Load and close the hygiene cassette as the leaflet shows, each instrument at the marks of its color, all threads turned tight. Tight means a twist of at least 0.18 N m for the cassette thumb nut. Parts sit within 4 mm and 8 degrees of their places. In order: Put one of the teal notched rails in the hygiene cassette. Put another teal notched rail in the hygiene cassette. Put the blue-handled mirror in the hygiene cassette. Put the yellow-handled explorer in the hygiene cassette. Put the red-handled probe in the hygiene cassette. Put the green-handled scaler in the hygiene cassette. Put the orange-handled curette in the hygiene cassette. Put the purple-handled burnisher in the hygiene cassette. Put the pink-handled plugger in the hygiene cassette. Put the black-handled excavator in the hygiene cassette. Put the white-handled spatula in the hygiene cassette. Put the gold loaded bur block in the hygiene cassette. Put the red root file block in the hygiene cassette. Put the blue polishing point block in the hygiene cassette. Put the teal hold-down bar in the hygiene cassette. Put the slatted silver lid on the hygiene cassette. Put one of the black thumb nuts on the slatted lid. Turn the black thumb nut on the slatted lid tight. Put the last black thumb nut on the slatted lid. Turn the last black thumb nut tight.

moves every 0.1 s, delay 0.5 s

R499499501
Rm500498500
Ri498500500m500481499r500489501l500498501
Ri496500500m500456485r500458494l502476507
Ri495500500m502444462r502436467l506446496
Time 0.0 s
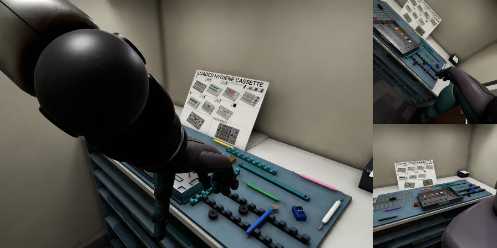C525 R493566315500600500562500578096t515488623i521606624m504606625r487607622l472604602e413463318

Rm502457456r503447447l507438468
Ri498500500m502481467r502475452l504461454
Rl501487464
Rm500499493l501500483
Rm500500496l501500495
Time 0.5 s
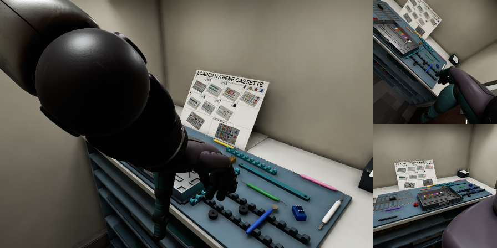C525 R493566315500600500562500578081t515488623i518606624m504563611r488565615l474579609e413463318

Rr500500499l501500496 B503497498
Rl500500498 B510489493
R500500500 B520479487
B529469481
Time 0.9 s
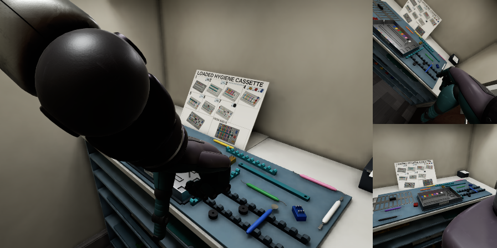C525 R493566315500600500562500578072t515488623i516605624m506544577r490540567l478539563e413463318

B536462476
B540457473
B541455472
B540457473
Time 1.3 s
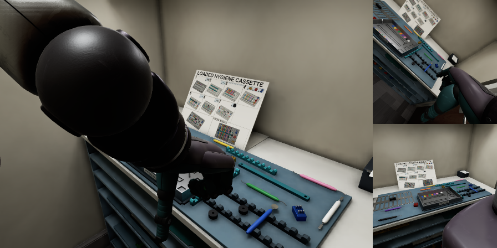C525 R497566312500600500564500577072t515488623i516605624m506544575r490540566l478539560e418463317

B536461476
B530468480
B521477485
B512487492
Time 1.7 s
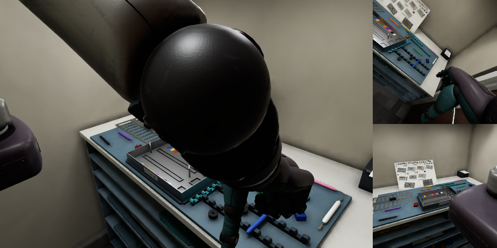C525 R520566303500600500570500572072t515488623i516605624m506544575r490540566l478539560e441463314

hold
hold
hold
hold
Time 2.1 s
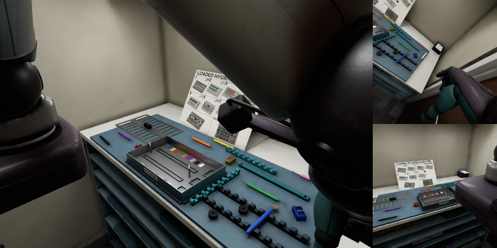C525 R538567294500600500574500567072t515488623i516605624m506544575r490540566l478539560e458463310

hold
hold
hold
hold
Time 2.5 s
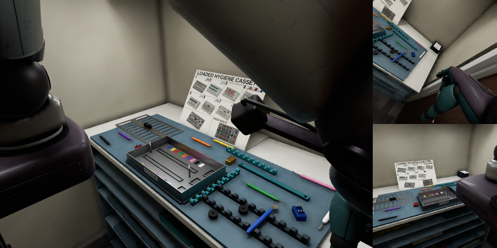C525 R538566293500600500574500567072t515488623i516605624m506544575r490540566l478539560e459463310

R499499509t500504501i499496501
R500500520t500512501i499489501
R501500538t500511501i500489501
R501500552t500513500i500487500
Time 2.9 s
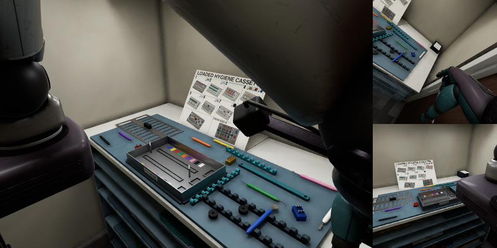C525 R538566293500600500574500567072t515488623i516605624m506544575r490540566l478539560e460463310

R501500565t500512500i500487500
R501501572500501500500t500513500i500487500
R501502576t500514500i500487500
R501502577500501500500t500512500i500488500
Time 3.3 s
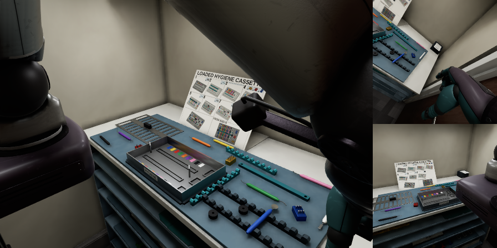C525 R539567299500600500574500567057t515497624i515595625m506544575r490540566l478539560e460462312

R501503578500501500500t500510500i500488500
R502504577t500509500i500490500
R502505577t500508500i500495500
R501506576500501500500t500502500i500497500
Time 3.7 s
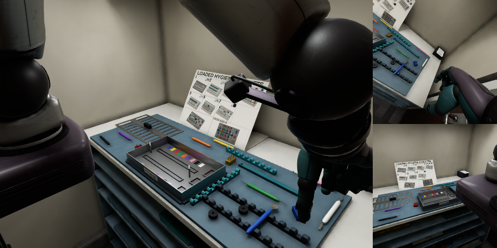C525 R540567322500600500575500567035t515512624i515580625m506544575r490540566l478539560e459457321

R501508576t500503500i500498500
R501509576t500502499i500495499m500500499
R501511576500501499500t501511497i502488497m500500497r500501498l501501498
R501512576500501499500t500503499i500497499m500500499r500501500l501500500
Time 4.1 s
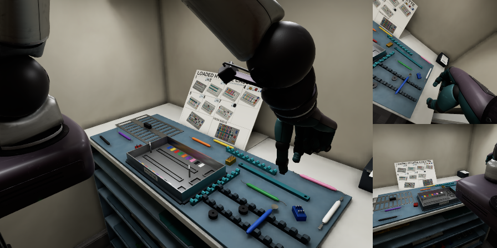C525 R541569349499600500575501566017t515524624i515568625m506544575r490540566l478539560e461455330

R501515575t501509498i501493498m500500498r500501498l501501498
R501517574500501500500t499496502i498507502m500500502r500500501l500500501
R502519573
R502522572500501499500i499507502
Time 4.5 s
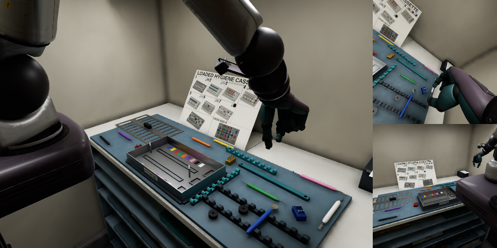C525 R543572376499600500576501565010t515528624i516563624m506544573r490540566l478539559e466456341

R501527571501501499500
R501532569t500499500
R501538564500501500500
R501544559
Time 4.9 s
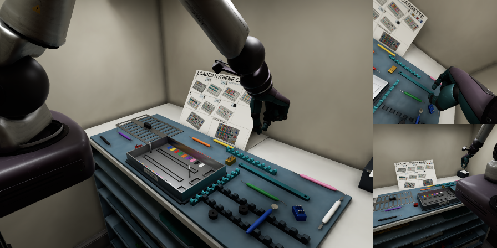C525 R544578402499600500577501564009t515530624i515564625m506544574r490540566l479539559e472460356

R500550551500501499500
R500554540
R500552526
R500546515
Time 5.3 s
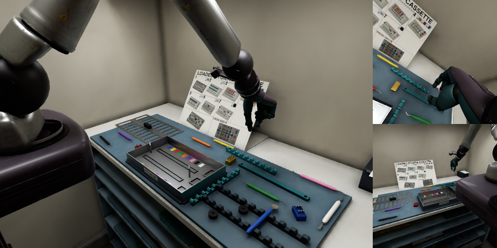C525 R545589426499600500577501563012t515528624i515566626m506544574r490540566l479539560e478470375

R500535507
R500525502501501500500
R500514500
hold
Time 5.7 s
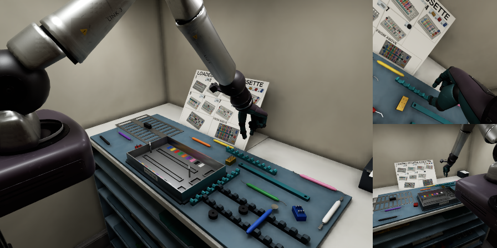C525 R546607441500600499578501563012t515528624i515566626m506544575r490540566l479539560e484485388

hold
hold
hold
hold
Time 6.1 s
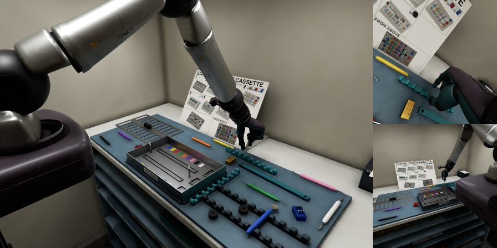C525 R546617443500600500578500562012t515528624i515566626m506544575r490540566l479539560e489494388

R499499498
hold
R499498498
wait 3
R500506498
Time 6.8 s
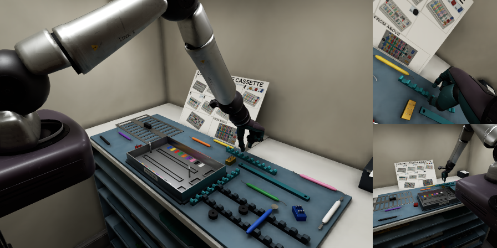C525 R546618443500600500578500562012t515528624i515566626m506544575r490540566l479539560e489494387

R501513498
R501521498
R500524499e512523494
R499523499e511522494
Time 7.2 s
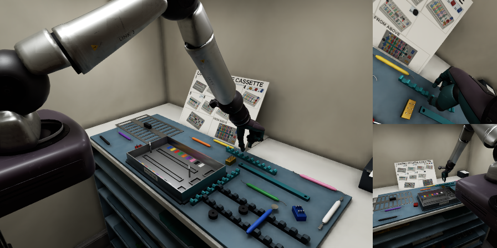C525 R546617443500600500578500562012t515528624i515566626m506544575r490540566l479539560e489494387

R499517499e508518496
R499509499e504510498
R499504499e502506500
Re501503501
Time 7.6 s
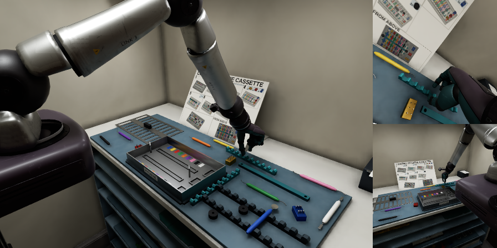C525 R546623443499600500578500562012t515528624i515566626m506544575r490540566l479539560e492499386

hold
hold
Rt500505500i500495500
hold
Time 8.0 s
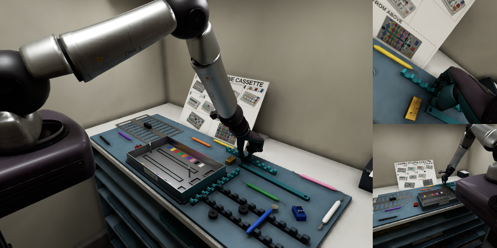C525 R546628443500600500578500562012t515528624i515566626m506544575r490540566l479539560e494504384

Rt500505500i500494500
Rt500505500i500494500
Rt500504500i501494500
Rt500504500i501494500
Rt500503499i501496499
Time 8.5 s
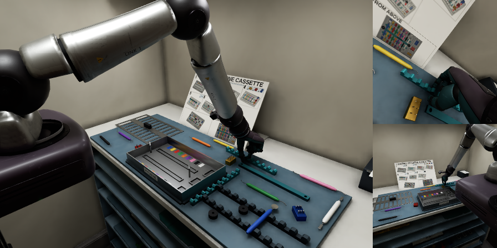C525 R546628443500600500578500562008t515531624i515563626m506544574r490540566l479539560e494504384

Rt500508497i501491496m500500498r500500498l500500499
Rt501513495i502487494m500500497r500500497l501500497
Rt501515495i502486495
R499494500t502515495m500500497r500500497
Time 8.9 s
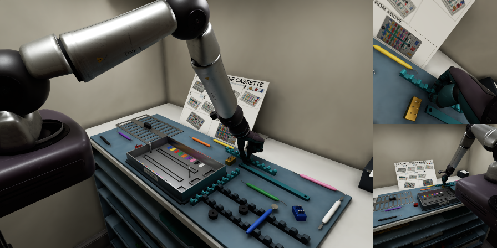C525 R546628443500600500578500562002t515534625i516558626m506544574r490540566l479539560e494504384

R499485500m500500497r500500497l501500498
R490474500499499500500m500500497l501500498
R475466501497499502500m500500497r500500497l500500498
R456467503496499503500m500500497l500500498
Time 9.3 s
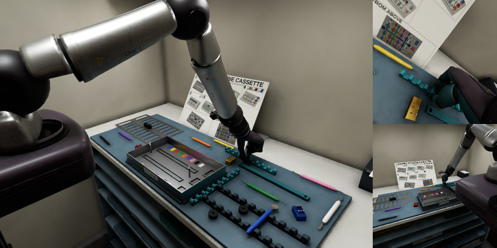C525 R546628443500600500578500562000t515535624i516557625m506544572r490540564l479539557e494504384

R439474505495499505500
R428484505493499506500t502513496m500500497r500501497l500501498
R423491505492498507500
R421496506492498507500
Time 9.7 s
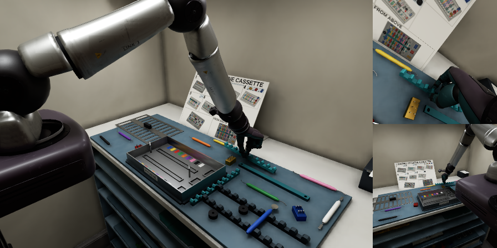C525 R543621443499600499578501563000t515535624i516557626m506544569r490540561l479539555e491496387

R421499505492498506500m500500497r500501499l500501498
R423502505493498506500
R425504504493498506500
R434509504494499505500t502514495m500501499r499501499
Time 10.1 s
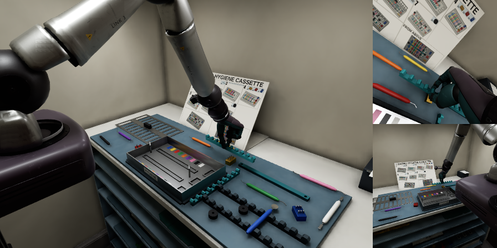C525 R520614445493599492577511563000t515535624i516557626m506544565r490541558l478540553e476483398

R445515503495499504500
R462520501
R479520499498500502500
R491516498
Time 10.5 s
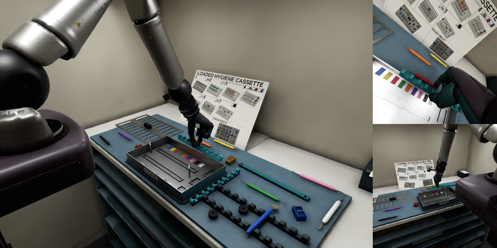C525 R497614448487598485574520564001t515535624i516557626m506545563r490541557l478541551e460478409

hold
R499503499
hold
hold
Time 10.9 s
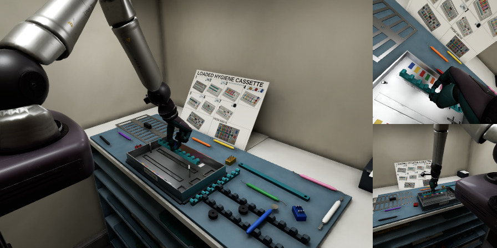C525 R478621449482596479573527563001t515535624i516557626m506545562r490542556l478541551e444481420

hold
hold
hold
hold
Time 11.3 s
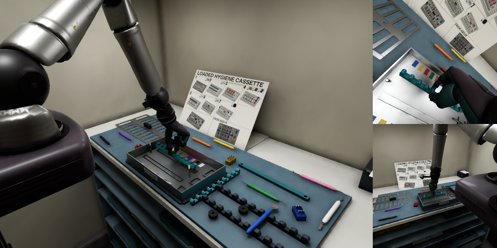C525 R477623449482596479573528563001t515536624i516557626m506545562r490542556l478541551e445483420

hold
R501503499500500497500
R502505500500500494500
R501507500500500494500
R500505500
R498503500
R498501501
R497501501
R499501500501500501500
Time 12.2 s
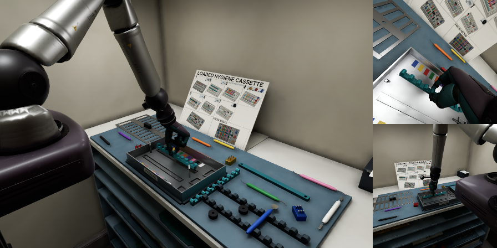C525 R478624449485597479574525563001t515536624i516557626m506545562r490542556l478541551e446484421

R500501498502500502500
R501501498503500502500
R501501499503500500500
R502501499504500497500
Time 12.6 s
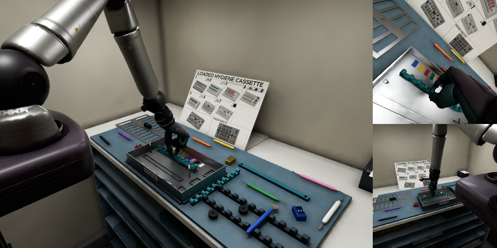C525 R478625450487597479574524563001t515536624i516557626m506545562r490542556l478541551e446485422

R500501497508500492500
R498500495512500488500
R496500495514500486500
R496500496513500487500
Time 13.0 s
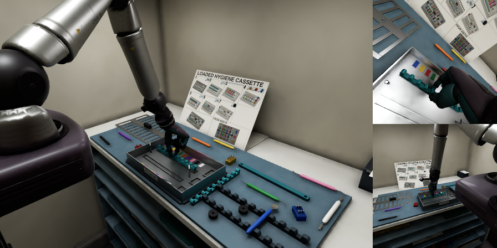C525 R478626450486597481574523563001t515536624i516557626m506545562r489542556l478541551e452485419

R497501497509500491500e514514498
hold
R499500498
hold
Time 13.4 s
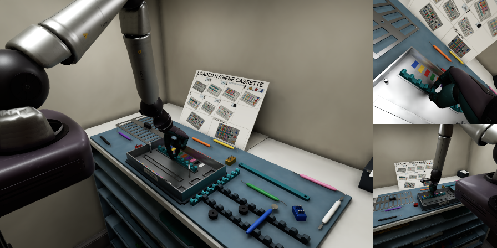C525 R478627450496599489575510565001t516535624i516557626m506546562r489542556l478541551e464488413

hold
Rt502510497i502489496r500501500
Rt501503499i501496499
Rt500499500i500501500r500499500
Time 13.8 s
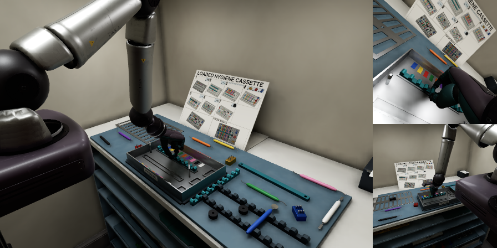C525 R477627450506600499576496565001t515535624i516557626m506546562r489542556l478541551e468491412

Rt500497500i500503500r500499500
Rt500495500i499505500
Rt500494500i499507499m500499505r500499504l500500503
Rt500497500m500498507l500499503
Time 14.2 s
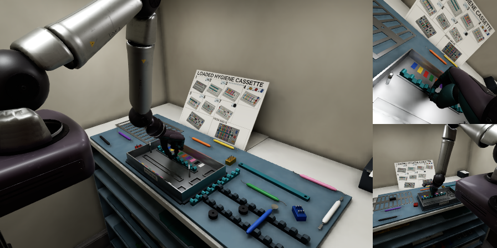C525 R477627450506600499576496565001t515535624i516557626m506546562r490542556l478541551e468491412

Ri500503499m500497506r500499507l501498506
R500498499m500499505l500499504
R500492499i500499500m500501504r500500504l500500503
R500484499m500501504l500500502
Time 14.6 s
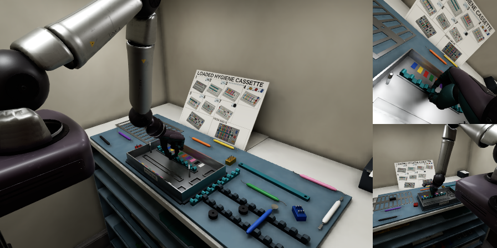C525 R477627450506600499576496565007t515531624i516561626m506545562r490542556l478541551e468491412

R500472498r500500502
R500463498m500500502
R500460499l501500501
R500463499l501500501
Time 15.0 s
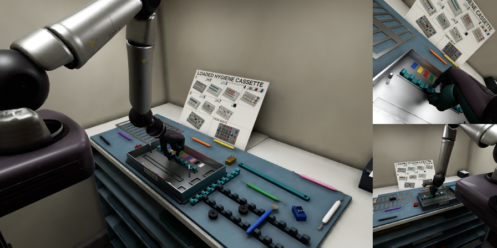C525 R477627450506600499576496565010t515529624i516565625m506543570r490540563l478540557e468491412

R500471499
R500479498
R500488498
hold
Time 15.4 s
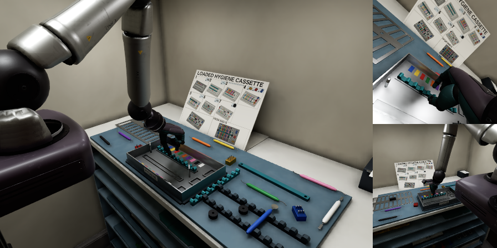C525 R477618449506600499576496565010t515529624i515564625m507544573r490540565l478539558e463480408

hold
R500499499
hold
hold
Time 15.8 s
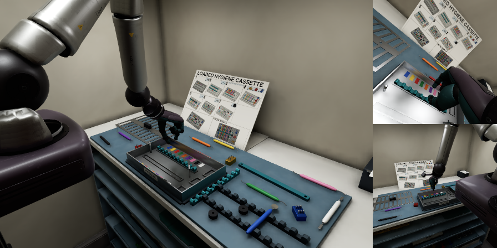C525 R477608450506600499576496565010t515529624i515564625m507544574r490540566l479539559e459473404

Rt500499501i500502501m500500501
Rt499490502i500512503m499501512
Rt499476502i501525502m498513534
Rt500465499i504533499m497537547
Rt501468497i506527497m500554538
Ri506518496m502544519
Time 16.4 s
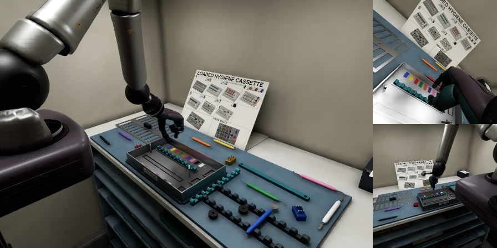C525 R477607449506600499576496565010t515529624i515565625m507544574r490540566l479539559e459472404

Rt500491498i505508498m502528503
Rm501515499
Rm500509499
R500497498t500506501i500490501m500492500
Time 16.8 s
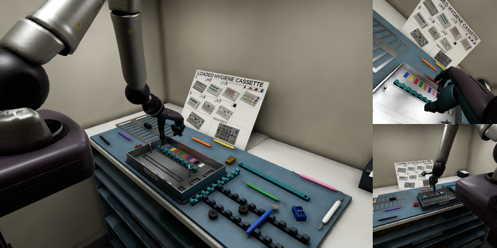C525 R477607450506600499576496565062t515502626i518593627m504564616r490540566l479539559e459472404

R501491498500502500500t500511501i500484501m500487500
R506484496500505500500t500515501i500486501m500488500
R519482489501513500500t500513500i500488500m500488500e494486489
R534485480501522501500t500512500i500488500m500488500
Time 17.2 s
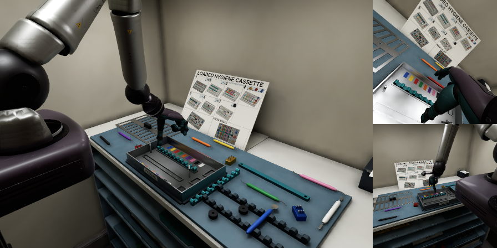C525 R477607450506600499576496565096t515488623i524606624m506605625r490540566l479539559e459472404

R546491473501531502500t500513500i500489500m500488500
R552495471500537502500t500513500i500488500m500488500
R551499471500540501500t500511500i500488500m500488500
R549501472501542501500t500510500i500488500m500488500e511509502
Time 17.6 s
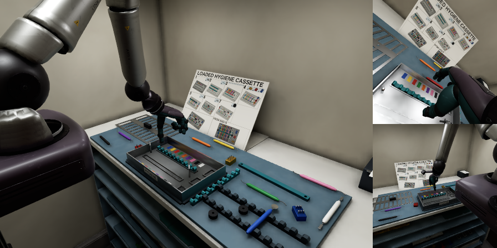C525 R479603448506600499579496561073t515503624i523589626m506591625r490540566l479539559e457469402

R548503472501542501500t500509500i500495500m500495500
R547505472501542501500t500508500i500496500m500495500
R547508471501542501500t500503500
R546511472501541501500m500499500
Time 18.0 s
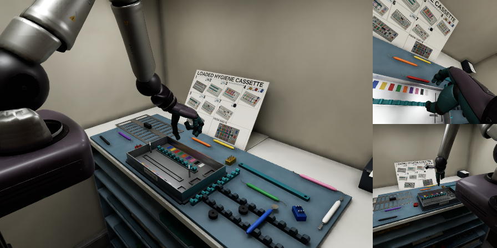C525 R494601440503600498595498530046t515516624i523576626m506577625r490540566l479539559e457468401

R545516473501539501500t500505499i500496499m500497499r500500499
R542522475501536501500t500501500i500499500m500499500r500500501
R534527479501530500500t500501500i500501500
R524529485501523500500r500500501
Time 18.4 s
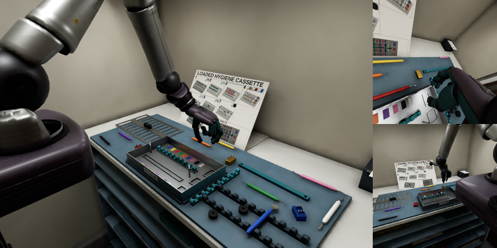C525 R512603430501600499597499474026t515526624i523567626m506568625r490540566l479539559e464473400

R512526492500515500500
R505519496500509500500
R501511498
hold
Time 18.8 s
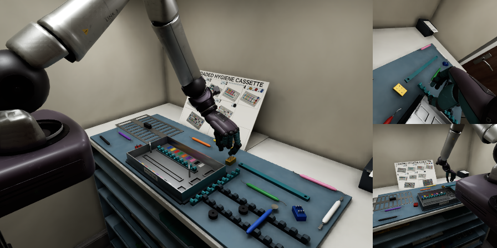C525 R526609422499600500579500439022t515528624i523565625m506566625r490540566l479539559e473480399

hold
hold
hold
hold
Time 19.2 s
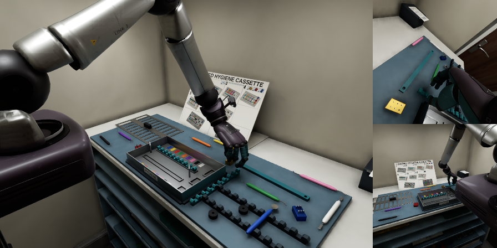C525 R530618419499600500566501425024t515527624i523567625m506566625r490540566l479539559e480492400

R499499500
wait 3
R500506500500500499500
R500512500
R500520500
R500523499
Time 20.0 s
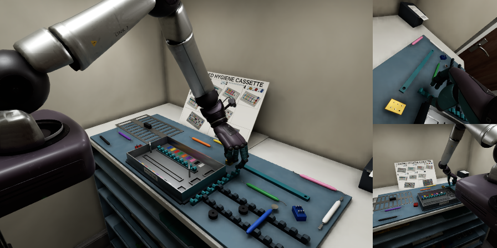C525 R530618419499600500566501425024t515527624i523567625m506566625r490540566l479539559e480492400

R500522498
R500517499
R500509499
hold
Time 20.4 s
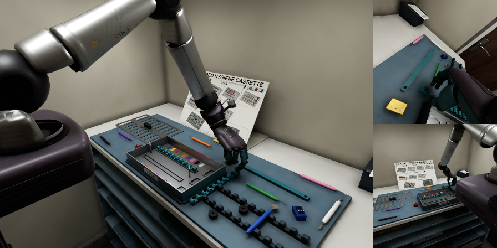C525 R530621420500600500566500425024t515527624i523567625m506566625r490540566l479539559e480495402

hold
hold
Rt500505500i500495500m500495500
hold
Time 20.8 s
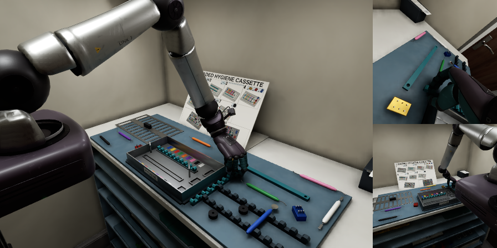C525 R530628420500600500566500425024t515527624i523567625m506566625r490540566l479539559e482500403

Rt500505500i500495500m500495500
Rt500504500i500495500m500495500
Rt500504500i500495500m500495500
Rt500504500i500495500m500495500
Rt500499500i500494500m500499500
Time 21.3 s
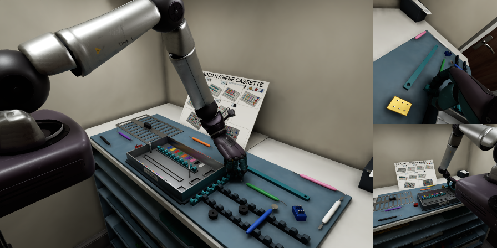C525 R530628420500600500566500425017t515531624i524563625m506563625r490540566l479539559e482500403

Rt500504499i500498499m500498499
Rt501512496i499495498m500494497r500500498l500500499
Rt502520493i498493497m500491496r500500497l500500497
R499497499t502521492i498491496m500490495e497499503
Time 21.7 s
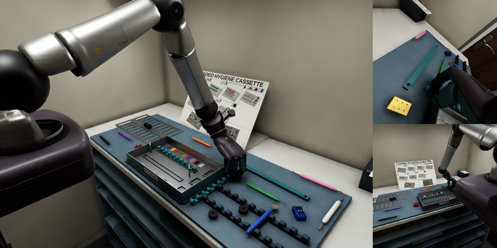C525 R530628420500600500566500425009t515534625i524558626m506558626r490540566l479539559e482500403

R500493499m499490495r500500497
R500487499r500500497l501501498
R499480499m498488494l501501498
R499476499t501517494m499487494r500500497l501501498
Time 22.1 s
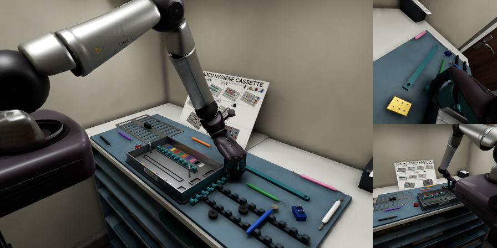C525 R530628420500600500566500425007t515535624i524557625m506558625r490540565l479539558e482500403

R500473499i499495499l500500498
R500474499r500501497l500500498
R500477499
R500481499i499494498m500487493r500501497l500501498
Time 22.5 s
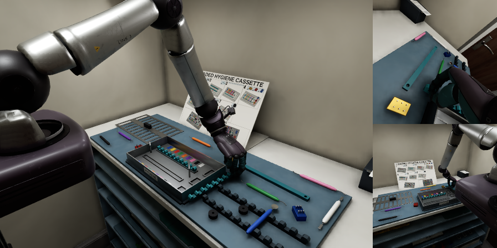C525 R530625420500600500566500425004t516537623i523554624m506559626r490540561l479540555e480497403

R499485499
R499490499
Rt500517494r500501499
hold
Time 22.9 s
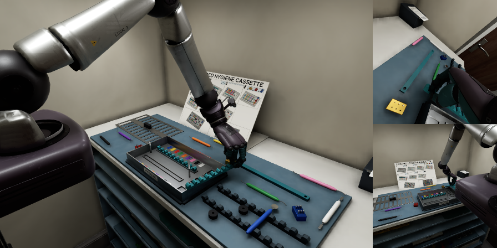C525 R530616420500600500566500425004t516538624i523554625m506558626r490541559l479540553e479491401

hold
R497492500500498500500
R492486502500496500500
R479484507500490500500
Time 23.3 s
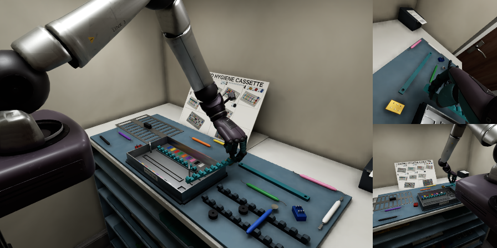C525 R530612420500600500566500425004t516537624i523554625m507558626r490541557l478541551e478488399

R465487512500484500500
R454492517501478500500e472478511
R448496519501474500500
R447499519501472501500i499496498m498486492r499501499
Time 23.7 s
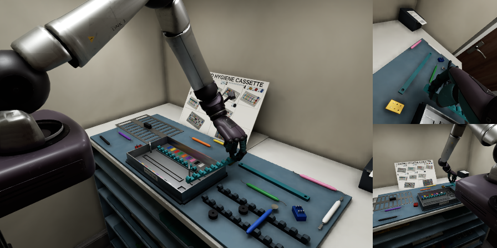C525 R530610420500600500568500426004t516537624i523554625m507558626r490542556l478541551e477486399

R448500519500471501500
R451500518500471501500
R453499517501470501500
R454499516501470501500
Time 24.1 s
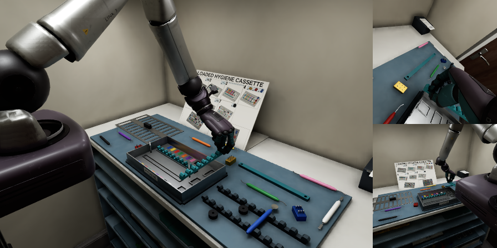C525 R516607426500600501583500444004t516537624i523554625m507558626r490542556l478541551e469478401

R454499516501470501500
R454501516500471501500
R454502517500471501500t499516493i500495498
R454503517500470501500
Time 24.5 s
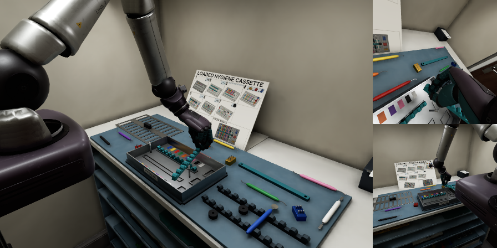C525 R499607433499600501597501476004t516537624i523555625m506558626r489543556l478541551e459474405

R454504517501470501500
R453507517501470501500
R451510518500471501500
R452515517500473501500t499517494i499497499
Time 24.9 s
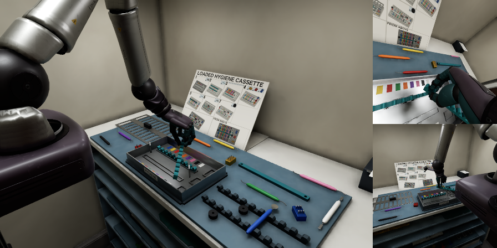C525 R483607439498600501599502511004t516537624i523555625m506558626r489543556l478541551e452471408

R456520516500475501500
R465525512500479501500
R476527509501484501500
R486524504501489501500
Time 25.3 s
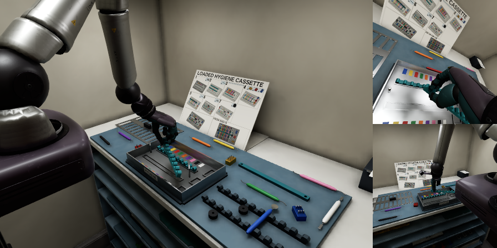C525 R467610446497600500589503546004t516537623i523554624m506558626r489543556l478541551e450472410

R494519501
R499510500500497500500
R500504499
hold
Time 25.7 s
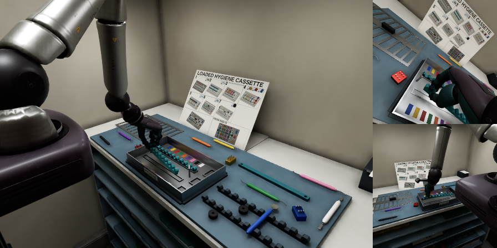C525 R454618451496600499574504568004t516537624i523555625m506558626r489543556l478541551e450480416

hold
hold
Rt498516494
hold
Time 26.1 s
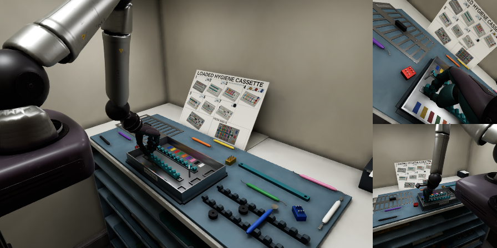C525 R452623452496600499570504572004t516537624i523555625m506558626r489543556l478541551e452485418

R501499498
hold
hold
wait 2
R500501499499499499500
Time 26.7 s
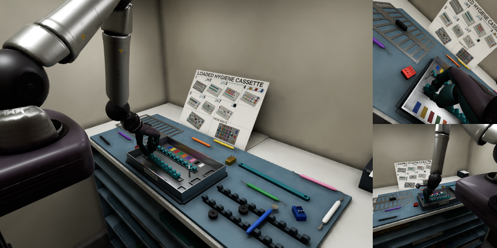C525 R452623452496600499570504572004t515537624i523554625m506558626r489543556l478541551e453485418

R499503499498497499500
R499504499497496499500
R499504500496497499500
R500502500497498499500
hold
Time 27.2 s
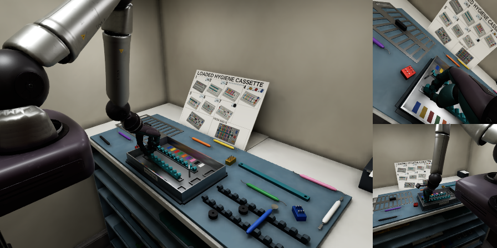C525 R452623452496600498569504572004t515537624i523554625m506558626r489543556l478541551e452485419

Rt497516494i500497499m499486492
hold
hold
R500501499
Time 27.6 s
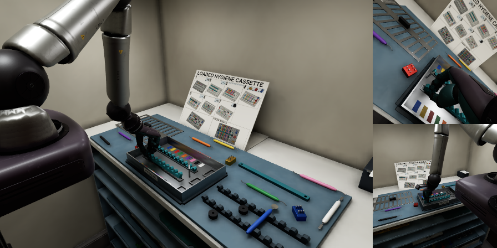C525 R452625452497600494567506574004t515537624i523554625m506558626r489543556l478541551e450485420

R500503499500500501500
R499503500
R498501501
hold
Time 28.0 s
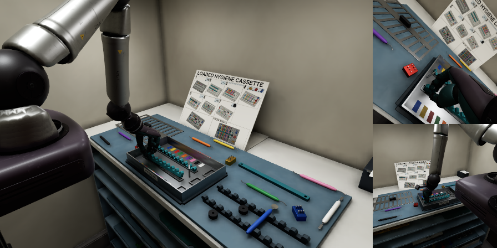C525 R452625452497600494566506574004t515537624i523554624m505558626r489543556l478541551e450485420

R499499500501500501500
hold
R501500499502500501500
R501500499503499500500t498517494i500499500
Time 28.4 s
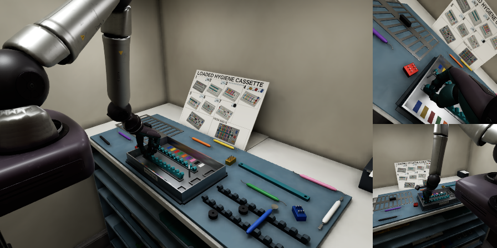C525 R452626452496600494566507574004t515537624i523554624m505558626r489543556l478541551e451486420

R502500499505499497500
R500501497509499492500
R498501495512500488500
R496502495514500486500
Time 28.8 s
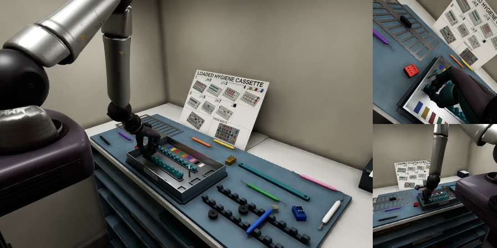C525 R452626453495600495566507575004t515537624i523554624m505558625r489543556l478541551e452486420

R496502495513500487500
R497502496
R499501497504500496500
hold
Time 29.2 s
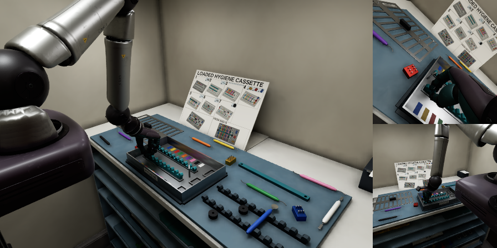C525 R452626453503600504566495575004t515537624i523554625m505557625r489543556l478541551e453490421

hold
hold
hold
R499500499
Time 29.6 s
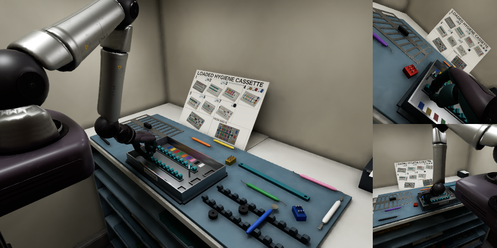C525 R451627452514598515564480574004t515537624i523554625m505557625r489543556l478541551e451497426

R499500499500501500500
R498500500
hold
Rt497515494
Rt498516494i500498499m500485492
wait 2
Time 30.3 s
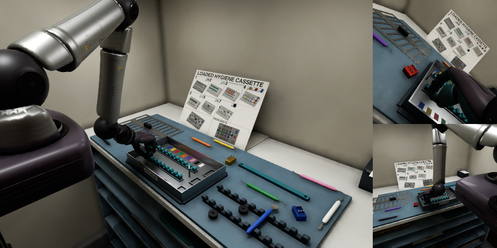C525 R451627452515598515565479573004t515537624i523554625m505558625r489543556l478541551e450498426

Rt499509497i500499500m499492496
Rt499500500i500500501m499500500
Rt500498500i500502500m499502500
Rt500496500i500505500m499504500
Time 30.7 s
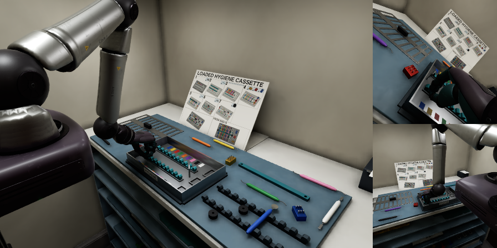C525 R451627452515598515565479573004t515537624i523554625m506558625r489543556l478541551e450498426

Rt500493500i500510500m500506499r500499502l500499502
Ri501512500m500506499r501497503l500499504
Rt500496500i501512501m500503500r500498506l500499503
Ri502510501r500499504l501499505
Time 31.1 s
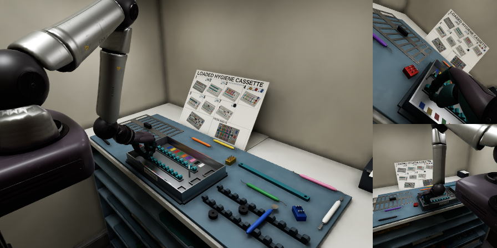C525 R451627452515598515565479573006t515535624i523554625m506559626r489543556l478541551e450498426

R501496498i501502501m500499500
R501489498i500497500r500501504l501499504
R501478498
R500467498r500500502e500468484
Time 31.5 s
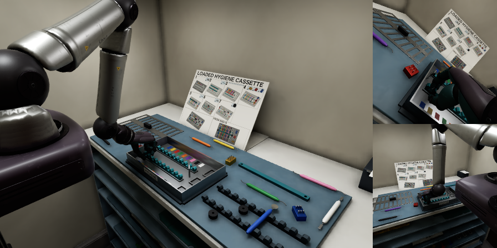C525 R451627452515598515565479573021t515529624i523565625m506566625r490540559l478540554e450498426

R500462498i500499500r500500502l500500501
R499462498
R499467499r500500501
R500475499
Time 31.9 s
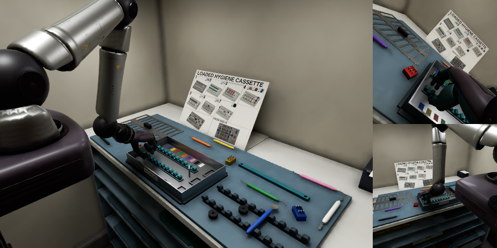C525 R451624452515598515565479573022t515529624i524566625m506565625r490541564l479539559e450495425

R500484499
R500492499
R500496499
hold
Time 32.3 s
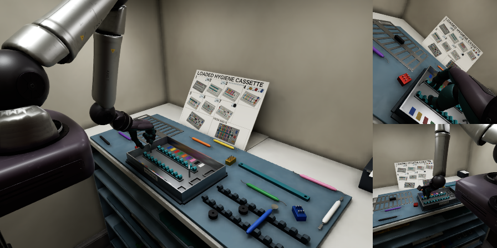C525 R451611452515598515565479573021t515529624i524565625m506565625r490541566l478539560e449482418

hold
hold
Rt500499501i500502501
Rt500491502i499512503m500493496
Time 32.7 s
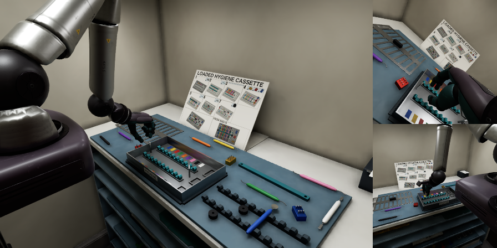C525 R451608452515598515565479573021t515529624i524565625m506565625r490541566l478539560e448478416

Rt500476502i497526502m499480476
Rt500466499i494534498m500478459
Rt500468497i495529496m500487460
Ri494517496m501499474
Rm501501488
hold
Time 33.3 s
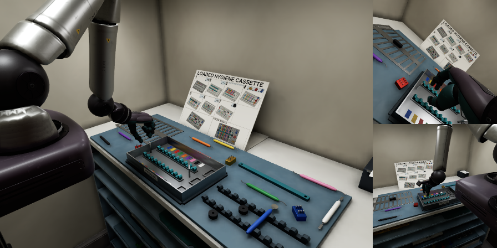C525 R451607452515598515565479573031t515520626i523577628m506556618r490541566l478539560e448478416

hold
R501491497500501500500t500515501i499488502m500500499
R505483494500503500500t500511501i500488502
R518480482500507500500t500514501i500488501
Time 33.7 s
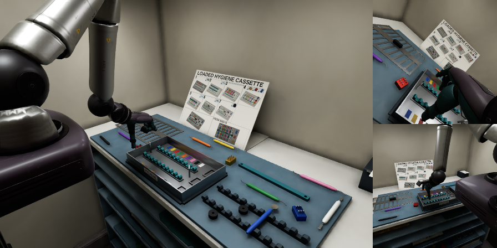C525 R451607452515598515565479573071t515489623i516606624m506544577r490541566l478539560e448478416

R533484469499513501500t500511500i500489500
R546491457499519502500t500512500i500489500
R553496451499524503500t500512500i500489500
R556499448498527503500t500511500i500489500
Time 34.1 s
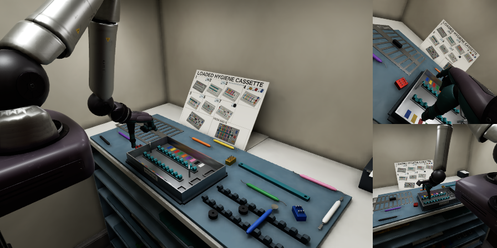C525 R451605452515598514566479572056t515499625i515596626m506543575r490541566l478539560e447475414

R557499447498529503500t500510500i500488500
R557499447498531503500t500509500i500488500
R558499447499533504500t500509500i500494500
R558499447499534504500t500503500i500494500e519494476
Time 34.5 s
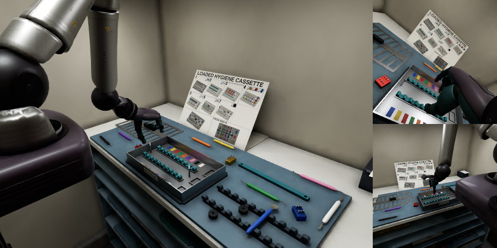C525 R465601439515598511579482558037t515511625i515583626m506543575r490541566l478539560e452470407

R558499447500534504500t500504500i500496500
R558499446500534504500t500502499i500496499
R558499447500534504500t501510498i501490498m500500498r500500499l501500498
R558500447501534504500t500503499i500496499m500501500r500499500l501500500
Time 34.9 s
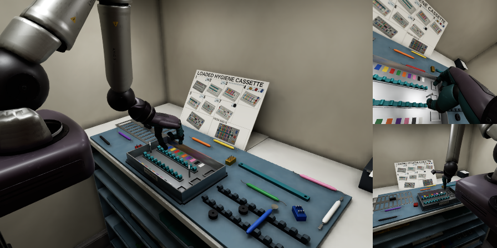C525 R484601421513599503595486526019t515523625i515570626m506543574r490541566l478539560e458467399

R557502447501533504500t501507498i501492498m500500498r500500499l500500499
R557504446501532503500t499497501i499505501m500500501r500500501l500500501
R556507447501530503500i499505501e530515481
R554513449502527503500
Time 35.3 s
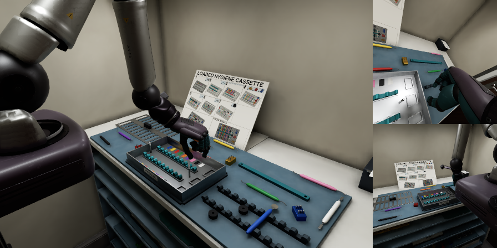C525 R504601402508600499599492486012t515528624i515565625m506543574r490541566l478539559e464466391

R549519453502524502500
R539526462502520501500t500499500
R528530473501515501500
R515528485501510501500
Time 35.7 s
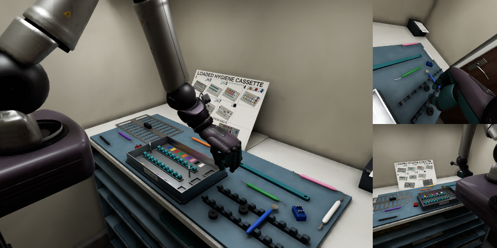C525 R524603384503600498586496449009t515529624i515564625m506543574r490540566l479539559e472469385

R507522493500506500500
R501513498
hold
hold
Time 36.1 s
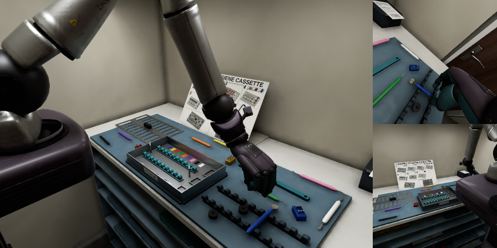C525 R538610371501600500572500431012t515528624i515566625m506543574r490540566l479539560e481475379

hold
hold
hold
hold
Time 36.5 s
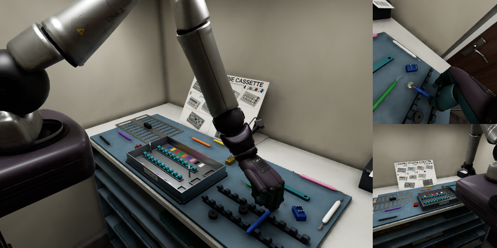C525 R541617368500600500567500425012t515528624i515566625m506543574r490540566l479539560e487484379

R498500500
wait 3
R499505499
R498512499500501501500
R498520499
R499524499
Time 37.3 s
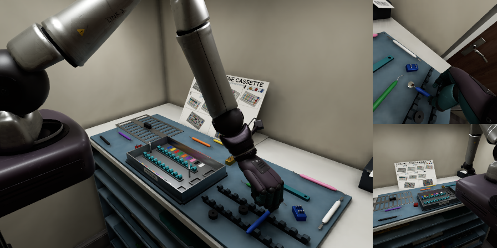C525 R540617368500600500567500426012t515528624i515566625m506543574r490540566l479539560e487484379

R500521499
R499516499
R499509500
hold
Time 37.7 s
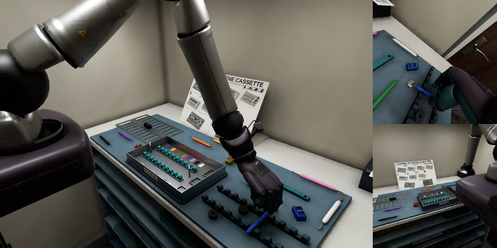C525 R540621368499600500566500425012t515528624i515566625m506543574r490540566l479539560e489487380

hold
hold
Rt500505500i500496500
hold
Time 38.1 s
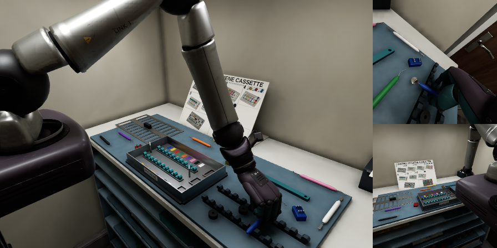C525 R540627368499600500566500425012t515528624i515566625m506543574r490540566l479539560e491492381

Ri500496500
Rt500504500i500495500
Rt500504500
Rt500504500i500495500
Rt500504500i500498500
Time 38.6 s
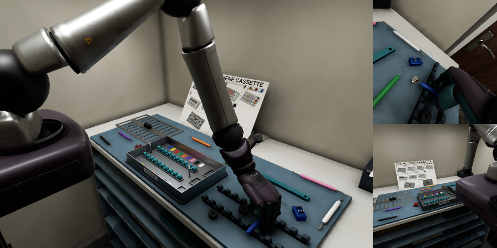C525 R540627368499600500566500425008t515531624i515563625m506543574r490540566l479539560e491492382

Rt500501500
Rt501505498i501494498m500500499r500500499l500500499
Rt501507497i502491497m500500497r500500497l501500497
R499498499
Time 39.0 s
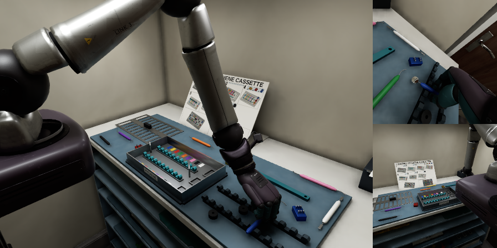C525 R540627368499600500566500425002t515535624i516560626m506543574r490540566l479539560e491492382

R499490500t500508498i501491497m500500497r500500497
R497480502m500500497r500500497l501500497
R488469512t501508498m500500497
R477464525m500500497r500500497
R463468540m500500497r500500497l500500498e472470517
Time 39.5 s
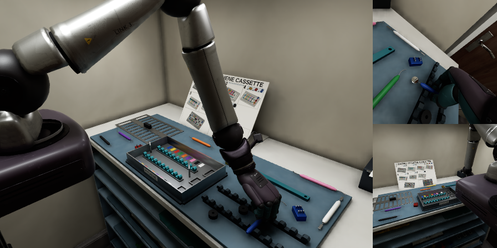C525 R540627368499600500566500425000t515536624i516558626m506544572r490540564l479539558e491492382

R453477550e471478524
R447488557m500500497r500501498l500501498
R446494559500500500500
R446497559
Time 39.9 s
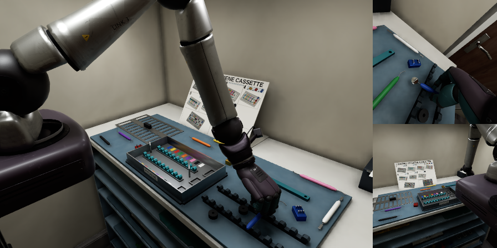C525 R538620370500600500566500425000t515536624i516558625m507544569r490540561l479539555e487484381

R446499559m500501498r499501499l500501499
R446500558
R446500559
R446500559r500501499e477508531
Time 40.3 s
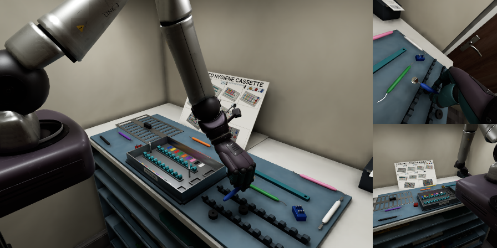C525 R523613388500600500566500425000t515536624i516558625m507544566r490541558l479540553e477478390

R446500559
R446500558
R446500558
R447499558
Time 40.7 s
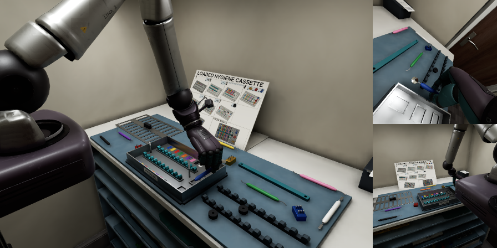C525 R505613409500600500566500425001t515536624i516558625m507545564r490542557l479541552e470479400

R447500558
R448500557e472521529
R451502554
R460510543
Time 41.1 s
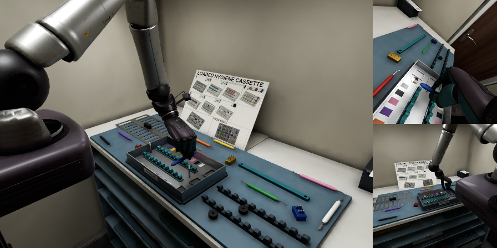C525 R489613428500600500566500425001t515536624i516558625m507545564r490542557l479541552e464482409

R471519531
R484523516
R493521507501499500500
R498513501
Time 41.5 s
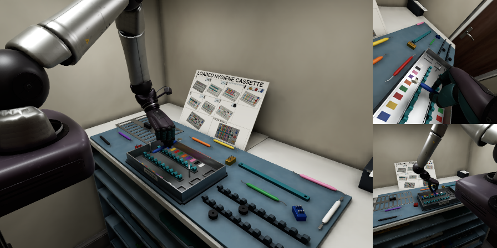C525 R468613451500600500566500425001t515536624i516558625m507545564r490542557l479541552e453490421

hold
hold
hold
R501499498
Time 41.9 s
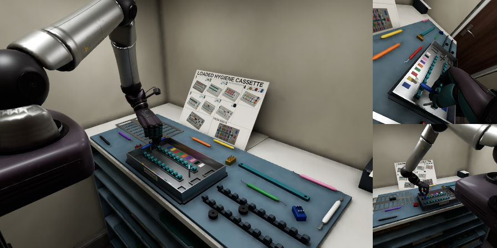C525 R459619462500600500566500425001t515536624i516558625m507545564r490542557l479541552e449499427

hold
hold
R502499497
hold
hold
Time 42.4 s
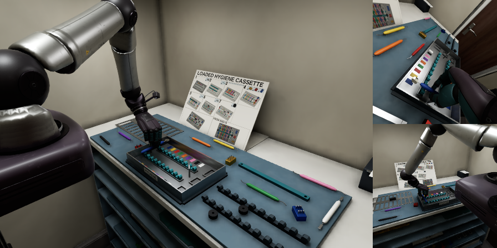C525 R459622462500600500567500426001t515536624i516558625m507545564r490542557l479541552e449500428

hold
hold
R500502499499502501500
R499506499498503502500
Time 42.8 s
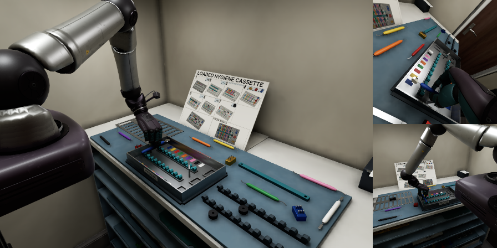C525 R459622462500600500567500425001t515536624i516558625m507545564r490542557l479541552e449500427

R500509499
R500510499
R500508499
R500506499
hold
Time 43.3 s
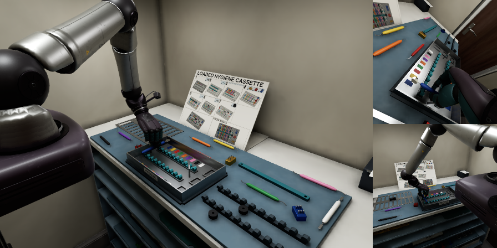C525 R459622462499600499565500424001t515536624i516558625m507545564r490542557l479541552e450501428

hold
hold
hold
hold
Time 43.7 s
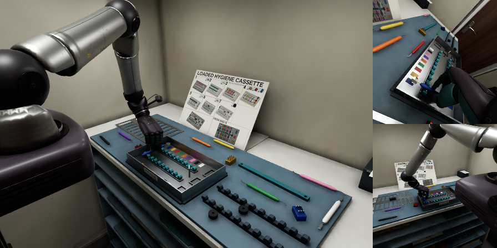C525 R459626462498600499565500424001t515536624i516558625m507545564r490542557l479541552e450504429

hold
R499500499
hold
hold
R499499499
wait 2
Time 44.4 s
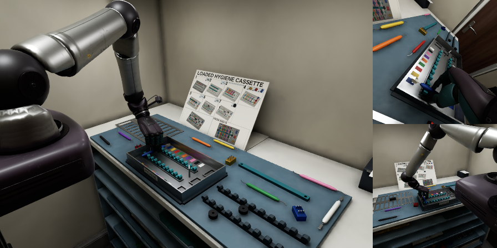C525 R459626462498600499565500424001t515536624i516558625m507545564r490542557l479541552e450505429

Rt501504499i501496499
Rt500499500i500499500
Rt500498500i500502500
Rt500498500
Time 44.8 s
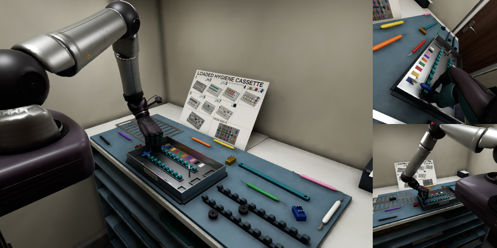C525 R459626462498600499565500424001t515536624i516558625m507545564r490542557l479541552e450505429

hold
hold
R500498499
R500497499
R500492499
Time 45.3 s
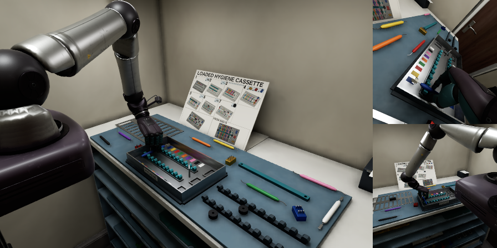C525 R459626462498600499565500424003t515534624i516560626m507545564r490542557l479541552e450505429

R501485498500498500500
R510477500500492500500m500500502r500499501l500500501
R525471503500484500500m500499505r500499504l500500503
R542473507500474500500i500501500m500500505l500499503e509473485
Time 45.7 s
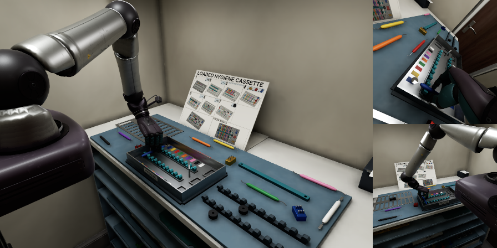C525 R459626462498600499565500424004t515533624i516560625m507545564r490542557l479541552e450505429

R555479509501466500500t500499500m500499507l501498506e513476484
R561487510501460500500r500499505e516480483
R563493510501458500500r500499505
R561497510501457499500m499500502l500500502
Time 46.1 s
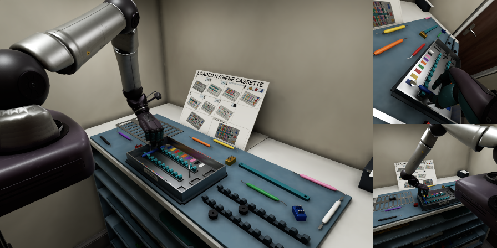C525 R462619463498600498571500429004t515534624i516560625m507545565r490541558l478541553e451499426

R560499509501457499500m499500502r500500502
R559499509502457499500
R560499510502457500500m500500501
R561500510502457500500
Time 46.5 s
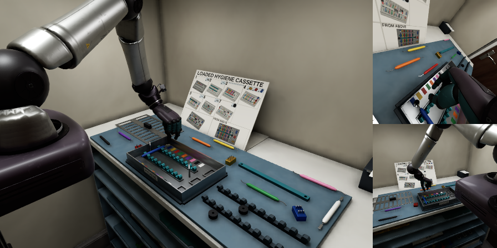C525 R482614466498600498594501466004t515533624i516561625m507543572r490540564l479539558e456492420

R562500510501459500500
R559502509501465500500
R551505508502472500500
R538510506502480500500
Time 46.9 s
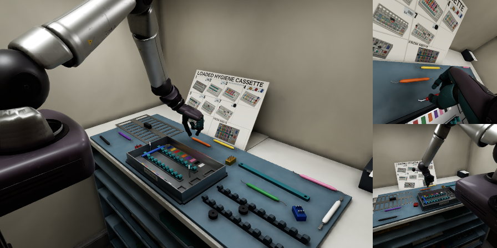C525 R503614470500600499599501517004t515533624i516561625m506543574r490540566l478539559e465489413

R523513503502487500500
R511511501
R504507500
hold
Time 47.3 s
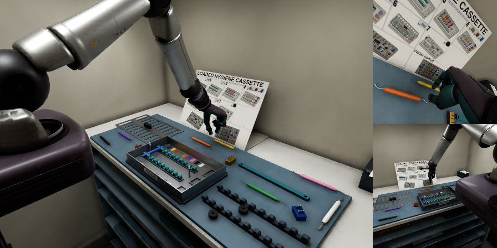C525 R523615473500600499582501557004t515533624i516561625m506543574r490540566l479539559e477494405

hold
hold
R499499499
hold
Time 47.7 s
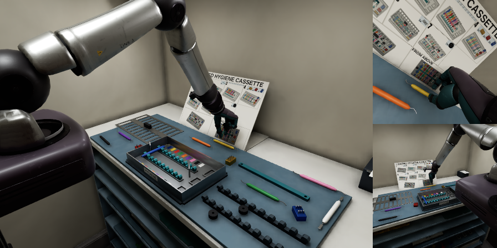C525 R529619474499600500575500566004t515533624i516561625m506543574r490540566l479539559e482500402

hold
R499499499
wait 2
R498505499500499500500t500495500i499505500
R498512499
R498520499
R499524499e496519513
R500522499500500499500e496518512
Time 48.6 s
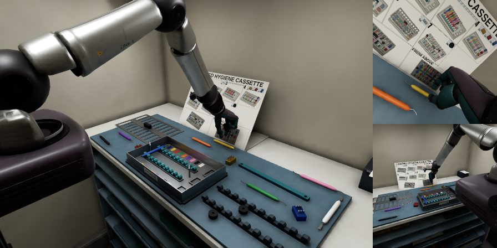C525 R529619474500600500575500566004t515533624i516561625m506543574r490540566l479539559e482500402

R500517498
R500509498
hold
hold
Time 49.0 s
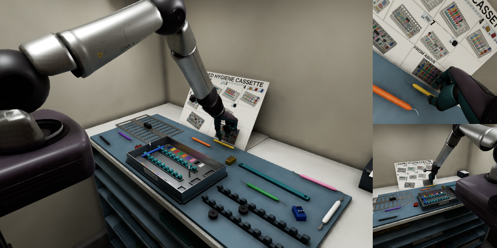C525 R529624474499600500575500567011t515528624i515565625m506544574r490540566l479539559e482505405

hold
hold
hold
hold
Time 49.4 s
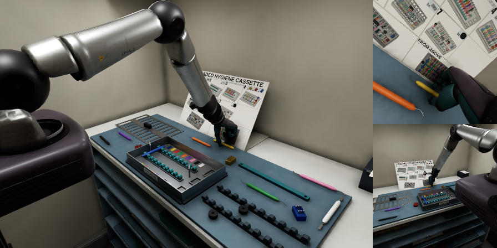C525 R529629474500600500575500567012t515528624i515566625m506544574r490540566l479539559e482508407

R499500498
hold
Ri499501500
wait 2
R500500498t500505500i500495500
hold
Ri501495500
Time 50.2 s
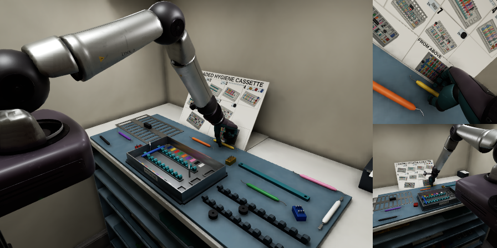C525 R529629474500600500574500567012t515528624i515566625m506544574r490540566l479539559e482508407

Rt500504500i501493500
Rt500504500
Ri501492499
Rt500504500i501491499
Rt500501500i501495499
Rt500504499i501493498m500500499
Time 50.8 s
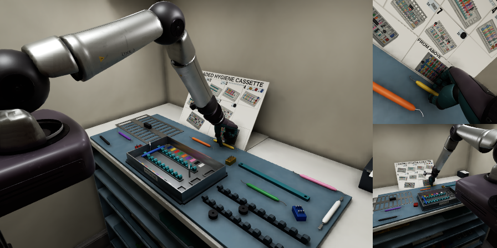C525 R529629474500600500575500567006t515533624i515563626m506543574r490540566l479539559e482508407

Rt501508497i502490496m500500497r500500497l501500497
R498496498
R498487498500501501500t501509497i502490497m500500497r500500497
R492475496500506501500i501491497m500500497r500500497l501500498
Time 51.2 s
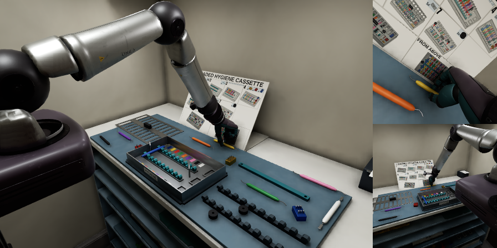C525 R529629474501600500575500567001t515535624i516559626m506543574r490540566l479539559e482508407

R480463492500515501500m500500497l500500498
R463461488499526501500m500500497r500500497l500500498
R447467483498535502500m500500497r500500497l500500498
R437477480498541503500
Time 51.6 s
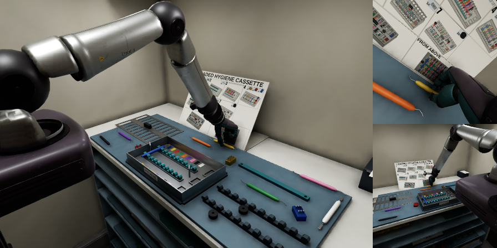C525 R529629474500600500575500567000t515535624i517556626m506544571r490540563l479539557e481507407

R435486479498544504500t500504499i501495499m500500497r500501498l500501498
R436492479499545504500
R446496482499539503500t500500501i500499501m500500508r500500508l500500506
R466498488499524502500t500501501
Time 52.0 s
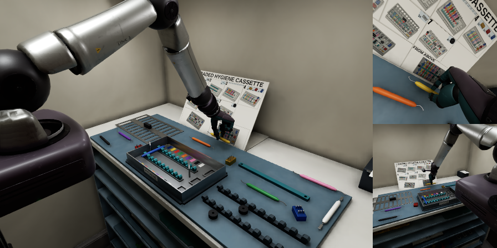C525 R521617472499600500586501550000t515538624i517553625m506544568r490540560l479539555e474493408

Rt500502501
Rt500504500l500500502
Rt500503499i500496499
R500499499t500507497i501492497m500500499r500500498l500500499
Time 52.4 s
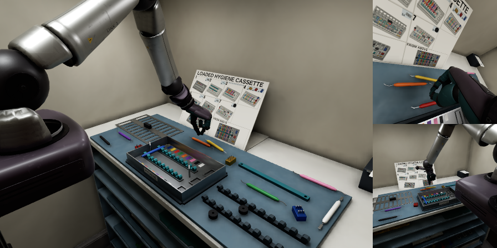C525 R499613466494600501600506501000t515540623i517551625m506544565r490541558l479540553e464487413

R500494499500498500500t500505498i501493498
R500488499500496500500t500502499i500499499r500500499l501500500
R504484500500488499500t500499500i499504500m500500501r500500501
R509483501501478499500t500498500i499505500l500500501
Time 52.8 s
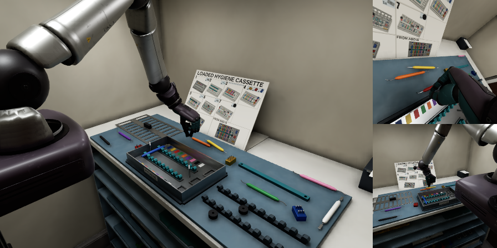C525 R494612464493600501599507487000t515540625i517552626m506544574r490540566l479539559e463487414

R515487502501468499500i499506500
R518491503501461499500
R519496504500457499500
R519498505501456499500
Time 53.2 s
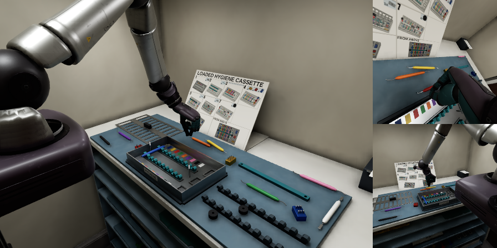C525 R494610464493600501599507490000t515539624i517550625m506544573r490540565l479539559e462484412

R519500504501456499500
R518501503501457499500
R518503502501457499500
R517503503502457499500
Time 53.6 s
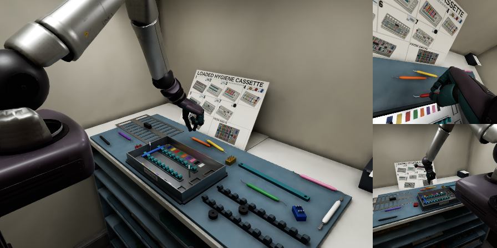C525 R499606466495600499596505528000t515538624i516555625m506544574r490540566l478539559e466480406

R517504503502456499500
R517506504502456500500
R516508503502457500500
R515511503502457500500
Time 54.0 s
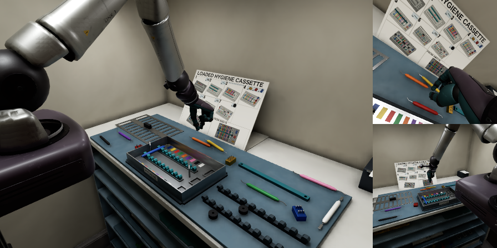C525 R505606467497600497569504572000t515538624i516556625m506544574r490540566l478539559e472481400

R514513501502458500500
R512516501502460501500
R508517500501464501500
R505517500501470501500
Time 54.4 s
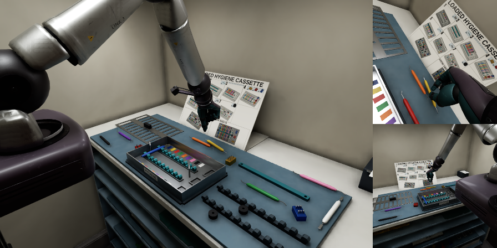C525 R511608469500600497523503597000t515538624i516556625m506544574r490540566l478539559e481488395

R502514499501478500500
R500513499501486500500
R499509499501492500500
hold
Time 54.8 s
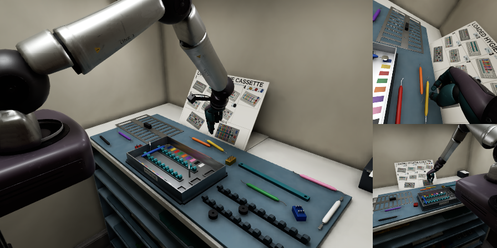C525 R516613470501600499480501598000t515538624i516556625m506544574r490540566l478539559e487498395

hold
hold
hold
hold
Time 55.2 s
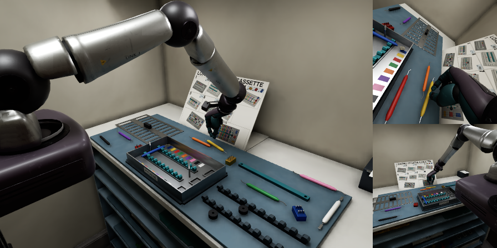C525 R517619470500600500450500587000t515538624i516556625m506544574r490540566l478539559e490511397

R500499500
R500498500
R500498500
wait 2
R499507499
R499514499
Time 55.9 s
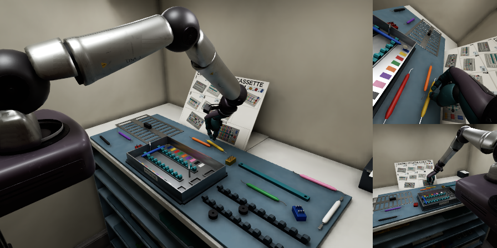C525 R517620470500600501449500586000t515538624i516556625m506544574r490540566l478539559e490512397

R499519499499500500500
R499517499
R499512499e498511505
R499508499e498508504
R500503499e498504503
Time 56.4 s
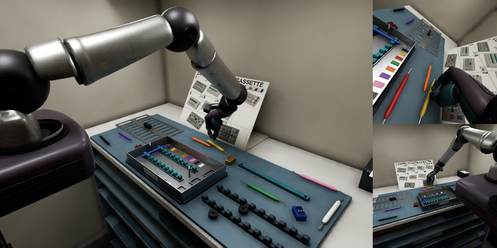C525 R517620470500600501449500586000t515538624i516556625m506544574r490540566l478539559e490513398

hold
R502500499
R503500501
R504500502
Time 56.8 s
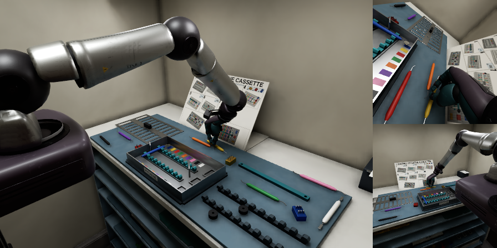C525 R517626470500600500449500586000t515538624i516556625m506544574r490540566l478539559e490517399

R504499502
R504499502
R504499502
R504499502
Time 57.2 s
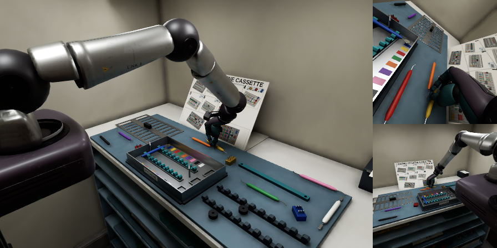C525 R518627471500600500449500586000t515538624i516556625m506544574r490540566l478539559e489518399

R504498501
R503495501
R501490500
R500482499
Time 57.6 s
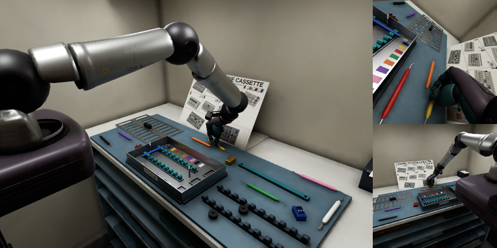C525 R519627472500600500449500586000t515538624i516556625m506544574r490540566l478539559e489520400

R499476499
R499480499
hold
hold
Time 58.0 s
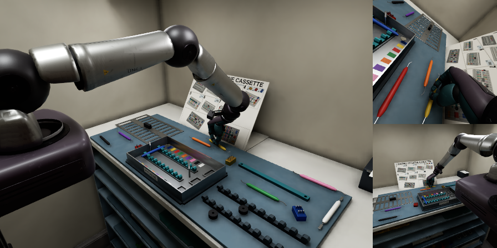C525 R521626472500600500449500586000t515538624i516556625m506544574r490540566l478539559e489521400

R500499499
hold
hold
R500493498501503500500t500490500i499510500
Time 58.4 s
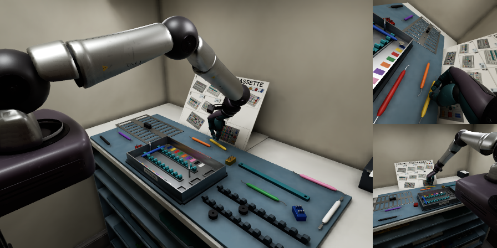C525 R520620472500600500449500586000t515538624i516556625m506544574r490540566l478539559e489515400

R500488498501507500500
R500485499500517500500
R500487499500528500500
R500490500500538500500
R501491500500543500500
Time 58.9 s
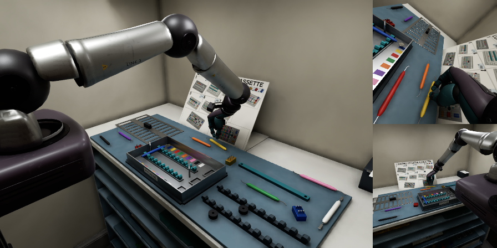C525 R520619473500600500449500586000t515536624i516557625m506544574r490540566l478539559e489515399

R503493501500545500500
R504496501500545500500
R505500501500546500500
R504503501500546500500
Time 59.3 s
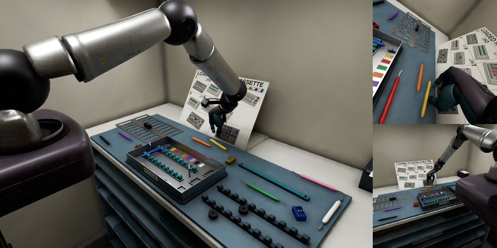C525 R521615473500600500470500595012t515528624i515566625m506544574r490540566l478539559e489508398

R502506500500545499500
R501508499500542499500
R501508499499537499500
R501506499500530499500
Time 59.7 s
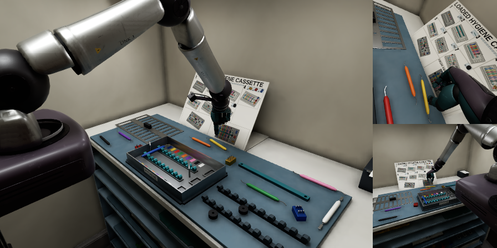C525 R522614473499600500523500597012t515528624i515566625m506544574r490540566l478539559e485497397

R501503502500522499500
R501503502501514499500
R500503501500507499500
hold
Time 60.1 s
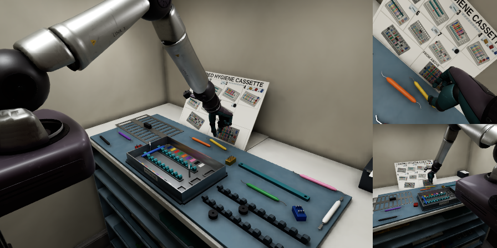C525 R523616473499600500569501573012t515528624i515566625m506544574r490540566l478539559e474494408

hold
hold
hold
hold
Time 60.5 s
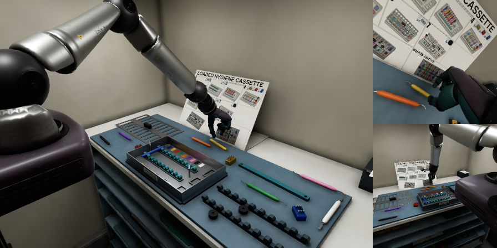C525 R523618474499600501585500552012t515528624i515566625m506544574r490540566l478539559e448502429

hold
R500500497
hold
hold
hold
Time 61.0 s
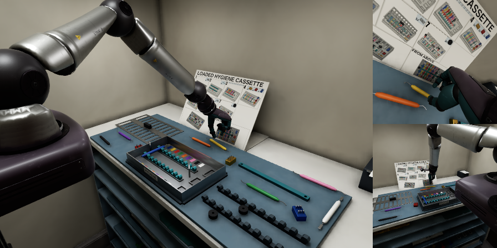C525 R523619474500600500586500552012t515528624i515566625m506544574r490540566l478539559e446503430

R499505498
R499512498500501500500
R499520498
R500524499
R500522499
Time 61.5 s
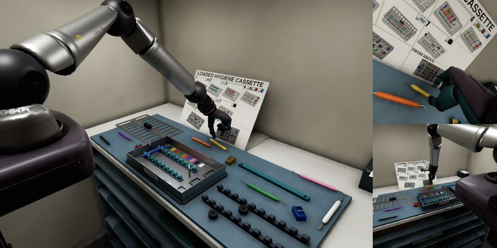C525 R523619474500600500586500552012t515528624i515566625m506544574r490540566l478539559e447503430

R500516498
R500509498
hold
hold
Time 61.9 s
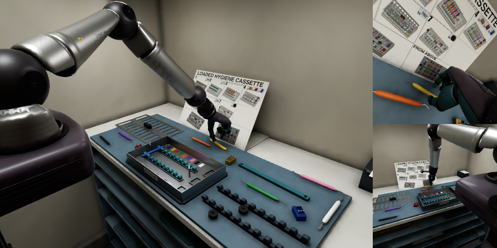C525 R523625474500600500586500551012t515528624i515566625m506544574r490540566l478539559e449507430

hold
Rt500505500i500496500
hold
R499500498i500496500
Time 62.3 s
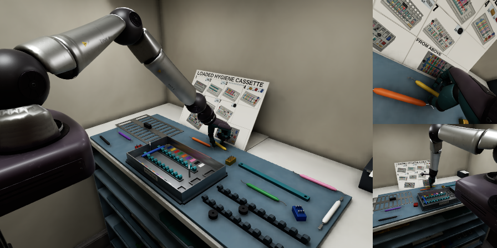C525 R523629474500600500586500551012t515528624i515566625m506544574r490540566l478539559e452510429

Rt500504500i500495500
Rt500504500i500495500
Rt500504500i501494500
Rt500504500i501492499
Rt500504500i501492499
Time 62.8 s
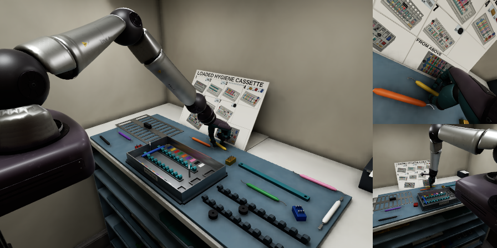C525 R523629474500600500586500551006t515532624i515563626m506544574r490540566l478539559e452510429

Rt500501500i501494499
Rt500504499i501493498m500500499r500500499
Rt501508497i502490496m500500497r500500497l501500497
hold
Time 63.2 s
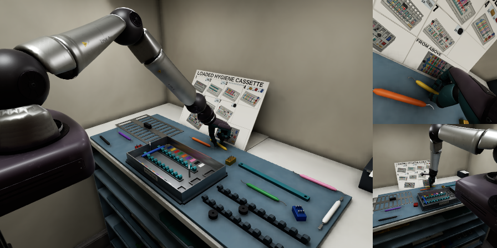C525 R523629474500600500586500551001t515536624i515561626m506544574r490540566l478539559e452509429

Rt501510497i502490497m500500497r500500497
Rt501509497m500500497r500500497l500500498
R499499498m500500497l500500498
R499492498m500500497r500500497l500500498
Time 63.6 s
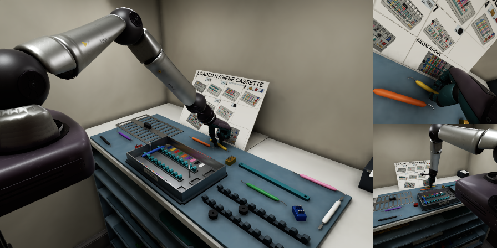C525 R523629474500600500586500551000t515537625i516558626m506544573r490540565l479539559e452509429

R498484497500501500500m500500497r500500497l500501498
R490471495500508500500
R478464491499516501500m500500497r499501498l500501498e417510524
R462465488499525502500
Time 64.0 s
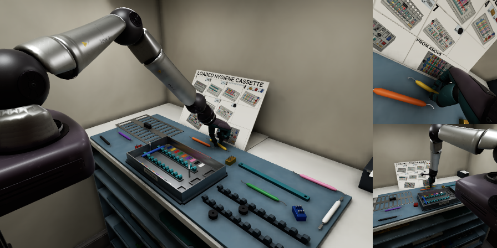C525 R523629474500600500586500551000t515537624i516558626m506544569r491540561l479539555e452509429

R452469484499532502500
R445477481499537502500i501491497m500501498r500501499l500501499
R443483479499541503500
R441489478500542503500
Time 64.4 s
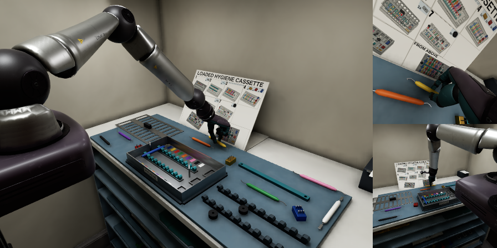C525 R520622473499600500590501544000t515537624i516558626m506544566r490540558l479540553e438508434

R441493478500543503500r500502499e437533484
R439497477500543503500e449526483
R437499477500542503500e457518483
R437501477501539503500e463509483
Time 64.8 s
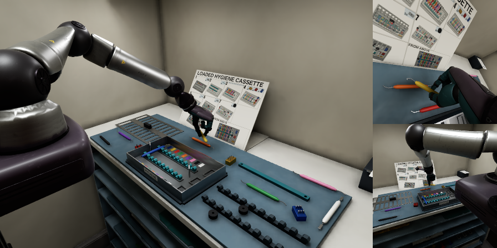C525 R502614468495600500600505505000t515537624i516558626m506545564r490541557l478541552e403520437

R439504478501535503500e465505482
R451510481501527502500
R466519486500519502500
R481523491500511501500
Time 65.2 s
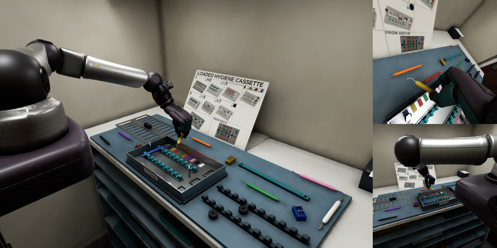C525 R481612461493600505590509457000t515537624i516558626m506545563r490543556l478542552e383529431

R492521496
R497514498
R500506498500500501500
R500501498
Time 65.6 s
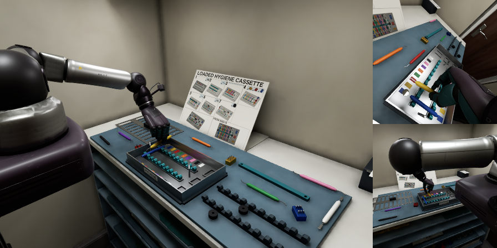C525 R463615455493599509569511429000t515537624i516558626m506545563r490543556l478542552e373531426

hold
hold
R500502500500502501500t502509497
R499506500499504501500
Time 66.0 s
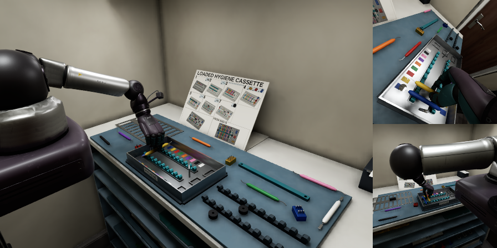C525 R461621455493599509566512426000t515537624i516558626m506545563r490543556l478542552e373533426

R500508500499504501500
R500509500
R500508499
R500506498
R500503498
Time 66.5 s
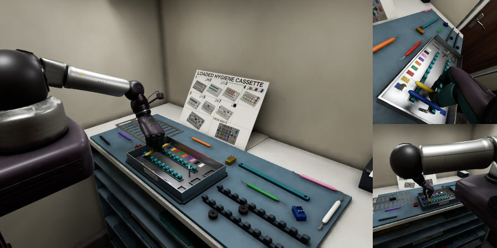C525 R461622455492599509565512425000t515537624i516558626m506545563r490543556l478542552e374533427

hold
R500500499
hold
hold
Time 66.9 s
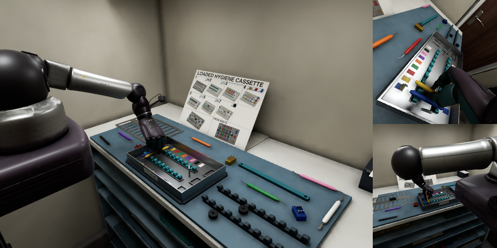C525 R461625455492599509563512423000t516537624i516558626m506545563r490543556l478542552e376535428

hold
Rt501507498i500494498
Rt500503499i500498499
Rt500499500i500501500
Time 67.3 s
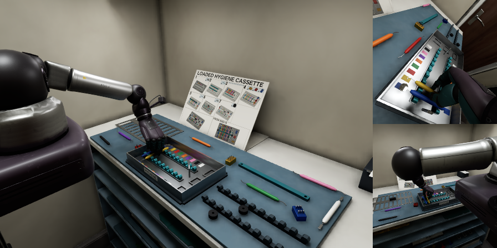C525 R461626455492599509563512423000t516536624i516557626m506545563r490543556l478542552e376535428

Rt500497500i500503500
Rt500497500i500503500
hold
hold
Rt501498500
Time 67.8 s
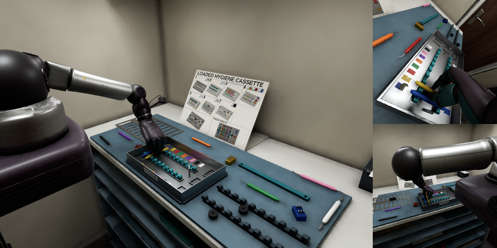C525 R461626455492599509563512423001t515536624i516559626m506545563r490543556l478542552e376535428

hold
R500498499t501497500
R500495499
R501488499e496496498
R504481498e499494500
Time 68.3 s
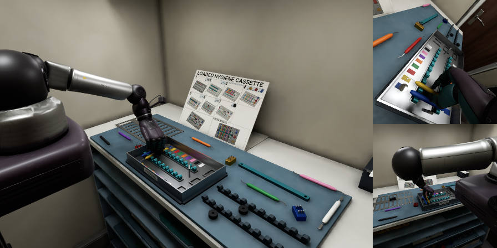C525 R461626455492599509563512423004t516534624i516561626m506545563r490543556l478542552e376535428

R519475497499500499500t499501501m500500502r500498502l500499502e508493505
R536474496498499498500m500497504r500499504l501498503e520494511
R555479496497498496500t499502500m500499504l501497504e533502516
R566487496496498496500i500499500m500499507r500499507l501499505e542506518
R570494495496498495500r500499505e549513518
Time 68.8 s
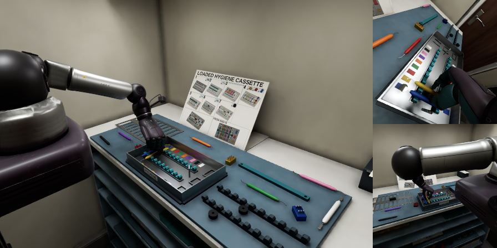C525 R461624455492599509563512423007t516532624i516561626m506545563r490543556l478542552e376535428

R568498495497498496500m500500505r500499504e549514515
R559502495497498496500r500500502l500500502
R547507496m500500502
R531511497499499498500r500500501
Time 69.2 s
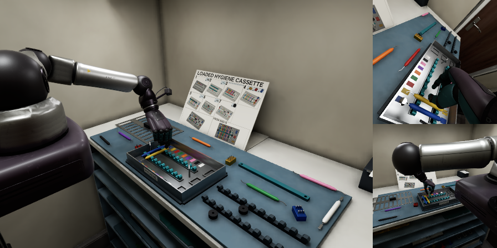C525 R474615454494600506564508424005t515533625i516562626m507543567r490542560l479539555e385533432

R516513498
R506510498
hold
hold
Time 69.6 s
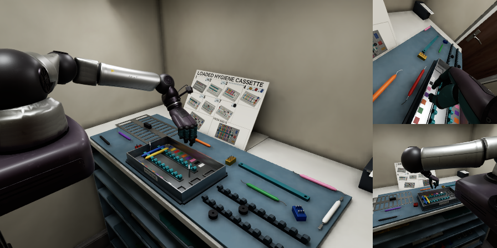C525 R497615452498600501566502425004t515533624i516561626m507543573r490541565l479539559e401538436

hold
R500507500500500499500t500504500i500495499
R500514500
R500518500t500501500i500498499
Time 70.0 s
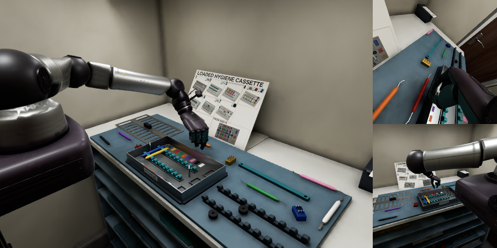C525 R503619452499600500567501425004t515533624i516561626m507543574r490540566l479539559e405541436

R500517499t500504499i501495499m500500499r500500499l500500499
R500513499500499500500t499500500i500501500m500500501r500499500l501500500
R500508499t500504499i500497499m500500499r500500499
Rt501506498i501495498m500500497r500500497l500500498
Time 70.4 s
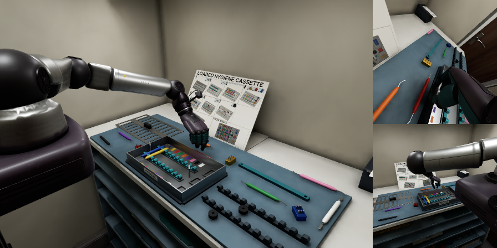C525 R503622452500600500567500425000t515536624i516557625m507543574r490540566l479539559e405542436

Rt501506498l500500497
R501500500m500500497r500500497
R502499501t500499500i500501500m500500497r500500497l501501498
R504499502m500500497r500500497l501501498
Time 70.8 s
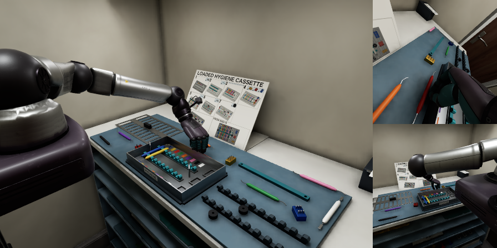C525 R503627452500600500567500426000t515538624i516555625m507543574r490540566l479539559e406545436

R504499502m500500497r500501498l500501498
R504499502t500504499i500497499
R504499502m500501498r499501498l500501498
R504499503m500501498
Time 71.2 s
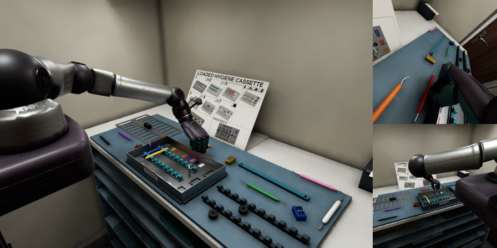C525 R503627453500600500567500426000t516540623i517553624m507544570r490540562l479539556e407545436

R504499503t500500501i500501501m500501498r499501498l500501498
R503496501m500500499r500501500l500499500e503503500
R501492500t500501500i500499500m500499501r500500501l500499501
R500483498t501505498i501495498m500499500r500501500l501500500
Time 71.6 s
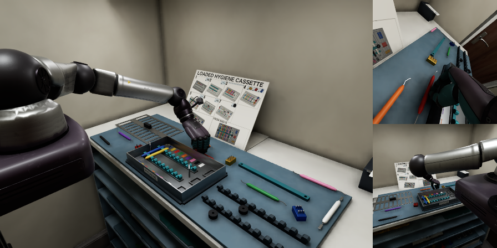C525 R505627454500600500567500426000t515541623i517553624m507544567r490541560l479541554e408545436

R500476499t500498501i499502501m499499509r500498508l501499507
R500479498t500497501
hold
Rr500500502
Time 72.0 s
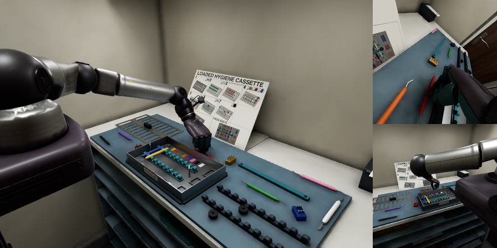C525 R506626455500600500567500426000t515540624i517554624m507544565r490542559l478540553e409545436

hold
hold
hold
R500494499500498500500t500494500i499506500
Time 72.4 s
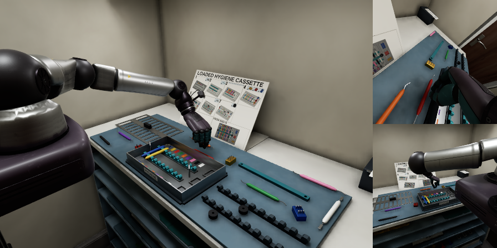C525 R506620455500600500567500426000t515538624i516556625m506543574r490540566l479539560e408542437

R500488499500493500500t500493500i499507500
R500486499500483500500
R500488499500472500500e478488498
R500491499500462500500
R500491499500457500500
R501494499500455500500
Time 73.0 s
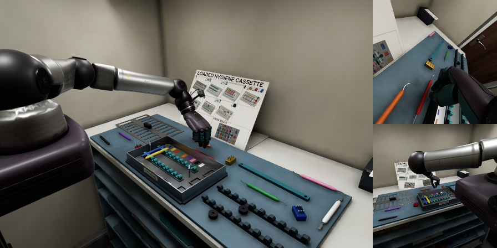C525 R506619455500600500568500427000t515535624i516558625m506544574r490540566l479539560e407540437

R502496499500455500500
R502500499500461499500
R501501498500468499500e553424494
R500503498500473499500
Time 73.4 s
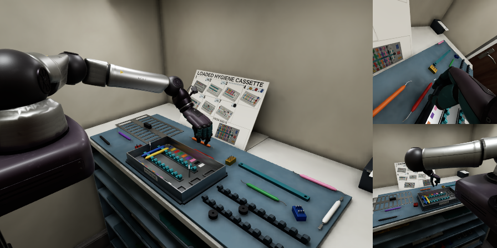C525 R506615455500600500589500454007t515531624i515562625m506544575r490540566l479539560e400533436

R500503498500474499500
R500502499500474499500e606436459
R500500502500473499500
R499500504501472500500
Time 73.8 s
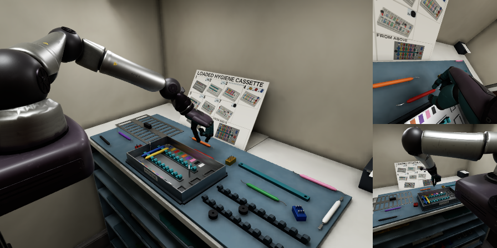C525 R506615455499600500600501502007t515531624i515562625m506544575r490540566l479539560e409511436

R498502503501472500500
R499504501502474501500
R499506500501480501500
R499507499501487501500
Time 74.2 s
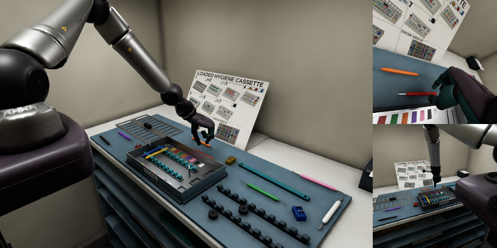C525 R507616454500600499595501533007t515531624i515562625m506544575r490540566l479539560e443488424

hold
hold
hold
hold
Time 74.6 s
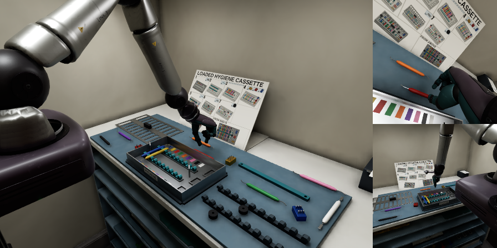C525 R507617456501600499579500561007t515531624i515562625m506544575r490540566l479539560e465484410

R500506498
R500513498
R500521498
R500525499
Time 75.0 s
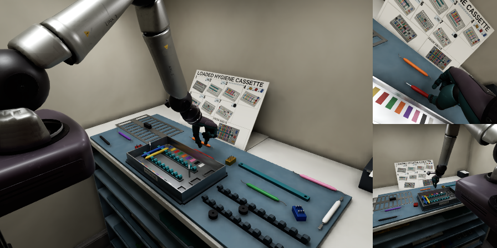C525 R506619456500600500574500567007t515531624i515562625m506544575r490540566l479539560e468485408

R500523499
R500518499
R500510499
hold
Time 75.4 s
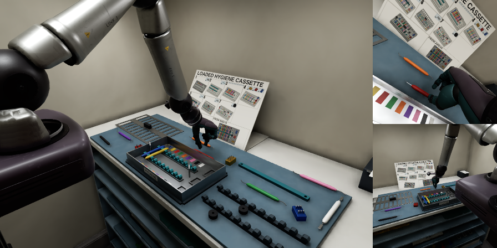C525 R506622455500600500574500567007t515531624i515562625m506544575r490540566l479539560e470489409

R499501498
hold
hold
Rt500506500i500496500
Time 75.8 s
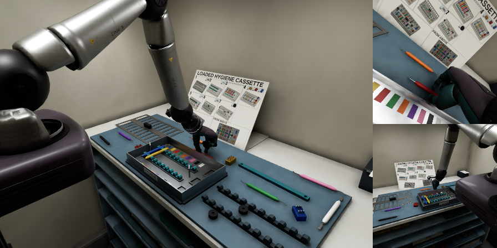C525 R506629455500600500574500567007t515531624i515562625m506544575r490540566l479539560e472494410

hold
Ri501495500
Rt500508499i501494500
hold
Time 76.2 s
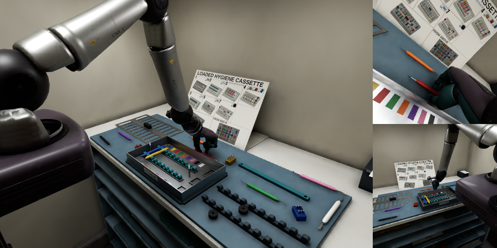C525 R507629456500600500574500567007t515531624i515561625m506544575r490540566l479539560e473495410

Rt500504499i500499500
Rt501508498i501495498m500500498r500500498l500500499
Rt501511497i501493497m501500497r500500497l500500497
R500497498
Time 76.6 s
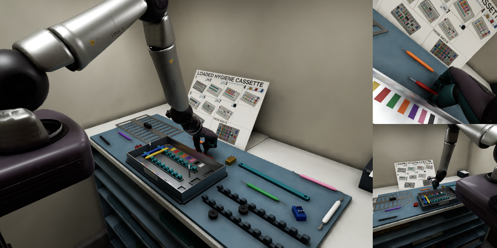C525 R506629455500600500574500567002t515533625i516557626m506544574r490540566l479539560e472494410

R500488498t501512497i501492498m500500497r500500497l501500497
R498474498500503500500m500500497r500500497l501501498
R493460498500507500500
R485460497500514501500t501509497i501491497m500500497r500500497l500500498
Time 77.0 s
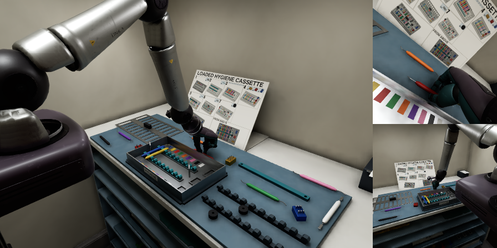C525 R506629456500600500574500567001t515534625i516556625m506544573r490540565l479539559e472494410

R477472496499522502500
R472486495498527502500m500500497r500500497l500500498
R472493495498528502500
R475497495499526501500m500500497r500501498l500501498
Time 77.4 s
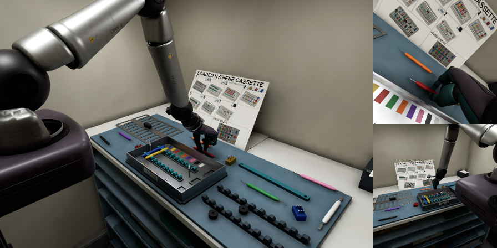C525 R506624455500600500575500566000t515536625i516557626m506544570r490540562l479540556e471491410

R479498496500524501500e379548539
R481498498500522501500e376567530
R479496500500524501500m500501499r500502499l500501499
R474496499500529501500
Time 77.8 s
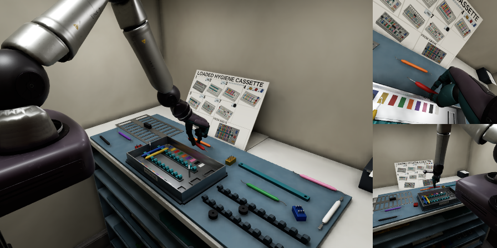C525 R497616454497600499591504541000t514535625i516556626m506544566r490540559l479540553e443483422

R470497496500535502500
R467497494500540502500
R465498493500543502500e458546486
R463501492500543502500e472533488
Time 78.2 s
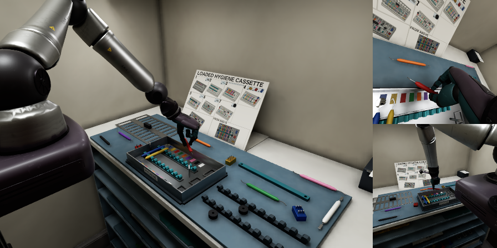C525 R490615453494600500599506514000t514535625i516556626m506544564r490541557l478541552e404501433

R463504492500540503500e483522492
R466509493501535503500e491514495
R473512494501528502500e495511497
R482515495501520502500e499510499
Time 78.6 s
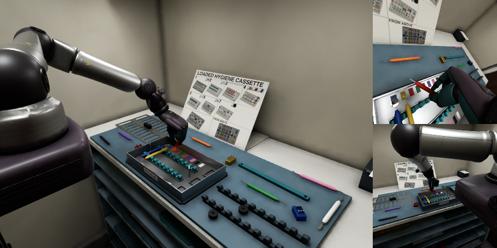C525 R478615453492600503595509470001t514535625i516556626m506545564r490542557l478542552e380522430

R490514497500512501500e504509502
R496510498500506501500e504506502
R499505499500502501500
hold
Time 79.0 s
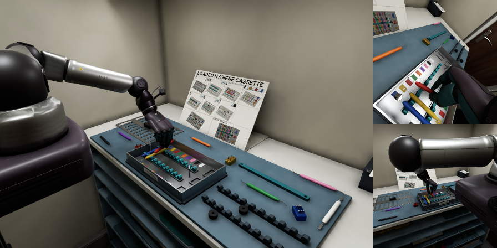C525 R467617451492599508574511433001t514535625i516556626m506545564r490542557l478542552e375529427

hold
hold
R502503497501501499500
R503506497501503499500
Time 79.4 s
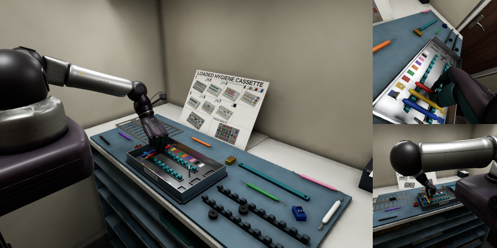C525 R464621451492599509566512426001t514535625i516556626m506545564r490542557l478542552e375531427

R503508497501503499500
R502509498
R501508498
R500506499
R500503499
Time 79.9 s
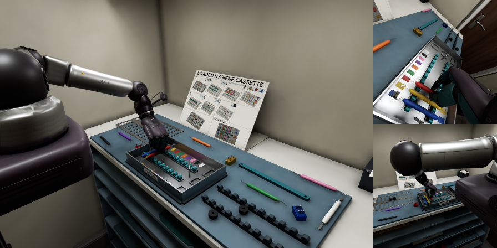C525 R464622451492599509565512425001t514535625i516556626m506545564r490542557l478542552e376532428

hold
hold
hold
Rt501508498i501493498
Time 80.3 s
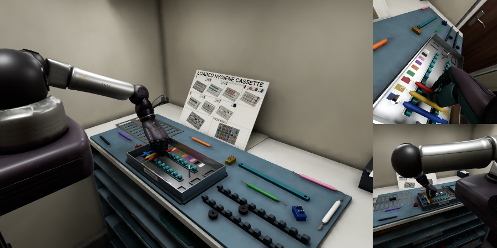C525 R465625450493599510564512424001t514535625i516556626m506545564r490542557l478542552e377534428

Rt500503499i500498499
Rt500499500i500501500
Rt500497500i500503500
Rt500496500i499504500
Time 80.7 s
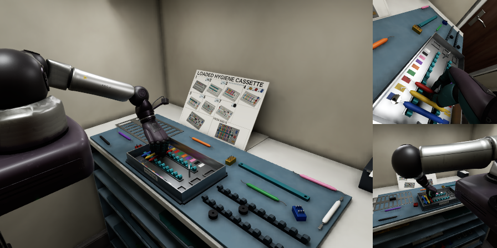C525 R465626450493599510564512424001t514535625i516556626m506545564r490542557l478542552e377534428

hold
Rt500497500
hold
Rt500497500i500501500
R499498499
R499496499t500496500
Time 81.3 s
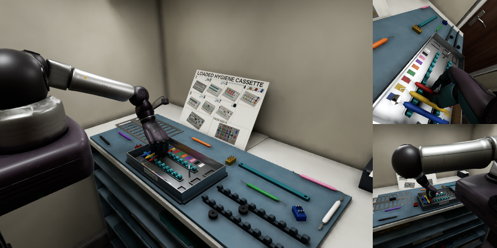C525 R465626450493599510564512424005t514532625i516559626m506545564r490542557l478542552e377534428

R500490499
R500484499
R500474499e495487498
R500466498t501503500m500501503r500498503l500500502e493483497
R500464498t501504500m500499507r500498506l501498505e493481496
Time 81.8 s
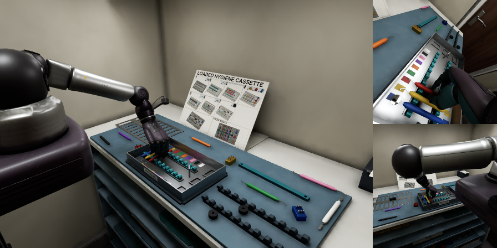C525 R465625450493599510564512424007t514530624i516561626m506545564r490542557l478542552e377534428

R500466498t501505500m500499505l500499503e495483497
R500473498m500500503l501497504
R500481499m500500502r500500502l501498503
R500489499r500500502
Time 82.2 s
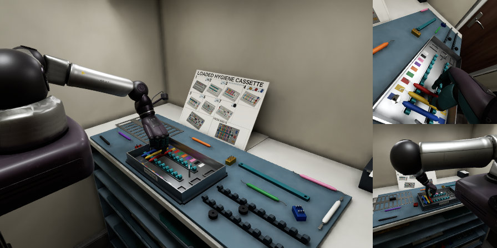C525 R465618450493599510564512424010t514528625i516561626m506545564r490542557l478542552e375529428

Rm500500502l500500502
Rm500500502r500500502
hold
Rm500500502l500501501
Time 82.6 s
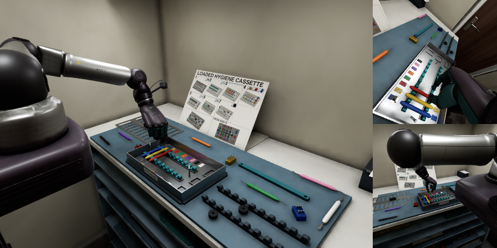C525 R465608450493599510564512424005t515533625i516561626m507544570r491540563l479539557e374524427

hold
Rt500499500i500502500
Rt500490502i499513502
Rt500474502i499529501
Rt500462499i500538498m500499500
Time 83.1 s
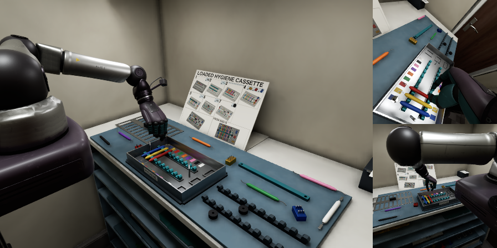C525 R465607450493599510564512424005t515533625i516561626m507544573r491540566l479539559e374523427

Rt500465497i500532496
Rt500477496
hold
hold
hold
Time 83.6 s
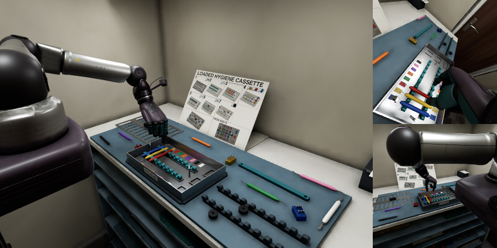C525 R465607450493599510564512424040t515510627i515587627m507544574r491540566l479539560e374523427

R501491498500499500500t500515501i500489502
R505483495500497500500t500517500
R519481487500492500500t500515498i500488501
R534484478500486499500t500510492i500489493
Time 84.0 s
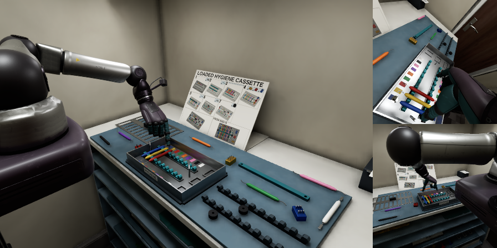C525 R465607450493599510564512424071t515488623i515606624m507543574r491540566l479539560e374523427

R550490468499480499500t501512484i500489490e521487510
R558495463499475498500i501488483e527484512
R562498460499470498500t501511490i502490488e538477514
R561499460499468497500t501511496i502490492
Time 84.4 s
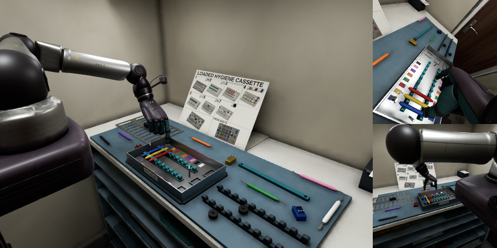C525 R466603450493599510565512425052t515502624i515595626m507543574r491540566l479539560e374522426

R557500463499469497500t501510499i501490498
R551501466499471497500t500503499i500494499
R544501471500474497500i500495500
R534500477500480497500i501497500e577442484
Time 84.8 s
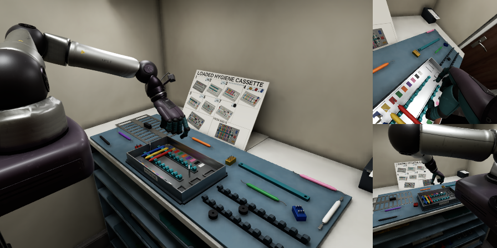C525 R485600437491599507584511447029t516516608i516578610m507543574r491540566l479539560e384514430

R525500483500485497500i500497500
R518500485499489498500t500503500e558462476
R516500487499490499500i499500500e537483486
R516500487499490499500i500498499l500500499
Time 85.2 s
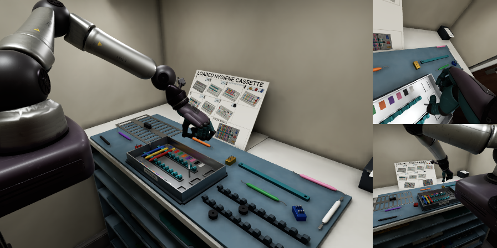C525 R503601426492600503598508480017t517524606i517569608m507543574r491540566l479539560e409496432

R517501489500489499500i500499500l500499500
R518501489501488499500t500501499i500497499l500500499
R530503482501482498500t501501500i500501500l500500501
R545507472501474498500
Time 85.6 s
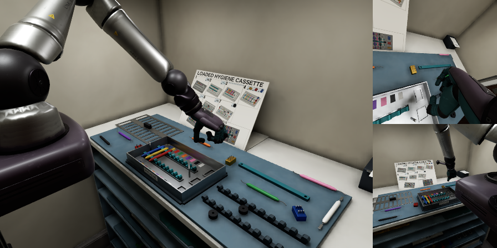C525 R511601420494600501600506495015t517525606i517566608m507543574r491540566l479539560e430481424

R557512464501469497500i500502501
R560517461501467497500
R556524462501469497500
R549530466502472497500
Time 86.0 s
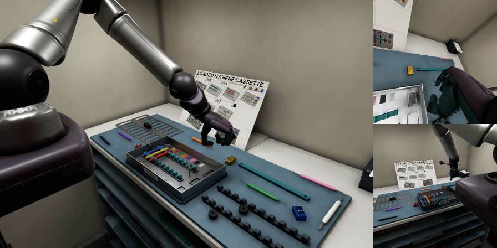C525 R518602416494600500599505510012t517527606i518565607m507543574r491540566l479539559e430492429

R537535474502477498500
R525537482502482499500
R513533490501488499500
R505525494
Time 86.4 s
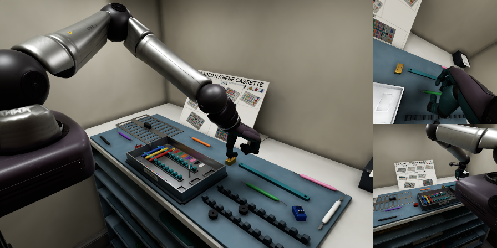C525 R538608404498600499589502546013t518527606i518567608m507543574r491540566l479539560e452511429

R501515498500497499500
R500507499
hold
hold
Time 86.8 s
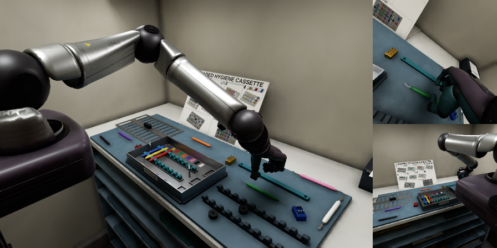C525 R548620397499600500576500565013t518527606i518567608m507543574r491540566l479539560e469524421

hold
hold
hold
R499499500
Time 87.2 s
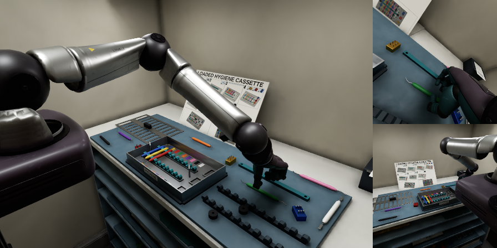C525 R549624396500600500574500567013t518527606i518567608m507543574r491540566l479539560e471527420

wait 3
R500505499e500507501
R500512499
R500520499
R500523499
R499522499
R499517499
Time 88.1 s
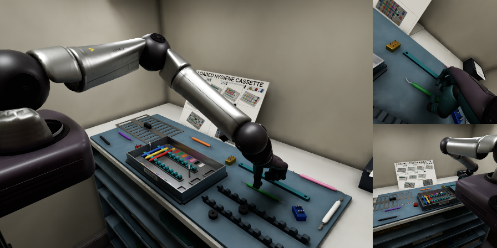C525 R549624397500600500574500567013t518527606i518567608m507543574r491540566l479539560e471527420

hold
hold
hold
Rt500505500i500495500
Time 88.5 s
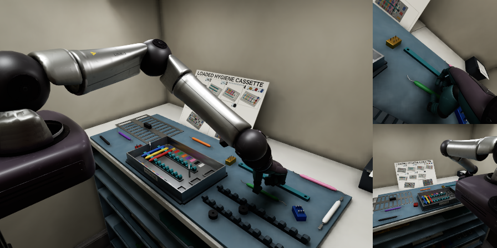C525 R549631396500600500574500567013t518527606i518567608m507543574r491540566l479539560e472532419

hold
hold
R499500499i501495500
Rt500501500i501495500
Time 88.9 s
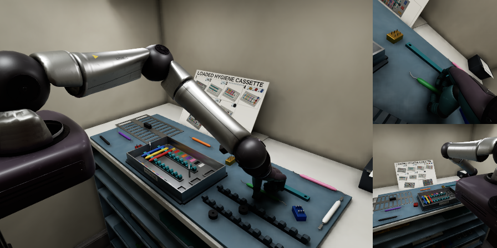C525 R549634396500600500574500567012t518527606i518567608m507543574r491540566l479539560e472534419

Rt500501500i501495500
Rt500503500i500495500
Rt500503500i500495500
Rt500500499i500499499l500500499
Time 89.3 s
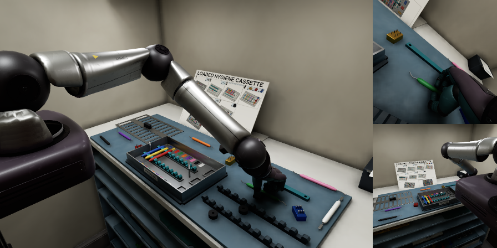C525 R549634396500600500574500567005t518532606i518562608m507543574r491540566l479539560e472534419

Rt500502498i500498498m500500499r499500499l500500498
Rt501505497i501496497m500500497r500500497l501500497
Ri501495497
R500498499t500506498i501494498m500500497r500500497l501501497
R500490500500501500500m500500497r500500497
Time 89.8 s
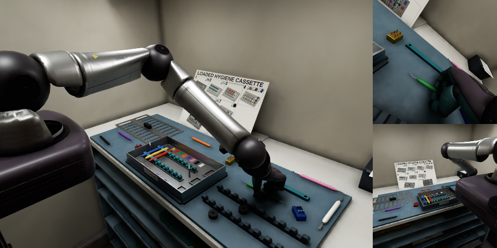C525 R549634397500600500574500567002t518534607i518557608m507543574r491540566l479539560e472534419

R498480501500502500500m500500497l500500498e493489506
R487468507499508501500i501494497m500500497r500500497l500500498
R473462515498515503500t501506497m500500497l500500498
R457464526497523504500
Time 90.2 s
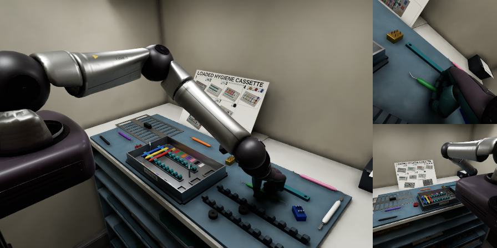C525 R549634396500600500574500567001t518534606i519557607m507543571r491540563l479539557e472534419

R445472533497529506500m500500497r500501498l500501498
R436482537497534507500
R435489537497535507500
R447494530498530506500m500501498r499501499l500501498
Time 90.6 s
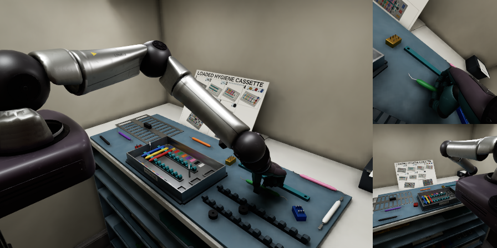C525 R547627398499600500578501563000t517534606i519556608m507543567r490540560l479540554e466526423

R462497522498523505500
R473499515499517504500
R477500512499514504500m500501500r500501499
R477501512500513503500e526459472
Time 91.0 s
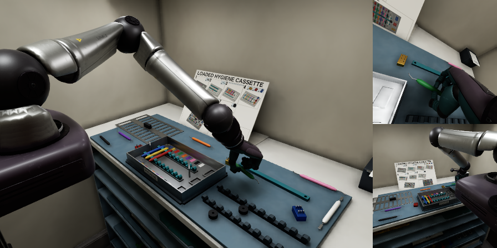C525 R531618408493600498592507538000t517535606i519556608m507544565r491541558l479541552e450513431

R476499515501515502500e546453456
R465498522501522504500e549457452
R452497528501530506500e538469460
R438498532501535509500e517483478
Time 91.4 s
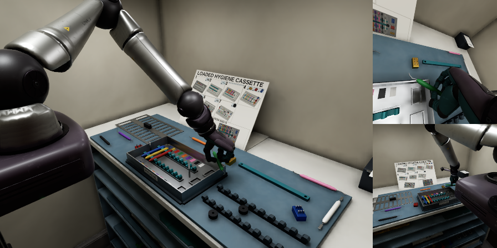C525 R514617418486599500599514505001t517535606i519556608m507545563r490541557l478542551e440493428

R431500535502536509500
R431502536503534508500
R434506534503532507500
R444512528503526506500
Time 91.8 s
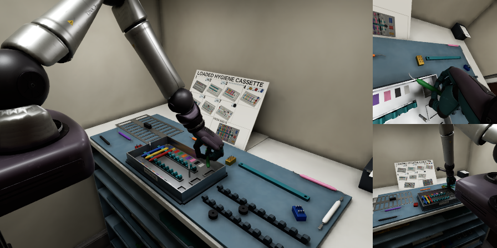C525 R505617424483598505597517484001t517535606i519556608m507545563r490542556l478542551e453479414

R456518522502520504500
R473520514502513503500
R486519507501508501500
R495513501501504501500
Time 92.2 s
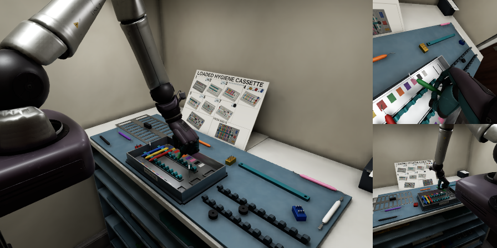C525 R482617438478596516580527447001t517535606i519556608m507545563r490542556l478542551e452478414

hold
hold
R500500499
hold
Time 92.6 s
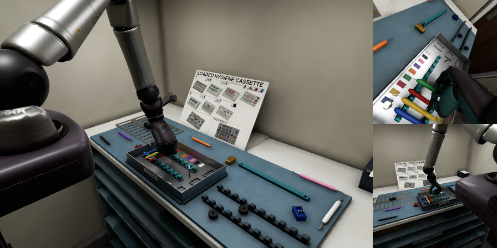C525 R468623446479595523564532430001t517535606i519556608m507545563r490542556l478542551e450484419

hold
R500503499501502500500
R500506498501503500500e506506501
R501509498501503500500e508509502
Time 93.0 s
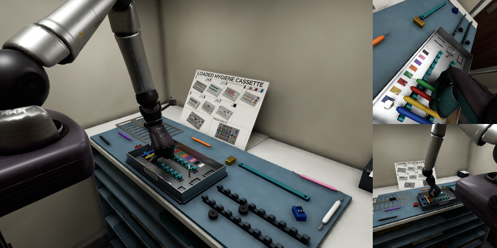C525 R468626446479595524563532429001t517535606i519556608m507545563r490542556l478542551e450486420

R501509498500502500500e509509501
R500508498e506508502
R500505499e503506502
Re501503501
hold
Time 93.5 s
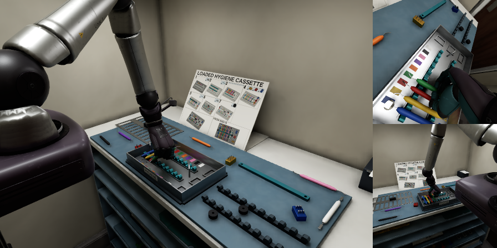C525 R468627446479594526561533428001t517535606i519556608m507545563r490542556l478542551e452487420

hold
hold
Rt501504498i501496498r500501500
Rt500501499i500498499
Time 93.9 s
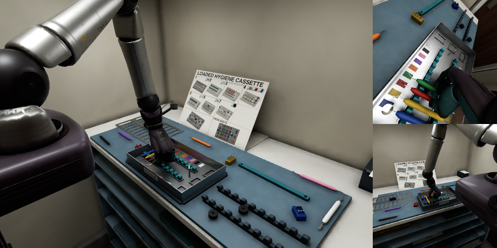C525 R468630446479594526560533427001t517535606i519556608m507545563r490542556l478542551e453489421

Rt500499500i500501500r500499500
Rt500496501i500503500r500499500
Rt500495500i500504500
hold
Rt500500499i499503500m500499502r500500502l500499501
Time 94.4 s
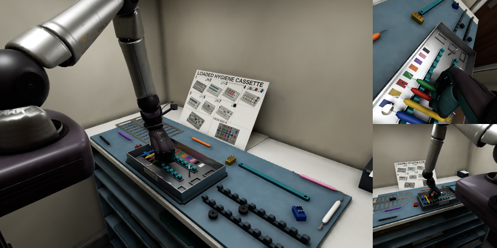C525 R468630446479594526560533427001t518534606i519556608m507545563r490542556l478542551e453490421

Rm500499504r500500503l500499503
Rt500502500m500499507r500499503l500499503
R500498499i500501500m500499507r500499506l501498506
R499496499m499500506
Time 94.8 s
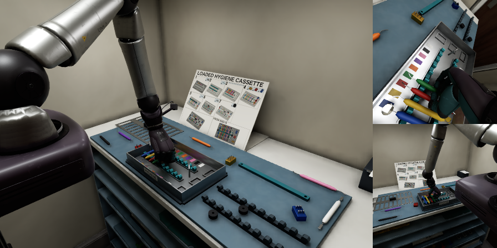C525 R468630446479594526560533427006t518531607i519559608m507545563r490542556l478542551e453490421

R499488498m499500504l500500503
R501481500500498499500r500500502l500500502
R509473507499491498500m500500502r500500502l500500502
R518471515497481497500
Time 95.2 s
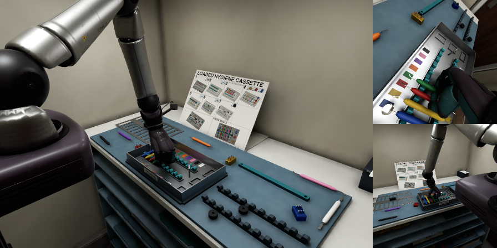C525 R468630446479594526560533427007t518531606i518562608m507544568r490541559l478541553e453489421

R527477525496470495500
R533487530495463494500r500500501
R534494532496459492500e500509506
R533497531497458492500e498509507
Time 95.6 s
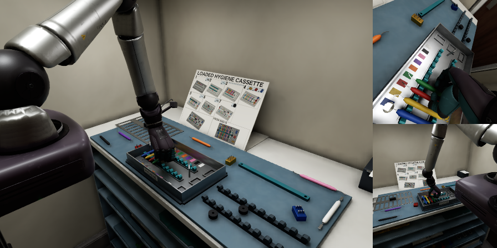C525 R468626447480595525561532428007t518532606i518563608m506544573r490541564l478539558e453485419

R531498530498458491500
R530499529499457491500
R530499529500457490500
R530500528502458491500
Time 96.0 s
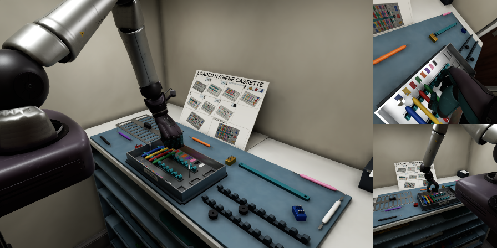C525 R477619455478597513584525453007t518532606i518563608m506543574r490541566l478539559e454485418

R531499529503459491500e496510507
R531500528504461492500
R528503526504466493500
R524508521503472495500
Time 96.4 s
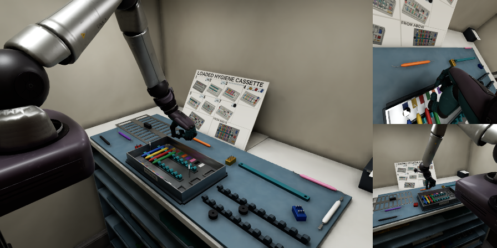C525 R489618465485599500599515500007t518532606i518563608m506544574r490540566l478539559e454488419

R516512514502481497500
R510514507502488498500
R504509503
hold
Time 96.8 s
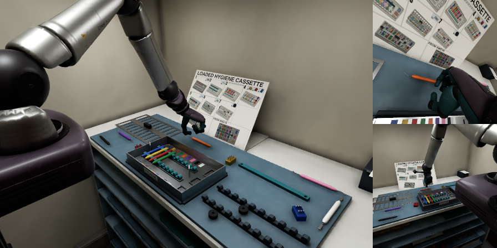C525 R500619475496600498588504546007t518532606i518563608m506544574r490540566l478539559e453492422

hold
R499500499
hold
hold
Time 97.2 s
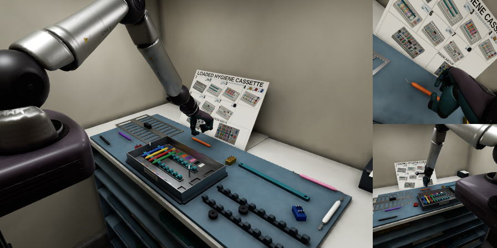C525 R506622480500600499576500564007t518532606i518563608m506544574r490540566l478539559e458496422

hold
hold
R500499497
hold
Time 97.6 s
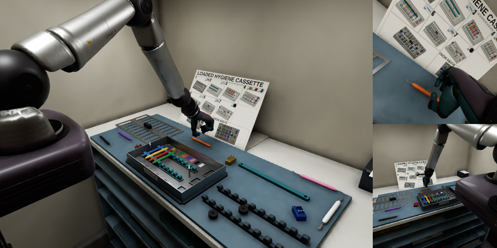C525 R506623481501600500575499566007t518532606i518563608m506544574r490540566l478539559e461497420

hold
hold
hold
R500506499500500501500t500496501i500503500
R500513499
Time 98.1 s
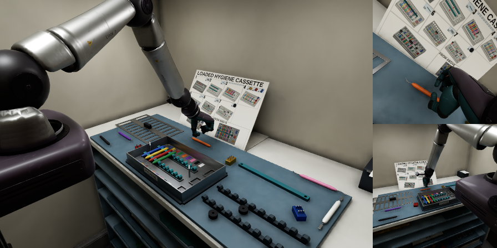C525 R506623480501600500575499566007t518532606i518563608m506544574r490540566l478539559e462497420

R500521499t500497500
R500524499
R500522499
R500517499
R500509499
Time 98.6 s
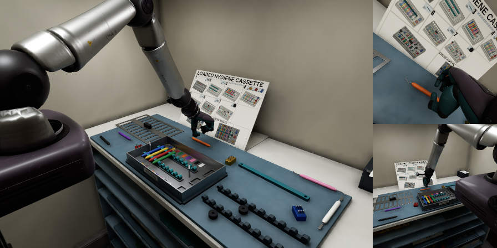C525 R506625480500600500575500566009t518530606i518564608m506544574r490540566l478539559e462499420

hold
hold
Ri499501500
hold
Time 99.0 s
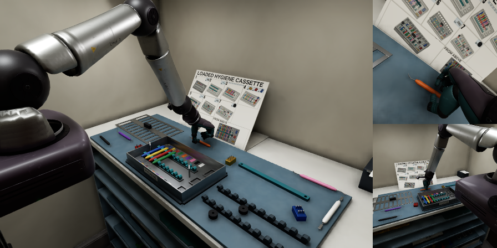C525 R506632481500600500575500566012t518528606i518566608m506544574r490540566l478539559e465505420

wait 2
Rt500505500i500496501
hold
R500500498i501495500
Ri501495500
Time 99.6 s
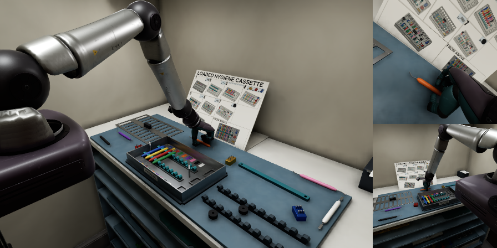C525 R506634481500600500575500566012t518528606i517566607m506544574r490540566l478539559e466506420

Rt500501500i501495500
Rt500501500i500495500
Rt500502500i500495500
Rt500503500i500495500
Rt500500499i500499499
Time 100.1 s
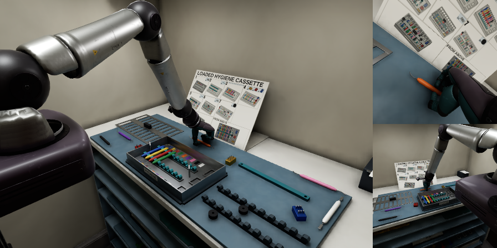C525 R506634481500600500575500566005t518533606i518562608m506544574r490540566l478539559e466506420

Rt500502498i500497498m500500499r500500499l501500499
Rt501504497i501495497m500500497r500500497l501500497
hold
R499498498t501505498i501494498m500500497r500500497
R499491498t500505498m500500497r500500497l501500498
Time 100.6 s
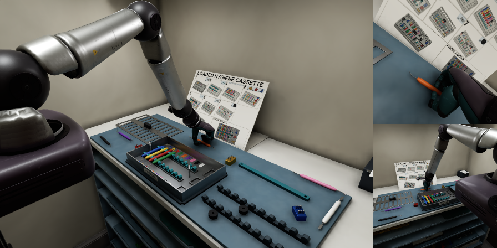C525 R507634481500600500575500566001t518534607i518558608m506544574r490540566l478539559e466506420

R499483498500501501500m500500497l501501498
R498480495499505501500t500506498m500500497r500500497l500500498
R495481492498509502500i501494497m500500497r500500497l500500498
R493482491498511502500
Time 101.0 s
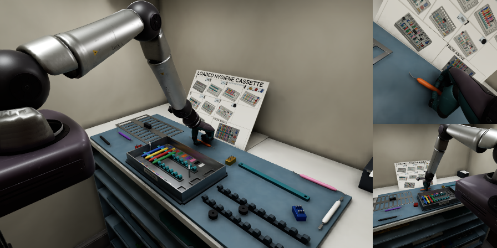C525 R506634481500600500575500566001t518535605i519557607m506544572r490540564l479539557e466506420

R493481492499512502500m500500497r500501497l500501498e464487513
R494481490499513502500
R488483483498519503500
R481483473497529505500m500501498r499501499l500501499
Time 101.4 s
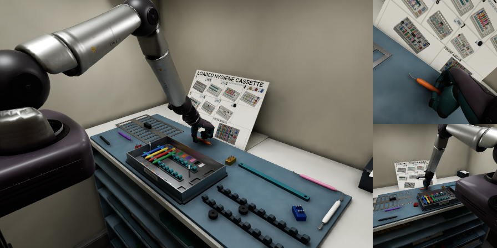C525 R506630480499600500577501564000t518535606i519556608m506544568r490540561l479540555e463503421

R472484465497537507500
R469487462497541509500
R468491461498542510500r500501499l500501499e501482490
R470494462499543510500
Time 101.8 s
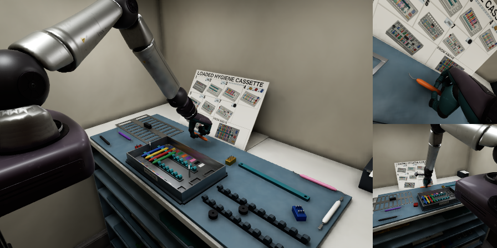C525 R503623477496600498586504551000t517535606i519556608m506544565r491541557l479540552e452495425

R469495461501543509500
R468497460502543509500
R468498458503542509500
R467501457503540508500e500488491
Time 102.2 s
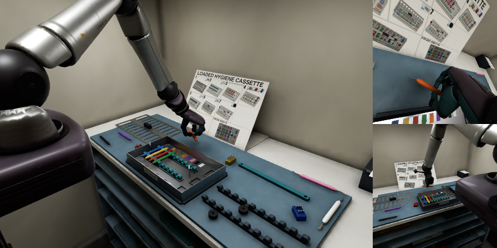C525 R494618467487599499599513511001t517535606i519556608m506545563r490542557l478541551e453487420

R470508462503535506500
R476517470503527505500
R485521480502517503500e508512504
R493521489501509502500e512515504
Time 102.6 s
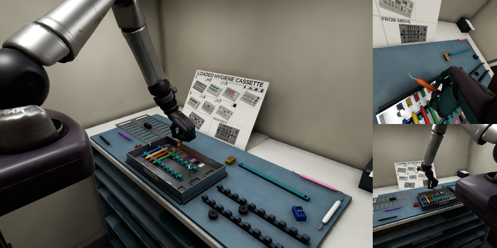C525 R483617454478597510590524463001t517535606i519556608m506545563r490542556l478542551e452482417

R497515495e510513503
R499508498
hold
hold
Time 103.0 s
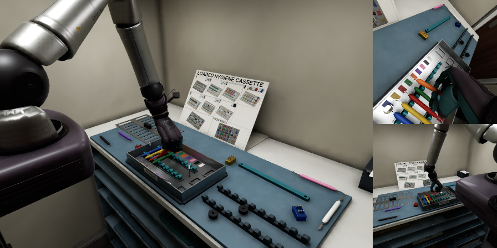C525 R473620443478595523567532433001t517535606i519556608m506545563r490542556l478542551e452482416

hold
hold
hold
hold
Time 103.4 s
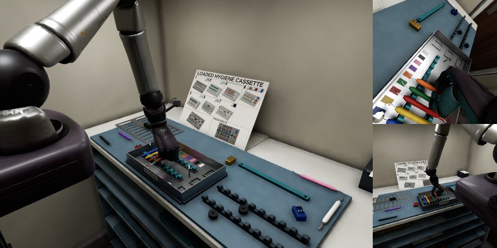C525 R472625441478595524563533429001t517535606i519556608m506545563r490542556l478542551e455485417

R500500499
hold
hold
R500499499
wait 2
R500501499500502500500
R499504500500504500500
R499507500500505500500
R499509499
R500508498
R500507498
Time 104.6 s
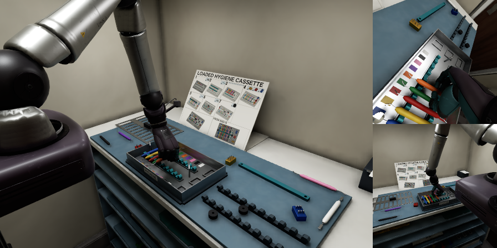C525 R472626441478595524563533429001t517535606i519556608m506545563r490542556l478542551e455485417

hold
hold
hold
Rt502506497
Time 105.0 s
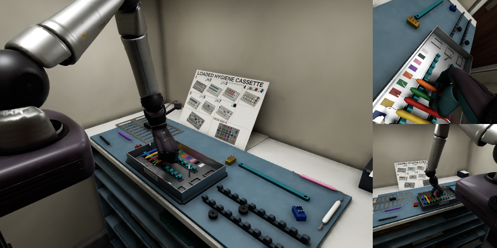C525 R472629442479595525559532426001t517535606i519556608m506545563r490542556l478542551e455488419

Rt501503499i501497499
Rt500499500i500501500
Rt499498500i499502500
Rt499496500i499504500
hold
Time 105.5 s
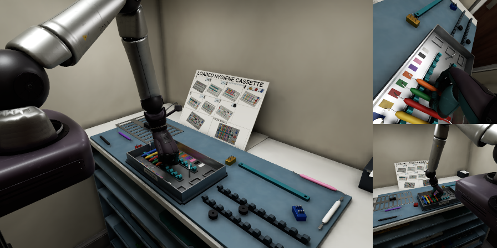C525 R472630442479595525559532426001t517535606i519556608m506545563r490542556l478542551e456489419

Rt500499500i500504500m500500502r500499502l500499501
Rm500499505r500497503
Rm500500506r500498506l501498505
R500498499m500500506l501499504
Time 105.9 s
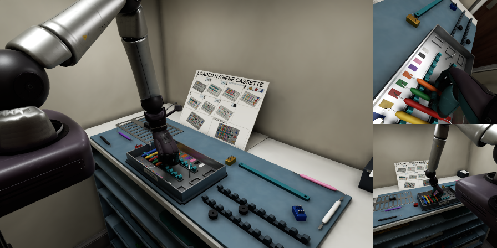C525 R472630442479595525559532426003t517533606i518558608m506545563r490542556l478542551e456489419

R500497499m500500506l501499506
R500491499500499500500m500499505r500500502l500499504
R499483500500497500500r500500502l500499504
R492473509499491499500r500500502l500500502
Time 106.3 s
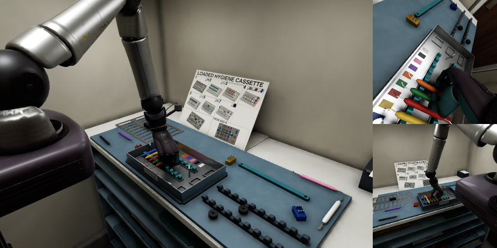C525 R472630442479595525559532426007t517531606i518562608m506544566r490540558l478541552e456489419

R480467521498483497500r500500502e478479498
R466468537497474496500r500500502e466483506
R455475548496466494500
R449485555496460493500
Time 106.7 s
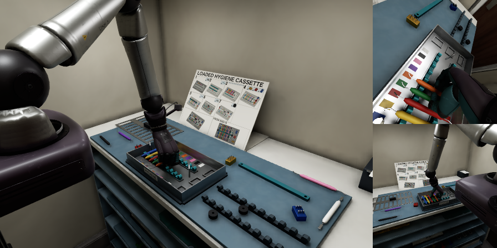C525 R472628442479595525560532427007t517531606i518563608m506544573r490540563l479539558e455487418

R447491557497457491500
R448496556498456491500e455512518
R448498554499455491500e455513516
R447499554501455491500e457514514
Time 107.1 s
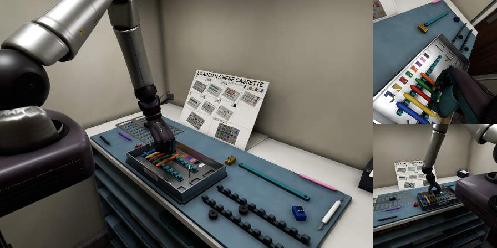C525 R464618450478596518576528441007t517531606i518563608m506543574r490540565l478539559e446480419

R447498555502455491500e460514512
R447500554503457491500
R448503554504460492500
R453509547504466494500
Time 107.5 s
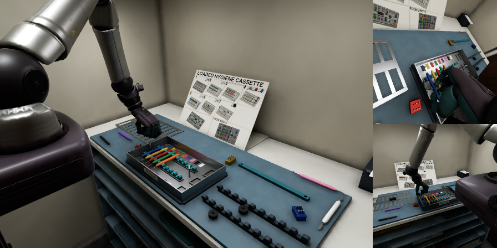C525 R447615470482598502597518485007t517531606i518563608m506543574r490540566l479539559e431484425

R462515539504473496500
R474519526503481497500
R486520514503488499500
R494515505
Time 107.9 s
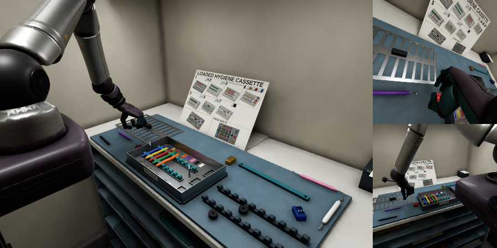C525 R431615487492600497594509532007t517531606i518563608m506543574r490540566l479539559e421488428

R499509500501498500500
hold
hold
hold
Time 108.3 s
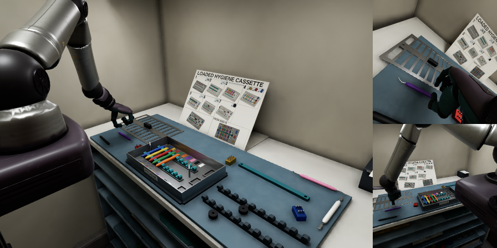C525 R418619502499600499578501563007t517531606i518563608m506543574r490540566l479539559e414496432

hold
R501505499
R501512499501501500500e494511503
R501520499e493518505
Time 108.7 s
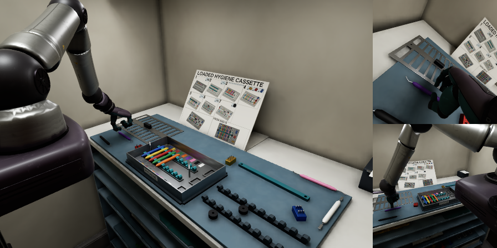C525 R416624504500600500574500567007t517531606i518563608m506543574r490540566l479539559e412500434

R500523498e493520505
R500522498e496520505
R500516499e497515503
R500509499e498510502
Re499505501
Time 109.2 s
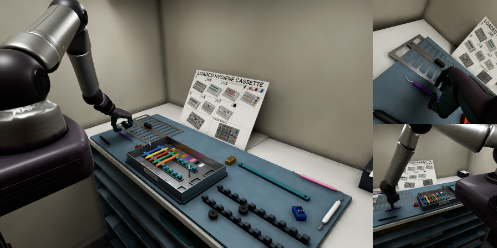C525 R417626504500600500575500566007t517531606i518563608m506543574r490540566l479539559e411503434

hold
Ri499500500
hold
Ri499501500
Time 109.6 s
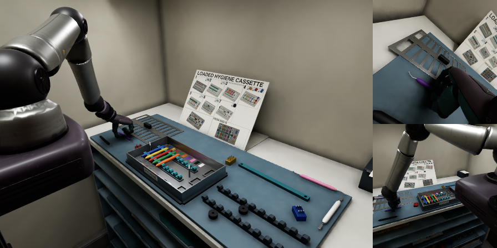C525 R416634504500600501575500566007t517531606i518563608m506543574r490540566l479539559e410508436

Rt500505500i500495500
hold
hold
Rt500501500i500498500
Rt500499499i500498499
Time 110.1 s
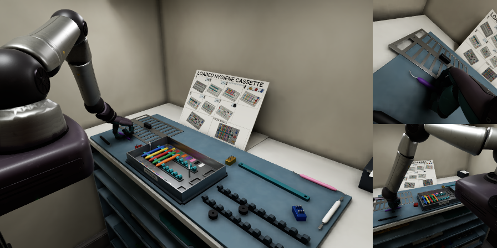C525 R416634504500600501575499566006t517531606i518562607m506543574r490540566l479539559e410508436

R500500498t501501498i501496498m500500497r500501498l500500498
Rt501504497i501494497r500500497l501500497
Ri501495498m500500497
R500494498t501505498i501495498m500500497r500500497l501501497
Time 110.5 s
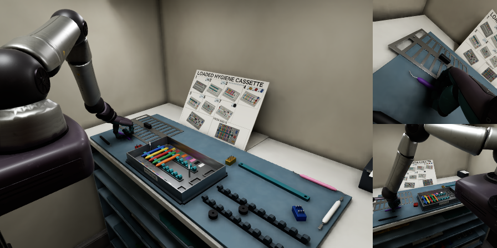C525 R417634504500600501575499566001t517535607i518559608m506543574r490540566l479539559e410508436

R500486498m500500497r500500497
R505474494499504501500m500500497l500500498
R513464486498511502500t500506498m500500497r500500497l500500498
R525462474498519503500m500500497l500500498
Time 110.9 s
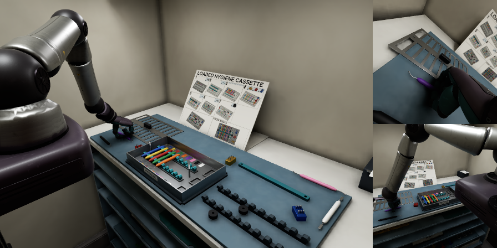C525 R417634504500600501575500566000t518535605i519557607m506543571r490540563l479539557e410508436

R536467461497526505500e522463487
R545476451497532506500i501494498m500500497r500501498l500501498
R550483446497536507500
R551490443497538508500
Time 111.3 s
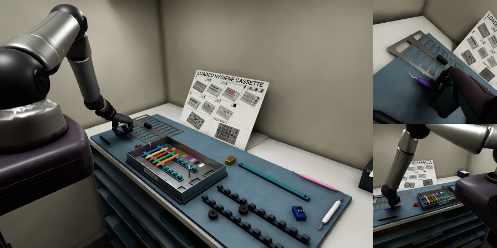C525 R418627502499600500578501563000t518535605i519557607m507543567r490540560l479540554e412502434

R552495442498540508500m500501499r499501499l500501499e537482487
R553498442499541509500e538485486
R552499442500542509500e540487485
R552499442501541508500m500501500r500501499e542487482
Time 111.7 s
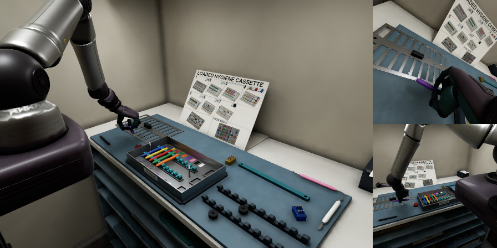C525 R432618487492600499594508532000t517536606i519557608m507543564r490541558l479541552e421490430

R552499441502540508500e543488480
R550501442502537507500e542490479
R548504445503533506500e540494479
R541510452503527505500e536500484
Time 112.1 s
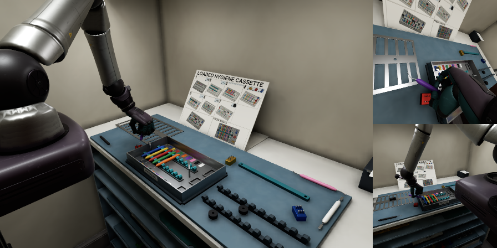C525 R449617468482598504597518485000t517536606i519557608m507544563r490542557l478542551e434483424

R533516461502522504500e530507490
R523519472501515502500
R513519484501509501500
R506514492501505500500
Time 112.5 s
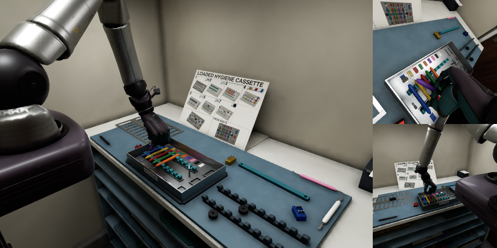C525 R466617448478596516579527445000t517536606i519557608m507545563r490542556l478542551e448479417

R501508497
hold
hold
hold
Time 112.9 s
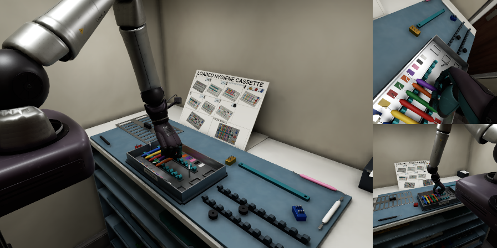C525 R475623438479595523564531430000t517536606i519557608m507545563r490542556l478542551e456483415

R500503497500503501500
R499506497500505502500
R499509497
R500509498
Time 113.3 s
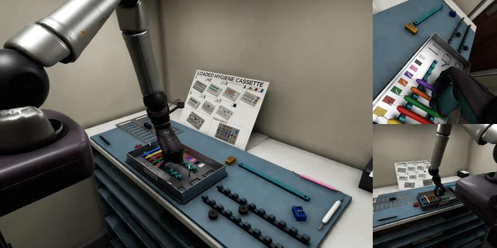C525 R476625438479595524563532429000t517536606i519557608m507545563r490542556l478542551e457484416

R500507498500501500500
R500505498
R500503499
hold
hold
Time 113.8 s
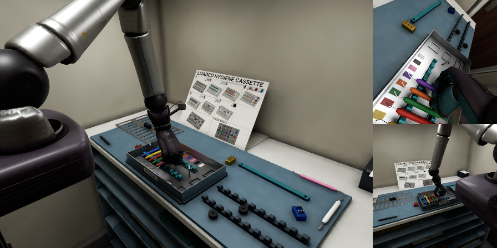C525 R475628437479595525559533426000t517536606i519557608m507545563r490542556l478542551e459487416

Rt502505498i501494496r500501500
hold
hold
Rt500503499i500497499
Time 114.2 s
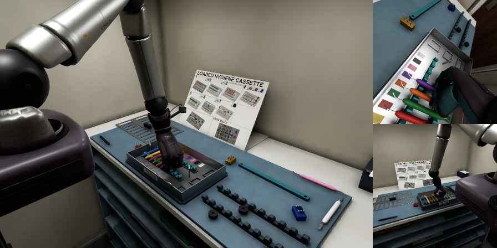C525 R475630437479595525559532426000t517536606i519557608m507545563r490542556l478542551e459488417

Rt499500500i500500501r500499500
Rt500498500i500502500
Rt500496501i500504500
hold
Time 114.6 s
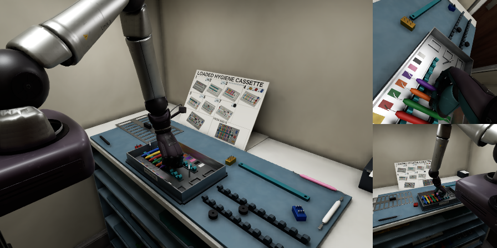C525 R475630437479595525559532426000t518536606i519557608m507545563r490543556l478542551e459488417

Rt500498500i500504500m500499502r500500501l500499501
Rm500499505r500499502l500500503
Ri499501500m500498507r500498506l501498505
R500498499m500499507r500499504l500499503
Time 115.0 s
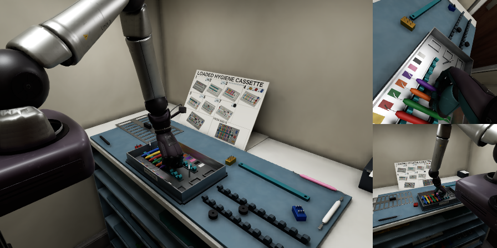C525 R475630437479595525559532426003t518534606i519558608m507545563r490542556l478542551e459488417

R500497499i499500500m500500506l501498505
R500492498r500500502
R501484498500499500500l501499503
R512476496499495500500m500500501r500500502l500500502
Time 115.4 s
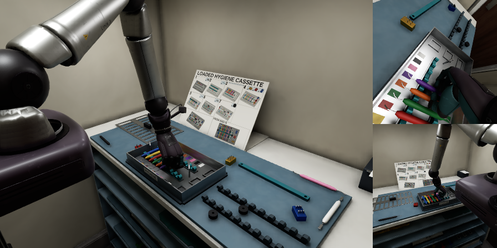C525 R475630437479595525559532426006t518532606i519563608m507544566r490542558l478541553e459488417

R529472492498489500500r500500502
R548475488496484500500r500500502e520486475
R562482484495479500500r500500502e526494475
R571490483493475499500r500500502
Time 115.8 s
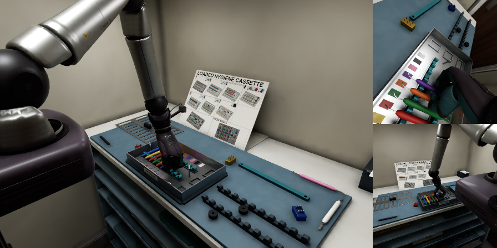C525 R475628437479595525559532426006t518532606i518563608m507543573r490541562l479539558e459486416

R574495482493472498500
R575498482492470497500
R575499481492468496500e527514483
R575499481492467495500e524514484
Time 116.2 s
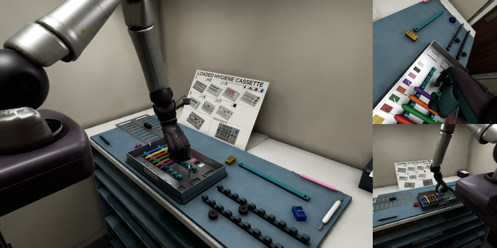C525 R486620434476595519568530434006t518532606i518563608m507543574r490540565l478539560e464481408

R574499481493466494500e523515484
R573499482493465494500e523516483
R573500482494465493500
R573500482495465492500
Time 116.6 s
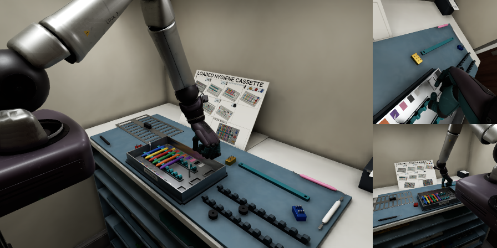C525 R508618428474596504585525454006t518531606i518563608m507543574r490540566l478539560e473483402

R573500481496466492500
R572500481497467491500
R572500481497469491500
R571501481498471492500
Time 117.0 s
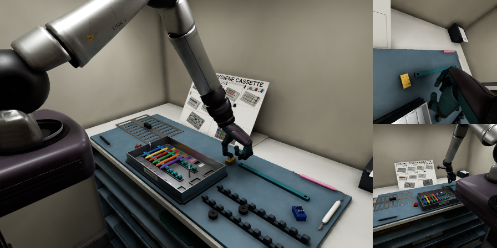C525 R534618421481597486598517489006t518531606i518563608m507543574r490540566l478539560e481488395

R569500482499474493500
R563501483500478494500
R555504485501482494500
R540508488501487495500
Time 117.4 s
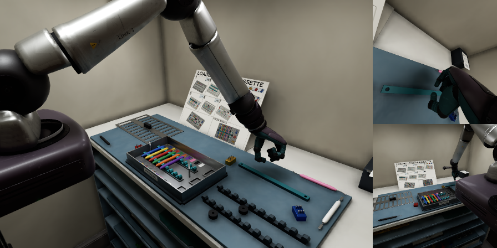C525 R564618413500597474594508533006t518532606i518563608m507543574r490540566l478539560e493497383

R524513492501492497500
R510512497501496498500e504531486
R503508500e501518493
hold
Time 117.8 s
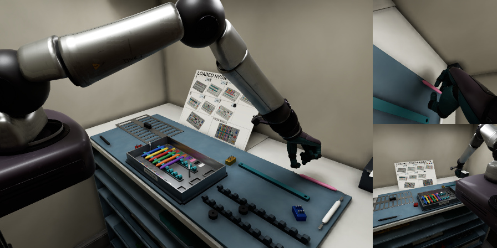C525 R587619407515595474580503559006t518532606i518563608m507543574r490540566l478539560e503513362

hold
hold
R498499500
hold
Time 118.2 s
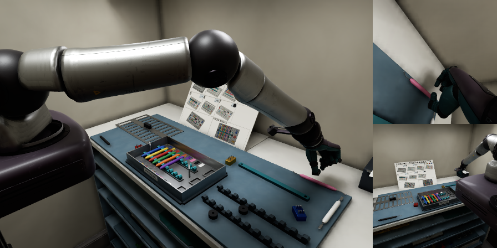C525 R596623404521595476574500567006t518532606i518563608m507543574r490540566l478539560e505525355

R498502500t500496500i500504500
R497508502
R497515502
R497522502m500500501
R498523500
R499519500e499523501
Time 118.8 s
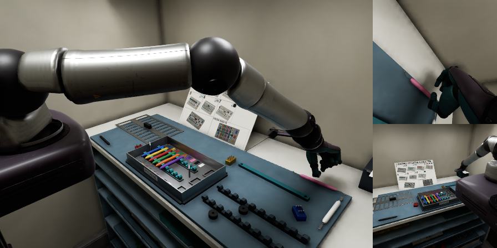C525 R596623404521595477574500567007t518531606i518563608m507543574r490540566l478539560e505525355

R499512500e499518498
Re500512498
R499501499
hold
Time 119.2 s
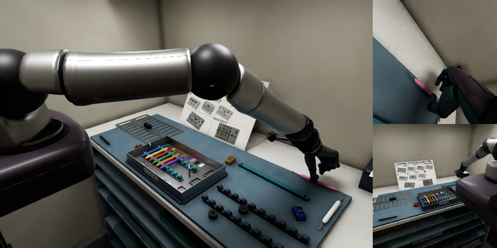C525 R596629405521595477574500567012t518528606i518567608m507543574r490540566l478539560e505531356

hold
hold
hold
R498499500
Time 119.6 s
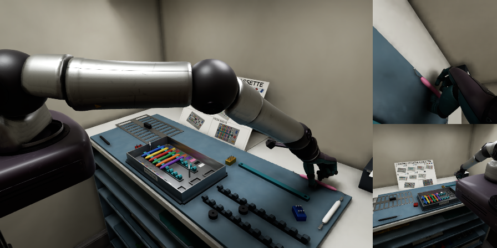C525 R596633405521595477574500567012t518528606i518567608m507543575r490540566l478539560e504535356

R497499501
hold
hold
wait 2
Rt500505500i500495500
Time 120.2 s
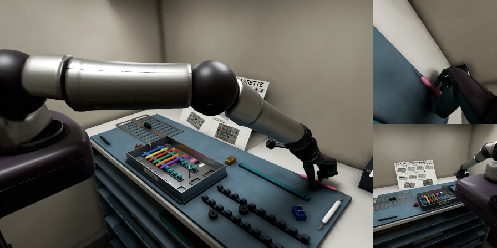C525 R596634405521595477575500567012t518528606i518567608m507543575r490540566l478539560e504535356

hold
Ri501495500
Ri501494500
Ri501495500
Rt500498500i500499499
R498500499t500499499i500498498m500500499r500500499l500500499
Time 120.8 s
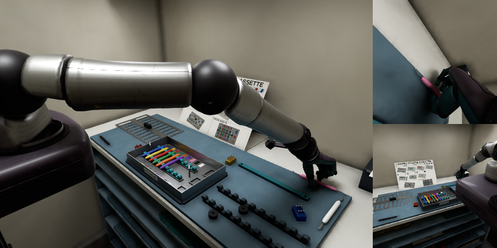C525 R596634405521595477574500567009t518530606i518565608m507543575r490540566l478539560e504535356

Rt500502498i500496497m500500497r500500497l501500497
Rt500504498i501494497
Rm500500497r500500497
Rt500504499i501492497m500500497r500500497l501500498
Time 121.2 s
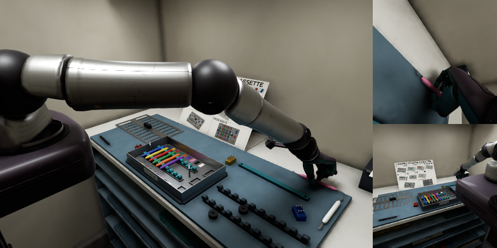C525 R596633405521595477574500567004t518533606i518560609m507543575r490540566l478539560e504535356

Rm500500497l500500498
Rm500500497r500500497l500500498
Rm500500497r500500497l500500498
R497495499m500500497l500501498
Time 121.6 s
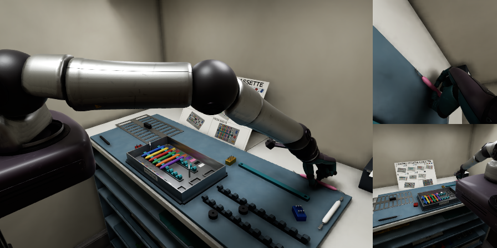C525 R596634405521595477574500567002t518535605i518560608m507543572r490540563l479539557e504535356

R497485499m500500497r500501497l500501498
R490473501500503501500i502492496m500500497l500501498
R479461505499509501500t500505498i501493497l500501498
R462461510498514503500m500501498r499501499
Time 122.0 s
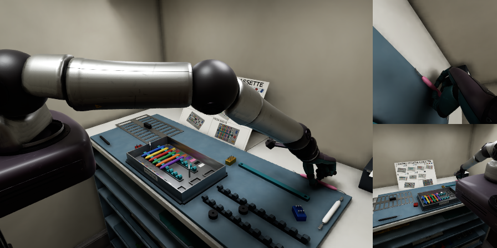C525 R596634406521595477574500567000t518536605i518559608m507543568r491540560l479539555e504535356

R447467513497519503500t501506498l500501499e486430538
R436476514497523504500m500501499r499501499e481439541
R429484515497527504500
R426490515497529505500
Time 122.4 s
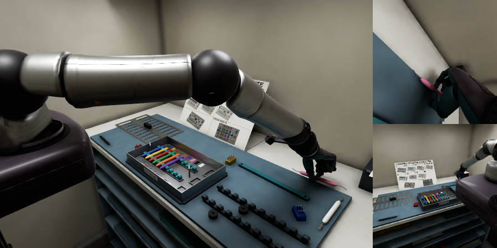C525 R593626406519595476577500564000t518535605i519557608m507544564r491541557l479541552e505525356

R425495516497530506500
R425497517498531507500
R424499517498532508500
R424499517499533508500
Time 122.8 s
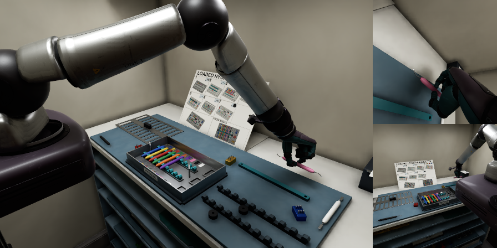C525 R573617411508595470590505543001t518535606i518557608m507545563r490542556l478542551e499503369

R424500516500533508500
R423500516501533508500
R423500515501533508500
R423500515501531507500
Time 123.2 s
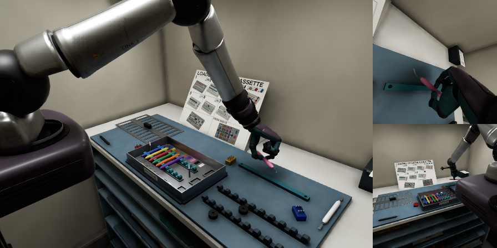C525 R547616417490594469599513508001t518535606i518557608m507545563r490542556l478542551e494496379

R423500515502530507500
R424501515502528506500e490497516
R426503515503525506500
R433508513503522505500
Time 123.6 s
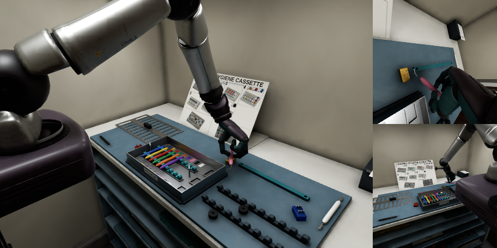C525 R521616423472593478593521470001t518535606i518557608m507545563r490542556l478542551e490494386

R445515510502517504500
R461519507502513503500
R477520503501508502500
R489516501
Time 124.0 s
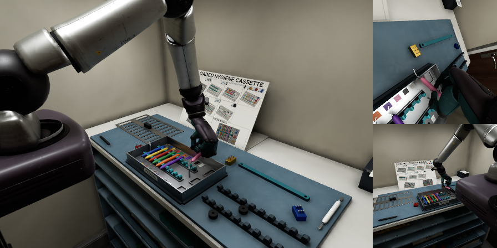C525 R495616429461592492576528442001t518535606i518557608m507545563r490542556l478542551e486492391

hold
R499504499
hold
hold
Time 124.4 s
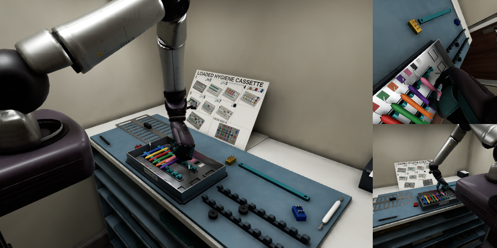C525 R481621432457590501565531431001t518535606i518557608m507545563r490542556l478542551e485495395

hold
hold
Rt500507496i501494497r500501500
R500499498
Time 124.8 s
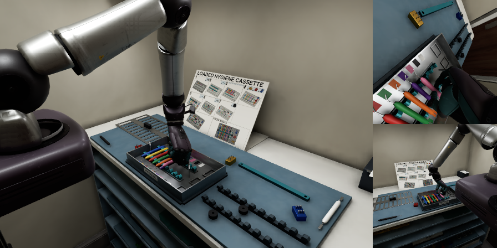C525 R479625433456590502563532429001t518535606i518557608m507545563r490542556l478542551e486498397

R501499498
hold
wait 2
R501504499503503498500
R501508499505505496500
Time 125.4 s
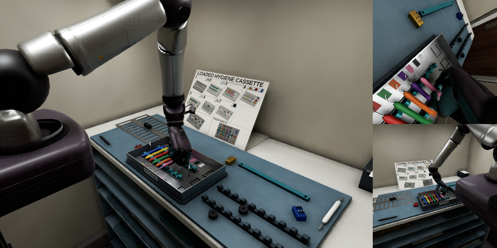C525 R479625433456590502563532429001t518535606i518557608m507545563r490543556l478542551e486498397

R501510498504505496500
R501509499
R500507499
R500506499
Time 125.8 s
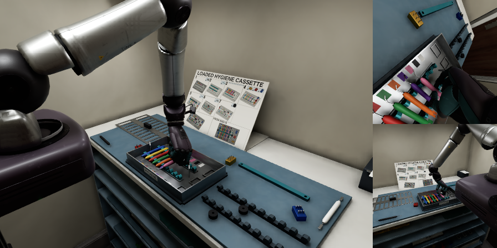C525 R479625433457590503563532429001t518535606i518557608m507545563r490543556l478542551e486498396

hold
hold
hold
hold
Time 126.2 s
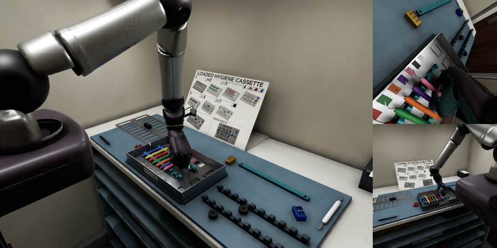C525 R480629433460591508561532428001t518535606i518557608m507545563r490543556l478542551e486499397

Rt501503498i501497499
Rt501500500i500499500
Rt500498500i500502500
Rt499495501i499504499
Ri499504499
Rt500498500i500504500m500500501r500500501l500500501
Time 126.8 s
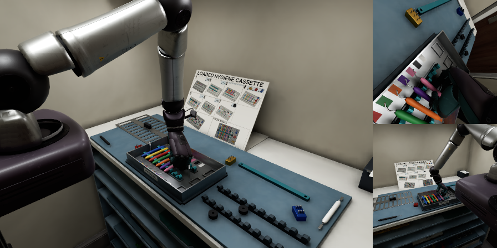C525 R480630433460591508561532428001t518535606i518557608m507545563r490543556l478542551e486500397

Rm500499505r500499502l500498504
Rm500498507r500498506l500499503
R500498499t500501500m500498508r500499504l501498505
R500497499m500500506l500500503
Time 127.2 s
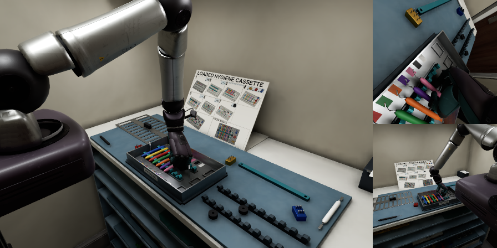C525 R480630433460591508561532428005t517532606i518560608m507545563r490543556l478542551e486500397

R499492499m499501504r500500502l500500503
R499485499500499500500r500500502l500500502
R492476504501495499500
R481469512501490497500m500500501r500500502l501500501
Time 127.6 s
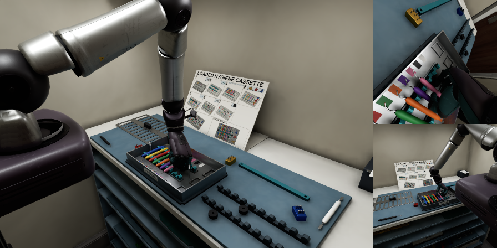C525 R480630433460591508561532428007t518531606i518563608m507543568r490541560l478540554e486500397

R466469523501484494500r500500502l501500501
R453474532501479492500e462479531
R444482539502475491500e455486539
R439488542504471490500r500499501l500499501
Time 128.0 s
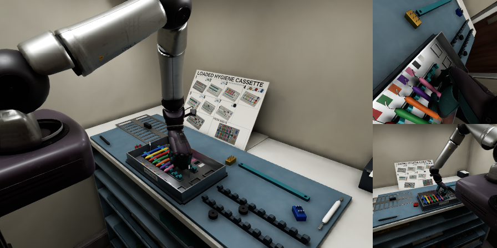C525 R480626433460592507561532428007t518531606i518563608m506544573r490541563l478540558e485496396

R437493542505469490500
R437496541507468490500
R437498541508467491500
R438499541509466491500
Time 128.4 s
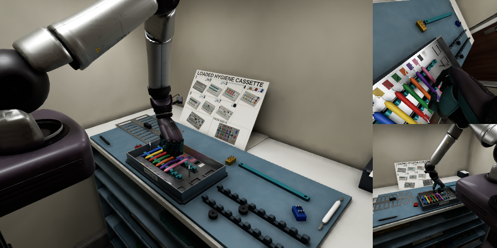C525 R468617441466594501576528442006t518532606i518563608m506543574r490541565l479540559e474489405

R438499541510466492500
R438499540510466493500
R438499540511467494500
R439499540511469496500
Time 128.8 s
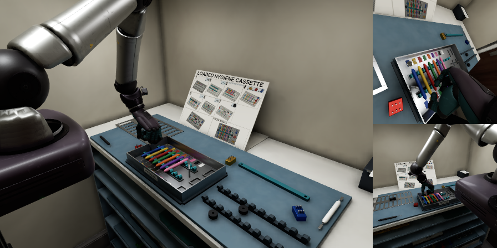C525 R450615455477597496593521471006t518532606i518563608m506543574r490540566l478539560e461488415

R441501539511471497500
R444504537510474498500
R451510532508478499500
R461515526507483500500
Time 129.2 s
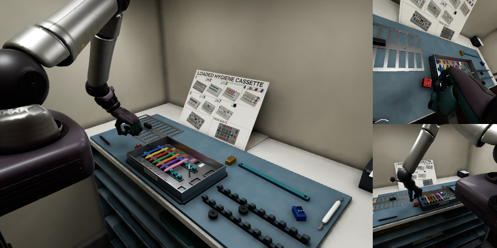C525 R427615472489599500598511517006t518532606i518563608m506543574r490540566l478539560e441490426

R474519517505489500500
R486518509503493500500
R494514503
hold
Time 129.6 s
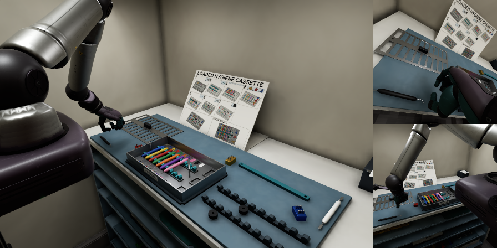C525 R406616486491599509586503550006t518532606i518563608m506543574r490540566l478539560e429495431

hold
R501500498501500500500
hold
hold
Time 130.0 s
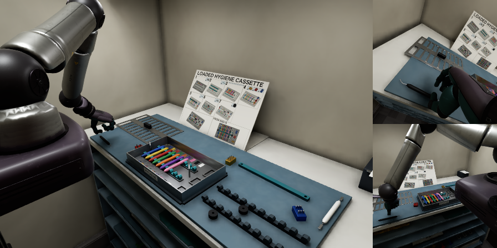C525 R398622493490599512579500562006t518532606i518563608m506543574r490540566l478539560e424501434

hold
R500506498t500496500i499504499
R500513498
R500521498
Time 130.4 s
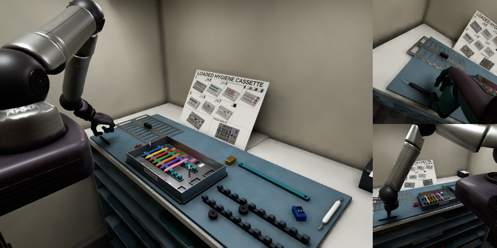C525 R398623493490599513578500562006t518532606i518563608m506543574r490540566l478539560e424502434

R500524499500500500500
R500522499
R500517499
R500509499
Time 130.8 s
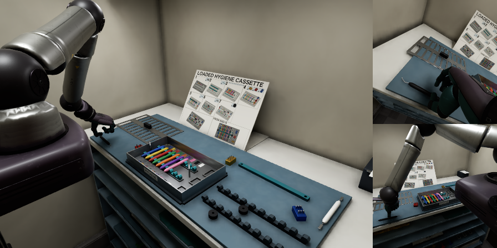C525 R398625492490599513578500562011t518529606i518566608m506543574r490540566l478539560e424503435

hold
R500500498
hold
hold
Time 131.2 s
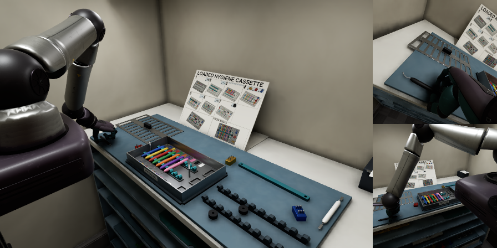C525 R398633493490599513578500562012t518528606i517567607m506543574r490540566l478539560e423510436

Rt500505500i501495500
R500500499
hold
Ri500495500
hold
Rt500498500i500495500
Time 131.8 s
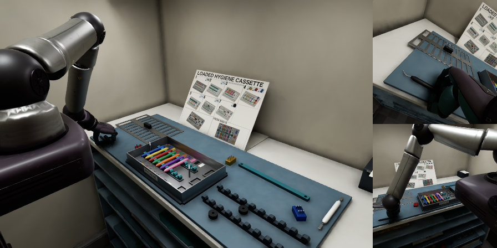C525 R398634492490599513578500562012t518528606i517567607m506543574r490540566l478539560e422511437

Rt500496500i501495500
hold
Ri501495500
Ri500495500
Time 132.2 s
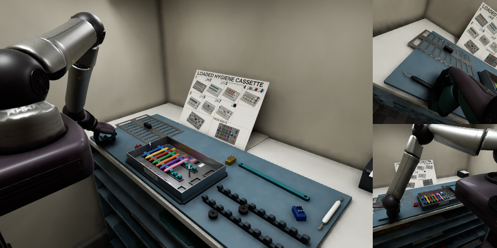C525 R398634492490599513578500562005t518532606i518561608m506543574r490540566l478539560e422511437

hold
Rt500502500i500499499
Rt500505499i500498498m500500498r500500498l501501498
Rt500507498i501496497m500500497r500500497
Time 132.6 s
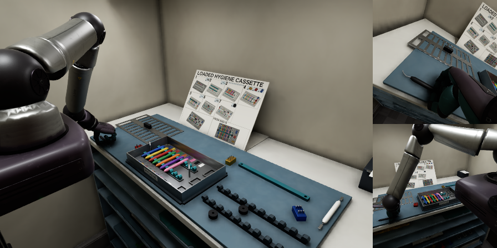C525 R398634493490599513578500562005t518529606i519556608m506543574r490540566l478539560e422511437

Rm500500497l501501497
Rt500505498i501493497m500500497r500500497l501500497
R501495499i501493497m500500497r500500497
R501487499500501500500t500503498m500500497l500500498
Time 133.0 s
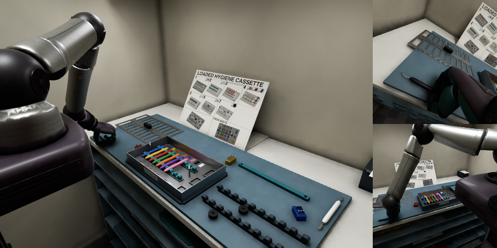C525 R398634493490599513578500562005t518529606i519553608m506543574r490540566l478539560e422511437

R505474496499504501500m500500497r500500497l500500498
R512462489499509502500t500501498i501494497m500500497l500500498
R525457480498515503500m500500497r500501497l500501498
R539461469498520503500m500500497l500501498
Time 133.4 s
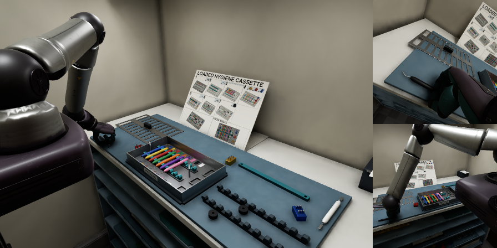C525 R397634492490599513578500562001t518533606i519554608m506544570r490540562l479540556e422511437

R550469461497524504500i501493496
R555478456497527505500t500503498m500501498r500501499l500501498
R558485454498530506500i502492496
R559490453498532507500r500501499
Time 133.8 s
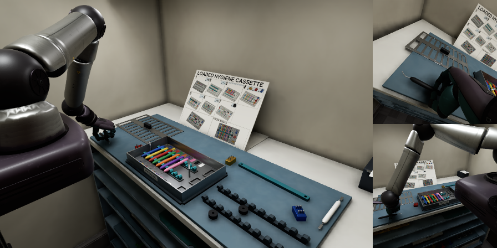C525 R400625491489599512582502557001t518533606i519555608m506544566r490540559l479540554e426501434

R560493452499533507500i501493496r499501499
R560496452499533507500t500503497
R560498451500533507500
R559499452501534507500
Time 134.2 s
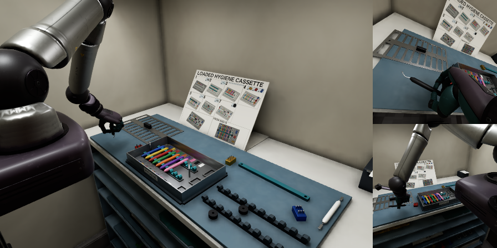C525 R416615478488598513595508531001t518533606i519554608m506544564r490541557l478541552e438490427

R559499451501533507500
R558499452502532506500
R559500451502530506500
R558500452503529505500
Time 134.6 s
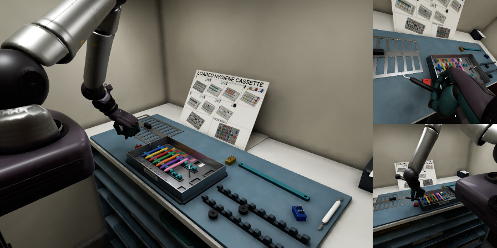C525 R437613462485597518598516493001t518533607i519554608m506545563r490542556l478541551e452483418

R557502453503526505500
R554506455503523504500
R542515464502517503500
R525526477501511501500
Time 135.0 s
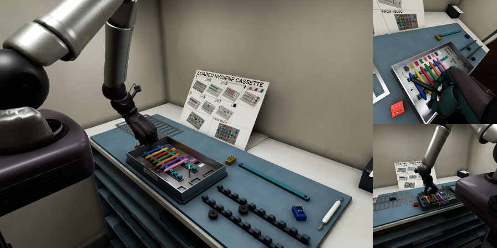C525 R457613445486596526587525456001t518533606i519554608m506545563r490542556l478541551e464479407

R511531490
R503527497
R500518498
R499509498
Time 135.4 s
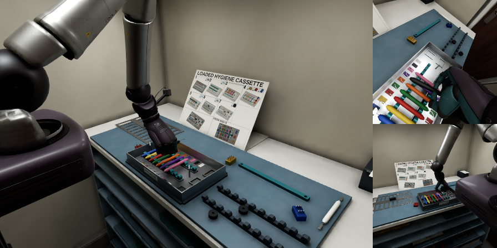C525 R477614430489594533568531433001t518533606i519554608m506545563r490542556l478541551e474478395

hold
R500500499
hold
hold
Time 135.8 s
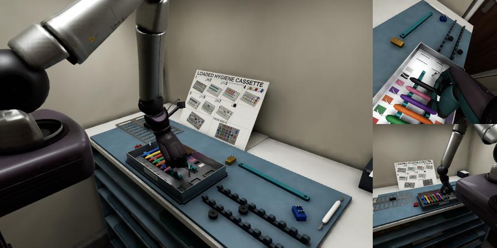C525 R481624426491594534563532429001t518533606i519554608m506545563r490542556l478541551e478485398

R500504499502501500500
R501508499503502500500
R501510499
R500510499
R499507499
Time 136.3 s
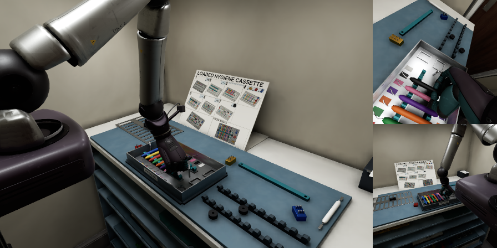C525 R481626426491594534563532429001t518533606i519554608m506545563r490542556l478541551e478486399

R499506499
hold
hold
R501501498
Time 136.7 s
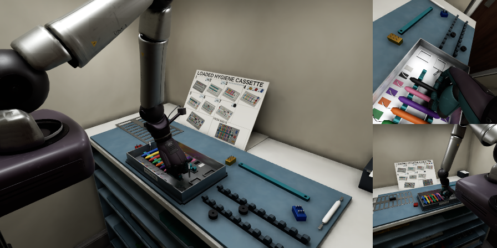C525 R481629426492593536562533429001t518533606i519554608m506545563r490542556l478541551e478489400

hold
hold
R500499499
hold
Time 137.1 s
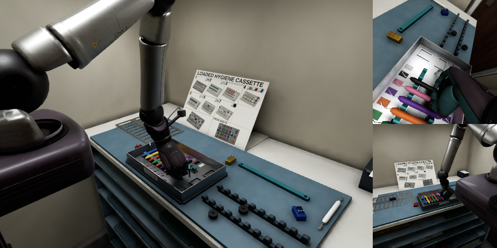C525 R481630426492593536562533429001t518533606i519554608m506544562r490542556l478541551e479490401

hold
hold
R500500499t500502499i501495498m500501500
R500501498t500501500i500499500m500500499
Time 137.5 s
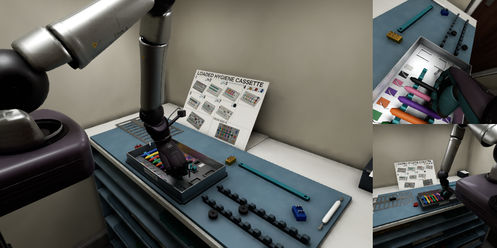C525 R481630426492593536562533429001t518533606i519554608m506544562r490542556l478541551e479490401

Rt500498500i500502500m500499500
Rt500496500i500503499m500499500
Rt500495500i500504499m500500501
hold
Rt500501500
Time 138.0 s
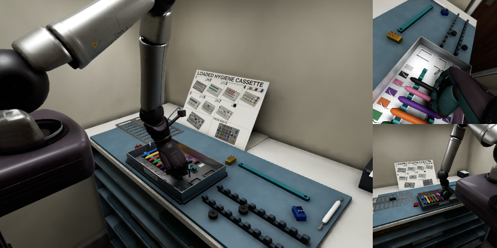C525 R481630426492593536562533429001t518533607i519555609m506544562r490542556l478541551e479490401

hold
Rt500502500m500501501
R501498498
R501494498
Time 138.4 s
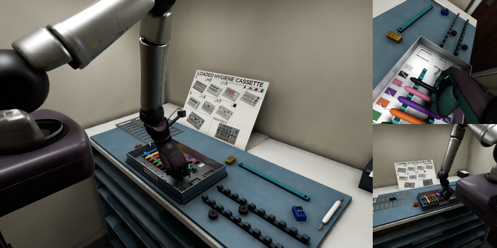C525 R481630426492593536562533429007t518529606i518559608m506543562r490542556l478541551e479490401

R500486498
R500475499
R500460499i499503500m500499505r500498503l500499501
R508451495499500500500m500500506r500498506l501498505
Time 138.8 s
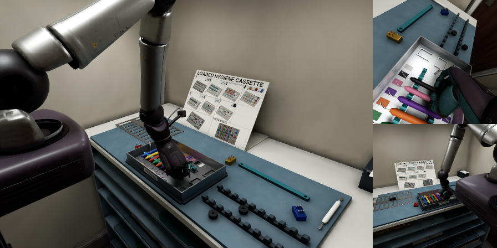C525 R481630426492593536562533429006t518531606i518560608m506544562r490542556l478541551e479490401

R525453485498500499500m500501507r500500505l500499504
R544464476496500499500m500500506r500500503l500499503
R558478470495499499500m500499505r500500502l500500502
R565489467495499499500m500499504r500500502
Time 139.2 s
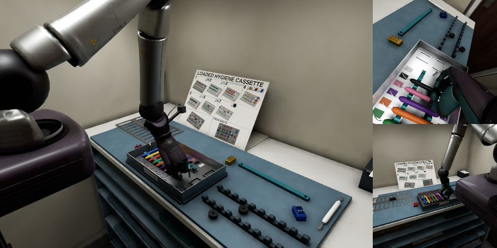C525 R481622426492593537562533429006t518531606i518560608m506544563r490542557l478541551e477483397

R566496465494499498500r500500502l501500502
R566499465494499498500r500500502
R566499465493499498500r500500502l501500502
R567499465493499498500r500500502
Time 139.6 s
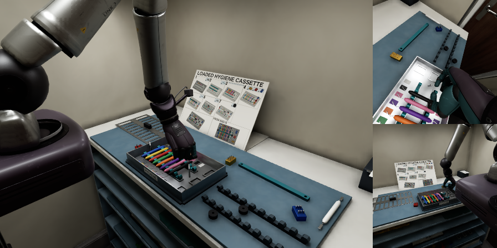C525 R491610421493594534562531428007t518531606i518563608m506544571r490541562l478540555e476474387

R567499465493499498500l500500502
R566499466493499498500
R566499466492499497500
R566500466492500497500
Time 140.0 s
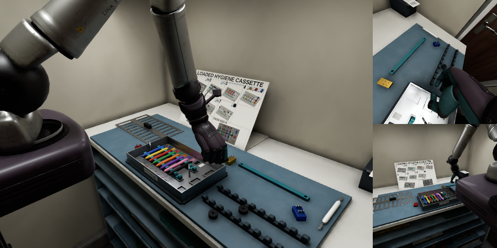C525 R517608407494596526564524427007t518531606i518563608m506543574r490541564l479539558e483475374

R566501465492500497500
R566503466493499497500
R566506466494499497500
R564510467494499498500
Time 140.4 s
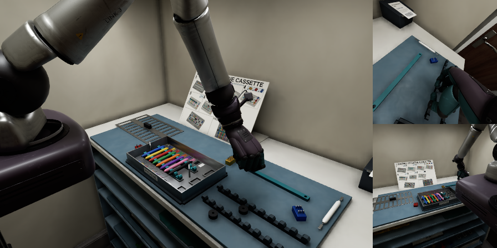C525 R540608395495598517565516426007t518531606i518563608m506543574r490541566l478539559e489480367

R560516468495500498500
R552522473495500498500
R539528479496500498500
R526529487497499498500
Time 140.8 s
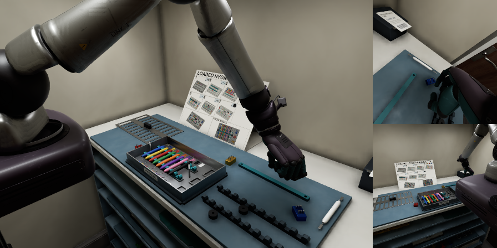C525 R563609382498600508566508425007t518531606i518563608m506543574r490541566l478539559e495490362

R513526494
R505519498
hold
hold
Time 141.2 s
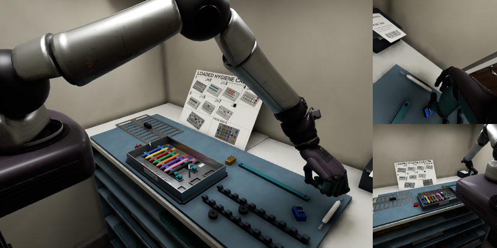C525 R582616372499600502566502425007t518531606i518563608m506543574r490541566l478539559e502506360

hold
hold
hold
R498499501
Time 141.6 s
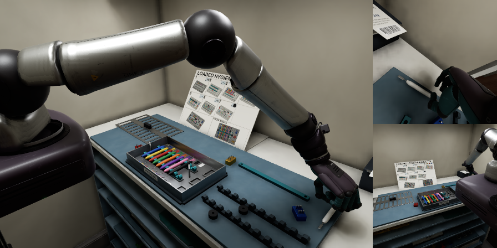C525 R586624370500600501567501426007t518531606i518563608m506543574r490541566l478539559e503515360

hold
R498499501
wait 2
R499505501499500500500t500496500i500503499
R499511501
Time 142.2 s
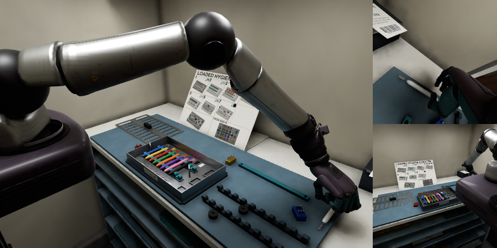C525 R586624370500600501567501426007t518531606i518563608m506543574r490541566l478539559e503515361

R498519501
R499522500t499499500
R499521500
R499516500
R498509500
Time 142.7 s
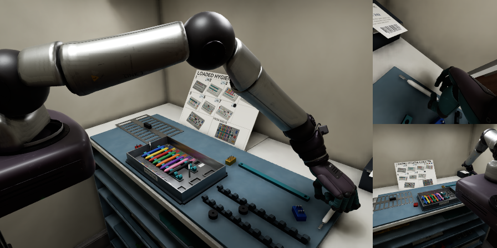C525 R586625370500600500567500426009t518529606i518564608m506543574r490541566l478539559e503517361

hold
hold
hold
Rt500505500i500496501
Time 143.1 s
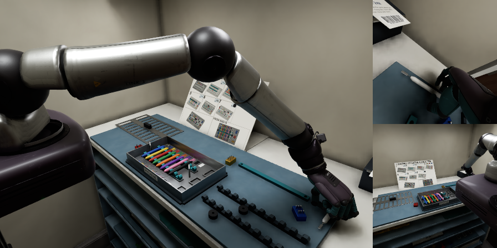C525 R586632371500600500567500425012t517528606i518566607m506543574r490541566l478539559e504523362

hold
hold
Ri501495500
Ri501495500
Rt500497500i500495500
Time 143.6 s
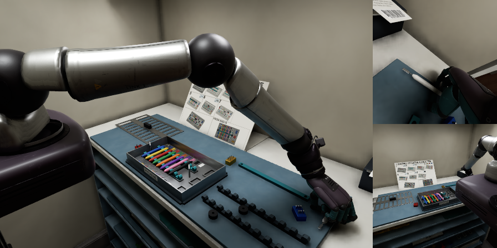C525 R586634371500600500567500426012t517528606i518566607m506543574r490541566l478539559e504524362

Rt500496500i500495500
Ri500495500
Ri501495500
Ri501495500
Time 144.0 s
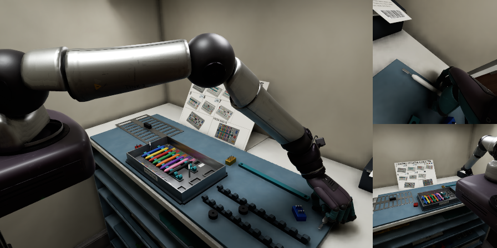C525 R586634371500600500567500425005t517533606i518561608m506543574r490541566l478539559e504524362

Ri501495500
Rt501503500i500498499
Rt501505498i500497497m500500498r500500498l501500498
Rt501507497i501496496m500500497r500500497
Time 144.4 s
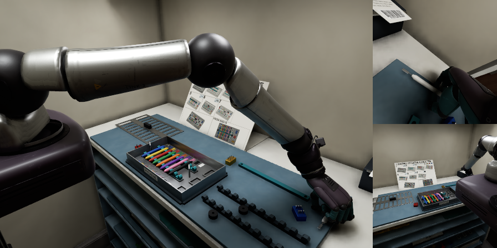C525 R586634371500600500567500425006t517529606i518557608m506543574r490541566l478539559e504524362

R499495500i501495497m500500497l501500497
R499486500t500505498i501493497m500500497r500500497
R497472501i501493497m500500497r500500497l501500498e498475500
R493457502501501501500m500500497l500500498e496461498
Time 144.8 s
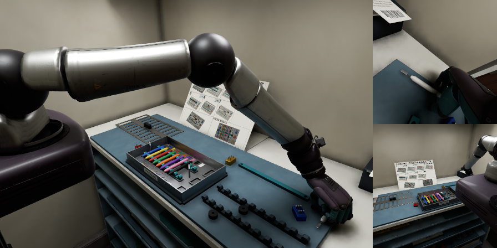C525 R586634371500600500567500425003t517530607i519553608m506543574r490541566l478539559e504524362

R484446507502501502500m500500497r500500497l500500498
R471442513503500503500
R458446519504500503500m500500497r500501497l500501498
R448453524504500503500
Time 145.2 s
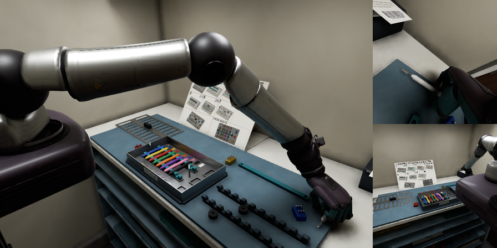C525 R586633371500600500567500426001t518534606i519555608m507543571r490541563l479540557e504523362

R441462527504500504500m500500497r500501498l500501498
R436470530504500504500
R434477531504500505500
R432482532504500505500m500501499r500501499l500501499
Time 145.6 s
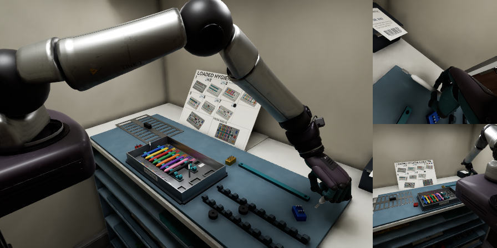C525 R581617373498600502566503425000t518534606i519555608m507544567r490540560l479540554e502506361

R432486532504500505500e478470510
R431490532505500505500e478473511
R431493532505500505500
R431495532505500505500
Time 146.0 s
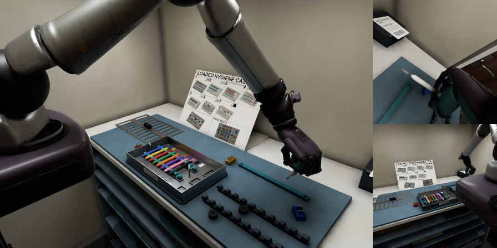C525 R560602384494600507566509425000t518534606i519555608m507544564r490541557l478541552e492483361

R432496533505500505500
R432498532504500505500
R432501532504500505500t499503497r500501499
R432504532504499504500
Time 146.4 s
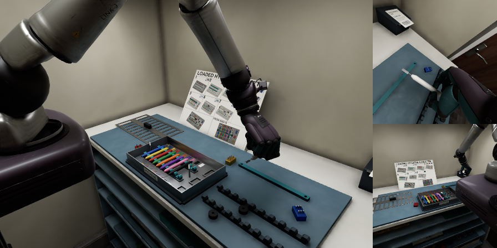C525 R537597396489599513565517426001t518534606i519555608m507545563r490542557l478542551e484473365

R434512531504500504500
R437522529504500503500
R450536523503500503500
R468550515
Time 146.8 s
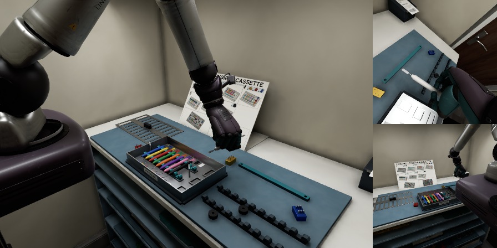C525 R513596408484597518564524427001t518534606i519555608m507545563r490542556l478542551e478468370

R485556506501500502500
R494553501501500501500
R498542499
R499530498e504523518
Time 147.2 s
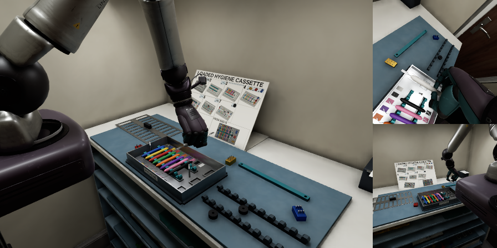C525 R491601419481595523563530429001t517534606i519555608m507545563r490543556l478542551e477470380

R500518499
R500509499
hold
hold
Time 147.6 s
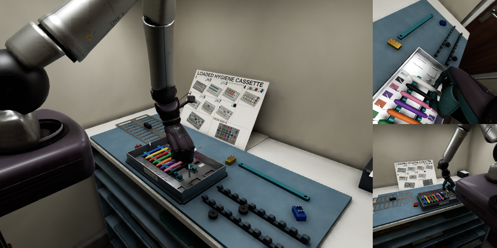C525 R485617422479595524563532429001t517534606i519555608m507545563r490543556l478542551e481481389

hold
hold
hold
R500499498
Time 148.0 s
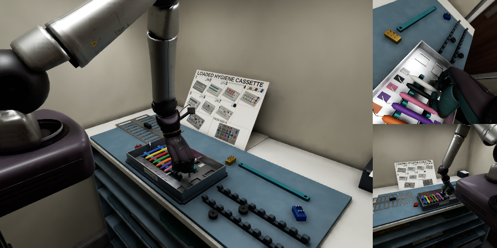C525 R485626422479595524563532429001t517534606i519555608m507545563r490543556l478542551e482487394

R501499498
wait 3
R499503497501501499500
R499506495502501498500
R499509495502501498500t499502498
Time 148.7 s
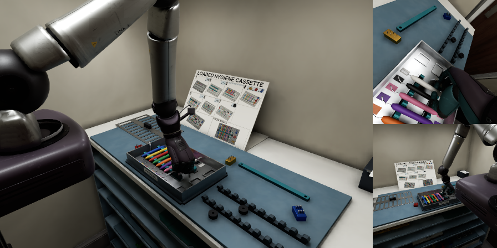C525 R485626422479595524563532429001t517534606i519555608m507545563r490543556l478542551e482487393

R500509497
R500508498
R500505499
R499503499
hold
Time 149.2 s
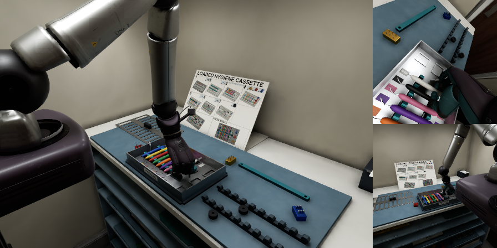C525 R485627421480595525563532429001t517534606i519555608m507545563r490543556l478542551e482488394

hold
hold
Rt500501499i501496498
R500499499t500500501i500499500
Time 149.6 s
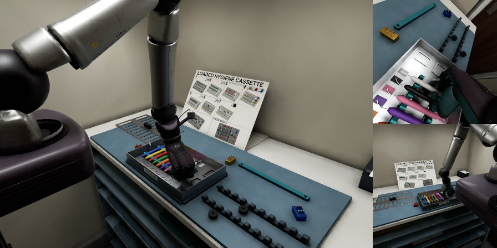C525 R485630421481595526563532429001t517534606i519555608m507545563r490543556l478542551e482490396

Rt500498500i500502500
Rt500495501i499504500
Rt500495499i500504499
Rt500497499
hold
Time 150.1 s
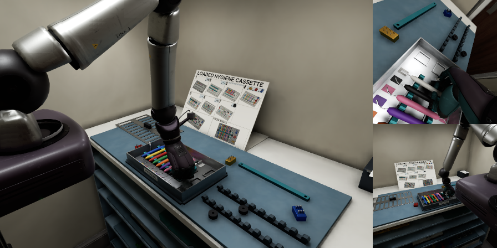C525 R485630421481595526563532429001t517533607i519555608m507545563r490543556l478542551e482490396

hold
R499499499t500503500i499503500m500499505r500498504l501498502
R500497499m500500506r500499504l500499503
R500492499m500500506r500497505l501497504
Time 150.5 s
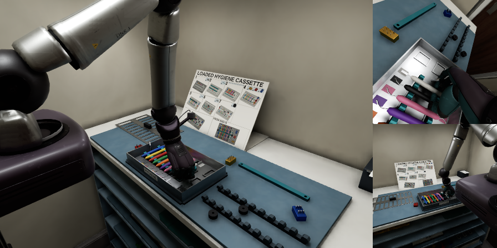C525 R485630421481595526563532429008t517529606i518560608m507545563r490543556l478542551e482490396

R500485499m500500506r500499505l500499505
R499475499m500499505r500499505l500500503
R499463498r500500504l500500503
R500456498
R500455498m499500501r500500502l501500502
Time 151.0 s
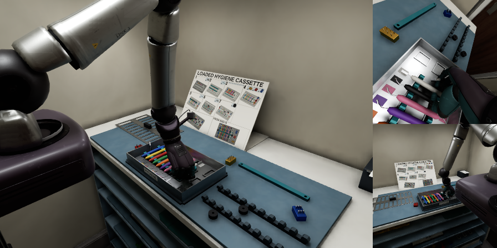C525 R485629421481595526563532429007t517531606i518563608m507544568r490541560l478540554e482489395

R500462499
R499471499
R499481499l500500501
hold
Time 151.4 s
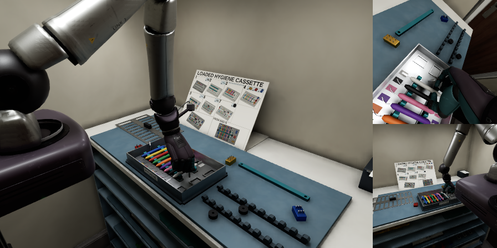C525 R485618421481595526563532429006t517532606i518563608m507543573r490540565l478539558e480480390

hold
hold
hold
Rt501499502i500501502
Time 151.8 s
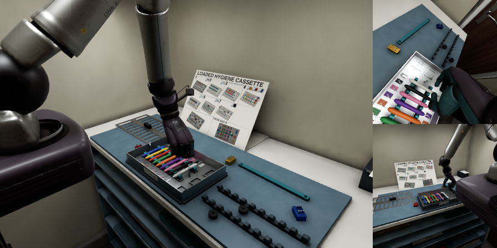C525 R485607421481595526563532429006t517532606i518563608m506543574r490540566l479539559e476472384

Rt501492510i498509511
Rt501480517i497525517
Rt501465516i497535514
Rt500467508i500529505
Rt498476500i501518498
Rt497488498
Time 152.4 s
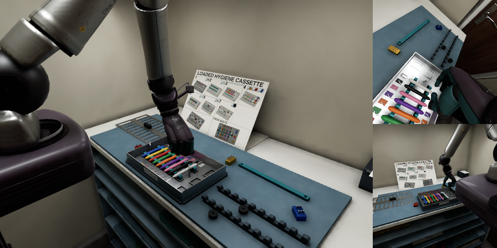C525 R485606421481595526563532429007t517531607i518564609m506543574r490540566l479539560e476472383

hold
hold
hold
hold
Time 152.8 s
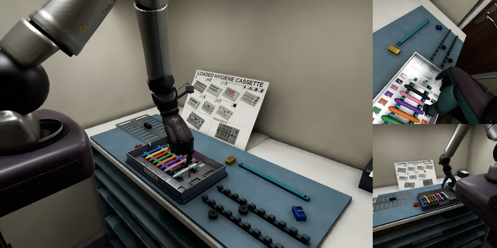C525 R485607421481595526563532429061t518496625i515600626m506543574r490540566l479539560e476472383

R501491500t500512501i500488500
R505483502
R520481508498499499500t500515501i500489500
R537485515497499498500t500512500i500489500
R552492524495498497500t500513500i500487500
R562498528494497496500t500513500i500488500
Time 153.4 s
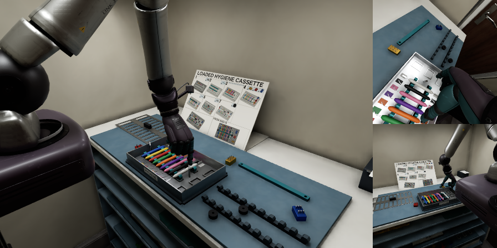C525 R485606421481595526563532429070t515488623i515602625m506543574r490540566l479539560e476471383

R565504529493497495500t500512500i500488500
R565509529494497494500t500510500i500493500
R561516527494497494500t500509500
R555523525495497495500t500498500i500498500
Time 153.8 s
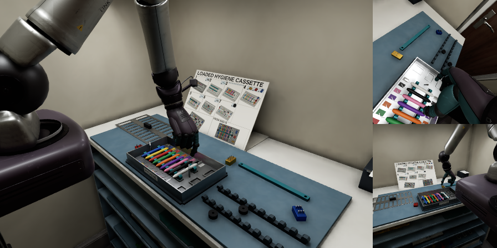C525 R493601424482596524564530429044t515505624i515586626m506543574r490540566l479539560e477472381

R542530518495498496500t500502499i500492499m500500499r500500499l500500499
R528533513497498496500t499500500i500499500m500501500r499500500l501500500
R515529507498499497500t500506499i500496499r500500499l500500499
R506522502t500503500i500501500r500500501l500500501
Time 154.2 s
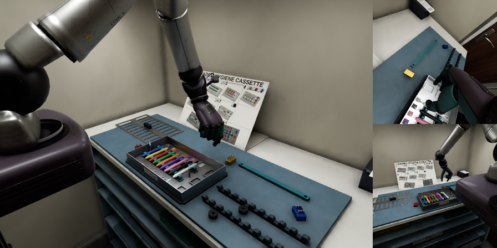C525 R516603434486598515568520429024t515519624i515573626m506543574r490540566l479539560e484484387

R502512500i500497500r500500499l500499500e499510508
R500506499t500504499i500493499m500500498r500500498l500500499
Rt500499500i500501500m500500501r499500500l501500500
R499500499t500504500i500498500m501500500r500500501
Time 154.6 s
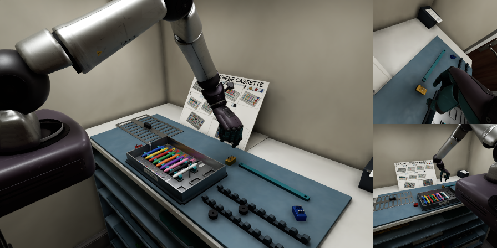C525 R530613440490599509570514430020t515521624i516569625m506543573r490540566l479539559e487498394

Rt500499501i499504501m500500502l500500501
hold
R499502499
R499508499500500499500
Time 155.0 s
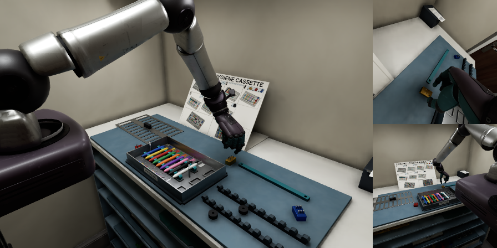C525 R531617441491599509570513430014t515525623i516565625m506544573r490540565l479539559e487501396

R499516499
R499522499
R499523499
R500520499
R500513498
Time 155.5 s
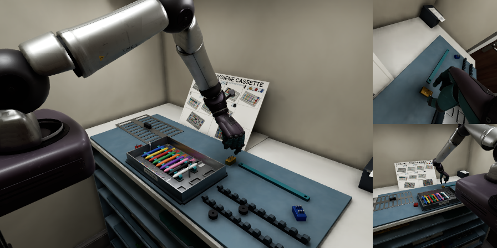C525 R531618441491599509570513430016t515525624i515569626m506544574r490540566l478539560e487501397

hold
hold
R500500499
hold
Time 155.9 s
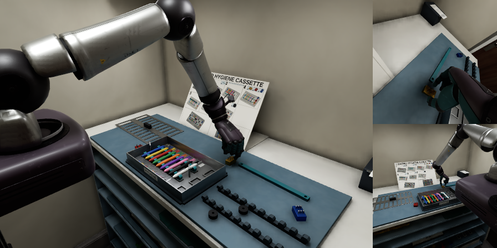C525 R531625441492599509570512430016t515525624i515569626m506544574r490540566l478539560e488507398

hold
Rt500505500i500494500
hold
Rt500505500i500494500
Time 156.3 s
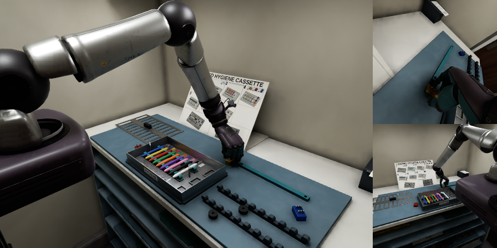C525 R531628440492599509570512430016t515525624i515569626m506544574r490540566l478539560e488508399

Rt500504500i501494500
R499499499t500501499i501496499
Rt500507498i501491497m500500498r500500498l501500499
Rt501512496i502487495m500500497r500500497l501500497
Rt501515496i501487496
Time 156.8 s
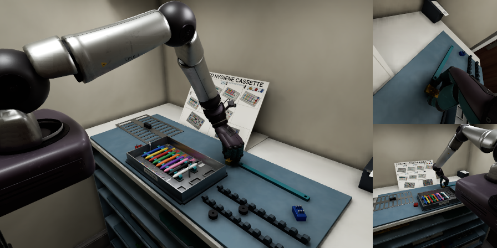C525 R531628441492599509570512430010t515529624i515565626m506544574r490540566l478539560e488509399

R500497499i502487496m500500497r500500497l501500497
R500490499m500500497r500500497l501500497
R499481498500499500500m500500497
R494469493500493501500m500500497r500500497l500500498
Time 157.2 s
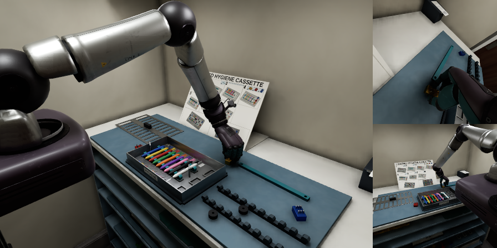C525 R531628441492599509570512430009t515529624i516562625m506544573r490540565l479539559e488509399

R487462486500486502500m500500497r500500497l500500498
R475465475500475503500
R464476466500466504500t502514496m500500497r500501498l500501498
R458487461500460505500
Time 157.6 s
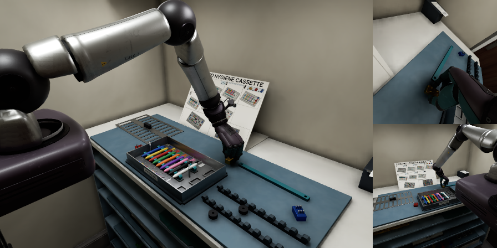C525 R531625441492599509571512430008t515530624i516562625m506544569r490540561l479539555e488506398

R458494460499459505500m500500497
R458498462498458506500r499501499l500501499
R459500463498458506500
R459500463497458505500m500501499l500501499
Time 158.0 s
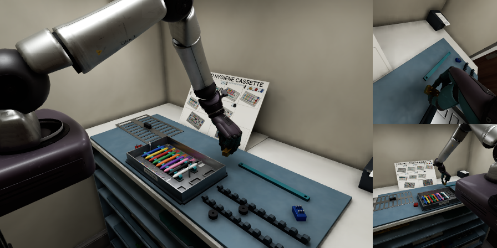C525 R524614434487599506586514450008t515530624i516562625m506544566r490540558l479539553e486490390

R458501463497458505500r500501499l500501499
R458505463496460504500
R459509464496462504500
R464514469497468502500
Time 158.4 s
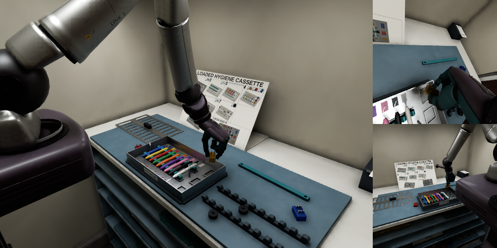C525 R509613421481598496598519497008t516530624i516562625m506544564r490541557l478541552e483478381

R471519475498474502500
R481520484499483501500
R491518492499490501500
R496511497
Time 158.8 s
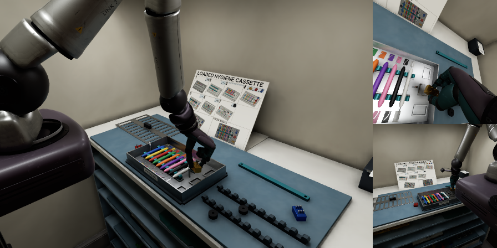C525 R495614408481597482587525542008t516530624i516562625m506545563r490542556l478542551e483474374

hold
hold
hold
R500504500501501498500
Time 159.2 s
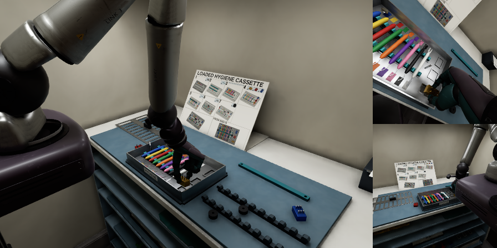C525 R487621401485596475574528561008t516530624i516562625m506545563r490542556l478542551e489480368

R500508500501502497500e510515495
R500509500
R500507500
R500504502
R500502504501500499500
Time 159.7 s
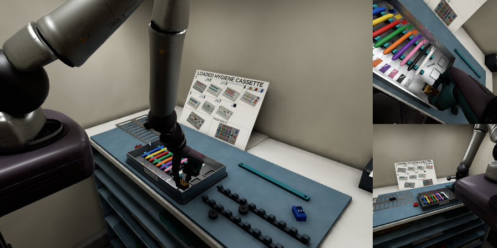C525 R487622401485596475573528562008t516530624i516562625m506545563r490542556l478542551e490482368

R499501503503500498500
R499501500506500498500
R499502496509499497500
R499502495512499496500
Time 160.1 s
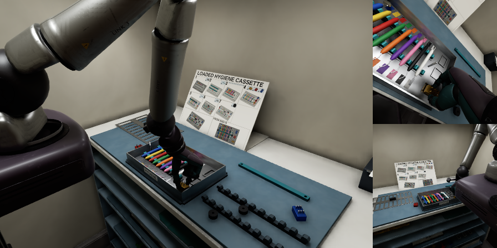C525 R487625401487596476575526561008t516530624i516562625m506545563r490542556l478542551e493486367

R498502495511499496500
R498501496510500497500
hold
hold
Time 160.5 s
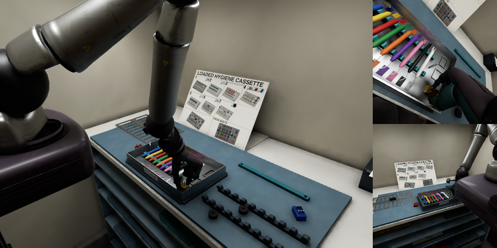C525 R487626402489597480575522562008t515530624i516562625m506545563r490542556l478542551e495489362

hold
hold
Rt501510497i501490497r500501500
R499500499499500501500t500503499i500497499
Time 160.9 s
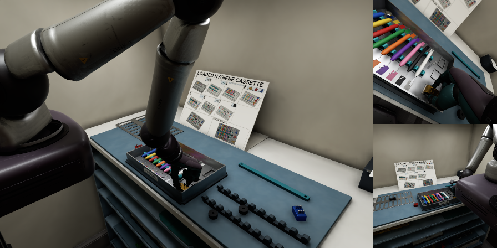C525 R487627401493599492575511565008t516530624i516562625m506545563r490542556l478542551e499496350

R500500499498500502500t500499500i500501500r500499500
R500499500496500504500t500496500i500503500r500499500
R500498500496500504500t500496500
R500496500496500504500t500496500i500502500
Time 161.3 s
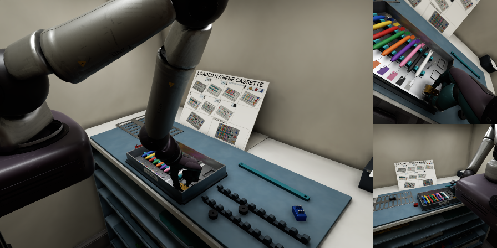C525 R487627401493599493575510565008t516530624i516562625m506545563r490542556l478542551e499496350

R499488501i500501500
R497478503499501501500i500502500m500500501
R489468514500502500500m500499504r500500503l500499503
R479462527501503499500m500500506r500499503e476465524
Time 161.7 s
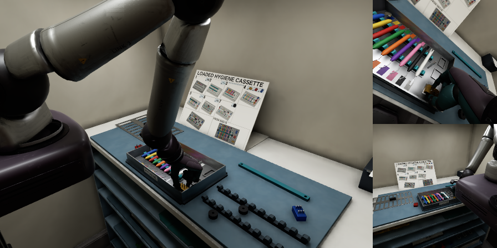C525 R487627401489599489575516564012t515528624i515565626m506545563r490542556l478542551e498493353

R468465543502505498500r500499507l501498506
R460473553503506497500m500501504l500499504
R455482560504507496500m500500502l500500503e481498559
R453489563504507495500m500500502r500500502l500500502e481508564
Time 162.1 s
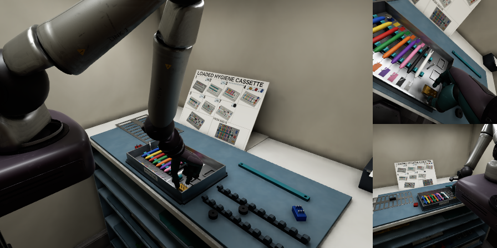C525 R486621402486598487575519563015t515526624i515567626m506545564r490541557l478542551e493485357

R452494564504507495500m500500502r500500502e480515565
R452497564503507495500m500500502r500500502e477519564
R452498564503508496500m500500502l501500501e473522562
R452499563503508496500m500500502r500500501e470523559
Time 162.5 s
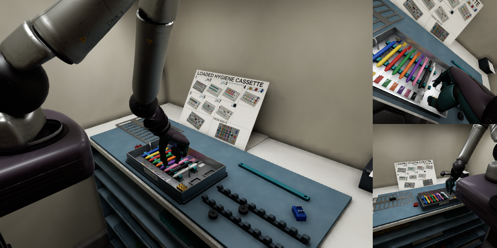C525 R475610420489599491580514559016t515526624i515568626m506545570r490540563l478540557e486478373

R454502561503507496500e467525556
R456505558503506496500m500499501l500499501e467528551
R463512549502505496500m500499501
R471517538502504497500
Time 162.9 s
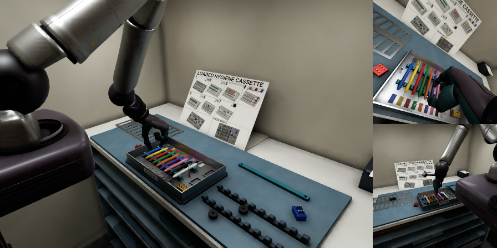C525 R459609443494600496585507552015t515526624i515568626m506545572r490540565l478540558e478484395

R482520523m500500501
R491518512
R497512503
hold
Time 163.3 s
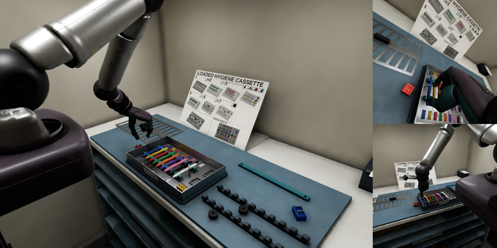C525 R444611464499600499589501545015t515526624i515568626m506544573r490540566l479539559e467493414

R500501499
hold
hold
R501505499t500491501i500508500
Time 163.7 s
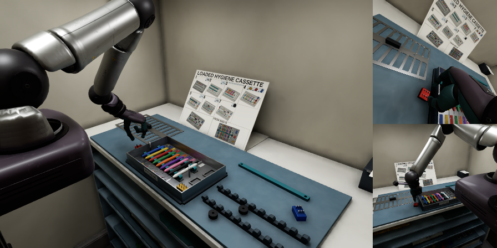C525 R440617471501600500590500543015t515526624i515568626m506544574r490540566l479539560e463500421

R501512498
R501520498
R500523498
R500521499
R500516499
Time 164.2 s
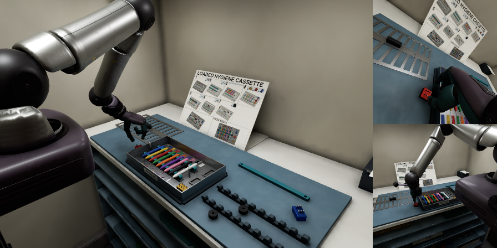C525 R440618471501600500590499543017t515525624i515569626m506544574r490540566l479539560e463501421

R500509499
hold
hold
hold
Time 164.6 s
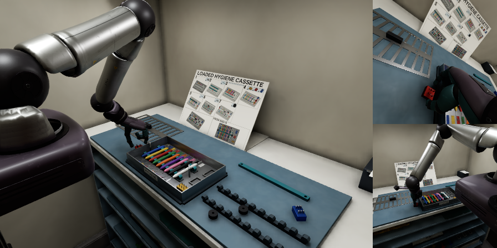C525 R440625471500600500590500543028t515517625i515576626m506544574r490540566l479539560e462506423

Rt500507500i500494500
hold
Rt500507500i500494500
Rt500506500i500494500
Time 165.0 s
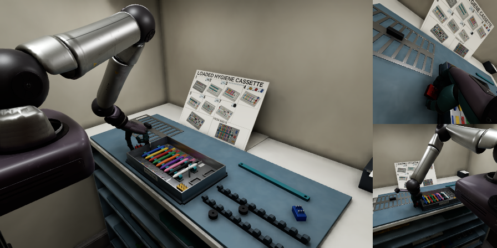C525 R440628471501600500590500543028t515517625i515576626m506544574r490540566l479539560e462508424

Rt500506500i500494500
Rt500501499i500498499
Rt500506498i501493498m500500499r500500499l500500499
Rt500512497i501488497m500500497r500500497l501500498
R500498499t501516496i502485496l501500497
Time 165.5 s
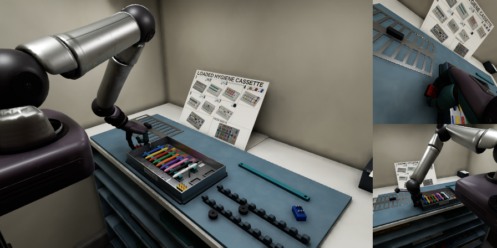C525 R440628471500600500590500543017t516524625i515570626m506544574r490540566l479539560e462508424

R500491499m500500497r500500497
R501481498m500500497r500500497l501501497e506487493
R504467494500499501500t501515496m500500497r500500497
R510456488499497501500m500500497r500500497l500500498
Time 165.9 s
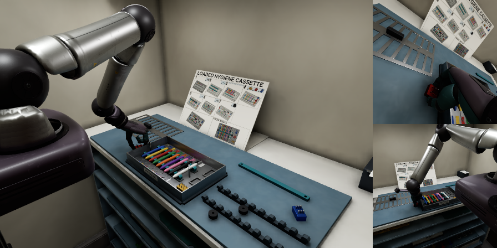C525 R440628471500600500590500543016t515525624i516568625m507544574r490540566l478539559e462508424

R522451477498496501500m500500497r500500497l500500498
R533454467497495501500
R543463457497495501500m500500497r500501497l500501498
R547473452496494501500e526461446
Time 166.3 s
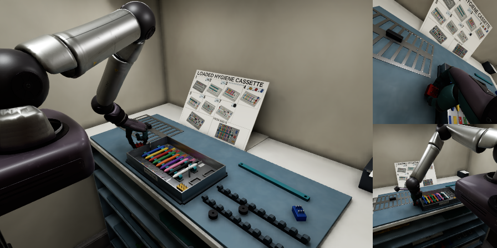C525 R440623470500600500590500543015t515526624i516567625m507544569r490540561l479540555e463504422

R550481449496494501500t502515496m500500497e524467445
R551487449496493501500m500501498r499501499l500501499e521472445
R552491448496493500500e517475446
R552495447496493500500e514478447
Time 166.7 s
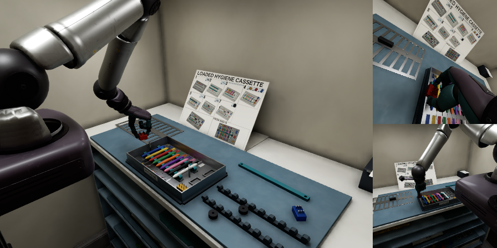C525 R450607461499600497588502548015t515526624i516568625m507544566r491540558l479540553e470487408

R551498447496494501500r500502499l500501499e512482448
R552501447496494501500e510486450
R551506448497494501500e511493453
R550513450497494500500e515502457
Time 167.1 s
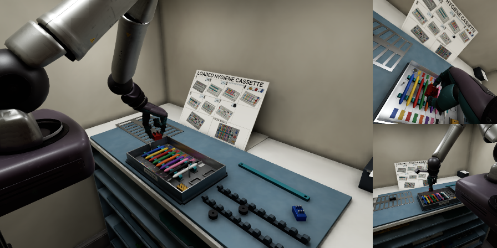C525 R468602443499600493583505555015t516526624i516568625m507545563r490541557l478541552e477477389

R542525456497495500500e523517465
R533535465497496500500
R520541478
R509540490
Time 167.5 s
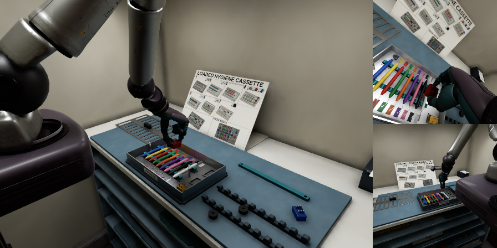C525 R485602425498599488579509561015t516526624i516568625m507545563r490543556l478542551e481471371

R502532497
R499523499
R499513499
hold
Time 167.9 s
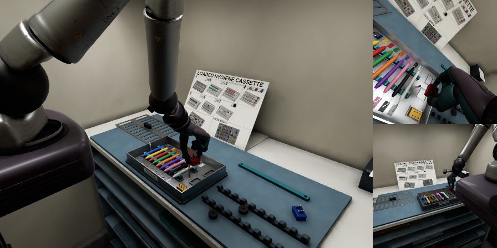C525 R498613412498599485576511565015t516526624i516568625m507545563r490543556l478542551e490479362

hold
hold
hold
R498502500500499498500
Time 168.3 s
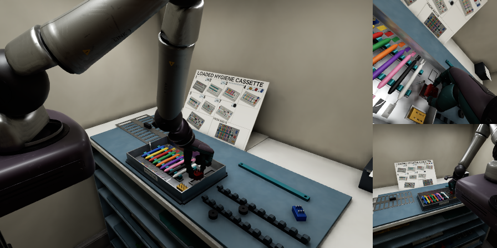C525 R498622411499599484575511565015t516526624i516568625m507545563r490543556l478542551e495489362

R498505500500498497500
R498507500
R499506500e504510500
R499504502e503507501
R499502503e502505501
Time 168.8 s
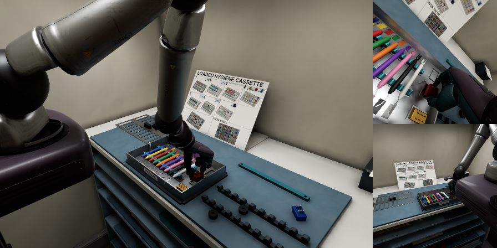C525 R499623411499599484575511565015t516526624i516568625m507545563r490543556l478542551e496490362

R499501502502500500500
R499501500505499500500
R500502498509499499500
R500502496511499499500
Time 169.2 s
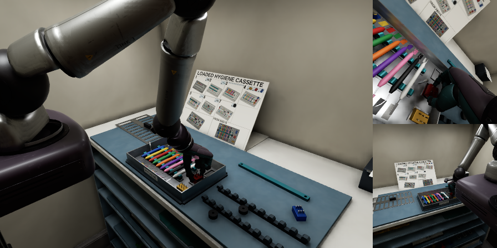C525 R498625411501599484575509566015t516526624i516568625m507545563r490543556l478542551e497493362

R500503496510500499500
R500503496508500500500
R499502498505500500500
hold
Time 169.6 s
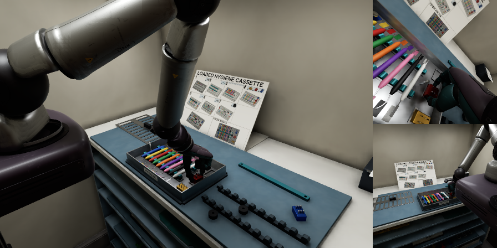C525 R498626412502599489574506567016t515525624i516567625m507545563r490543556l478542551e499496358

R499500499
hold
hold
hold
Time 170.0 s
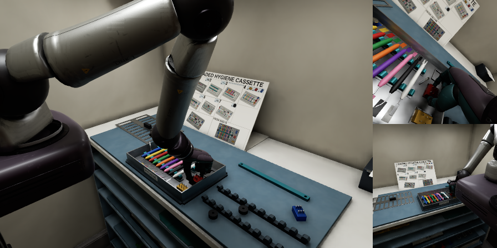C525 R498627411502600499574499567016t516525624i516567625m507545563r490543556l478542551e501502348

hold
hold
R499500500
hold
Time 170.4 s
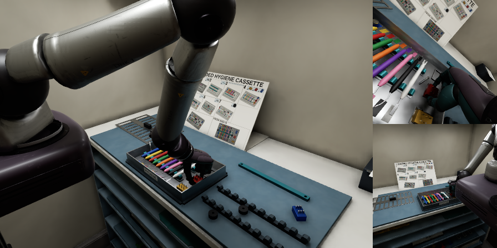C525 R498627411502600500574498567015t516526624i516567625m507545563r490543556l478542551e501502347

hold
Rt501508499i501493499
Rt501500500i500499500
Rt500498500i500502500
Rt500496500i500504500
Rt500496500i500504500
R499500499
Rt500498500i500502500m500499504r500499502l500499501
Rm500498507r500498506l501498505
Rt499500500m500498508r500498504l500498504
Rt499500500m500500506r500499507l501498506
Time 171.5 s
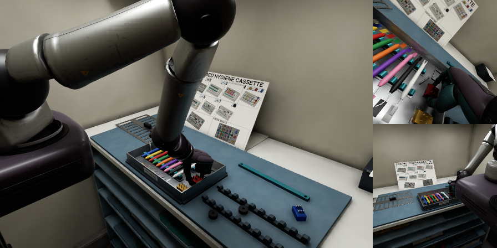C525 R498627411502600500574498567021t516522624i516571626m507545563r490543556l478542551e501503348

R499494500m500501504r500499505
R499486500i500501500m500501503r500499505l501500504
R504475497501502500500r500500502l500500502
R513465491501505500500r500500501e485463488
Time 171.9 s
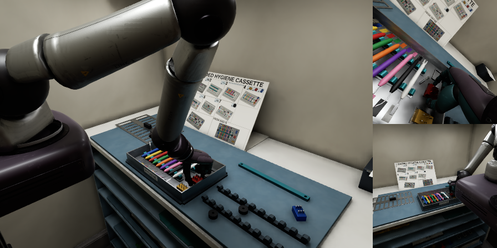C525 R498627411503600500574498567023t516520624i516573626m507543569r490541560l478540554e501503348

R529464482501510499500e482461481
R545471473501514499500e483469477
R557482467502518498500e488481476
R564491464502521498500e493491479
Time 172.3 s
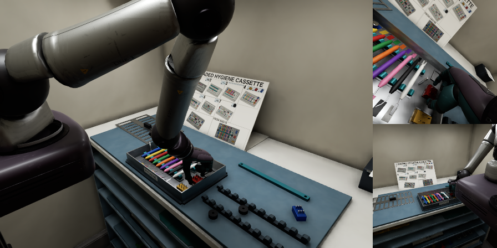C525 R498624411502600500574498567024t515520624i516574626m507544574r490540566l479539559e500498347

R565496463502523497500e497498484
R565499463502524497500e499502489
R565499462501524497500e501504494
R565499462501524497500
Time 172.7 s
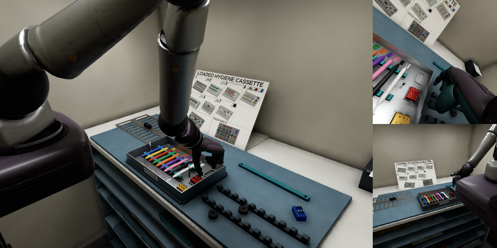C525 R512613403504600501583496555024t515520624i516574626m507544574r490540566l478539559e494487340

R564499463501523497500
R561500465501521497500
R555501469501517497500
R546505474500513497500e507514504
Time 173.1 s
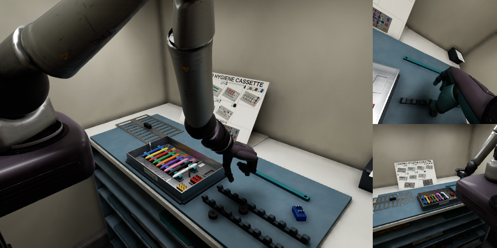C525 R532613392507600502594493533024t515520624i516574626m507544574r490540566l478539559e493487336

R533509481500509498500e508517502
R519513488500506498500e508518500
R508511495500503499500e506514500
hold
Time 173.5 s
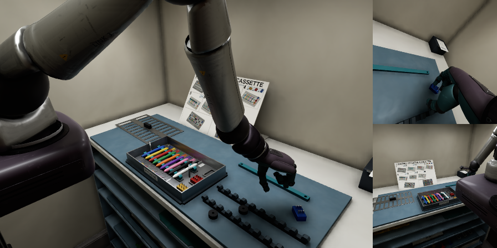C525 R557613378510599501599490505024t515520624i515574626m507544574r490540566l478539559e495489337

R499502500
hold
hold
R499499500
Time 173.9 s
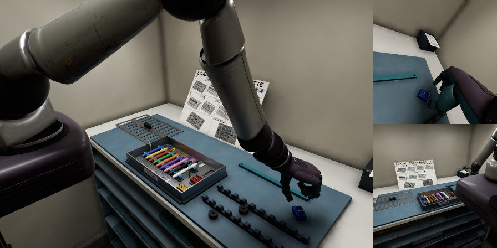C525 R566617372512599500599488496024t515520624i515574626m507544574r490540566l478539559e497495337

hold
hold
R499498500
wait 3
R499505501t500501500i500499500
R500512501499500500500t500506499i500494499m500500499r500500499
R500520501t500501500i500499500m499500500r500500501
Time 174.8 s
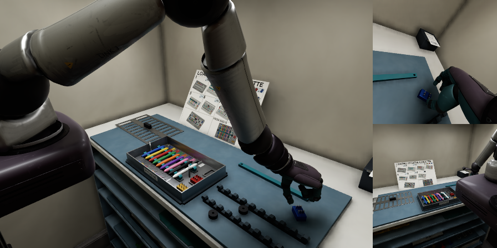C525 R566618372512599500599488496024t515520624i515574626m507544574r490540566l478539559e498495337

R499524501r500500501
R499522500i499502500m500500501r500500501
R498517500
R499510499
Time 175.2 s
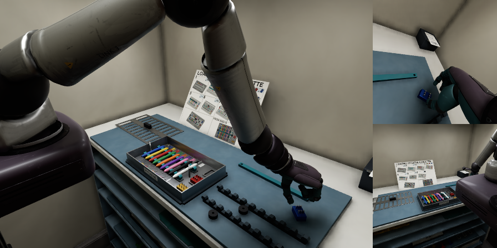C525 R566619373512599500599488496022t515521624i516573625m507544574r490540566l478539559e498497338

hold
hold
hold
hold
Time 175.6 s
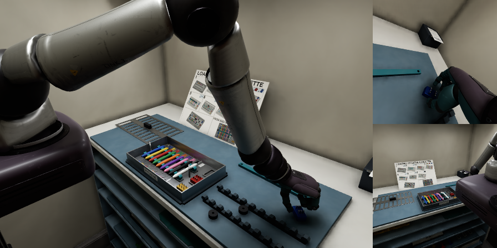C525 R566627373512599499599488496022t515521624i515572625m506544574r490540567l478539559e500503338

Rt500506500i500496500
hold
Ri500496500
Rt500505500i500496500
Rt500504500i500496500
Rt500505500i500496500
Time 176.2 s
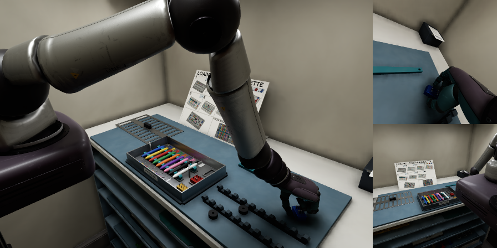C525 R566628373512599499599488496022t515521624i515572625m507544574r490540567l478539559e501505338

Rt500505500i500495500
Rt500503499i500497499r500500499
Rt501508498i502492498m500500498r500500497l501500499
Rt501513496i502487496m500500497l501500497
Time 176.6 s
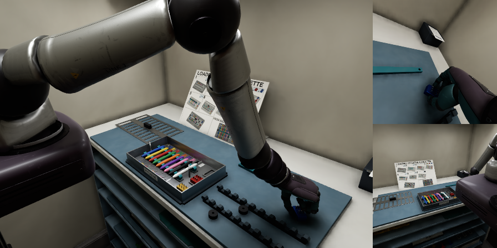C525 R566628373512599499599488496012t515529625i515567625m507544574r490540567l478539559e501505338

R498495500t501514495i502487496r500500497
R498487500t501515496i502486496m500500497r500500497
R497473502500502499500t501514496m500500497r500500497l501501497e493478500
R493460505501504499500m500500497r500500497
R482454514501508498500m500500497r500500497
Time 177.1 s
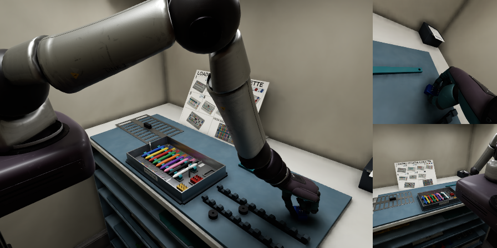C525 R566628373512599499599488496009t515530625i515565625m507544574r490540565l479539559e501505338

R468457527501512497500m500500497r500500497l500500498
R455467538501516497500
R447478544501520496500t502514496m500500497r500501498l500500498e494484538
R443486547501522496500e498496543
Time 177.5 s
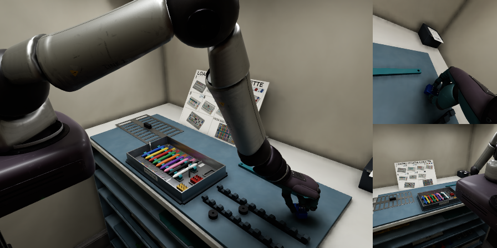C525 R566623373512599499599488495008t515531624i516565625m507544570r490540561l479539555e499498338

R442492548501523495500m500500497r499501499l500501499e500505548
R441495548501524495500e501512552
R441498549500524495500m500501498r499501499
R441500549500523496500
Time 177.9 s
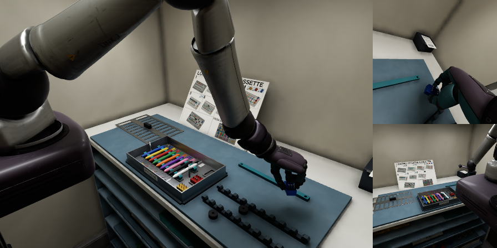C525 R555609382516599499597484480008t515531624i516565625m507544567r491540558l479540553e495487347

R441504549499522496500r500501499l500501499
R444510546499520496500
R450518542499517496500
R462527531499513497500
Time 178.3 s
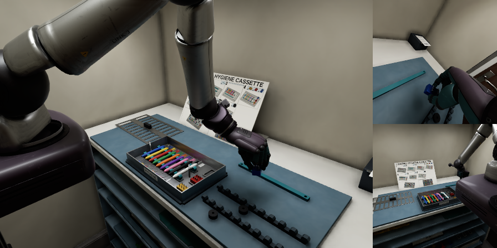C525 R537606399521598495586479454008t515531624i516565625m507544563r490541557l479541552e495490364

R478534518499508499500e497540530
R491534506
R498528500
R500518499501500500500
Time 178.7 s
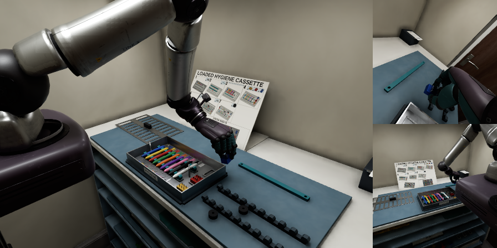C525 R518608416524596489571475434009t515531624i516565625m507545563r490542556l478542551e493499385

R500509499
hold
hold
hold
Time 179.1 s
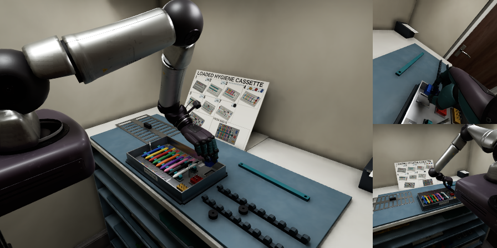C525 R510619423524596485564473428009t515531624i516565625m507545563r490542556l478542551e492511393

hold
hold
hold
R500499498
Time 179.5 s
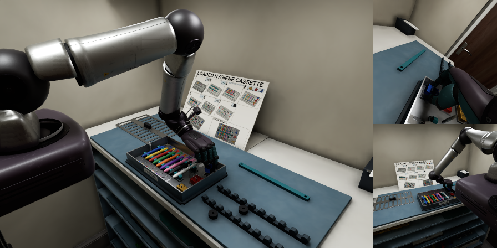C525 R510623423524596486564473428009t515531624i516565625m507545563r490542556l478542551e492513394

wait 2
R499503499500501501500
R499506499500502501500
R499508499500502501500
R499507499
R497504499500501500500
R495502499
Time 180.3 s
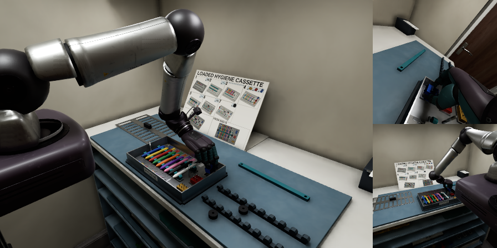C525 R510623422524596486564474428009t515531624i516565625m507545563r490542556l478542551e492513393

R496500499501500503500
R499500499502500506500
R503501498503501509500
R504502498503501511500
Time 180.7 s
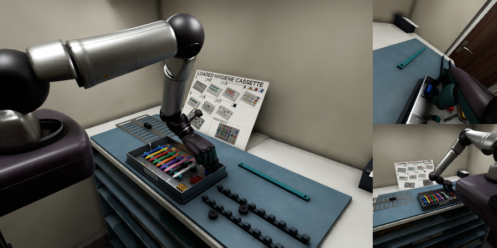C525 R510625422523596486563474427009t515531624i516565625m507545563r490542556l478542551e492515394

R504502498503500510500
R503501498503500509500
hold
hold
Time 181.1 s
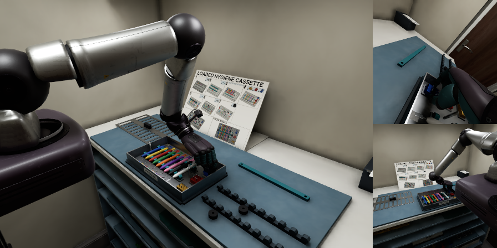C525 R509626422518598487564479426009t516531624i516565625m507545563r490542556l478542551e493515392

hold
R500499499
hold
hold
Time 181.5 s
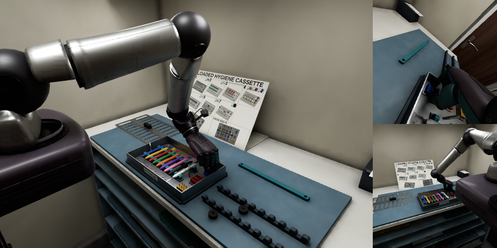C525 R510627422507599490565488425009t516531624i516565625m507545563r490542556l478542551e495514388

R500499499499500499500t501507498i500493498
Rt500501500i500500501
R499499499497500497500t500498500i500502500
R499499499496500496500t500497500i501504500
R499498500495500495500
R499496500495500496500i500503500
R499489499i500503500
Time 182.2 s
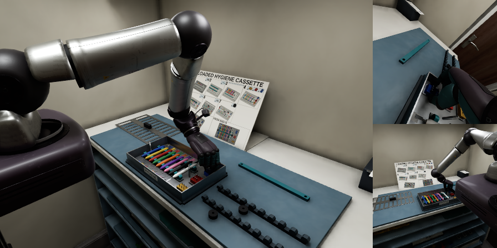C525 R510627422507599490565488425009t516530624i515565625m507545563r490542556l478542551e496514387

R501482498498498499500
R509473497500491500500t500498500i500501500m500499502r500499502l500499501
R519468495502482501500i499499500m500499507r500500504l500499504
R531472491503472503500m500499508r500499503l500499503e507463464
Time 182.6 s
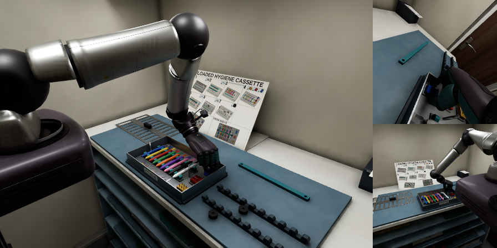C525 R510626422511598485564482426013t515527625i516567625m507545562r490542556l478542551e494515391

R541481488503465504500m500499507r500499507l501499505
R545491488503460505500m500500502r500499505l500500503
R545496489503459505500m499500502l500500503
R543498489502458505500m499500502r500500502l500500502
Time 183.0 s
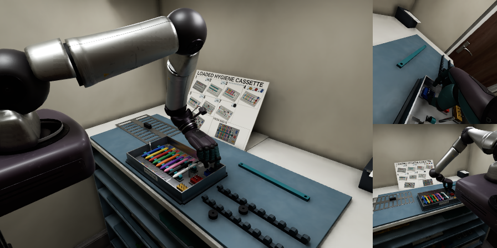C525 R512620422513598484568479430015t515527624i516569625m507544563r490541557l478541551e494508388

R542498489502458505500r500500502
R542499490501458506500m500500502e503489453
R542499490500458506500l501500501
R543499489499460505500m500501502
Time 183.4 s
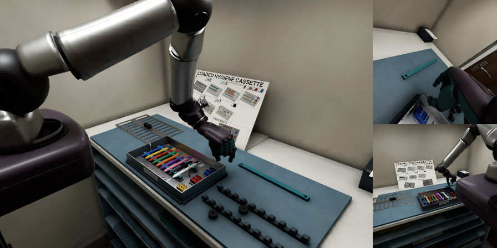C525 R526614419513599493592485463015t515526624i515568625m507543571r490540564l478540556e496497373

R543500490499462505500
R540504491499467504500l500499501
R535507493500473503500
R523510495500481502500
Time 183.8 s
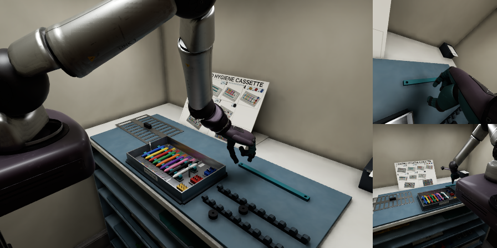C525 R540614416508600500599493511015t515526624i515568625m506543573r490540566l478540558e497492358

R512511497500489501500
R504509499
hold
hold
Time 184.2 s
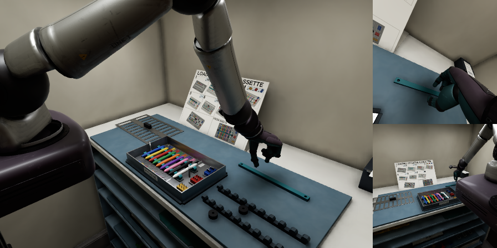C525 R554615412502600500585499552015t515526624i515568625m506544574r490540566l479539559e497493356

hold
hold
hold
R498499500
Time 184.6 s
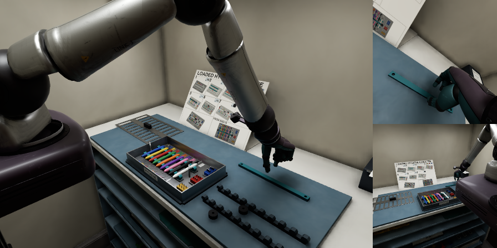C525 R559618411500600500577500563015t515526624i515568625m506544574r490540566l479539559e499496356

hold
hold
R499499500
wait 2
R499506500500499500500
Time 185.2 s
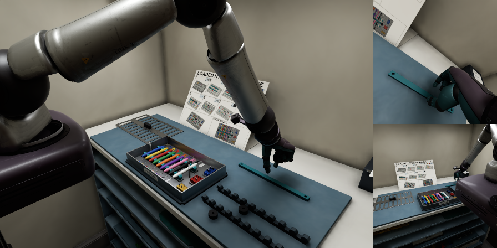C525 R559618411500600500577500563015t515526624i515568625m506544574r490540566l479539559e499497356

R499513500
R499521500
R499523500
R498522500
R499516499
R499509500
R499504500
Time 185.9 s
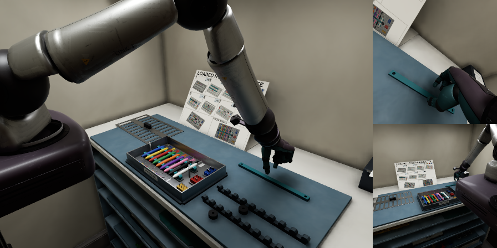C525 R559621411500600500577500564015t515526624i515568625m506544574r490540566l479539559e500500356

hold
hold
hold
Rt500505500i500496500
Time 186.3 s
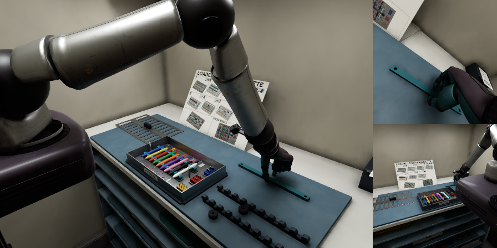C525 R559629411500600500577500564015t515526624i515568625m506544574r490540566l479539559e502506354

hold
Rt500505500i500496500
Rt500505500i500496500
Rt499504500i500496500
Rt499504500i500496500
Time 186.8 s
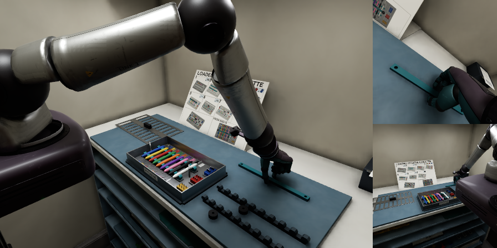C525 R559629411500600500577500564015t515526624i515568625m506544574r490540566l479539559e502507354

Rt500505500i501496500
Rt500502499i500498499
Rt501508498i501493498m500500498r500500499l500500499
Rt501513495i501488496m500500497r500500497l501500497
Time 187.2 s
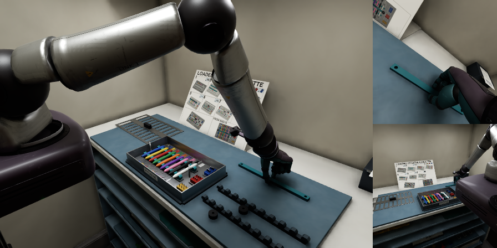C525 R559629411500600500577500564007t515532625i515564625m506544574r490540566l479539559e502507354

R499497500t501514495i502487496
R499490500t501515495i502486496m500500497r500500497
R497480500m500500497r500500497l501501497
R488467503i502486495m500500497
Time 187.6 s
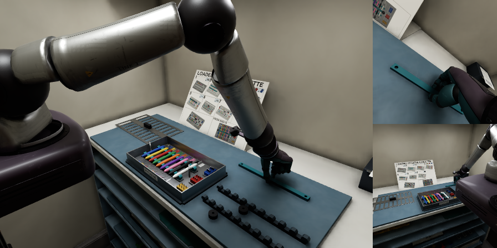C525 R559629411500600500577500564004t515534625i516561625m506544574r490540566l478539559e502507354

R476457507501499500500t502514496m500500497r500500497
R459457513m500500497r500500497l500500498
R444464517e485464491
R433474521500499501500m500500497r500501497l500500498e488474491
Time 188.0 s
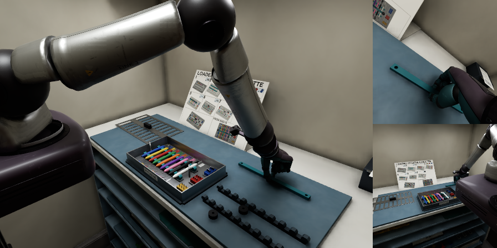C525 R559628412500600500577500564002t515535624i515561625m506544571r490540563l479539557e502506354

R428482523
R426488524500499501500
R426492524m500500497r499501499l500501499
R426495523501499501500e501502507
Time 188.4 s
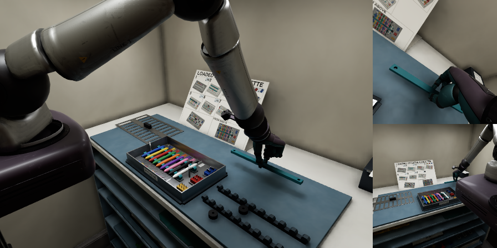C525 R547613416500600501576499564003t515535624i516560625m506545567r490540559l479540553e497491352

R426497523e503507513
R426499523501498501500r500501499l500501499e503509521
R427499524e502509530
R429500523e501511536
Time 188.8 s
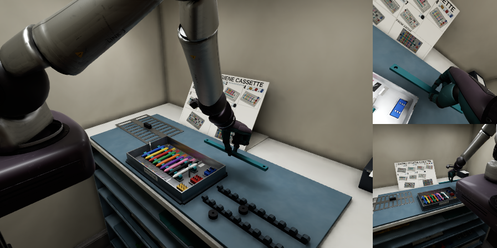C525 R523608424500600501576500565003t515535624i516560625m506545565r490541557l479540552e494486351

R432500521e500513539
R441504518e500516538
R453507514e500518535
R469512509
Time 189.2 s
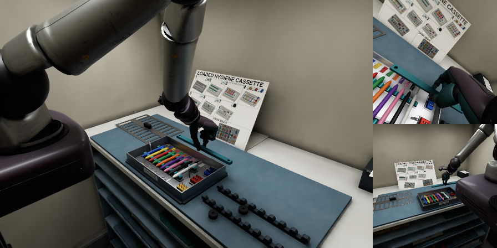C525 R497607433499600502575500566003t515535624i516560625m506545563r490542556l478542551e495488357

R483513504500499500500
R493510501
hold
R499501499
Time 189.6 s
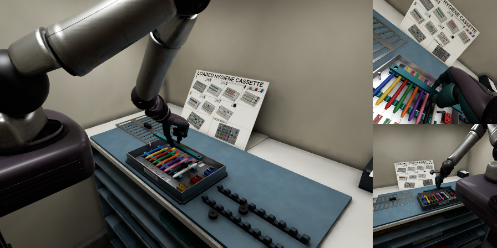C525 R477609440499600502575500566003t515535624i516560625m506545563r490542556l478542551e496494370

hold
hold
hold
hold
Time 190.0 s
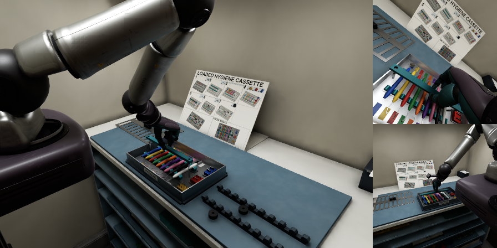C525 R472612442499600502574500567003t515535624i516560625m506545563r490542556l478542551e496498374

hold
hold
R500499499
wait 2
R500501499500501500500
R500503499500502500500
R500504499
R500504499
R500503499501501500500
R500503499501502500500
R501504500
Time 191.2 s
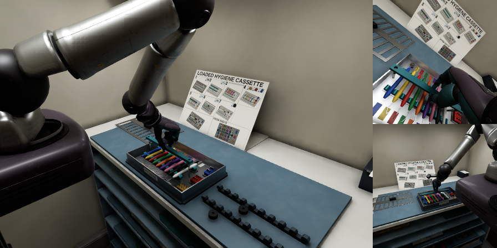C525 R472613442499600502575500567003t515535624i516560625m506545563r490542556l478542551e496498374

R501504500500501500500
R500504500
R499502498499499500500
R498502497499498499500
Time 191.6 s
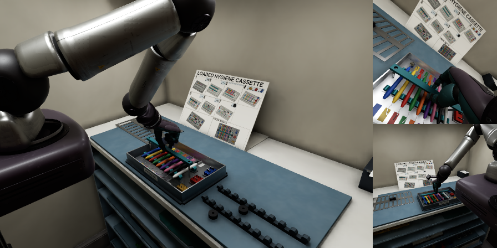C525 R473614442499600502576500565003t515535624i516560625m506545563r490542556l478542551e497500375

R497501497499497499500
R497502498
R499503499500500500500
R500505500500502500500
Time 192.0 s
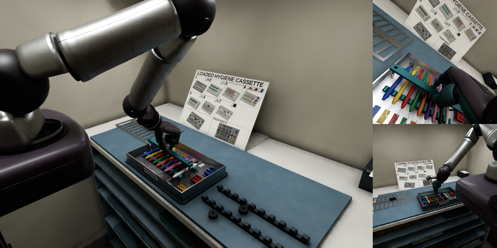C525 R473616442499600502576500565003t515535624i516560625m506545563r490542556l478542551e497501376

R501506500
R500506500e502509502
R500506499500500499500e502509501
R499506499
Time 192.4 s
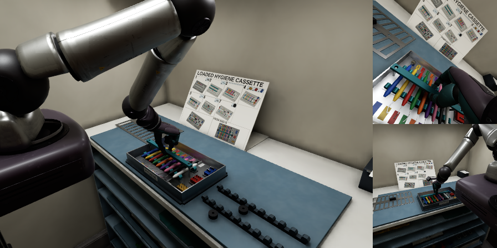C525 R472617441499600501575500566003t515535624i516560625m506545563r490542556l478542551e497502377

R499507499
R500506499
R500505499
R500504499
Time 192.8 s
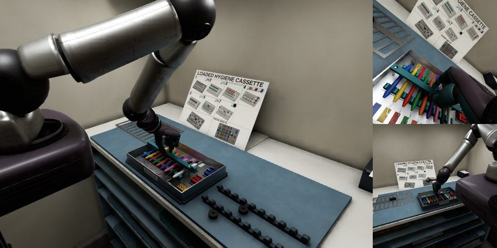C525 R472619442500600501576500565003t515535624i516560625m506545563r490542556l478542551e497505378

hold
hold
hold
Rt502511497i502490497r500501500
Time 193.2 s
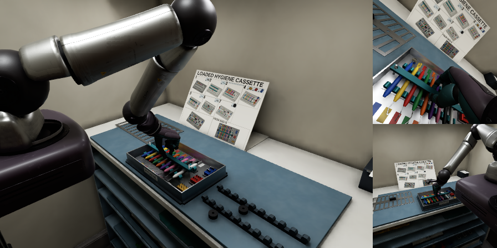C525 R473622442500600501576499565003t515535624i516560625m506545563r490542556l478542551e498507378

Rt500504499i500497499r500501500
Rt500499500i500501500r500499500
Rt500497500i500503500r500499500
Rt500495500i500504500
hold
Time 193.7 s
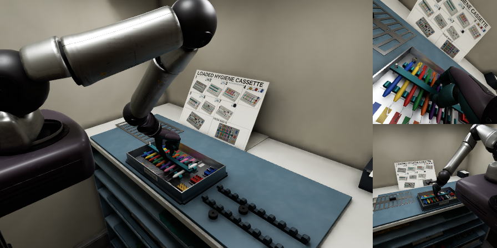C525 R472622442500600501576499565003t515535625i516560625m506545563r490542556l478542551e498508379

Rt500496500i499501500m500499503r500499502l500499502
Rm500499505r500499503l501498505
R500498499t500499500r500499508l500499504
R500493499m500500507l500499503
R499485499l501498503
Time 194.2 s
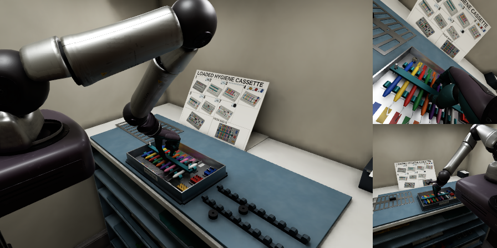C525 R472622442500600501576499565009t515531625i516564625m506545563r490542556l478542551e498508378

R499478499i501500500m500500505r500500502l501498503
R500473499i500501500r500500502e495476492
R500475499i500501500m500500502l500500502e496478491
R500481499i499500500m500500502
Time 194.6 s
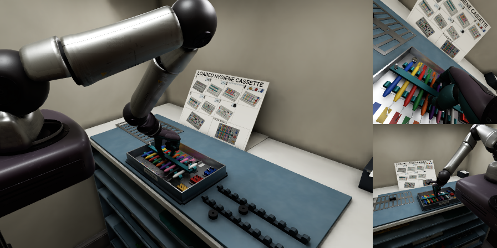C525 R473622442500600501576499565011t515528625i515565625m506543567r490540561l478540555e498507378

R500489499i500499500
Rl500501501
R499498499
hold
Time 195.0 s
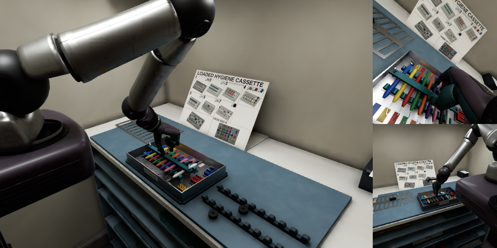C525 R472615442500600501576499565011t515528625i515566625m506543573r490540565l479538558e496499376

hold
Rt500499500i500502501
Rt500491501i500512502m499501511
Rt500476502i501525502m498514534
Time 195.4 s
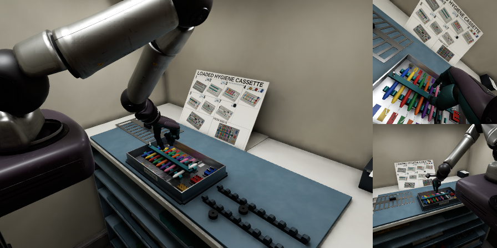C525 R473611442500600501576499565011t515528625i515565626m507543574r490540566l479538559e496497375

Rt500466500i504533499m497541548
Rt500468497i508528496m500560538
Rm502546517
Ri505507498m502527502
Rm501510499
Rm500506500
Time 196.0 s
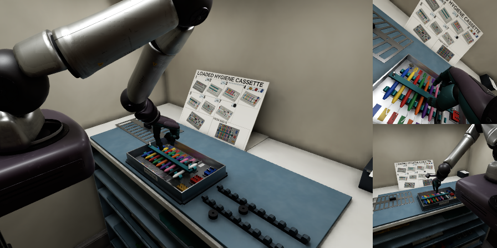C525 R472611442500600501576499565037t515514627i516583628m505547597r490540566l479539559e495497375

R500495500t500511501i500488500m500487500
R499487501i500488501m500487500
R495482511t500515501i500487500m500488500
R488482528t500512500i500489500m500488500e489490519
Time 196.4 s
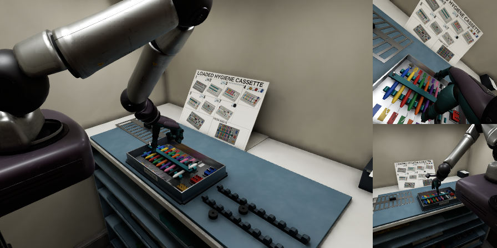C525 R472611442500600501576499565096t515488623i523603625m506602625r490540566l479539559e495497375

R481487546t500513500i500488500m500488500e486501535
R476493559499499500500t500513500i500488500m500488500e483509546
R473497565t500512500i500488500m500488500e480514551
R472499568t500510500i500488500m500488500e477517552
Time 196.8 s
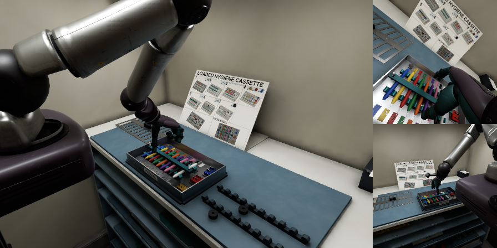C525 R472609442500600501576499565081t515498624i524594625m506593625r490540566l479539559e494494375

R472499568t500509500i500493500m500490500e475520550
R472499568t500508500i500495500m500495500e473521548
R472499567t500503500i500497500m500497500e470523546
R472499568t501500500i500499500m501500500e468525544
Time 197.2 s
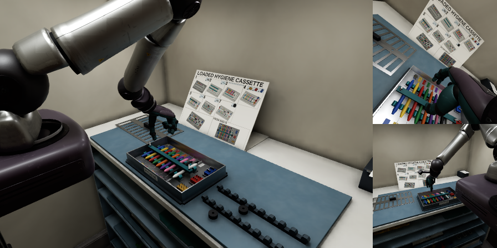C525 R467605458500600500575500566052t515513624i524580625m506580625r490540566l479539559e489495389

R472501567t501503499i500497499m500497499
R473503567501499500500t500500499i500499500m501500500
R474507565t500505499i500497499m500498499r500500499
R475511562t500509498i499496499m500496499r500500497l501500497
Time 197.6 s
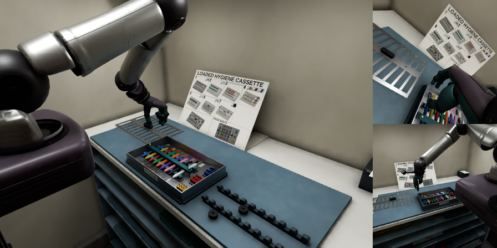C525 R457605482500600499575500566031t515524624i524570625m506569625r490540566l479539559e480502407

R479517552t501513497i499494498m499494498
R484523539t501510498i499495499r500500497
R490524525t499493502i501504501m500504501r500500502l500500502
R496522512i501506502r500500502l500500502
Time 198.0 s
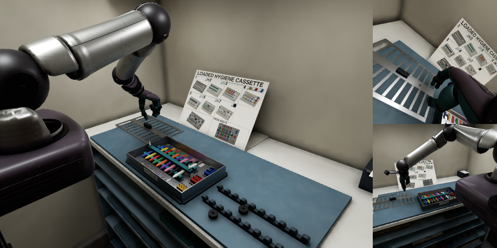C525 R448606507500600499575501566028t515525624i524568625m507568625r490540566l479539559e467512421

R499515504
R501508500m500502501r500500502l500500501
R500503499500500500500r500500501
hold
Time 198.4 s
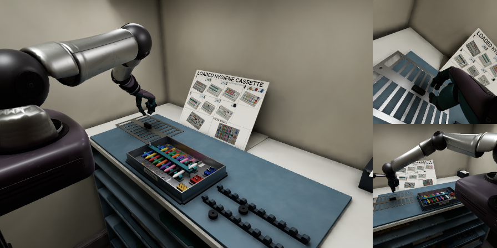C525 R441612524500600499575501567010t516537621i523562623m506562623r490540563l479539557e454524430

hold
hold
R500504499
R500511499501500500500
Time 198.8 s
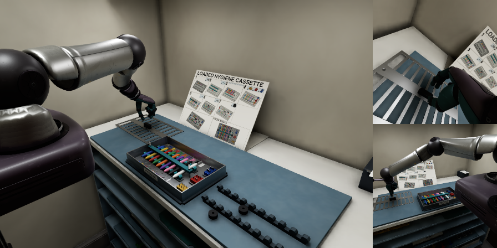C525 R441617527500600500575500567027t515526624i524568625m506568625r490540565l479539559e452527431

R500519499
R500522499
R500520498
R500515498
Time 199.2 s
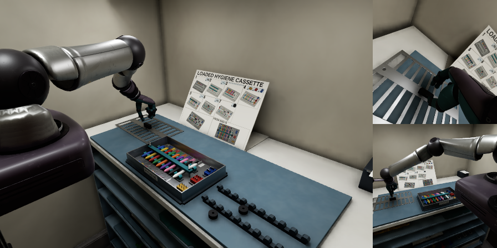C525 R440618527500600500575500567028t515525624i524568625m506568625r490540566l479539559e451528432

R500509498
hold
hold
hold
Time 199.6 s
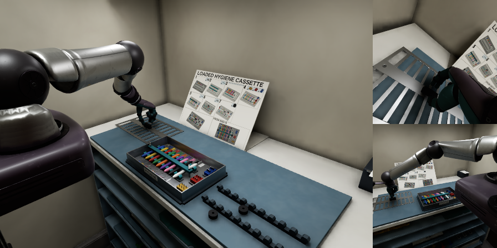C525 R440625527500600500575500567028t515525624i524568625m506568625r490540566l479539559e449532432

Rt500505500i500495500m500495500
hold
Ri500495500m500495500
Rt500504500i500494500m500495500
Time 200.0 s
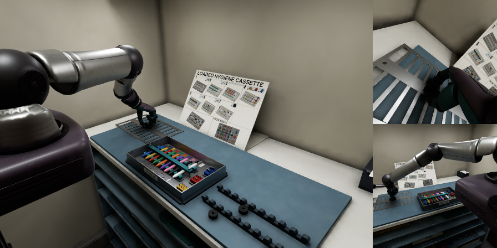C525 R440628527500600500575500567028t515525624i524568625m506568625r490540566l479539559e449534432

Rt500504500i500495500m500495500
Ri500494500m500495500
Rt501500500i500498500m500499500
Rt501507498i499495498m500497498r500500499l500500499
Rt502515495i498492497m500494497r500500497l500500497
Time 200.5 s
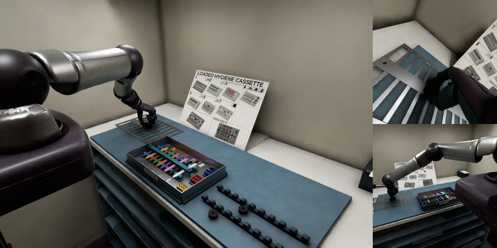C525 R440628527500600500575500567017t515531624i524562626m506563625r490540566l479539559e449534432

Rt502520493i498490496m500491496l501500497
R499497498i498490496r500500497
R500490498i498489496m499491496r500500497l501501498
R500480497l500500498
R504466491r500500497l500500498
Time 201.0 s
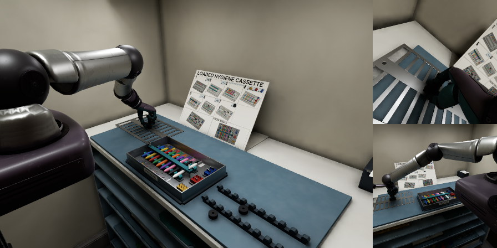C525 R441628527500600500575500567012t515533624i524560626m506560625r490540565l479539558e449534432

R508456481r500500497l500500498e528465487
R516454464e540458480
R521459449r500501497l500501498
R526469439
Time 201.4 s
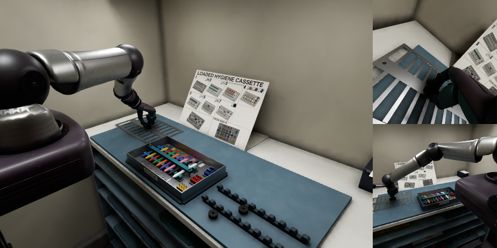C525 R440627527500600500575500567011t515533624i524559625m506560625r490540562l479540556e449534432

R528478434500500500500
R529485432r499501499l500501499
R528489431e539472457
R528493430500500501500e536476455
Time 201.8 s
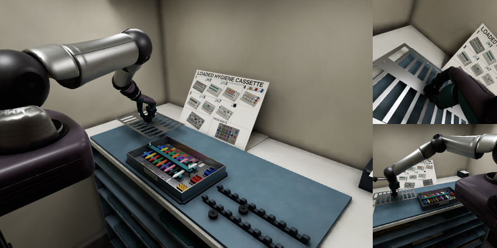C525 R444612517500600501575500567011t515533624i524559625m506559625r491540558l479540553e462519426

R529496430t501519493r500502499l500501499e533479453
R529497431e529479452
R529497431
R528497431
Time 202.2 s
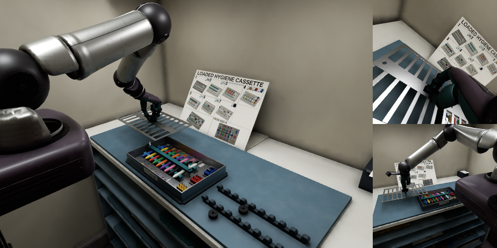C525 R454607494500600501575499567011t515533624i524559625m506559625r490542557l478541552e476506412

R528498431500500501500e521483446
R527499434e519487446
R526500438
R521502447
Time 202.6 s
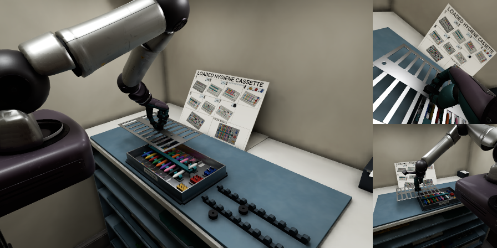C525 R464606471499600502575499567011t514533624i524559625m506560625r490543556l478542551e487498395

R517506457500500500500
R510510472
R505512485
R501509494
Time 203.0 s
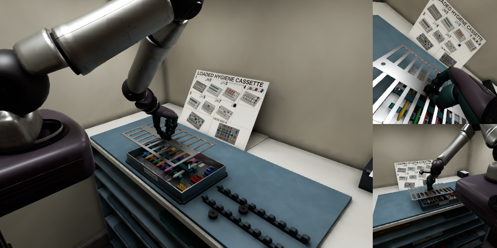C525 R473606448499600502575500567011t514533624i524559625m506560625r490543556l478542551e493493376

hold
hold
hold
hold
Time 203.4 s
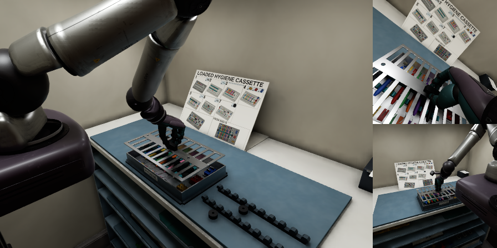C525 R477610436498600502575500567011t514533624i524559625m506560625r490543556l478542551e496494367

hold
hold
R500498500501501500500
R501500500501502499500
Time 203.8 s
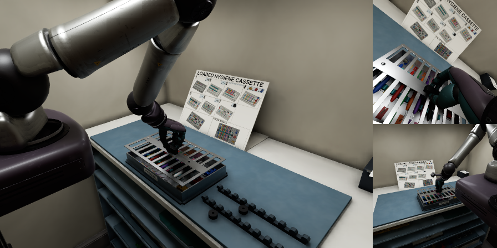C525 R477611436499600502575500567011t514533624i524559625m506560625r490543556l478542551e497495368

R501502500501503499500e502510502
R500502499
R500502499
R500502499500501500500
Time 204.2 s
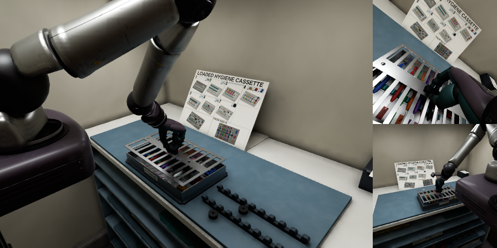C525 R477611436499600502575500566011t514533624i524559625m506560625r490543556l478542551e497495368

R500502500500502500500t503519494m500491496
R500502500
R500502500499501499500
R499501499499499499500
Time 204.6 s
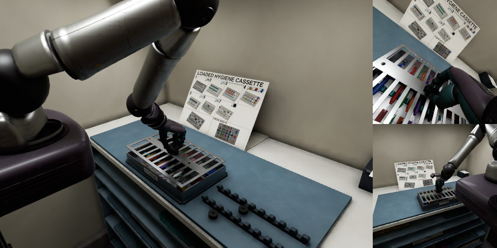C525 R478613436500600503576499564011t514533624i524559625m506560625r490543556l478542551e498498368

R498500498499498499500
R497499498500497500500
R498500498500498500500
R499502499500500499500
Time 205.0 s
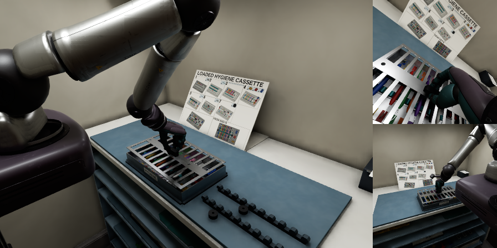C525 R478614437500600502578499563011t515533624i524559625m507560625r490543556l478542551e498499369

R500503500
R500504500
R500503500
R500503499
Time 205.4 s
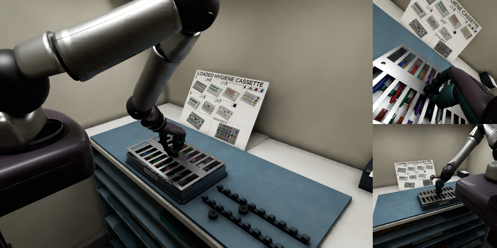C525 R478615436500600502576499565011t515533624i524559625m507560625r490543556l478542551e498499370

hold
hold
hold
R499498499
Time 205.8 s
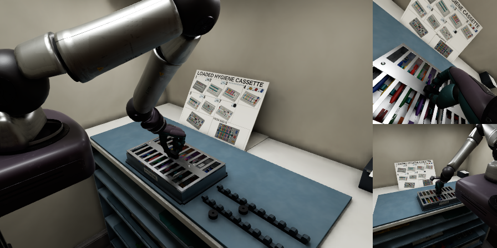C525 R478617437501600501576498565011t515533624i524559625m507560625r490543556l478542551e498501371

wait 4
R499499499
hold
hold
R499500499t502514495i499493498m499493497
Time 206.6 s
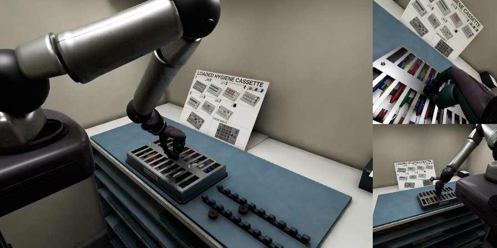C525 R478618437501600501576498565011t515533624i524559626m506560625r490543556l478542551e498502371

Rt501505499i500498499m500497499
Rt500499500i500501500m500501500
Rt500497500i500503500m500503500
Rt500495500i500505500m500505500
Rt500494500i500507500m500507500r500498504l500498504
Rt500496500i500505500m500505500r500499503l500499503
Rm500502500r500498507l501498506
R500498499r500499504
R500491499r500500504l500500503
R500483499r500500502l500500502e496485495
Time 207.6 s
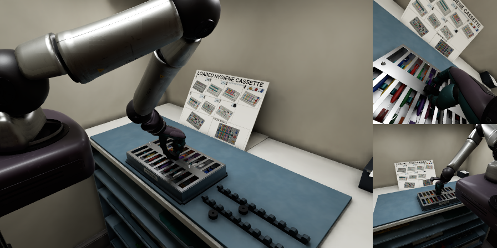C525 R477618437501600501576498565021t515528624i524565626m507565625r490543556l478542551e499502371

R499479499r500500502l500500502e495481494
R499480499e495482494
R499487499r500500502e496488497
R500493499499500500500r500499501e497494499
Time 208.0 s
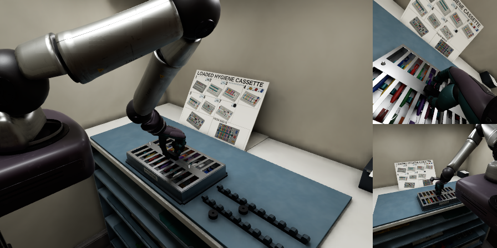C525 R478618437501600501576498565025t515527624i524567626m507567625r490541562l479540557e499502371

Rr500499501l501499501
hold
hold
hold
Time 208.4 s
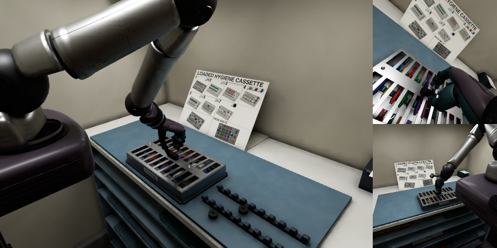C525 R478611437501600502576498565025t515527624i524567626m507567625r490541565l478540559e497496369

hold
Rt501499500i500502500m500499499
Rt500491502i499511502m499492494
Rt500477502i497525502m498481478
Rt500467499i495531499m499480463
Rt500470497i492527496m501487460
Rm502495471
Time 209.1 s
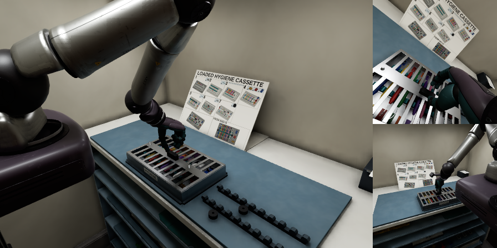C525 R478610436501600501576499565026t515526624i524567626m507567625r490540566l479539560e496495369

Rm500498488
Rm500499494
hold
R500495498t501511501i500489501m500500498
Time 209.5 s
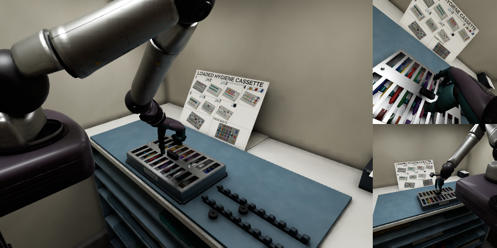C525 R478610436501600501576499565061t515496625i519599626m506545589r490540566l479539560e496495369

R501487497500498500500t500511501
R509482488501493500500t500514501i500487501
R522483475501484500500t500512500i500487500
R536488460500475500500t500512500i500486500e494473429
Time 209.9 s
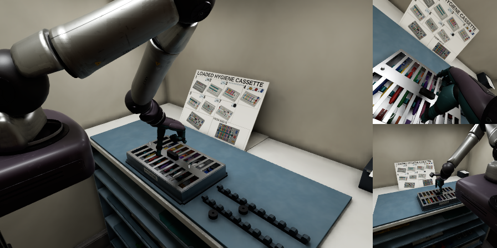C525 R478610436501600501576499565071t515488623i515605624m506544575r490540566l479539560e496495369

R545493449500466500500t500513500i500488500e490478418
R549497444500460500500t500512500i500489500e488487416
R549499443500457500500t500510500i500495500
R548501443499456500500t500502500i500495500
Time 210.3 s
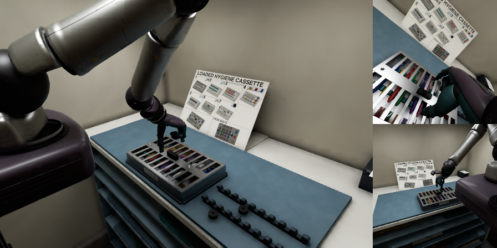C525 R481606433501600501571498570049t515503625i515590625m506544574r490540566l479539560e495489362

R546501445499455500500t500502500
R546503445499455500500t500500499e498524458
R546505444500455500500t501508499i501492499m500500499r500500499l500501499e504530470
R546509445500457501500t500503500i500497500m501500500r499500500l500501500e509535481
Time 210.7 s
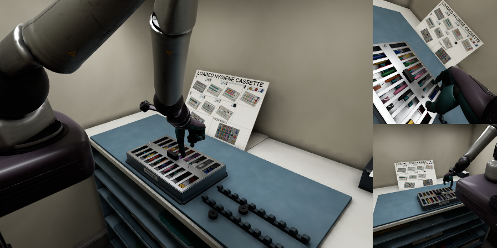C525 R496604416501600502535498594027t515517625i515576625m506543574r490540566l479539560e491483335

R544514447499460501500t500509499i500491499m500500498r500500498l500500498
R538521455499465501500t499497501i499504501m500500501r500500501l500500501
R529527466499472500500
R518528479499480500500l500500501
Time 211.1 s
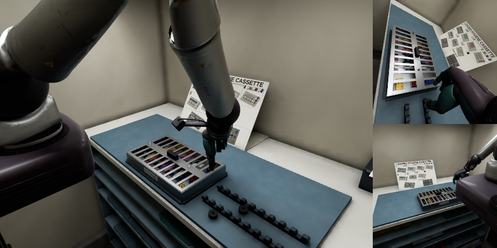C525 R513605397501600501482499598023t515520624i516572625m506543574r490540566l479539560e489490319

R508525489499488500500t500498500i500502500
R502517496500494500500
hold
hold
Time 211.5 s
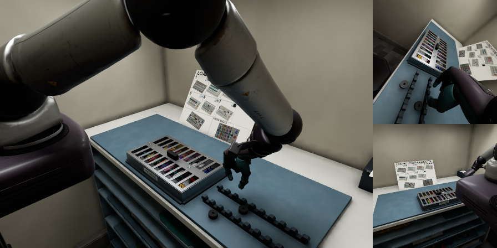C525 R526610381500600501445499584017t515524624i515569625m506543573r490540565l479539559e493500316

R499500500
hold
hold
hold
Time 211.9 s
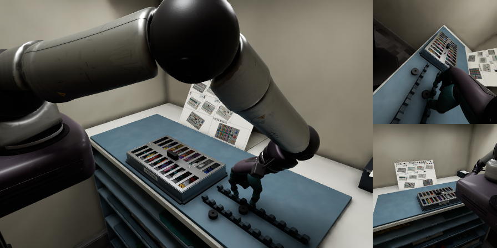C525 R529618377500600501433499575023t515520625i515573626m506543574r490540566l478539560e497510319

hold
R498499501
R498498502
hold
R499499501
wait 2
R499501500499503500500
R499503500499506500500
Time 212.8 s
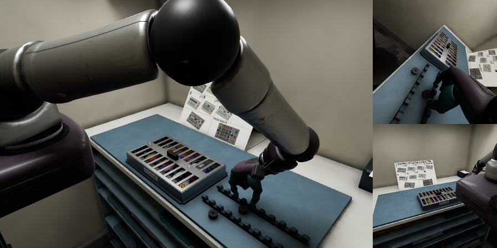C525 R529619378500600501433499575023t515520624i515573626m506543574r490540566l478539560e497510319

R499505500499511500500
R499507499500514500500
R499514499500512500500
R498521499500508500500
R499523500500504500500
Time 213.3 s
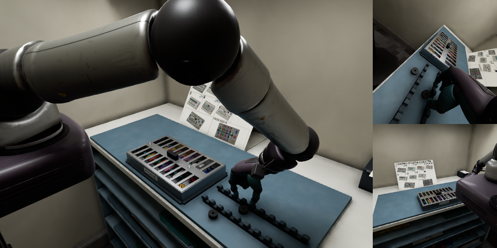C525 R529619378500600500435500576023t515520624i515573626m506543574r490540566l478539560e497510319

R499520501
hold
R498505500
R499500500500500499500
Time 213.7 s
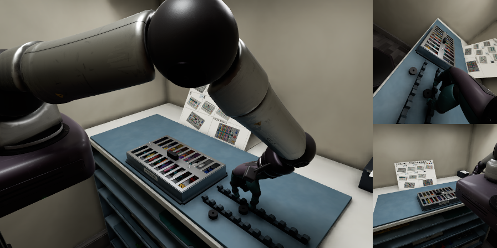C525 R529623377500600500446500584023t515520624i515573626m506543574r490540566l478539560e496512317

hold
R499499500
hold
Rt501506500i500494500
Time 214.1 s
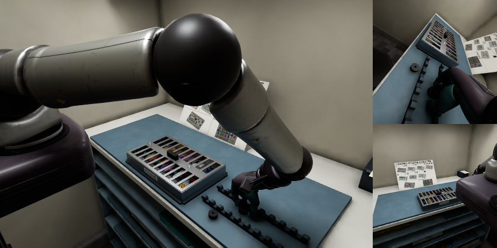C525 R529629378499600500448500585023t515520624i515573626m506543574r490540566l478539560e497516317

hold
Rt500506500i500494500
Rt500505500i500494500
Rt500504500i500494500
Rt500504500i500494500
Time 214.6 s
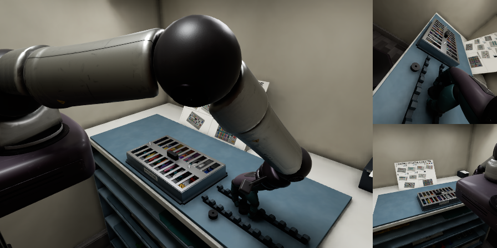C525 R529629378500600500448500585022t515521624i515572626m506543574r490540566l478539560e497516317

Rt500503499i500496499
Rt500507498i501492497m500500498r500500498l500500498
Rt501512497i502488496m500500497r500500497l501500497
Rt501512497
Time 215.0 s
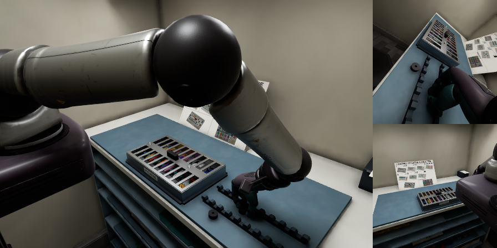C525 R529629378500600500448500585012t515527625i515566626m506543574r490540566l478539560e497516317

R499495500t501513497m500500497r500500497l501501497
R499486500m500500497r500500497
R497474502500496500500m500500497l500500498
R493461506500489500500m500500497r500500497l500500498
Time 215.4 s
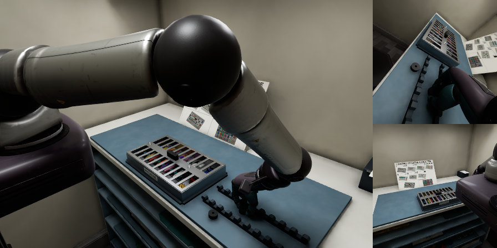C525 R529629378500600500448500585011t515528624i515564625m506544574r490540565l478539559e497516317

R486458514500478500500
R478462523500468500500m500500497r500501497l500501498
R471472530499461500500
R468481533499459500500t502512497m500500497r500501498l500501498
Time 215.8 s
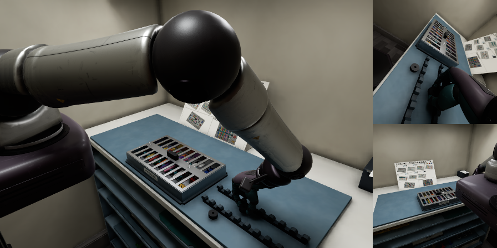C525 R529625378500600500447500585010t515528624i516563625m506544569r490540561l479540555e497513317

R468487533499458500500
R469491533500457500500
R470494532500457501500m500501498r499501499l500501499
R470496532500457501500
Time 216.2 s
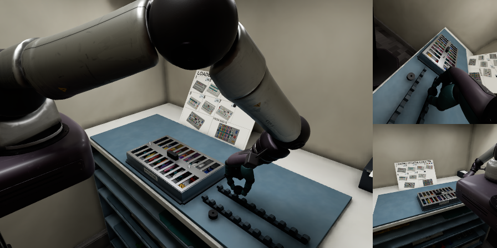C525 R524613384500600500423500563010t515528624i516563625m507544566r490541558l479541553e497505324

R469497532499458500500
R469498533500458500500r500502499
R468499533500458500500
R468500533500460500500e497506549
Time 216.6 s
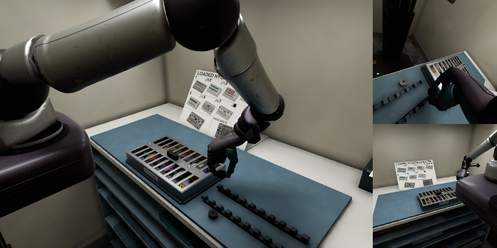C525 R513609396501600500401501517010t515528624i516563625m507544564r490541557l478541551e500503339

R469502532499464500500
R472506529500470500500
R478510523500477500500
R486513514500485500500
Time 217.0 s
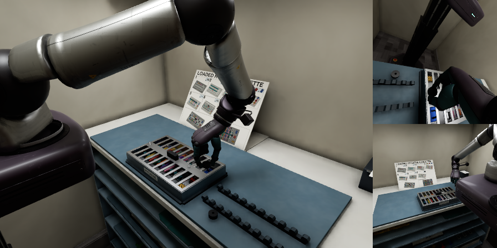C525 R503609408500600500406500467011t515528624i516563625m507545563r490543556l478542551e501503356

R493511506500492500500
R498507501
hold
hold
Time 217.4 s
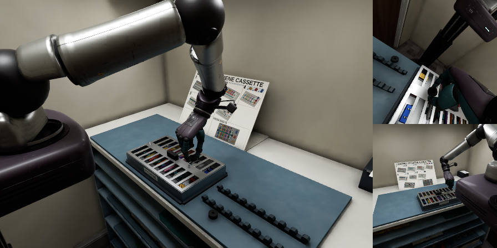C525 R494610418500600500425500433011t515528624i516563625m507545563r490543556l478542551e500506371

hold
hold
hold
hold
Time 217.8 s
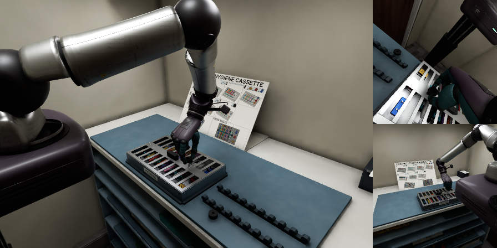C525 R492613420500600500430500428011t515528624i516563625m507545563r490543556l478542551e499508374

hold
hold
R500499498
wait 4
R499501499
R499502499501500499500
R498504498
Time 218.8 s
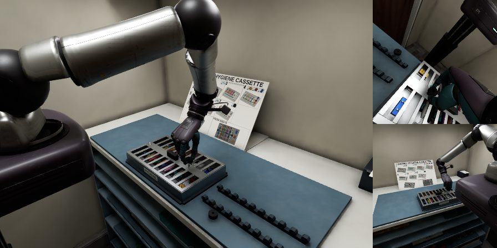C525 R492613420500600500430500428011t515528624i516563625m507545563r490543556l478542551e499508374

R499503498
R499503498
R500503499
R500504499
R499504499
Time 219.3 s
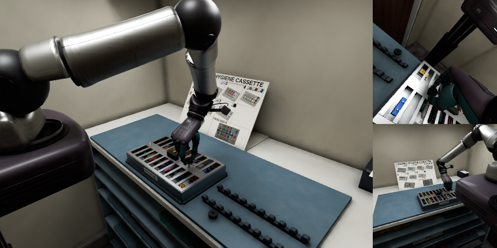C525 R492614420501600500430501428011t515528624i516563625m507545563r490543556l478542551e499508374

R499504499
R499504499
R500504500
R500503500
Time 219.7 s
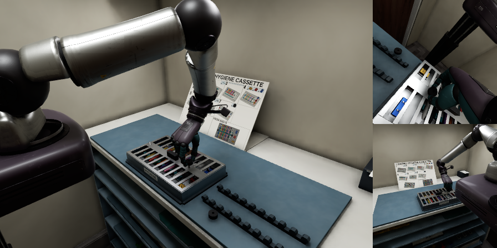C525 R492616419501600500430501428011t515528624i516563625m507545563r490543556l478542551e499509374

R500502499
hold
hold
R500500499500511500500t502514496i502486496
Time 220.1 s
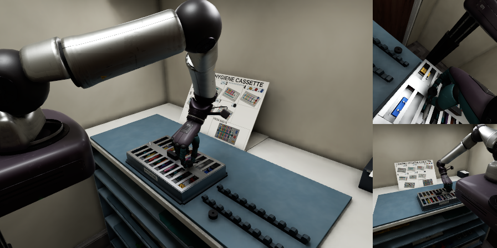C525 R492617419501600500430501428011t515528624i516563625m507545563r490543556l478542551e500510375

R500500499500524500500
R500500499501542500500t503515496
R500500499501555501500e510504458
R500500499501566501500
R500500500501571501500
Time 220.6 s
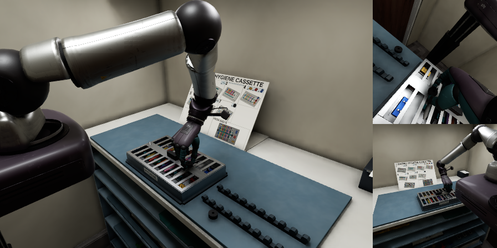C525 R492618420501600500428501430010t515529624i515564626m507545563r490543556l478542551e500510374

R500499500501574501500
R500499499501575501500
R500499499501575501500
R500500499501575501500
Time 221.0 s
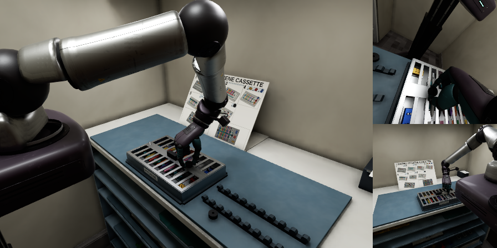C525 R492618420501600500402501481010t515529624i516564626m507545563r490543556l478542551e502510362

R499499500501575501500
R499499500501575500500
R499499500501575500500
R499499500500575500500e497487525
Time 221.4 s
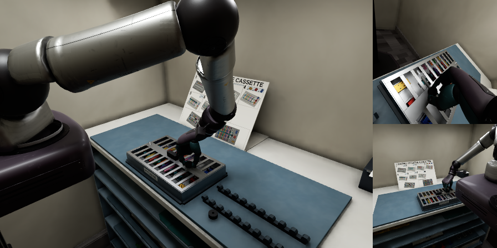C525 R492618420501600500423501564010t515529624i516564626m507545563r490543556l478542551e501505343

R499499499500575500500
R499499498499574500500e505511541
R499499498499574499500
R499499499499574499500e508529550
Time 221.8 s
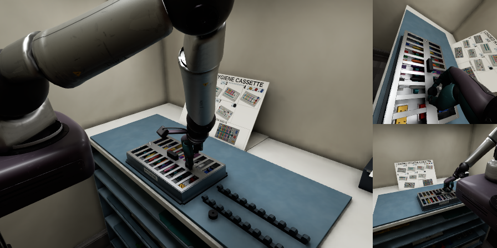C525 R492618420499600500502500600011t515528625i516563625m507545563r490543556l478542551e498496339

R498499499499574499500
R498499499499574500500e504538545
R498499500499574500500
R498499500499574500500e501539532
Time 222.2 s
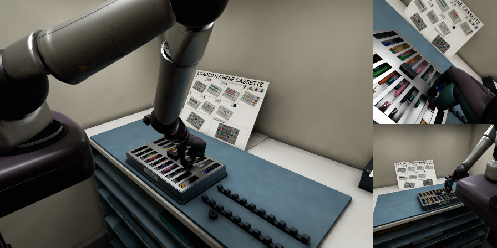C525 R493618420499600501579500561011t515528625i516562625m507545563r490543556l478542551e499498351

R498499500499574500500
R498499501499575501500
R499499501500575501500e501534507
R499499501500574501500t504517495i501488496e501521502
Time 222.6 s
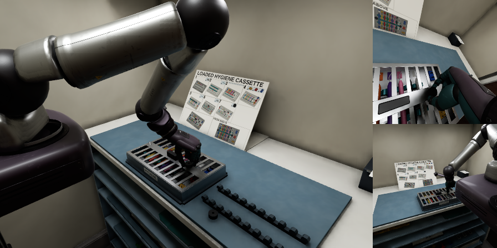C525 R493618419500600501597500478011t515527625i516562625m507545563r490543556l478542551e502510366

R499499501500568501500
R500499501500560501500
R500499500501551500500
R500499500501543500500
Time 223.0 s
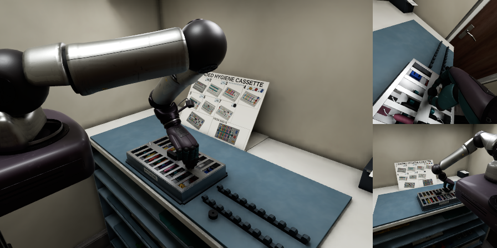C525 R492618419501600500544500410011t515528625i516563626m507545563r490543556l478542551e502521372

R500499500501529500500
hold
hold
hold
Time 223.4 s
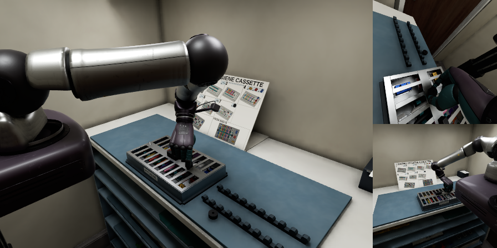C525 R492618419500600500472500404010t515528624i515563626m507545563r490543556l478542551e503526370

hold
R499499499500500500500
hold
hold
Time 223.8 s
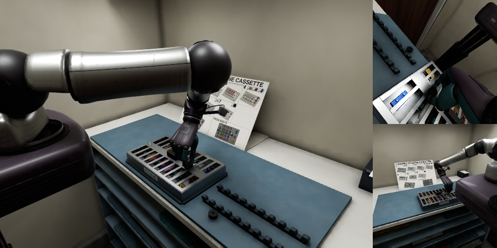C525 R492618419500600500449500414010t515528624i515563625m507545563r490543556l478542551e503528366

hold
R500499499501492500500t501510498i501492498
R501499500501481500500t500502500i500499500
R501499500501466500500t500498500i500502500
R500499500500453500500t500496500i500504500
R500499500500440500500t500494499i500506499m500500502r500499501l500499501e495482517
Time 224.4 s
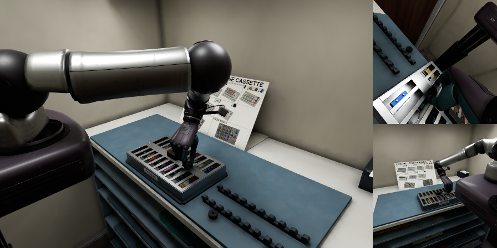C525 R492618419500600499448500414010t516528624i515563625m507545563r490543556l478542551e503528367

R499499500500432499500i500506499r500500503l500500503
R499499500500428499500t499498500i500503500m500498507r500499505l500499504
R499499500500426499500t500501500m500498508r500497505l501498506e497471499
R499499500500426500500m500499507r500498506
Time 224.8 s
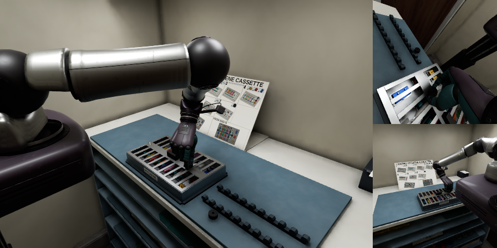C525 R492618419500600500480500402014t516526625i515566626m507545563r490543556l478542551e503525370

R499499499500426500500m500501505r500500503l500499502
R499499499500426499500m500500502r500500503l500500502e498466476
R499499499500426499500m500501502r500500502
R499499499500426499500e498468459
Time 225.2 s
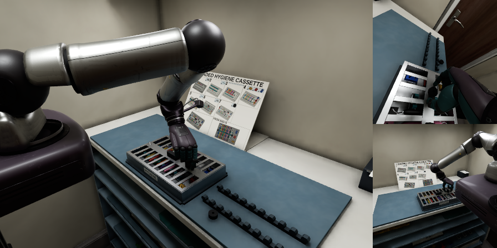C525 R492618420500600501559500419020t515522624i515571625m507543569r490542560l478541555e501516373

R499499499500426500500
R499499499500426500500r500500501e495473449
R499499499501426500500l501499501
R499499499501426500500
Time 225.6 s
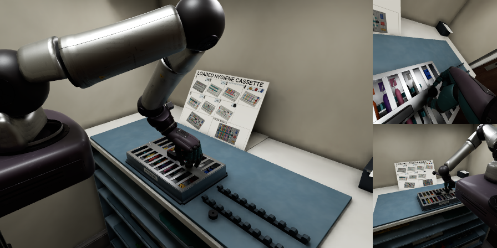C525 R493618420500600500600500495019t515523624i515571626m507543573r490541565l478540558e500505366

R500499497501426500500
R501500496500426500500
R502500496500426500500e507528470
R503500497500426500500e511536487
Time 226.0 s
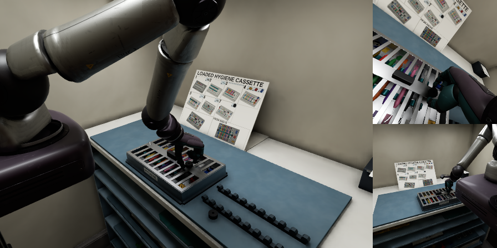C525 R492618420500600500575500567019t515523624i515571626m507544574r490541566l478540559e499496355

R503499499501426500500
R503499499501426500500
R502499500500426500500
R501498501499426500500
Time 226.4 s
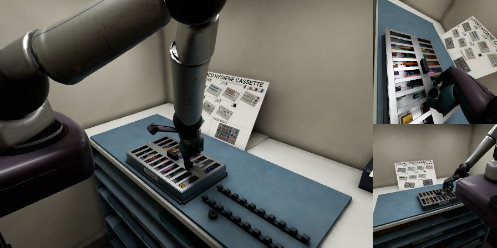C525 R491618420500600500484501599019t515523624i515571626m507544574r490541566l479539560e498497338

R501498501499427500500
R500498502499430501500
R500499502499435501500
R499499502499442500500
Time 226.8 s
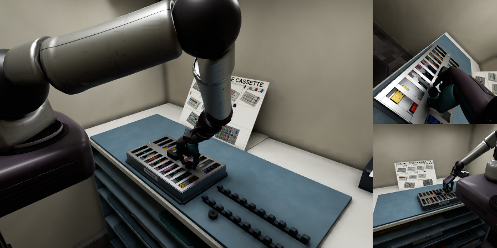C525 R492618419501600501413501549019t515523624i515571626m507544574r490541566l479539560e502509343

R499499502499451500500
R500499502500468500500
R500499501500484500500
hold
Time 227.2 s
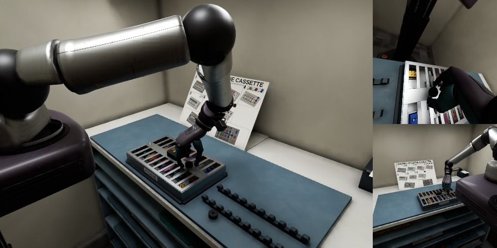C525 R492618419500600501406501467019t515523624i515571626m507544574r490541566l479539560e503513363

hold
hold
R499500500500502500500t500504500i500495500
R499500500500505500500
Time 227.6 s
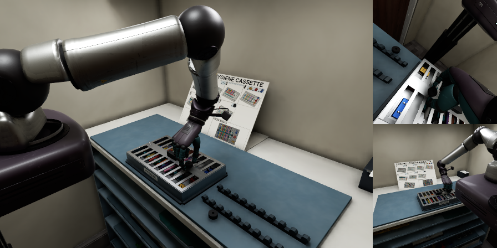C525 R492617420500600500430500429019t515523624i515571626m507544574r490541566l479539560e501512373

R499500499500514500500t500504500i500494500
R499500499500526500500t499504500
R499500499500544500500i500499499
R499499499500559500500t500502500i500495499e508500454
R499499499500570500500t502507498i501490497m500500498r500500498l500501498
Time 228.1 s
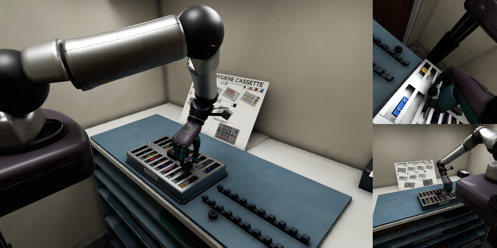C525 R492617420500600500430500429016t515525624i515569626m507544574r490541566l479539560e501512373

R499499499500574500500t503512496i502486496m500500497r500500497l501500497
R500499500501575500500t503514496i502487496m500500497
R500498500501575500500t503514496m500500497r500500497l501500497
R500498499501575500500m500500497r500500497
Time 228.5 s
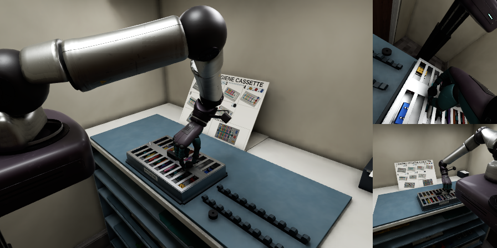C525 R492618420501600500409501458013t514527624i515566625m507544574r490541566l479539560e502512364

R499498499501575500500m500500497l500500497
R499498499501575500500m500500497r500500497l500500498
R498498500501575500500
R498498500501575500500m500500497r500501497l500501498
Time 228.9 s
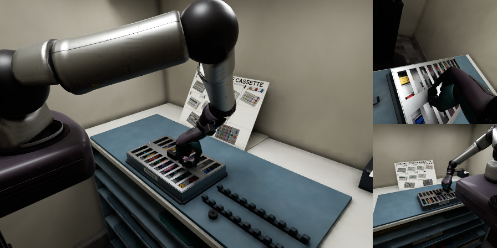C525 R492618420501600499409501542010t514528624i515563625m507544571r490540564l479539557e502508345

R498498500501575499500e496483538
R499498499500575499500t505514496m500500497r500501498l500501498
R498499498499575499500
R498499498499574499500t506515496i501491497m500501498r499501498l500501499e504517553
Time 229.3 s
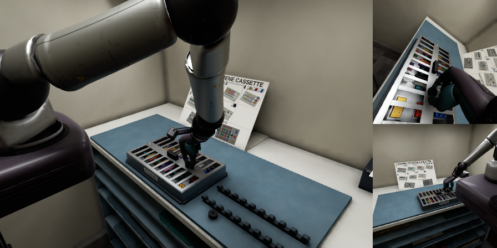C525 R492618420500600499476501597010t514528624i515563625m507544568r490540560l479539554e498497339

R497499498499574499500
R497499499499574499500e503531548
R497499499499574499500t505516496r500501499
R497499500499575500500e502535534
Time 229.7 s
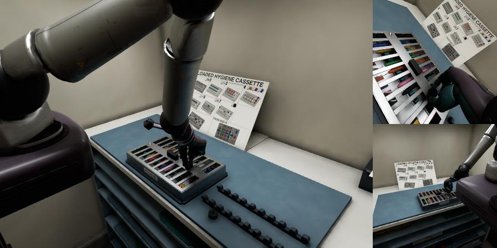C525 R493618420499600501560500580011t513527624i516561625m507544565r490541558l479540552e498494353

R497498500499575500500
R498498501499575500500
R498499501499574500500e503533510
R498499501500574501500
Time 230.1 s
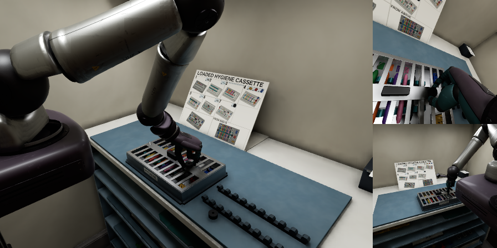C525 R493618420500600501600500504011t514527624i515562625m507545563r490542556l478541551e499503368

R499499500500573501500t505513497i502487497l500501500
R499498500500566501500
R500499500500556500500
R500499500500546500500e505516484
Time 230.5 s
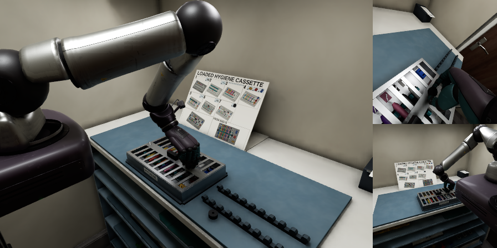C525 R492618419501600501574500432011t515529624i515563625m507545563r490543556l478541551e500512375

R500499500500538500500t502513496i502487496
R500499500500525500500
hold
R500499500501504500500
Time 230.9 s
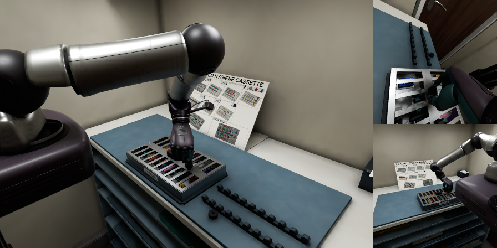C525 R492618420500600500489500401010t517529624i515564625m507545563r490543556l478542551e502522373

hold
hold
R500499499500492500500t501510497i502490497
R500499499500481500500t500503499i500497499
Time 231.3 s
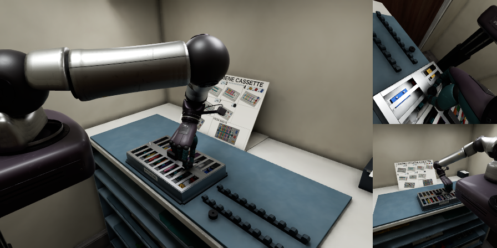C525 R492618420500600499450500413010t517529624i515564625m507545563r490543556l478542551e503526369

R500499499500466500500t500499500i500501500
R500499499500453500500t500497500i500503500
R500499499500440500500t500495500i500504500
R499499499500432500500e494477513
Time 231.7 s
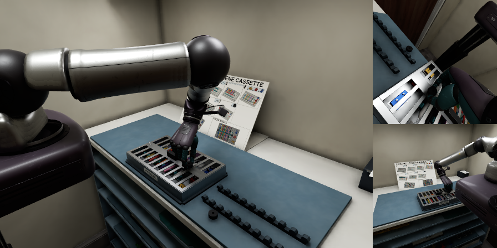C525 R492618420500600500449500414010t517529624i515564625m507545563r490543556l478542551e503526368

R499499499500428499500i500502500
R499499499500427499500t499499500i500502500m500499504r500498503l500500502e496474500
R499499500500426500500m500498507r500498506l501498505
R499499500500426500500m499498508r500499505l501497505
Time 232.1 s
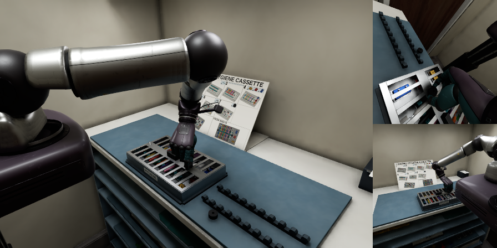C525 R492618420500600500480500402013t517527624i515566626m507545563r490543556l478542551e502523372

R499499499500426500500m499500506r500500503l501498505e498468476
R499499499500426499500t499500501m499500502r500500502l500500503
R499499499500426499500m500500502r500500502l500500502e499469460
R499499499500426500500t499500500m500500502r500500502l500500502
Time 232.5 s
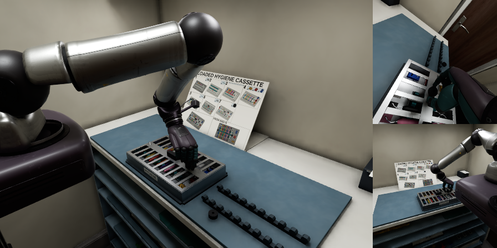C525 R492618420500600500568500426019t517523624i515570626m507544565r490542557l478542552e500512375

R499499499500426500500r500500502e497475448
R499499499501426500500m500501502r500500502
R499499498501426500500r500500502
R500499497500426500500
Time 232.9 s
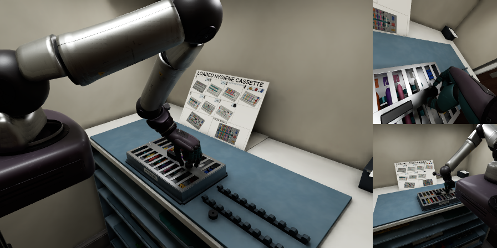C525 R492618420500600500600500506019t516523624i515571626m506543572r490541562l478540558e499500365

R501499496500426500500r500499501
R502500496500426500500e508531464
R504500496500426500500e511539481
R503499498500426500500
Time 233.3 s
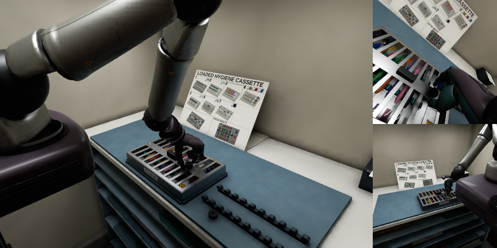C525 R492618421500600500558500581019t515523624i515571626m506543574r490541565l478540559e498493349

R503499500500426501500
R502499500500426501500
R501499501500426501500
R501498501499427501500
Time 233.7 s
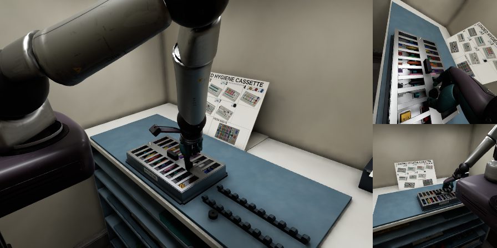C525 R491618420501600499473501596019t515523624i515571626m506544574r490540566l478540559e499500338

R500498502499430501500
R500498502499435501500
R500499502499442500500
R500499502499451500500
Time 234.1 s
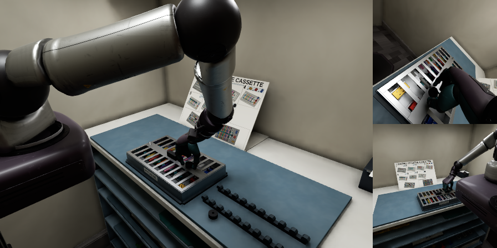C525 R492618419501600500408501539019t515523624i515571626m506544574r490540566l478540559e503511348

R500499502499468500500
R499499501500484500500
hold
hold
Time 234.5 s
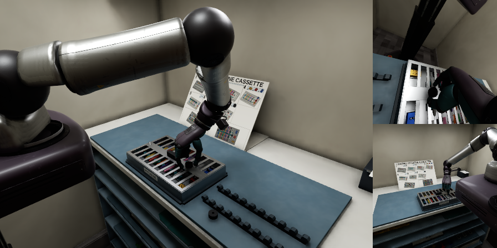C525 R492618419500600500409500458019t515523624i515571626m506544574r490540566l478540559e502514367

hold
R499500500
hold
R499501500
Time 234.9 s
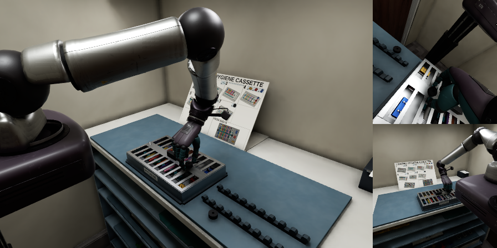C525 R492618420500600500430500428019t515523624i515571626m506544574r490540566l478540559e501513373

hold
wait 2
R499499499500502500500t500504500i500494500
R500499499500505500500
R500499499500514500500t500504500i500494500
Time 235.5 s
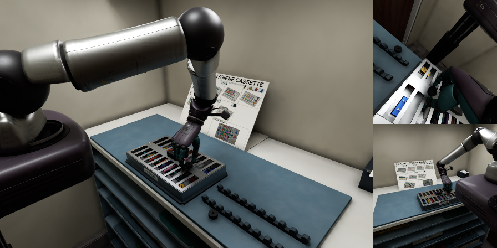C525 R492618420500600500430500428019t515523624i515571626m506544574r490540566l478540559e501513373

R500499499500526500500t500504500i500494500e506506481
R500500499500543500500t500504500i500499499
R501500498500559500500t501503499i501495498m500500499
R501499498500569500500t502507498i501491497m500500497r500501498l501500498
R500498498501574500500t503511497i502487497r500500497
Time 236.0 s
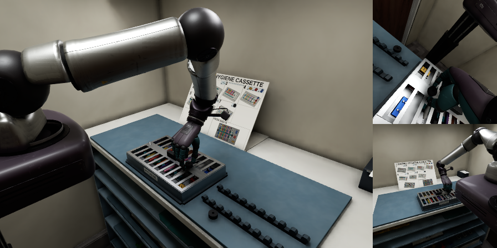C525 R492618420500600500428500431014t515526624i515567626m506544574r490540566l478540559e501513372

R500498499501575500500t503513496i502486496m500500497l501500497
R500498499501575500500m500500497r500500497
R500498499501575500500t503514496m500500497r500500497l500500498
R499498499501575500500m500500497r500500497l500500498
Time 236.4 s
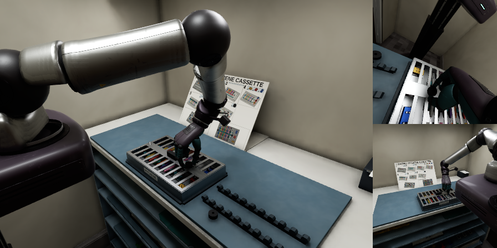C525 R492618420500600499403500477011t514528624i515565625m506544574r490540566l478540559e503514359

R499498498501575500500m500500497r500500497l500500498
R498498499501575500500
R498498499501575500500m500500497r500501497l500501498
R498498499501575500500e494477545
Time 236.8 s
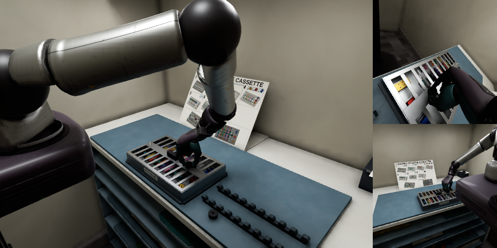C525 R492618420501600499420501561010t514528624i516563625m506544570r490540562l479540556e502507340

R499498499500575500500m500500497l500501498e497490552
R498498498499575499500e500503555
R498498498498575499500t506515496i501489497m500501498r499501499
R498498498498574499500l500501499e501520554
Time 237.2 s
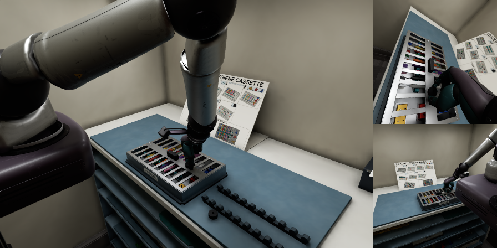C525 R492618420500600500497500600010t514528624i516562625m507544567r490540559l479540554e498495341

R498498499498574499500t506516496
R497498499498574499500t506516496r500501499e502530541
R497498500499575500500
R497498500499575500500
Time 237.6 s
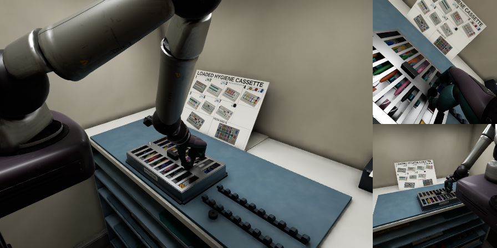C525 R493618420499600501576500564011t513527624i516562625m507544564r490541557l478541552e498495358

R498497501499575500500e502532518
R498497501499575500500
R499497501499575500500
R499497501500573501500
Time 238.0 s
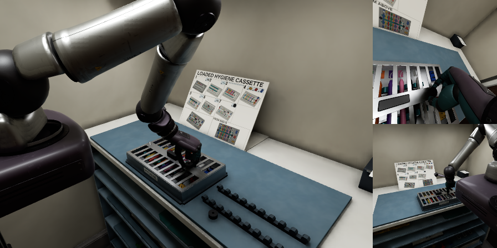C525 R493618419500600501598500482011t514527624i515562625m507545563r490542556l478542551e499504372

R500497501500565501500e507524487
R500498500500556500500
R500498500500546500500
R501497500500537500500
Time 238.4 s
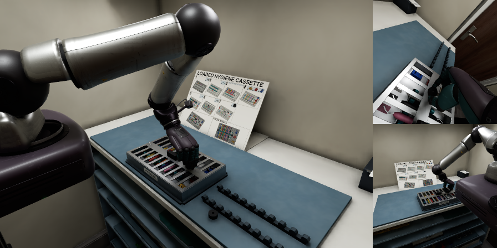C525 R492618419501600500547500412011t515528624i515563626m507545563r490542556l478542551e500515377

R501497500500524500500
hold
R500498499501504500500
hold
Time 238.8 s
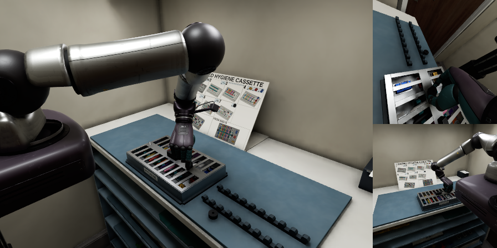C525 R492618420500600500474500403010t516529624i515564626m507545563r490542556l478542551e502522372

hold
R501497499
R501497499500496500500t501507498i501493498
R501498499500488500500t500499500i500499500
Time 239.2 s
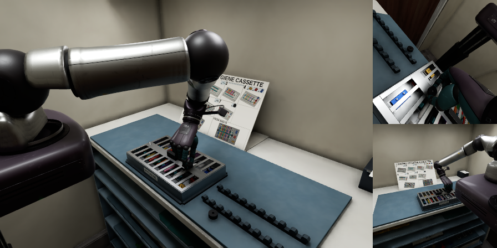C525 R492618420500600499449499414010t516529624i515564626m507545563r490542556l478542551e503523370

R500498499500474499500t500498500i500502500
R500498499500459499500t500496500i500504500
R499499500500446500500t500494500i500506499m500500502r500499502l500499501
R499499500500436500500t499495500i500506499m500500504r500497503l500500503e493481516
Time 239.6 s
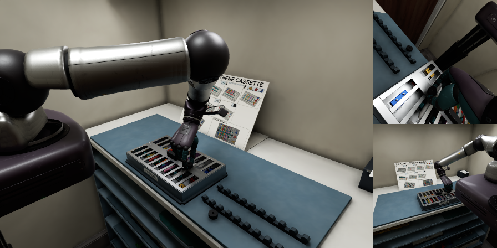C525 R492618420500600500449500414010t516529624i515564626m507545563r490542556l478542551e503523369

R499499500500430500500t499498500i500503499m500498507r500499506l500499503
R499499499500427500500m500498508r500499504l501498506
R499499499500426500500t500501500i500499500m500499507r500500503e496471496
R499499499500426499500r500500502l500500503
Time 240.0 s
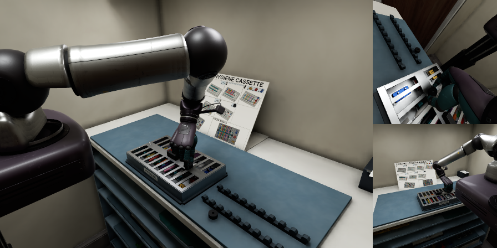C525 R492618420500600500480500402015t516526624i515567626m507545563r490542556l478542551e501519374

R500499499500426499500r500500502l500500502e498470480
R499499499500426499500r500500502
R499499499500426500500r500500502e499469463
R498499499500426500500r500500502
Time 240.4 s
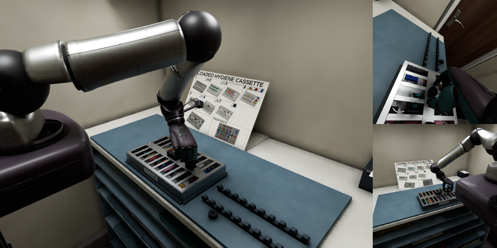C525 R492618420500600500559500419020t515522624i515571625m507543571r490540562l478540556e499510376

R499499499501426500500l501500501e498474450
R499499499501426500500e498480447
R499499498501426500500
R500499498500426500500m500500501
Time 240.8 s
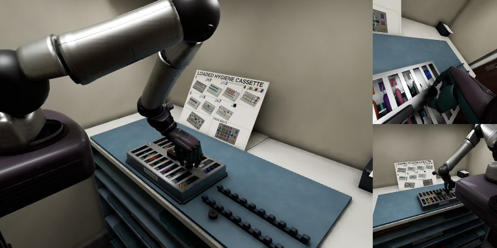C525 R493618420500600500600500495019t515523624i515571625m507543573r490540564l478539559e498500369

R501500497500426500500
R502500496500426500500e508532452
R503500496500426500500
R503499497501426500500
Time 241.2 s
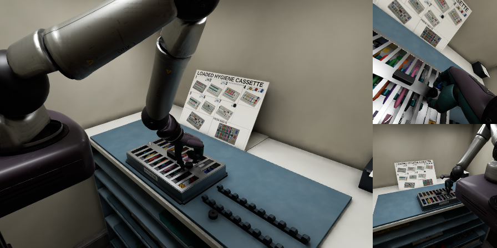C525 R492618421500600500567500575019t515523624i515571625m507543573r490540566l479539560e497492352

R503499499501426501500
R503499499500427501500
R502498500500427501500
R501498501500426501500
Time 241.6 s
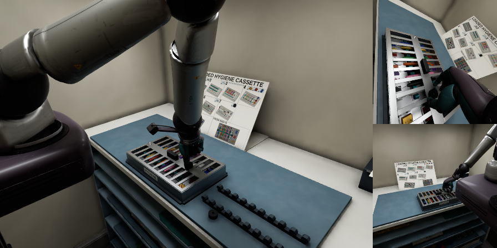C525 R491618420500600499483501599019t515523624i515571625m507543574r490540566l479539560e499499337

R500498502499428500500
R500499502499432500500
R500499502499438500500
R500499501499445500500
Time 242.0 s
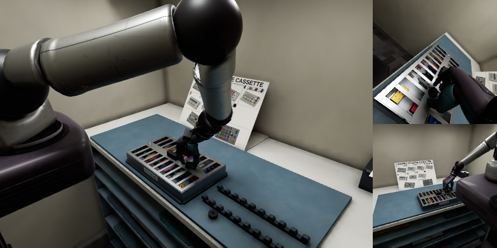C525 R492618419501600500413501549019t515523624i515571625m507543574r490540566l479539560e503512344

R500499501499459500500
R500499501499476500500
hold
R500499500500498500500
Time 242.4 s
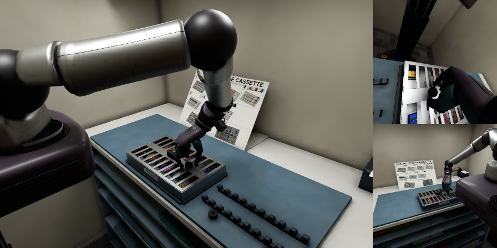C525 R492618419501600501406501467019t515523624i515571625m507543574r490540566l479539560e503515364

hold
hold
hold
hold
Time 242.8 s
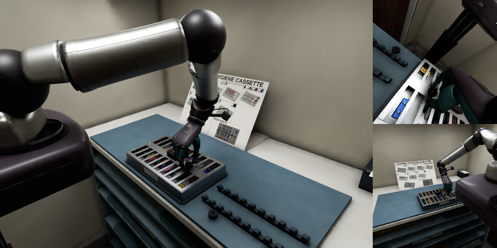C525 R492618420500600500429500430019t515523624i515571625m507543574r490540566l479539560e501514372

R499499499
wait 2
R499499499500502500500t500504500i500496500
R500499499500505500500
R500499499500514500500
R500500499500525500500t500503500i500496500e505505481
R499500499501543500500t500503500
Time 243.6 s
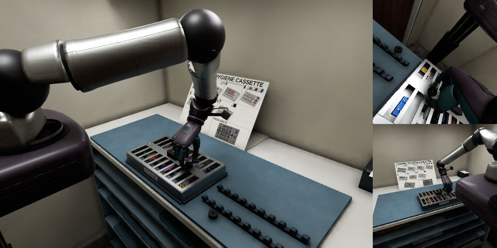C525 R492618420500600500430500428019t515523624i515571625m507543574r490540566l479539560e501514372

R499500499501559500500t500499500i500499500
R499499499501570500500t501504499i501496499m500500499l500500499
R500499499500574501500t501509498i502492498m500500497r500500498l500500497
R500499499501575501500t501515496i502486496r500500497
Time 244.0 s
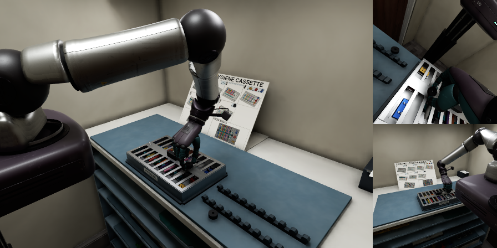C525 R492617420500600500421500439014t515527624i515567625m507543574r490540566l479539560e502514370

R500499499501575501500m500500497
R499499499501575500500m500500497r500500497l501500498
R499499499501575500500m500500497r500500497l501501498
R499498500501575500500m500500497l501501498
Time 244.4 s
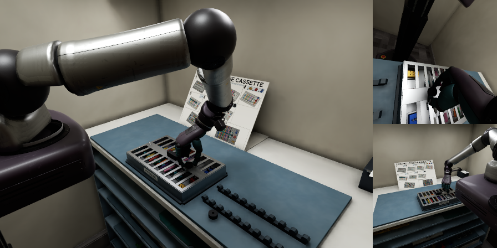C525 R492618420501600500400501510011t515528624i516565625m507543573r490540565l479539559e504513352

R499498500501575501500t503513497m500500497r500500497l500500498
R499499500501575500500
R499499500500575500500i501489497m500500497r500501497l500500498e493474550
R499499499500575499500
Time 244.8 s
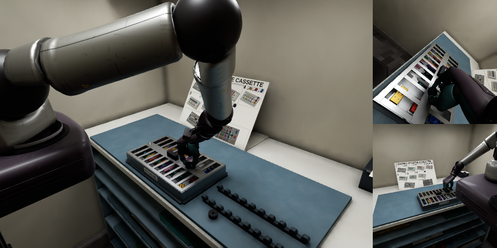C525 R492618420500600500436501577010t514529624i516564625m507543570r490540562l479540556e502508339

R499499498499575499500
R499499498498574499500i502491497m500501498r500501499l500501498e500511558
R499499498498574499500
R498499498498574499500t504516496r499501499
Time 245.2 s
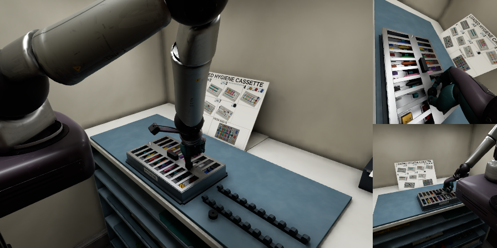C525 R492618420499600501531500595011t514527624i516562625m507543566r490540559l479540553e497493345

R498499498498574499500e501529542
R498499499499575500500
R498499499499575500500t504515496r500502499l500501500
R498499500499575500500e503533518
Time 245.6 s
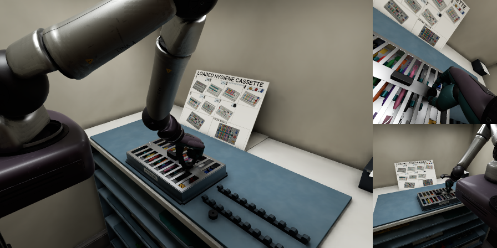C525 R493618420499600501593501536011t514527624i516562625m507544564r490541557l478541551e497495363

R498499500499574501500
R499499500499574501500
R499499500499573501500
R499499500499566501500e507525489
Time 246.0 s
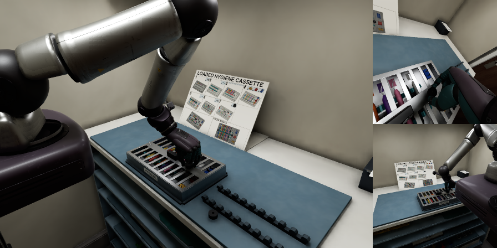C525 R493618419500600501587501450011t515528624i516563625m507544563r490542556l478541551e498505375

R499499500500556500500
R500499499500546500500
R500499499500538500500
R500499499500525501500
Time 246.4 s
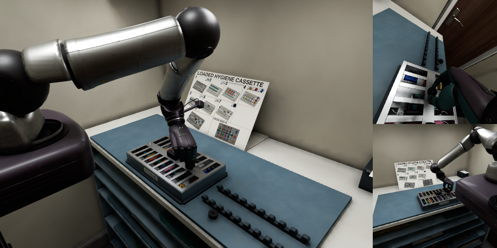C525 R492618420500600501517500401010t515529624i516564625m507544563r490543556l478542551e500515377

hold
hold
hold
R500499499500491500500t502510497i500492498
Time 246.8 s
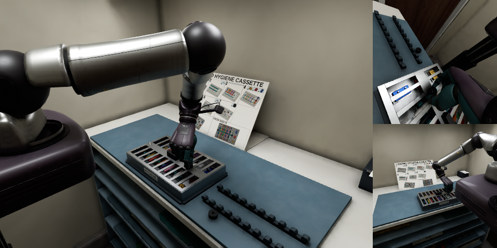C525 R492618420500600500458500409010t516529624i516564625m507544563r490543556l478542551e502520372

R500499499500481500500t501503499i500497499
R499499499500466499500t500499500i500501500
R499499499501453499500t500497500i501503500
R499499499501440500500t499496500i501504500e493484517
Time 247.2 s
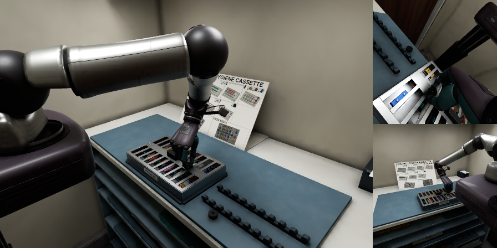C525 R492618420500600500448500414010t515529624i516564625m507544563r490543556l478542551e502521370

R499500500500432500500
R500500500500428499500i500501500
R500499500500426499500t499499500m500499503r500499502l500499501e494472501
R499498499500426499500i499501500m500500506r500500504l501498505
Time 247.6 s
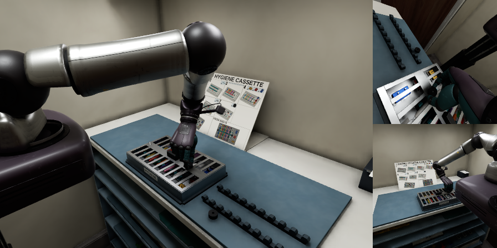C525 R492618419500600500480500402013t517527624i516566625m507544563r490543556l478542551e501518374

R499499499500426499500m500498507r500499504l500498503e497471485
R499499499500426499500m499500506r500497504l501498505
R499499499500426500500i500501500m499500505r500497504l500499504e499471469
R499499499500426500500m500500502r500500504
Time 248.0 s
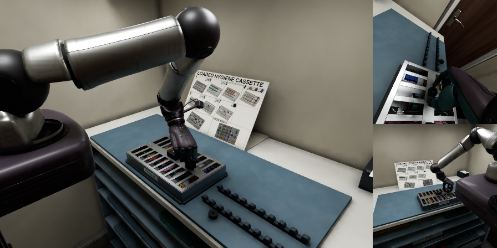C525 R492618420500600501559501419017t516524624i516568625m507544564r490543556l478542551e499510378

R498499499500426500500m500500502r500501503e499475454
R498499499501426500500m500500502r500500502l501500502
R499499499501426500500r500500502
R500499499501426500500
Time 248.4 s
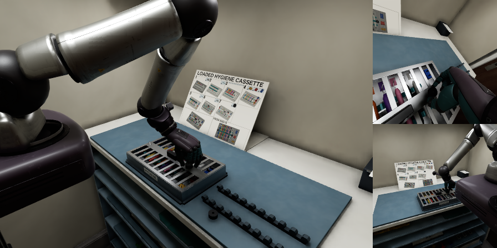C525 R493618420500600500600500495018t515524624i515570625m506543572r490540562l478539557e498500371

R500499497501426500500r500500501
R501499496501426499500
R503500495501426499500e511543451
R505500496500426499500e512547472
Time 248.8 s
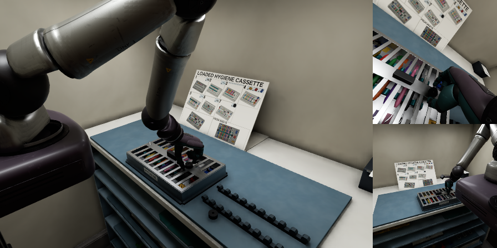C525 R492618420500600500567500575018t515524624i516570625m506543574r490540565l479539559e497492356

R504499499500426500500e513546499
R503499500500426501500e513540522
R502499500500427501500
R501499501500427501500
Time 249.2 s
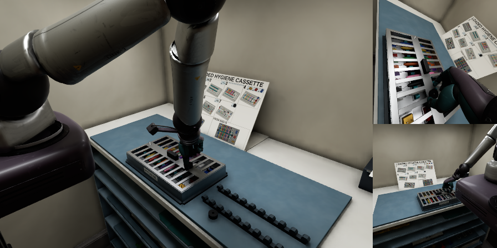C525 R491618420500600500483500599018t515523624i516570625m506543574r490541566l479539560e498498337

R500498501500428501500
R500498502499433501500
R500498502499440500500
R499499502499449500500
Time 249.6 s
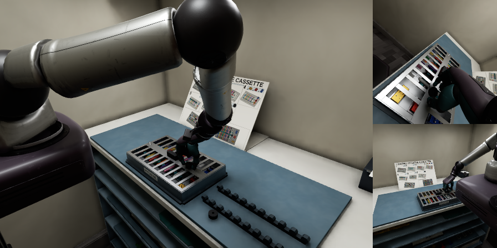C525 R492618419501600500413501549018t515523624i516570625m506543574r490541566l479539560e503512341

R499499502500458500500e494501534
R499499501500473500500
hold
hold
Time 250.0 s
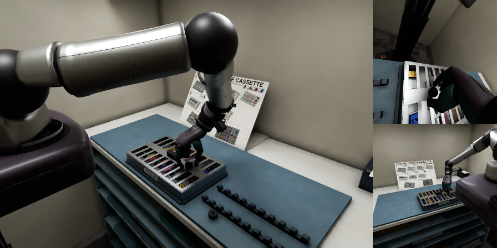C525 R492618419500600501405500470018t515523624i516570625m506543574r490541566l479539560e503516360

hold
R500500499
hold
R500500499500500500500
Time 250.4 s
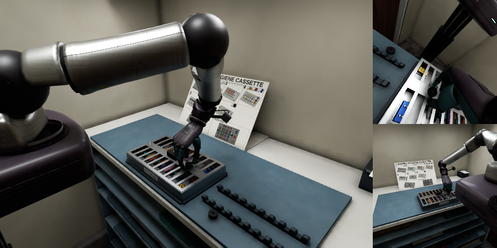C525 R492618420500600501423500436018t515523624i516570625m506543574r490541566l479539560e502516369

Rt500505500i500497500
R499499499500501500500
R499499500500505500500
R499499500500514500500t500501500i500497500
R499500500500526500500t500499500
R499500499500544500500i500497500e506503466
R500499499500559500500i500497500
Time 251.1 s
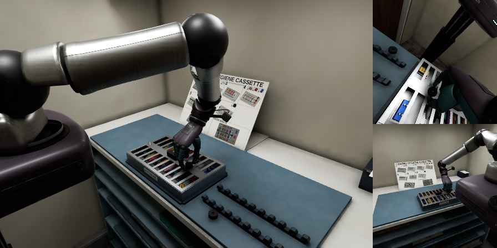C525 R492618420500600500423500436016t515525624i516569625m506543574r490541566l479539560e502516369

R500499499500569500500i500497500
R500499500500573500500t500501500i499500500
R500499500501575500500t500509498i500493498m500500499r500500499l500500499
R500499500501575500500t501517496i502486496m500500497r500500497l500500497
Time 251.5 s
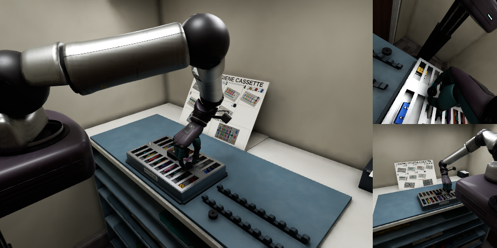C525 R492618420500600500412500452013t515527624i516566625m506543574r490541566l479539560e503516364

R500498499501575500500t502521494i503481494
R499498499501573500500t503519494m500500497r500500497l501500497
R499498499501562500500t503519494m500500497r500500497l501501497
R499498499501550500500t504519494m500500497
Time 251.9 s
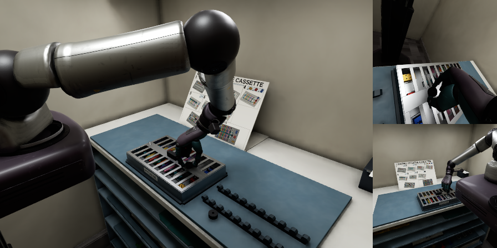C525 R492618420501600499405501530013t515526624i515565625m506543574r490541566l479539560e503512345

R499498499501542499500m500500497r500500497l500500498
R499499499500538499500m500500497r500500497l500500498
R499499499500537499500
R499498500500536499500m500500497r500501497l500501498
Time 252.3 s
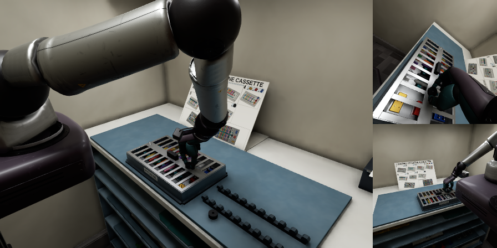C525 R492618420500600499462501593009t514529624i516563625m506543571r490540563l479539556e499501336

R499498500500536499500
R499499500500537499500
R499499500500537499500t504519494m500501498r499501499l500501499e498497533
R499498500499537499500
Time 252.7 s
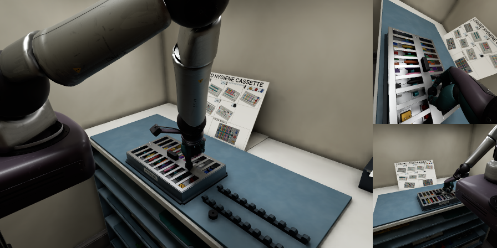C525 R492618420499600500513500599009t514529624i516564625m506543567r490540559l479540553e497493344

R499498500499536500500
R498499500499536500500e498505530
R498499500500536499500
R498498500500536499500m500501499r500501499
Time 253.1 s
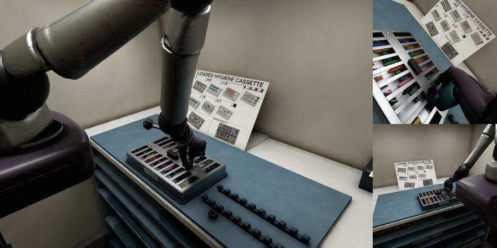C525 R492618420500600501554500584009t514529624i516563625m507543565r490541557l479541552e496490355

R498498500499536499500
R499499500499537500500e499511524
R499499500499537500500
R499499500500537500500
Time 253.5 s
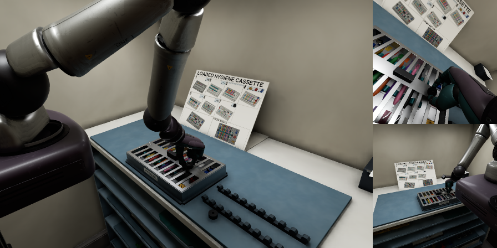C525 R492618420499600500585500553010t515529624i516563625m507544563r490542556l478542551e496492364

R499498500500536500500
R499498500500536500500e501515514
R499498500500536500500
R499499500500537500500
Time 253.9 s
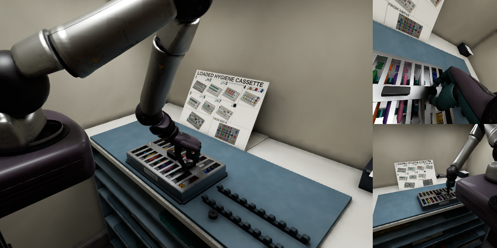C525 R492618419500600500599500512010t515529624i516563625m507545562r490543556l478542551e496496373

R499499500500537500500
R499499500500536500500t504517495i502484495e503517505
R499498500500536500500t505519494i503482494
R500499500500536500500
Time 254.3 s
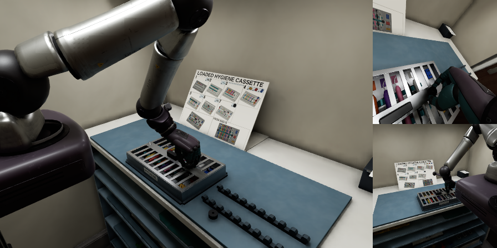C525 R492618419500600500595500468010t515529624i516564625m507545562r490543556l478542551e496501378

R500498500500537500500
R500499500500537500500
R500499500500536500500
R500499500500536500500
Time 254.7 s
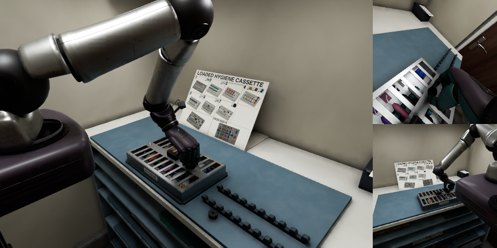C525 R492618420500600500576500435010t514529624i516564625m507545562r490543556l478542551e496504380

R500498500500536500500
R500498499501537500500t508519494i501481493
R500498499501537500500
R500499499501536500500e507514486
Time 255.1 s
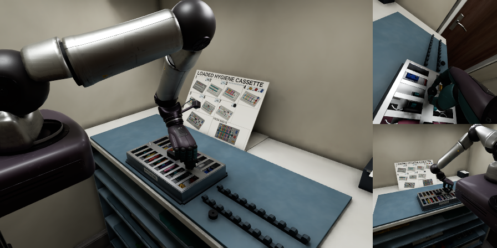C525 R492618420501600500536500407010t514530624i517564625m507545562r490543556l478542551e498511381

R499498500500528501500t511519494i502482494
R499498500500520501500
R499499499500498500500
hold
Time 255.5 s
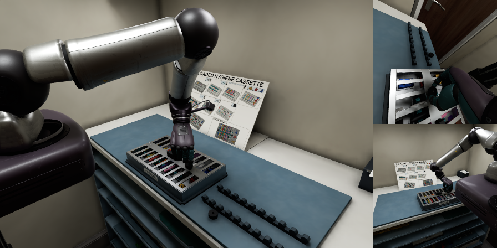C525 R492618420501600500493500400010t512530624i517564625m507545562r490543556l478542551e499514378

hold
Rt512519494
hold
R500499499500501500500t512520493i501481493
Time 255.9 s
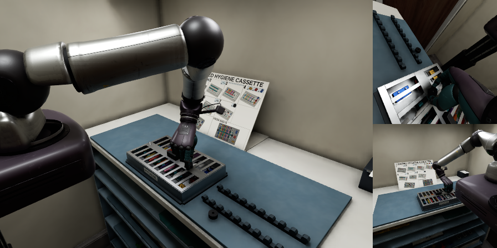C525 R492618420500600499463499407010t511530624i517564625m507545562r490543556l478542551e501517375

R500499499501510500500t512521493
R500499499501520500500
R500499500501520500500t513521493
hold
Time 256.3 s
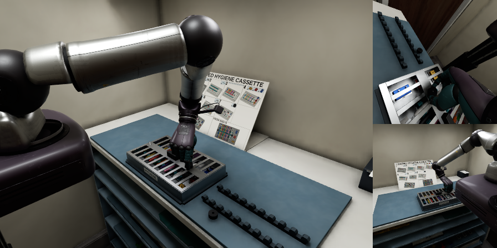C525 R492618420500600500471500404010t513529624i517564625m507545562r490543556l478542551e500516376

hold
hold
Rt512517495i502485495
Rt505507499i501494499
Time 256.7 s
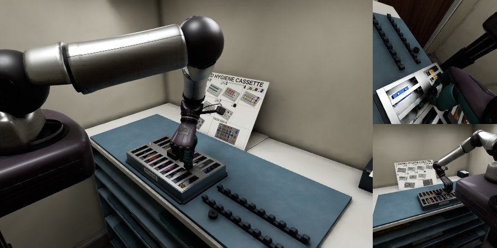C525 R492618419500600500457500410010t512529624i515564625m507545562r490543556l478542551e501517374

Rt500499500i500501500
Rt500497500i499503500
Rt500495500i499504500
R499499499500501500500t502492500i499507500m500499505r500498503l500499503
R499499499t503494500i500507499m500499506r500498506
Rt503497500i500504499m500500506r500499505l501498506
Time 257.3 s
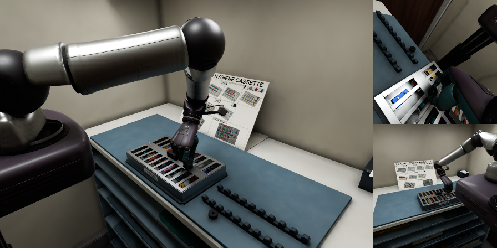C525 R492618420500600500454500411011t512529624i516565626m507545562r490543556l478542551e501518373

Ri500501500m500500506r500500503
Ri500499500m500500505r500500502l500500503
R499499499m500499505r500500502l500500502
R499493499500498500500i500499500r500500502l500500502
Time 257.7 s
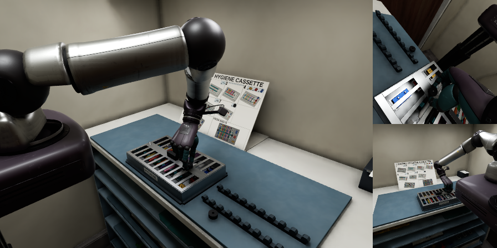C525 R492618420500600500453500412020t512523624i515571626m507544565r490541557l478541552e501518373

R500487498500494500500r500500502
R501482494500484500500r500500502
R503481490500473500500r500500502
R504483485500463500500
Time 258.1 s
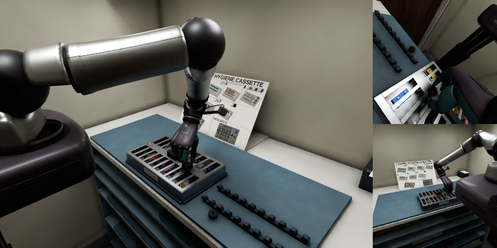C525 R492618420500600500453500412022t515521624i515573625m507544572r490541562l478540557e501518373

R506486481500457500500
R506490479500455500500
R507493479500455499500
R506495479500455499500e497478486
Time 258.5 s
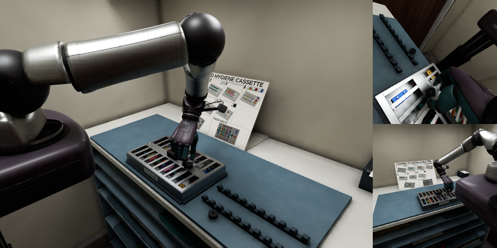C525 R493615419500600500459500409022t515521624i515573625m507543574r490541564l478539559e501515373

R506496480500454499500e497479483
R505497481500454500500e496478481
R506497481500454500500e495478479
R505498482500455500500e495478476
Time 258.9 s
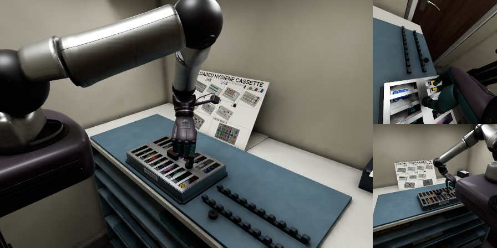C525 R495610413500600501512501401022t515521624i515573625m507543574r490541566l478539559e499504370

R505499482500455499500e494478473
R505499482500455499500e493479470
R506499482500454499500e492479465
R505499482500454500500e491479461
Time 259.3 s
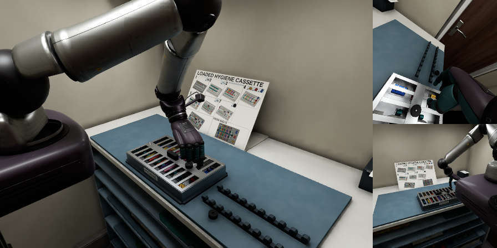C525 R497609406500600501563501422022t515521624i515573625m507543574r490541566l478539559e498496364

R505499482500454500500e489481457
R505500483500455500500e487483454
R505500483501455499500e485486451
R505500483501454499500e484490448
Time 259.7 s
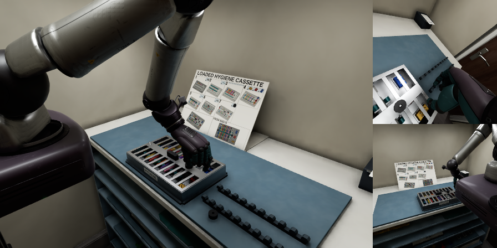C525 R499608400500600501594500466022t515521624i515573625m507543574r490541566l478539559e495488354

R505500482501454500500e483494445
R505501481500454500500e482501442
R506502481500454500500e482509440
R506503481501454499500e482519437
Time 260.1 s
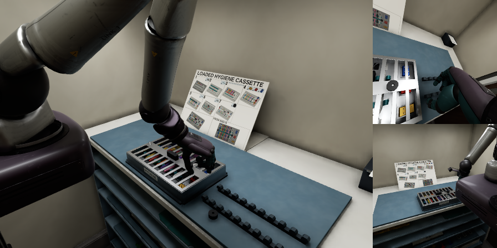C525 R501608394500600500598500520022t515521624i515573625m507543574r490541566l478539559e491482339

R507503480501454499500
R507505479501455500500
R508506478500455500500e488545448
R509508479500456500500e493545460
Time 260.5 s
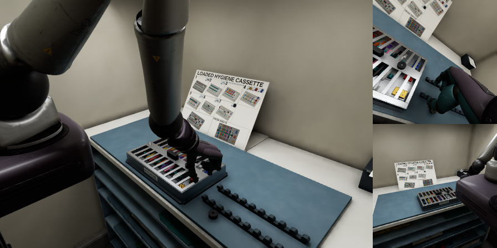C525 R503609388499600500573501569022t515521624i515573625m507543574r490541566l478539559e485481320

R507510481500458500500e500544475
R505513485501462500500e506539488
R503514489500468500500e509532497
R501514494500477500500e510524503
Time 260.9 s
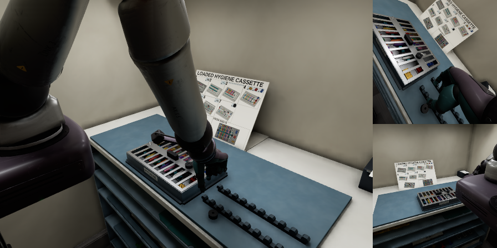C525 R504610382500600500526500597022t515521624i515573625m507543574r490541566l478539559e479493300

R500513498500485500500e509517505
R499509500
hold
hold
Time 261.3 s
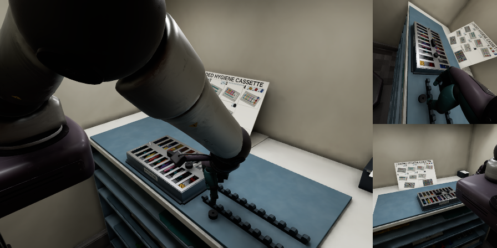C525 R507614375500600500477500597022t515521624i515573625m507543574r490541566l478539559e480507294

hold
hold
hold
R499501500500497500500t500499500i500501500
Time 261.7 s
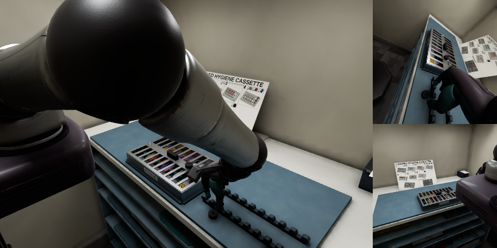C525 R508618374500600501461500592022t515521624i515573625m507543574r490541566l478539559e482511295

R500503500500494500500
R500505501499489500500
R500508500499486500500
R499515501499487500500
R499522500500491500500
R499523500
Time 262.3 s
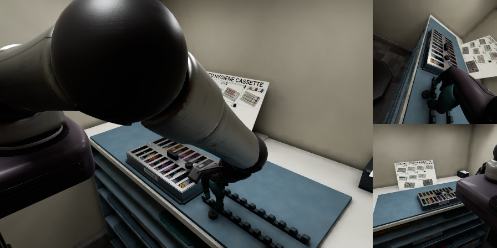C525 R507619374500600501459499591022t515521624i515573625m507543574r490541566l478539559e483512295

R499519500
R499512500
hold
hold
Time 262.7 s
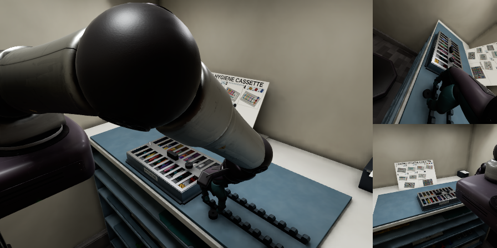C525 R508623374500600500446500584023t514520624i515574625m507543574r490541566l478539559e486516299

R499499500
hold
hold
hold
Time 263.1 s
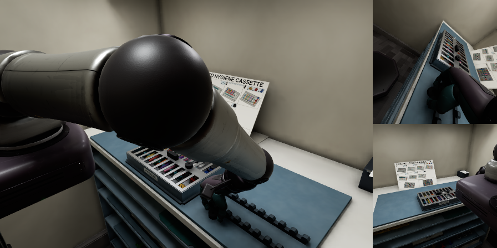C525 R508629374500600500444500583023t514520624i515574625m507543574r490541566l478539559e488520300

Rt501505500i500496500
hold
Ri500496500
Rt500503500i500496500
Rt500503500i500496500
Rt500503500i500496500
Rt500503500i500495500
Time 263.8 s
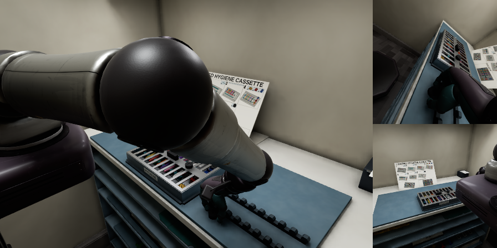C525 R508629374500600500444500583019t515524624i515571625m507543574r490541566l478539559e488520300

Rt500503500i500495500
Rt500499500i500499500
Rt500504499i500496499
Rt500509498i501493498m500500497r500500497l501500498
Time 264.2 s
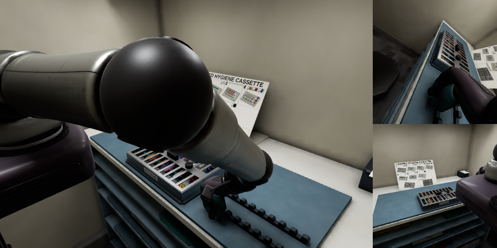C525 R508629374500600500444500583013t515527624i515567625m507543574r490541566l478539559e488520300

Rt501512497i502490497
R499498500m500500497l501501497
R499491500500499500500t501511497i501489497m500500497r500500497
R498481502500497500500i501489497m500500497l500500498
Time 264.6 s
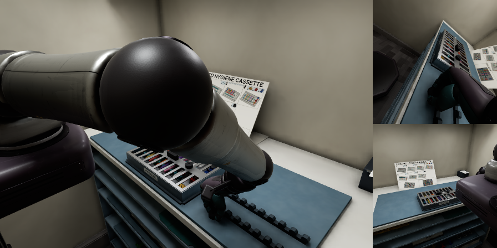C525 R508629374500600500444500583012t515527624i515565626m507543574r490541566l478539559e488520300

R493468509500491500500m500500497r500500497l500500498
R486460519500482500500m500500497r500500497l500500498
R477460534500473499500e514478529
R469466547500466500500m500500497r500501497l500501498e521485541
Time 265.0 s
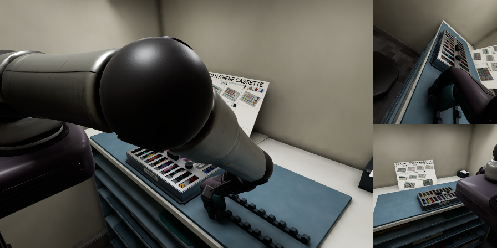C525 R508628374500600500444500583010t515529624i516564625m507544571r490541562l479540556e488520300

R464475555500461500500e527493555
R462483558499458500500m500500497l500501498e528498564
R462489557499457500500
R462493555500457500500m500501498r500501499
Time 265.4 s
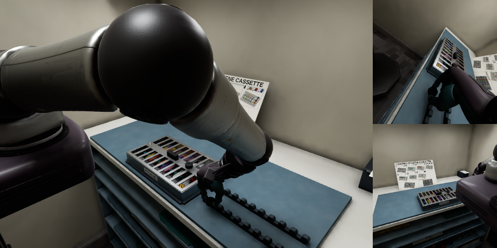C525 R504616380500600500430500571010t515529624i515564625m507544567r490541559l479540554e489512304

R463495554500457500500
R464497552500457500500
R465498552500457500500
R465499552500457500500e497514584
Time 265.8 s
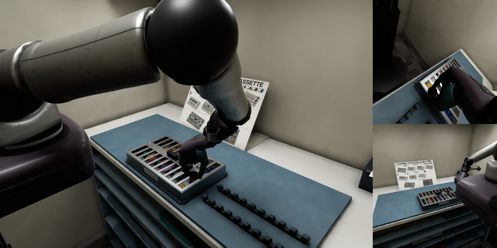C525 R493609400500600500405501530010t515529624i515564625m507544564r490541557l478541552e499510324

R465500553500458500500e490516583
R464500554500458500500
R462500556500457500500
R461499558500458500500
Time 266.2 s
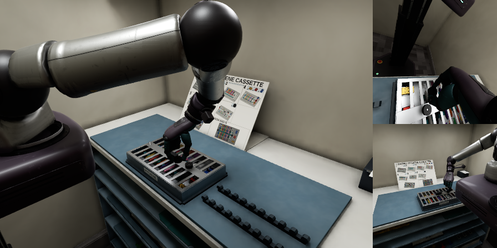C525 R481608418500600500402500479010t515529624i515564625m507545563r490542556l478541551e503513352

R461500557500460499500
R463501555500465499500e454513571
R468504547500471500500e457516557
R474507537500478500500
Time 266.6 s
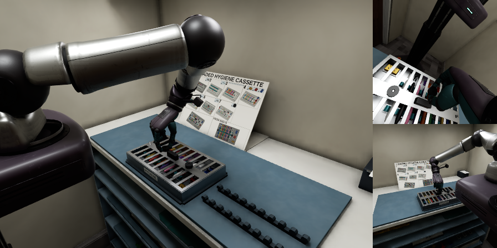C525 R471609435500600500421500438010t515529624i515564625m507545563r490542556l478541551e501517374

R484511523501486500500
R492513512501492499500
R497510503501496500500
hold
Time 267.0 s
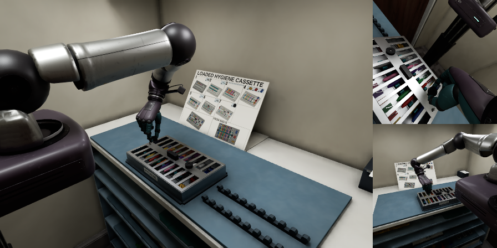C525 R457609457500600499461500408010t515529624i515564625m507545563r490542556l478541551e484522407

hold
hold
R500499499
hold
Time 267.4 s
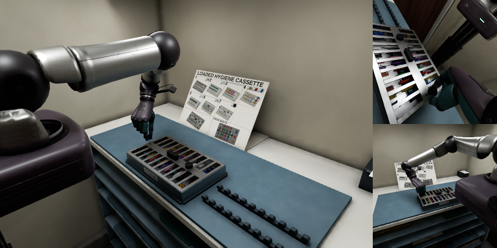C525 R452613464501600500474500403010t515529624i515564625m507545563r490542556l478541551e477526415

hold
hold
hold
R501499498
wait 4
R501500498499500500500
R502502498
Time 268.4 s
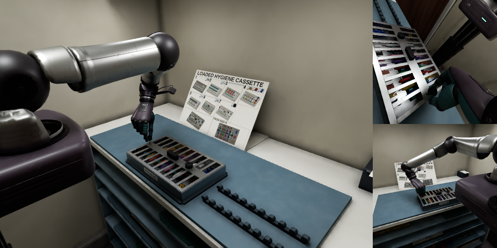C525 R452614464500600500474500403010t515529624i515564625m507545563r490542556l478541551e477526415

R501503498
R501503498
R500503498
R500503498t502511498r499501499
R500504499
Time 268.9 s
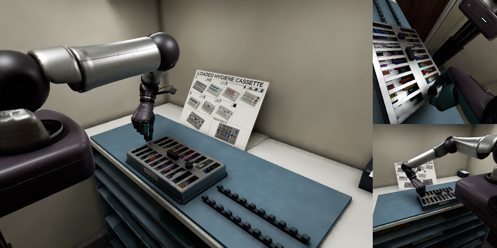C525 R453614464500600499474499403010t515529624i515564625m507545563r490542556l478541551e477526415

R500504499
R500504499
R500504498
R500503498
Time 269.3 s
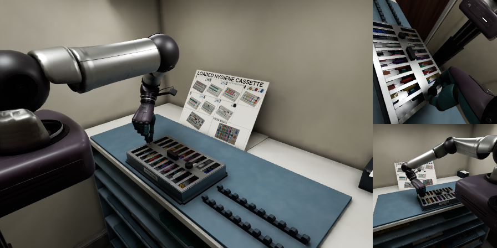C525 R453615464500600499474499403010t515529624i515564625m507545563r490542556l478541551e477527415

R500502498
hold
hold
R500500499500511500500t502514496i502487496
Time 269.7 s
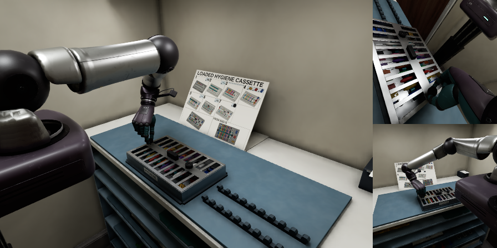C525 R453617464500600499474499403010t516529624i515564625m507545563r489543556l478542551e476528415

R500500499500524500500
R501500499501542500500e521509480
R501500498501556501500i502486496
R501500498501566501500
R500500499500571501500e540500446
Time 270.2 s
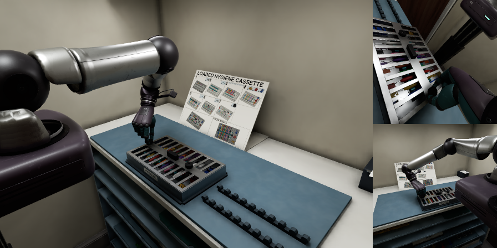C525 R453617464500600499474499403010t515529625i515564625m507545563r489543556l478542551e476528415

R500500499500574501500
R500500499500575501500
R500500499500576500500
R500499499501575500500e518464455
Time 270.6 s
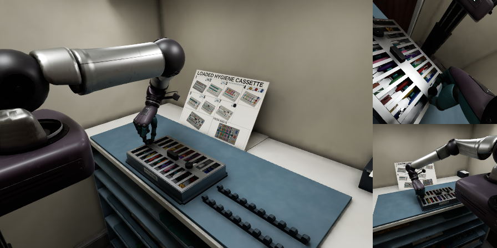C525 R453617464500600500431500428010t515529624i515564625m507545563r489543556l478542551e486530405

R500500499501572501500
R499500498501569501500
R497501498501566501500
R497501498501564501500e424410570
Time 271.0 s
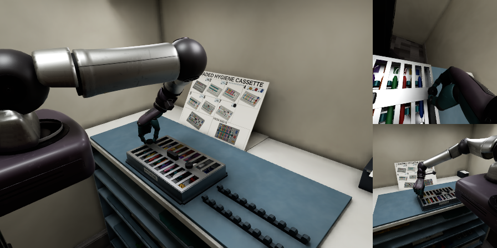C525 R453618464501600500400501506010t515530624i515564625m507545563r489543556l478542551e497525387

R499500498501563500500
R501499499501562499500t507514496i502488496
R502499499500561498500e403470561
R502499498500559498500
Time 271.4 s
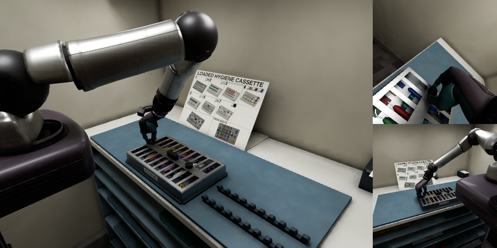C525 R453618464500600499431501573010t515529624i515564625m507545563r489543556l478542551e497511382

R501499498500556498500
R500500497500553498500
R500499498500550499500e421501524
R500499499500546499500e442504516
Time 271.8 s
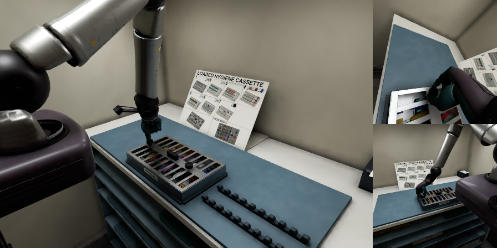C525 R453618464498600500508500600010t512529624i515563625m507545563r489543556l478542551e463482410

R499499500500544499500e477507510
R500499500500548500500e511513506
R500499499499558500500e524519507
R500500498499567501500
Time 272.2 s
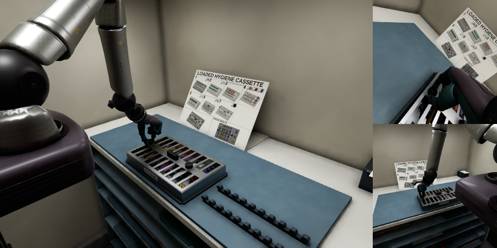C525 R453618464499600500567500574010t516529624i515564625m507545563r489543556l478542551e436480422

R499500498498573501500
R498499498499575501500
R498499499499575501500
R498499499499573501500t503517495i501490497
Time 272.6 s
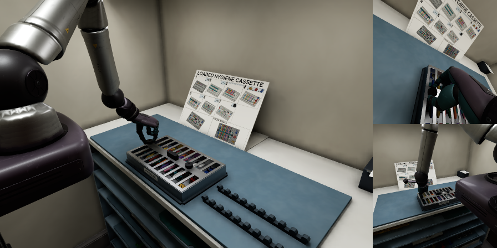C525 R453617464500600502596499527011t516528624i515563625m507545563r489543556l478542551e434484425

R499499499499567501500e531534502
R499499499500560501500e542534496
R500499499500552501500t503515496i502488496e548533490
R500499499500541501500e543528488
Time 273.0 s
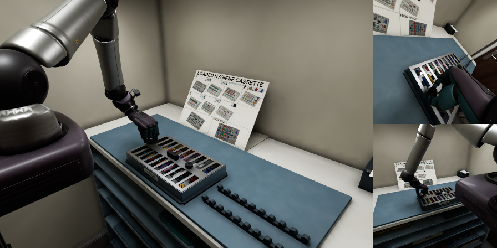C525 R453618464501600501584500445011t515528624i515562625m507545563r489543556l478542551e441494428

R500499499500525501500
hold
hold
hold
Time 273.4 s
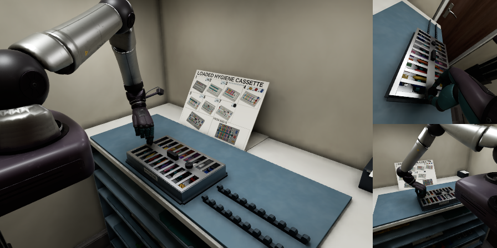C525 R453618464500600500521500402010t515529624i515564625m507545563r489543556l478542551e453505427

R500499499500492500500t502511497i501489497
R500499498500482500500t501504499i501496499
R500499498500466500500t500499500i500501500
R501499498501453500500t499497500i500503500
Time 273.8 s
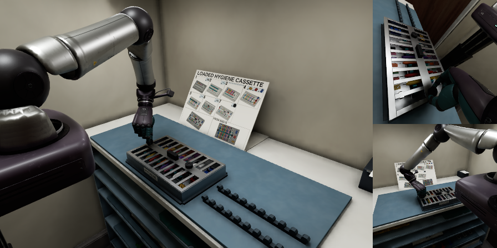C525 R453618464500600500493500400010t515529624i515564625m507545563r489543556l478542551e460509425

R501499499501440500500t499497500i500504500
R500499499501432500500
R499499499500427499500t499499500i500501500
R499499499500426499500
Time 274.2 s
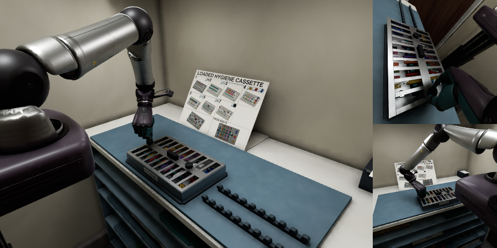C525 R453618464500600500505500400011t516529624i515565625m507545563r489543556l478542551e458508426

R499499499500426499500t500499500i500501500m500499505r500499502l500499503e488466490
R499499499500426500500t500499500m500499506r501497503l500499504
R499499498501428500500t500499500
R499499497501430500500r500499503l501499502
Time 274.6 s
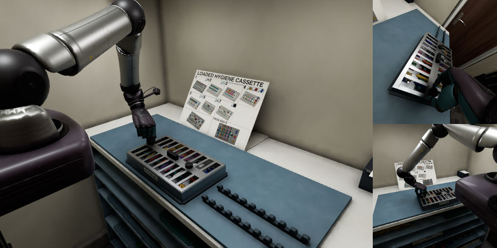C525 R453618464499600501569501428016t516525624i515568625m507545563r489543556l478542551e453499426

R498499496500433500500e520483480
R498500496500434500500t499500500e543494472
R499499497500435501500m500500501r500500502l500500501e558502464
R499499498501434501500m500500502l500500502
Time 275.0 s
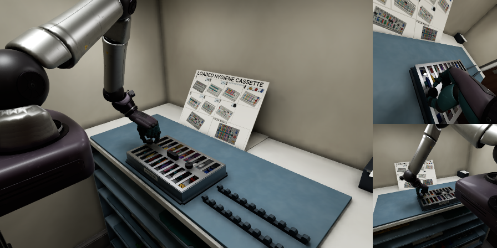C525 R454618464500600500600500508017t515524624i515569625m507544567r490541558l478540554e450488422

R499499498501432501500m499499503r500499503
R499499498501429501500i500501500m499499503r500500502
R501499498501428501500m500500502r500500502l501500502
R504499498501427500500m500500502r500500502e569563439
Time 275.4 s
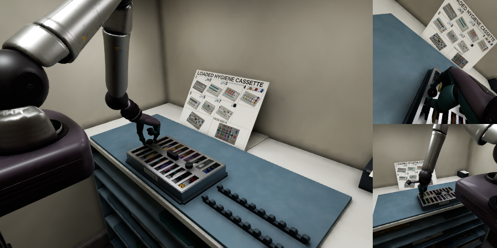C525 R453618464500600499563500578018t515523624i515570625m507544569r490541561l478540556e461484413

R507498498502427500500r500500502e553571454
R507498499502426501500m500501502r500500502l500499501e531568479
R505498500501426501500e510559507
R503499500500426501500
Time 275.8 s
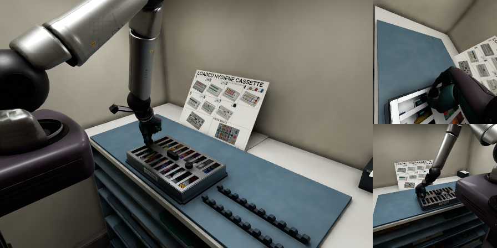C525 R451618464499600499486501599018t515523624i515570625m506543572r490540563l478540558e483492396

R501499500500426501500
R500499499499426501500
R500498499499428501500
R499498500499431501500
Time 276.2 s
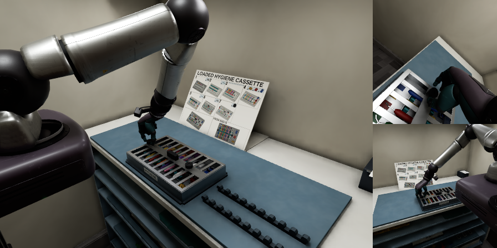C525 R453618463501600500414501552019t515523624i515571625m506543574r490540566l479539559e496513387

R499498500499436500500
R499499500499443500500
R499499500499455500500e475501523
R500499500499473500500
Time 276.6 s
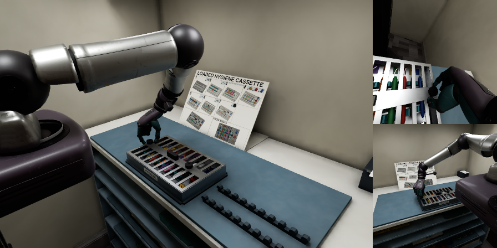C525 R453618463501600501406501466019t515523624i515571625m506544574r490540566l478539560e488523403

R500499499
hold
hold
hold
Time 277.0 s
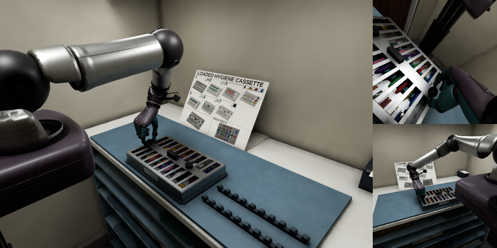C525 R453618464500600501454500411019t515523624i515571625m506544574r490540566l478539560e476523415

R499499499501502500500t500504500i500496500
R499499499501505500500
R500499499501514500500t500504500
R500499498500526500500t500504500i500496500
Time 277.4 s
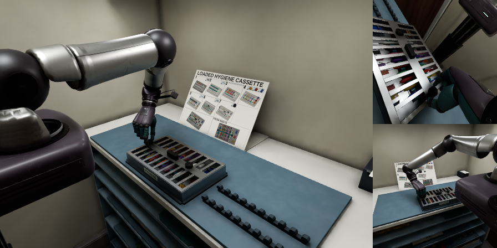C525 R453618464500600500470500405019t515523624i515571625m506544574r490540566l478539560e475524416

R500499498500544500500i500496500
R500499498500559500500t501500500i500501500
R500499498501569501500t501505499i500496499m500500499r500500499l501500499e540499455
R500499499501573501500t501510497i501491497m500500497r500500497l501500497
R499498499501575501500t502514496i502487496
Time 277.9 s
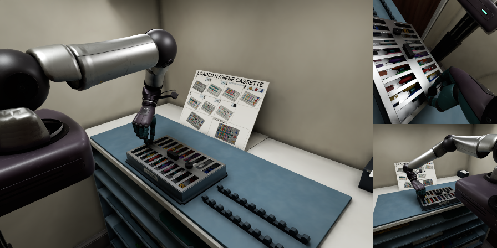C525 R453618464500600500460500408014t515527624i515568625m506544574r490540566l478539560e477524415

R499498499500575501500m500500497r500500497
R499498499501575502500i502488497m500500497r500500497l501501497
R499498499501575502500t502513496m500500497
R498498498501575501500m500500497r500500497
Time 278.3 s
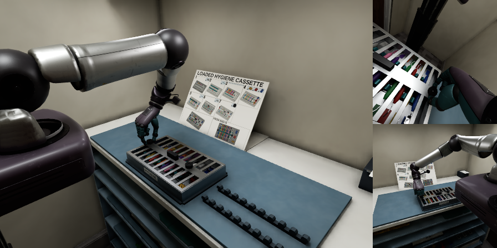C525 R453618464501600501411501454012t514528624i515566625m507544574r490540566l479539559e489523401

R497498498501575501500t502514496i501489497m500500497r500500497l500500498
R497498499501575501500
R498498499501575501500t504514497m500500497r500501497l500500498e429442561
R500498499501572500500
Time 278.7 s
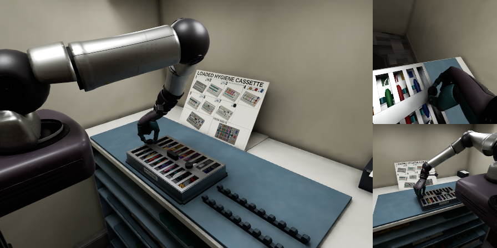C525 R453618464501600500404501530010t515529624i516564625m507544570r490540562l479539556e496516388

R501498498500569498500t507515496i501491497m500500497l500501499e425474556
R501498498500566498500
R501498498499565498500t506515496m500501498r499501499l500501499
R501498499499566499500e453504531
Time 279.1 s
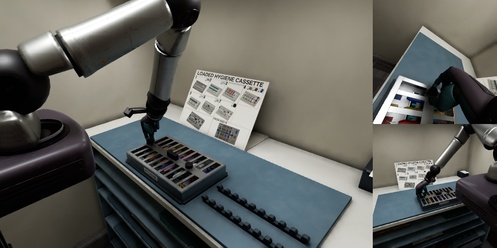C525 R452618464499600500473500596010t512528624i516563625m507544566r490540559l479540553e482491397

R500498499499568499500e469512524
R499498498499570499500t503514496r500502499l500501499
R499498498499572500500
R498498498499574500500
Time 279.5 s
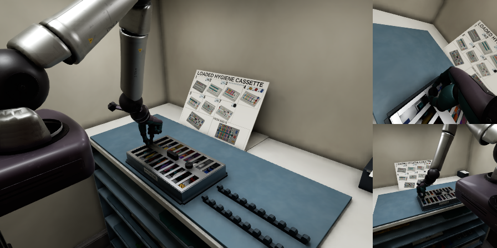C525 R453618464498600501552500585010t514529624i515564625m507544563r490541557l479540552e459484414

R498498498499575501500
R498498498499575501500
R498498499499575501500e517538506
R499498499499571501500
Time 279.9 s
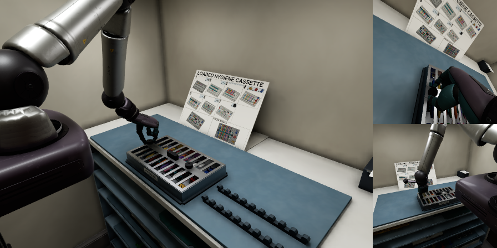C525 R453618464500600502598500521011t515528624i515563624m507545563r490542556l478541551e451490422

R499498499499562501500
R499498499500552501500
R499498499500543501500
R499498499500533501500
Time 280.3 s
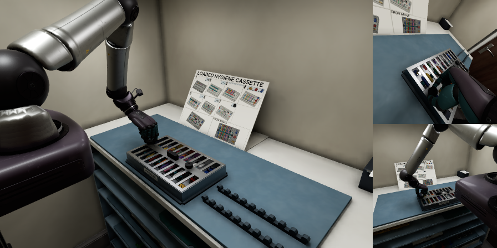C525 R453618464500600502578501437011t516529624i515564625m507545563r490543556l478542551e453501426

R500498499500520501500t500513496
hold
hold
hold
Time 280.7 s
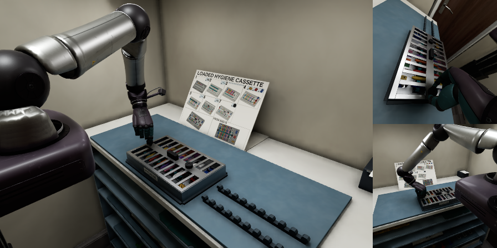C525 R453618464500600501516501401010t516529624i515564625m507545563r490543556l478542551e460509425

hold
hold
R499498498500492500500t500508498i501493498
R499498498500482499500t500501500i500499500
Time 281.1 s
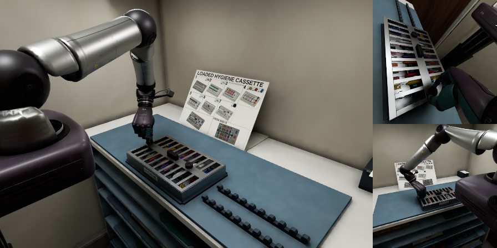C525 R453618464500600500493500400010t516529624i515564625m507545563r490543556l478542551e462511424

R499498498500466499500t500498500i500502500
R500498499501453499500t499497500i500503500
R500498499501440500500i500503500
R501499499500432499500
R500499499500428499500t500499500
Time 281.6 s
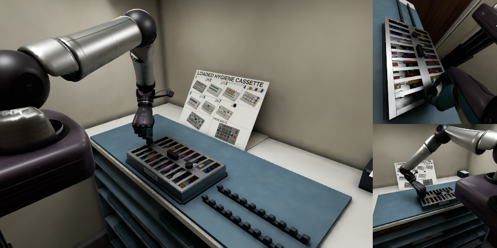C525 R453618464500600500501500400011t516529624i515565625m507545563r490543556l478542551e461510425

R500499499500427499500t500498500m500499505r500499502l500499501e486466494
R499499499500426499500i500501500m500498507r500498506l501498505
R499499498500426499500t499498500m500499508r500499505l500498504
R499499498500427499500i500501500m499500506r500499503l501499506
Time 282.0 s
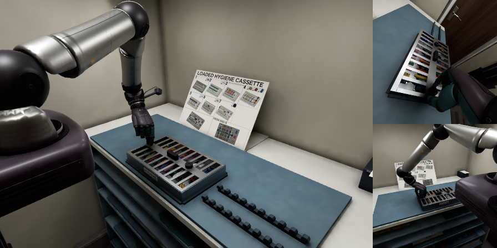C525 R453618464500600501561501421015t516526624i515568625m507545563r490543556l478542551e456503425

R500499498500429499500m499500505r500498504
R499499498500430500500m500500502l501499504e522482478
R499499497500431500500m500500502l500500502
R499499497500432500500r500500502
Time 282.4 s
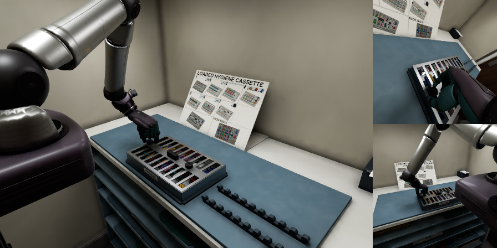C525 R453618464500600501600500497017t516524624i515569625m507543569r490541560l478540554e452492423

R500499497501433501500l500500501e559506458
R499500498501432501500
R501499498501430501500r500501501
R502499498501428500500
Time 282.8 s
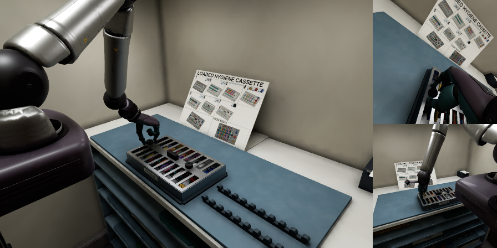C525 R453618464501600500568500573018t515524624i515570625m506543573r490539564l479539559e457485416

R506498499501427499500e570568437
R508498500502427499500e551576456
R508498500502427500500e528571483
R505498500501427501500
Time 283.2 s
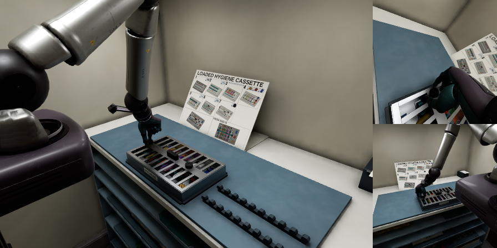C525 R451618464500600500503500600018t515524624i515570625m506543574r490539565l478539560e471486405

R503498501500427501500
R501498501499426501500
R501499501499426501500
R500499500499428501500
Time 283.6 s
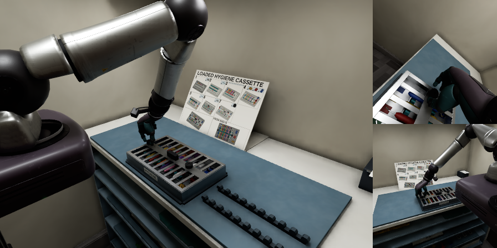C525 R452618463502600500418502557018t515524624i515570625m506543574r490540566l479539560e496510385

R500499500499432500500
R499499500499439500500e464505540
R500499500499446499500
R500499500499459499500
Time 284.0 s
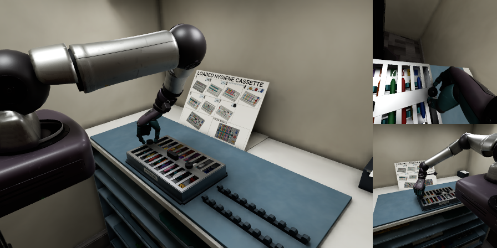C525 R453618463501600502404502472018t515524624i515570625m506543574r490540566l479539560e491523398

R500499500499476499500
hold
hold
hold
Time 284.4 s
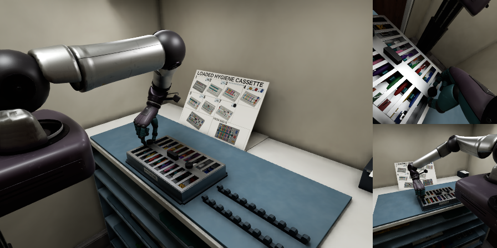C525 R453618464500600501451501413018t515524624i515570625m506543574r490540566l479539560e479524413

hold
R500499499500502500500t500504500i500497500
R500499499500505500500
R500499499500514501500i500497500
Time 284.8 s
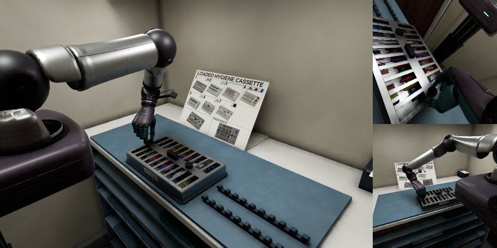C525 R453618464500600500470500405018t515524624i515570625m506543574r490540566l479539560e475524416

R500499498501526501500t500503500i500496500
R501499498501544500500t500503500e526506475
R500499498500559500500t500499500i500496500
R500499498500569501500t501502500i500498500
R500499499500574501500t501507498i501494498m500500498r500500498l500500498
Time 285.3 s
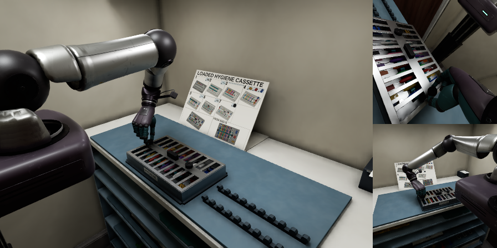C525 R453618464500600500464500407014t515527624i515568625m506543574r490540566l479539560e476524416

R500498499500575501500t502514497i502489497m500500497r500500497l501500497
R500498499500575501500t502514496i502488496m500500497
R500498499501575501500t502514496i501488496m500500497r500500497l501501497
R499498499501575501500i501487496m500500497r500500497
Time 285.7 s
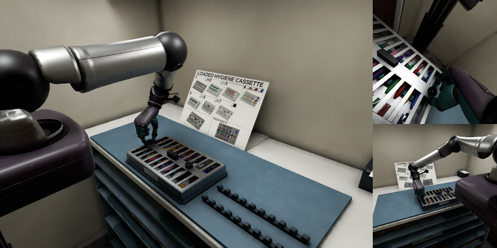C525 R453618464501600500417501444012t514527624i515565625m506543574r490540566l479539560e486525405

R498498499501575501500m500500497l501500498
R498498499501575501500i501488497m500500497r500500497l500500498
R498499499501575501500
R499498499501575500500m500500497r500501497l500500498e424439564
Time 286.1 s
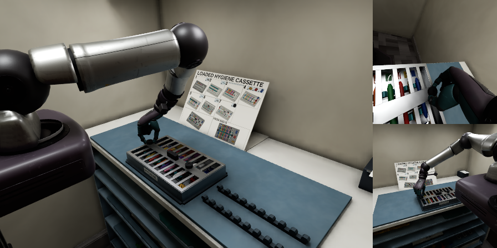C525 R453618464501600499404501529010t515529624i516564625m506543571r490540563l479539557e496517388

R500498499501572499500
R501498498500569498500t506515497i502490497m500500497l500501498
R501498498500565498500t506515496m500501498r499501498
R501498498499564498500e432492540
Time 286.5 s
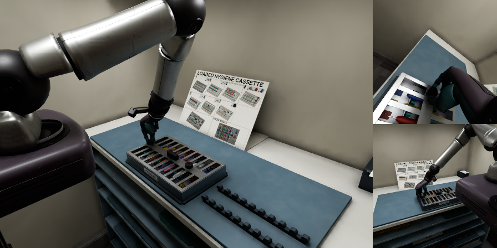C525 R453618464499600499463501593010t513528624i515563625m506543567r490540559l479540554e488496392

R500498499500564498500e453503530
R500498499499566499500m500501499r500502499l500501499e473513522
R500499499499569500500
R499499499499572500500
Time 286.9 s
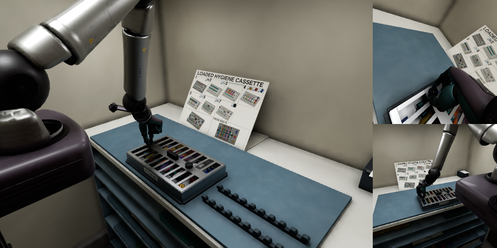C525 R453618464498600501544500590010t514529624i516564625m506544564r490541557l479541552e462484412

R498499499499573500500
R498499499499574501500
R498499499499574501500
R499498499499575501500
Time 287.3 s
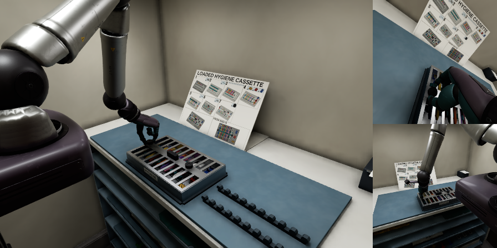C525 R453618464500600502591500543011t515528624i516563625m506545563r490542556l478541551e451485419

R499498499499572501500
R499498499499564501500
R499499499500554501500
R499499499500544501500
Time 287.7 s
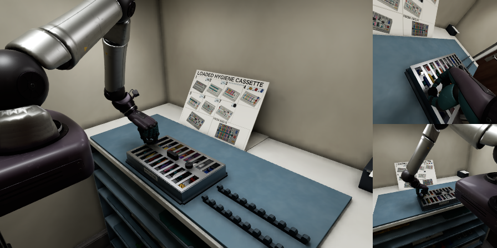C525 R453618464500600501586500448011t515528624i516563625m506545562r490543556l478542551e450497426

R500498499500535501500
R500498500500522501500
hold
hold
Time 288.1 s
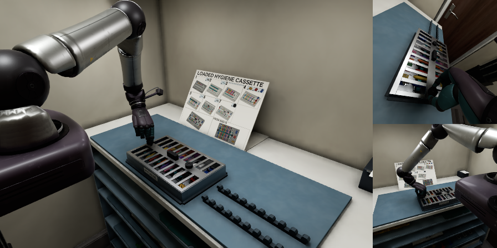C525 R453618464501600500524500403011t515528624i516564625m506545562r490543556l478542551e456507426

hold
hold
hold
R500499498501492500500t501509498i500492498
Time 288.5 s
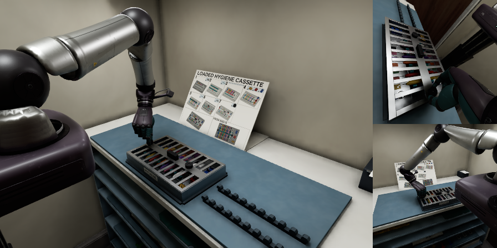C525 R453618464500600500493500400011t515529624i516564625m506545562r490543556l478542551e460510425

R500499498501482500500t500502500i500498500
R500498498501466500500t500498500i500501500
R499499499500453499500t500496500i501503500
R499499499500440499500i500504500e477478505
R499499499500432499500i500503500
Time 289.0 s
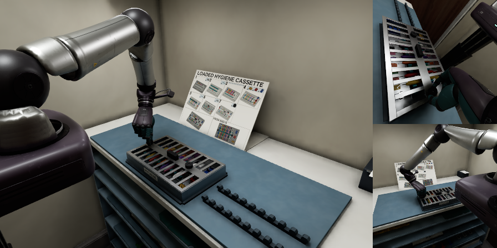C525 R453618464500600500493500400011t516529624i516564625m506545562r490543556l478542551e460510425

R500498499500428499500i500501500
R500498498500426499500t499499500i500501500m500499505r500499502l500499501
R500499499500426500500m500499506r500498506l501498505
R499499499500426500500t499499500m500500506r500498504l500498504
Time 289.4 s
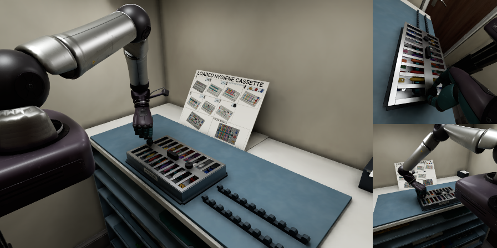C525 R453618464500600501534501406015t516526624i516567625m506545562r490543556l478542551e455505426

R499499499500428500500m500500506r500499507
R499499498501431500500m500499505r500499505l501498503
R499499497501433500500r500499505
R499500496500435500500m500500502r500500502l501499503e541493473
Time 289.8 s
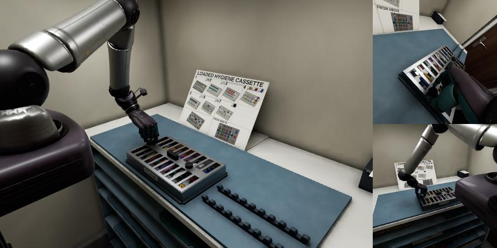C525 R453618464500600501594500465017t516525624i515569625m506544565r490543557l478541551e450494424

R499499497500435500500m500500502r500500501e557502465
R499499498501434501500
R500499499502433501500l500501501
R500499499502430501500
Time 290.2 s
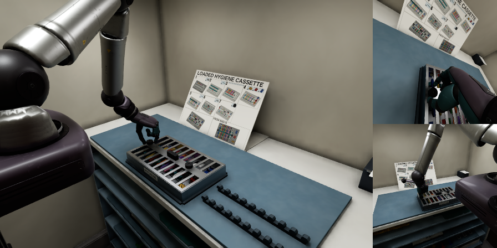C525 R453618464500600500588500548018t515524624i515570625m506543572r490540564l479538556e452485419

R501499499501428501500
R505499499501427500500l500500501e569563439
R508498499502427500500
R508497500502427500500
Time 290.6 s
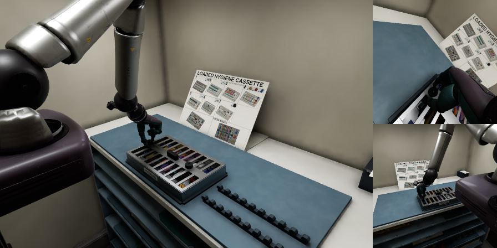C525 R452618464500600499528501596017t515524624i515570625m507543574r490540566l479538558e471486406

R506498500501427501500
R503499500500427501500
R501499500500427501500
R501499501500426501500
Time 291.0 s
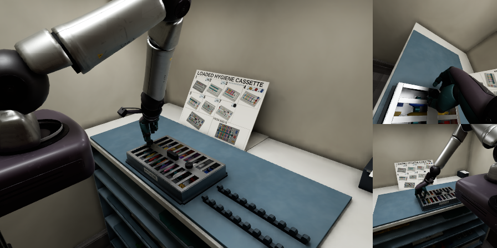C525 R451618464501600499444501583017t515524624i515570625m506543574r490540566l479539559e493503387

R500498501499428501500
R500499501499431500500
R499499500499437500500
R500499500499444500500
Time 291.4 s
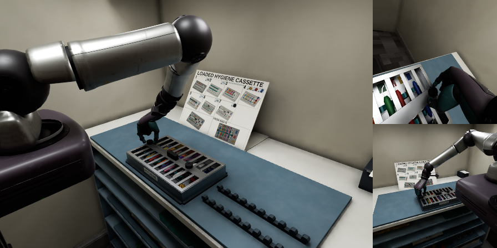C525 R453618463501600501400501510018t515524624i515570625m506543574r490540566l479539560e494521393

R500498500499455500500
R500498500500473500500e486501513
hold
R500500499500497500500
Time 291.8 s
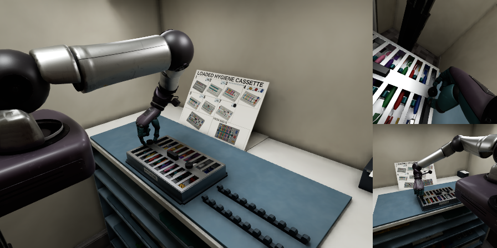C525 R453618464500600501428501431018t515524624i515570625m506543574r490540566l479539560e482524410

hold
hold
hold
hold
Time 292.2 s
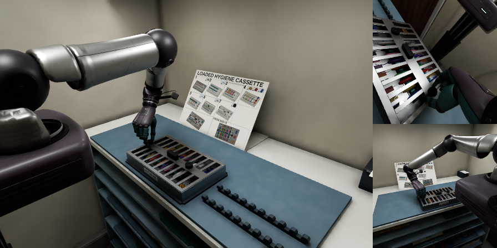C525 R453618464499600501468500405018t515524624i515570625m506543574r490540566l479539560e476524416

R500499498500502499500t500504500i499495500
R500499498500505499500
R500499498500514500500t500504500i500495500
R500499499501526500500t500504500i500497500
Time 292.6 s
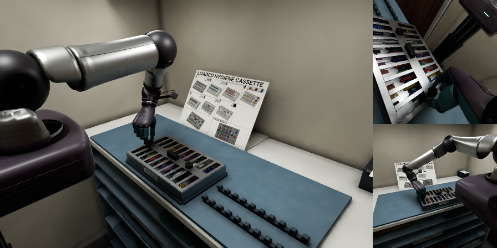C525 R453618464499600500470500405018t515524624i515570625m506543574r490540566l479539560e475524416

R500499499501544500500t501502500i501496499
R500499499501559500500t501507498i501491497m500500498r500500498l500501498
R500499498500569500500t501512497i502486496m500500497r500500497l501500497e539497454
R500498499500573501500t502512496i502486496m500500497l501501497
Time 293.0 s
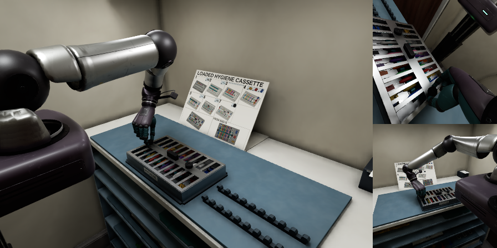C525 R453618464500600500464500407013t515527624i515566626m507543574r490540566l479539560e476524416

R500498499501575501500t502512497m500500497r500500497l501501497
R500498499501575501500t503513497m500500497r500500497
R500497499501575501500m500500497l500500498
R500498499501575501500m500500497r500500497l500500498
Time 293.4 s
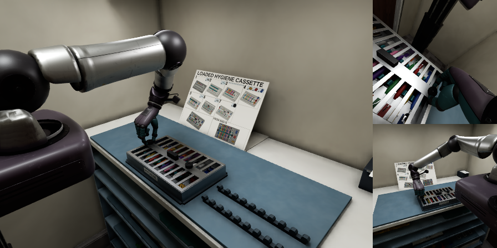C525 R453618464501600501417502445010t514529624i515564625m507543573r490540564l479539558e485524406

R499498498501575501500
R498498498501575501500m500500497r500501497l500501498
R498498498501575500500
R499498498501574500500t504514496m500500497l500501498e424440564
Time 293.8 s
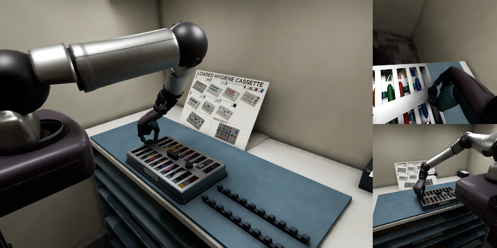C525 R453618464501600499405502530010t514529624i516563625m507543569r490540561l479540555e496517388

R500498498502572498500t506514496r499501498
R501498498501568498500e422475556
R501498497500556497500t507514496m500501499l500501499
R500498497500540498500
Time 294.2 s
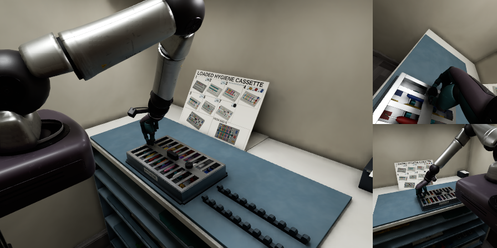C525 R453618464499600499463501593010t512528624i516563625m507543566r490541558l479541553e487495393

R499498498500528498500t505513496m500501499r500502499
R499498498500522499500
R499498499500521499500
R498498499500521500500
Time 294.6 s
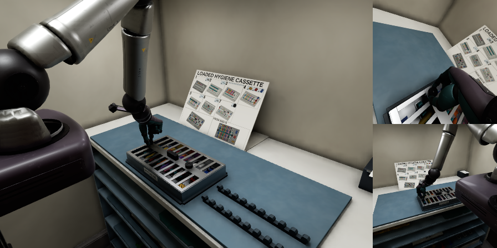C525 R453618464499600500542500591010t514529624i516563625m507544564r490542556l478541551e462484412

R498498499500521500500
R499498500500530500500t501512497e496508507
R500498500500547500500e500516509
R500498500500562500500
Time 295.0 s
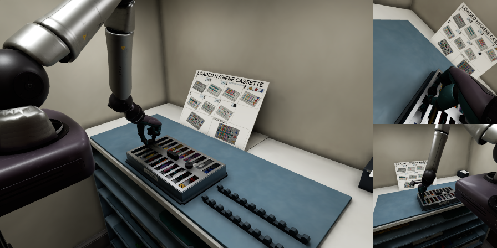C525 R453618464500600501568499573010t517529624i515564625m507545563r490543555l478542551e453483417

R499498499499571500500
R498498498499574500500t503515496i501489497
R498498498499574501500
R498498499500574501500
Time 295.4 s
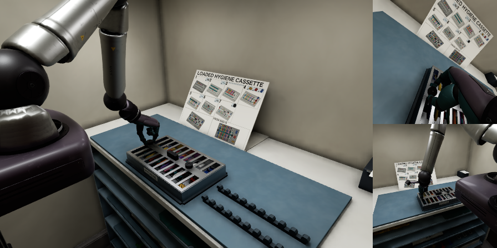C525 R453618464500600501585499552010t516529624i516564625m507545563r490543555l478542551e450484420

R499498499500574501500
R499498499500570501500
R499498499500561501500
R500498499500551500500
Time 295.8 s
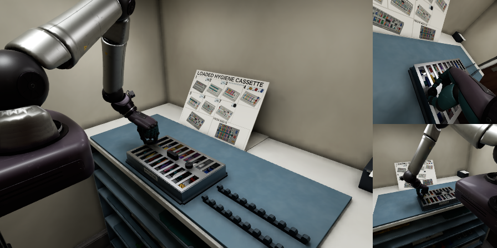C525 R453618464501600501592499462011t515528624i515563625m507544563r490543555l478542551e450495425

R500498499500542500500
R500498499500531500500
hold
hold
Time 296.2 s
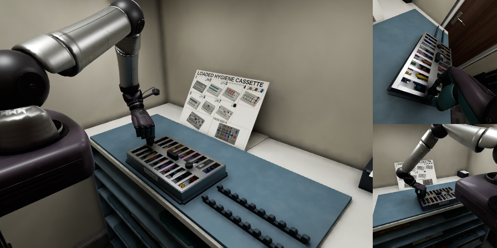C525 R453618464501600500534500406010t515529624i515563626m507544563r490543555l478542551e456506426

hold
hold
hold
hold
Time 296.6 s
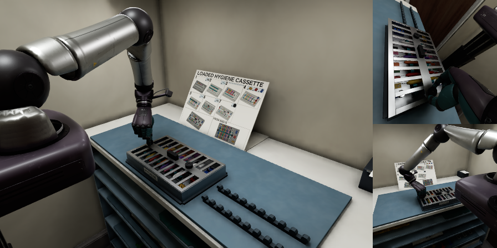C525 R453618464501600500494500400010t515529624i515564626m507544563r490543555l478542551e460510425

hold
R500497499
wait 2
R500497499500492500500t502507498i501493498
R500498499500482500500t500499500i500499500
R500498498500467500500t500498500i500502500
R500498498500453500500t499496500i500504500
R500498498500440500500t499494500i500506499m500500502r500499502l500499501e480476503
R500499499500432500500m500499506r500496504l501497503
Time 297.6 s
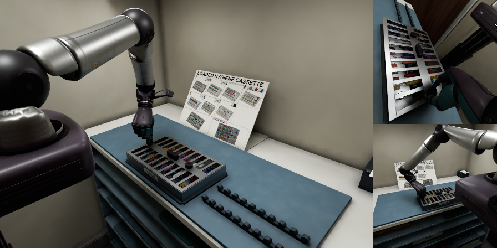C525 R453618464501600500493500400010t515529624i515564626m507544563r490543555l478542551e460510425

R500499499500428500500t499498500i500503500m500498507r500499505l500499504
R500499499500427500500m499499507r500499503l501498504
R500499498500426499500t500501500i500499500m499500506r500500506l501499506
R499499499500426499500i500499500
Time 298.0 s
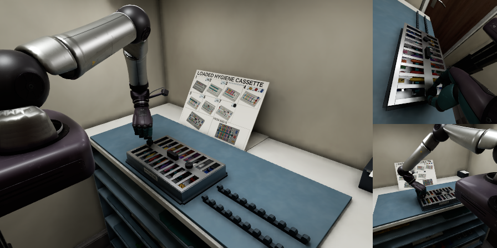C525 R453618464501600500534500406015t516526624i515567626m507544563r490543555l478542551e455505426

R499499499500427499500r500499505
R499499498500429500500r500500502
R498499497499431500500e520482479
R498499496499433500500e542493471
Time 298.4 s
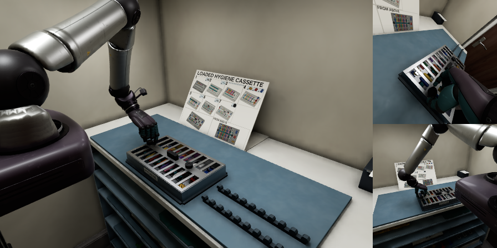C525 R453618464500600500593500464020t515522624i515572626m506543571r490541560l478540555e451494424

R499499498500434501500e556501464
R500499498501433501500
R500499499501430501500
R500499498501428501500
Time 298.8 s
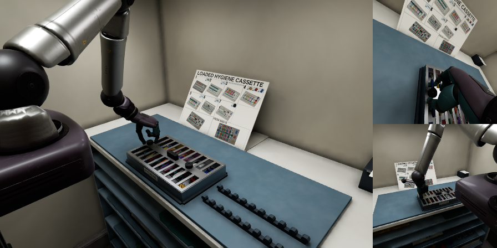C525 R453618464501600500587499549019t515523624i515571626m506543574r490540566l479539559e453485419

R502499498501427500500
R506499498501427500500e568564440
R508498500501427500500e549571460
R507498501501427501500
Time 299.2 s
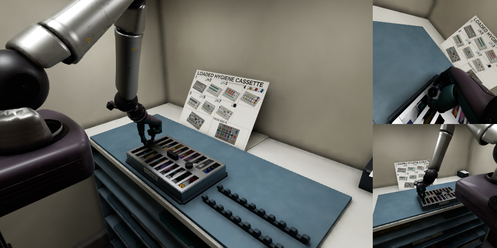C525 R452618464501600499525501597019t515523624i515571626m506543574r490540566l479539559e471486405

R505498501500427501500
R503499500500427501500
R501499500499426501500
R500499500499426501500
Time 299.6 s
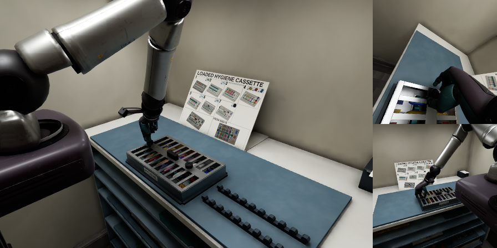C525 R451618463502600499441502581019t515523624i515571626m506543574r490540566l479539559e493503387

R500499500498431501500
R500498500498439501500
R500498500499449500500
R500499500499457500500
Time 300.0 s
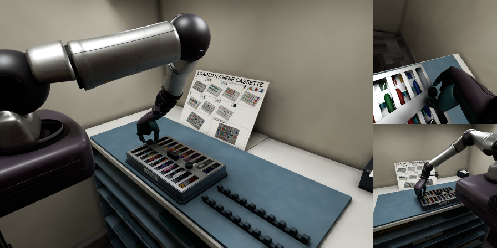C525 R453618463502600501400502505019t515523624i515571626m506543574r490540566l479539559e493520394

R500500500500469500500
R500499500500482500500
hold
R500499499
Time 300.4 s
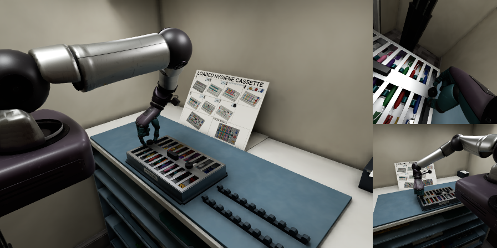C525 R453618463501600501422501437019t515523624i515571626m506543574r490540566l479539559e484523407

hold
hold
hold
hold
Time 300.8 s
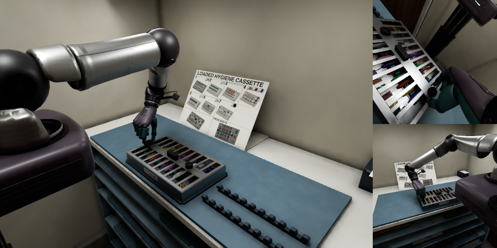C525 R453618464500600500455500411019t515523624i515571626m506543574r490540566l479539559e477523415

R499500499
hold
hold
R500500498
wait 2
R500499499500502500500t500504500i500494500
R500499499500505500500e503505498
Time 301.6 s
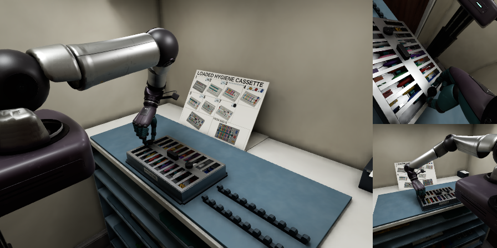C525 R453618464500600500456500410019t515523624i515571626m506543574r490540566l479539559e476523415

R500499499500514500500t500504500i500494500
R501499498500526500500t500504500i500494500
R501499498500544500500t500499500i500498499
R501499498500559500500t501506499i501491498r500500499
R501499499500569500500t501514496i502485495m500500497r500500497l500500498e538493452
R500499499501573501500t502519494i503480493
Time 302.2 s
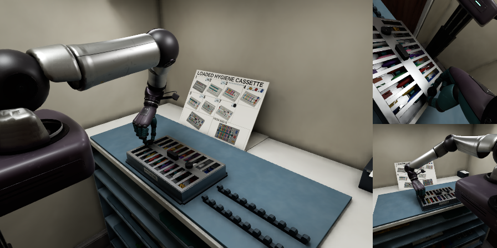C525 R453618464500600500450500413013t515526624i515566626m506543574r490540566l479539559e478524414

R500498499501575501500m500500497r500500497l501500497
R500498499501575501500t502518495i503480493m500500497r500500497
R500498499501574500500m500500497l501501497
R500498499501571500500m500500497r500500497
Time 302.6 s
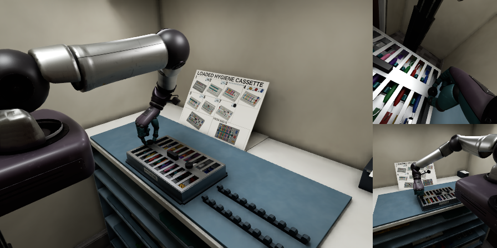C525 R453618463501600500409501458010t515528624i515564625m506543573r490540565l479539559e487523403

R501498499501561500500t502519494m500500497l500500498
R501498498501550500500m500500497r500501497l500500498
R501499498501542500500
R500499498501538500500m500500497r500501498l500501498
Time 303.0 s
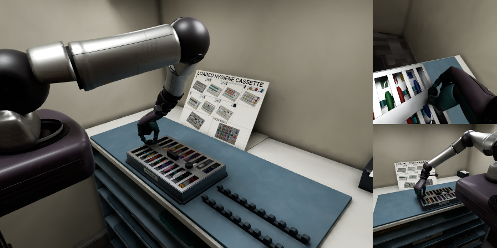C525 R453618464501600499410501543009t515529624i515563625m506543569r490540561l479539556e496514387

R500498498501537499500
R501498498500536499500m500501498r499501498
R501498498500536499500
R501499498500536499500m500501499l500501499e458483532
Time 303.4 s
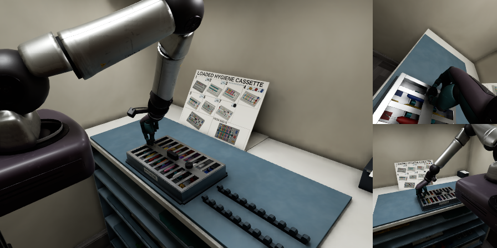C525 R453618464500600499455501589009t514529624i515563625m506544566r490541558l479540553e490498390

R501499498500537499500
R501499498500537499500
R500498498500537499500
R500499498500536499500e463496523
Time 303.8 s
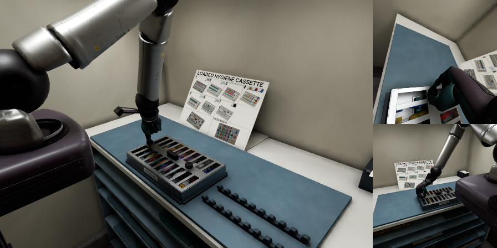C525 R453618464499600500497500600010t514529624i515563625m506544563r490542556l479540552e477488402

R500499498500536499500
R500499497500537500500
R500498497499537500500
R500499497499537500500
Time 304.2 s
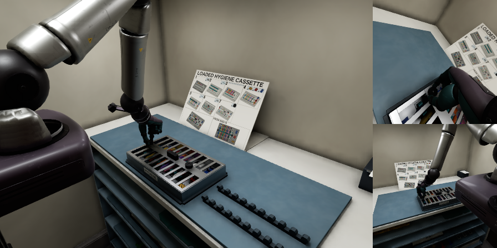C525 R453618464500600500541500591010t515529624i515563625m506545563r490542556l478541551e463484412

R500499498499537500500e485507512
R500499497500537500500
R500499497500537500500
R500499497500537500500
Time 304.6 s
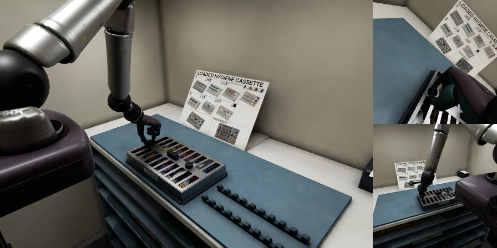C525 R453618464500600500576500566010t515529624i515563625m506545563r490542556l478541551e452484418

R500499498499536500500
R499498498499536500500
R499498497499537500500
R499499497500537500500
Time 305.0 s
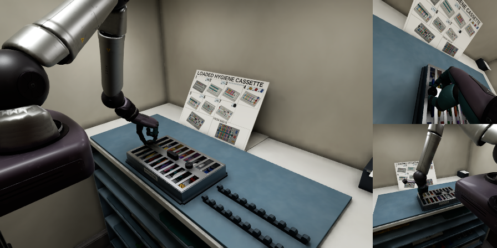C525 R453618464500600501596500527010t515529624i515563625m506545563r490542556l478541551e448487422

R499499497500537500500t505519494r500501500
R499498497500535500500
R499499497500529500500
R500499498500494500500
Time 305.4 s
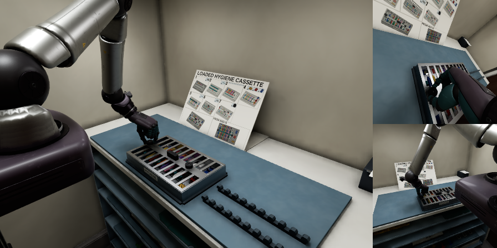C525 R453618464500600500599500484010t513529624i515563625m506545563r490542556l478541551e448492425

Rt509519494
hold
hold
hold
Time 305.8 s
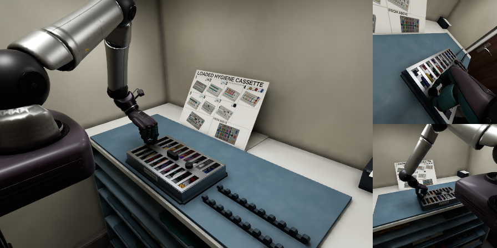C525 R453618464501600500584500446010t511528624i515563625m506545563r490543556l478541551e449497426

R499499499501511500500
R498498499501520500500t506521494
R498498499500520501500
hold
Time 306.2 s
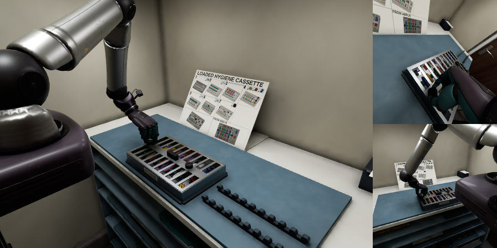C525 R453618464501600500591500457010t514528624i515563625m506545563r490543556l478541551e449496426

Rt509521494i503480493
hold
Rt510521493
hold
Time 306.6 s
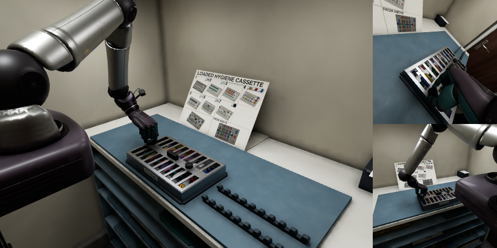C525 R453618464501600500583500444010t511528624i515563625m506545563r490543556l478541551e450498426

R500499498500500500500
hold
Rt511521493
hold
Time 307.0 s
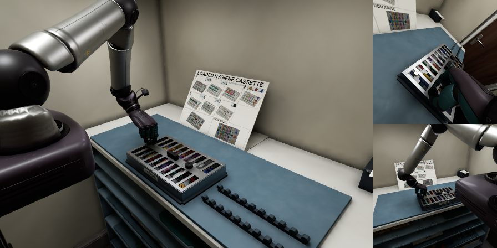C525 R453618464500600500581500441010t511529624i515563625m506545563r490543556l478541551e450498426

R500499499
hold
Rt512521493
hold
Rt509515496i502486496
Rt503504499i501496499
Rt500499500i500501500
Rt500497500i499503500
Rt501495500i499506500m500500501
Rt503493500i499509499m500500502r500498503l501498503
Rt503495500m500499507r500498506l501498505
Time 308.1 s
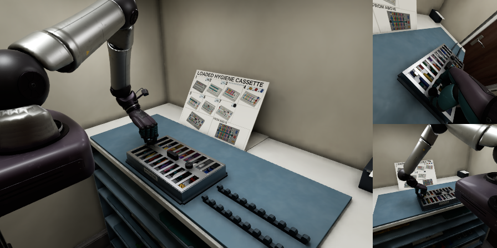C525 R453618464500600500581500441011t511528624i516563625m506545563r490543556l478541551e450498426

Rt503498500i500503500m500498508r500499504l500499504
R500497498m500499508r500500503l500500502
R499491498m500500505r500500502l500500502
R498481498501500500500
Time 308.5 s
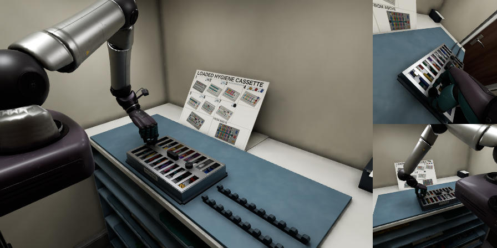C525 R453618464500600500581500441019t512523624i515569625m506545563r490542557l478541551e450498426

R498467498m500501502r500500502
R499455498r500500502l501500502
R500446498r500500502
R500444498r500500502
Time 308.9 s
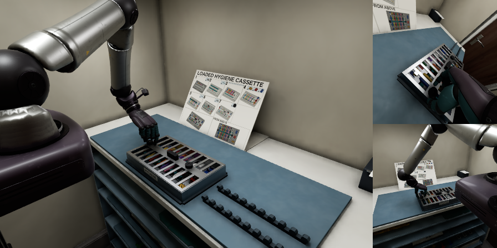C525 R453617464500600500581500441022t515521624i515573625m506543572r490541562l478540556e450498426

R500449498l500500501
R500457498r500499501l500500501
R500469499
R500478499
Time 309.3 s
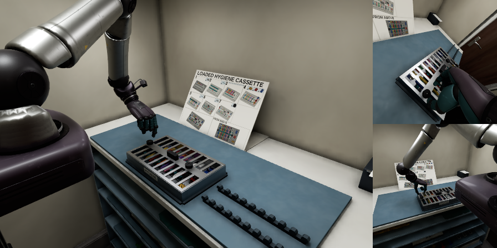C525 R453604464500600501581500441022t515521624i515573625m506544574r490541564l479539558e450488421

R500488499
hold
hold
hold
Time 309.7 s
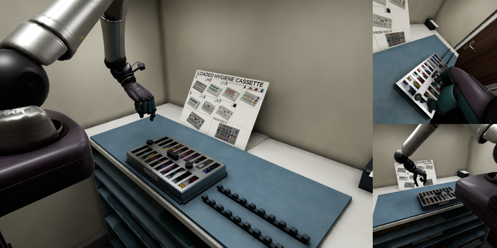C525 R453588464500600501581501441022t515521624i515573625m506544574r490540566l479539559e450478415

R500499498
hold
hold
hold
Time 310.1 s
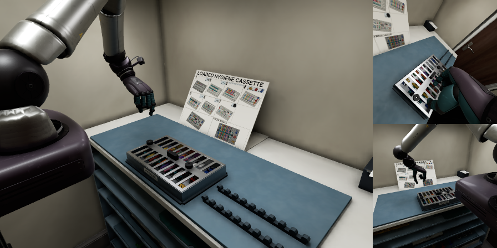C525 R453586464500600501581500441022t515521624i515573625m506544574r490540566l479539559e450477414

hold
hold
hold
hold
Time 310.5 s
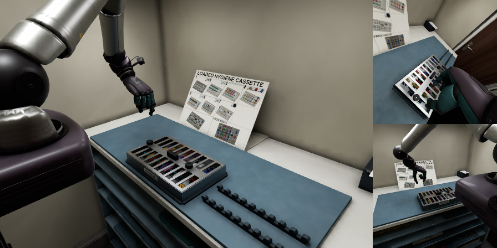C525 R453586464500600501581500441022t515521624i515573625m506544574r490540566l479539559e450477414

hold
hold
hold
hold
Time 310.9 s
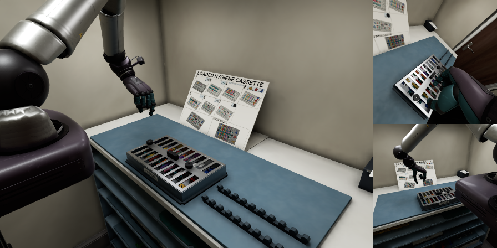C525 R453586464500600501581500441022t515521624i515573625m506544574r490540566l479539559e450477414

done
